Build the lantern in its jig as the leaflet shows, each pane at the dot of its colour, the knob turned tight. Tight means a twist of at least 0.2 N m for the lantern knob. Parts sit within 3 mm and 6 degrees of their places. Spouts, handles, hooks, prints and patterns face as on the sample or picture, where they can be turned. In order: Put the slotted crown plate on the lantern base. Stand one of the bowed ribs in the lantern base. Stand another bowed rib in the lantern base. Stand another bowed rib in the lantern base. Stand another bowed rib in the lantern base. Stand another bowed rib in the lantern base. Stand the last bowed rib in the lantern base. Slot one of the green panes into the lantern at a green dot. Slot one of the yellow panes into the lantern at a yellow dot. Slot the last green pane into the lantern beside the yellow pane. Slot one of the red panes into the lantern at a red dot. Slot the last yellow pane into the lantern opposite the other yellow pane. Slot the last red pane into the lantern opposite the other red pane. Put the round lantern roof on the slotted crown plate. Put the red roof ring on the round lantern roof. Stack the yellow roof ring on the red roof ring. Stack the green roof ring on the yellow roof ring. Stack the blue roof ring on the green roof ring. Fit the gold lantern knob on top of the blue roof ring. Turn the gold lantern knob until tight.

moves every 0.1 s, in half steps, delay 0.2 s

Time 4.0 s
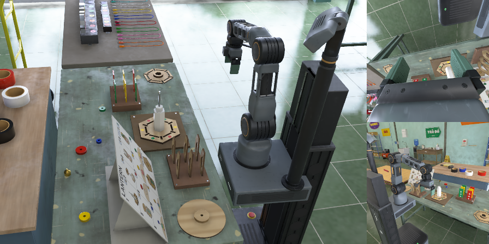C537 R570729663500600500514500401094e587665582

hold
R500496500
R500486500e500486500
R500470500e500470500
R500458500e500458500
R500450500e500456500
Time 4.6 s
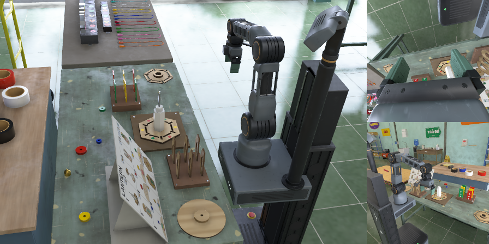C537 R570726663500600500514500401094e588662581

R500446500e500456500
R500452500e500458500
R500458500e500458500
R500460500e500458500
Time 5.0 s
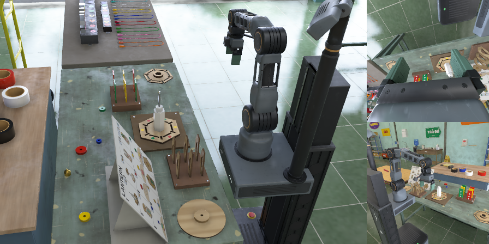C537 R570715663500600501514501401094e588653581

R500462500e500458500
R500460500e500458500
R500458500e500458500
R500458500e500458500
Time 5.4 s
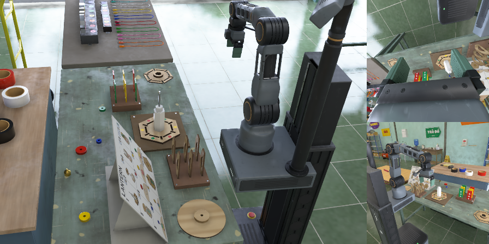C537 R570706663500600500514501401094e588644581

R500460500e500458500
R500464500e500458500
R500474500e499462503
R500488500e501478502
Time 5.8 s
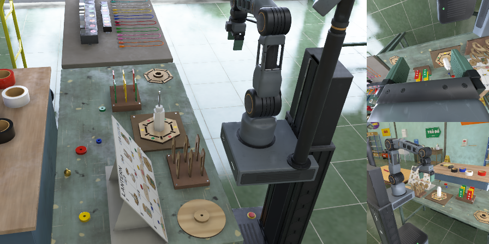C537 R570697663500600500514501401094e588635581

hold
hold
hold
hold
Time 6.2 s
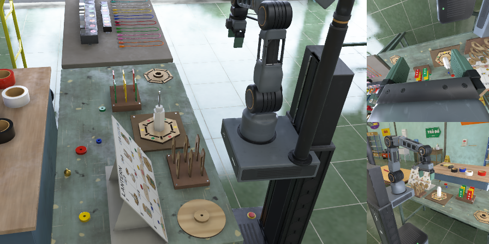C537 R570696663500600500514500401094e587632582

hold
B500500497
B500500492
B500500485
B500500478
B500500471
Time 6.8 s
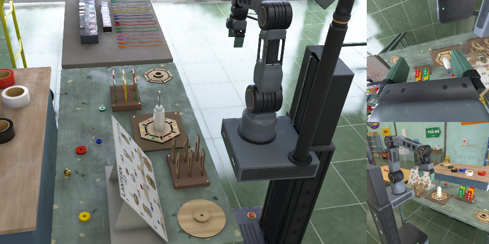C537 R571696663500600500512500401094e588632582

B500500465
B500500459
B500500454
B500500449
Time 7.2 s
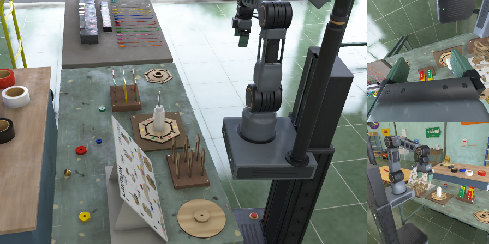C537 R579696666500600500504501400094e588632584

B500500444
B500500439
R503500500 B500500434
B500500430
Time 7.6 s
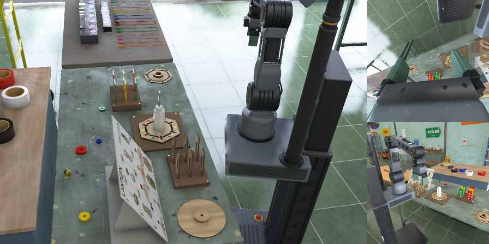C537 R594696669500600501488500401094e590632586

B500500426
B500500423
B500500420
B500500417
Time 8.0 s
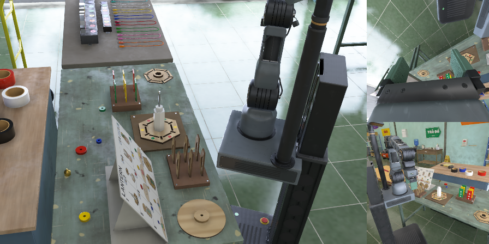C537 R614696669500600501467500405094e593632589

B500500415
B500500414
B500500413
B500500412
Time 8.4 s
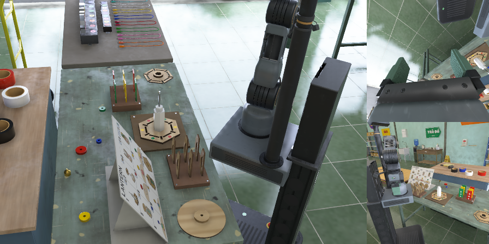C537 R636696664500600501445500416094e597632591

B500500412
B500500412
B500500414
B500500415
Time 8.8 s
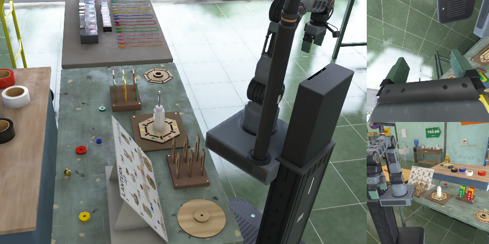C537 R658696653500600501426500433094e602632593

B500500417
B500500420
B500500423
B500500426
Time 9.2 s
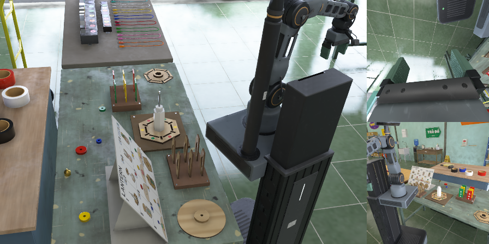C537 R676696637500600501412500453094e606632593

B500500430
B500500435
B500500439
B500500444
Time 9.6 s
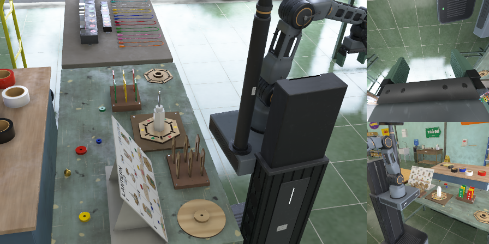C537 R688696620500600500404500473094e610632592

B500500449
B500500455
R499500503 B500500460
B500500467
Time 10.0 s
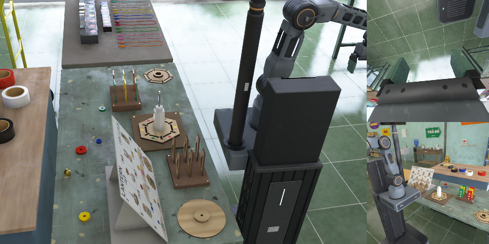C537 R694696606500600500401500489094e612632591

B500500473
B500500479
B500500485
B500500492
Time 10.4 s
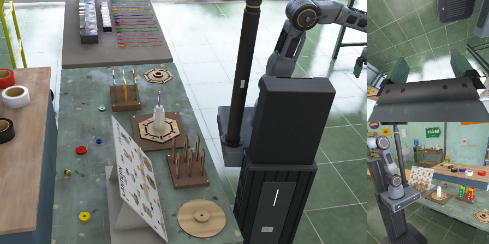C537 R696696598500600500400500499094e614632590

B502500500
B508500512
B518500527
R499500506 B528501542
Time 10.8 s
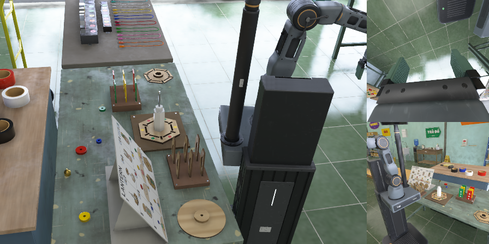C537 R697696596500600500400500501094e614632591

B537502553
B543503563
R499498503 B549503568
B552504572
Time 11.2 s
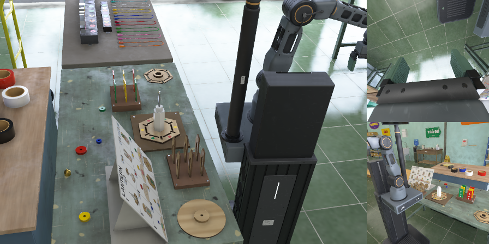C537 R692696621500600501401500488094e610632607

R499500503 B554504574
B553504574
B550503569
B545503563
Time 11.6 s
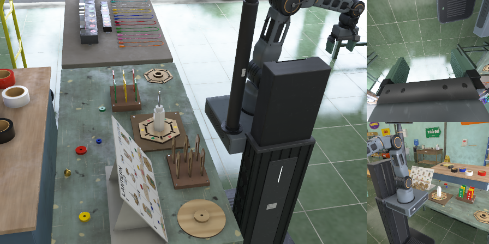C537 R677696662500600500406500466094e600632630

B539502554
B531502542
B522501529
R502500496 B512501516
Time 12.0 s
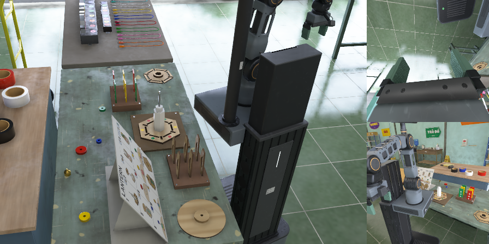C537 R659696692500600500413500450094e590632646

R504500496 B504501507
B500501512
B499501526
B499501542
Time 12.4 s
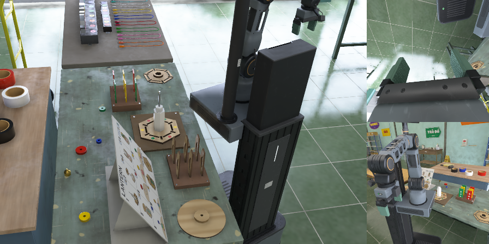C537 R654696698500600500416501446094e588632648

R498498502 B500501553
B500501562
R498500502 B500501569
B500501574
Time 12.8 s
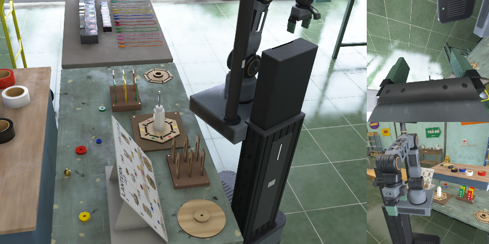C537 R645696706500600501423500436094e585632648

B500501577
B500501577
B499501576
B499501572
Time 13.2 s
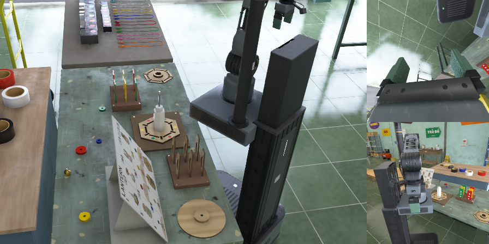C537 R626696717500600501439500421094e581632647

B499501566
B500501557
B500501546
R501500498 B499501534
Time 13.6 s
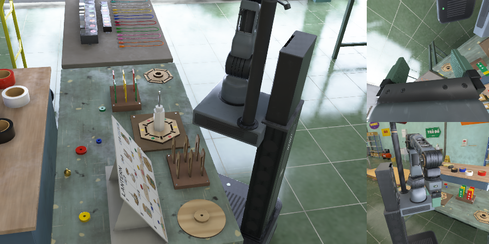C537 R608696723500600501456500410094e578632645

B499501520
R503500500 B499501508
hold
hold
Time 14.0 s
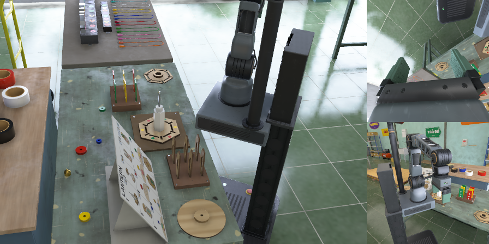C537 R600696724500600501465501406094e577632644

hold
hold
R497500500500500500486 B500500500
R489502502500498497500
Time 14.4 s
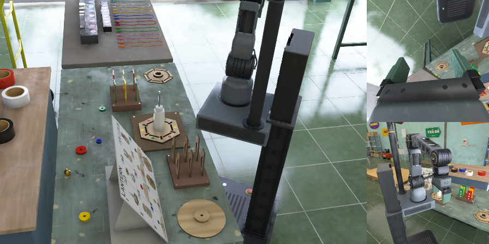C537 R600696724500600501465501406094e577632644

R476506505498494496500
R456520509498488493500
R438536513496484489500
R422550513497480488500
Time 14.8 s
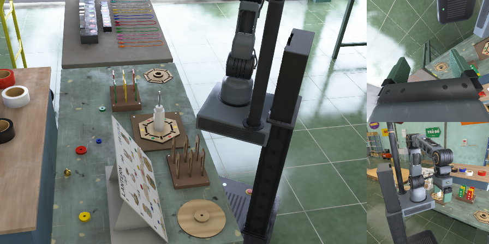C537 R597697725502600500467501406081e576632645

R415556516498478486500
R414560517497478485500
R414560517497480485500
R414562517498478486500
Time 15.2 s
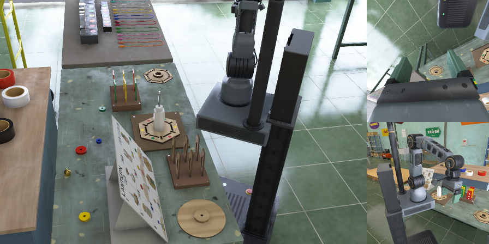C537 R580708728512599498482501402080e574633650

R415560516501478486500
R417562517501478486500
R415562519501480486500
R415562519501480486500
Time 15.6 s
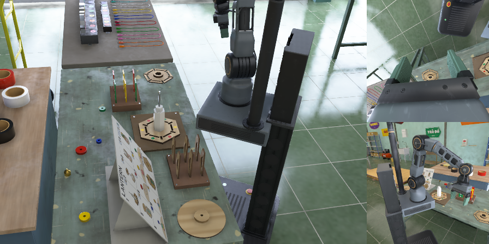C537 R562721732524597500497501400080e567636660

R417562517502478487500
R417564517502478487500
R418564518502480487500
R417564520502480487500
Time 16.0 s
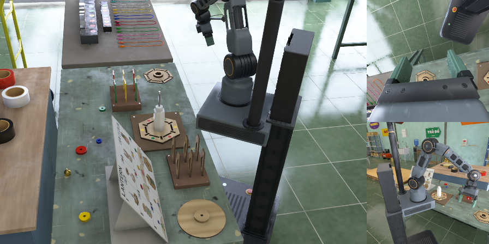C537 R544734736534594505513501401080e556643671

R417564520502478487500
R417564517505478486500
R418564518505480486500
R418564518507480488500
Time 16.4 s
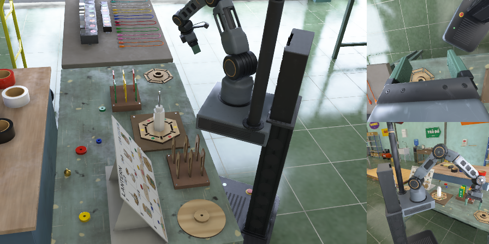C537 R526748740543590513528500404080e541654679

R419564521507478488500
R419564521507478488500
R419566521507480488500
R420566519507480488500
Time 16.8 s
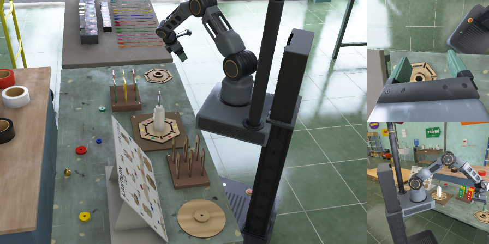C537 R508761744549584524543501410080e527670684

R421566518508480489500
R428562518507482490500
R437558517506484492500
R458544513505488494500
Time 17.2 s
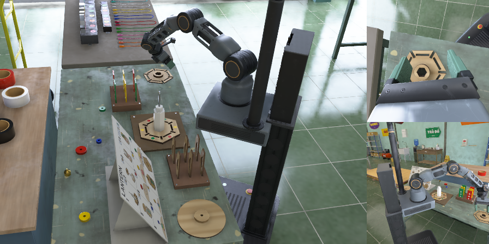C537 R491776748552578535555501417080e516692685

R477528507
R492512504502498501500
R499504502502498501500
hold
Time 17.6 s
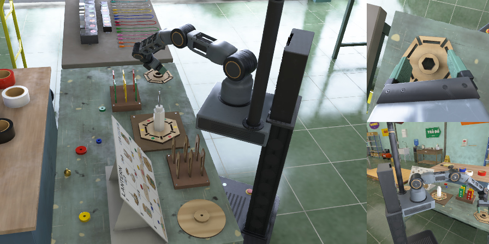C537 R483784750553575540561500421080e513704684

hold
hold
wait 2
R500510503
R501522506500502500500
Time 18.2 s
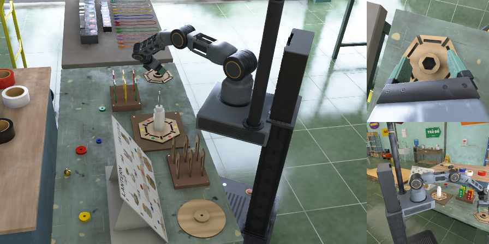C537 R483784750552575541561501421080e513703684

R500528503
R499524502
R500514500
hold
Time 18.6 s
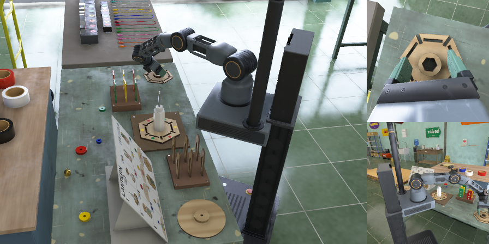C537 R483788751553575541561501420080e513709684

hold
R500498500500500500460
R500500500500500500460
R500500500500500500460
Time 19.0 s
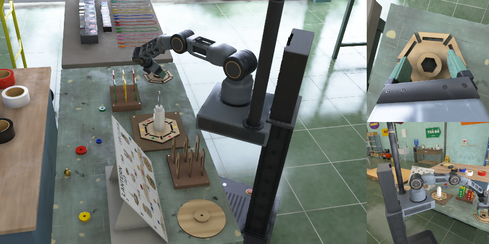C537 R483790751552575541561501421080e513709684

R500500500500500500460
R500500500500500500460
R500500500500500500460
R500500500500500500490
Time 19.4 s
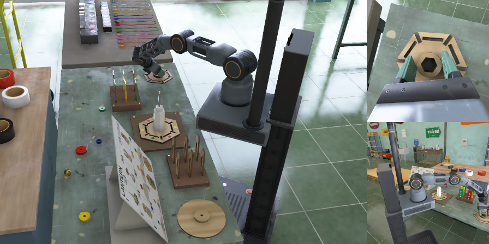C537 R483790751552575541561501420054e513709684

R500500500500500500490
R500500500500500500490
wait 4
R500488497
R500476493500498500500
R499462474500494500500
R500454450500490500500
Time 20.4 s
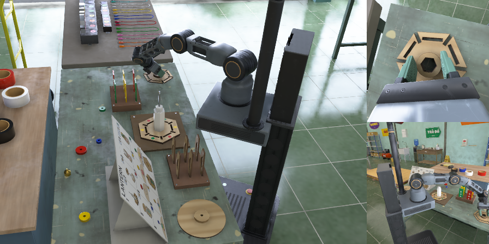C537 R483788751552575541561501421053e513706684

R503446427500486500500
R505442414498484499500
R505440408498482499500
R504442405498482499500
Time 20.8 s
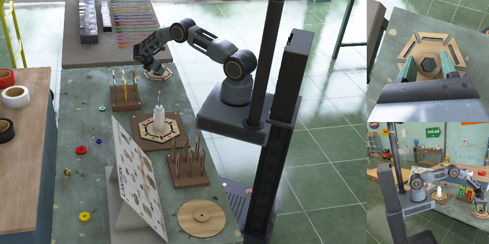C537 R484778739548575546567501426053e513685677

R504444405500482500500
R504446405500482500500
R504446405498482499500
R504446405498482499500
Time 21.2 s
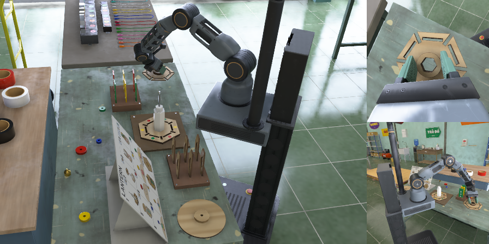C537 R485766719542575552577501436053e516666664

R503448404500482500500
R504450402500482500500
R504450402498482499500
R503450404498482499500
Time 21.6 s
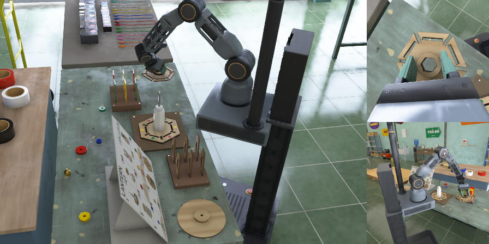C537 R486755698534575557585501448053e522653651

R501450403500482500500
R502450401500482500500
R504452400500480500500
R504454400500480497500
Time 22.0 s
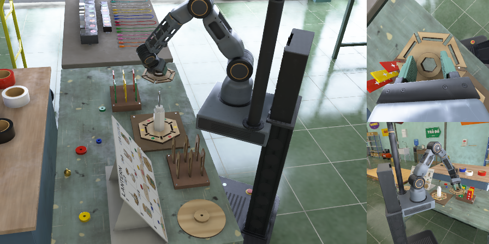C537 R486745677526575561592501460053e531644639

R501454400500480497500
R502456398500482500500
R503458397500482500500
R502460396500480500500
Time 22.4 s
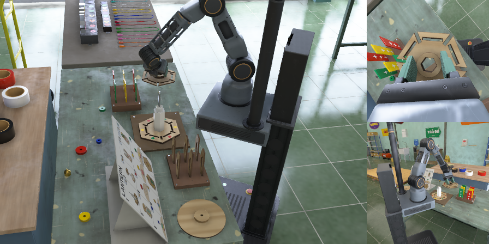C537 R487735656517574565597501474053e541639630

R500466397498480499500
R501476403498482499500
R501494423500486500500
R500512447500490500500
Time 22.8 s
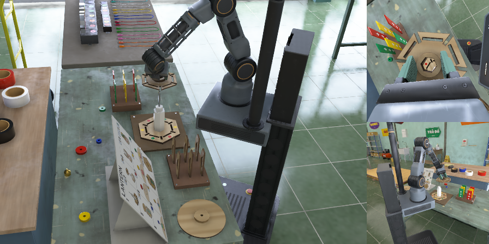C537 R488727635507575566599501488053e546638624

R499520472
R499522492
R498514499
hold
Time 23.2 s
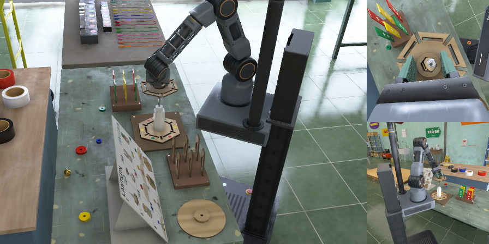C537 R488730625504575567600501494053e544639620

hold
hold
R500510500
R503524500
R503542500
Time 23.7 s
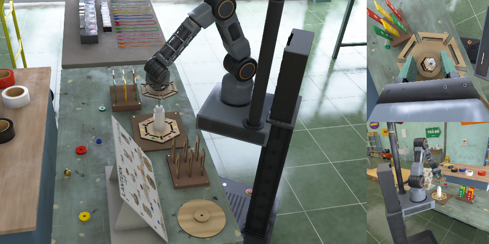C537 R488731625504575566600501494053e544639620

R500556500
R500566500
R502564501
R502550501
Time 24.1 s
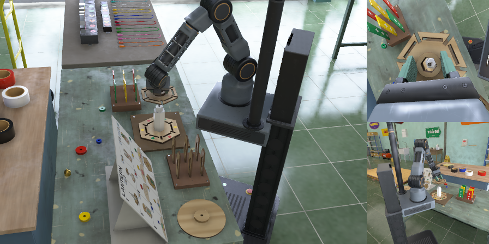C537 R488741625504574567600501494053e537643617

R502532501
R500516500
hold
hold
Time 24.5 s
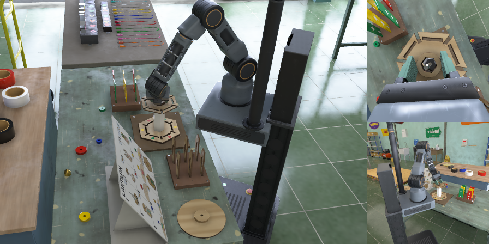C537 R489751625504575567600501494053e533647614

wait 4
R500502500
R502506501
R502508501
R500510500
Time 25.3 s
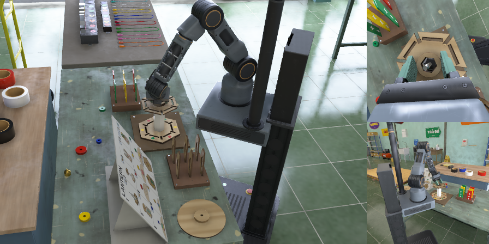C537 R489751625504575566600501494053e532647614

R500510500
R500510500
R500512500
R500512500
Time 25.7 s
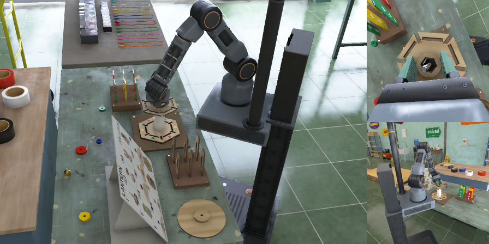C537 R489753625504575566600501494053e531648614

R500512500
R500510500
R500510500
R500510500
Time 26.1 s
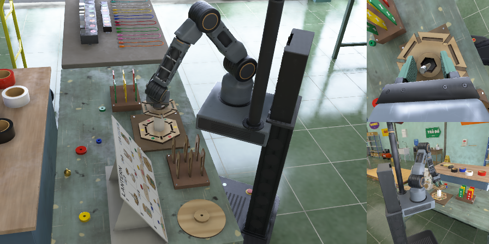C537 R489756625504575567600501494053e529650613

R500512500
R500510500
R500508500
hold
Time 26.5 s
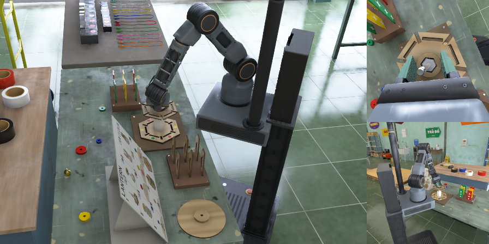C537 R489758625504575567600501494053e528651612

hold
R500500500
hold
hold
hold
R500500500500500500513
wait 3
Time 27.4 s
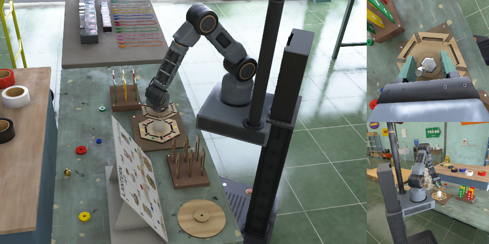C537 R489759625503574567600501494053e528651612

hold
hold
R500496500
R502486501
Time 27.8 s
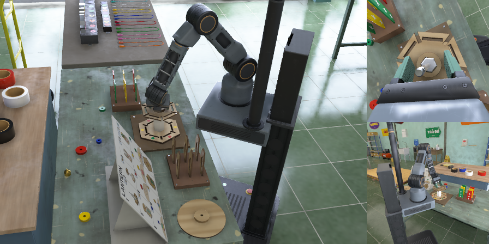C537 R489759625503575567600501494066e528651612

R502466501500500500460
R500440500500500500460
R500420500500500500460
R500412500
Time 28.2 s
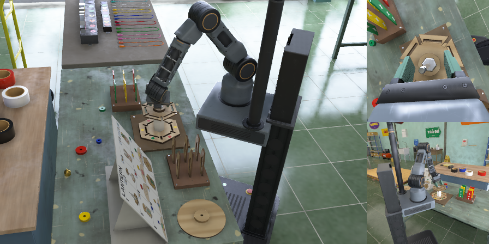C537 R489752625503575567600501494066e532647614

R498418499500500500461
R500440493497498500500
R506466479493496500500
R514490458486494499500
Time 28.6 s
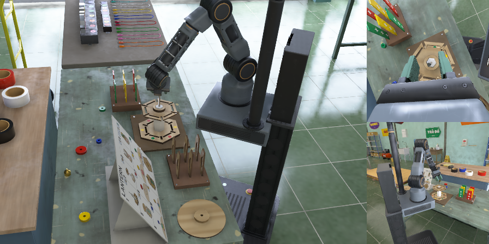C537 R489735624503575566600501495036e542640619

R519508439477492500500
R524520423472490501500
R524524415468490499500
R527528412467488497500
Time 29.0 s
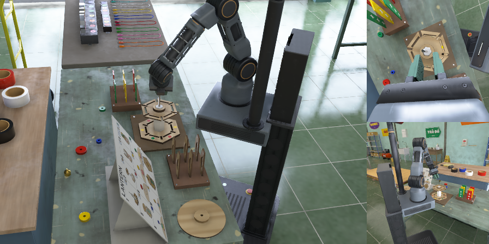C537 R493736612499584554600501500024e547638618

R528532411467488497500
R529536412467488497500
R531538410465488496500
R529540409465488496500
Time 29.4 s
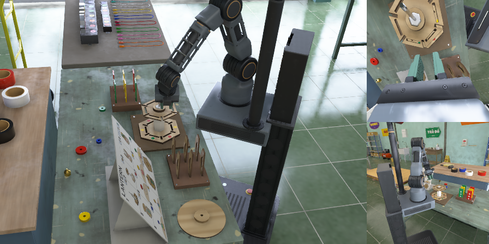C537 R498742594497595532600500509024e549638615

R529542409466488495500
R528546413466490495500
R523546427472492494500
R514546455482494497500
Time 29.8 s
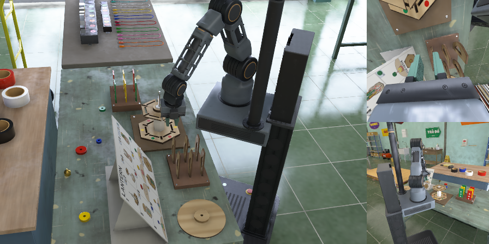C537 R505751574498600509598501518024e548641610

R507544478491496498500
R503538492
R500526500497500500500
R499514502
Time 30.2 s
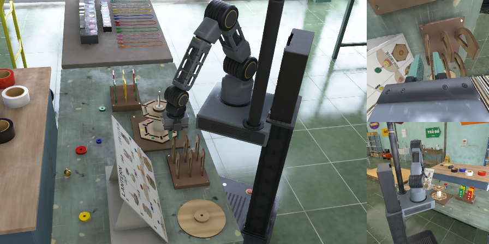C537 R507760568500600501598500521024e544644605

hold
R500500500
hold
hold
R500498500500500500476
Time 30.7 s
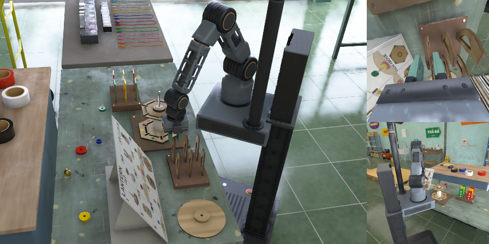C537 R507762568499600500598501521024e543645604

hold
R500500500
hold
hold
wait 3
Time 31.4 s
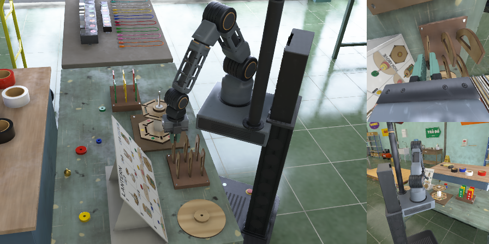C537 R507762568499600500598501521006e543645604

R500496500
R500484500
R500468503
R501448506
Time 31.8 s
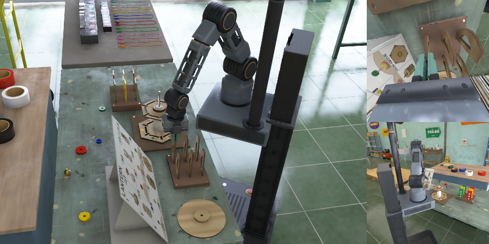C537 R506760568499600500598501521005e544644605

R502432517
R505422539
R507422560
R503430578
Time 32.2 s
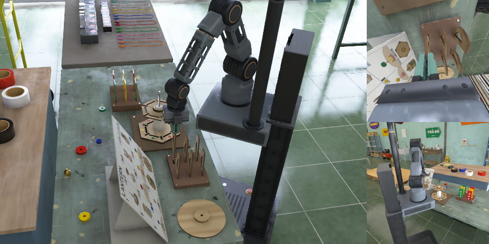C537 R507747572499600499598501521005e551638613

R499442587
R494452591
R489456594
R483462598
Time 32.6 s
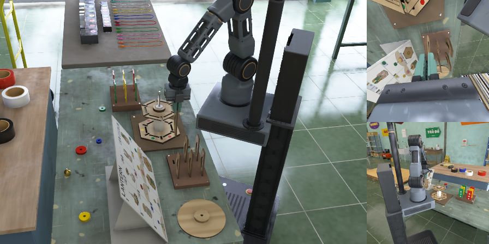C537 R507734590499600499598501521005e563633627

R478468599
R471472598
R465474596
R457478596503500500500
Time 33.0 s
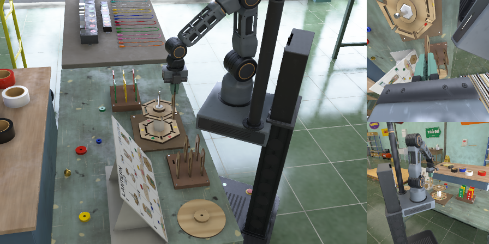C537 R503727610499600499598501521005e570632634

R453484595
R445490592
R444494583
R447502570
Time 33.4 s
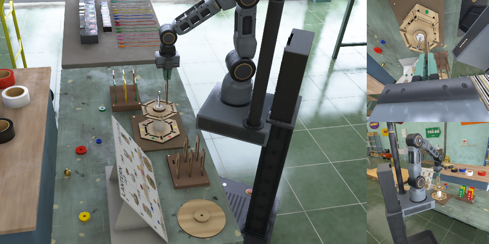C537 R494723630500600500598500521005e567632635

R457510550
R474516528
R489516512
R498510503
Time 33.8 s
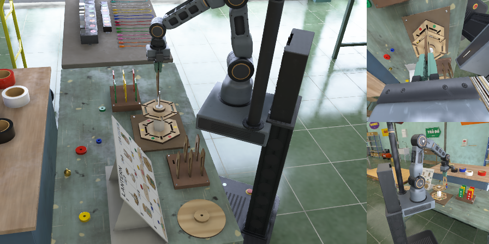C537 R485724641500600500598500521005e559633636

hold
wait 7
R500502500
R500506500
R500508500
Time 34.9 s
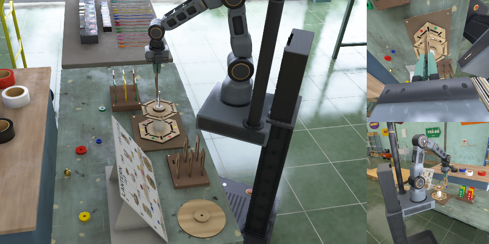C537 R485725641499600500598501521005e557633636

R500510500
R500512500
R500512500
R500510500
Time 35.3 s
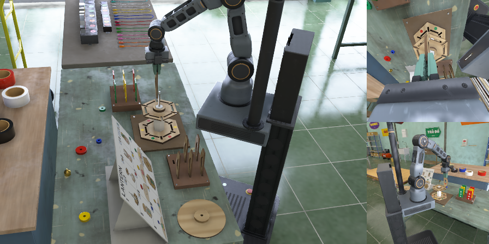C537 R485727641499600500598501521005e556634636

R500510500
R500512500
R500512500
R500510500
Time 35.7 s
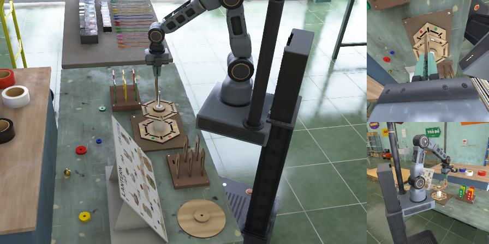C537 R485730641499600500598501521005e555634636

R500510500
R500510500
hold
hold
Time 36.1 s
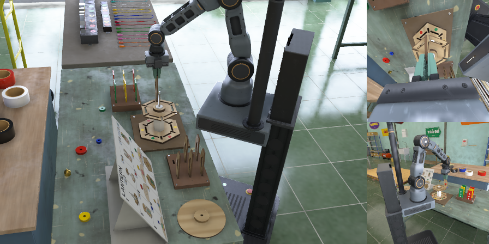C537 R485732641499600500598501521005e554634636

hold
R500512500
R500528500
R500554500
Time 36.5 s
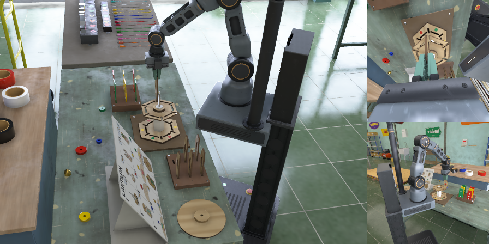C537 R484733641499600500598501521005e553635636

R500574500
R500584500
R500582500
R500562500
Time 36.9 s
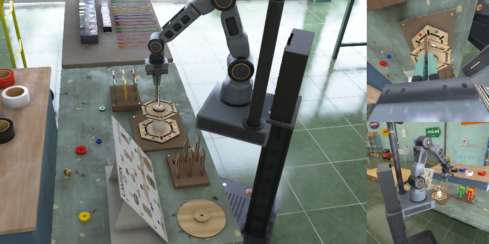C537 R484745641500600500598500521005e544638637

R500540500
R502518501
hold
hold
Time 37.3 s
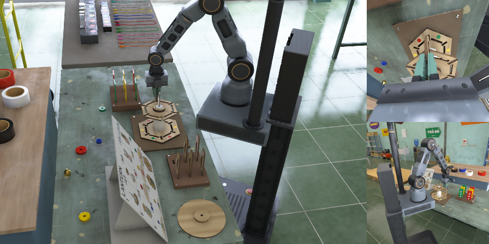C537 R484757641499600500598500521005e536641637

hold
R500502500500502500508
R500506500
R500508500
R500510500
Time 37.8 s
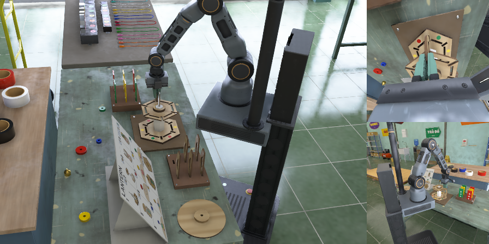C537 R484758641499600501598501520005e536641637

R500510500
R499510502500500497500
R498508503
R498508503
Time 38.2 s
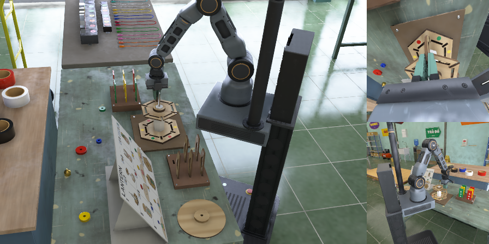C537 R484760641499600500598500520005e534643638

R499508502
R500506500
R500504500
hold
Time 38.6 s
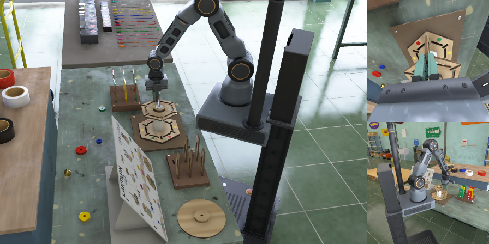C537 R484762642501600500598499520006e533643638

R500502500
hold
R500500500
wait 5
R500500500500500500510
hold
hold
hold
hold
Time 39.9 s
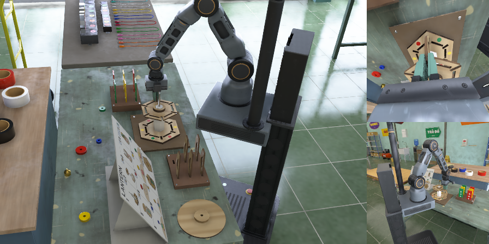C537 R484762642500600500598499520007e533644638

hold
hold
R500492500
R500480500500500500508
R501456498
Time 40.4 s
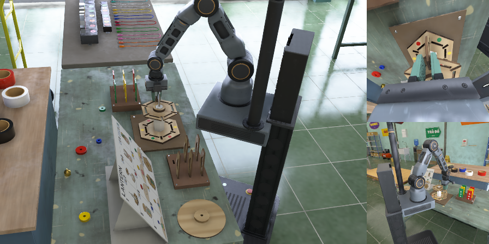C537 R484761642500600500598499520015e533643638

R502434494
R509418482
R518414463
R528424443
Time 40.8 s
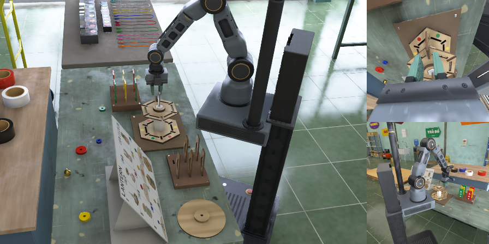C537 R485748640500600500598500520023e543638637

R536442427
R541462416
R545478408
R547494405
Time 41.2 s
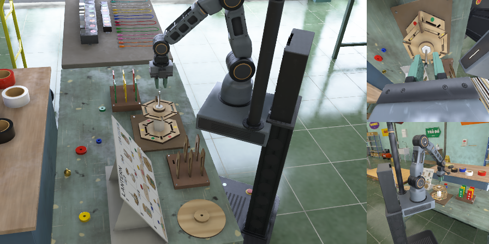C537 R492735625500600501598500520023e557633633

R547504405
R544514406
R546520407
R546528407497500500500
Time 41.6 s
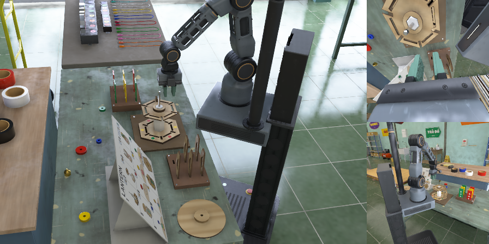C537 R502735605500600501598500520023e562633630

R546534407
R543542410
R541546413
R538554421
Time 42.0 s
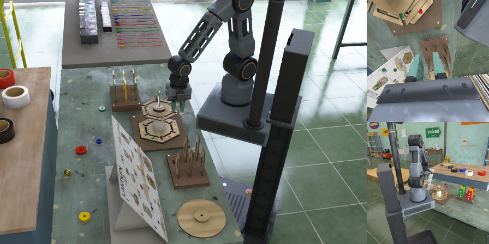C537 R511742586500600500598500520023e559634623

R536562429
R526564449
R514560475
R505550494
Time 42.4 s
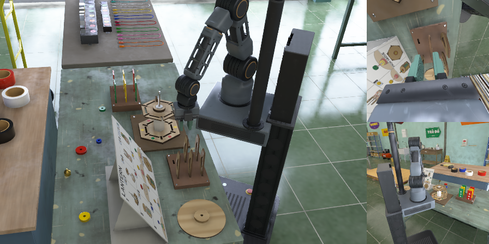C537 R518754572500600500598500520023e553638611

R501536498
R501520498
R500508500
hold
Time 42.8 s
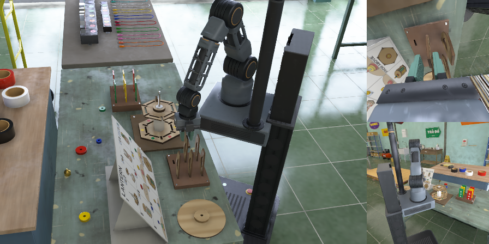C537 R518762570500600500598500520023e549642606

hold
hold
R500500500500500500476
hold
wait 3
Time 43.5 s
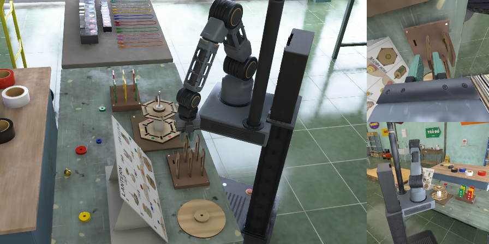C537 R518762571500600499598500520023e549642606

hold
hold
hold
R500496500
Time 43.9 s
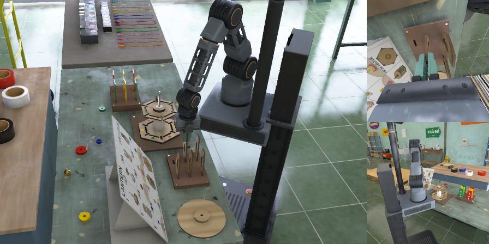C537 R518762571500600499598500520005e549642606

R500486500
R499470502
R496446505500498500500
R490428513500492500500
R475420529500484500500
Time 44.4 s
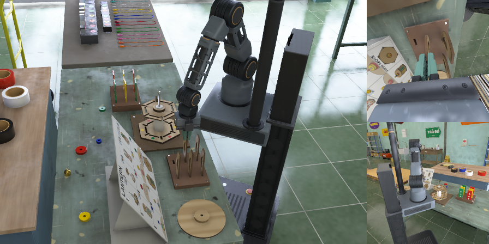C537 R518757571500600499598500520005e552639610

R460420545500476500500
R450428560502470501500
R444438568502466501500
R440450570500464500500
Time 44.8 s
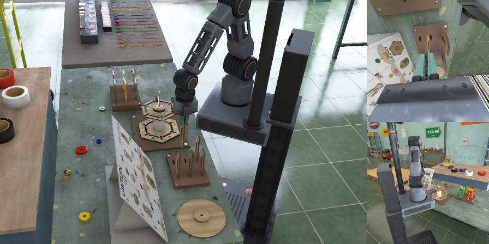C537 R512741578500600499594500533005e559634622

R438458571501462498500
R437464573503462500500
R439470574502462501500
R440474572502462501500
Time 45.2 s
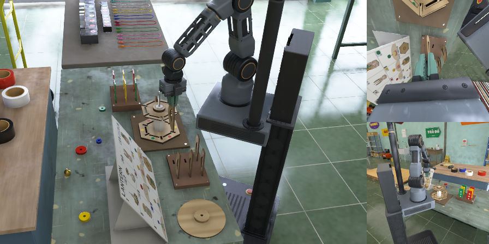C537 R500730593501600499582500557005e560633628

R438478571500462500500
R438482571500462500500
R437486573502462501500
R439490574502462501500
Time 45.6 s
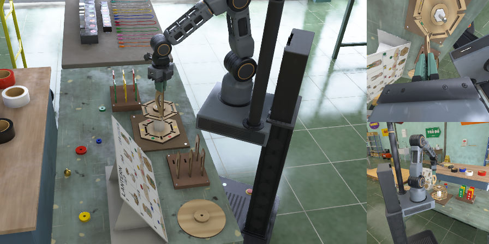C537 R487724608501600499564500577005e557634630

R442494569500464500500
R448500561500468500500
R459506547502474501500
R477514527500486503500
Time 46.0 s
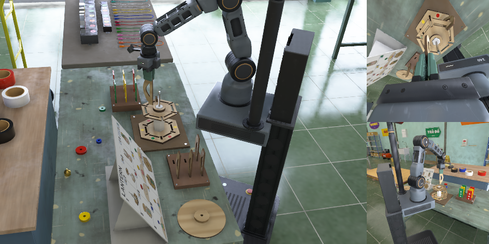C537 R475722623501600499541500591005e549636632

R489518512499494502500
R498512503500498500500
hold
hold
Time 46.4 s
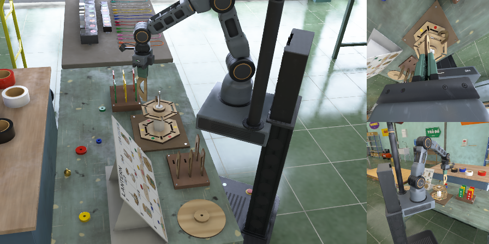C537 R470725628500600499531501595005e545637633

hold
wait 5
R500502500
R500504500
R500508497
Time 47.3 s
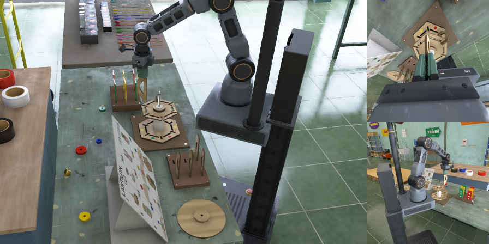C537 R470725628500600500531500595005e545637633

R500510497
R501512498
R500512500
R500510500
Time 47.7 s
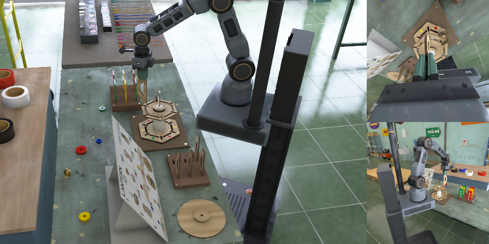C537 R470727628500600500531500595005e544638633

R500510500
R500510500
R500510500
R500510500
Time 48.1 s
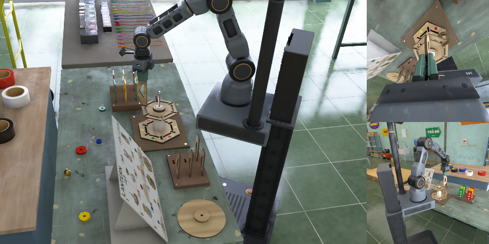C537 R470730628500600500531500595005e543638633

R500512500
R500510500
hold
hold
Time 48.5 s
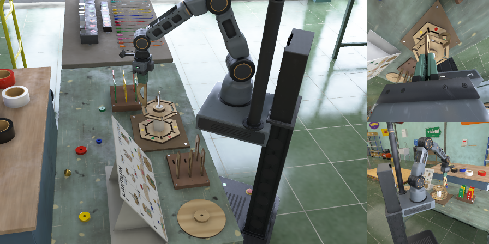C537 R470732628500600500531500595005e542638633

R502512501
R502530501
R500556500
R499574502
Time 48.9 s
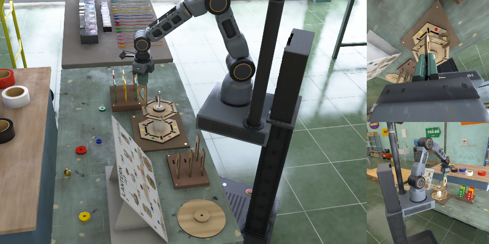C537 R471735628500600500531500595005e541639633

R500584503
R502580501499500502500
R502562501
R502540501
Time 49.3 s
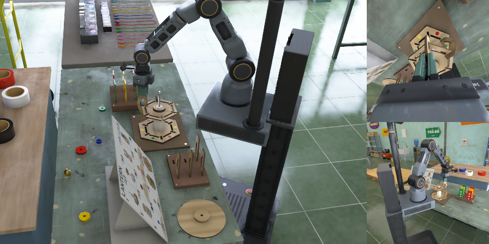C537 R470752628500600500531500595005e532644632

R500518500
hold
R500500500
hold
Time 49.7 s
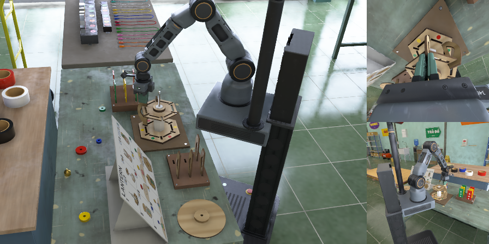C537 R470757628499600499531501595005e529646632

R500500500500500500508
R500502500
R500508500
R500510500
R500510500
R497510500
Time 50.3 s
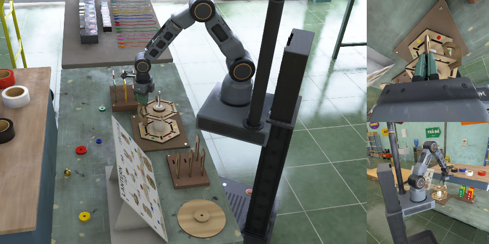C537 R470759628499600499531501595005e528647632

R497510500501500498500
R497508500
R498508499
R500508500
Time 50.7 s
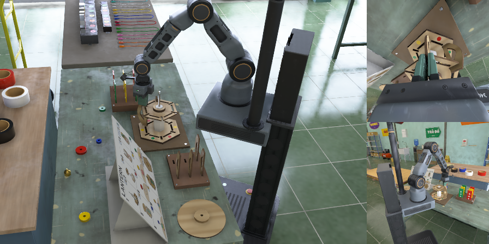C537 R470761628500600500531500595005e526648632

R500506500
R500504500
hold
R500500500
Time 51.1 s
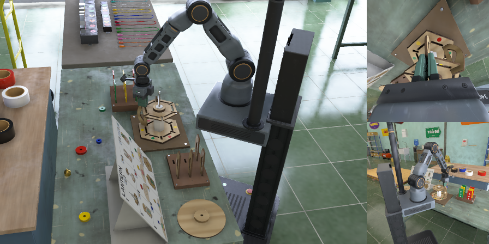C537 R470762628500600500531500595005e525649632

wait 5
R500500500500500500510
hold
hold
hold
hold
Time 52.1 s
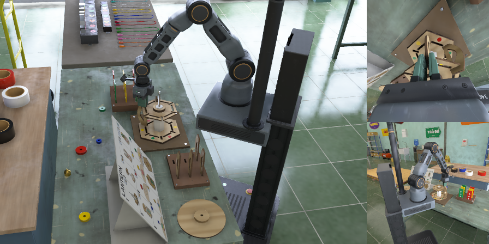C537 R470762628500600500531500595015e525649632

R500490500
R500478500500500500508
R504462491500504500500
R511452476500510500500
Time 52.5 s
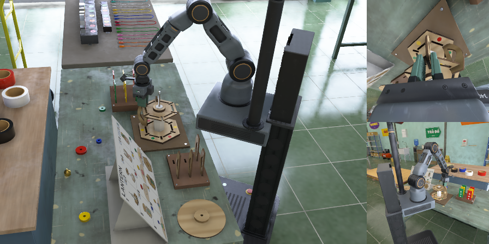C537 R470760628500600500531500595023e527648632

R524454448500520500500
R541466423500530500500
R554478413500536500500
R562486412500538500500
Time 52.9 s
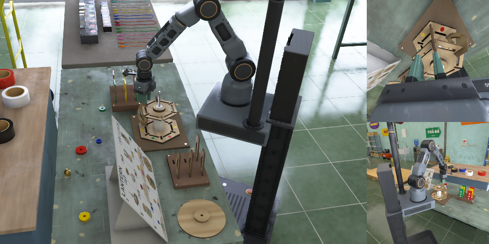C537 R475751618500600500544500590023e535643628

R567492415500538500500
R571498421500540500500
R575502424498540499500
R577504428498538499500
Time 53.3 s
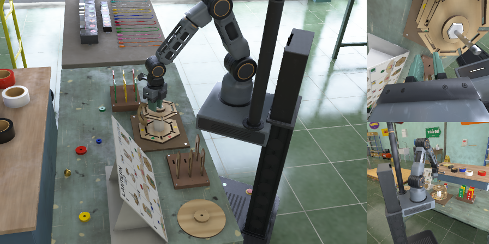C537 R489749600499600501568500574023e544639622

R582506432498538499500
R586510437498540499500
R590512441498540499500
R594514446500538500500
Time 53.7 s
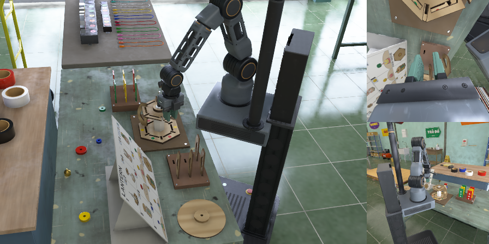C537 R506750585500600500586500551023e551637618

R592518452500536500500
R587522461498534499500
R568528474498526499500
R541534486498514499500
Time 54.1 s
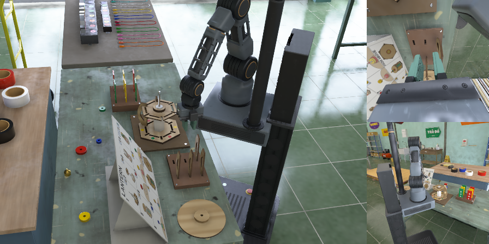C537 R525754575499600500596501527023e557636614

R518536496498506499500
R506534499
R500522500
R500510500
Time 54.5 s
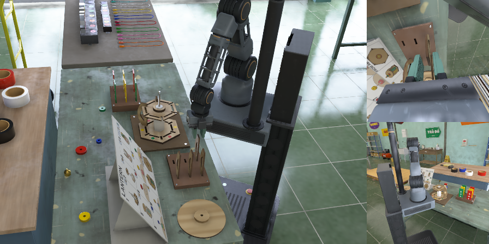C537 R531761573500600499598500520023e556639609

hold
hold
hold
R500500500500500500476
hold
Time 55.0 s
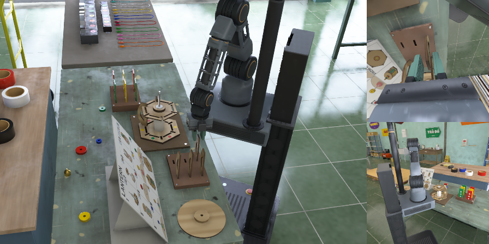C537 R531762573500600499598500520023e555639608

hold
hold
hold
hold
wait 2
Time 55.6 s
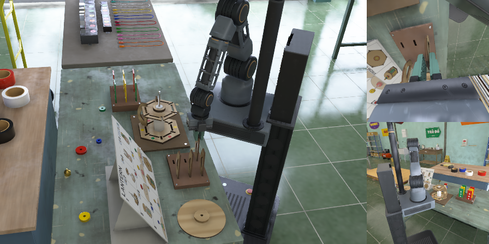C537 R531762573500600499598500520006e555639608

R500496500
R500484500
R499470502
R496450509
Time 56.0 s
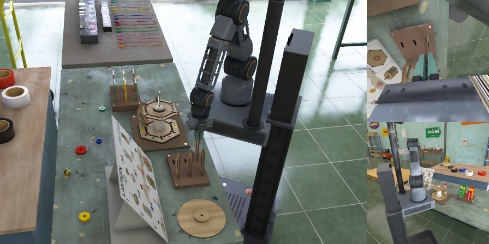C537 R531761573500600499598500520005e556639609

R489434522
R479426544
R470426565500502500500
R465432576503508500500
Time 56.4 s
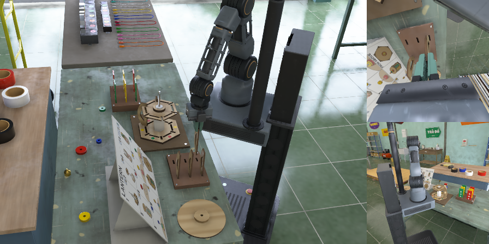C537 R528748578500600499598500520005e563634621

R464438581503516500500
R461444584502526501500
R459448587502536501500
R459452590503546500500
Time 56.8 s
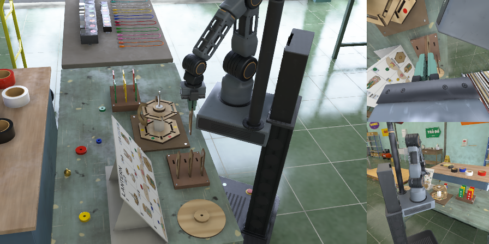C537 R521734595500600499600500509005e574632635

R458456589501552498500
R457460590502558501500
R457464593502562501500
R457474593503566500500
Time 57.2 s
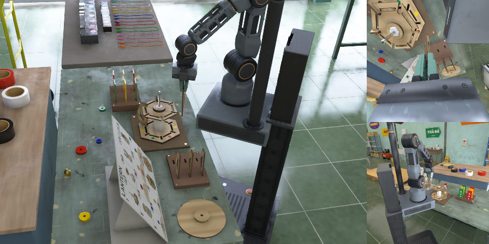C537 R512725613500600499596500472005e581632638

R458484589503566500500
R464502573502558501500
R474518553502544501500
R485526529502524501500
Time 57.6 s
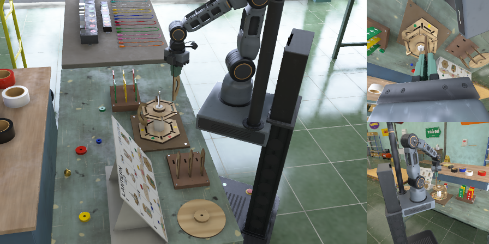C537 R504721631500600499574500433005e579632635

R494524511
R500514503500502500500
hold
hold
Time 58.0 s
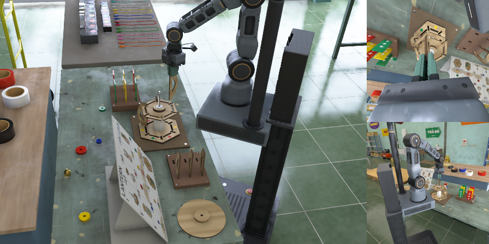C537 R503725635499600500567501425005e575632635

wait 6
R500502500
R500506500
R500508500
R502510501
R503512500
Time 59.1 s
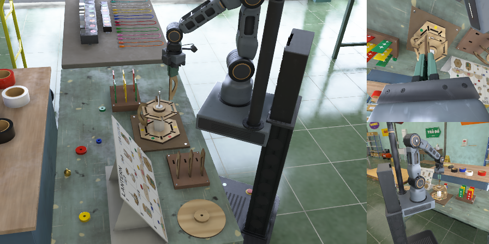C537 R503726635499600500566500425005e574632635

R501512498
R500510500
R499510502
R500512500
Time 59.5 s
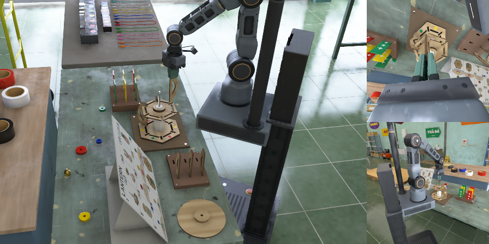C537 R503729635499600500566500425005e573632635

R500512500
R500510500
R500510500
R500510500
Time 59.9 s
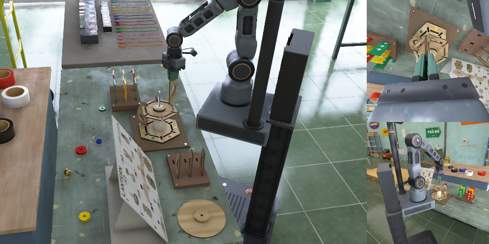C537 R503731635499600500566500425005e571632635

hold
hold
hold
R500512500
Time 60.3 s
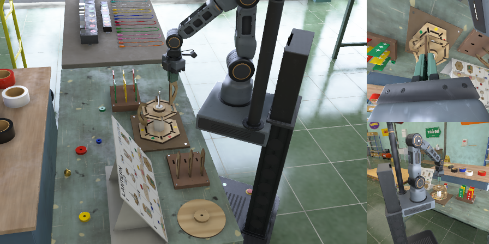C537 R503733635499600500566500425005e570632635

R500530500
R500554500
R500574500
R500584500
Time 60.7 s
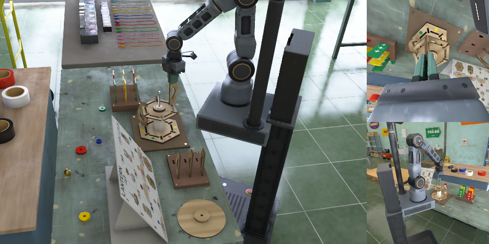C537 R503737635499600500566500425005e565632635

R500580500
R500560500
R500540500
R500518500
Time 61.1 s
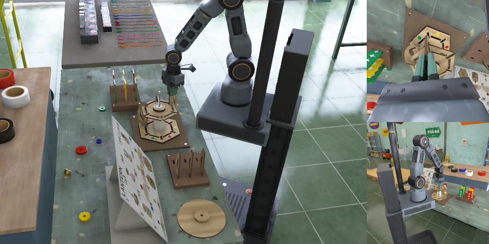C537 R503754635500600500566500425005e550635635

hold
hold
R500500500
hold
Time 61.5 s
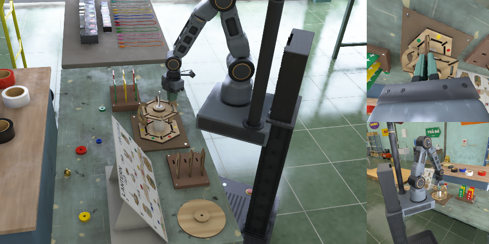C537 R503757635499600500566500425005e548636635

R500502500500500500508
R500504500
R500506500
R500508500
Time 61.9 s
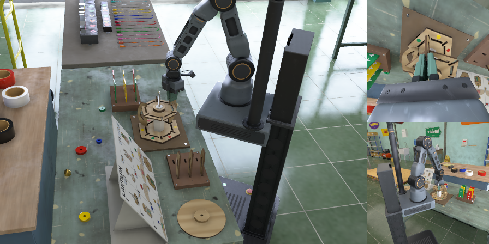C537 R502758635499600500566501425005e547636635

R500508500
R500506500
R502506501
R502508504498500499500
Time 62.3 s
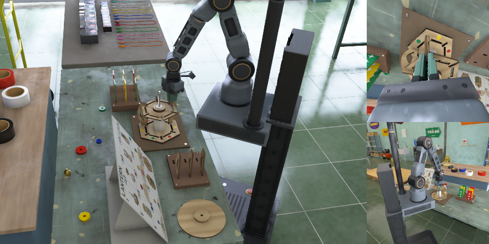C537 R502759635499600500566500425005e546637635

R502510504
R500508503
R500508500
R500508500
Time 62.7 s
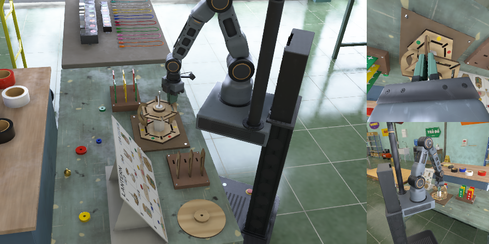C537 R503761636500600499566499425006e544638635

R500506500
R500500500
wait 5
R500500500500500500510
hold
hold
hold
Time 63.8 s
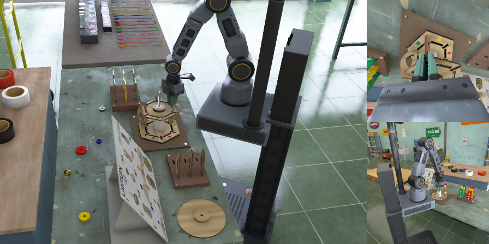C537 R503762636500600499566500425005e543638635

hold
hold
hold
R502490501
R501478498500500500508
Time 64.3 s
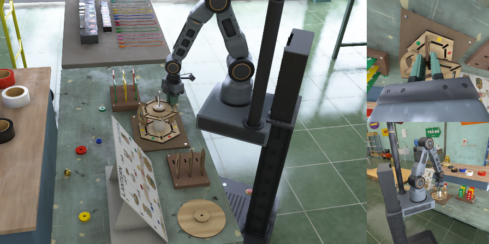C537 R503762636500600499566500425015e543638635

R502472491500498500500
R501470478500494500500
R504474455500484500500
R507480428500476500500
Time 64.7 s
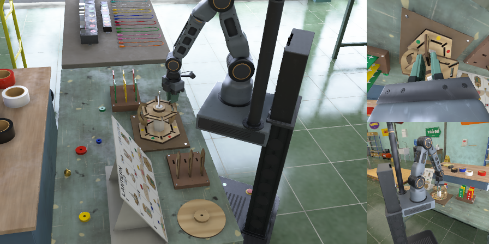C537 R503758634500600499567500426015e548636635

R507486408500470500500
R508488398500466500500
R510492394498464499500
R511494393498464499500
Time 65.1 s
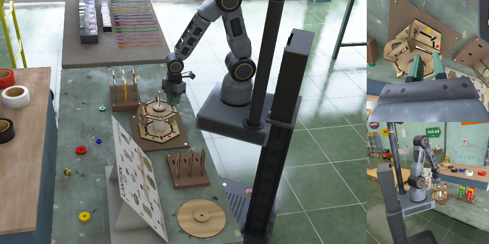C537 R504754618500600500580500440023e552635629

R510496392500464500500
R510498392500464500500
R508500393498464499500
R508500393497464500500
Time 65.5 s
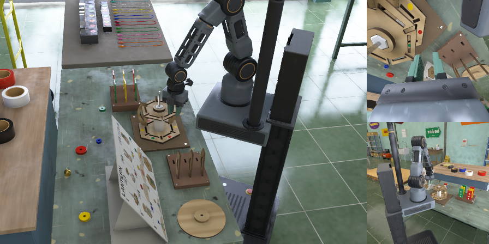C537 R506752596500600501593500463023e551636621

R508502393497464500500
R511504393498464499500
R510506392498464499500
R508508393498466499500
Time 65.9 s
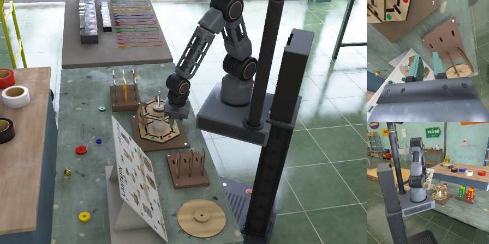C537 R508752573500600500599500488023e549640610

R508512403499468502500
R507516415499472502500
R505522441498480499500
R503530467498488499500
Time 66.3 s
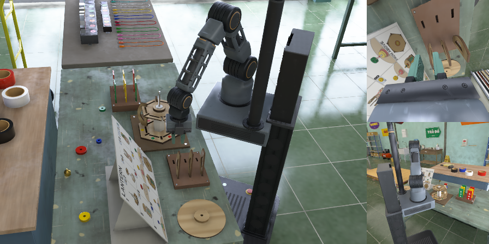C537 R510754552500600500599500513023e547646598

R501534488
R501530498
R500518500
hold
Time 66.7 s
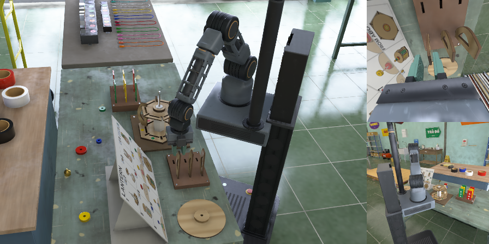C537 R511760546500600500598500520023e545650593

R499500502
hold
R500500500
hold
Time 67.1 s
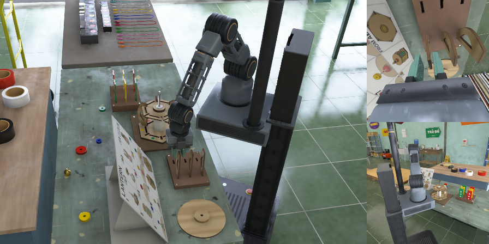C537 R511762546500600500598500520023e544651593

hold
hold
R500500500500500500476
hold
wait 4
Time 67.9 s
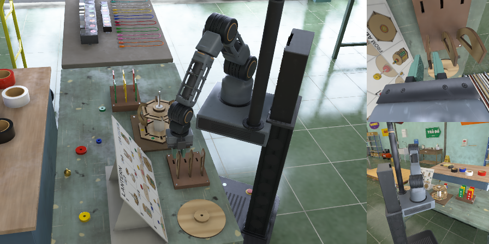C537 R511762546500600499598500520019e544651593

hold
hold
R500496500
R500484500
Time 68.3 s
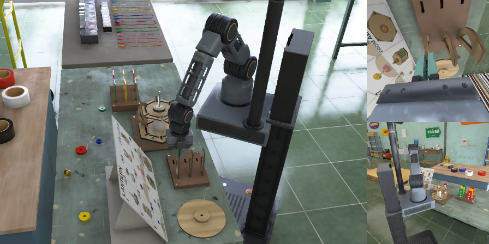C537 R511762546500600499598500520005e544651593

R499470504500504500500
R497460510500512500500
R494458518500526500500
R491460528500546500500
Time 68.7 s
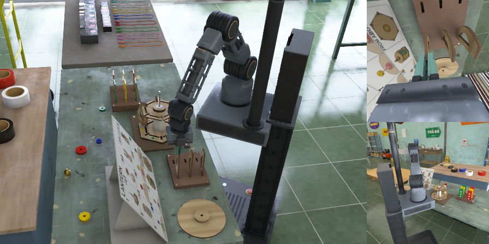C537 R511756546500600499599500516005e546648596

R487464538500560500500
R486466545501566498500
R485468546503570500500
R486470545502570501500
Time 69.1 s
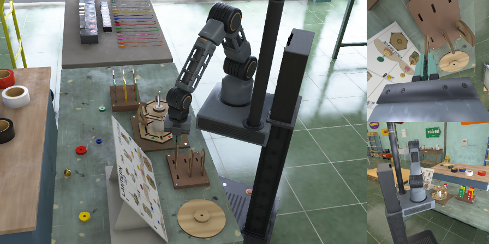C537 R508748554500600499597500476005e548643603

R486470545500570500500
R484470543500570500500
R483472545500570500500
R486474545502570501500
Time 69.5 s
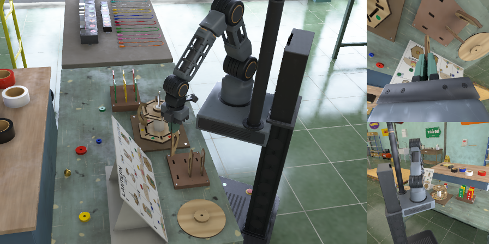C537 R505742564500600499572500431005e551639611

R486474545501570498500
R486474545501570498500
R483476545500570500500
R485476546502570501500
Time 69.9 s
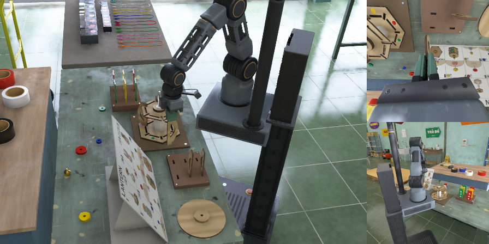C537 R502736573501600500528500404005e553637617

R486476545502570501500
R486476545500570500500
R484476543500570500500
R486478545500570500500
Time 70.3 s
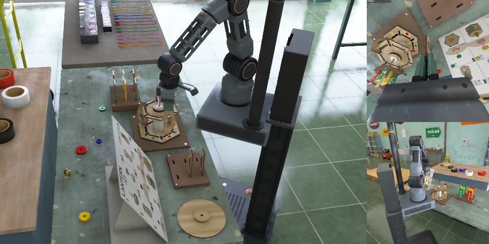C537 R499731583500600499477500403005e556635623

R486478545500568500500
R485480546500570500500
R485480546502570501500
R484484543502570501500
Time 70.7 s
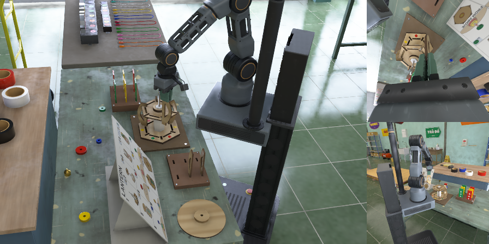C537 R496727592500600499432499427005e559633627

R486486542500566500500
R488490539500558500500
R490498530500546500500
R494508518500528500500
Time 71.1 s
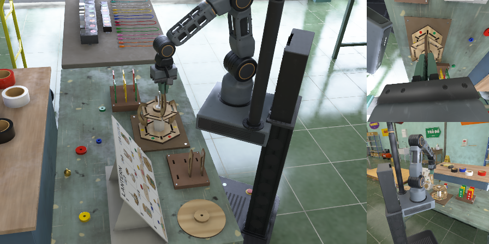C537 R493724601500600499406499467005e561633630

R497512508500512500500
R500508503
hold
hold
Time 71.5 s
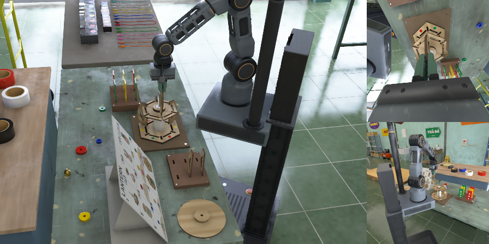C537 R492725604500600499402499480005e560633630

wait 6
R500502500
R502506501
R504508501
R504510501
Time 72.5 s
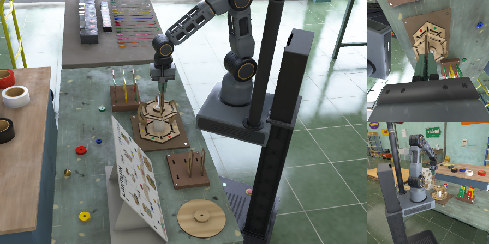C537 R492726604500600499402499479005e560633630

R502510501
R502510501
R500510500
R500512500
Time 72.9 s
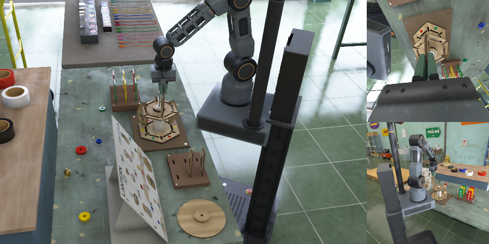C537 R493728604500600499402500479005e560633630

R500512500
R500510500
R500510500
R500512500
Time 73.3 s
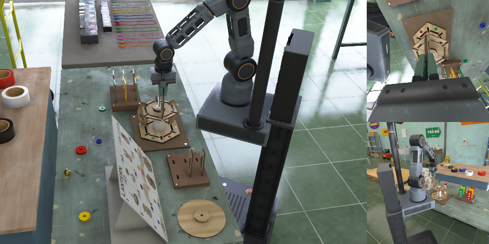C537 R493731604500600499402499479005e558633629

R500510500
hold
hold
hold
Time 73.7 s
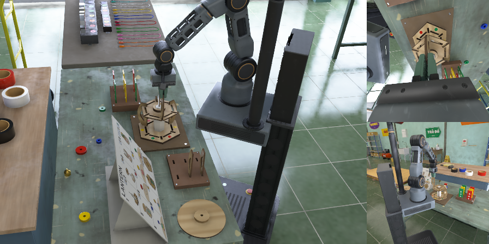C537 R493733604500600499402499479005e557634629

R500512500
R500530500
R500554500501502498500
R499574502
R497584500
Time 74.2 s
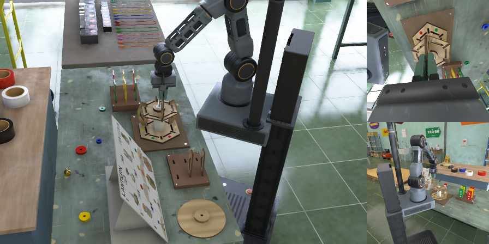C537 R493737604500600499402500480005e553635627

R498582499
R500562500
R500540500
R500518500
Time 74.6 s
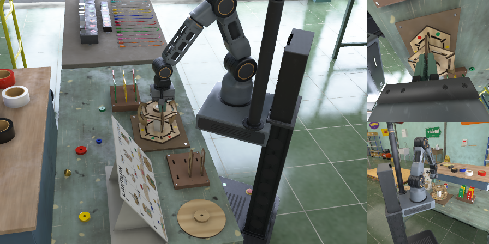C537 R492754604501600500402501480005e542640623

hold
hold
hold
hold
R500502500500500500508
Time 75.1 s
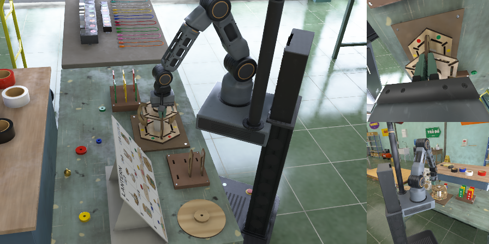C537 R492757604500600500402500480005e540641622

R500506500
R500508500
R500510500
R500510500
R503510500499500502500
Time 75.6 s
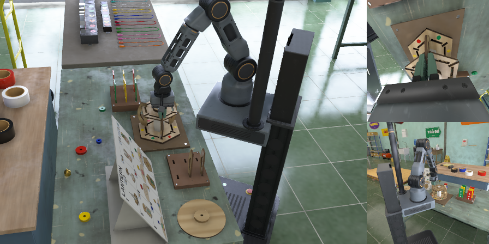C537 R492759604500600500402500480005e539641622

R502510497
R502508497
R501506498
R500506500
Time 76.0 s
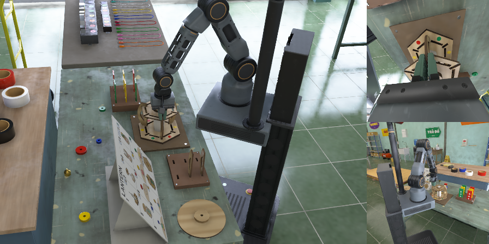C537 R493761603500600499402499480006e538642621

R500506500
hold
R500500500
hold
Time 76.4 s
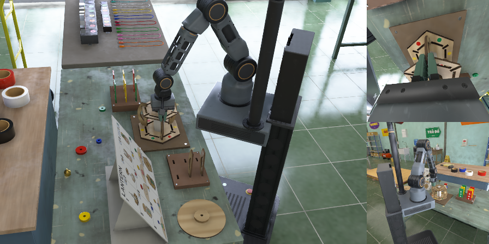C537 R493762603500600499402499480005e537642621

hold
hold
hold
hold
R500500500500500500510
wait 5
R500496503
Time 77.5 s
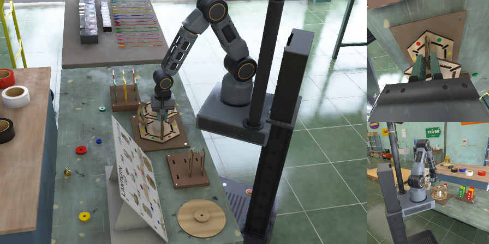C537 R493762603500600499402499480015e537642621

R500486503
R501474498500496500508
R504470491500488500500
R508472483500476500500
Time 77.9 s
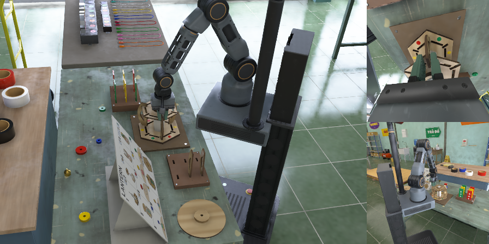C537 R493759603500600499402499479023e539641621

R515480474500456500500
R519486465500442500500
R523490460500436500500
R521492459500432500500
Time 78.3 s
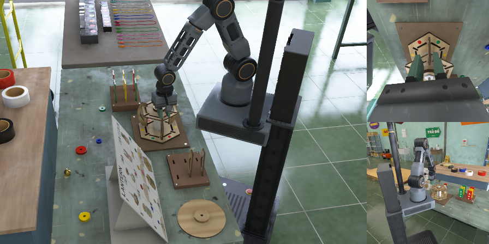C537 R496754598499600499412499452023e544639621

R523494460500430500500
R521494459500432500500
R524494458501432498500
R524496458500432497500
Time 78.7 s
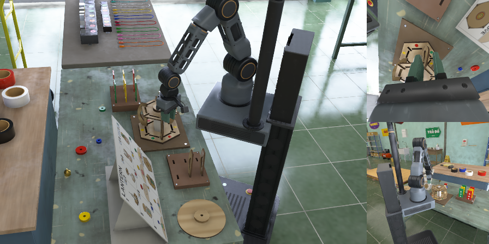C537 R500753589499600500447499415023e547639618

R524498458498432499500
R521498459500432500500
R521498459500430500500
R523498457498430499500
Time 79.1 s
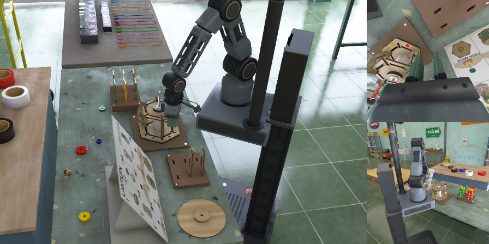C537 R505752580500600500494500400023e549639614

R524500458498432499500
R523500460500432500500
R523500460500432500500
R524500458500432500500
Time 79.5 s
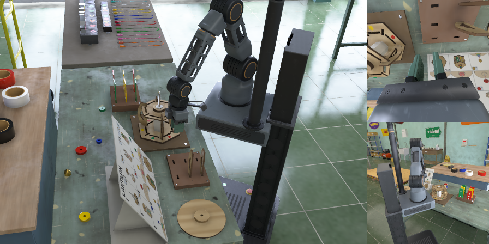C537 R510752571500600500544500410023e550640611

R524502458498432499500
R523502457498432499500
R521504459500432500500
R523504460500430500500
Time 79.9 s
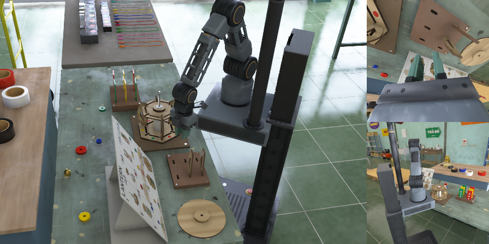C537 R515752562500600500582500443023e551641606

R523504460498430499500
R523508460498434499500
R522510461499438502500
R517514468500446500500
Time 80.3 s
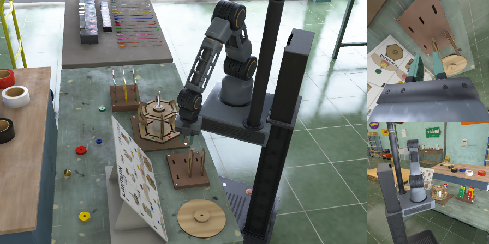C537 R520754553500600500600500490023e552643602

R511524478500464500500
R506532489498480499500
R504532495
R502524501
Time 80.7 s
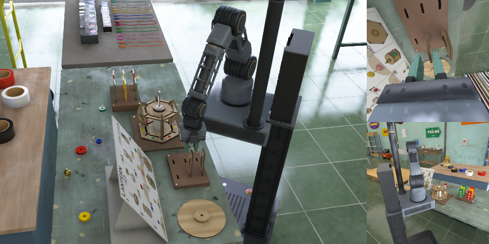C537 R523758548500600500598500519023e552646596

R500512500
R499504502
hold
hold
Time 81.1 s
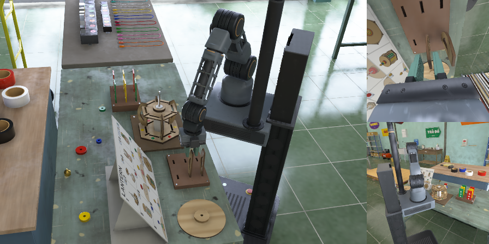C537 R523762548500600499598500520023e550647595

hold
hold
R500500503502500501476
hold
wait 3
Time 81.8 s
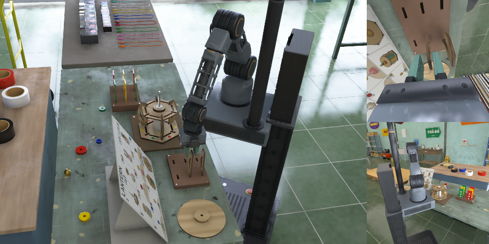C537 R523762549500600500598500520021e551647595

hold
hold
hold
R500498500
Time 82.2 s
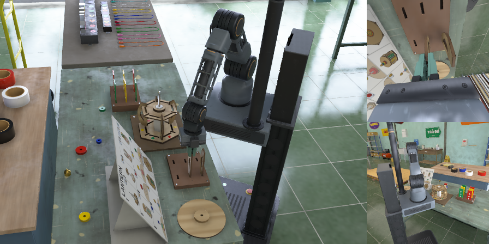C537 R523762549500600500598500520005e551647595

R500486500
R499474502
R497462510500508500500
R496454522500520500500
R490450543500538500500
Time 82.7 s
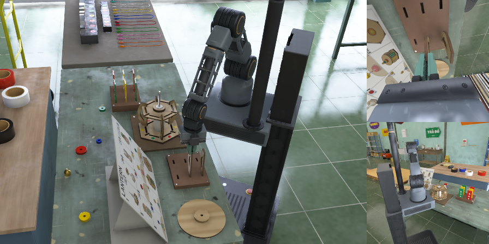C537 R523757549500600500598500518005e552645598

R484450563500554500500
R480452575500566500500
R481454578500570500500
R479456580503570500500
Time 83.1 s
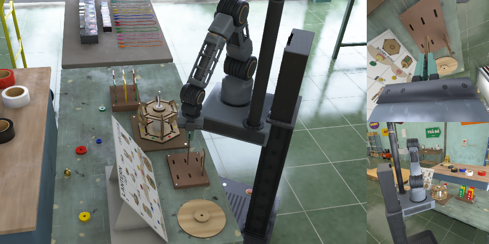C537 R520746561500600499598500481005e556638610

R479458580503570500500
R479460580500572500500
R479462580500572500500
R479464580502572501500
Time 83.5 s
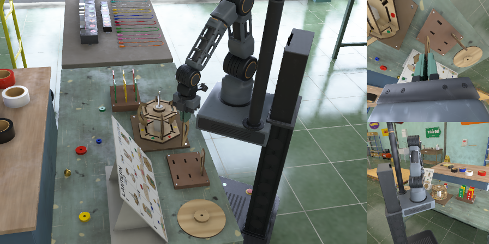C537 R516737578500600499576500435005e562633623

R479464580503570500500
R479464580501570498500
R478466581500572500500
R478470581502572501500
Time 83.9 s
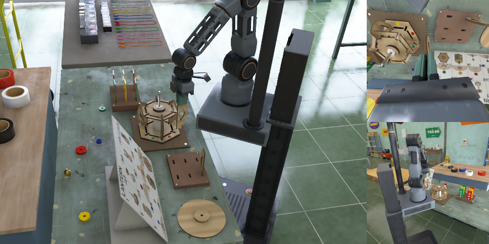C537 R512730595500600499533499406005e570632632

R479474580503570500500
R482480569503562500500
R485488556502550501500
R489502537500532500500
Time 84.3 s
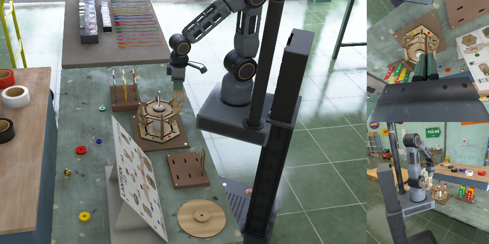C537 R508724611500600499484500401005e576632636

R494512518500516500500
R498510506
hold
R500500500
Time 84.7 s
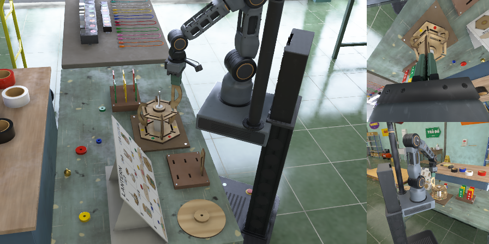C537 R506725616500600500468500405005e576632636

hold
hold
hold
hold
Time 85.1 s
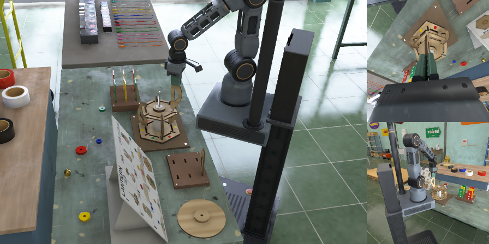C537 R506725616500600500469500405005e576632636

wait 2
R502502501
R502506501
R503508502
R504508501
R503508500
R500508500
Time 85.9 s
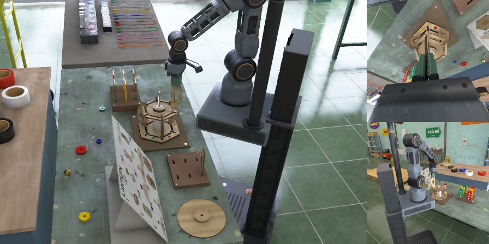C537 R507727617500600500469500405005e575632635

R500510500
R502510501
R502510501
R500510500
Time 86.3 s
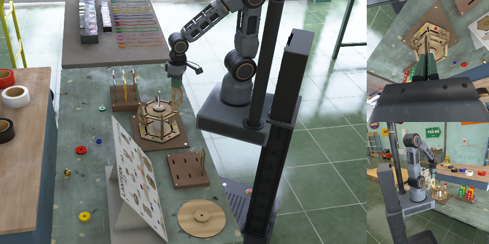C537 R507729617500600500469500405005e574632635

R500510500
R500510500
R500510500
R500508500
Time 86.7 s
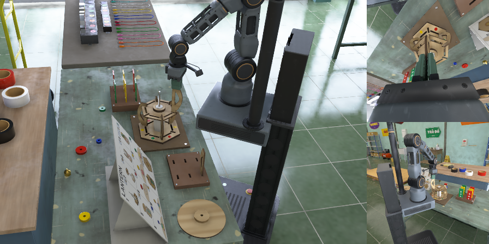C537 R507731617500600500469500405005e573632635

R500506500
hold
hold
hold
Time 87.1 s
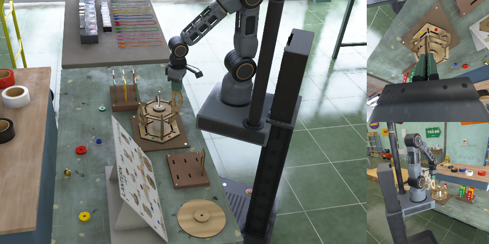C537 R507733617500600500469500405005e572632634

R500512500
R500530500
R500554500
R498574499
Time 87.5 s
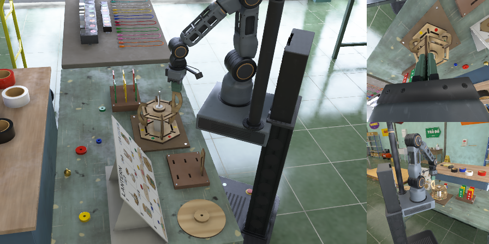C537 R507736617500600500469500405005e569632634

R498584499
R500582500
R500562500500502500500
R499538502
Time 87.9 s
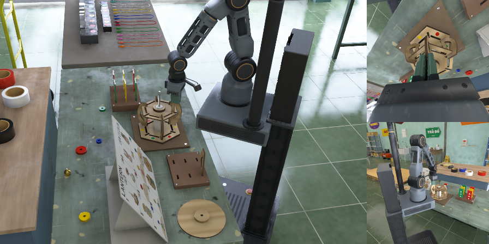C537 R507752616500600500469500405005e555634630

R500516500500500500500
hold
R500500500
hold
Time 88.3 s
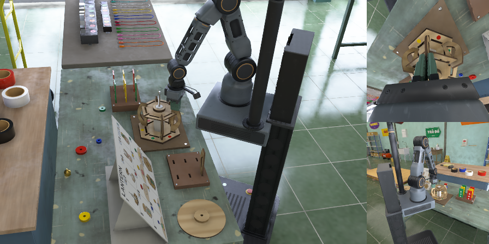C537 R507757616500600500468500405005e549636628

R500500500500500500508
R500504500
R500508500
R500510500
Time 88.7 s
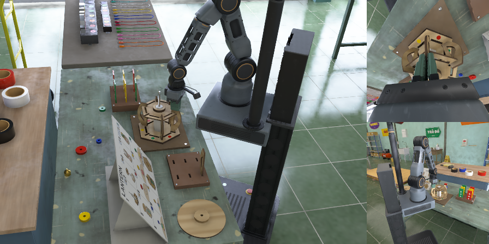C537 R507758616500600500468500405005e549636628

R500510500
R503510500
R504510501499500502500
R504508501
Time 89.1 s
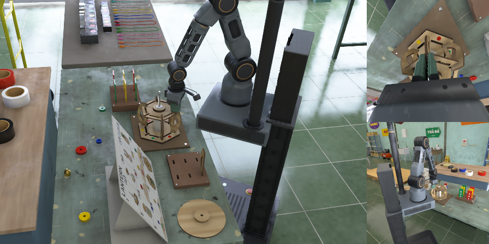C537 R507760616500600500468500405005e547637627

R502508501
R500508500
R500506500
R500504500
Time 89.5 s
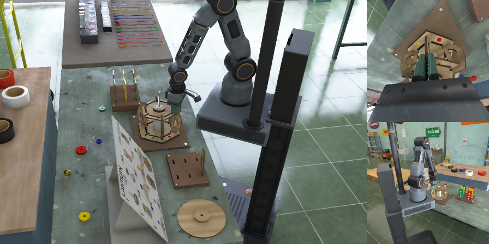C537 R507762617500600499468499405005e545638627

R500500500
hold
hold
hold
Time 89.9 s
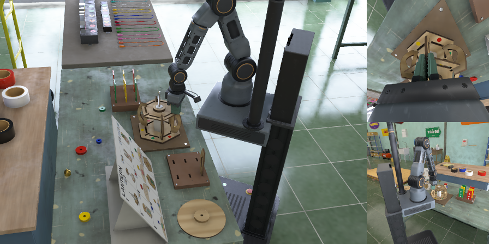C537 R507762616500600499468499405005e545638627

hold
hold
R502500501500500500510
hold
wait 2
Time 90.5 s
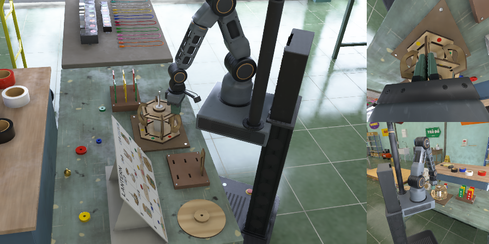C537 R507762617499600499468499405005e545638627

R500498500
R500488500
R498478499498502499497
R496468495500508500500
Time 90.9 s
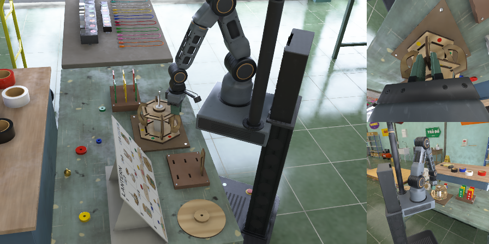C537 R507762617500600499468499405015e546637627

R492464487500518500500
R486468472500536500497
R482478461500552500500
R478488453501560498500
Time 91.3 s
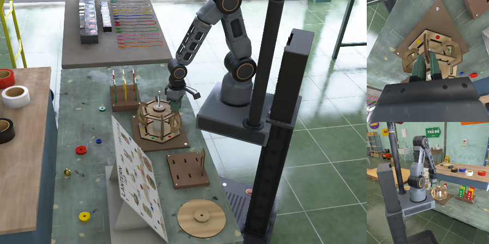C537 R506755615500600499459499409010e552635628

R476492452500564500500
R476498452500564500500
R478502453500564500500
R480508454500562500500
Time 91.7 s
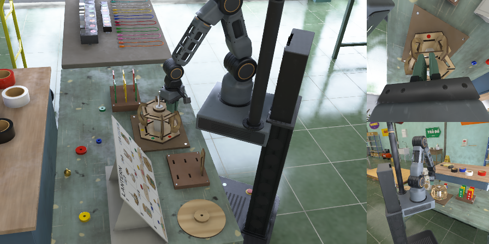C537 R502752605500600500424499435010e549636624

R481514458500556500500
R487524470500540500500
R491532483500524500500
R495532494499512502500
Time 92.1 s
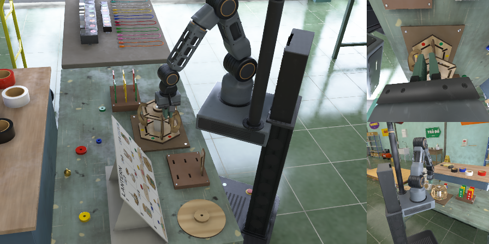C537 R498755596500600500404500472010e544640619

R498526499
R502514501
R500506503
R500500507
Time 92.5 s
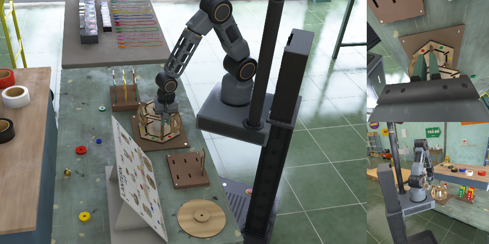C537 R496761594500600500402500480010e540642617

hold
R498498506
R498500506
R500500507
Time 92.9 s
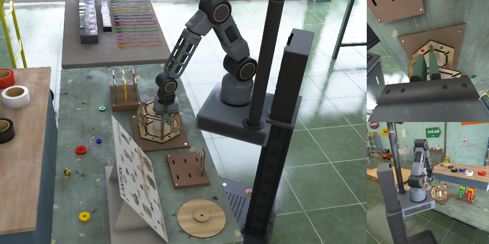C537 R496761595499600500402499480010e540642617

R501500506
hold
hold
hold
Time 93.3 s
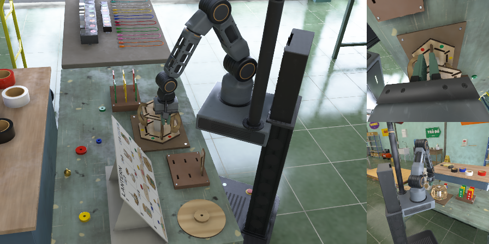C537 R496761596499600500402499480010e540642618

hold
hold
R500500497
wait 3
R501500498
hold
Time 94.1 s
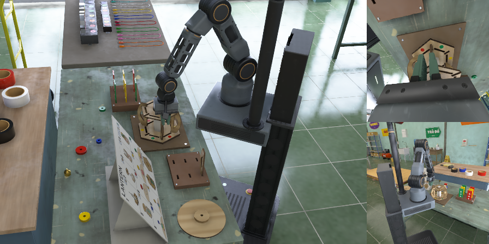C537 R496761596499600500402499480010e539642617

hold
hold
R500486500
R501474498500498500514
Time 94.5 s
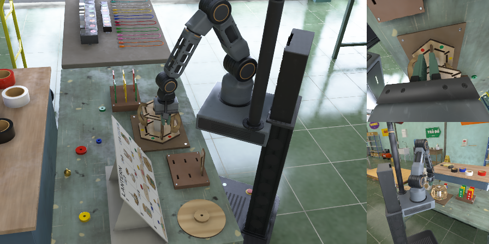C537 R496761596499600500402499480010e540642617

R506472492500484500500
R515478484500466500500
R522482474500448500500
R527486468500436500500
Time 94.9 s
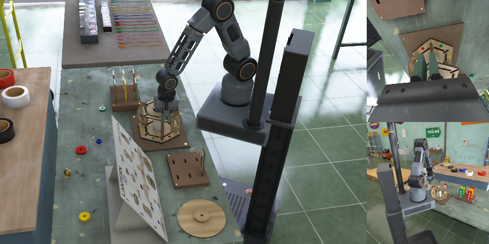C537 R497756594499600500404499472010e544640619

R531490466501430498500
R532492464501428498500
R531494463498426499500
R531496466498428499500
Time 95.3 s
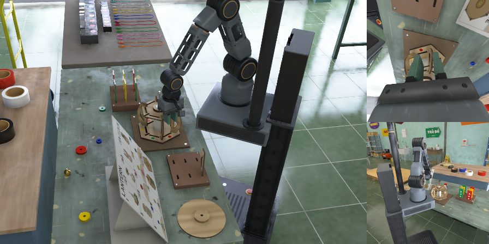C537 R503753588500600500427500431024e548638617

R531496466500428500500
R532496464500428500500
R532498464498428499500
R529498465498428499500
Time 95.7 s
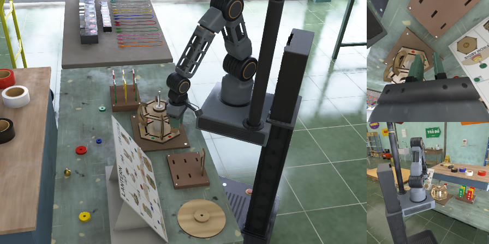C537 R510752580500600500473500404024e551638615

R529498465500428500500
R532498464500428500500
R532500464500426500500
R531500466500428500500
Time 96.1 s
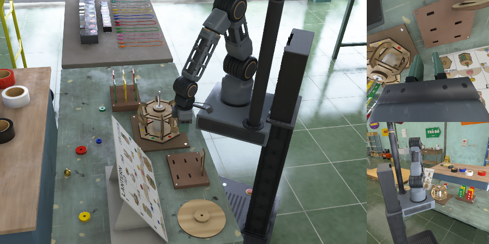C537 R517752572500600500526500403024e554638612

R531502466501428498500
R529502465500428497500
R531502463498428499500
R532504464498428499500
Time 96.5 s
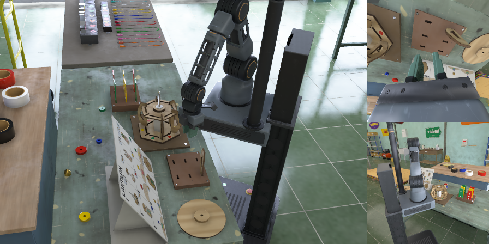C537 R523752565500600500572500431024e556639608

R532504464500426500500
R529506465500428500500
R530510467498432499500
R527512471498438499500
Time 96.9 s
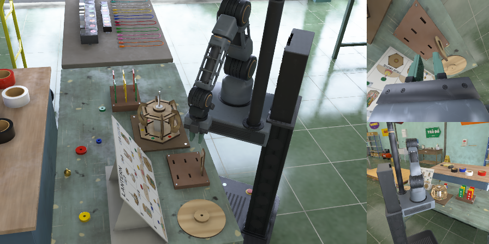C537 R530753557500600500597500477024e557640604

R520522477500454500500
R512530487500472500500
R504532495498488499500
R500528500
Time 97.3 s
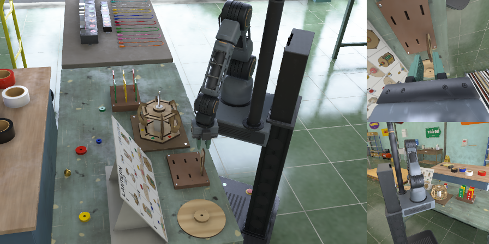C537 R535757551500600500599500517024e558643599

R500518503
R500506500
hold
hold
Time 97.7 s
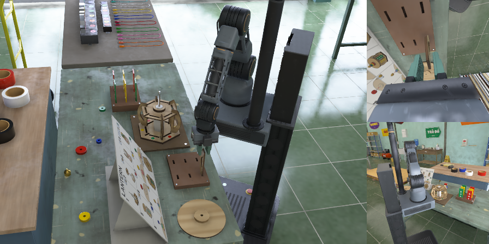C537 R535762551501600499598500520024e556644596

hold
R500500500500500500476
hold
hold
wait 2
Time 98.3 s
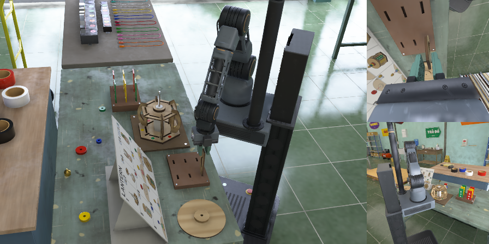C537 R535762551501600499598500520010e556644596

hold
R500492500
R500480500
R498470503500504500500
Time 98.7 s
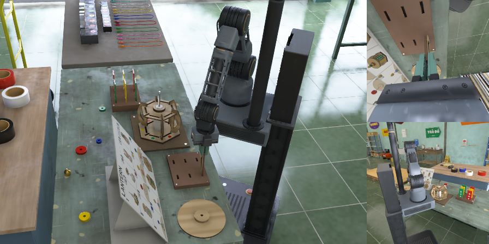C537 R535761551501600499598500520005e556644597

R494464508500512500500
R486464515502528501500
R475466523502548501500
R467470530500562500500
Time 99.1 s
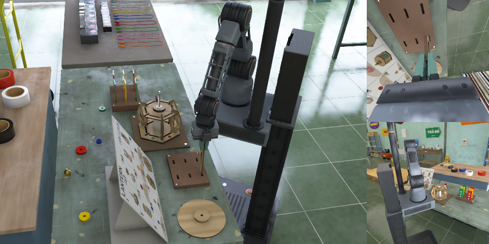C537 R534754552500600500600500510005e558641602

R465474533500568500500
R465476533500570500500
R465476533502570501500
R466476535502570501500
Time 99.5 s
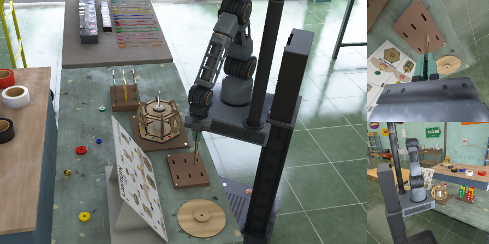C537 R527748559500600499593500462005e558638609

R466476535500570500500
R463478535500570500500
R463480535502570501500
R465480533502570501500
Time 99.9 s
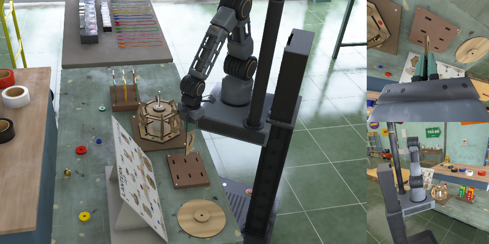C537 R519743567500600499562499421005e558636615

R465478533500570500500
R463480535500570500500
R463480535500570500500
R465480533502570501500
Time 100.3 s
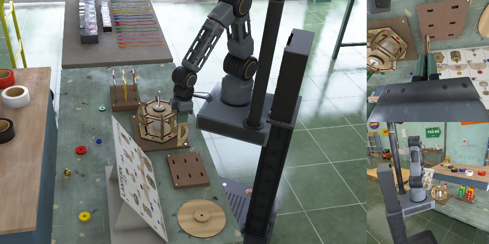C537 R511739574500600500514500401005e558635619

R465480533502570501500
R465482533500570500500
R465482533500570500500
R463482535500570500500
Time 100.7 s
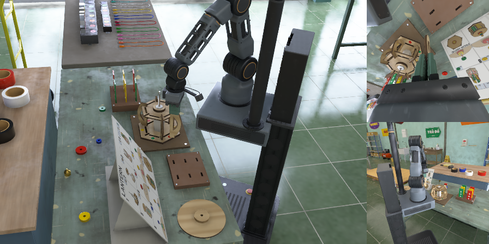C537 R504735581500600500463500407005e557635622

R463482535502570501500
R466482535502570501500
R465482533500570500500
R465482533500570500500
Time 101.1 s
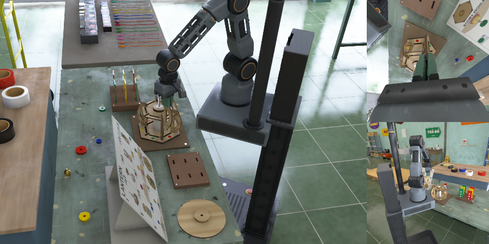C537 R496731589500600500422500438005e556634624

R463484535500570500500
R465484533502570501500
R465486533502570501500
R463486535500570500500
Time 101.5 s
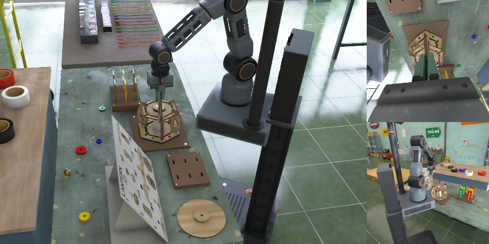C537 R489727596500600499401500485005e554635626

R463486535500570500500
R465486533502570501500
R465488533502570501500
R467492533500566500500
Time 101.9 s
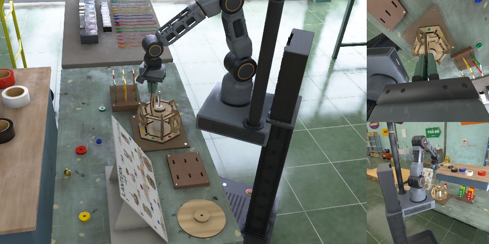C537 R481724603500600500407500536005e551635627

R470496530500558500500
R479502521502544501500
R489512512502526501500
R495512504500510500500
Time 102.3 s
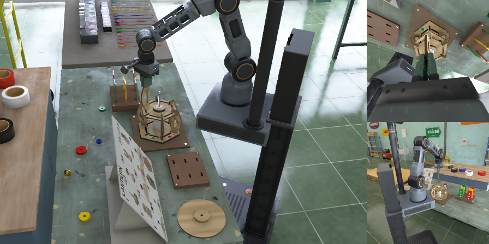C537 R475724609500600500430500572005e548636628

R499506502
hold
hold
hold
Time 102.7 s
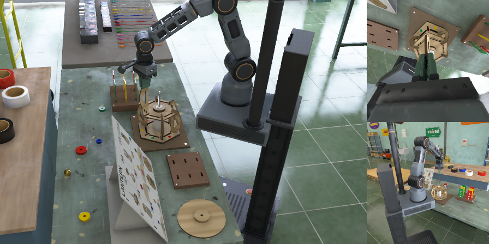C537 R474725610500600500433500575005e547637628

hold
R500500500
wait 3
R500502500
R503506500
R503508500
R503510500
R503512500
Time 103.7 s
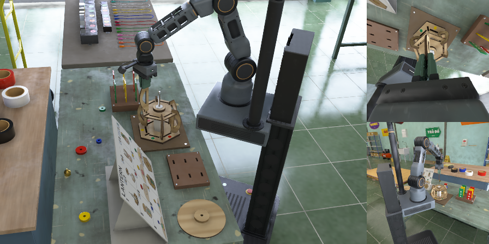C537 R475726610500600500433500574005e547637628

R501512498
R501510498
R500512500
R500512500
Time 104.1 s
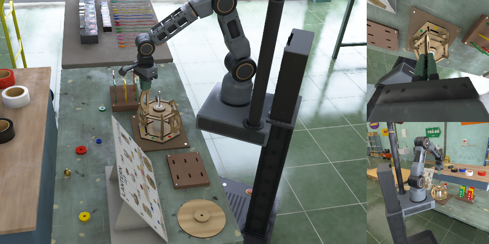C537 R475728609500600500433500574005e546637628

R500512500
R500510500
R500510500
hold
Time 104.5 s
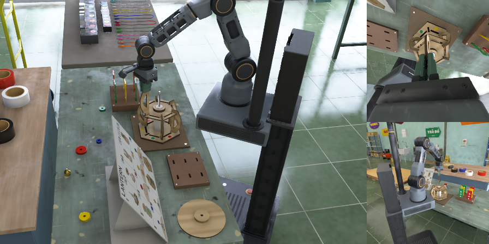C537 R475731609500600500433500574005e544638627

R500504500
hold
R502500501
hold
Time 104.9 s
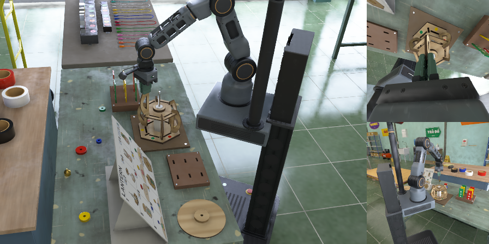C537 R475732609500600500433500574005e544638627

R499506502
R499520502
R500542500
R502564501
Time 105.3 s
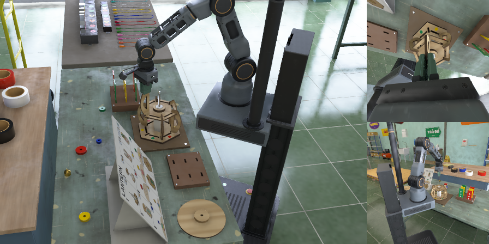C537 R475733609500600500433500574005e543638627

R499580502
R499584502
R500574503
R502552501499502502500
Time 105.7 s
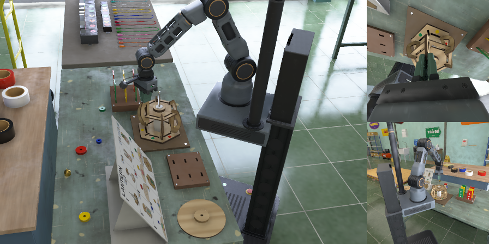C537 R475748610500600500433500575005e535643625

R500528500
R500510500
hold
hold
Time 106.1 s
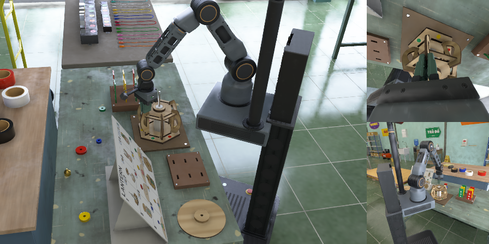C537 R475757610500600499434500575005e530646624

hold
R500500500500500500508
R500504500
R500506500
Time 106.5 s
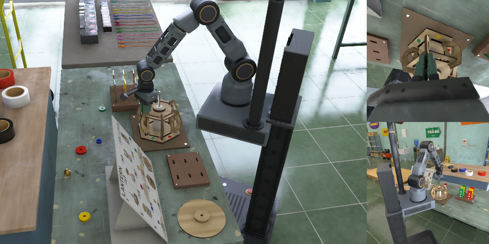C537 R475757610500600499434500575005e530646624

R500508500
R500510500
R498510499
R498510496
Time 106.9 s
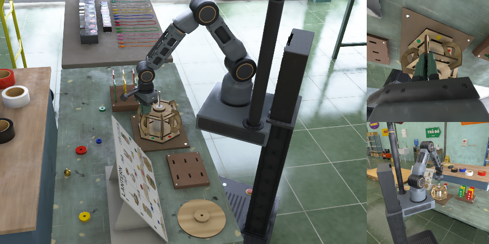C537 R475759610500600499434500575005e529647624

R500508497502500501500
R498508499
R500506500
R500506500
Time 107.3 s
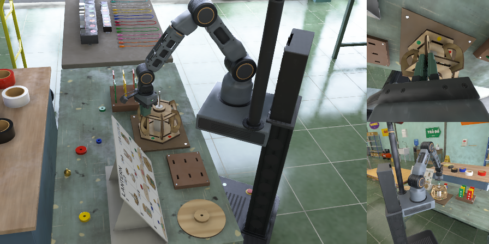C537 R474761609499600500434499575006e528648623

R500504500
hold
R500500500
hold
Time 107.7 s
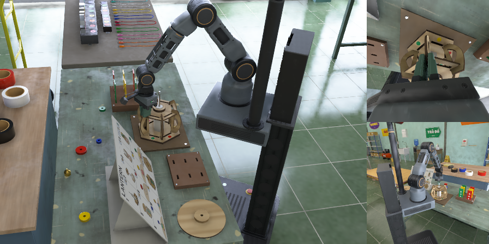C537 R474762609499600500434499575005e528648623

hold
hold
hold
hold
R500500500500500500510
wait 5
R500494500
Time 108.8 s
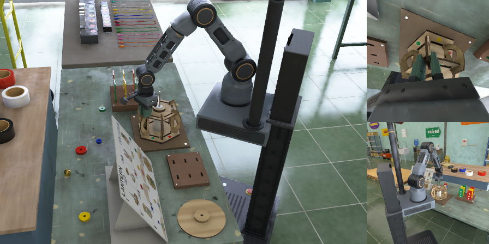C537 R474762609499600500434499575015e528648623

R500482500
R499472504500498500507
R495470516500492500500
R492472534500484500500
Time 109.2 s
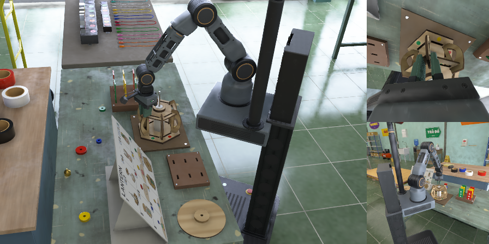C537 R474759609499600500434499575015e530647623

R485476556500474500500
R480484573498468499500
R475488582498464499500
R477492586500462500500
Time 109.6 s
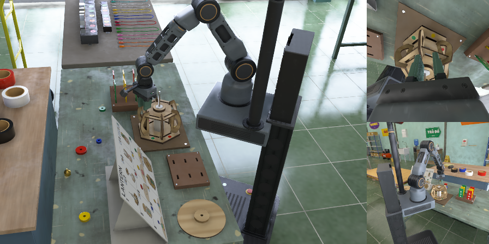C537 R472754618499600500424499565022e531645629

R479494584502460501500
R477496586502460501500
R477498586501462498500
R477500586501462498500
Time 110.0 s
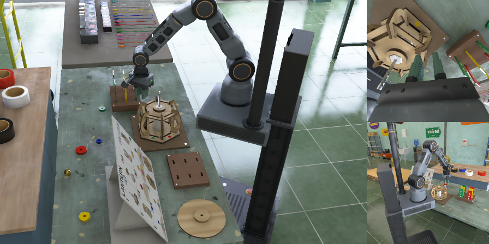C537 R467752636499600499409499541022e529646636

R476502585500460500500
R477504583500460500500
R476504585502462501500
R477506583502462501500
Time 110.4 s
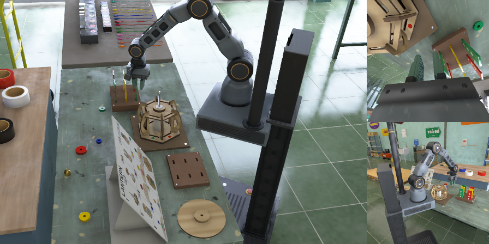C537 R462752654500600499401500513022e525649644

R481512578500464500500
R483518565500470500500
R489526542502482501500
R494532521502490501500
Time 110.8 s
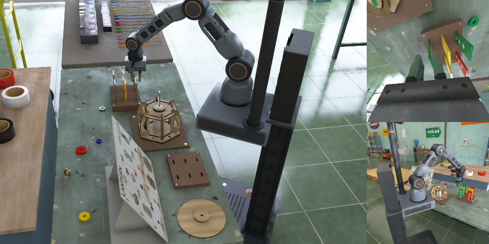C537 R458754672500600499401500486022e521655652

R500534507
R499526502
R500514500
hold
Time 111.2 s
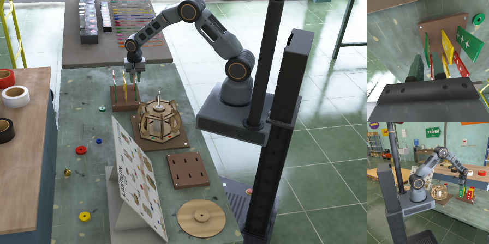C537 R457761676499600500402499480022e518658654

R501500498
hold
hold
hold
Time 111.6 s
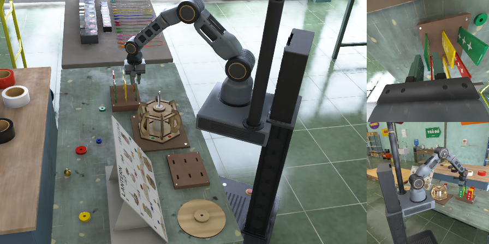C537 R457762676499600500402499480022e518658654

R500500500500500500495
hold
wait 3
R500500500500500500495
hold
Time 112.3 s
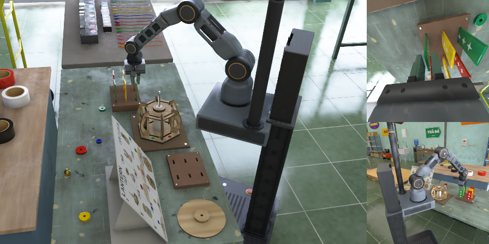C537 R457762676499600500402499480017e518658654

R500500500500500500496
hold
R500500500500500500497
hold
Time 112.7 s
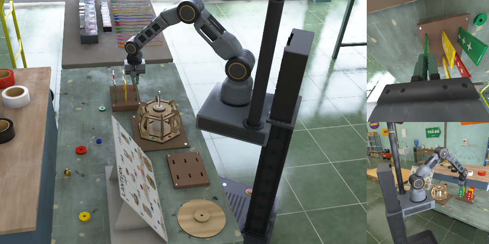C537 R457762676499600500402499480007e518658654

hold
R500494500
R500484500
R500468500
R500450500
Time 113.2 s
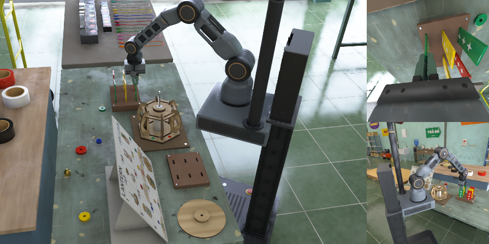C537 R457761676499600500402499480004e519658654

R508440493500494500500
R521436479500482500500
R536436459500470500500
R548434446500460500500
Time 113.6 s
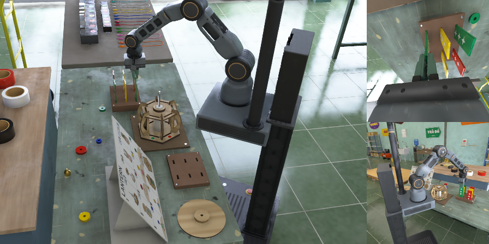C537 R458750675499600500403499477004e525651651

R557434438500452497500
R562434434500448497500
R564438433498448499500
R565440431500448500500
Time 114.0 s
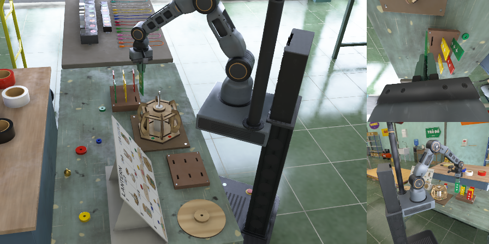C537 R468736663499600500415500448004e539640644

R566446430500446500500
R569452426498442499500
R565466431500446497500
R555488441500454497500
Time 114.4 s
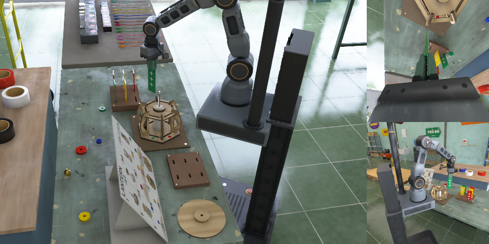C537 R482724648499600500441499419004e558633637

R538510456498466499500
R520522477498482499500
R508522493
hold
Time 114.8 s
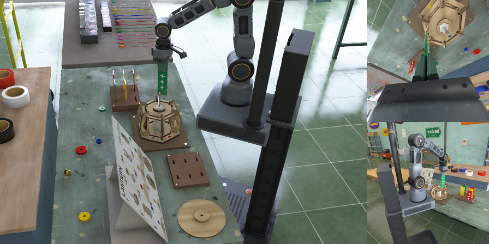C537 R493723637499600500468500405004e566632635

hold
hold
R497500500
hold
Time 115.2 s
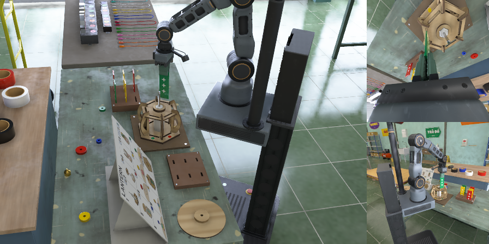C537 R493725637500600500468500405004e565632635

R500500500
hold
hold
hold
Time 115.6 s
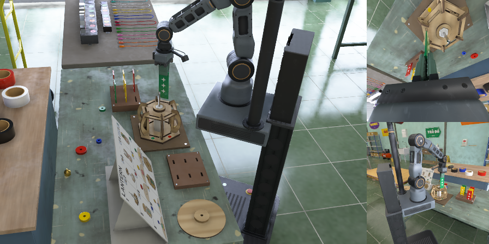C537 R493725637500600500468500405004e565632635

R500502500
R500506500
R503508500
R503510500
R503510500
R500512500
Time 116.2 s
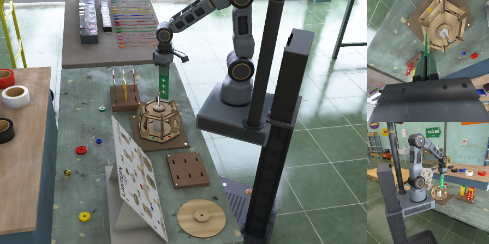C537 R493727637500600500468500405004e564632635

R500512500
R500512500
R500510500
R500510500
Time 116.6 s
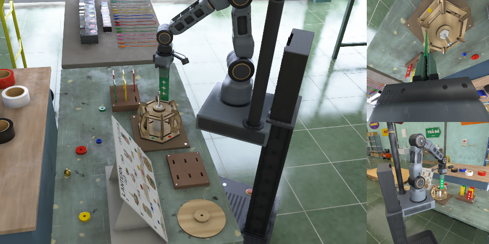C537 R493729636500600500468500405004e563632635

R500510500
R500510500
R500508500
hold
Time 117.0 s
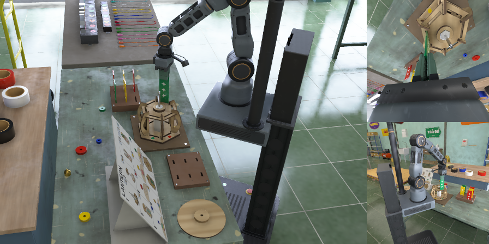C537 R493732636500600500468500405004e561633635

R502502501
hold
R500500500
R500504500
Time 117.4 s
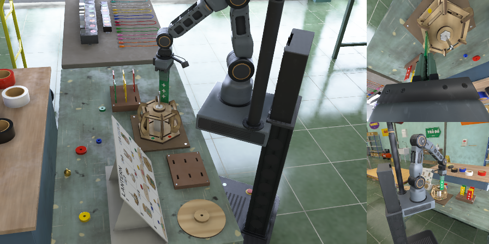C537 R493733637500600500468500405004e561633635

R500516500
R500536500
R500560500
R500578500
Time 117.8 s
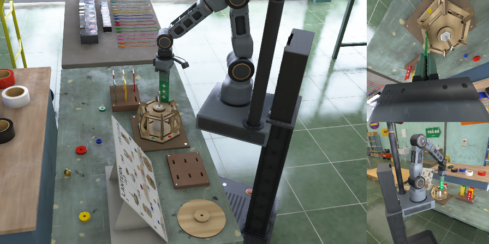C537 R493735637500600500468500405004e558633635

R500584500
R502576501499500502500
R502554501
R500532500
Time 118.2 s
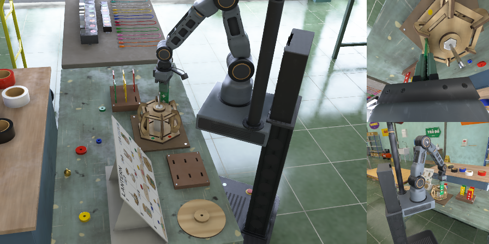C537 R493751636500600500468500405004e545637636

R500512500
hold
hold
hold
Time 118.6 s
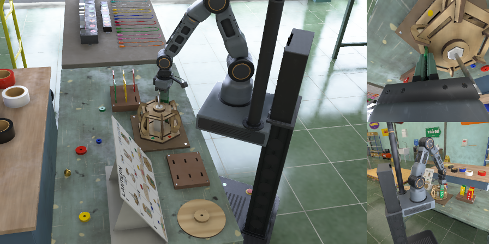C537 R493757637499600499468499405004e542639636

R500502500500500500508
R500506500
R500510500
R500510500
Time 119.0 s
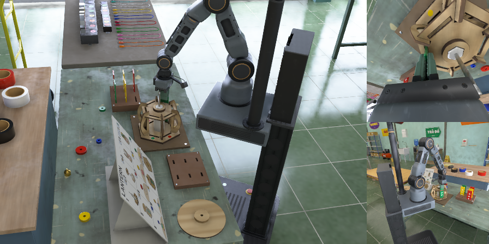C537 R493758637499600499468499405004e541639636

R500510500
R500512500
R500512500
R500510500
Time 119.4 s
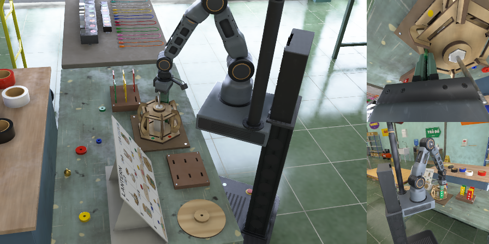C537 R493760637499600499468499405004e539640636

R500508500
hold
hold
hold
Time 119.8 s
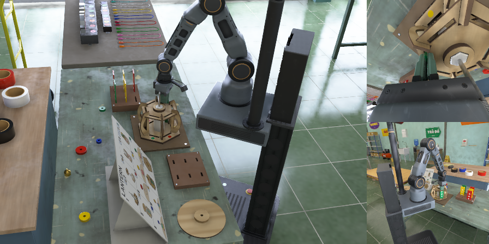C537 R493762637499600499468499405004e538641636

hold
hold
hold
hold
hold
R500500500500500500510
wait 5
R500496500
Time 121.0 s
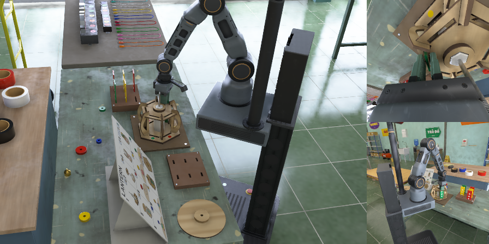C537 R493762637499600499468499405014e538641636

R500484500
R496472505500502500509
R486466512500508500500
R467468523500518500500
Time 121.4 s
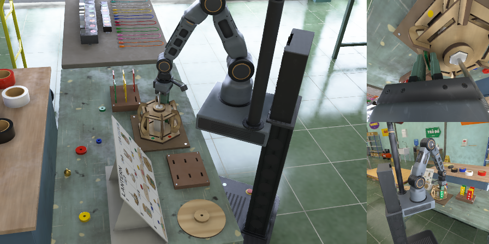C537 R493760637499600499468499405014e540639636

R444476540500534500500
R426482554501546498500
R416488564501552498500
R412492566500554500500
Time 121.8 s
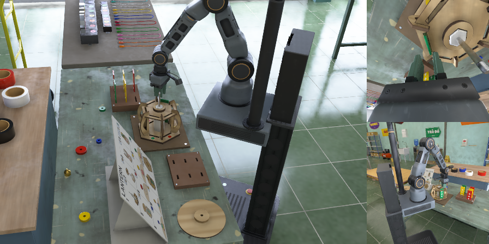C537 R485754643499600499451499413023e538640639

R412498566500556500500
R410500565502556501500
R410504565502554501500
R413506565502552501500
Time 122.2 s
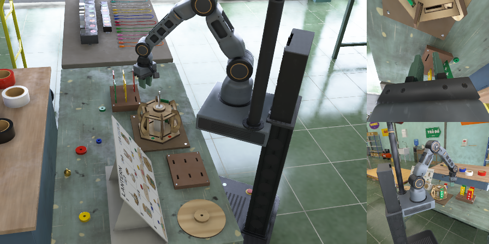C537 R466752657500600499421500439023e527648645

R421512561500550500500
R435520549500540500500
R458530529502526501500
R480534513500512503500
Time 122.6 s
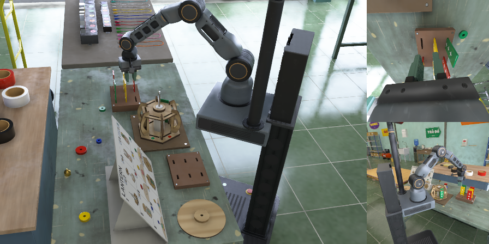C537 R448754670500600499404500472023e516660652

R495532504500504503500
R500526500
hold
R500504500
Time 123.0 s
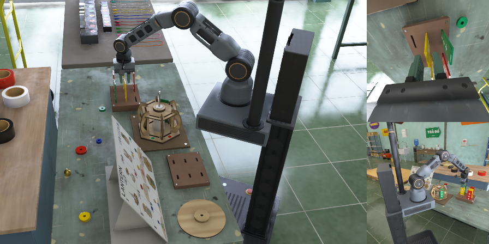C537 R445760673499600500402499481023e512665653

R500500500
hold
hold
hold
R500500500500500500495
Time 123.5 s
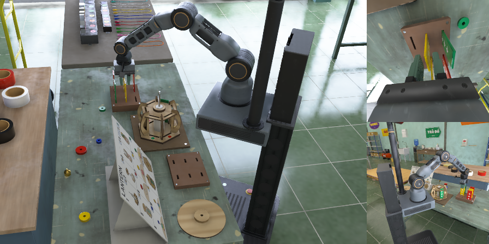C537 R444762673499600500402499480023e512665653

hold
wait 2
R502500501500500500495
hold
R500498500500500500496
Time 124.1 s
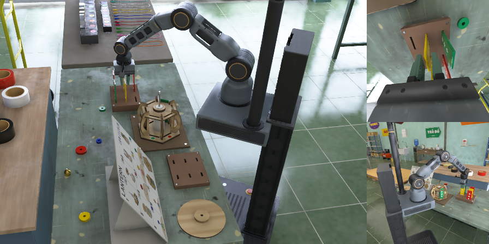C537 R444762673499600500402499480014e512665653

hold
R500500500500500500497
hold
R500500500500500500497
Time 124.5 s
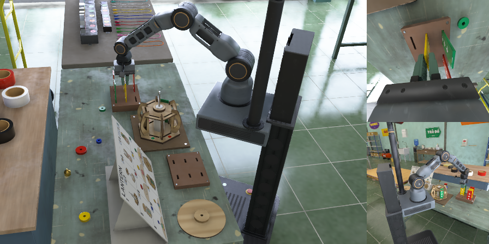C537 R444761673499600500402499480005e512665653

hold
R500496500
R500486500500500500505
R500470500
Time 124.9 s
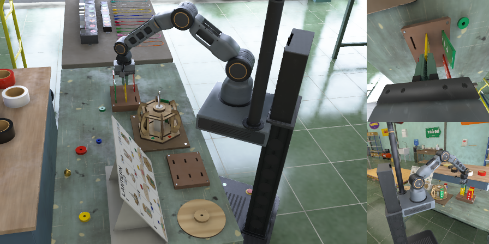C537 R444761673499600500402499480004e512665653

R500454500
R502444494
R511442478
R521444459
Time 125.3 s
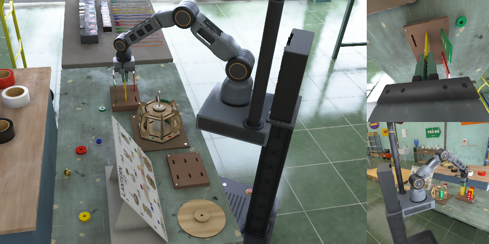C537 R445754673499600500402499480004e515661652

R533442440
R540440427
R542440421
R542444421
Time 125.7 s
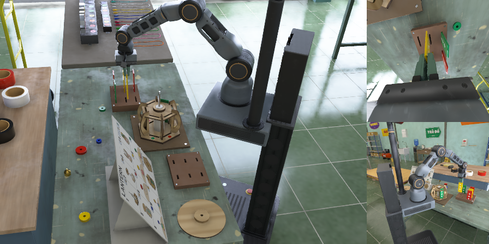C537 R450742663499600500402499480004e524651645

R543448420
R546450417
R547452415
R545456414
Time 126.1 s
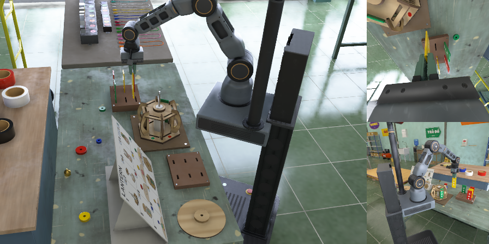C537 R459730646499600500402499480004e536642638

R545464414
R545476418
R538496431
R526512452
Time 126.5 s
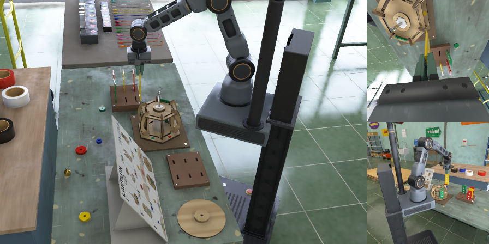C537 R469722628499600500402499480004e547637633

R511522476
R503520492
R501514498
hold
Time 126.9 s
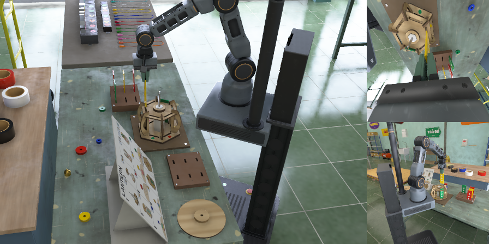C537 R474724619499600500402499480004e548636631

R500500500
hold
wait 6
R502504501
R502508501
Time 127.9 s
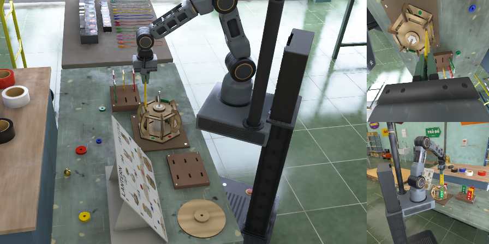C537 R474725619499600500402499480004e547636631

R503512500
R501512498
R500510500
R500510500
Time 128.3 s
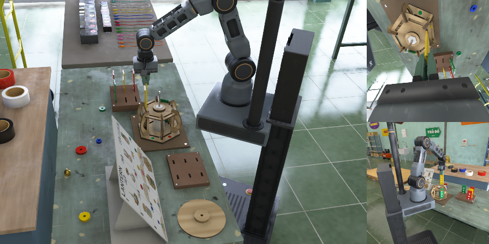C537 R474728619499600500402499480004e547637631

R500510500
R500510500
R500510500
R500512500
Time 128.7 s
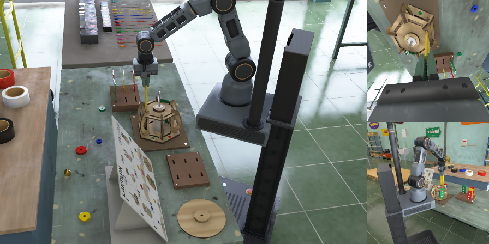C537 R474730619499600500402499480004e546637630

R500510500
R500508500
hold
hold
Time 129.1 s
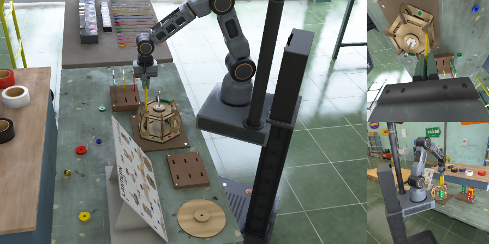C537 R474732619499600500402499480004e545638630

hold
R500512500
R500530500
R499554502
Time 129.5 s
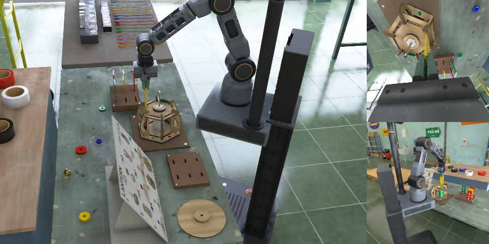C537 R474733619499600500402499480004e544638630

R500574503500498500500
R502584501
R500582500
R500562500
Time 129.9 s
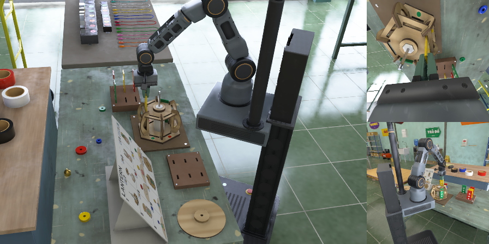C537 R474747619500600500402500480004e536642629

R500540500
R500518500
hold
hold
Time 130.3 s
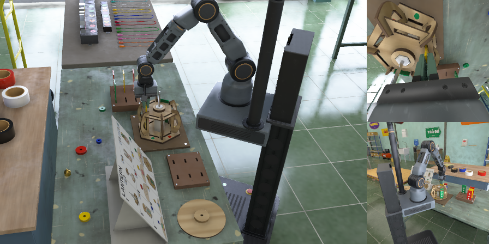C537 R474757619499600500402499480004e530645628

hold
R502502501500500500508
R502506501
R500510500
R500510500
R500510500
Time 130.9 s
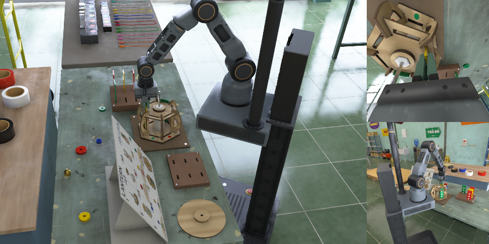C537 R474758619499600500402499480004e529646628

R500510500
R500510500
R500510500
R500508500
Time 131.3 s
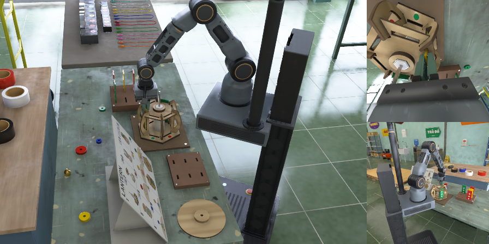C537 R474760619499600500402499480004e528647628

hold
hold
R500500500500500500510
hold
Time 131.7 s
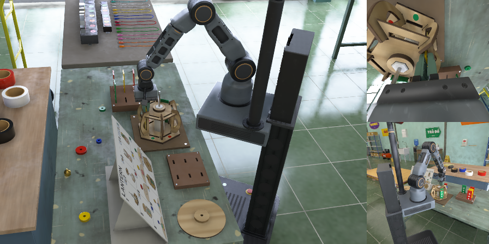C537 R474762619499600500402499480004e527647628

hold
hold
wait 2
R500498500
R500488500
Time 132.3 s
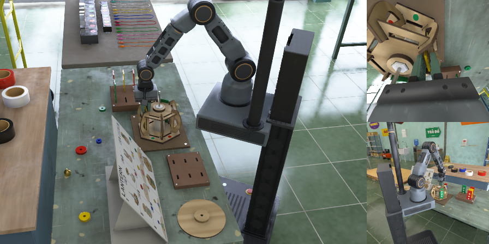C537 R474762619499600500402499480014e527647628

R499478502500500500509
R494470508
R485468519
R467474540
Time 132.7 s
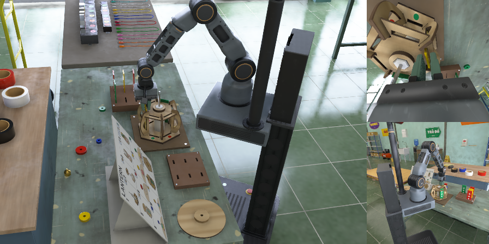C537 R473758620499600500402499480014e530646628

R452480559
R440486572
R435490579
R435494582
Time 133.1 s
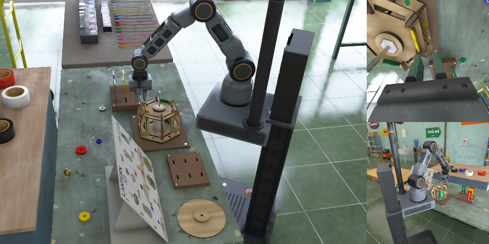C537 R464753631499600500402499480023e527647633

R435496582
R434498580
R434502580
R434506580
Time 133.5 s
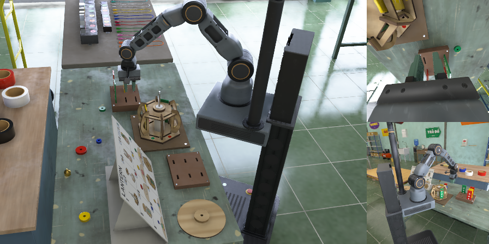C537 R450752648500600500402500480023e519654641

R434508580
R441512574
R452516559
R469526537
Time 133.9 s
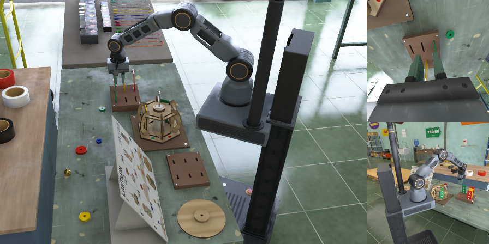C537 R436753665500600500402500480023e510666649

R484534518
R495534506
R499526502
R501514498
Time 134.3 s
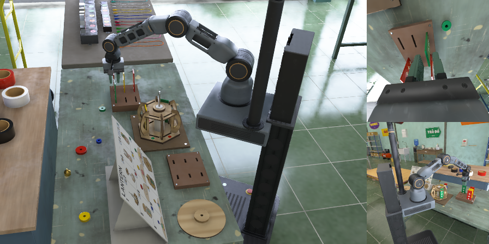C537 R432759671500600500402500480023e506674652

hold
hold
R500500500
hold
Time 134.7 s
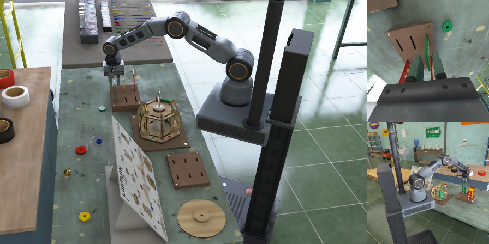C537 R432761671499600500402499480023e506675652

hold
hold
R500500500500500500495
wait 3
R500500500500500500495
hold
R500500500500500500496
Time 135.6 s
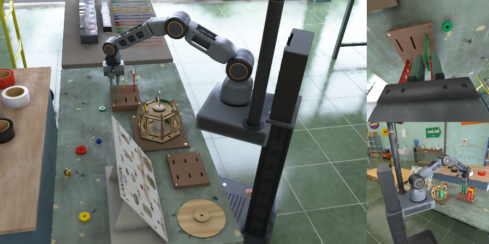C537 R432761671499600500402499480015e506675652

hold
R500500500500500500497
hold
R500500500500500500497
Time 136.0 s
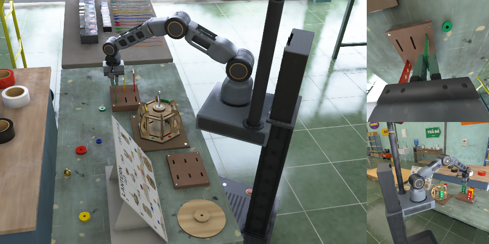C537 R432761670499600500402499480006e506675652

hold
hold
R500498500500500500505
R500492500
R500480500
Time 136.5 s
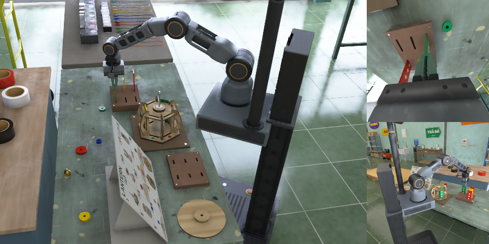C537 R432761670499600500402499480004e506675652

R500462500
R500444500
R508432489500494500500
R526428469500484500500
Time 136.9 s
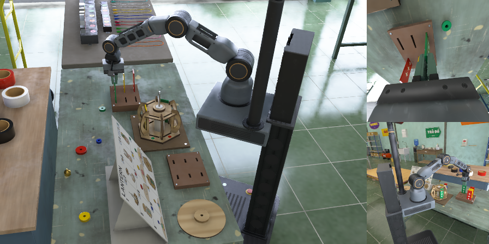C537 R432756670499600500402499480004e508671651

R543430447500476500500
R555434434500470500500
R560442428500466497500
R564448423500462497500
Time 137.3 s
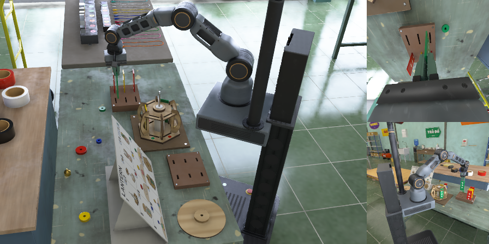C537 R439741663499600500406499467004e517657646

R565452421498460499500
R566456420500462500500
R568460421500462500500
R567464418500460497500
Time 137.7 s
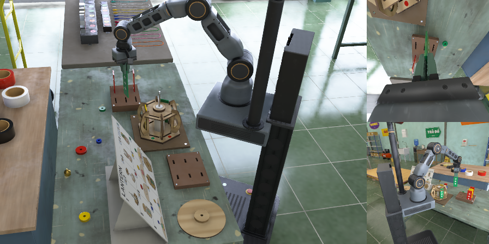C537 R452730646499600500418499443004e531645638

R567468418500460497500
R567472418498460499500
R567476418498460499500
R567482418500462500500
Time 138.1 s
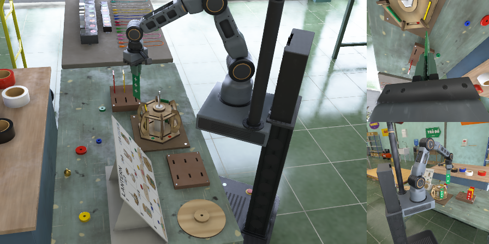C537 R466723629499600500437500422004e545637633

R563494424500464500500
R555510434498468499500
R539522452498476499500
R521528476
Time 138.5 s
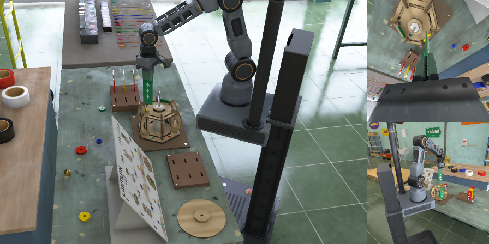C537 R480720613499600500461500408004e555634630

R506522492
R500512500
hold
hold
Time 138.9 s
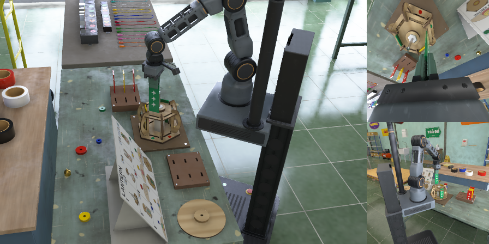C537 R484725608499600500468499405004e554634629

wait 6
R500502500
R503506500
R503508500
R503510500
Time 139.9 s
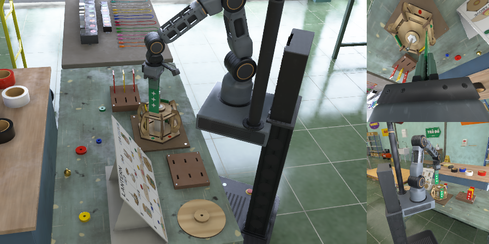C537 R484726608499600499468499405004e554634629

R500510500
R500510500
R500510500
R500512500
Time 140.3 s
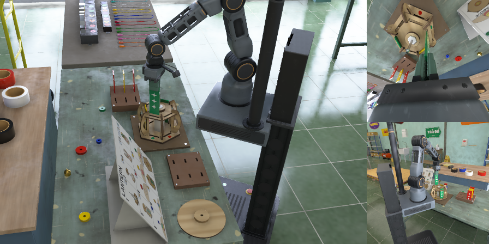C537 R484728608499600500468499405004e553635629

R500512500
R500512500
R500510500
R500510500
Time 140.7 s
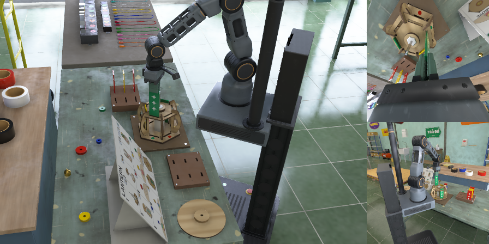C537 R484730608499600500468499405004e552635628

hold
R502504501
hold
R500500500
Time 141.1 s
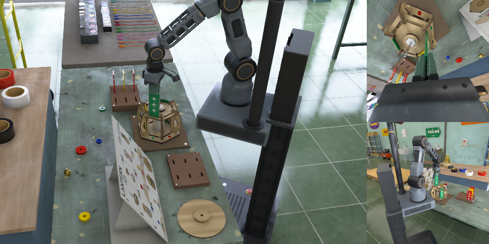C537 R484732608499600500468499405004e551635628

hold
hold
R500512500
R500528500
R500554500
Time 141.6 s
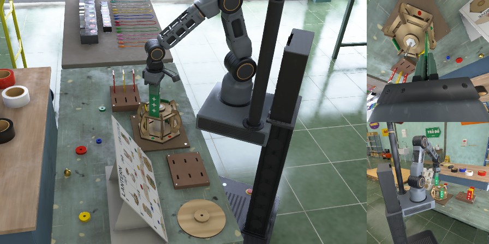C537 R484732608499600499468499405004e551636628

R500574500
R499584502
R500582503
R502562501
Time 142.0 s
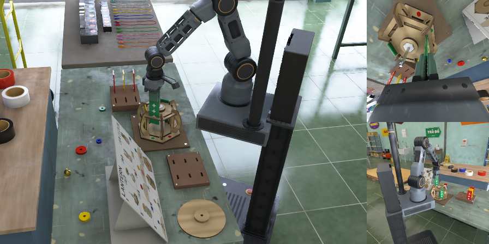C537 R484745608500600500468499405004e542639625

R500540500
R500518500
hold
hold
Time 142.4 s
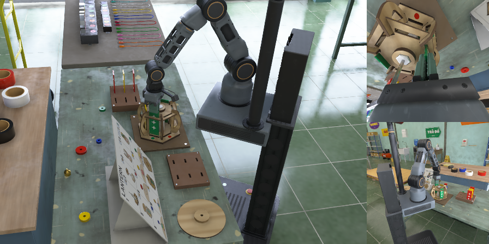C537 R484757608499600500468499405004e536643623

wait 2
R500502500500498500508
R500506500
R500510500
R500512500
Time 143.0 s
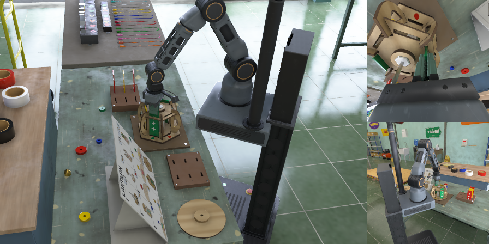C537 R484758608499600500469499405004e535643623

R500510500
R500510500
R500510500
R500512500
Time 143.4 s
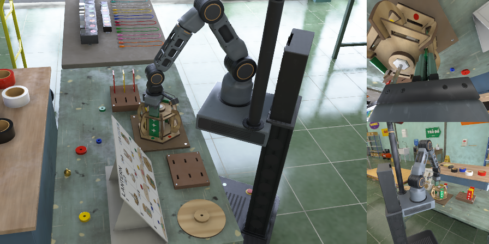C537 R484760608499600500469499405004e534644623

R500508500
hold
hold
R500500500500500500510
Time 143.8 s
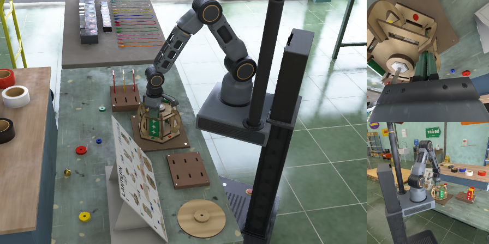C537 R484762608499600500469499405004e533645622

hold
hold
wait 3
R500494500
R500482500
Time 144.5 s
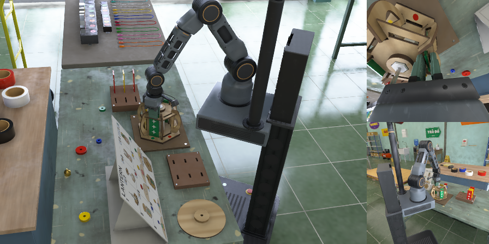C537 R484762608499600500469499405014e533645622

R495466506500504500509
R487454518500508500500
R468454539500514500500
R450464562500522500500
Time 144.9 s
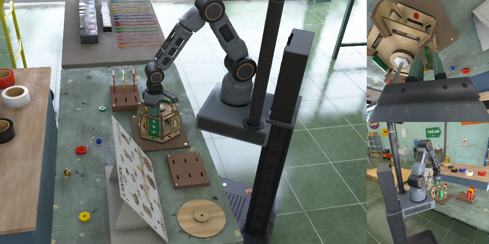C537 R483755609499600500466499406023e536642624

R441476581500530500500
R441484591500534500500
R445490596500534500500
R448496598500534500500
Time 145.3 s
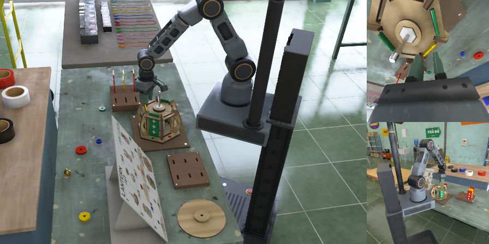C537 R471749625499600499448499415023e534643631

R451498601500536500500
R457500603503536500500
R461504604503534500500
R464506606502534501500
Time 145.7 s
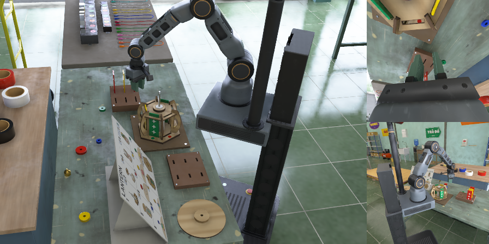C537 R461748647500600499428499431023e527647640

R469508607500536500500
R475510609500534500500
R479512610502534501500
R483514608502534501500
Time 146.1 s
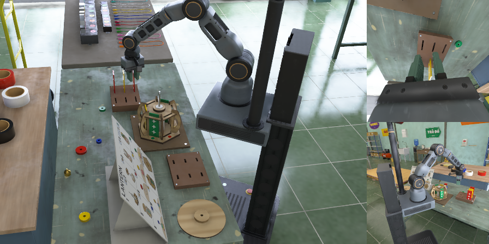C537 R454750670500600499413499451023e522654650

R488516604500532500500
R495520596500530500500
R499524574502522501500
R500530543503512500500
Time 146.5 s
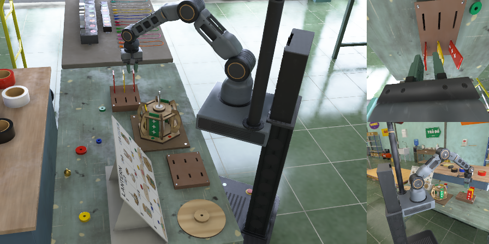C537 R452753692499600499404499474023e518662661

R501534518501506498500
R501534506500502500500
R499522502
R501510498
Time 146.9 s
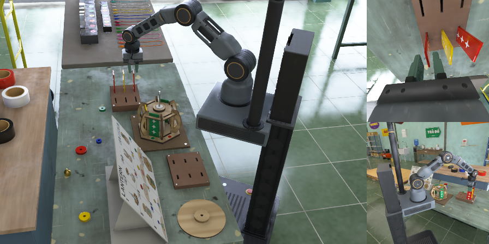C537 R452760698500600500402500480023e516667665

hold
R500500500
hold
hold
hold
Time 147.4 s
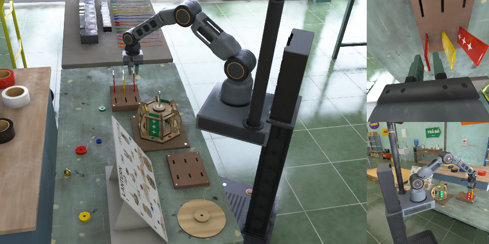C537 R452761698499600500402499480023e516667665

R500500500500500500495
hold
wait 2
R500500500500500500495
hold
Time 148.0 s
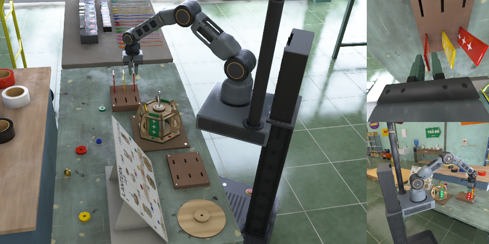C537 R452761698499600500402499480018e516667665

R500500500500500500496
hold
R500498500500500500497
hold
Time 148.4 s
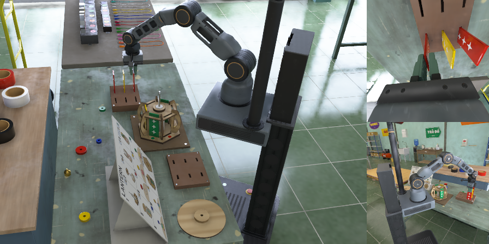C537 R452762698500600500402499480009e516667665

R500500500500500500497
hold
R500494500
R500480500500500500505
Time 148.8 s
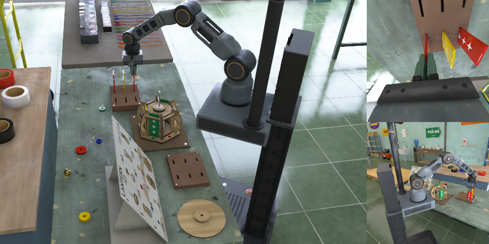C537 R452761698500600500402500480004e516667665

R500464500
R501450498
R504444488500506500500
R514448468500516500500
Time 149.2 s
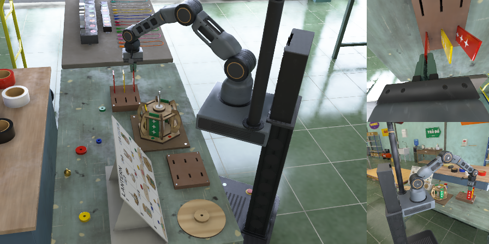C537 R452755698499600500402499480004e518664664

R523452447500526500500
R529454429500532500500
R531454420500536500500
R532456419498538499500
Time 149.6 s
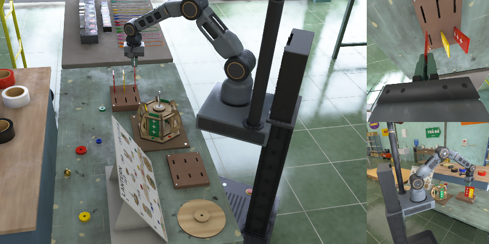C537 R456744688499600500400499496004e524654657

R533460420498538499500
R533462420498538499500
R535462418500538500500
R533464417500538500500
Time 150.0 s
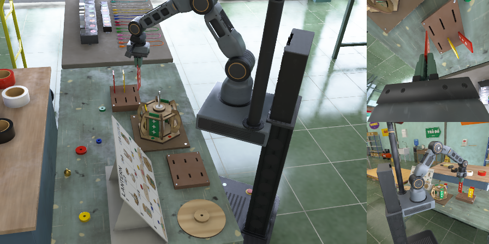C537 R463735670499600500403499524004e533644648

R532466419498538499500
R533468420498540499500
R533470420498540499500
R533472417500538500500
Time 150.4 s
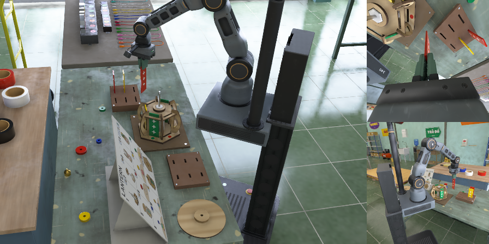C537 R470728653499600500414499551004e543638640

R530478425500534500500
R526486437500530500500
R520496455498522499500
R509508474498512499500
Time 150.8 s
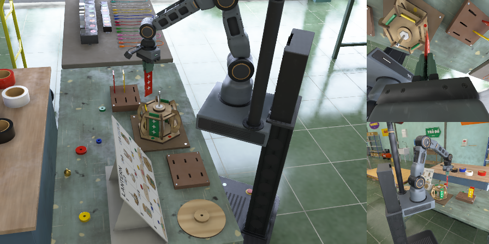C537 R477724637499600500429499571004e552635635

R503512490
R501508498500502500500
hold
R500500500
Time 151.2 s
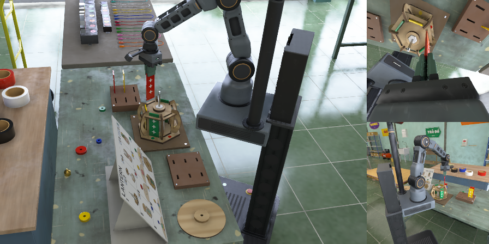C537 R478725633500600500434500575004e552635635

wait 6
R500502500
R502506501
R502510501
R502510501
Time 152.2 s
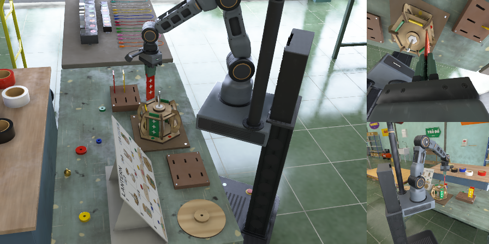C537 R478726633499600500434500575004e552635635

R502510501
R502510501
R500510500
R500512500
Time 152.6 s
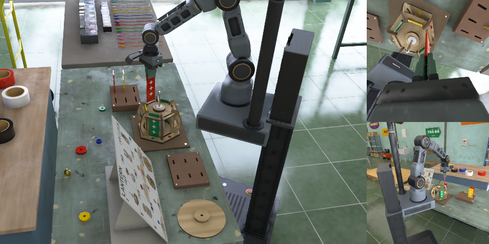C537 R479728634499600500434500575004e551635635

R500512500
R500510500
R500510500
R500510500
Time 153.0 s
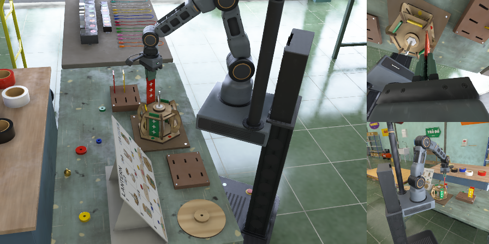C537 R479731634499600500434500575004e550636635

R500508500
hold
hold
hold
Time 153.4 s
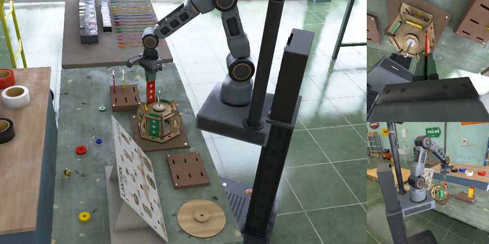C537 R479732634499600500434500575004e549636635

R500512500
R500530500
R500554500
R500574500
R500584500
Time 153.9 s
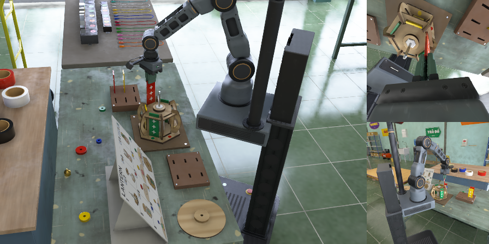C537 R478737634499600500434500575004e545637635

R500582500
R500562500
R502540501
R502518501
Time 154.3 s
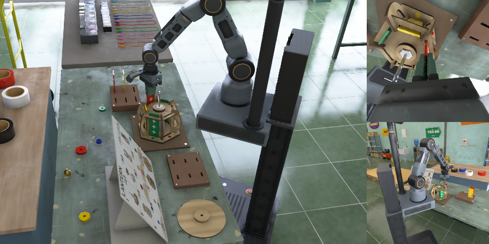C537 R478754634500600500434500575004e535642634

hold
hold
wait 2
R500502500500500500508
R500506500
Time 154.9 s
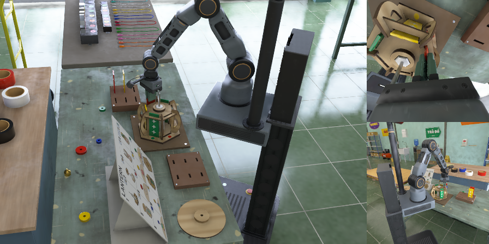C537 R478757634499600500434500575004e533643634

R500508500
R500510500
R500510500
R500512500
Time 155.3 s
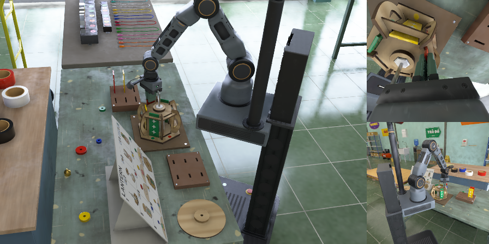C537 R478759634499600500434500575004e532644634

R500512500
R500510500
R500506500
hold
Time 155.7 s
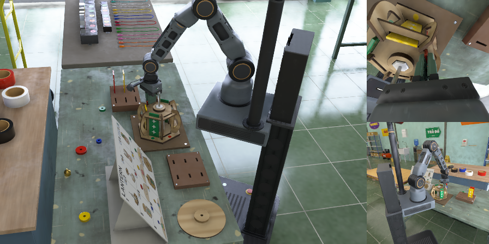C537 R478761634499600500434500575004e530645634

hold
R500500500
hold
R500500500500500500510
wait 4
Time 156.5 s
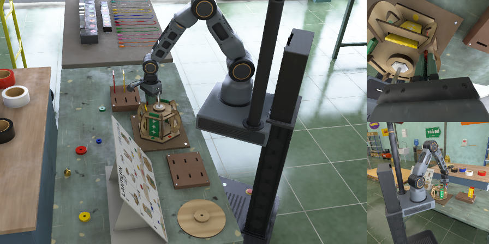C537 R478762634499600500434500575006e530645634

hold
R500494500
R500480500
R495470506500498500509
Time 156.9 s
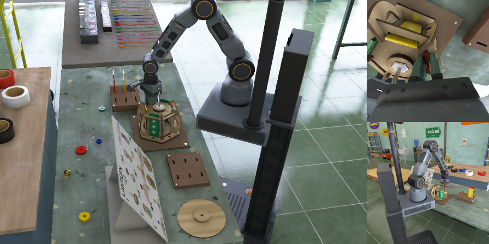C537 R478762634499600500434500575014e530645634

R489468517500492500500
R478474536500482500500
R465478556500472500500
R457484570500466500500
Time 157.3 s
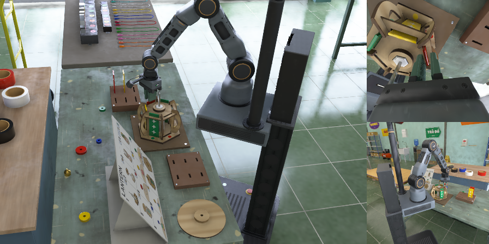C537 R477756636499600500431500572014e533643636

R452490576500464500500
R451494578500462500500
R449494580500462500500
R449496580500462500500
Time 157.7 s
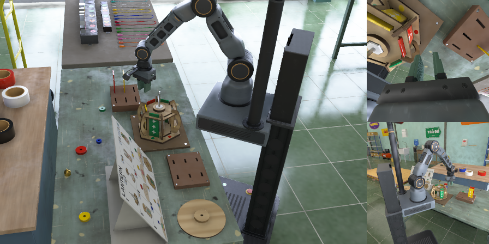C537 R468753651499600500415500553023e528647643

R449498580502460501500
R451500578502460501500
R451500578500462500500
R451504578500462500500
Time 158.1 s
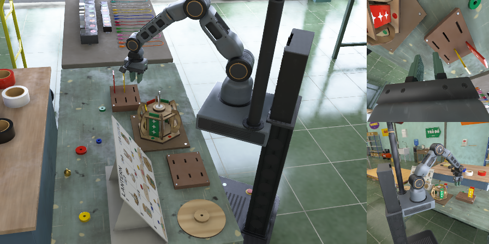C537 R457752668499600500403499526023e522654650

R449506580502460501500
R453508575502462501500
R457512570502466501500
R465520556500472500500
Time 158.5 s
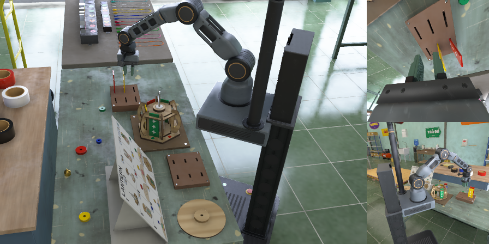C537 R446752685499600500400499498023e515665659

R478530536500482500500
R489534517
R496532505502498501500
R498522499
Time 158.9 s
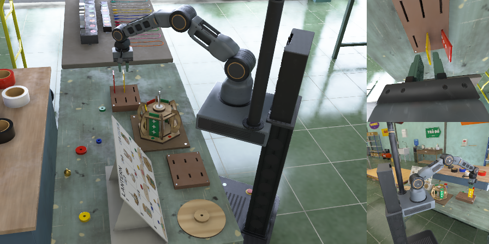C537 R440757695500600499402500480023e510675664

R501512498
hold
hold
hold
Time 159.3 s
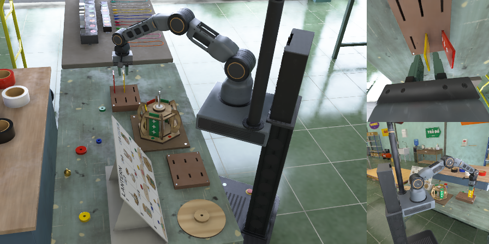C537 R440761695499600500402499480023e509676664

hold
R500498500500500500495
hold
R500500500
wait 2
R500500500500500500495
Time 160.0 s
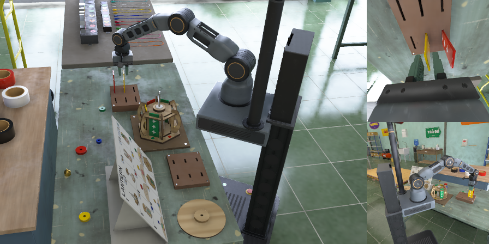C537 R440761695499600500402499480018e510676664

hold
R500500500500500500496
hold
R500500500500500500497
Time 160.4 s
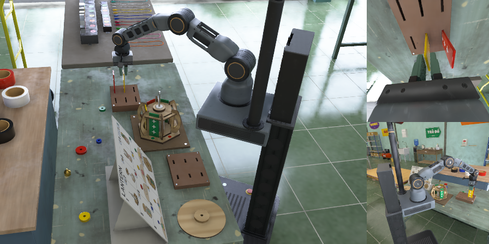C537 R440761695499600500402499480009e510676664

hold
R500500500500500500497
hold
hold
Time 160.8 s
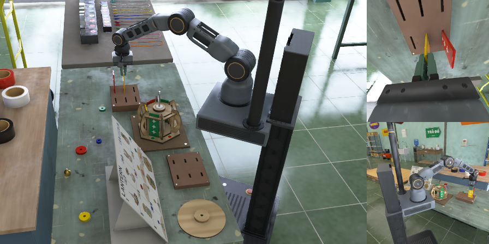C537 R440761695499600500402499480004e510676664

R500492500500500500505
R500480500
R500464500
R501450498
R508446489
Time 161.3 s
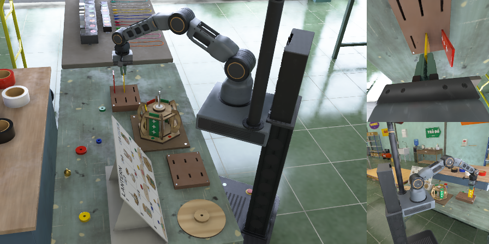C537 R440759695499600500402499480004e510674663

R525450471
R544454453
R557452438
R565452428
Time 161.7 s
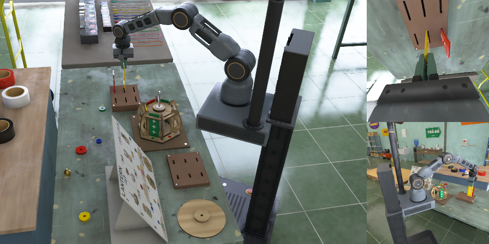C537 R443748691499600500402499480004e516663659

R568452424
R571456423
R571458423
R571460423
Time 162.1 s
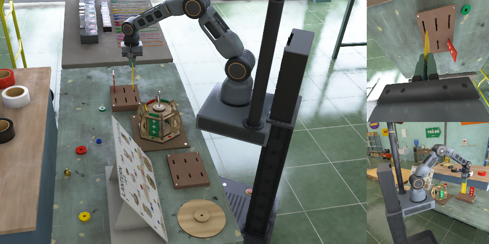C537 R457738676499600500402499480004e530647650

R572460422
R572462422
R571464420
R572468419
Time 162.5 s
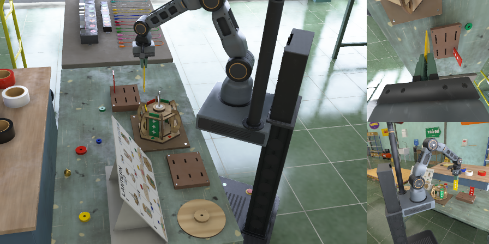C537 R472730660499600500402499480004e546637641

R573470420
R575472419
R573478417
R568490424
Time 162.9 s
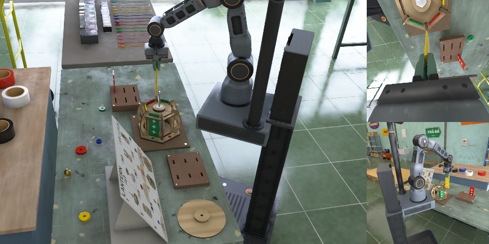C537 R488723643499600500402499480004e564632636

R560504435
R544516453
R521522476
R504520491
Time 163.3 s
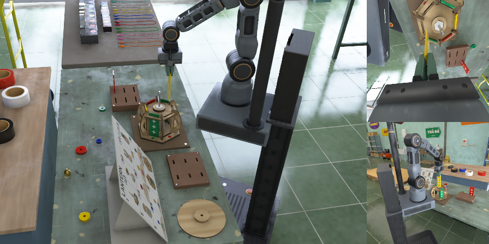C537 R501722627499600500402499480004e575632635

hold
hold
hold
hold
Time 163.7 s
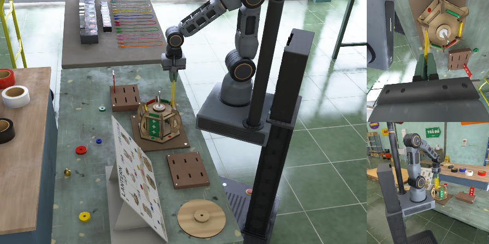C537 R503726625499600500402499480004e574632635

R500500500
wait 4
R500502500
R500506500
R502508501
R502510501
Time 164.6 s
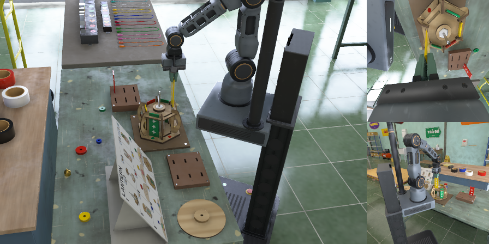C537 R503726625499600500402499480004e574632635

R502512501
R500512500
R500510500
R500510500
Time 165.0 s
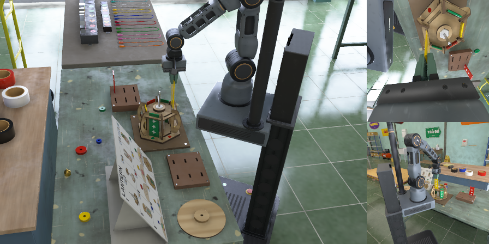C537 R503729626500600500402499480004e572632635

R500510500
R500510500
R500510500
R500510500
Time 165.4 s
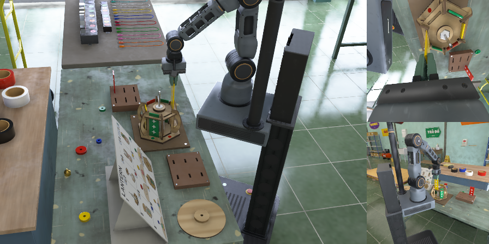C537 R503731626499600500402499480004e571632635

R500508500
hold
hold
hold
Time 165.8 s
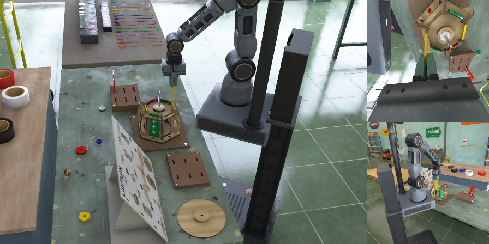C537 R503733625499600500402499480004e570632635

R500512500
R500530500
R500556500
R500574500
R500584500
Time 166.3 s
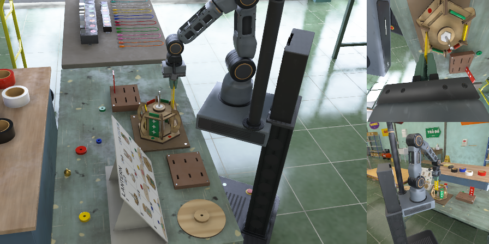C537 R503737625500600500402500480004e565632634

R500580500
R500560500
R502538501
R502518501
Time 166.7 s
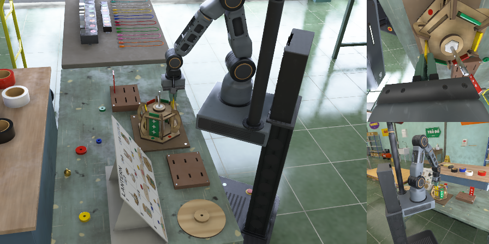C537 R503754625500600500402500480004e550635632

R500506500
hold
hold
R500500500500500500508
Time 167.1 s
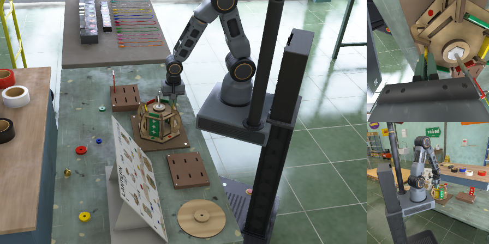C537 R503758625499600500402499480004e548636631

R500504500
R500508500
R500510500
R500510500
R502510501
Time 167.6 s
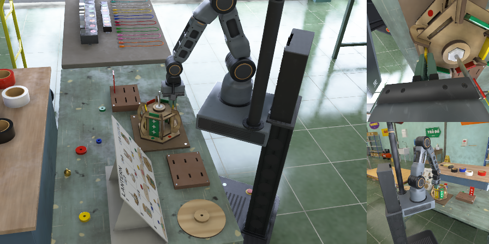C537 R503759625499600500402499480004e546637631

R500510500
R500510500
R500510500
hold
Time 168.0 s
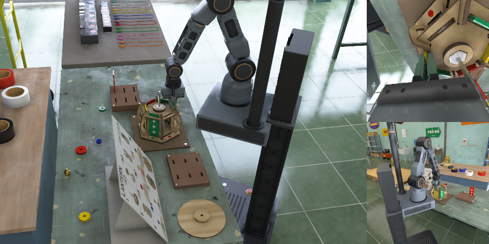C537 R503761625499600500402499480004e544638631

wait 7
R500500500500500500510
hold
hold
hold
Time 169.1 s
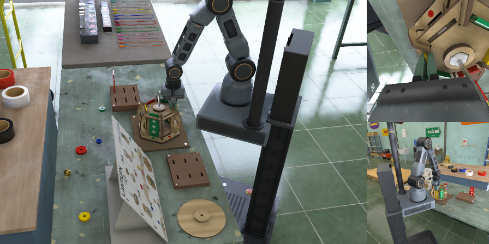C537 R503762625499600500402499480004e543638631

hold
hold
R500496500
R500486500
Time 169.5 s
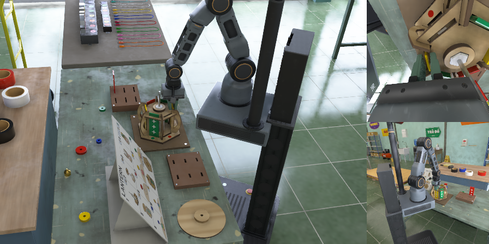C537 R503762625499600500402499480014e543638631

R498472503500500500509
R486458512
R469452527
R445460549
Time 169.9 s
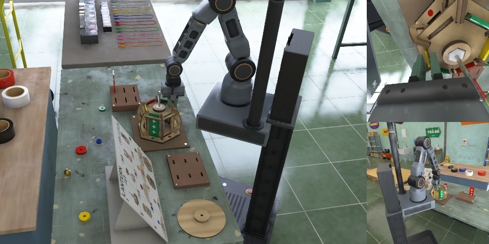C537 R502757626499600500402499480014e548636632

R426470564
R417482573
R415490576
R415494576
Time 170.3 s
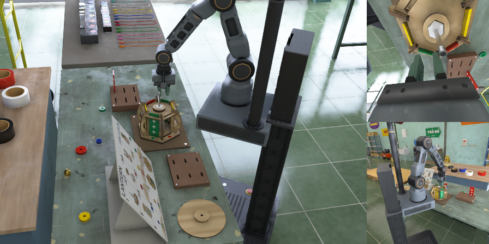C537 R488750639500600500402499480023e545637636

R415498576
R415500576
R415502576
R415506576
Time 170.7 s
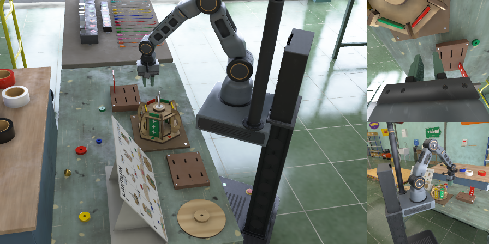C537 R470748655500600500402500480023e533644643

R413508575
R413510575
R415510576
R415514576
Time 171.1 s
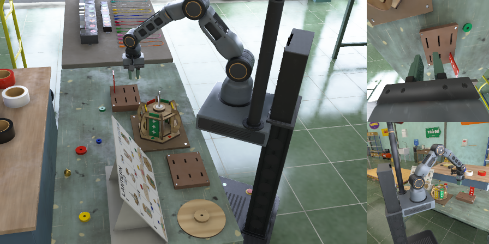C537 R452749671500600500402500480023e520655651

R414516573
R420520569
R431524558
R454532540
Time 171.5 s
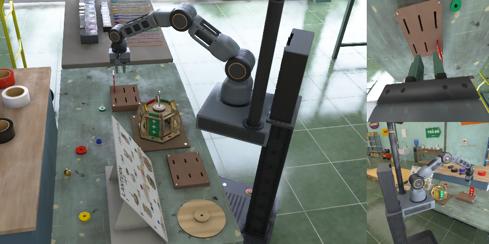C537 R434752687500600500402500480023e509674659

R474536521
R490534507
R497530500
R498518499
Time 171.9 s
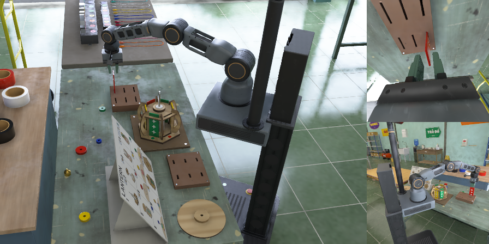C537 R428759693500600500402500480023e504689663

hold
hold
hold
hold
R503500500
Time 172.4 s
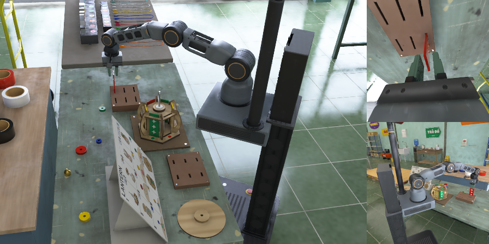C537 R427761693499600500402499480023e503690663

R503500500500498500495
R503500500
hold
hold
R500500500500500500495
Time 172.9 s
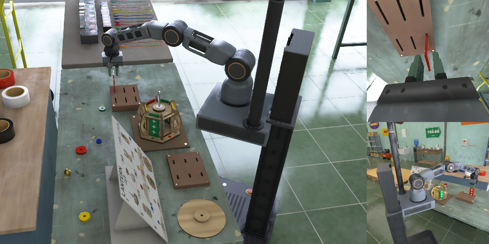C537 R428761693499600500402499479023e504689663

hold
R500500500500500500496
hold
R500500500500500500497
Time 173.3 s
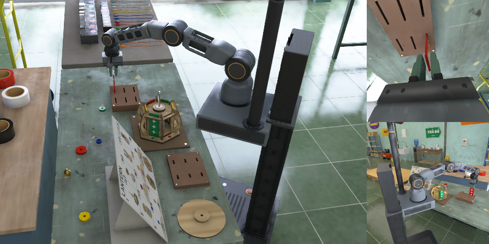C537 R428761693499600500402499479010e504689663

hold
R500500500500500500497
hold
R500498500
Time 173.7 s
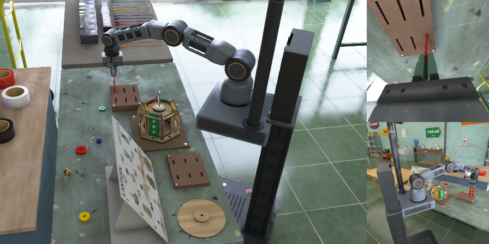C537 R428761693499600500402499479004e504689663

R500486500500500500505
R500472500
R500458500
R504448501
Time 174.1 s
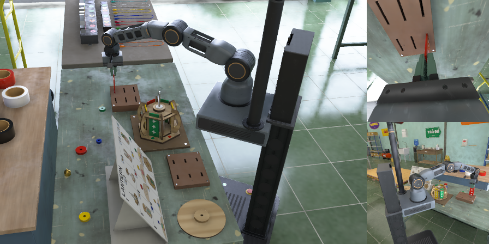C537 R428759693499600500402499479004e504688662

R522452497500506500500
R546460492500512500500
R572462485500518500500
R589460475498522499500
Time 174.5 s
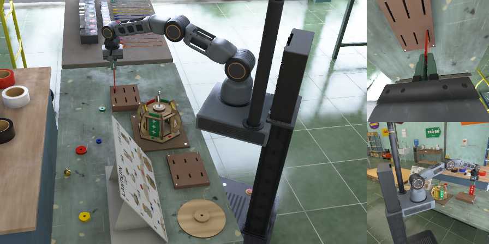C537 R431750692499600500402499482004e508676661

R598460464498524499500
R597462458498526499500
R593462450498528499500
R590462445500528497500
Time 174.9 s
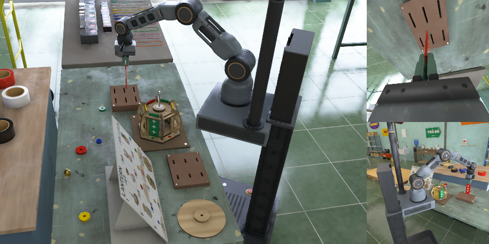C537 R450742686499600500400499498004e523655656

R586464440501528498500
R582464435500528500500
R577464428498530499500
R572466422498530499500
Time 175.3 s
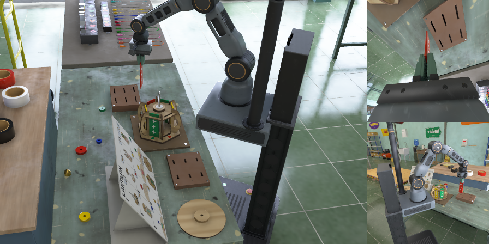C537 R469734674499600500402499519004e539641648

R567468415500530497500
R562470412500530497500
R555472408498530499500
R548472404498530499500
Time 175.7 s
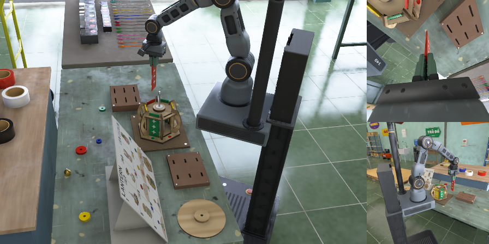C537 R484728657499600500408499540004e556634639

R542476399498530499500
R537480395500528500500
R528484393500528500500
R521490393498528499500
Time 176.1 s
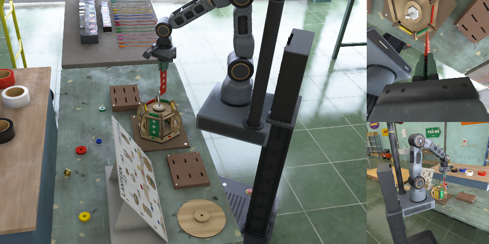C537 R494723637499600500419499559004e569632635

R512502401498524499500
R506514416498518499500
R500522447498510499500
R498522476
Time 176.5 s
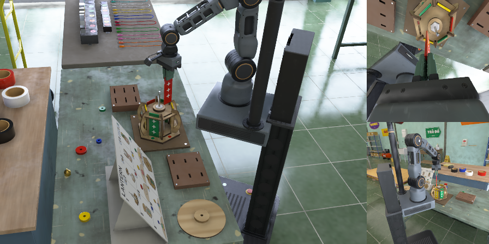C537 R498722616499600500431499573004e570632634

R499514492499502502500
R500504497
hold
hold
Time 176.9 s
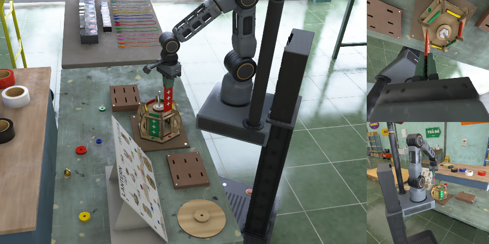C537 R498726611499600500434500575004e567632633

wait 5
R500502500
R500506500
R502510501
R502510501
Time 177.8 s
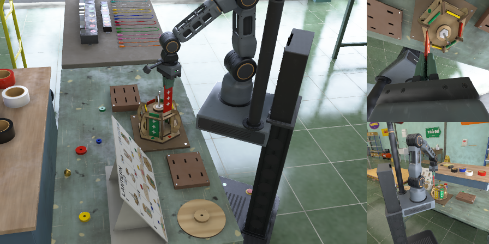C537 R498726611499600500434500575004e567632633

R502510501
R500512500
R500512500
R500510500
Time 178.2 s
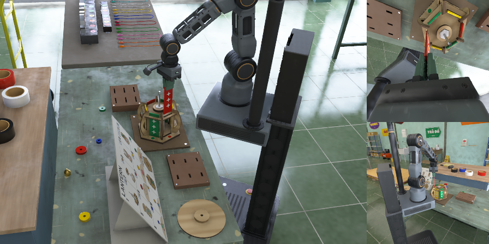C537 R499728611499600500434500575004e566632632

R500510500
R500512500
R500512500
R500510500
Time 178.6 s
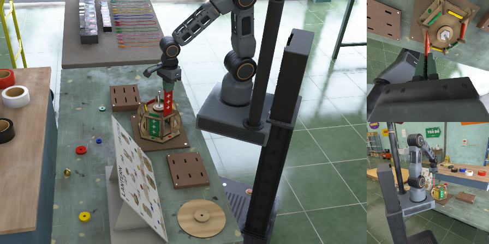C537 R499731611499600500434500575004e564632632

R500506500
hold
hold
R500512500
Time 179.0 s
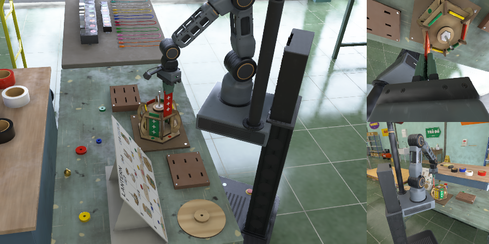C537 R499732611499600500434500575004e563632632

R500530500
R500554500
R500574500
R500584500
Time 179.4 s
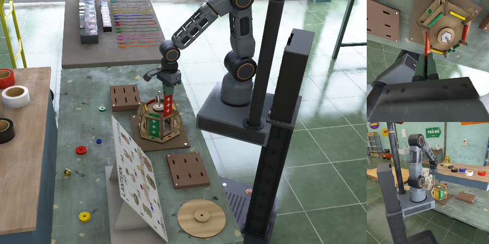C537 R498737611499600500434500575004e559633630

R500582500
R502562501
R499538502
R499518502
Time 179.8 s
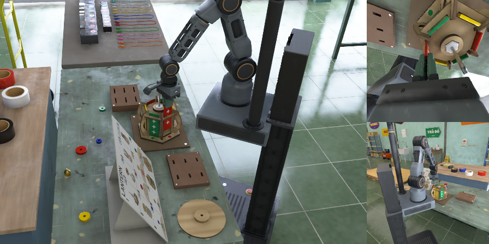C537 R498754611500600500434500575004e546637626

hold
hold
hold
R500500500500500500508
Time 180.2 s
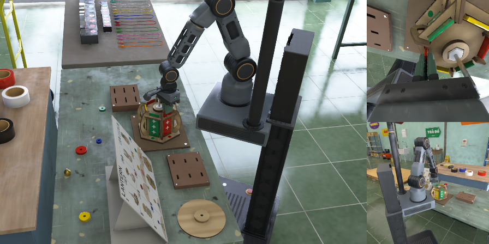C537 R498757611499600500434500575004e544638625

R500504500
R500508500
R500510500
R500512500
R500500500
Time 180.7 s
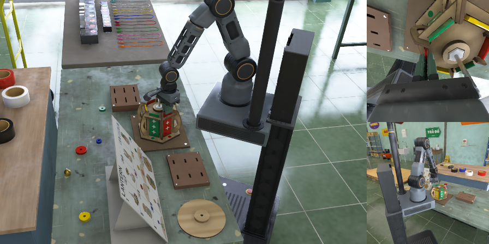C537 R498759611499600500434500575004e543639625

R500496500500500500508
hold
hold
hold
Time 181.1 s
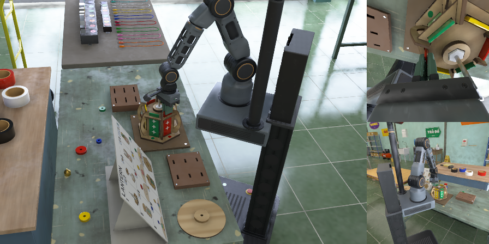C537 R498759611499600500434500575004e543639625

R500500500
R500498500
R500494500
R500492500
hold
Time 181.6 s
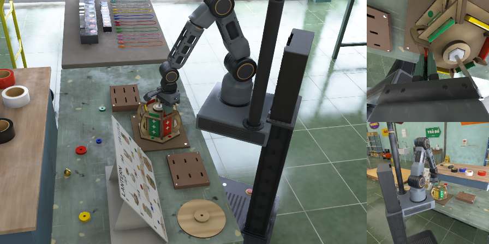C537 R498758611499600500434500575004e544638625

hold
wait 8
R503502500
R504506501
R503508500
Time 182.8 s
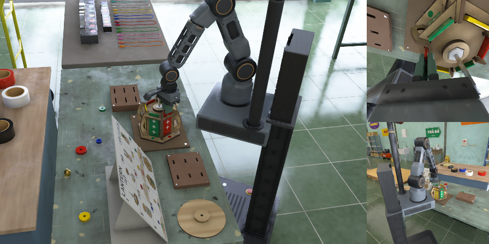C537 R498758611499600500434500575004e544638625

R500508500
R500508500
R500510500
R500510500
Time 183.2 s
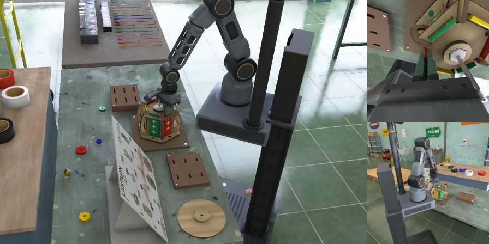C537 R499759611499600500434500575004e543639625

R500508500
R500508500
R500506500
hold
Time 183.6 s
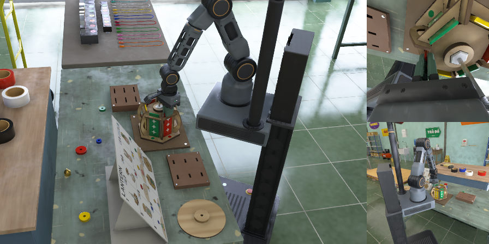C537 R499762611499600500434499575004e541640624

hold
R502500501498500499510
hold
hold
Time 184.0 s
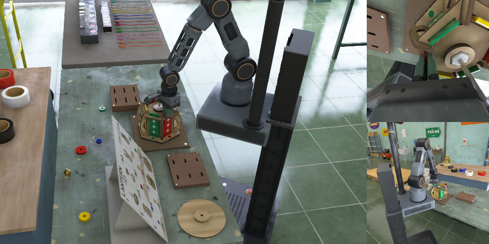C537 R499762611499600499434500575004e541640624

R500500500
hold
R500490500
R500476500500500500540
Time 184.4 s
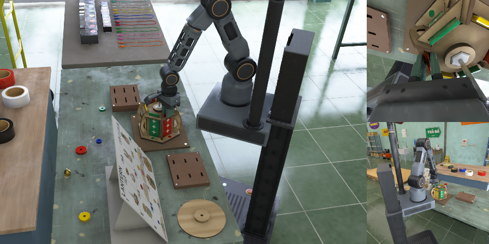C537 R499762611499600499434500575014e541640624

R500450500500500500540
R499426502500500500540
R499412502500500500540
R498412499500500500539
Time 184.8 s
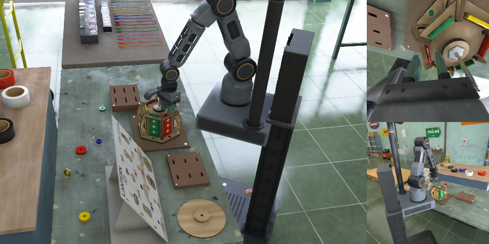C537 R499752611499600499434500575041e549636627

R500432493500498500500
R504460485499496502500
R509488462496490505500
R517508435492484507500
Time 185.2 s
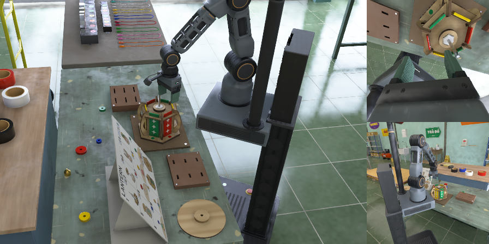C537 R499738610499600499433500574077e560633631

R523524414490478510500
R528532403486476512500
R530536397484474511500
R530536395484474511500
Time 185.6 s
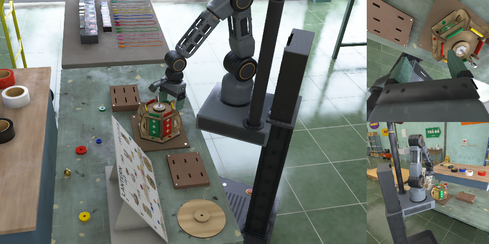C537 R503741593492599491423500564080e560633627

R529538396483474509500
R530540397483472509500
R530540397483472509500
R530540397482474507500
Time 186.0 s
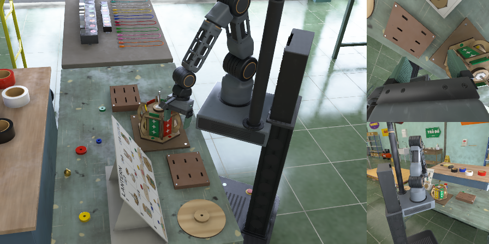C537 R510749571488597478412500547080e555636618

R529540402482476507500
R527538408482476507500
R527534412484478505500
R524532415485478503500
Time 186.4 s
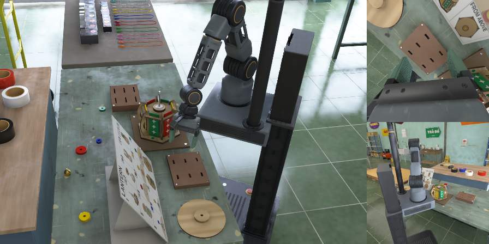C537 R516758550488593465405500530080e551642605

R524534415485478503500
R528536411483476502500
R530540405482476501500
R531544400482474501500
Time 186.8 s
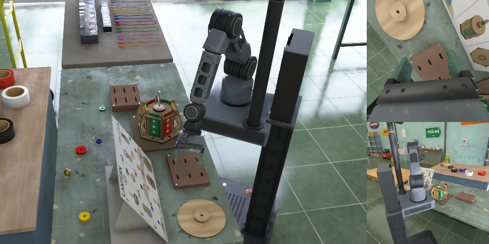C537 R522765532493588453401500514080e548649593

R531546400482474501500
R531546400480474500500
R531546403481476498500
R528546411484478498500
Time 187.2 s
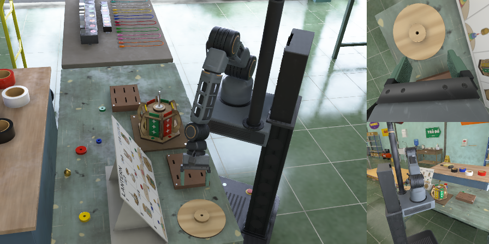C537 R528774511503581442400500495080e547662579

R524544423484480498500
R517536448488486499500
R510526470493492500500
R504512488
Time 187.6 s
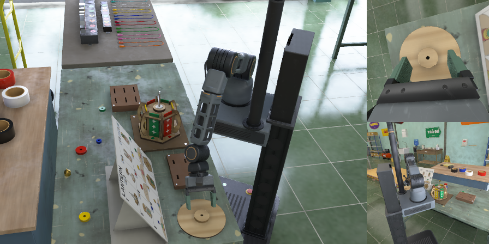C537 R533783495512575435402500481080e546676570

R500504497
hold
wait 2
R499510502
R499520502
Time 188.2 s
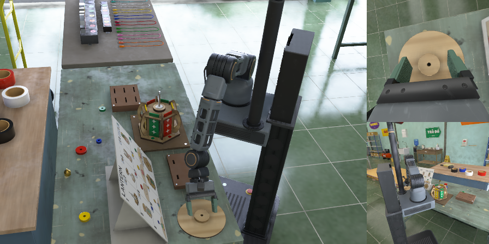C537 R534785493513574434402500480080e546678569

R500524500
R500522500
R502512501
hold
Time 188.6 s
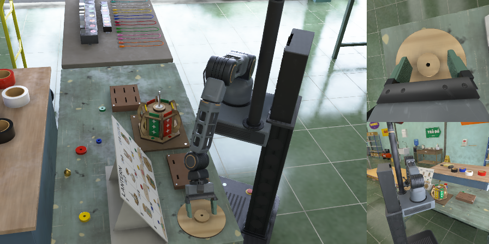C537 R534789493513574434402500480080e546682568

hold
R500500500500500500460
R500500500500500500460
R500500500500500500460
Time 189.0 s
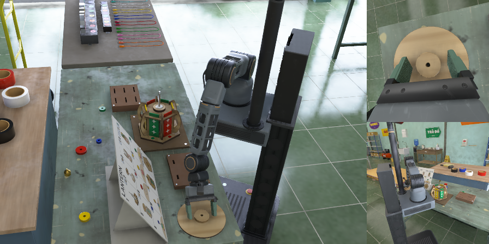C537 R534790493513574434402500480080e546682568

R500500500500500500460
R500500500500500500460
R499500502500500500460
R499500502500500500490
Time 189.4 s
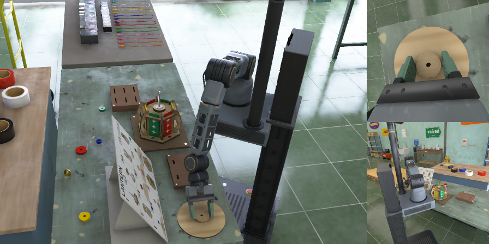C537 R534790493513574434402500480055e546682568

R500500500500500500490
R500500500500500500490
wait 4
R500488503
R498476509
R490460530
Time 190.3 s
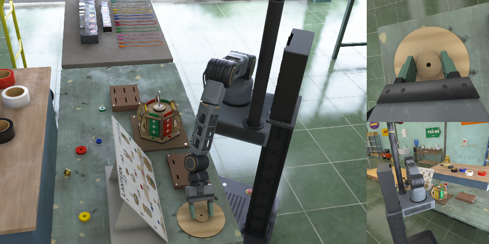C537 R534789493513574434402500480055e546681568

R480450553
R471444574
R469444587
R467442593
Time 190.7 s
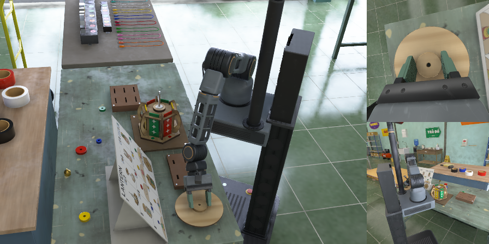C537 R530779504513574434402499480055e544670575

R466444595
R466444595
R466446595
R466446595
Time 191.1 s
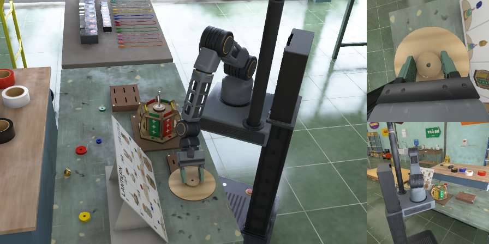C537 R523768523513574434402499480055e540657589

R465448596
R465448596
R465448599
R465450599
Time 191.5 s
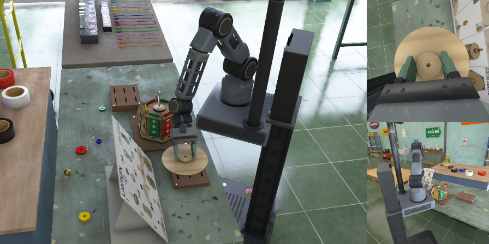C537 R516756544513574434402499480055e540646604

R463450598
R463452598
R463452598
R463452598
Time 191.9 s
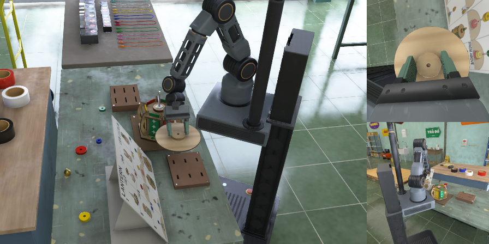C537 R508746565513574434402499480055e544639619

R462454599
R464456601
R462458602
R461458601
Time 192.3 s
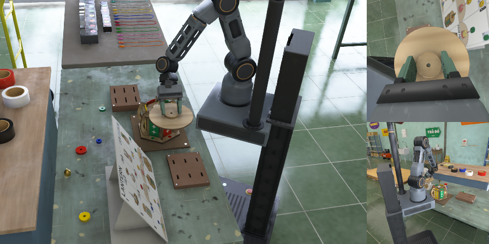C537 R501736586513574434402499480055e549636630

R460462603
R462468602
R465476599
R469492580
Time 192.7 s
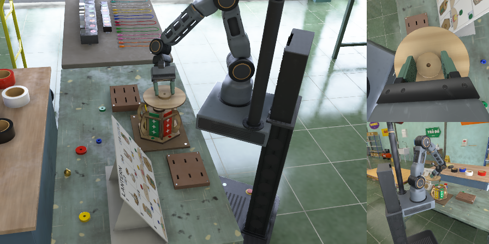C537 R493728607513574434402499480055e550635636

R478510556
R488520529
R497522510
hold
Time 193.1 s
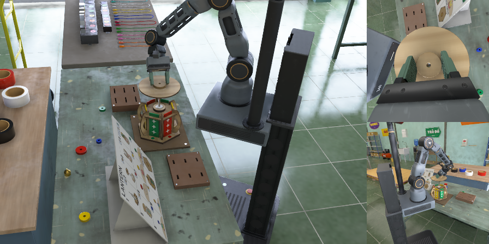C537 R489729620513574434402499480055e545637641

R500504500
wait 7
R500502500
R501504498
R501508498
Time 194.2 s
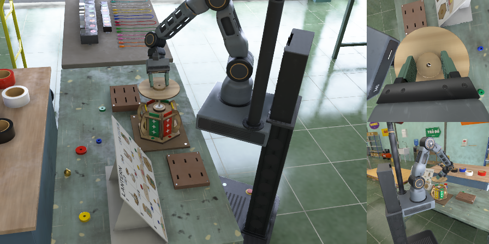C537 R489731620513575435402499480055e544638641

R502508501
R502508501
R500510500
R500510500
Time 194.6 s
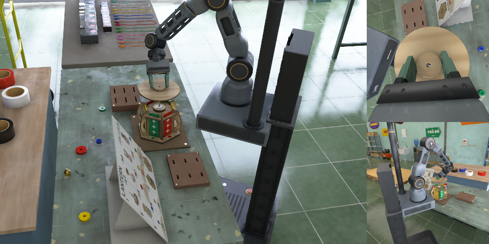C537 R489733620513575435402499480055e543638641

R500510500
R502508501
R500508500
R500506500
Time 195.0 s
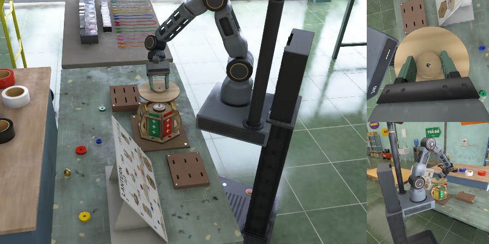C537 R489735620513574435402499480055e542639641

hold
hold
hold
R500512500
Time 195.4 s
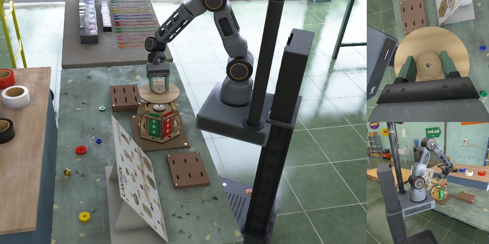C537 R489736620513575435402499480055e541639641

R500528500
R500544500
R499554502
R500558500
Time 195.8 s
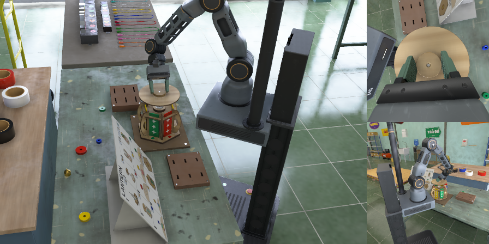C537 R489741620513574434402499480055e537641642

R500554500
R500540500
R499524502
hold
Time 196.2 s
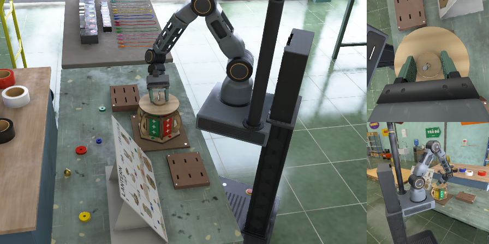C537 R489752620513574434402499480055e529646643

R500502500
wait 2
R500500500499500502511
hold
R500500500500500500500
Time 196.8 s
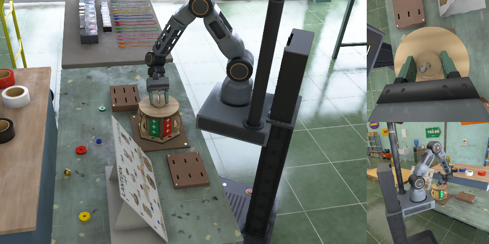C537 R489754620512574434402499480055e529647644

hold
hold
hold
hold
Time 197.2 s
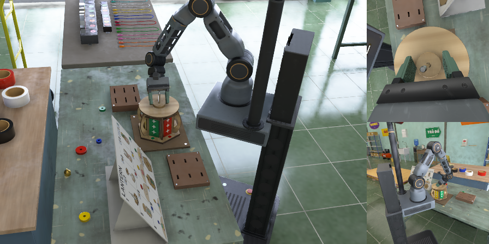C537 R489754620512574434402499480066e529647644

hold
R500492500
R500480500
R498464493500500500506
R493448480500502500500
R480450457500508500500
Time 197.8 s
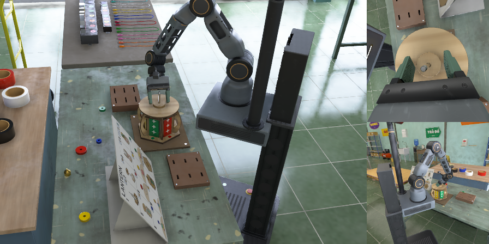C537 R489751620513574434402499480066e531645643

R465468428500516500500
R448492410500520500500
R437510407502524501500
R431524412502526501500
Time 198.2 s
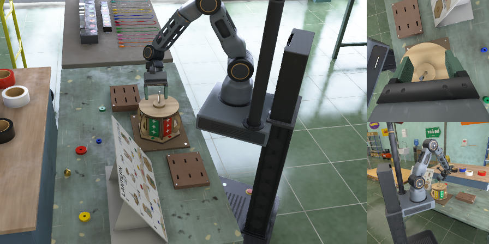C537 R483743608507575434401499488072e534643637

R425534420500526500500
R418542430500526500500
R413548439500526500500
R409550448502526501500
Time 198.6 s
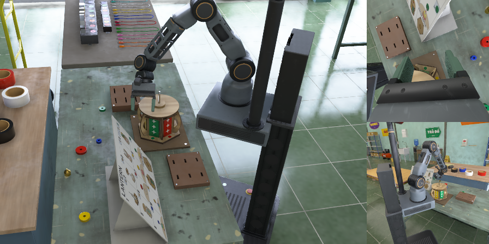C537 R468748590496575434400499505072e525649629

R406554456502526501500
R403556466500526500500
R401558475500526500500
R399560484502524501500
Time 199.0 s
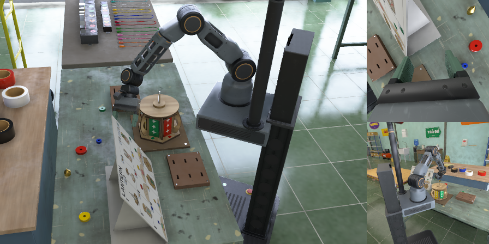C537 R449758579484576436403500524072e513663622

R399560494502524501500
R398560502502524501500
R399562511502522501500
R403560515499520502500
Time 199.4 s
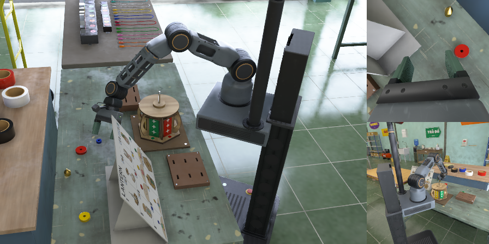C537 R428770576474576440408500540072e503681619

R411558521499518502500
R431548521502516501500
R457536517502510501500
R476522512
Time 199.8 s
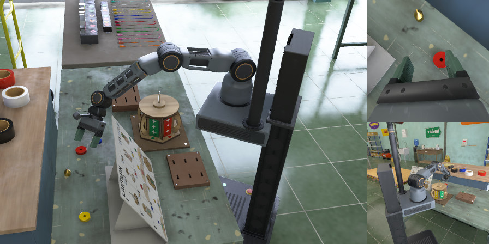C537 R409782579467576444414500552072e497705620

hold
R498502503500502500500
hold
hold
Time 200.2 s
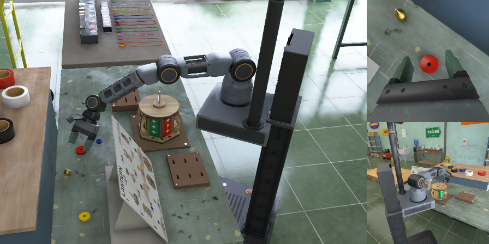C537 R404786581465576446416500554072e497711621

hold
R500504500500504500500
R502510501500506500500
R502514501500508500500
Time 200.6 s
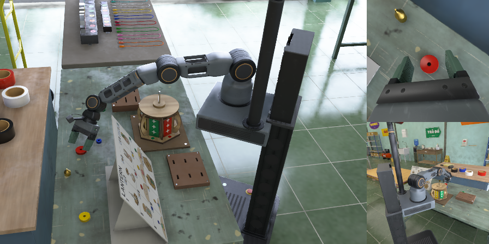C537 R404786581464576446417500556072e497711621

R500518503500510500500
R502520501
R500518500
R500510500
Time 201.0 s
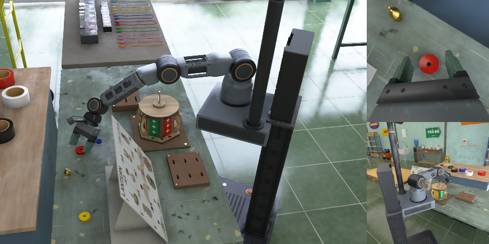C537 R404790581461576448420500560072e497712620

hold
hold
R499500502500500500460
R500500500500500500460
R500500500500500500460
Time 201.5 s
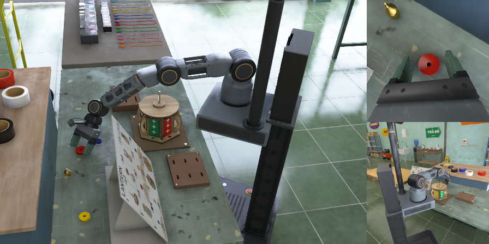C537 R404791581461576448420500560072e497713620

hold
R500500500500500500460
R500500500500500500460
R500500500500500500460
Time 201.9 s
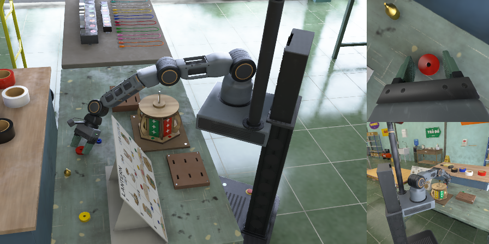C537 R404791581461576448420500560052e497713620

R500500500500500500490
R500500500500500500490
R500500500500500500490
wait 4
R502488501
R506474505
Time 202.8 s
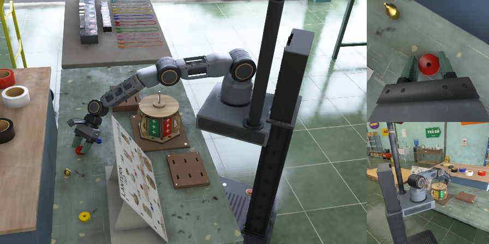C537 R404791581461576448420500560046e497713620

R523456513500494500500
R546446522500490500500
R567436531500486500500
R579434535500484500500
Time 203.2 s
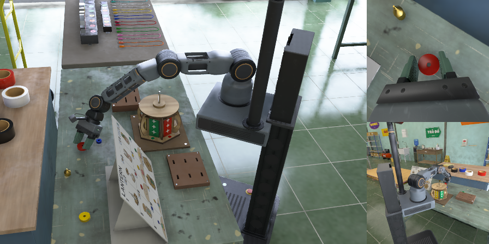C537 R409783584463576447418500557046e498699622

R584432539501482498500
R584434539501482498500
R587434538500482500500
R587436538500482500500
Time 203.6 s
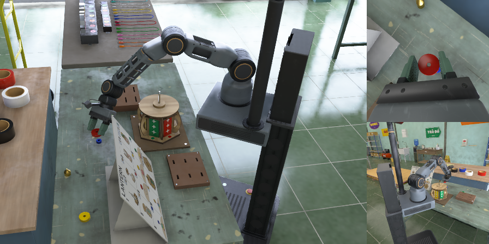C537 R426769591469576443412499548046e504675627

R587436538500482497500
R585438540500480497500
R587438541501480498500
R589440542500482500500
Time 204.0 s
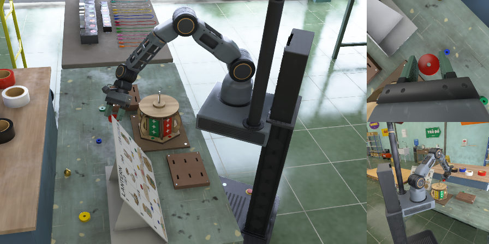C537 R445756600476576440407499536046e515658632

R589440542498482499500
R587440541500480497500
R587442541501480498500
R590442541501482498500
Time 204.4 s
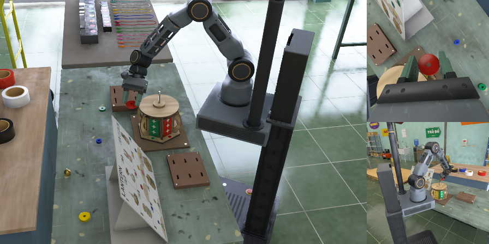C537 R463743608484576437403499524046e530645637

R589446542500482500500
R583452540500482500500
R567468531500484497500
R549486522500488497500
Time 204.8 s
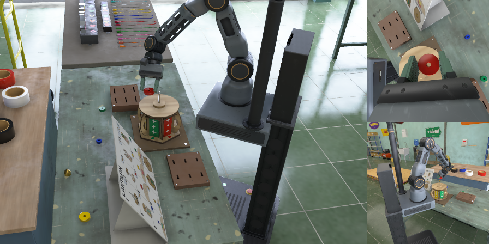C537 R482732617491576436401498511046e547637639

R526506512
R508516506
R502514501
hold
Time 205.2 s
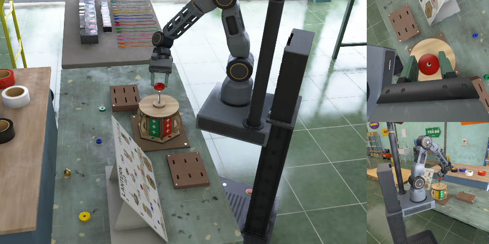C537 R488732620496576435400499506046e550636640

R500500500
hold
hold
hold
hold
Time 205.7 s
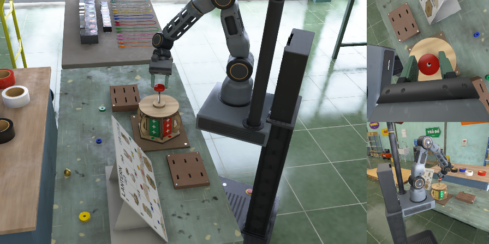C537 R488733620496576436400500506046e549636640

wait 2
R500502500
R500506500
R502508501
R502510501
R500510500
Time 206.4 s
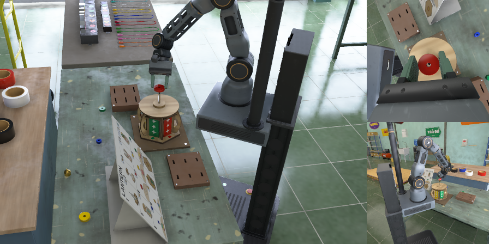C537 R488734620496576436400500506046e549636640

R500512500
R500512500
R500510500
R500508500
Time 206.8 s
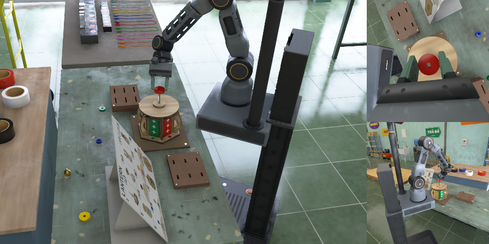C537 R488736620496576436400500506046e547637641

hold
hold
hold
R500508500
R500520500
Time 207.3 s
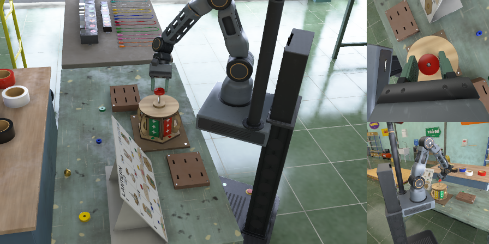C537 R488737620496576436400500506046e546637641

R500534500
R500544500
R500546500
R500542503
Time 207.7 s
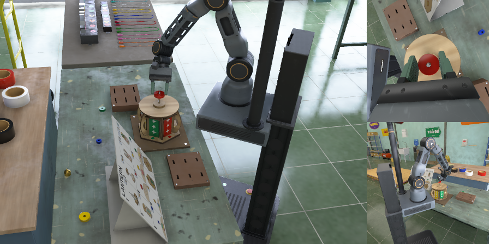C537 R488744620496576435400500506046e541639642

R502530501
R500518500
hold
hold
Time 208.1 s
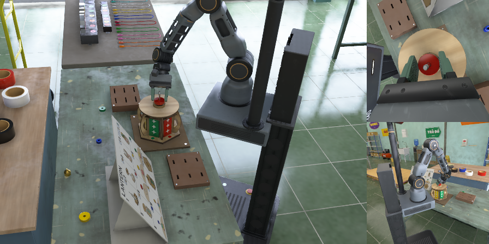C537 R488751620496576436400500506046e536642643

hold
R500500500500500500512
hold
hold
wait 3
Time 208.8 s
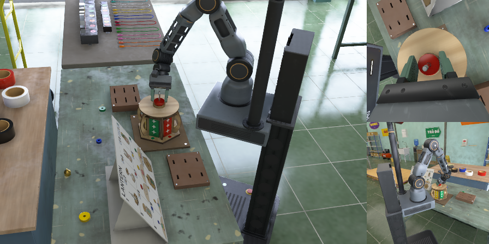C537 R488751620496576436400500506057e535642643

R500494500
R500482500
R500462500
R500440500
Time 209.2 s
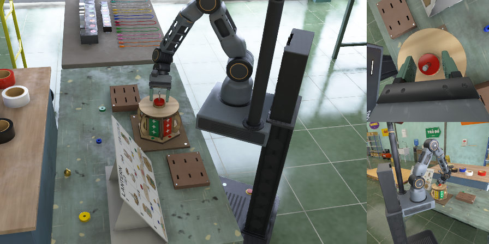C537 R488749620496576436400500506058e537642643

R500418500
R499404502
R499402502
R500410500
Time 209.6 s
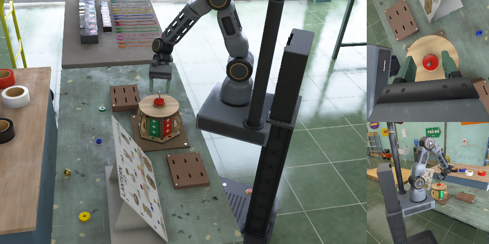C537 R488733620495576436400499506058e549636640

R500428500
R498452499
R498474499500500500500
hold
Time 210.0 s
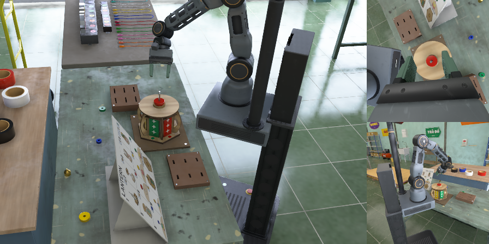C537 R488718620496577436400499506058e559633638

hold
hold
B496500502
B484500508
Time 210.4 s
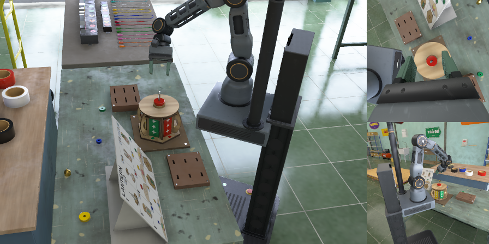C537 R488716620496577436400499506058e560633638

B468500517
B454499525
B448499529
B450499527
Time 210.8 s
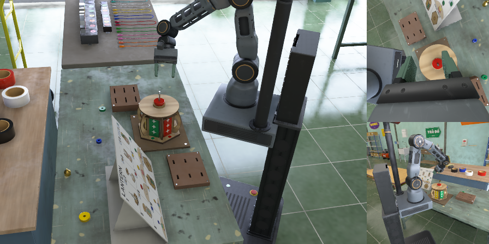C537 R500716612498577436400500502058e571633633

B459499521
B473499514
B489500505
B499500504
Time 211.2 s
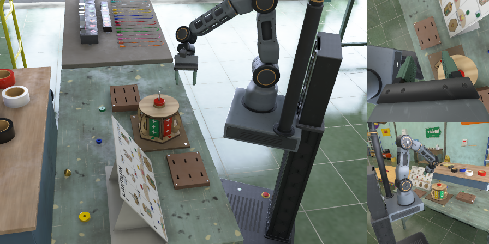C537 R519716600502577436400499495058e587633626

B502500510
B501500521
B500500530
B500500538
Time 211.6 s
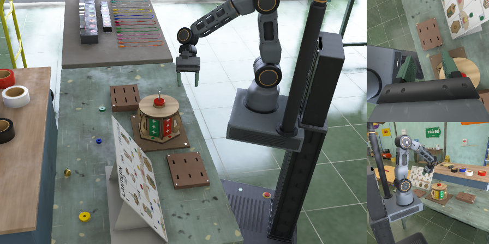C537 R519716597504577436400499492058e587633625

B500500544
B500500551
R502500499 B500500557
B500500563
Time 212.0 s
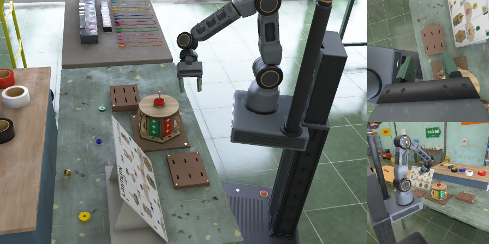C537 R523716585512577437402499480058e587633621

B500500568
B500500573
B500500577
B500500581
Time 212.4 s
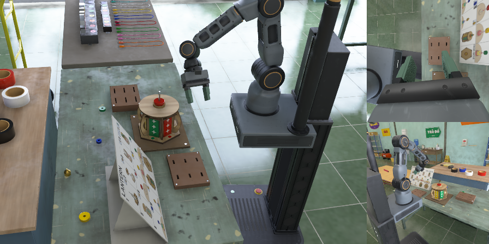C537 R532716567525577441408499461058e588633616

B500500583
R500500500500498500500 B500500585
B500500585
B500500586
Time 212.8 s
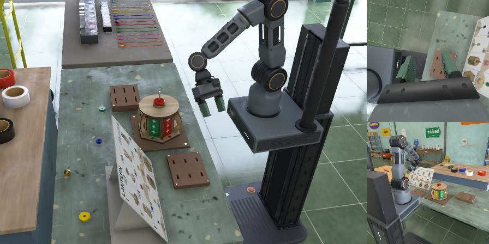C537 R547716549539577448420499440058e590633609

B500500585
B500500584
B500500581
B500500578
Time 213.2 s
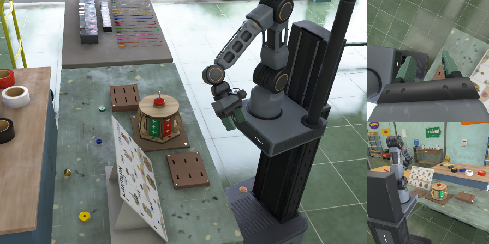C537 R567716533550577460438499421058e594633602

B500500574
B500500570
B500500565
B500500559
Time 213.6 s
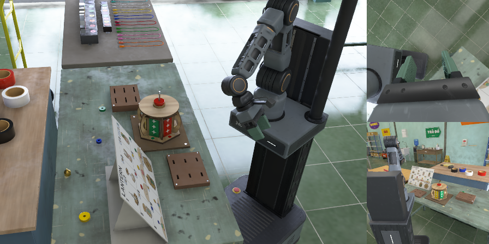C537 R588716525558577472457499410058e598633598

B500500552
B500500545
B500500538
R498500499500502500500 B500500531
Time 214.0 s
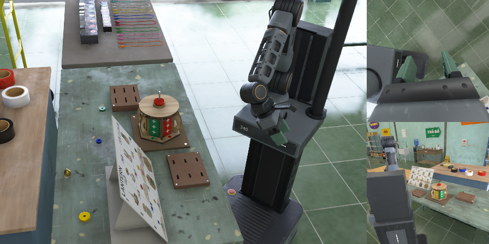C537 R604716522562577482472499404058e602633595

B500500523
B500500515
hold
B503500497
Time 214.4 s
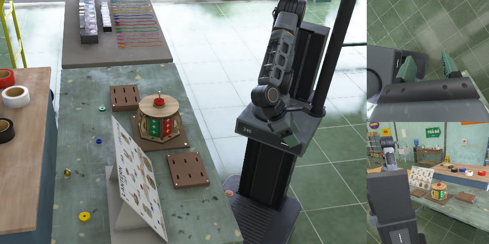C537 R611716521563577486478500402058e604633594

B511500485
R498500499 B522500472
R495500497 B532499460
B540498450
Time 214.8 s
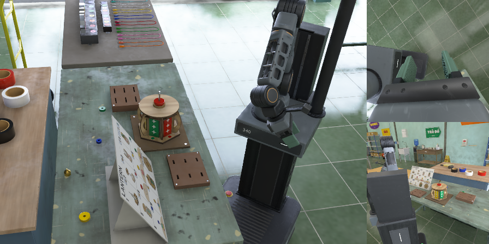C537 R605716517562577483475499403058e601633591

B548497441
B555497435
B560496429
B563496424
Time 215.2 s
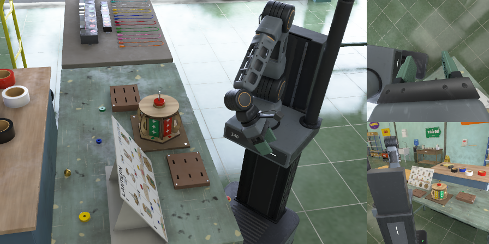C537 R577716504558577473459499409058e585633578

R498500501 B566495421
B567495422
B566495422
B563495426
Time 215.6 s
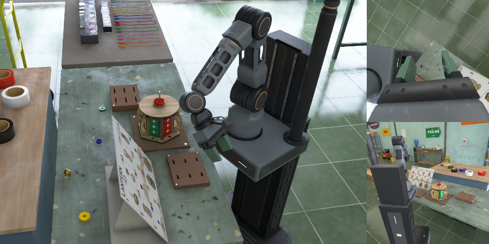C537 R534716494551577461439499421058e560633563

B559496431
B553496438
B547497446
B539498454
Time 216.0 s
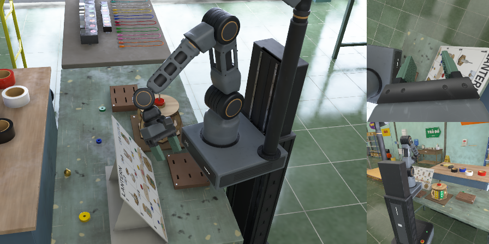C537 R494716493541577451424500435058e534633556

B530498466
R504500499 B520499476
B511499489
hold
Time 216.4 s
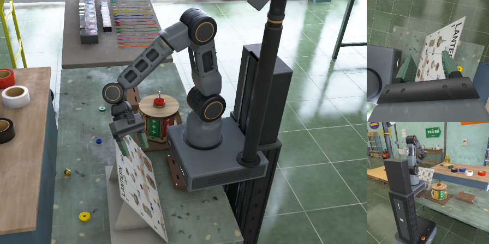C537 R474716497536577446417500444058e520633554

hold
hold
hold
R498498501500500500506 B500500500
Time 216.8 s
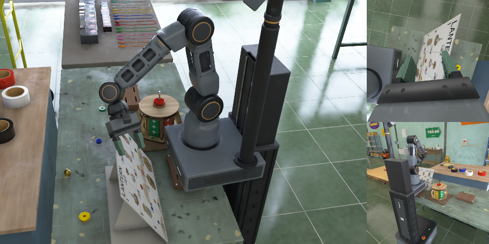C537 R473716496535577446417499444058e519633554

R494490500502500501500
R483484498507500504500
R462482496513500509500
R442486493521500515500
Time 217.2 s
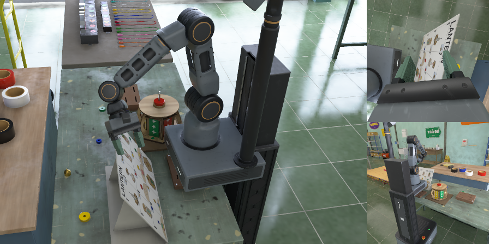C537 R472715496534578448417500444064e519633554

R427500491526500518500
R421514491528500519500
R419532491531500521500
R417548492531500521500
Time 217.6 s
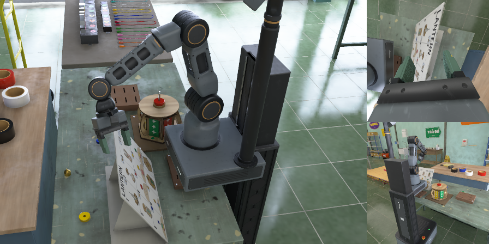C537 R457714495525590463417500444064e512635549

R423570492529500521500
R428586493526500520500
R441596496521498517500
R451602497518498514500
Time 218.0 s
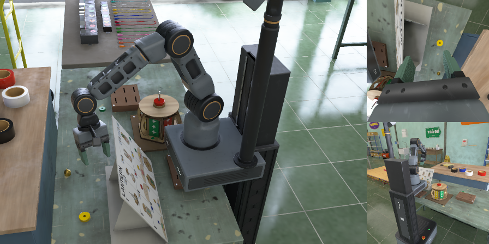C537 R441728493511598483417500444064e500642540

R462608498515500510500
R468610498511500509500
R477612498508500508500
R481612499506500507500
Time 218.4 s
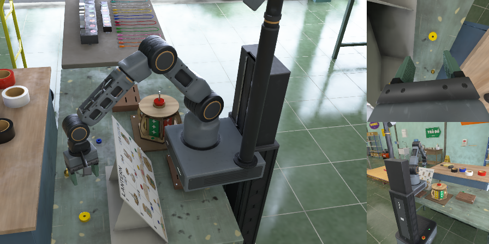C537 R431750492504600495417500444064e488652532

R487612499505500505500
R492610500
R496606501502500501500
R496594501
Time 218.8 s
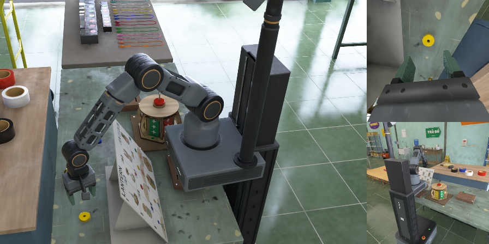C537 R428773492500600499417500444064e479665525

R500568500
R501540502
R501518502
hold
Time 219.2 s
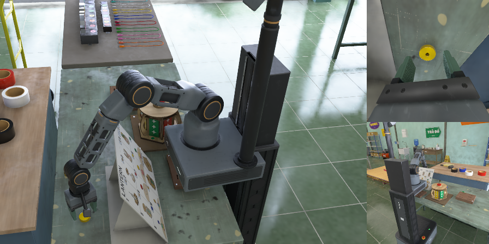C537 R428788492500600500417500444064e474675522

hold
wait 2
R501510498
R501520498
R502524499
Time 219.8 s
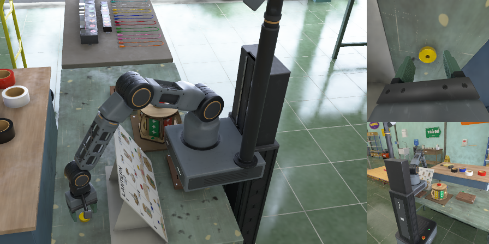C537 R427789492500600500417500444064e473676522

R500520500
R500512500
R500504500
hold
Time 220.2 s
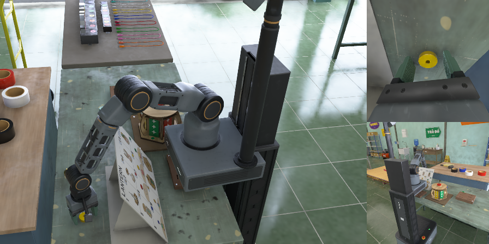C537 R428794492500600500417500444064e472679521

R501500502500500500460
R500500500500500500460
R500500500500500500460
R500500500500500500460
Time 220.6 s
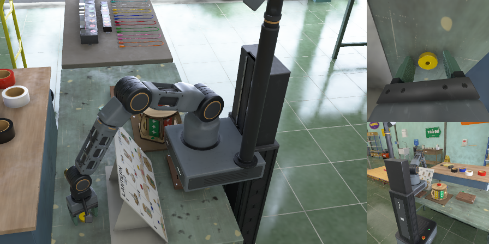C537 R428794492500600500417500444061e472679521

R500500500500500500460
R500500500500500500460
R500500500500500500490
R500500500500500500490
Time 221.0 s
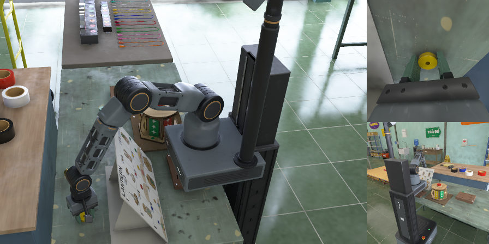C537 R428794492500600500417500444038e472679521

R500500500500500500490
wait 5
R499488502
R496474507
R487460527
R478454550
R470450573
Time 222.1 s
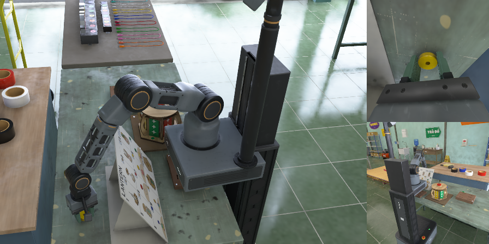C537 R427791493500600500417500444038e473675523

R468450588
R470452595
R475452596
R480454599
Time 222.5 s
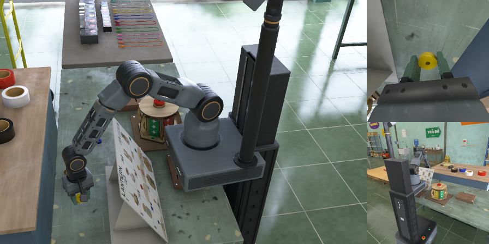C537 R421780509500600499417499444038e472667534

R484454600
R488454601
R495454601
R503456601
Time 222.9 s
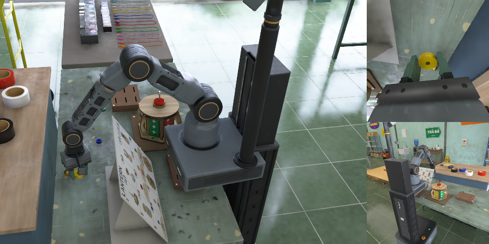C537 R417770530500600499417499444038e474659546

R507456600
R513456600
R521456600
R527456598
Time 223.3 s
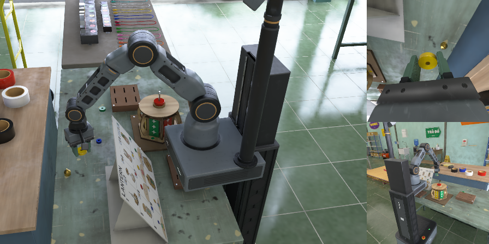C537 R418761552500600499417499444038e480652558

R532456595
R540456593
R546458591
R554460589
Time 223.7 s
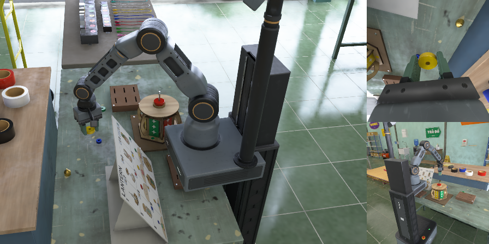C537 R424751573499600500417499444038e489645566

R561462585
R565462579
R571464576
R578466572
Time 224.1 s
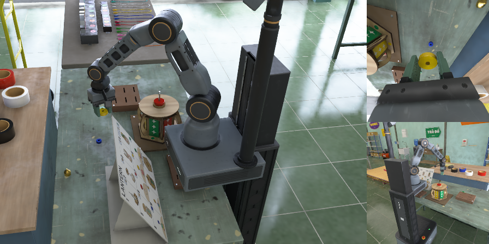C537 R437743591499600500417499444038e500639572

R583468568
R586470563
R589474559
R593478553
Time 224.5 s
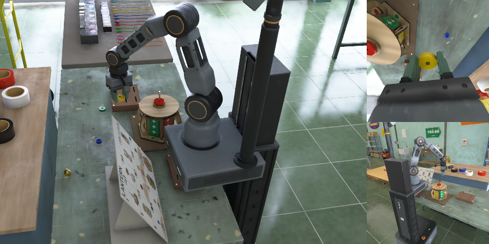C537 R453736606499600500417499444038e513635572

R598480548
R601486543
R597492536
R578506526
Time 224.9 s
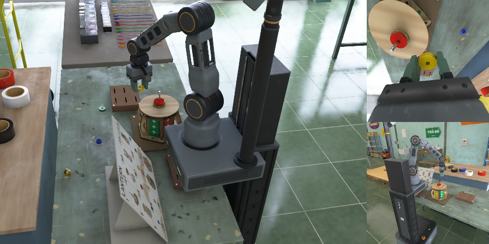C537 R474731617499600500417499444038e524632569

R554516516
R527522509
R509522502
R502514499
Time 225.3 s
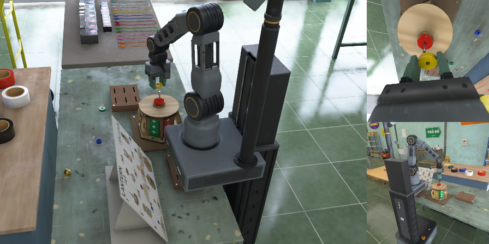C537 R489733622499600500417500444038e527632568

hold
R500500500
hold
hold
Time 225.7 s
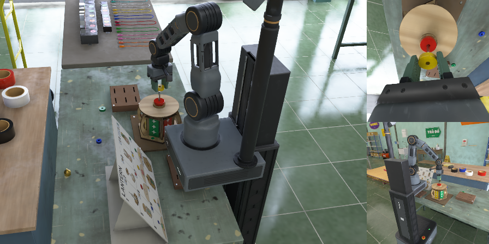C537 R489735622500600500417500444038e526632569

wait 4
R500502500
R498506501
R498508501
R498508501
R500508500
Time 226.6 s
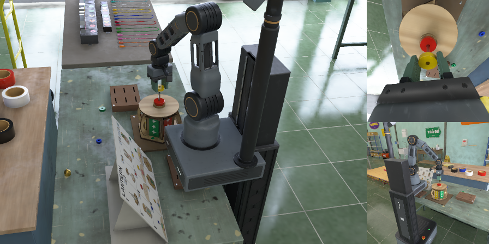C537 R489736622500600500417500444038e526632569

R500510500
R500510500
R500510500
R500510500
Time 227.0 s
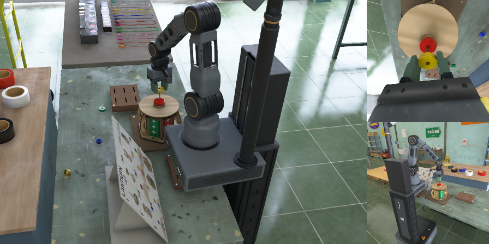C537 R489738622500600500417500444038e525633571

R500508500
R500506500
hold
hold
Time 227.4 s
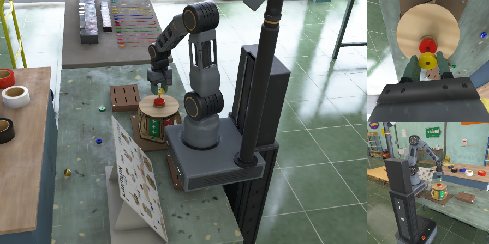C537 R489740622500600500417500444038e524633572

hold
R500512500
R500526500
R500540500
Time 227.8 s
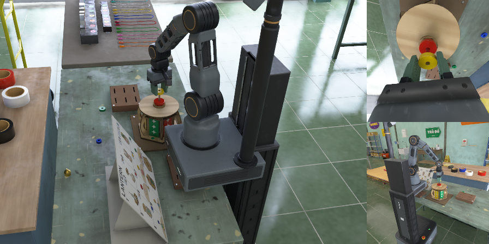C537 R489741622500600500417500444038e524633572

R500546500
R500536500
R500522500
R500510500
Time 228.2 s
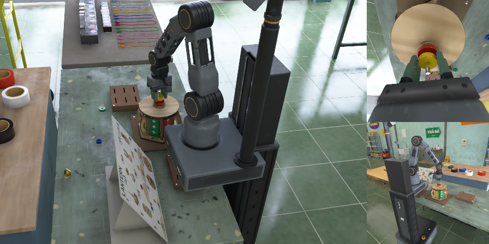C537 R489750622500600500417500444038e519635578

hold
hold
R500500500
hold
hold
hold
R500500500500500500512
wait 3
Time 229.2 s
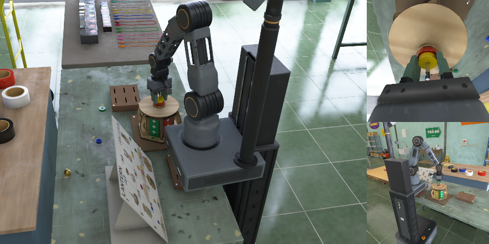C537 R489751622500600501417500444038e519635579

hold
hold
R500496500
R500484500
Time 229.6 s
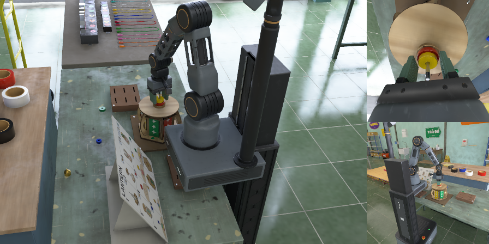C537 R489751622500600501417500444050e519635579

R496472501500500500506
R485466506
R467470517
R443490532
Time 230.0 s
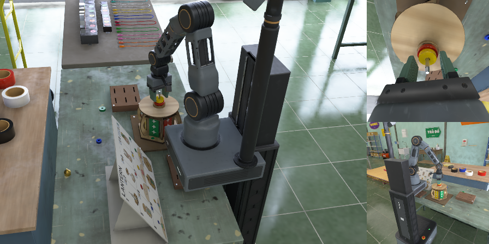C537 R488746623500600501417500444055e521634576

R420512543
R410528550
R408536550
R409542548
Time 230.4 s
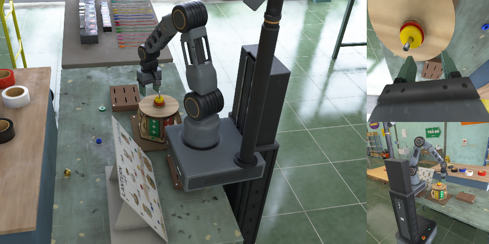C537 R473747631500600500417500444056e512638585

R411548547
R411550547
R413552547
R415554546
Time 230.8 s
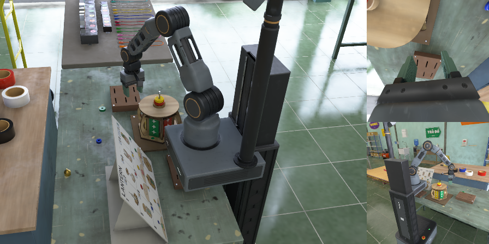C537 R454756641500600500417500444056e497650596

R417558546
R417560546
R419564543
R420566543
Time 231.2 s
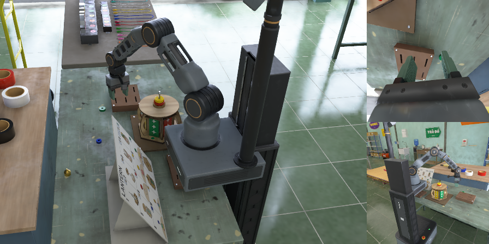C537 R436768651500600500417500444056e484667605

R426570539
R437570536
R454564527
R473548516
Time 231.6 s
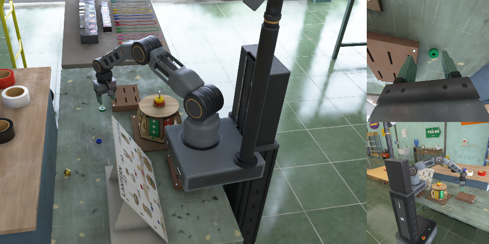C537 R420782660500600500417500444056e475691611

R488530508
R497514503
hold
hold
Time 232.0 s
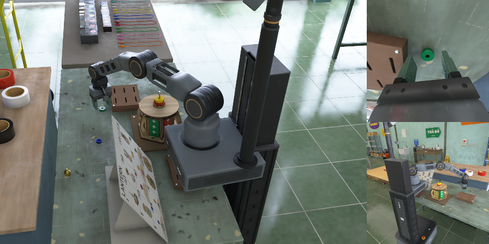C537 R416789662500600500417500444056e473702612

hold
hold
R500510500
R502520499
R502524499
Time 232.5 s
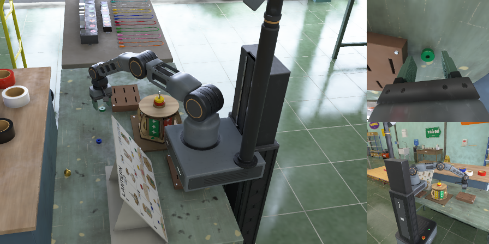C537 R417790662500600500417500444056e473702612

R500520500
R500512500
hold
hold
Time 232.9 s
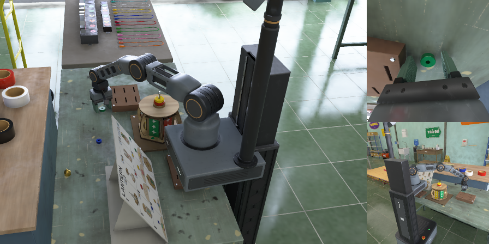C537 R417794662500600500417500444056e473706612

R499500498500500500460
R499500498500500500460
R500500500500500500460
R500500500500500500460
R500500500500500500460
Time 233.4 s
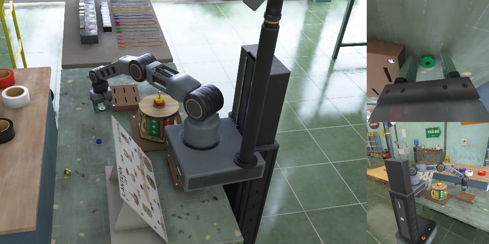C537 R417794662500600500417500444045e473706612

R500500500500500500464
hold
hold
hold
hold
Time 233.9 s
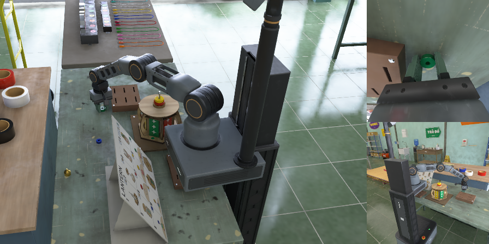C537 R417794662500600500417500444031e473706612

R500488500
R504474499
R516452491
R533438483
R549426474
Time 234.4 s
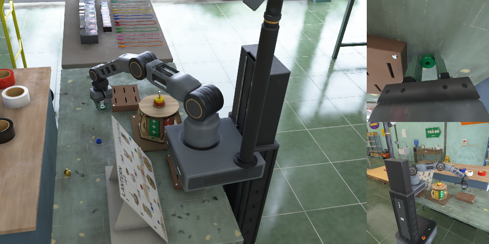C537 R418789661500600500417500444031e474699612

R561426467
R568428462
R572430461
R574432461
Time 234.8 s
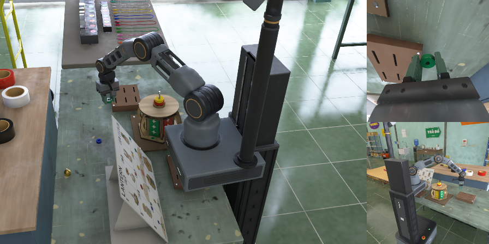C537 R430774654499600501417500444031e480675608

R574436461
R576438458
R576438458
R578440458
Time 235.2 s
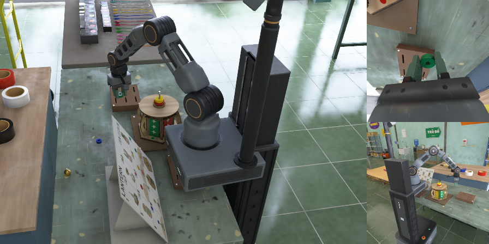C537 R446760646499600501417500444031e492656600

R580440459
R580442459
R580444457
R580446457
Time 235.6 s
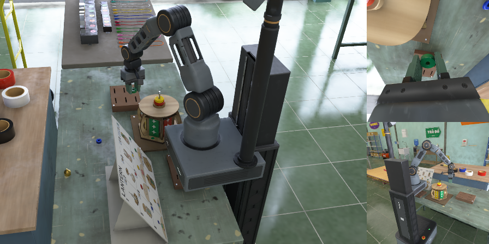C537 R463747637499600501417500444031e506642589

R580446457
R580450457
R574458461
R558474469
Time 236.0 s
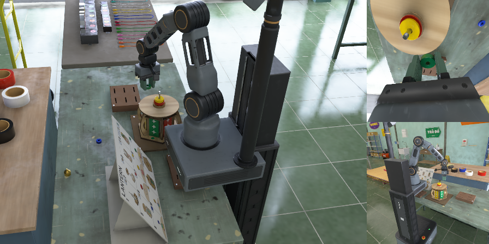C537 R480737627499600501417500444031e520634575

R538492479
R518508491
R508516498
hold
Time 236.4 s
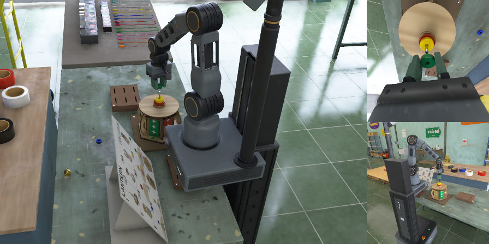C537 R489734622500600500417500444031e527632568

R500504500
hold
hold
hold
hold
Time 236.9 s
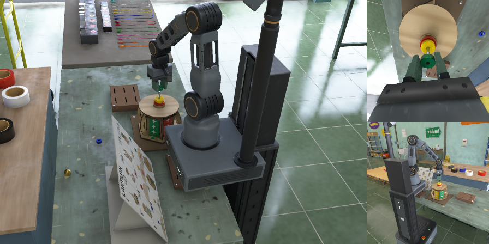C537 R489736622500600500417500444031e526632569

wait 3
R498502501
R498506501
R498510501
R500512500
R500510500
R500510500
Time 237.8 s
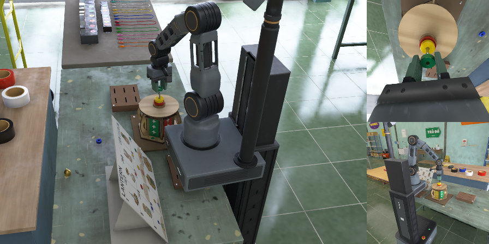C537 R489737622500600500417500444031e525633570

R500512500
R500512500
R500508500
hold
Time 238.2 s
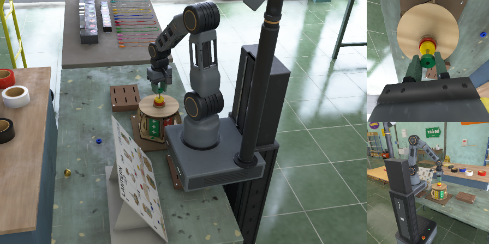C537 R489740622500600500417500444031e524633572

hold
hold
R500508500
R500518500
R500528500
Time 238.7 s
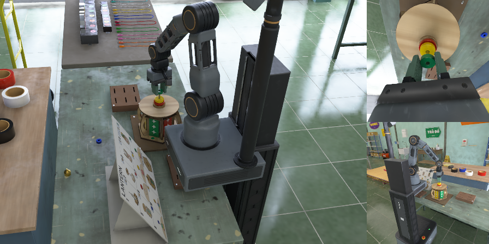C537 R489740622500600500417500444031e524633572

R500532500
R500526500
R500516500
R500508500
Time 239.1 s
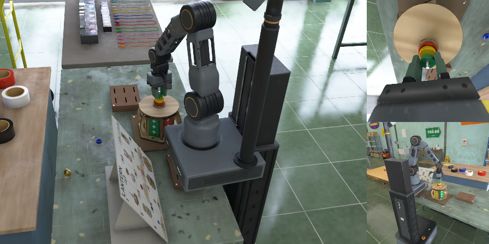C537 R489746622500600500417500444031e521634576

hold
hold
R500502500500502500511
hold
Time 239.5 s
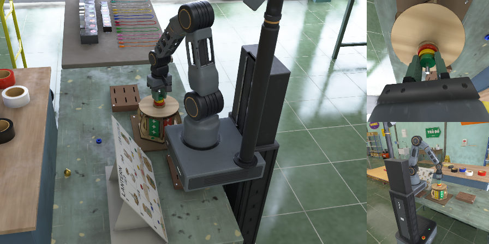C537 R489748622500600501417500444031e520634577

hold
hold
hold
hold
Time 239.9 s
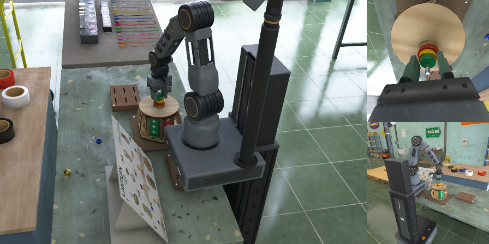C537 R489748622500600501417500444042e520634577

R500492500
R500480500
R496464499500500500506
R489448497
R471450491
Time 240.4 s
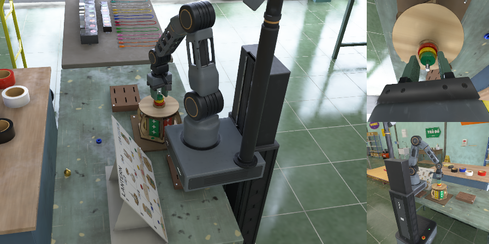C537 R488744622500600501417500444042e522634574

R447470481
R424498473500502500500
R413524470
R409542469498502501500
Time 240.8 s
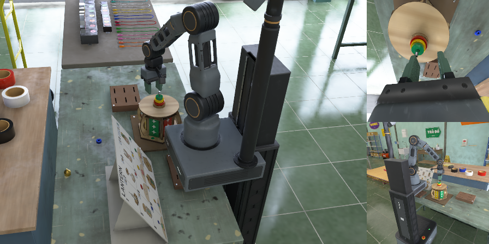C537 R478737619500600501417500445042e522633571

R410554469498502501500
R413560470501504502500
R417564471
R419568470
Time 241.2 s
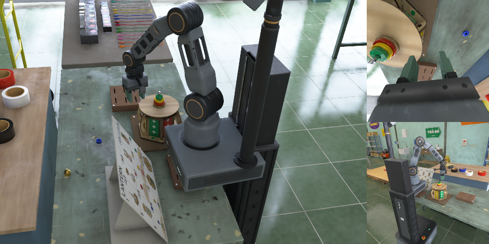C537 R459748612500600500415500447048e507638578

R420570472498502501500
R422572474
R427576475501502502500
R429580474
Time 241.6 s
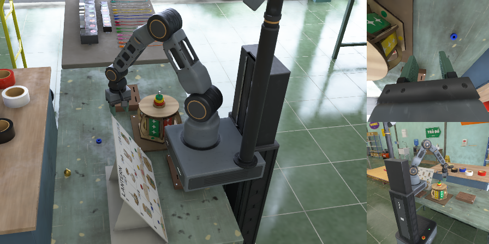C537 R442762607500600500415500448048e490647582

R431582475501502502500
R438582480
R450578483
R466566489
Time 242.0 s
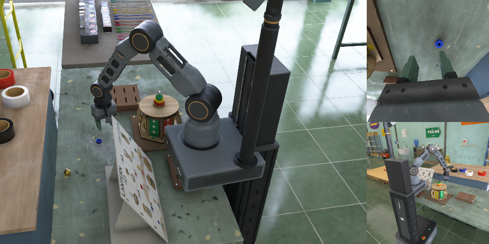C537 R428779602500600500414500449048e475662583

R481548493
R491526498501502502500
R498510501
hold
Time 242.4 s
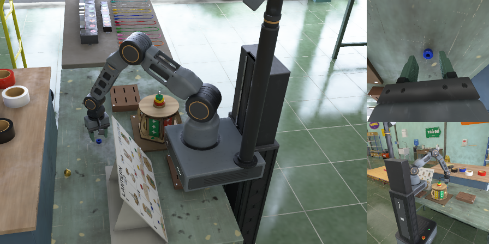C537 R423789600500600500414500449048e468670583

hold
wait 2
R500510500
R502520499
R502526499
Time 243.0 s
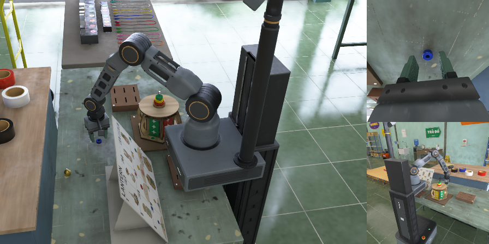C537 R423789600499600500414499449048e468671583

R500522500
R500514500
hold
hold
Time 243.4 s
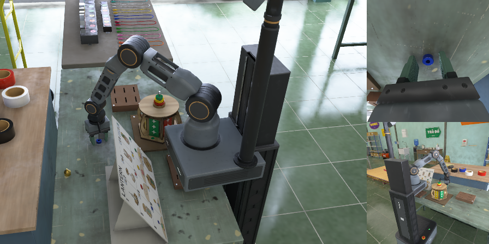C537 R423794600499600500414500449048e466674584

R500498500500500500460
R500500500500500500460
R500500500500500500460
hold
R500500500500500500462
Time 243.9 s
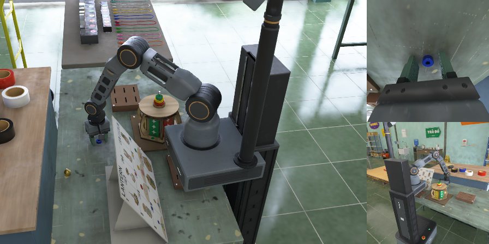C537 R423794600499600500414500449038e466674584

hold
hold
hold
hold
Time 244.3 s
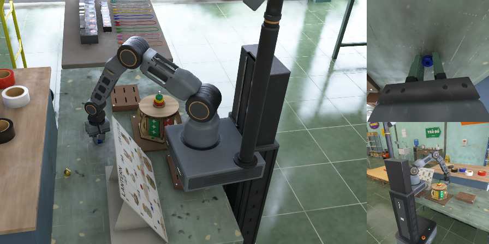C537 R423794600499600500414500449022e466674584

hold
R502488499
R506474500
R521456507
R539442514499498498500
R558432521
R569428525500498500500
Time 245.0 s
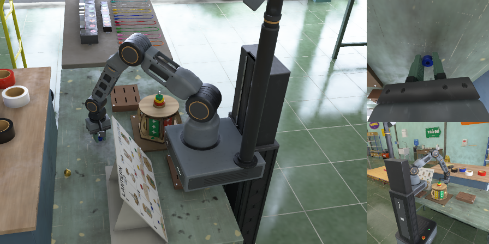C537 R426788601499600501414499449022e471666584

R573426525500498500500
R573426525
R574428527499498498500
R576430527
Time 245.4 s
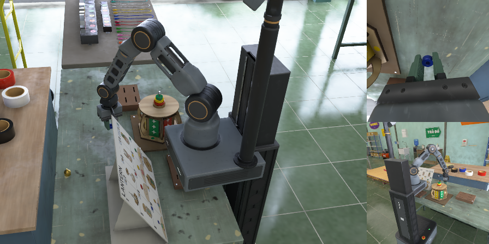C537 R440772606499600500415499448022e486652584

R576430527499498498500
R578430526
R578430528500498500500
R579432530
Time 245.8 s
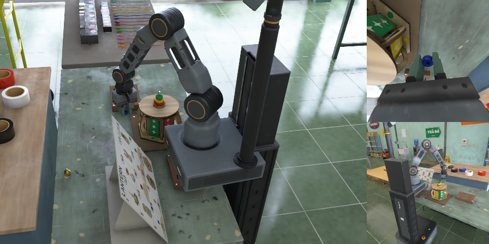C537 R456757611499600500415499447022e502641581

R579432530499498498500
R578434528
R578440528501498498500
R573448525502496499500
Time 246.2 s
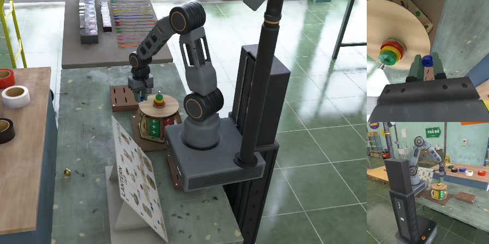C537 R473743617499600500416499446022e519634574

R558464521
R540484516
R519504509499500498500
R505514505
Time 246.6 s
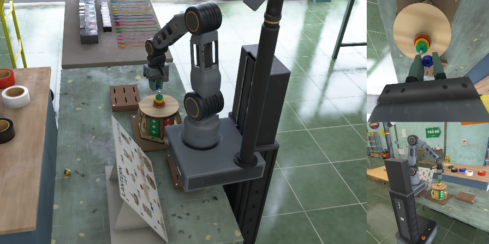C537 R487734622499600501417499444022e527632568

R500512500
hold
hold
hold
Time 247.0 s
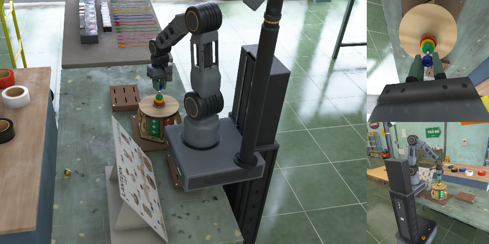C537 R489736622499600500417500444022e526632569

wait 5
R500504500
R501508502
R501510502
R498510501
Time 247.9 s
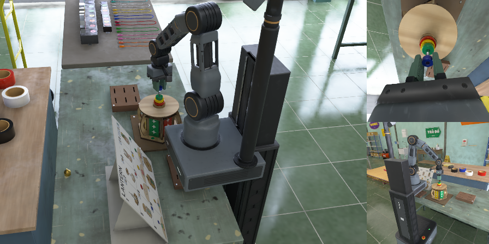C537 R489736622499600500417500444022e526632569

R500510500
R500512500
R500512500
R500510500
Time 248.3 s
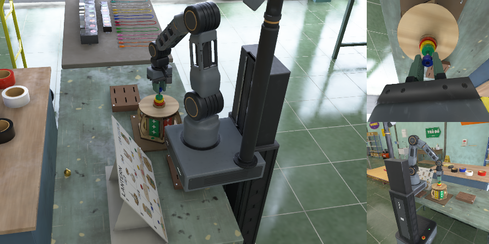C537 R489739623499600500417500444022e525633571

R500506500
R500504500
hold
hold
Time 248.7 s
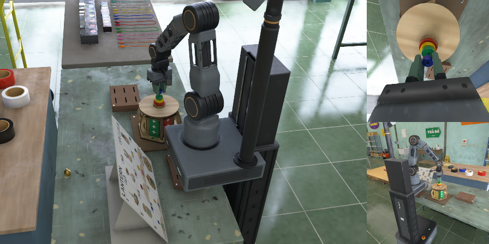C537 R489740623499600500417500444022e524633572

hold
R500510500
R500520500
R500522500
R500516500
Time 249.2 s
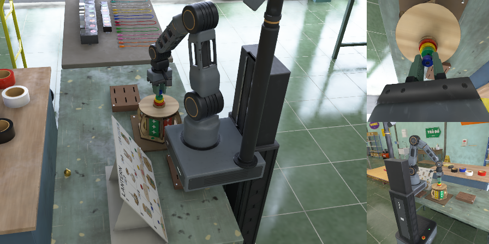C537 R489743623499600500417500444022e523633574

R500510500
hold
hold
R500500500500500500512
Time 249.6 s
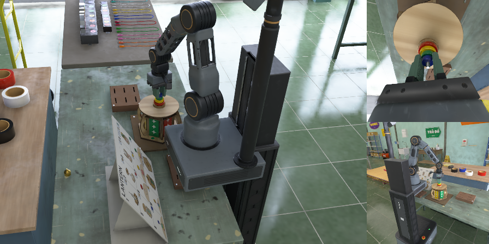C537 R489745623499600500417500444022e522634575

hold
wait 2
R500498500
R500488500
R498474499500498500516
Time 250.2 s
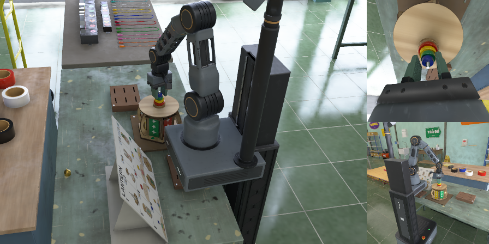C537 R489745623499600500417500444034e522634575

R492458494500494500500
R481448484500486500500
R459460466500468500500
R438480447500452500500
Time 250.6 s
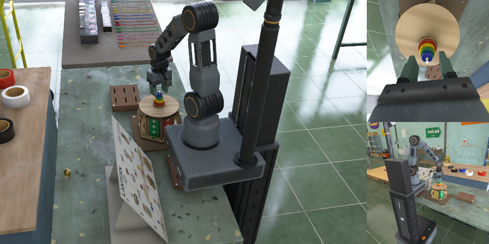C537 R488738622499600500419500441050e525632569

R424502436500442500500
R419516433500438500500
R419528431498436501500
R419534431498436501500
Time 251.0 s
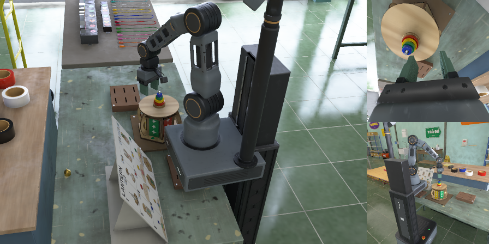C537 R474735610500600501445500417050e523632568

R421540433498438501500
R424542434500440500500
R424544434500440500500
R424546434499440502500
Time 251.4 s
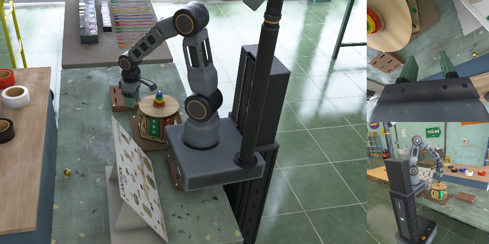C537 R458742596500600500487500401050e511635570

R424548436499440502500
R425548438498440501500
R424550436500440500500
R424552436500442500500
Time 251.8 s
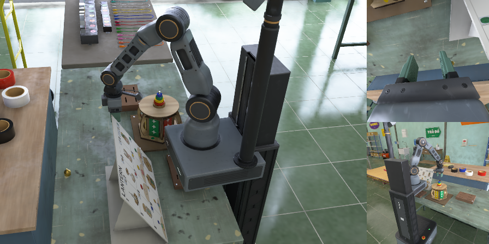C537 R441751583500600500531500405050e495641568

R427554437499442502500
R427554439499442502500
R427556439498442501500
R427558439500444500500
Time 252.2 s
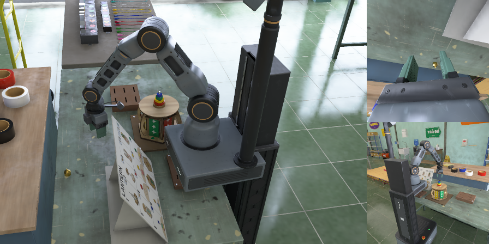C537 R426762569500600500568500426050e480651564

R427560439501444502500
R432560440499444502500
R438558447498450501500
R446554455500458500500
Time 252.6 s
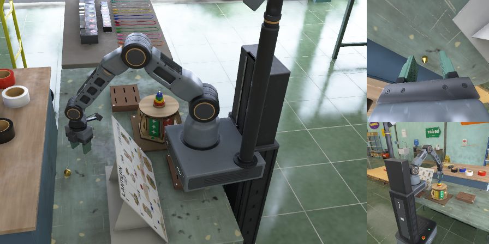C537 R410774556500600500592500460050e468666557

R462542469501470502500
R479530483499482502500
R490516494
hold
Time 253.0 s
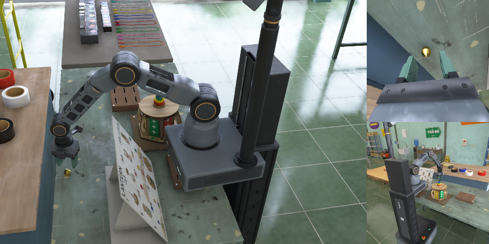C537 R400783548500600500599500486050e462677553

R500500500500500500500
hold
hold
hold
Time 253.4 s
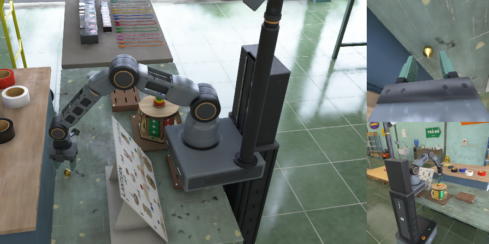C537 R400785547500600500599500488050e461677553

R500504500500496500500
R500508500500492500500
R500512500500486500500
R500514500500482500500
R500516500500482500500
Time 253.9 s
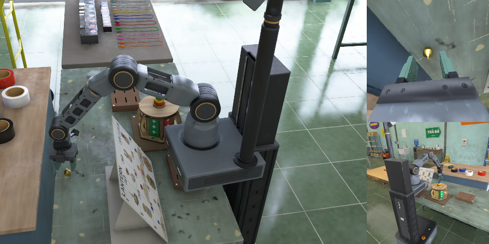C537 R400786547500600500600500494050e461678553

R500516500500482500500
R500520500500486500500
R500524500
R502524499500498500500
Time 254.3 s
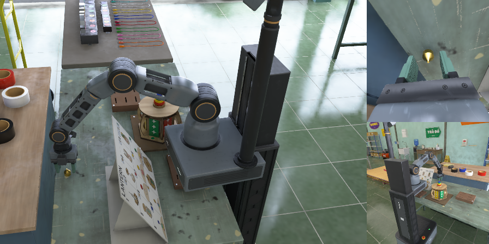C537 R400790547500600500600500506050e460681553

R502522499
R500512500
hold
hold
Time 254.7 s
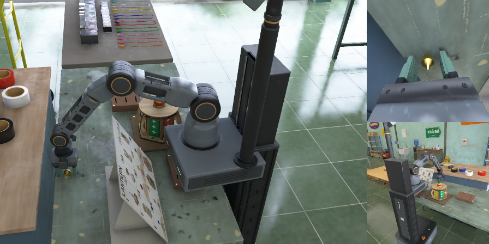C537 R400794547500600500600500507050e458684553

R500500500500500500460
R500500500500500500460
R500500500500500500460
hold
R500500500500500500460
R500500500500500500467
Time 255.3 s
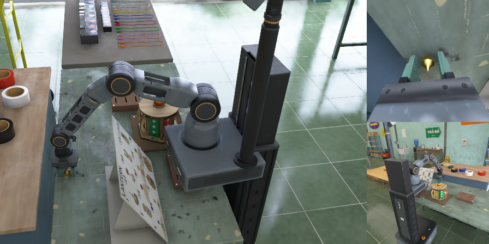C537 R400794547500600500600500507032e458684553

hold
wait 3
R501490502
R505476505
R521462517
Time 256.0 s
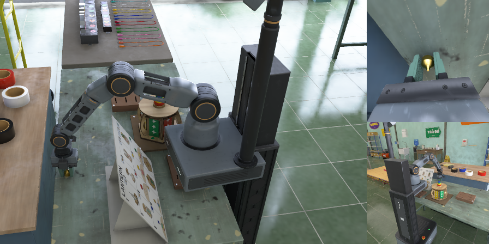C537 R400794547500600500600500507026e459684553

R540454533500502500500
R557446549
R566442559500502500500
R571442561500504500500
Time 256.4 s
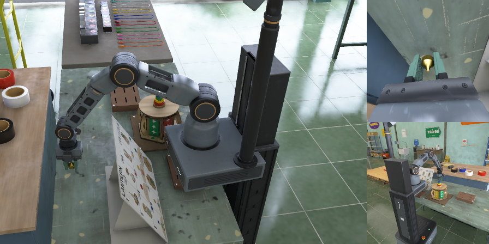C537 R407784554499600500600501506026e464672556

R573444563
R573446563501504498500
R574446565
R574446565500504500500
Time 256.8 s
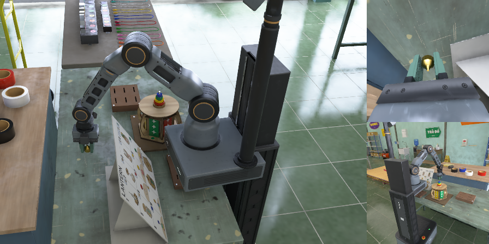C537 R423773567499600500600501504026e475656563

R574448565
R576448564499502498500
R576448564501504498500
R574448565
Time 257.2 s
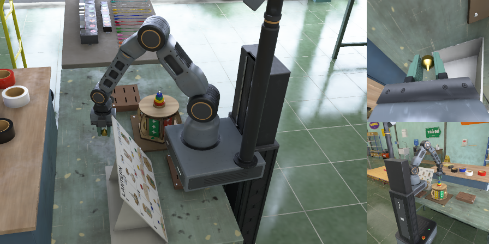C537 R439762580499600499600501502026e489645569

R574450565502502499500
R576450566499504498500
R576450566
R576452566501502498500
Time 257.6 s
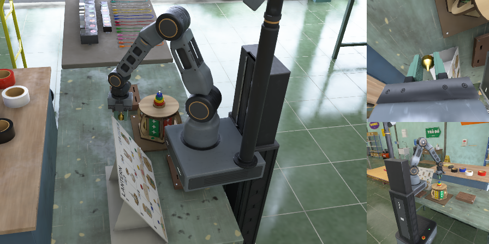C537 R455751594499600500600501499026e506637572

R576454566502504499500
R577454568
R577454568499504498500
R574456567
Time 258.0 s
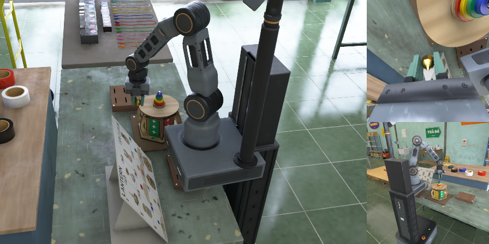C537 R471741607499600500600501497026e520633570

R571462563501502498500
R557476551502502499500
R541490536
R520504521
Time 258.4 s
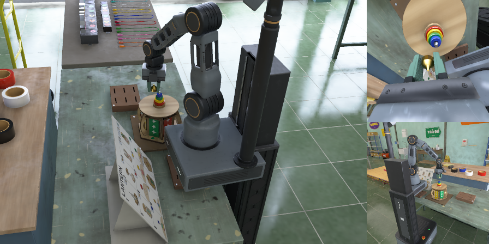C537 R486734620499600500600501495026e527632567

R507514509
R501512502
hold
R500500500
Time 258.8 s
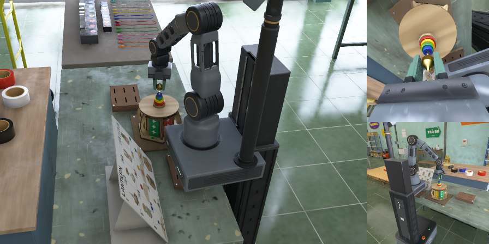C537 R489736622499600500600501494026e526632569

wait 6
R500502500
R499506498
R499508498
R499510498
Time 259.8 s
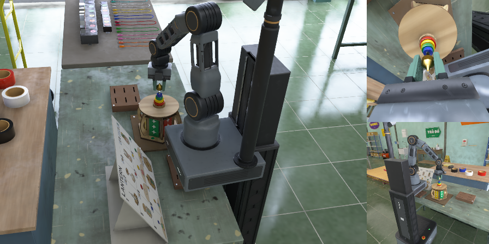C537 R489736622499600500600501494026e526632569

R500510500
R500510500
R500510500
R500510500
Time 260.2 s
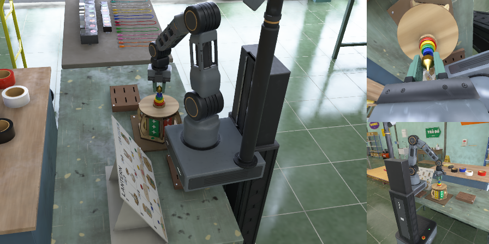C537 R489739622499600500600501494026e525633571

R500510500
R500510500
R500506500
hold
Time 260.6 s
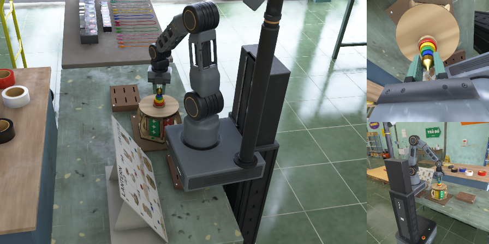C537 R489741622499600500600501494026e524633572

hold
R500506500500516500500
R500506500500536500500
R500506500500568500500
R500506500500596500500
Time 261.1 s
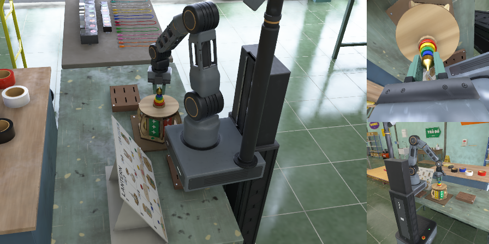C537 R489741622499600500599501487026e524633572

R500506500500608500500
R500506500500610500500
R500506500500612500500
R500506500500612500500
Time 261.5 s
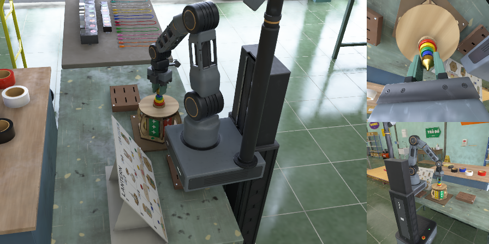C537 R489741622499600500569501428026e524633572

R500506500500612500500
R500506500500612500500
R500506500500612500500
R500506500500612500500
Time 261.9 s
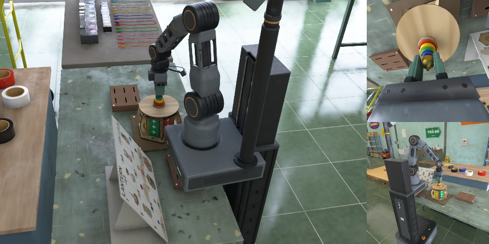C537 R489741622500600500495500400026e524633572

R500506500500612500500
R500506500500612500500
R500506500500610500500
R500506500500610500500
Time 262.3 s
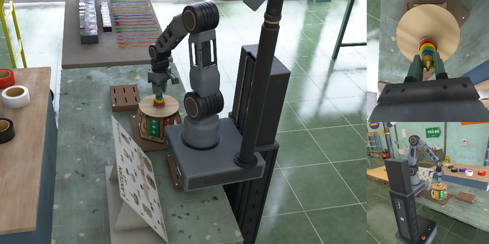C537 R489741622500600500424500435026e524633572

R500506500500612500500
R500506500500612500500
R500506500500612500500
R500506500500612500500
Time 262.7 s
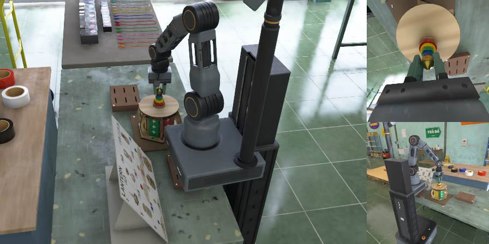C537 R489741622500600500400500510026e524633572

R500506500500612500500
R500506500500612500500
R500506500500612500500
R500506500500612500500
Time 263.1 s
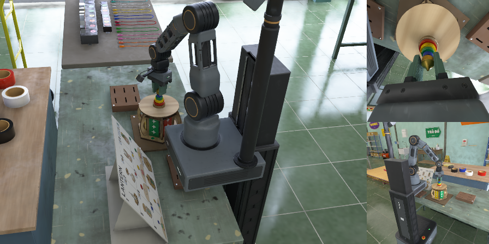C537 R489741622500600500438499579026e524633572

R500506500500612500500
R500506500500612500500
R500504500500610500500
R500504500500604500500
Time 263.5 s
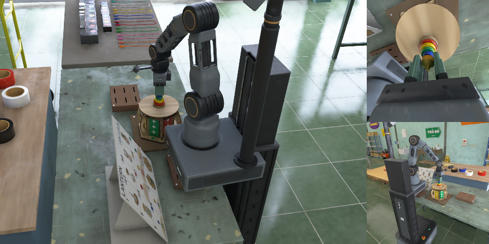C537 R489741622499600500515500599026e524633572

R500504500500566500500
R500504500500526500500
hold
R500504500500502500500
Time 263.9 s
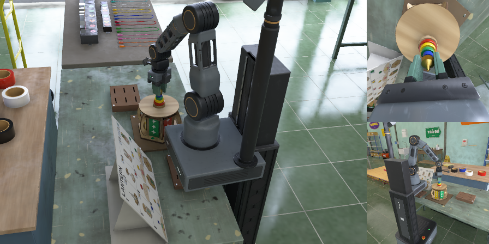C537 R489741622499600500567500574026e524633572

hold
R500500500500500500500
hold
hold
hold
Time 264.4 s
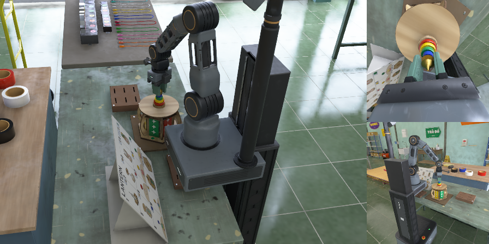C537 R489741622500600500568500574026e524633572

R500500500500500500510
R500500500500500500508
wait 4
R500500500500496500500
R500502500500464500500
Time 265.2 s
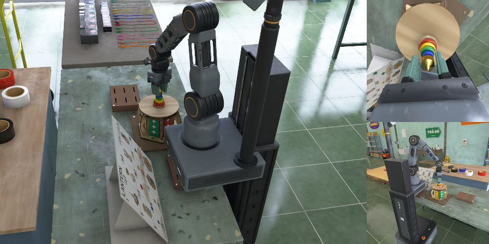C537 R489741622500600500568500574034e524633572

R500504500500422500500
R500504500500398500500
R500502500500392500500
R500500500500392500500
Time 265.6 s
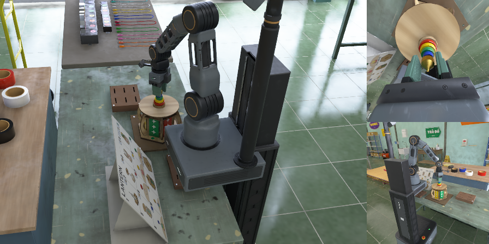C537 R489741622500600500527500596034e524633572

R500500500500390500500
R500500500500390500500
R500500500500390500500
R500500500500392500500
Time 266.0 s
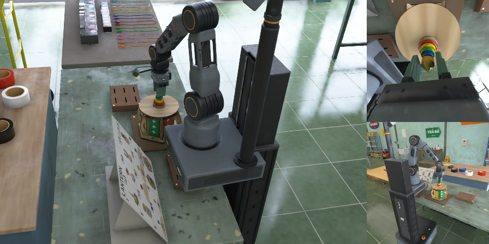C537 R489741622500600500449499586034e524633572

R500500500500392500500
R500500500500390500500
R500500500500390500500
R500500500500390500500
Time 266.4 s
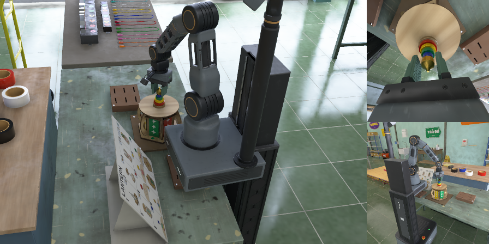C537 R489741622499600500403499523034e524633572

R500500500500392500500
R500500500500392500500
R500500500500390500500
R500500500500390500500
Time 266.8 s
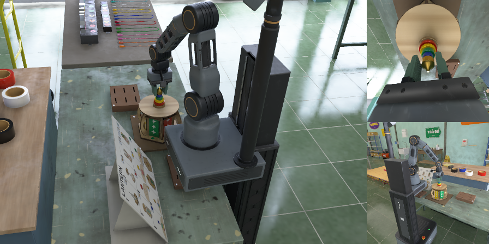C537 R489741622499600500415499447034e524633572

R500500500500390500500
R500500500500390500500
R500500500500392500500
R500500500502392499500
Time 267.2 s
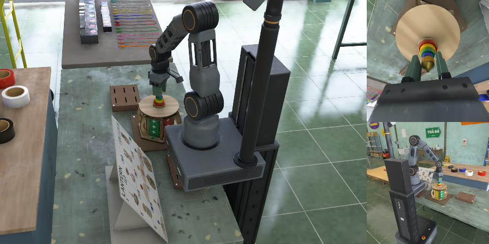C537 R489741622499600500480500402034e524633572

R500500500502390499500
R499500498500390500500
R500500500500390500500
R498500501500392500500
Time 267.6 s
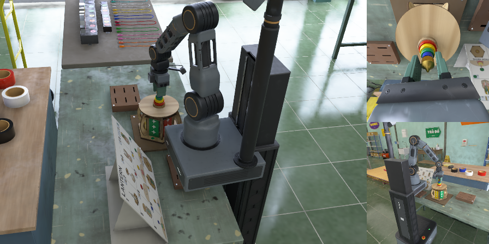C537 R489741622499600500557501418034e524633572

R500500500500392500500
R500500500500390500500
R500500500500392500500
R500500500500414500500
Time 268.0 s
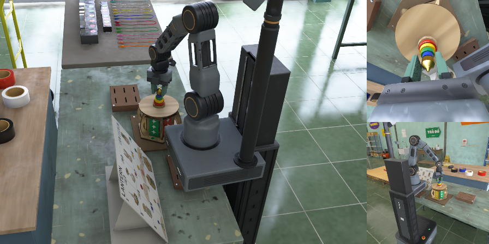C537 R489741622499600500599501483034e524633572

R500500500500444500500
R500500500500470500500
hold
hold
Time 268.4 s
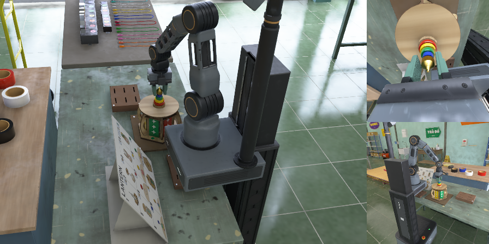C537 R489741622500600500596500529034e524633572

R500500500500502500466
hold
hold
hold
hold
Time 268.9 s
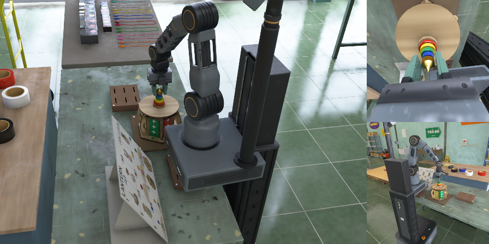C537 R489741622500600500596500530027e524633573

hold
hold
R500500500500512500500
R500502500500530500500
R500502500500560500500
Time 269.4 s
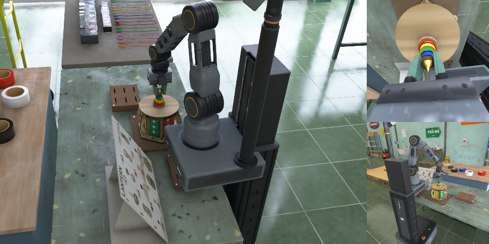C537 R489741622500600500596500527026e524633573

R500502500500588500500
R500502500500604500500
R500502500500610500500
R500502500500610500500
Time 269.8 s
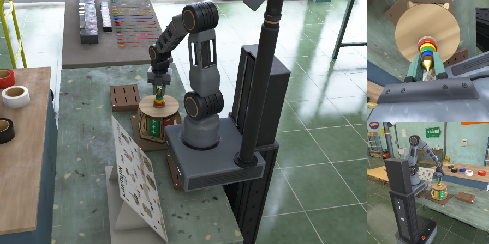C537 R489742622499600500595501470026e524633573

R500502500500610500500
R500502500500610500500
R500502500500610500500
R500502500500610500500
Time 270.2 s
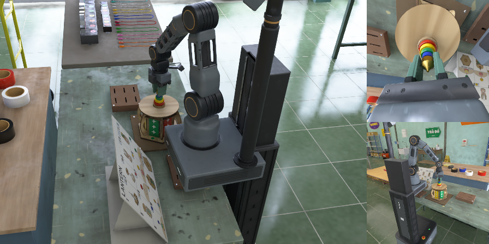C537 R489742622499600500545501411026e524633573

R500502500500610500500
R500502500500610500500
R500500500500610500500
R500500500500610500500
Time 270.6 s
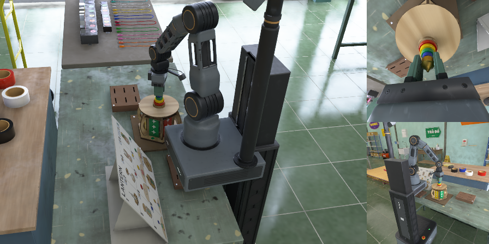C537 R489742622499600500467500406026e524633573

R500500500500610500500
R500500500500610500500
R500500500500610500500
R500500500500610500500
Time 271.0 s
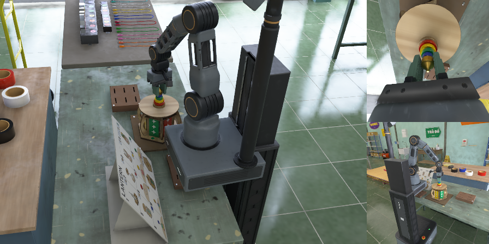C537 R489742622500600501409500459026e524633573

R500500500500610500500
R500500500500608500500
R499500498500608500500
R499500498500610500500
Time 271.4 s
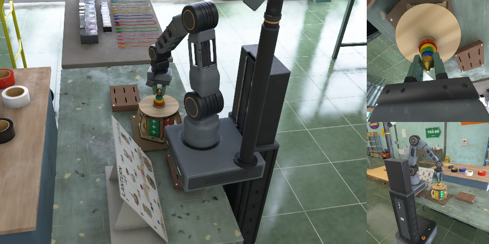C537 R489742622500600500407500537026e524633573

R500500500500610500500
R500500500500610500500
R500500500500610500500
R500500500500610500500
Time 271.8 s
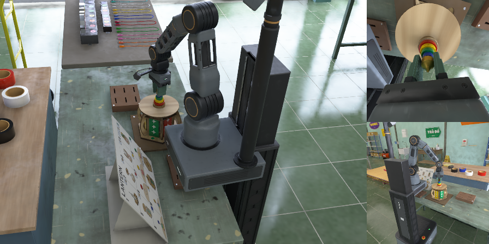C537 R489742622500600500462500593026e524633573

R500500500500610500500
R500500500500608500500
R500500500500606500500
R500500500500574500500
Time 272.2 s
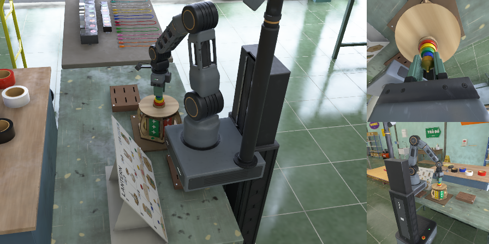C537 R489742622500600500540500592026e523633573

R500500500500532500500
hold
hold
R500500500500500500510
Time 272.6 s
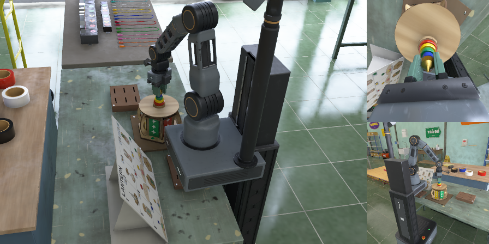C537 R489742622500600500568500573026e523633573

R500500500500500500508
hold
hold
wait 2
R500500500500496500500
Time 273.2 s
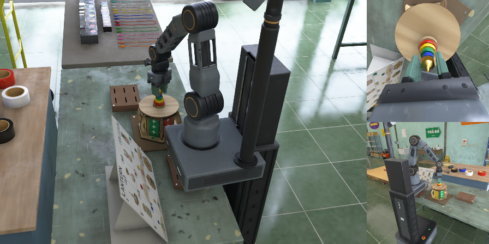C537 R489742622500600500568500573034e523633573

R500500500500464500500
R500500500500422500500
R500500500500396500500
R500500500500390500500
R500500500500390500500
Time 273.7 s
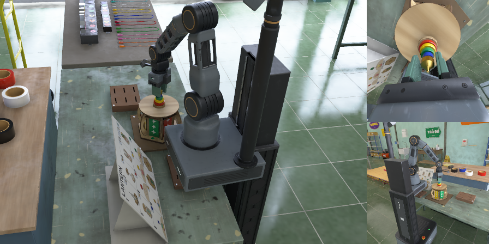C537 R489742622500600500536500593034e523633573

R500500500500392500500
R500500500500392500500
R500498500500390500500
R500498500500390500500
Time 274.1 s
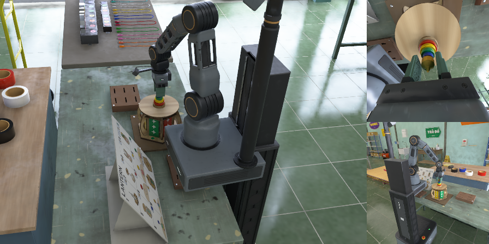C537 R489742622500600500458500591034e523633573

R500500500500392500500
R500500500500392500500
R500500500500390500500
R500500500500390500500
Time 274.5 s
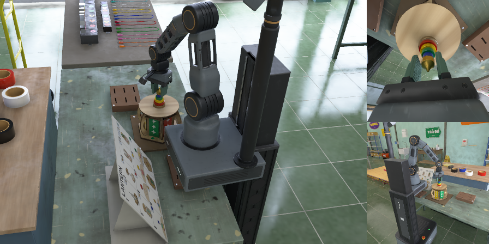C537 R489742622500600501406499533034e524633572

R500500500500390500500
R498500501500390500500
R500500500500392500500
R500500500500392500500
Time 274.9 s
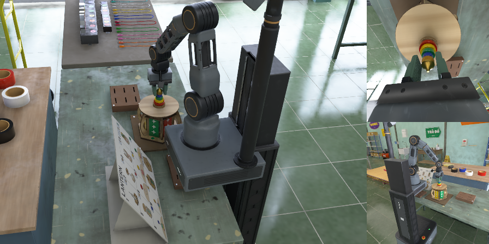C537 R489742622499600501411500455034e524633572

R500500500500390500500
R500500500500390500500
R500500500500390500500
R500500500500392500500
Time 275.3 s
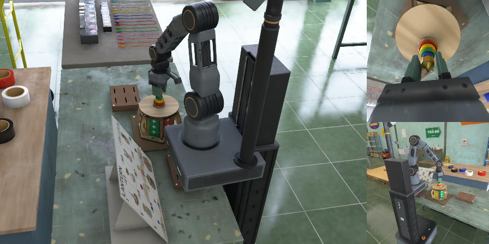C537 R489742622499600500470500404034e524633573

R500500500502392499500
R500500500502390499500
R499500498500390500500
R500500500500392500500
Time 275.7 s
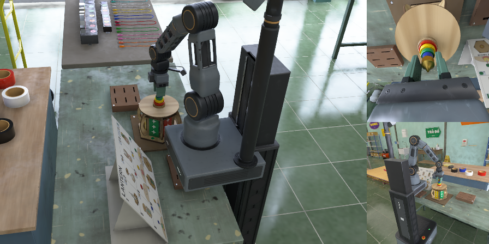C537 R489742622499600501548501412034e524633573

R500500500500390500500
R500500500500390500500
R500500500500392500500
R500500500500414500500
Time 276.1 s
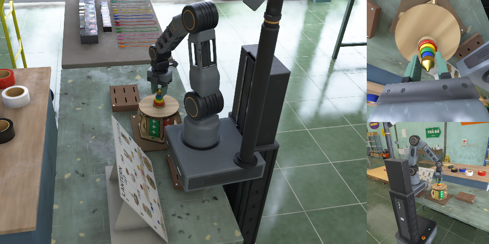C537 R489742622499600500597501474034e524633573

R500500500500444500500
R500500500500472500500
R500500500500490500500
hold
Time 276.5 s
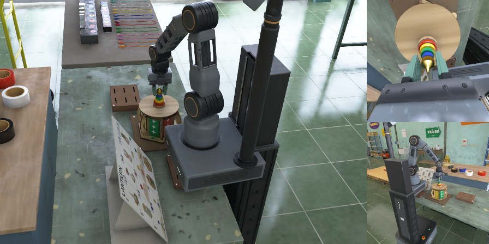C537 R489742622500600500596500528034e523633573

R500500500500500500466
hold
hold
hold
hold
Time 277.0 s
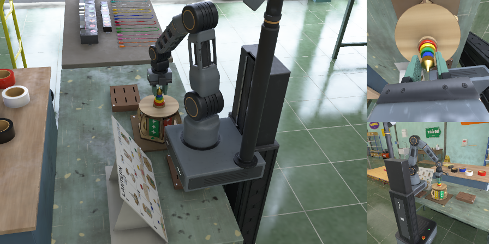C537 R489742622500600500595500530031e523633573

hold
R500500500500502500500
R500500500500512500500
R500502500500530500500
R500502500500560500500
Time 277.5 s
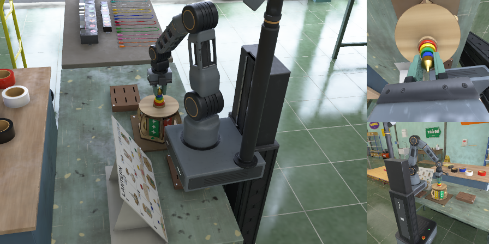C537 R489742622500600500596500529026e523633573

R500502500500588500500
R500502500500604500500
R500502500500610500500
R500502500500610500500
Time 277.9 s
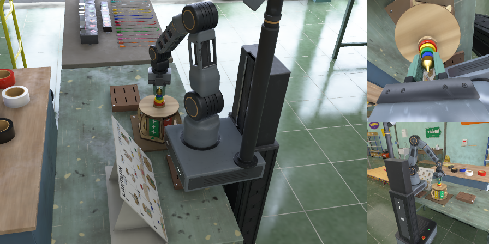C537 R489742622499600500598501480026e523633573

R500502500500610500500
R500502500500610500500
R500502500500610500500
R500500500500610500500
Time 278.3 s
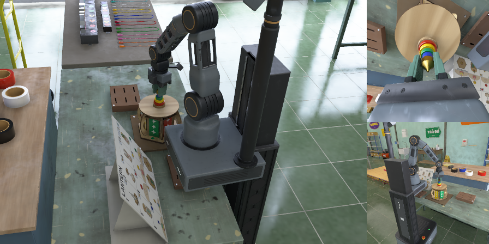C537 R489742622499600500554501416026e523633573

R500500500500610500500
R500500500500610500500
R500500500500610500500
R500500500500610500500
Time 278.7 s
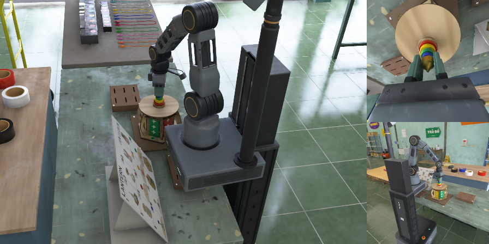C537 R489742622499600500476500403026e523633573

R500500500500608500500
R500500500500608500500
R499500498500610500500
R499500498500610500500
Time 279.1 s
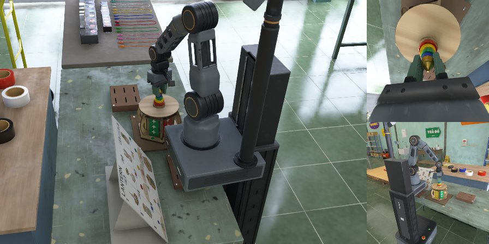C537 R489742622500600501414500449026e523633573

R499500498500610500500
R499500498500610500500
R499500498500608500500
R500500500500608500500
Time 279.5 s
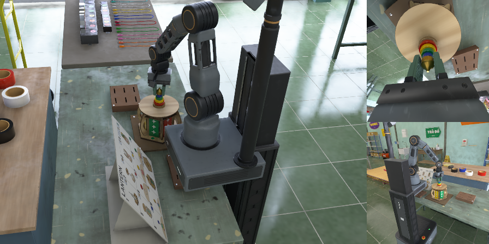C537 R489742622500600501404500527026e523633573

R500500500500610500500
R500500500500610500500
R499500498500610500500
R499500498500610500500
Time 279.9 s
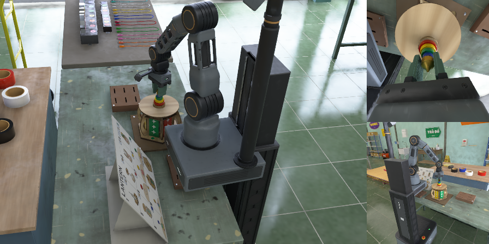C537 R489742622500600500453500588026e523633573

R500500500500610500500
R500500500500608500500
R500500500500606500500
R500500500500574500500
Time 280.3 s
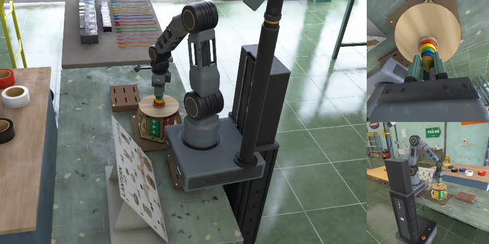C537 R489742622500600500531500595026e523633573

hold
R500500500500506500500
hold
hold
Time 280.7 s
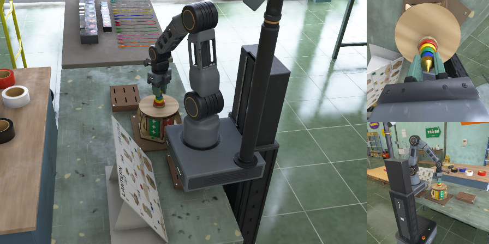C537 R489742622500600500567500574026e523633573

R500500500500500500510
R500500500500500500508
hold
hold
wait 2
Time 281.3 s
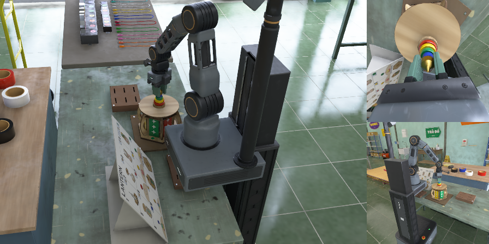C537 R489742622500600500567500574032e523633573

R498500501500496500500
R498500501500464500500
R500500500500422500500
R502498499500398500500
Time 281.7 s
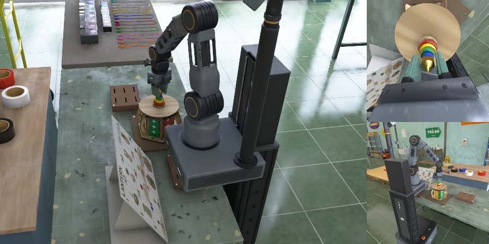C537 R489742622500600500565500576034e523633573

R500498500500392500500
R500500500500390500500
R500502500500390500500
R500500500500390500500
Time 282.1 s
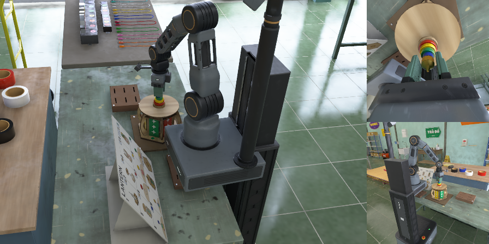C537 R489742622500600500497500600034e523633573

R500500500500390500500
R500500500500390500500
R500500500500392500500
R500500500500392500500
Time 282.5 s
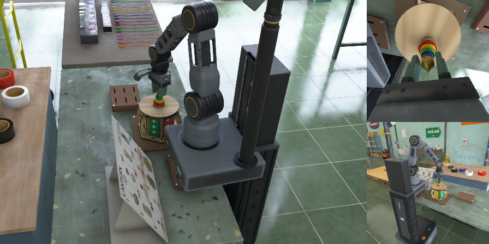C537 R489742622500600501425499566034e523633573

R500500500500390500500
R500500500500390500500
R500500500500390500500
R500500500500392500500
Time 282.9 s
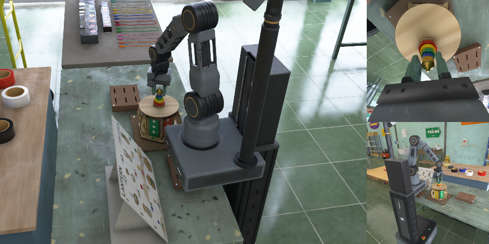C537 R489742622499600501400499493034e523633573

R500500500500392500500
R500500500500390500500
R500500500500390500500
R500500500500390500500
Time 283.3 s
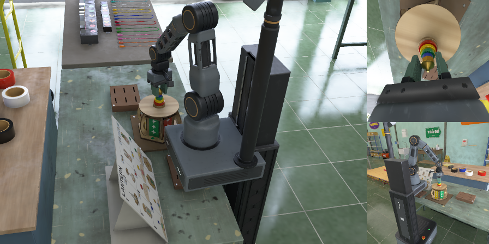C537 R489742622499600500436500423034e523633573

R500500500500390500500
R500500500502390499500
R500500500502392499500
R500498500500392500500
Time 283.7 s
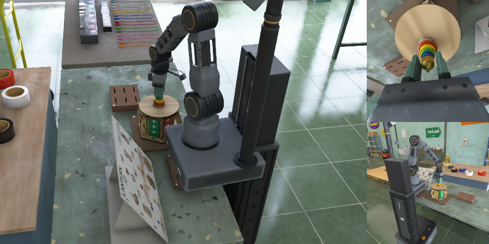C537 R489742622499600500511500401034e523633573

R500498500500390500500
R500500500500390500500
R499500498500390500500
R500500500500392500500
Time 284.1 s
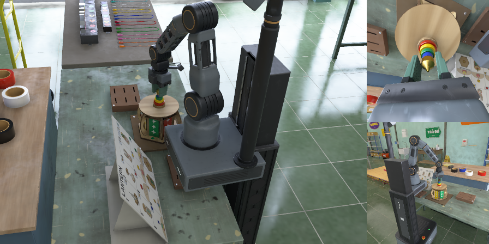C537 R489742622499600500579501439034e523633573

R500500500500394500500
R500500500500414500500
R498500501500442500500
R500500500500470500500
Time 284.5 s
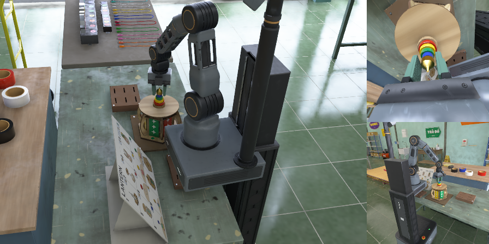C537 R489742622499600500599501512034e523633573

hold
hold
R500500500500500500466
hold
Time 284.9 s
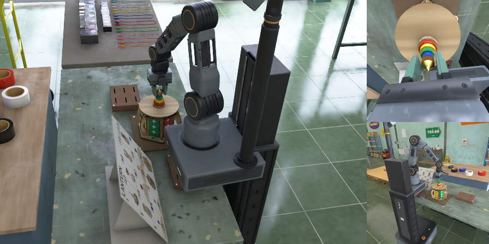C537 R489742622500600500595500531034e523633573

hold
hold
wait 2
R500500500500502500500
R500500500500514500500
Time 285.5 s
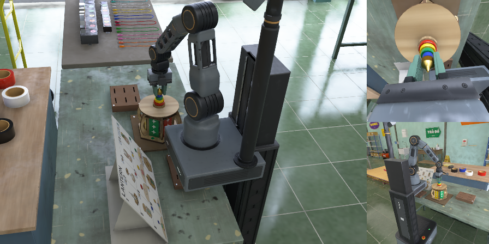C537 R489742622500600500595500531026e523633573

R500502500500530500500
R500502500500558500500
R500502500500588500500
R500502500500606500500
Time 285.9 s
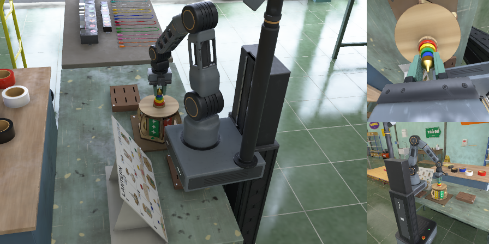C537 R489742622499600500600501508026e523633573

R500502500500610500500
R500502500500610500500
R500502500500610500500
R500502500500610500500
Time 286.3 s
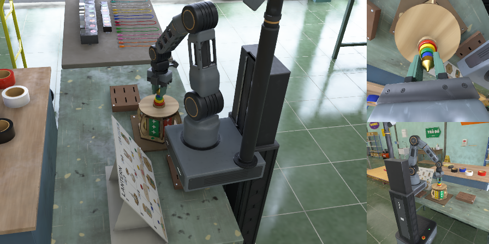C537 R489742622499600500577501436026e523633573

R500502500500610500500
R500502500500610500500
R500502500500612500500
R500502500500612500500
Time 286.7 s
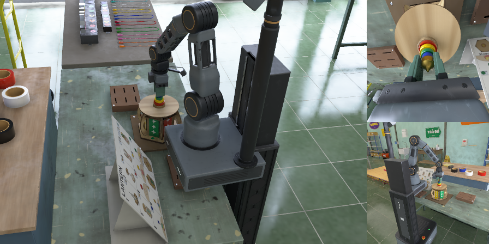C537 R489742622499600500507500400026e523633573

R500502500500610500500
R500502500500610500500
R500502500500610500500
R499500498500610500500
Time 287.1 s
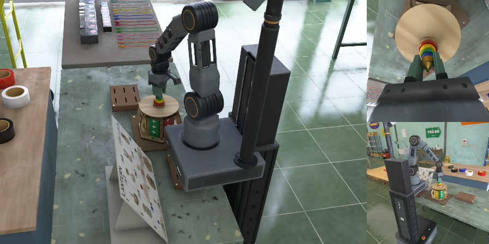C537 R489742622499600501432500426026e523633573

R499500498498608501500
R499500498498608501500
R499500498500610500500
R499500498500610500500
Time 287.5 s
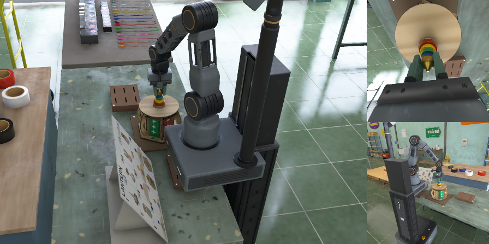C537 R489742622500600500400500497026e523633573

R499500498500610500500
R499500498500610500500
R499500498500610500500
R499500498500610500500
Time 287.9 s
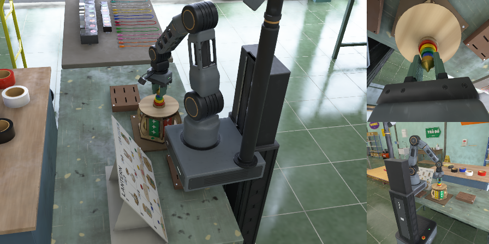C537 R489742622500600500429499570026e523633573

R499500498500610500500
R499500498500608500500
R498500501500610500500
R498500501500610500500
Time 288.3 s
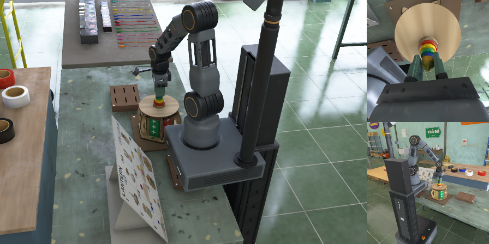C537 R489742622500600500501500600026e523633573

R498500501500606500500
R498500501500574500500
hold
R498500501500506500500
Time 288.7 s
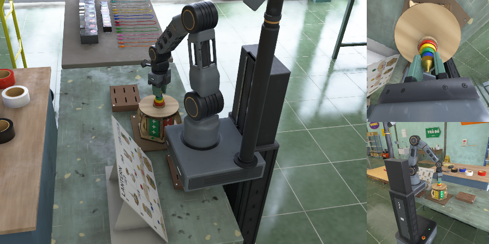C537 R489742622500600500565500576026e523633573

hold
R498500501500500500510
R498500501500500500508
hold
hold
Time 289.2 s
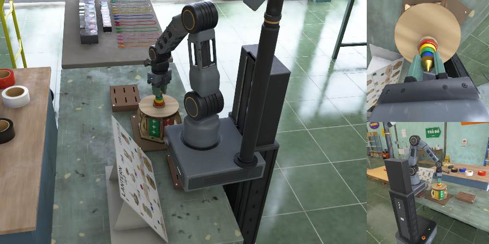C537 R489742622500600500568500573026e523633573

R500500500500496500500
R502500499500464500500
R500500500500422500500
R500500500500400500500
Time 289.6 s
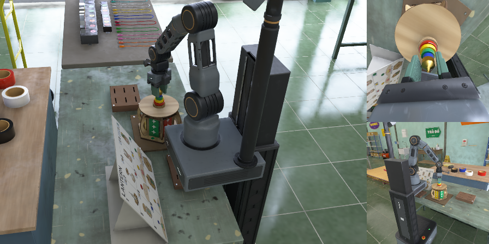C537 R489742622500600500565500576034e523633573

R500500500500394500500
R500500500500394500500
R500500500500394500500
R500500500500392500500
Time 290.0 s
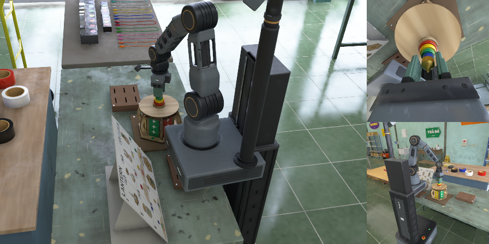C537 R489742622500600500499500600034e523633573

R500500500500392500500
R500500500500394500500
R500500500500394500500
R500498500500394500500
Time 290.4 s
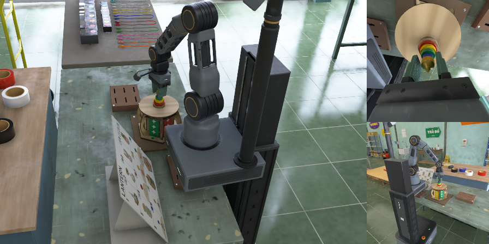C537 R489742622500600501428499570034e523633573

R500498500500394500500
R500500500500394500500
R500502500500394500500
R500500500500392500500
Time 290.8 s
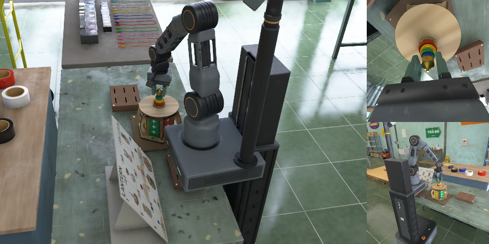C537 R489742622499600501400499499034e523633573

R500500500500392500500
R500500500500394500500
R500500500499396498500
R500500500500416500500
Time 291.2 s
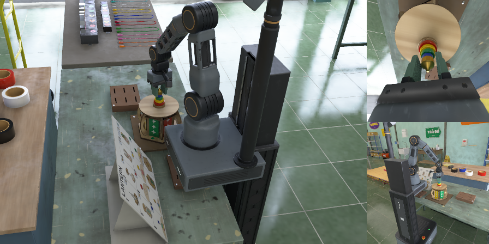C537 R489742622499600500430500428034e523633573

R500500500500444500500
R500500500500470500500
hold
hold
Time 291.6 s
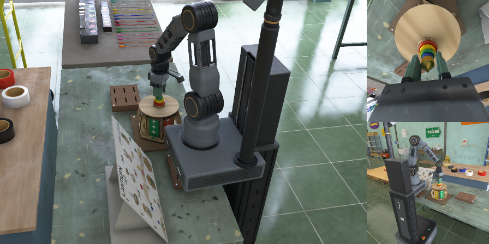C537 R489742622499600500477500403034e523633573

R500500500500502500466
hold
hold
hold
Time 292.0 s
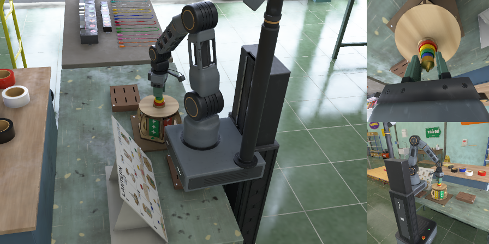C537 R489742622499600500478500402034e523633573

hold
hold
hold
R500500500500512500500
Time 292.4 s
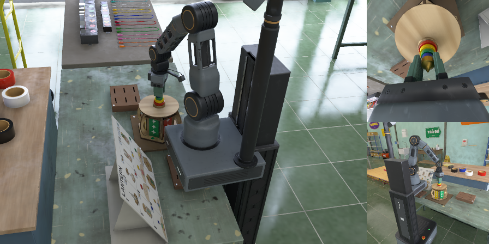C537 R489742622499600500478500402026e523633573

R500500500500528500500
R500500500500558500500
R500500500500584500500
R500500500500598500500
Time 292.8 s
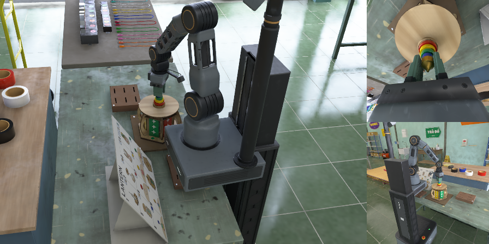C537 R489742622499600500464500407026e523633573

R500500500500600500500
R500500500500602500500
R500500500500602500500
R500500500500602500500
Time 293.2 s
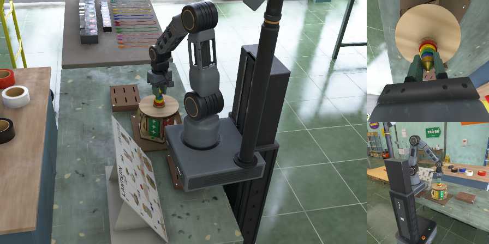C537 R489742622499600500412500452026e523633573

R500500500500602500500
R499500498500602500500
R499500498500600500500
R499500498500580500500
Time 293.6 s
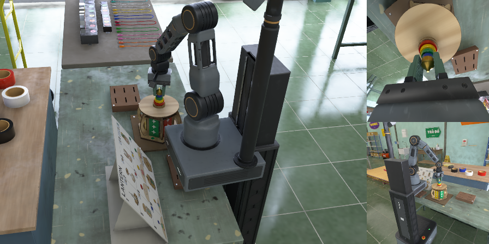C537 R489742622499600501403499525026e523633573

R500500500500556500500
R500500500500540500500
R500500500500536500500
R500500500500534500500
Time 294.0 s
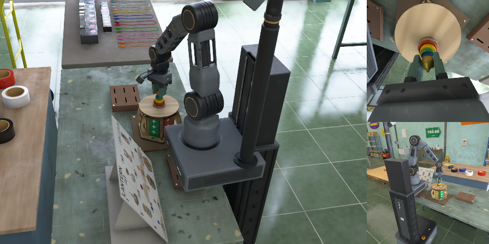C537 R489742622500600501429499570026e523633573

R500500500500534500500
R500500500500534500500
R500500500500534500500
R500500500500526500500
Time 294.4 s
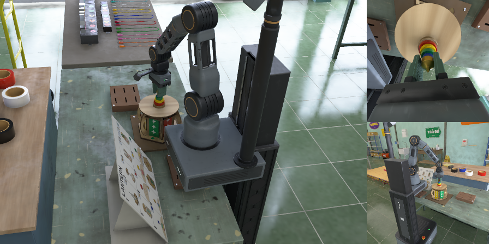C537 R489742622500600501448499586026e523633573

R500500500500498500500
hold
hold
hold
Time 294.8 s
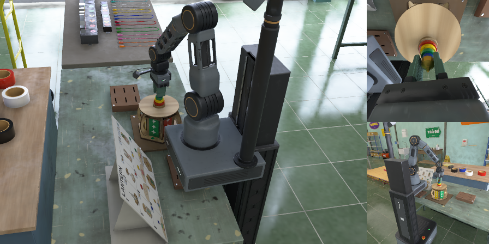C537 R489742622500600501457499590026e523633573

hold
R500500500500514500500
R500500500500530500500
R500500500500540500500
R500500500500540500500
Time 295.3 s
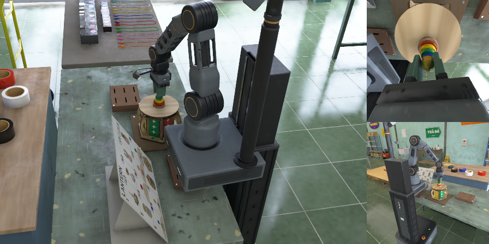C537 R489742622500600501462499592026e523633573

R500500500500540500500
R500500500500536500500
R500500500500524500500
R500500500500510500510
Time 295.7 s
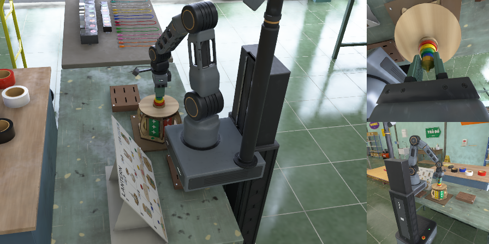C537 R489742622500600500489500599026e523633573

hold
hold
hold
hold
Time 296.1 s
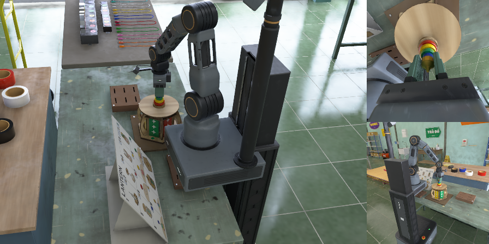C537 R489742622500600500496500600034e523633573

hold
R500488500
R500472500500500500524
R500448500
R500430500
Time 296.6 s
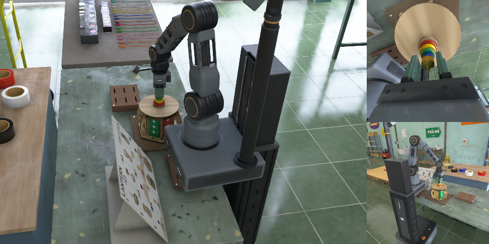C537 R489741622500600500496500600036e524633571

R500420500
R500422500
R500440500
R500464500
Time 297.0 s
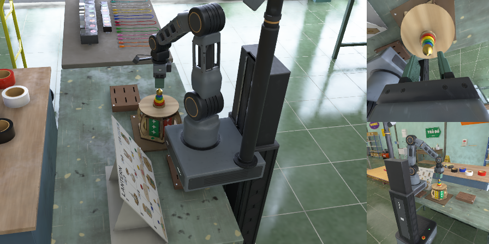C537 R489726622500600501496499600050e531632562

R499484502
hold
R500500500
hold
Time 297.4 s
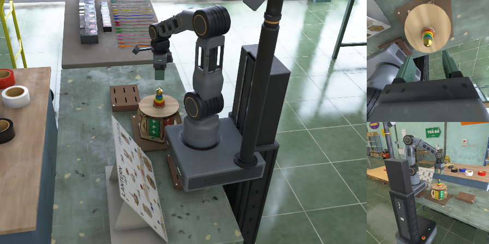C537 R489719622500600500496500600060e532632560

hold
hold
hold
hold
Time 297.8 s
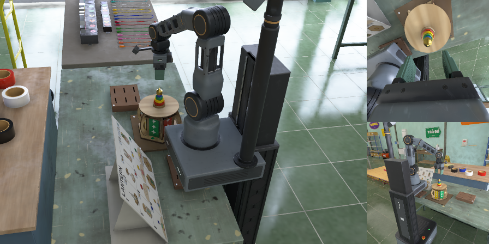C537 R489719622500600500496500600060e532632560

hold
hold
hold
hold
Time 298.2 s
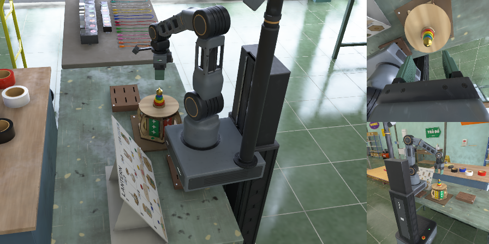C537 R489719622500600500496500600060e532632560

done
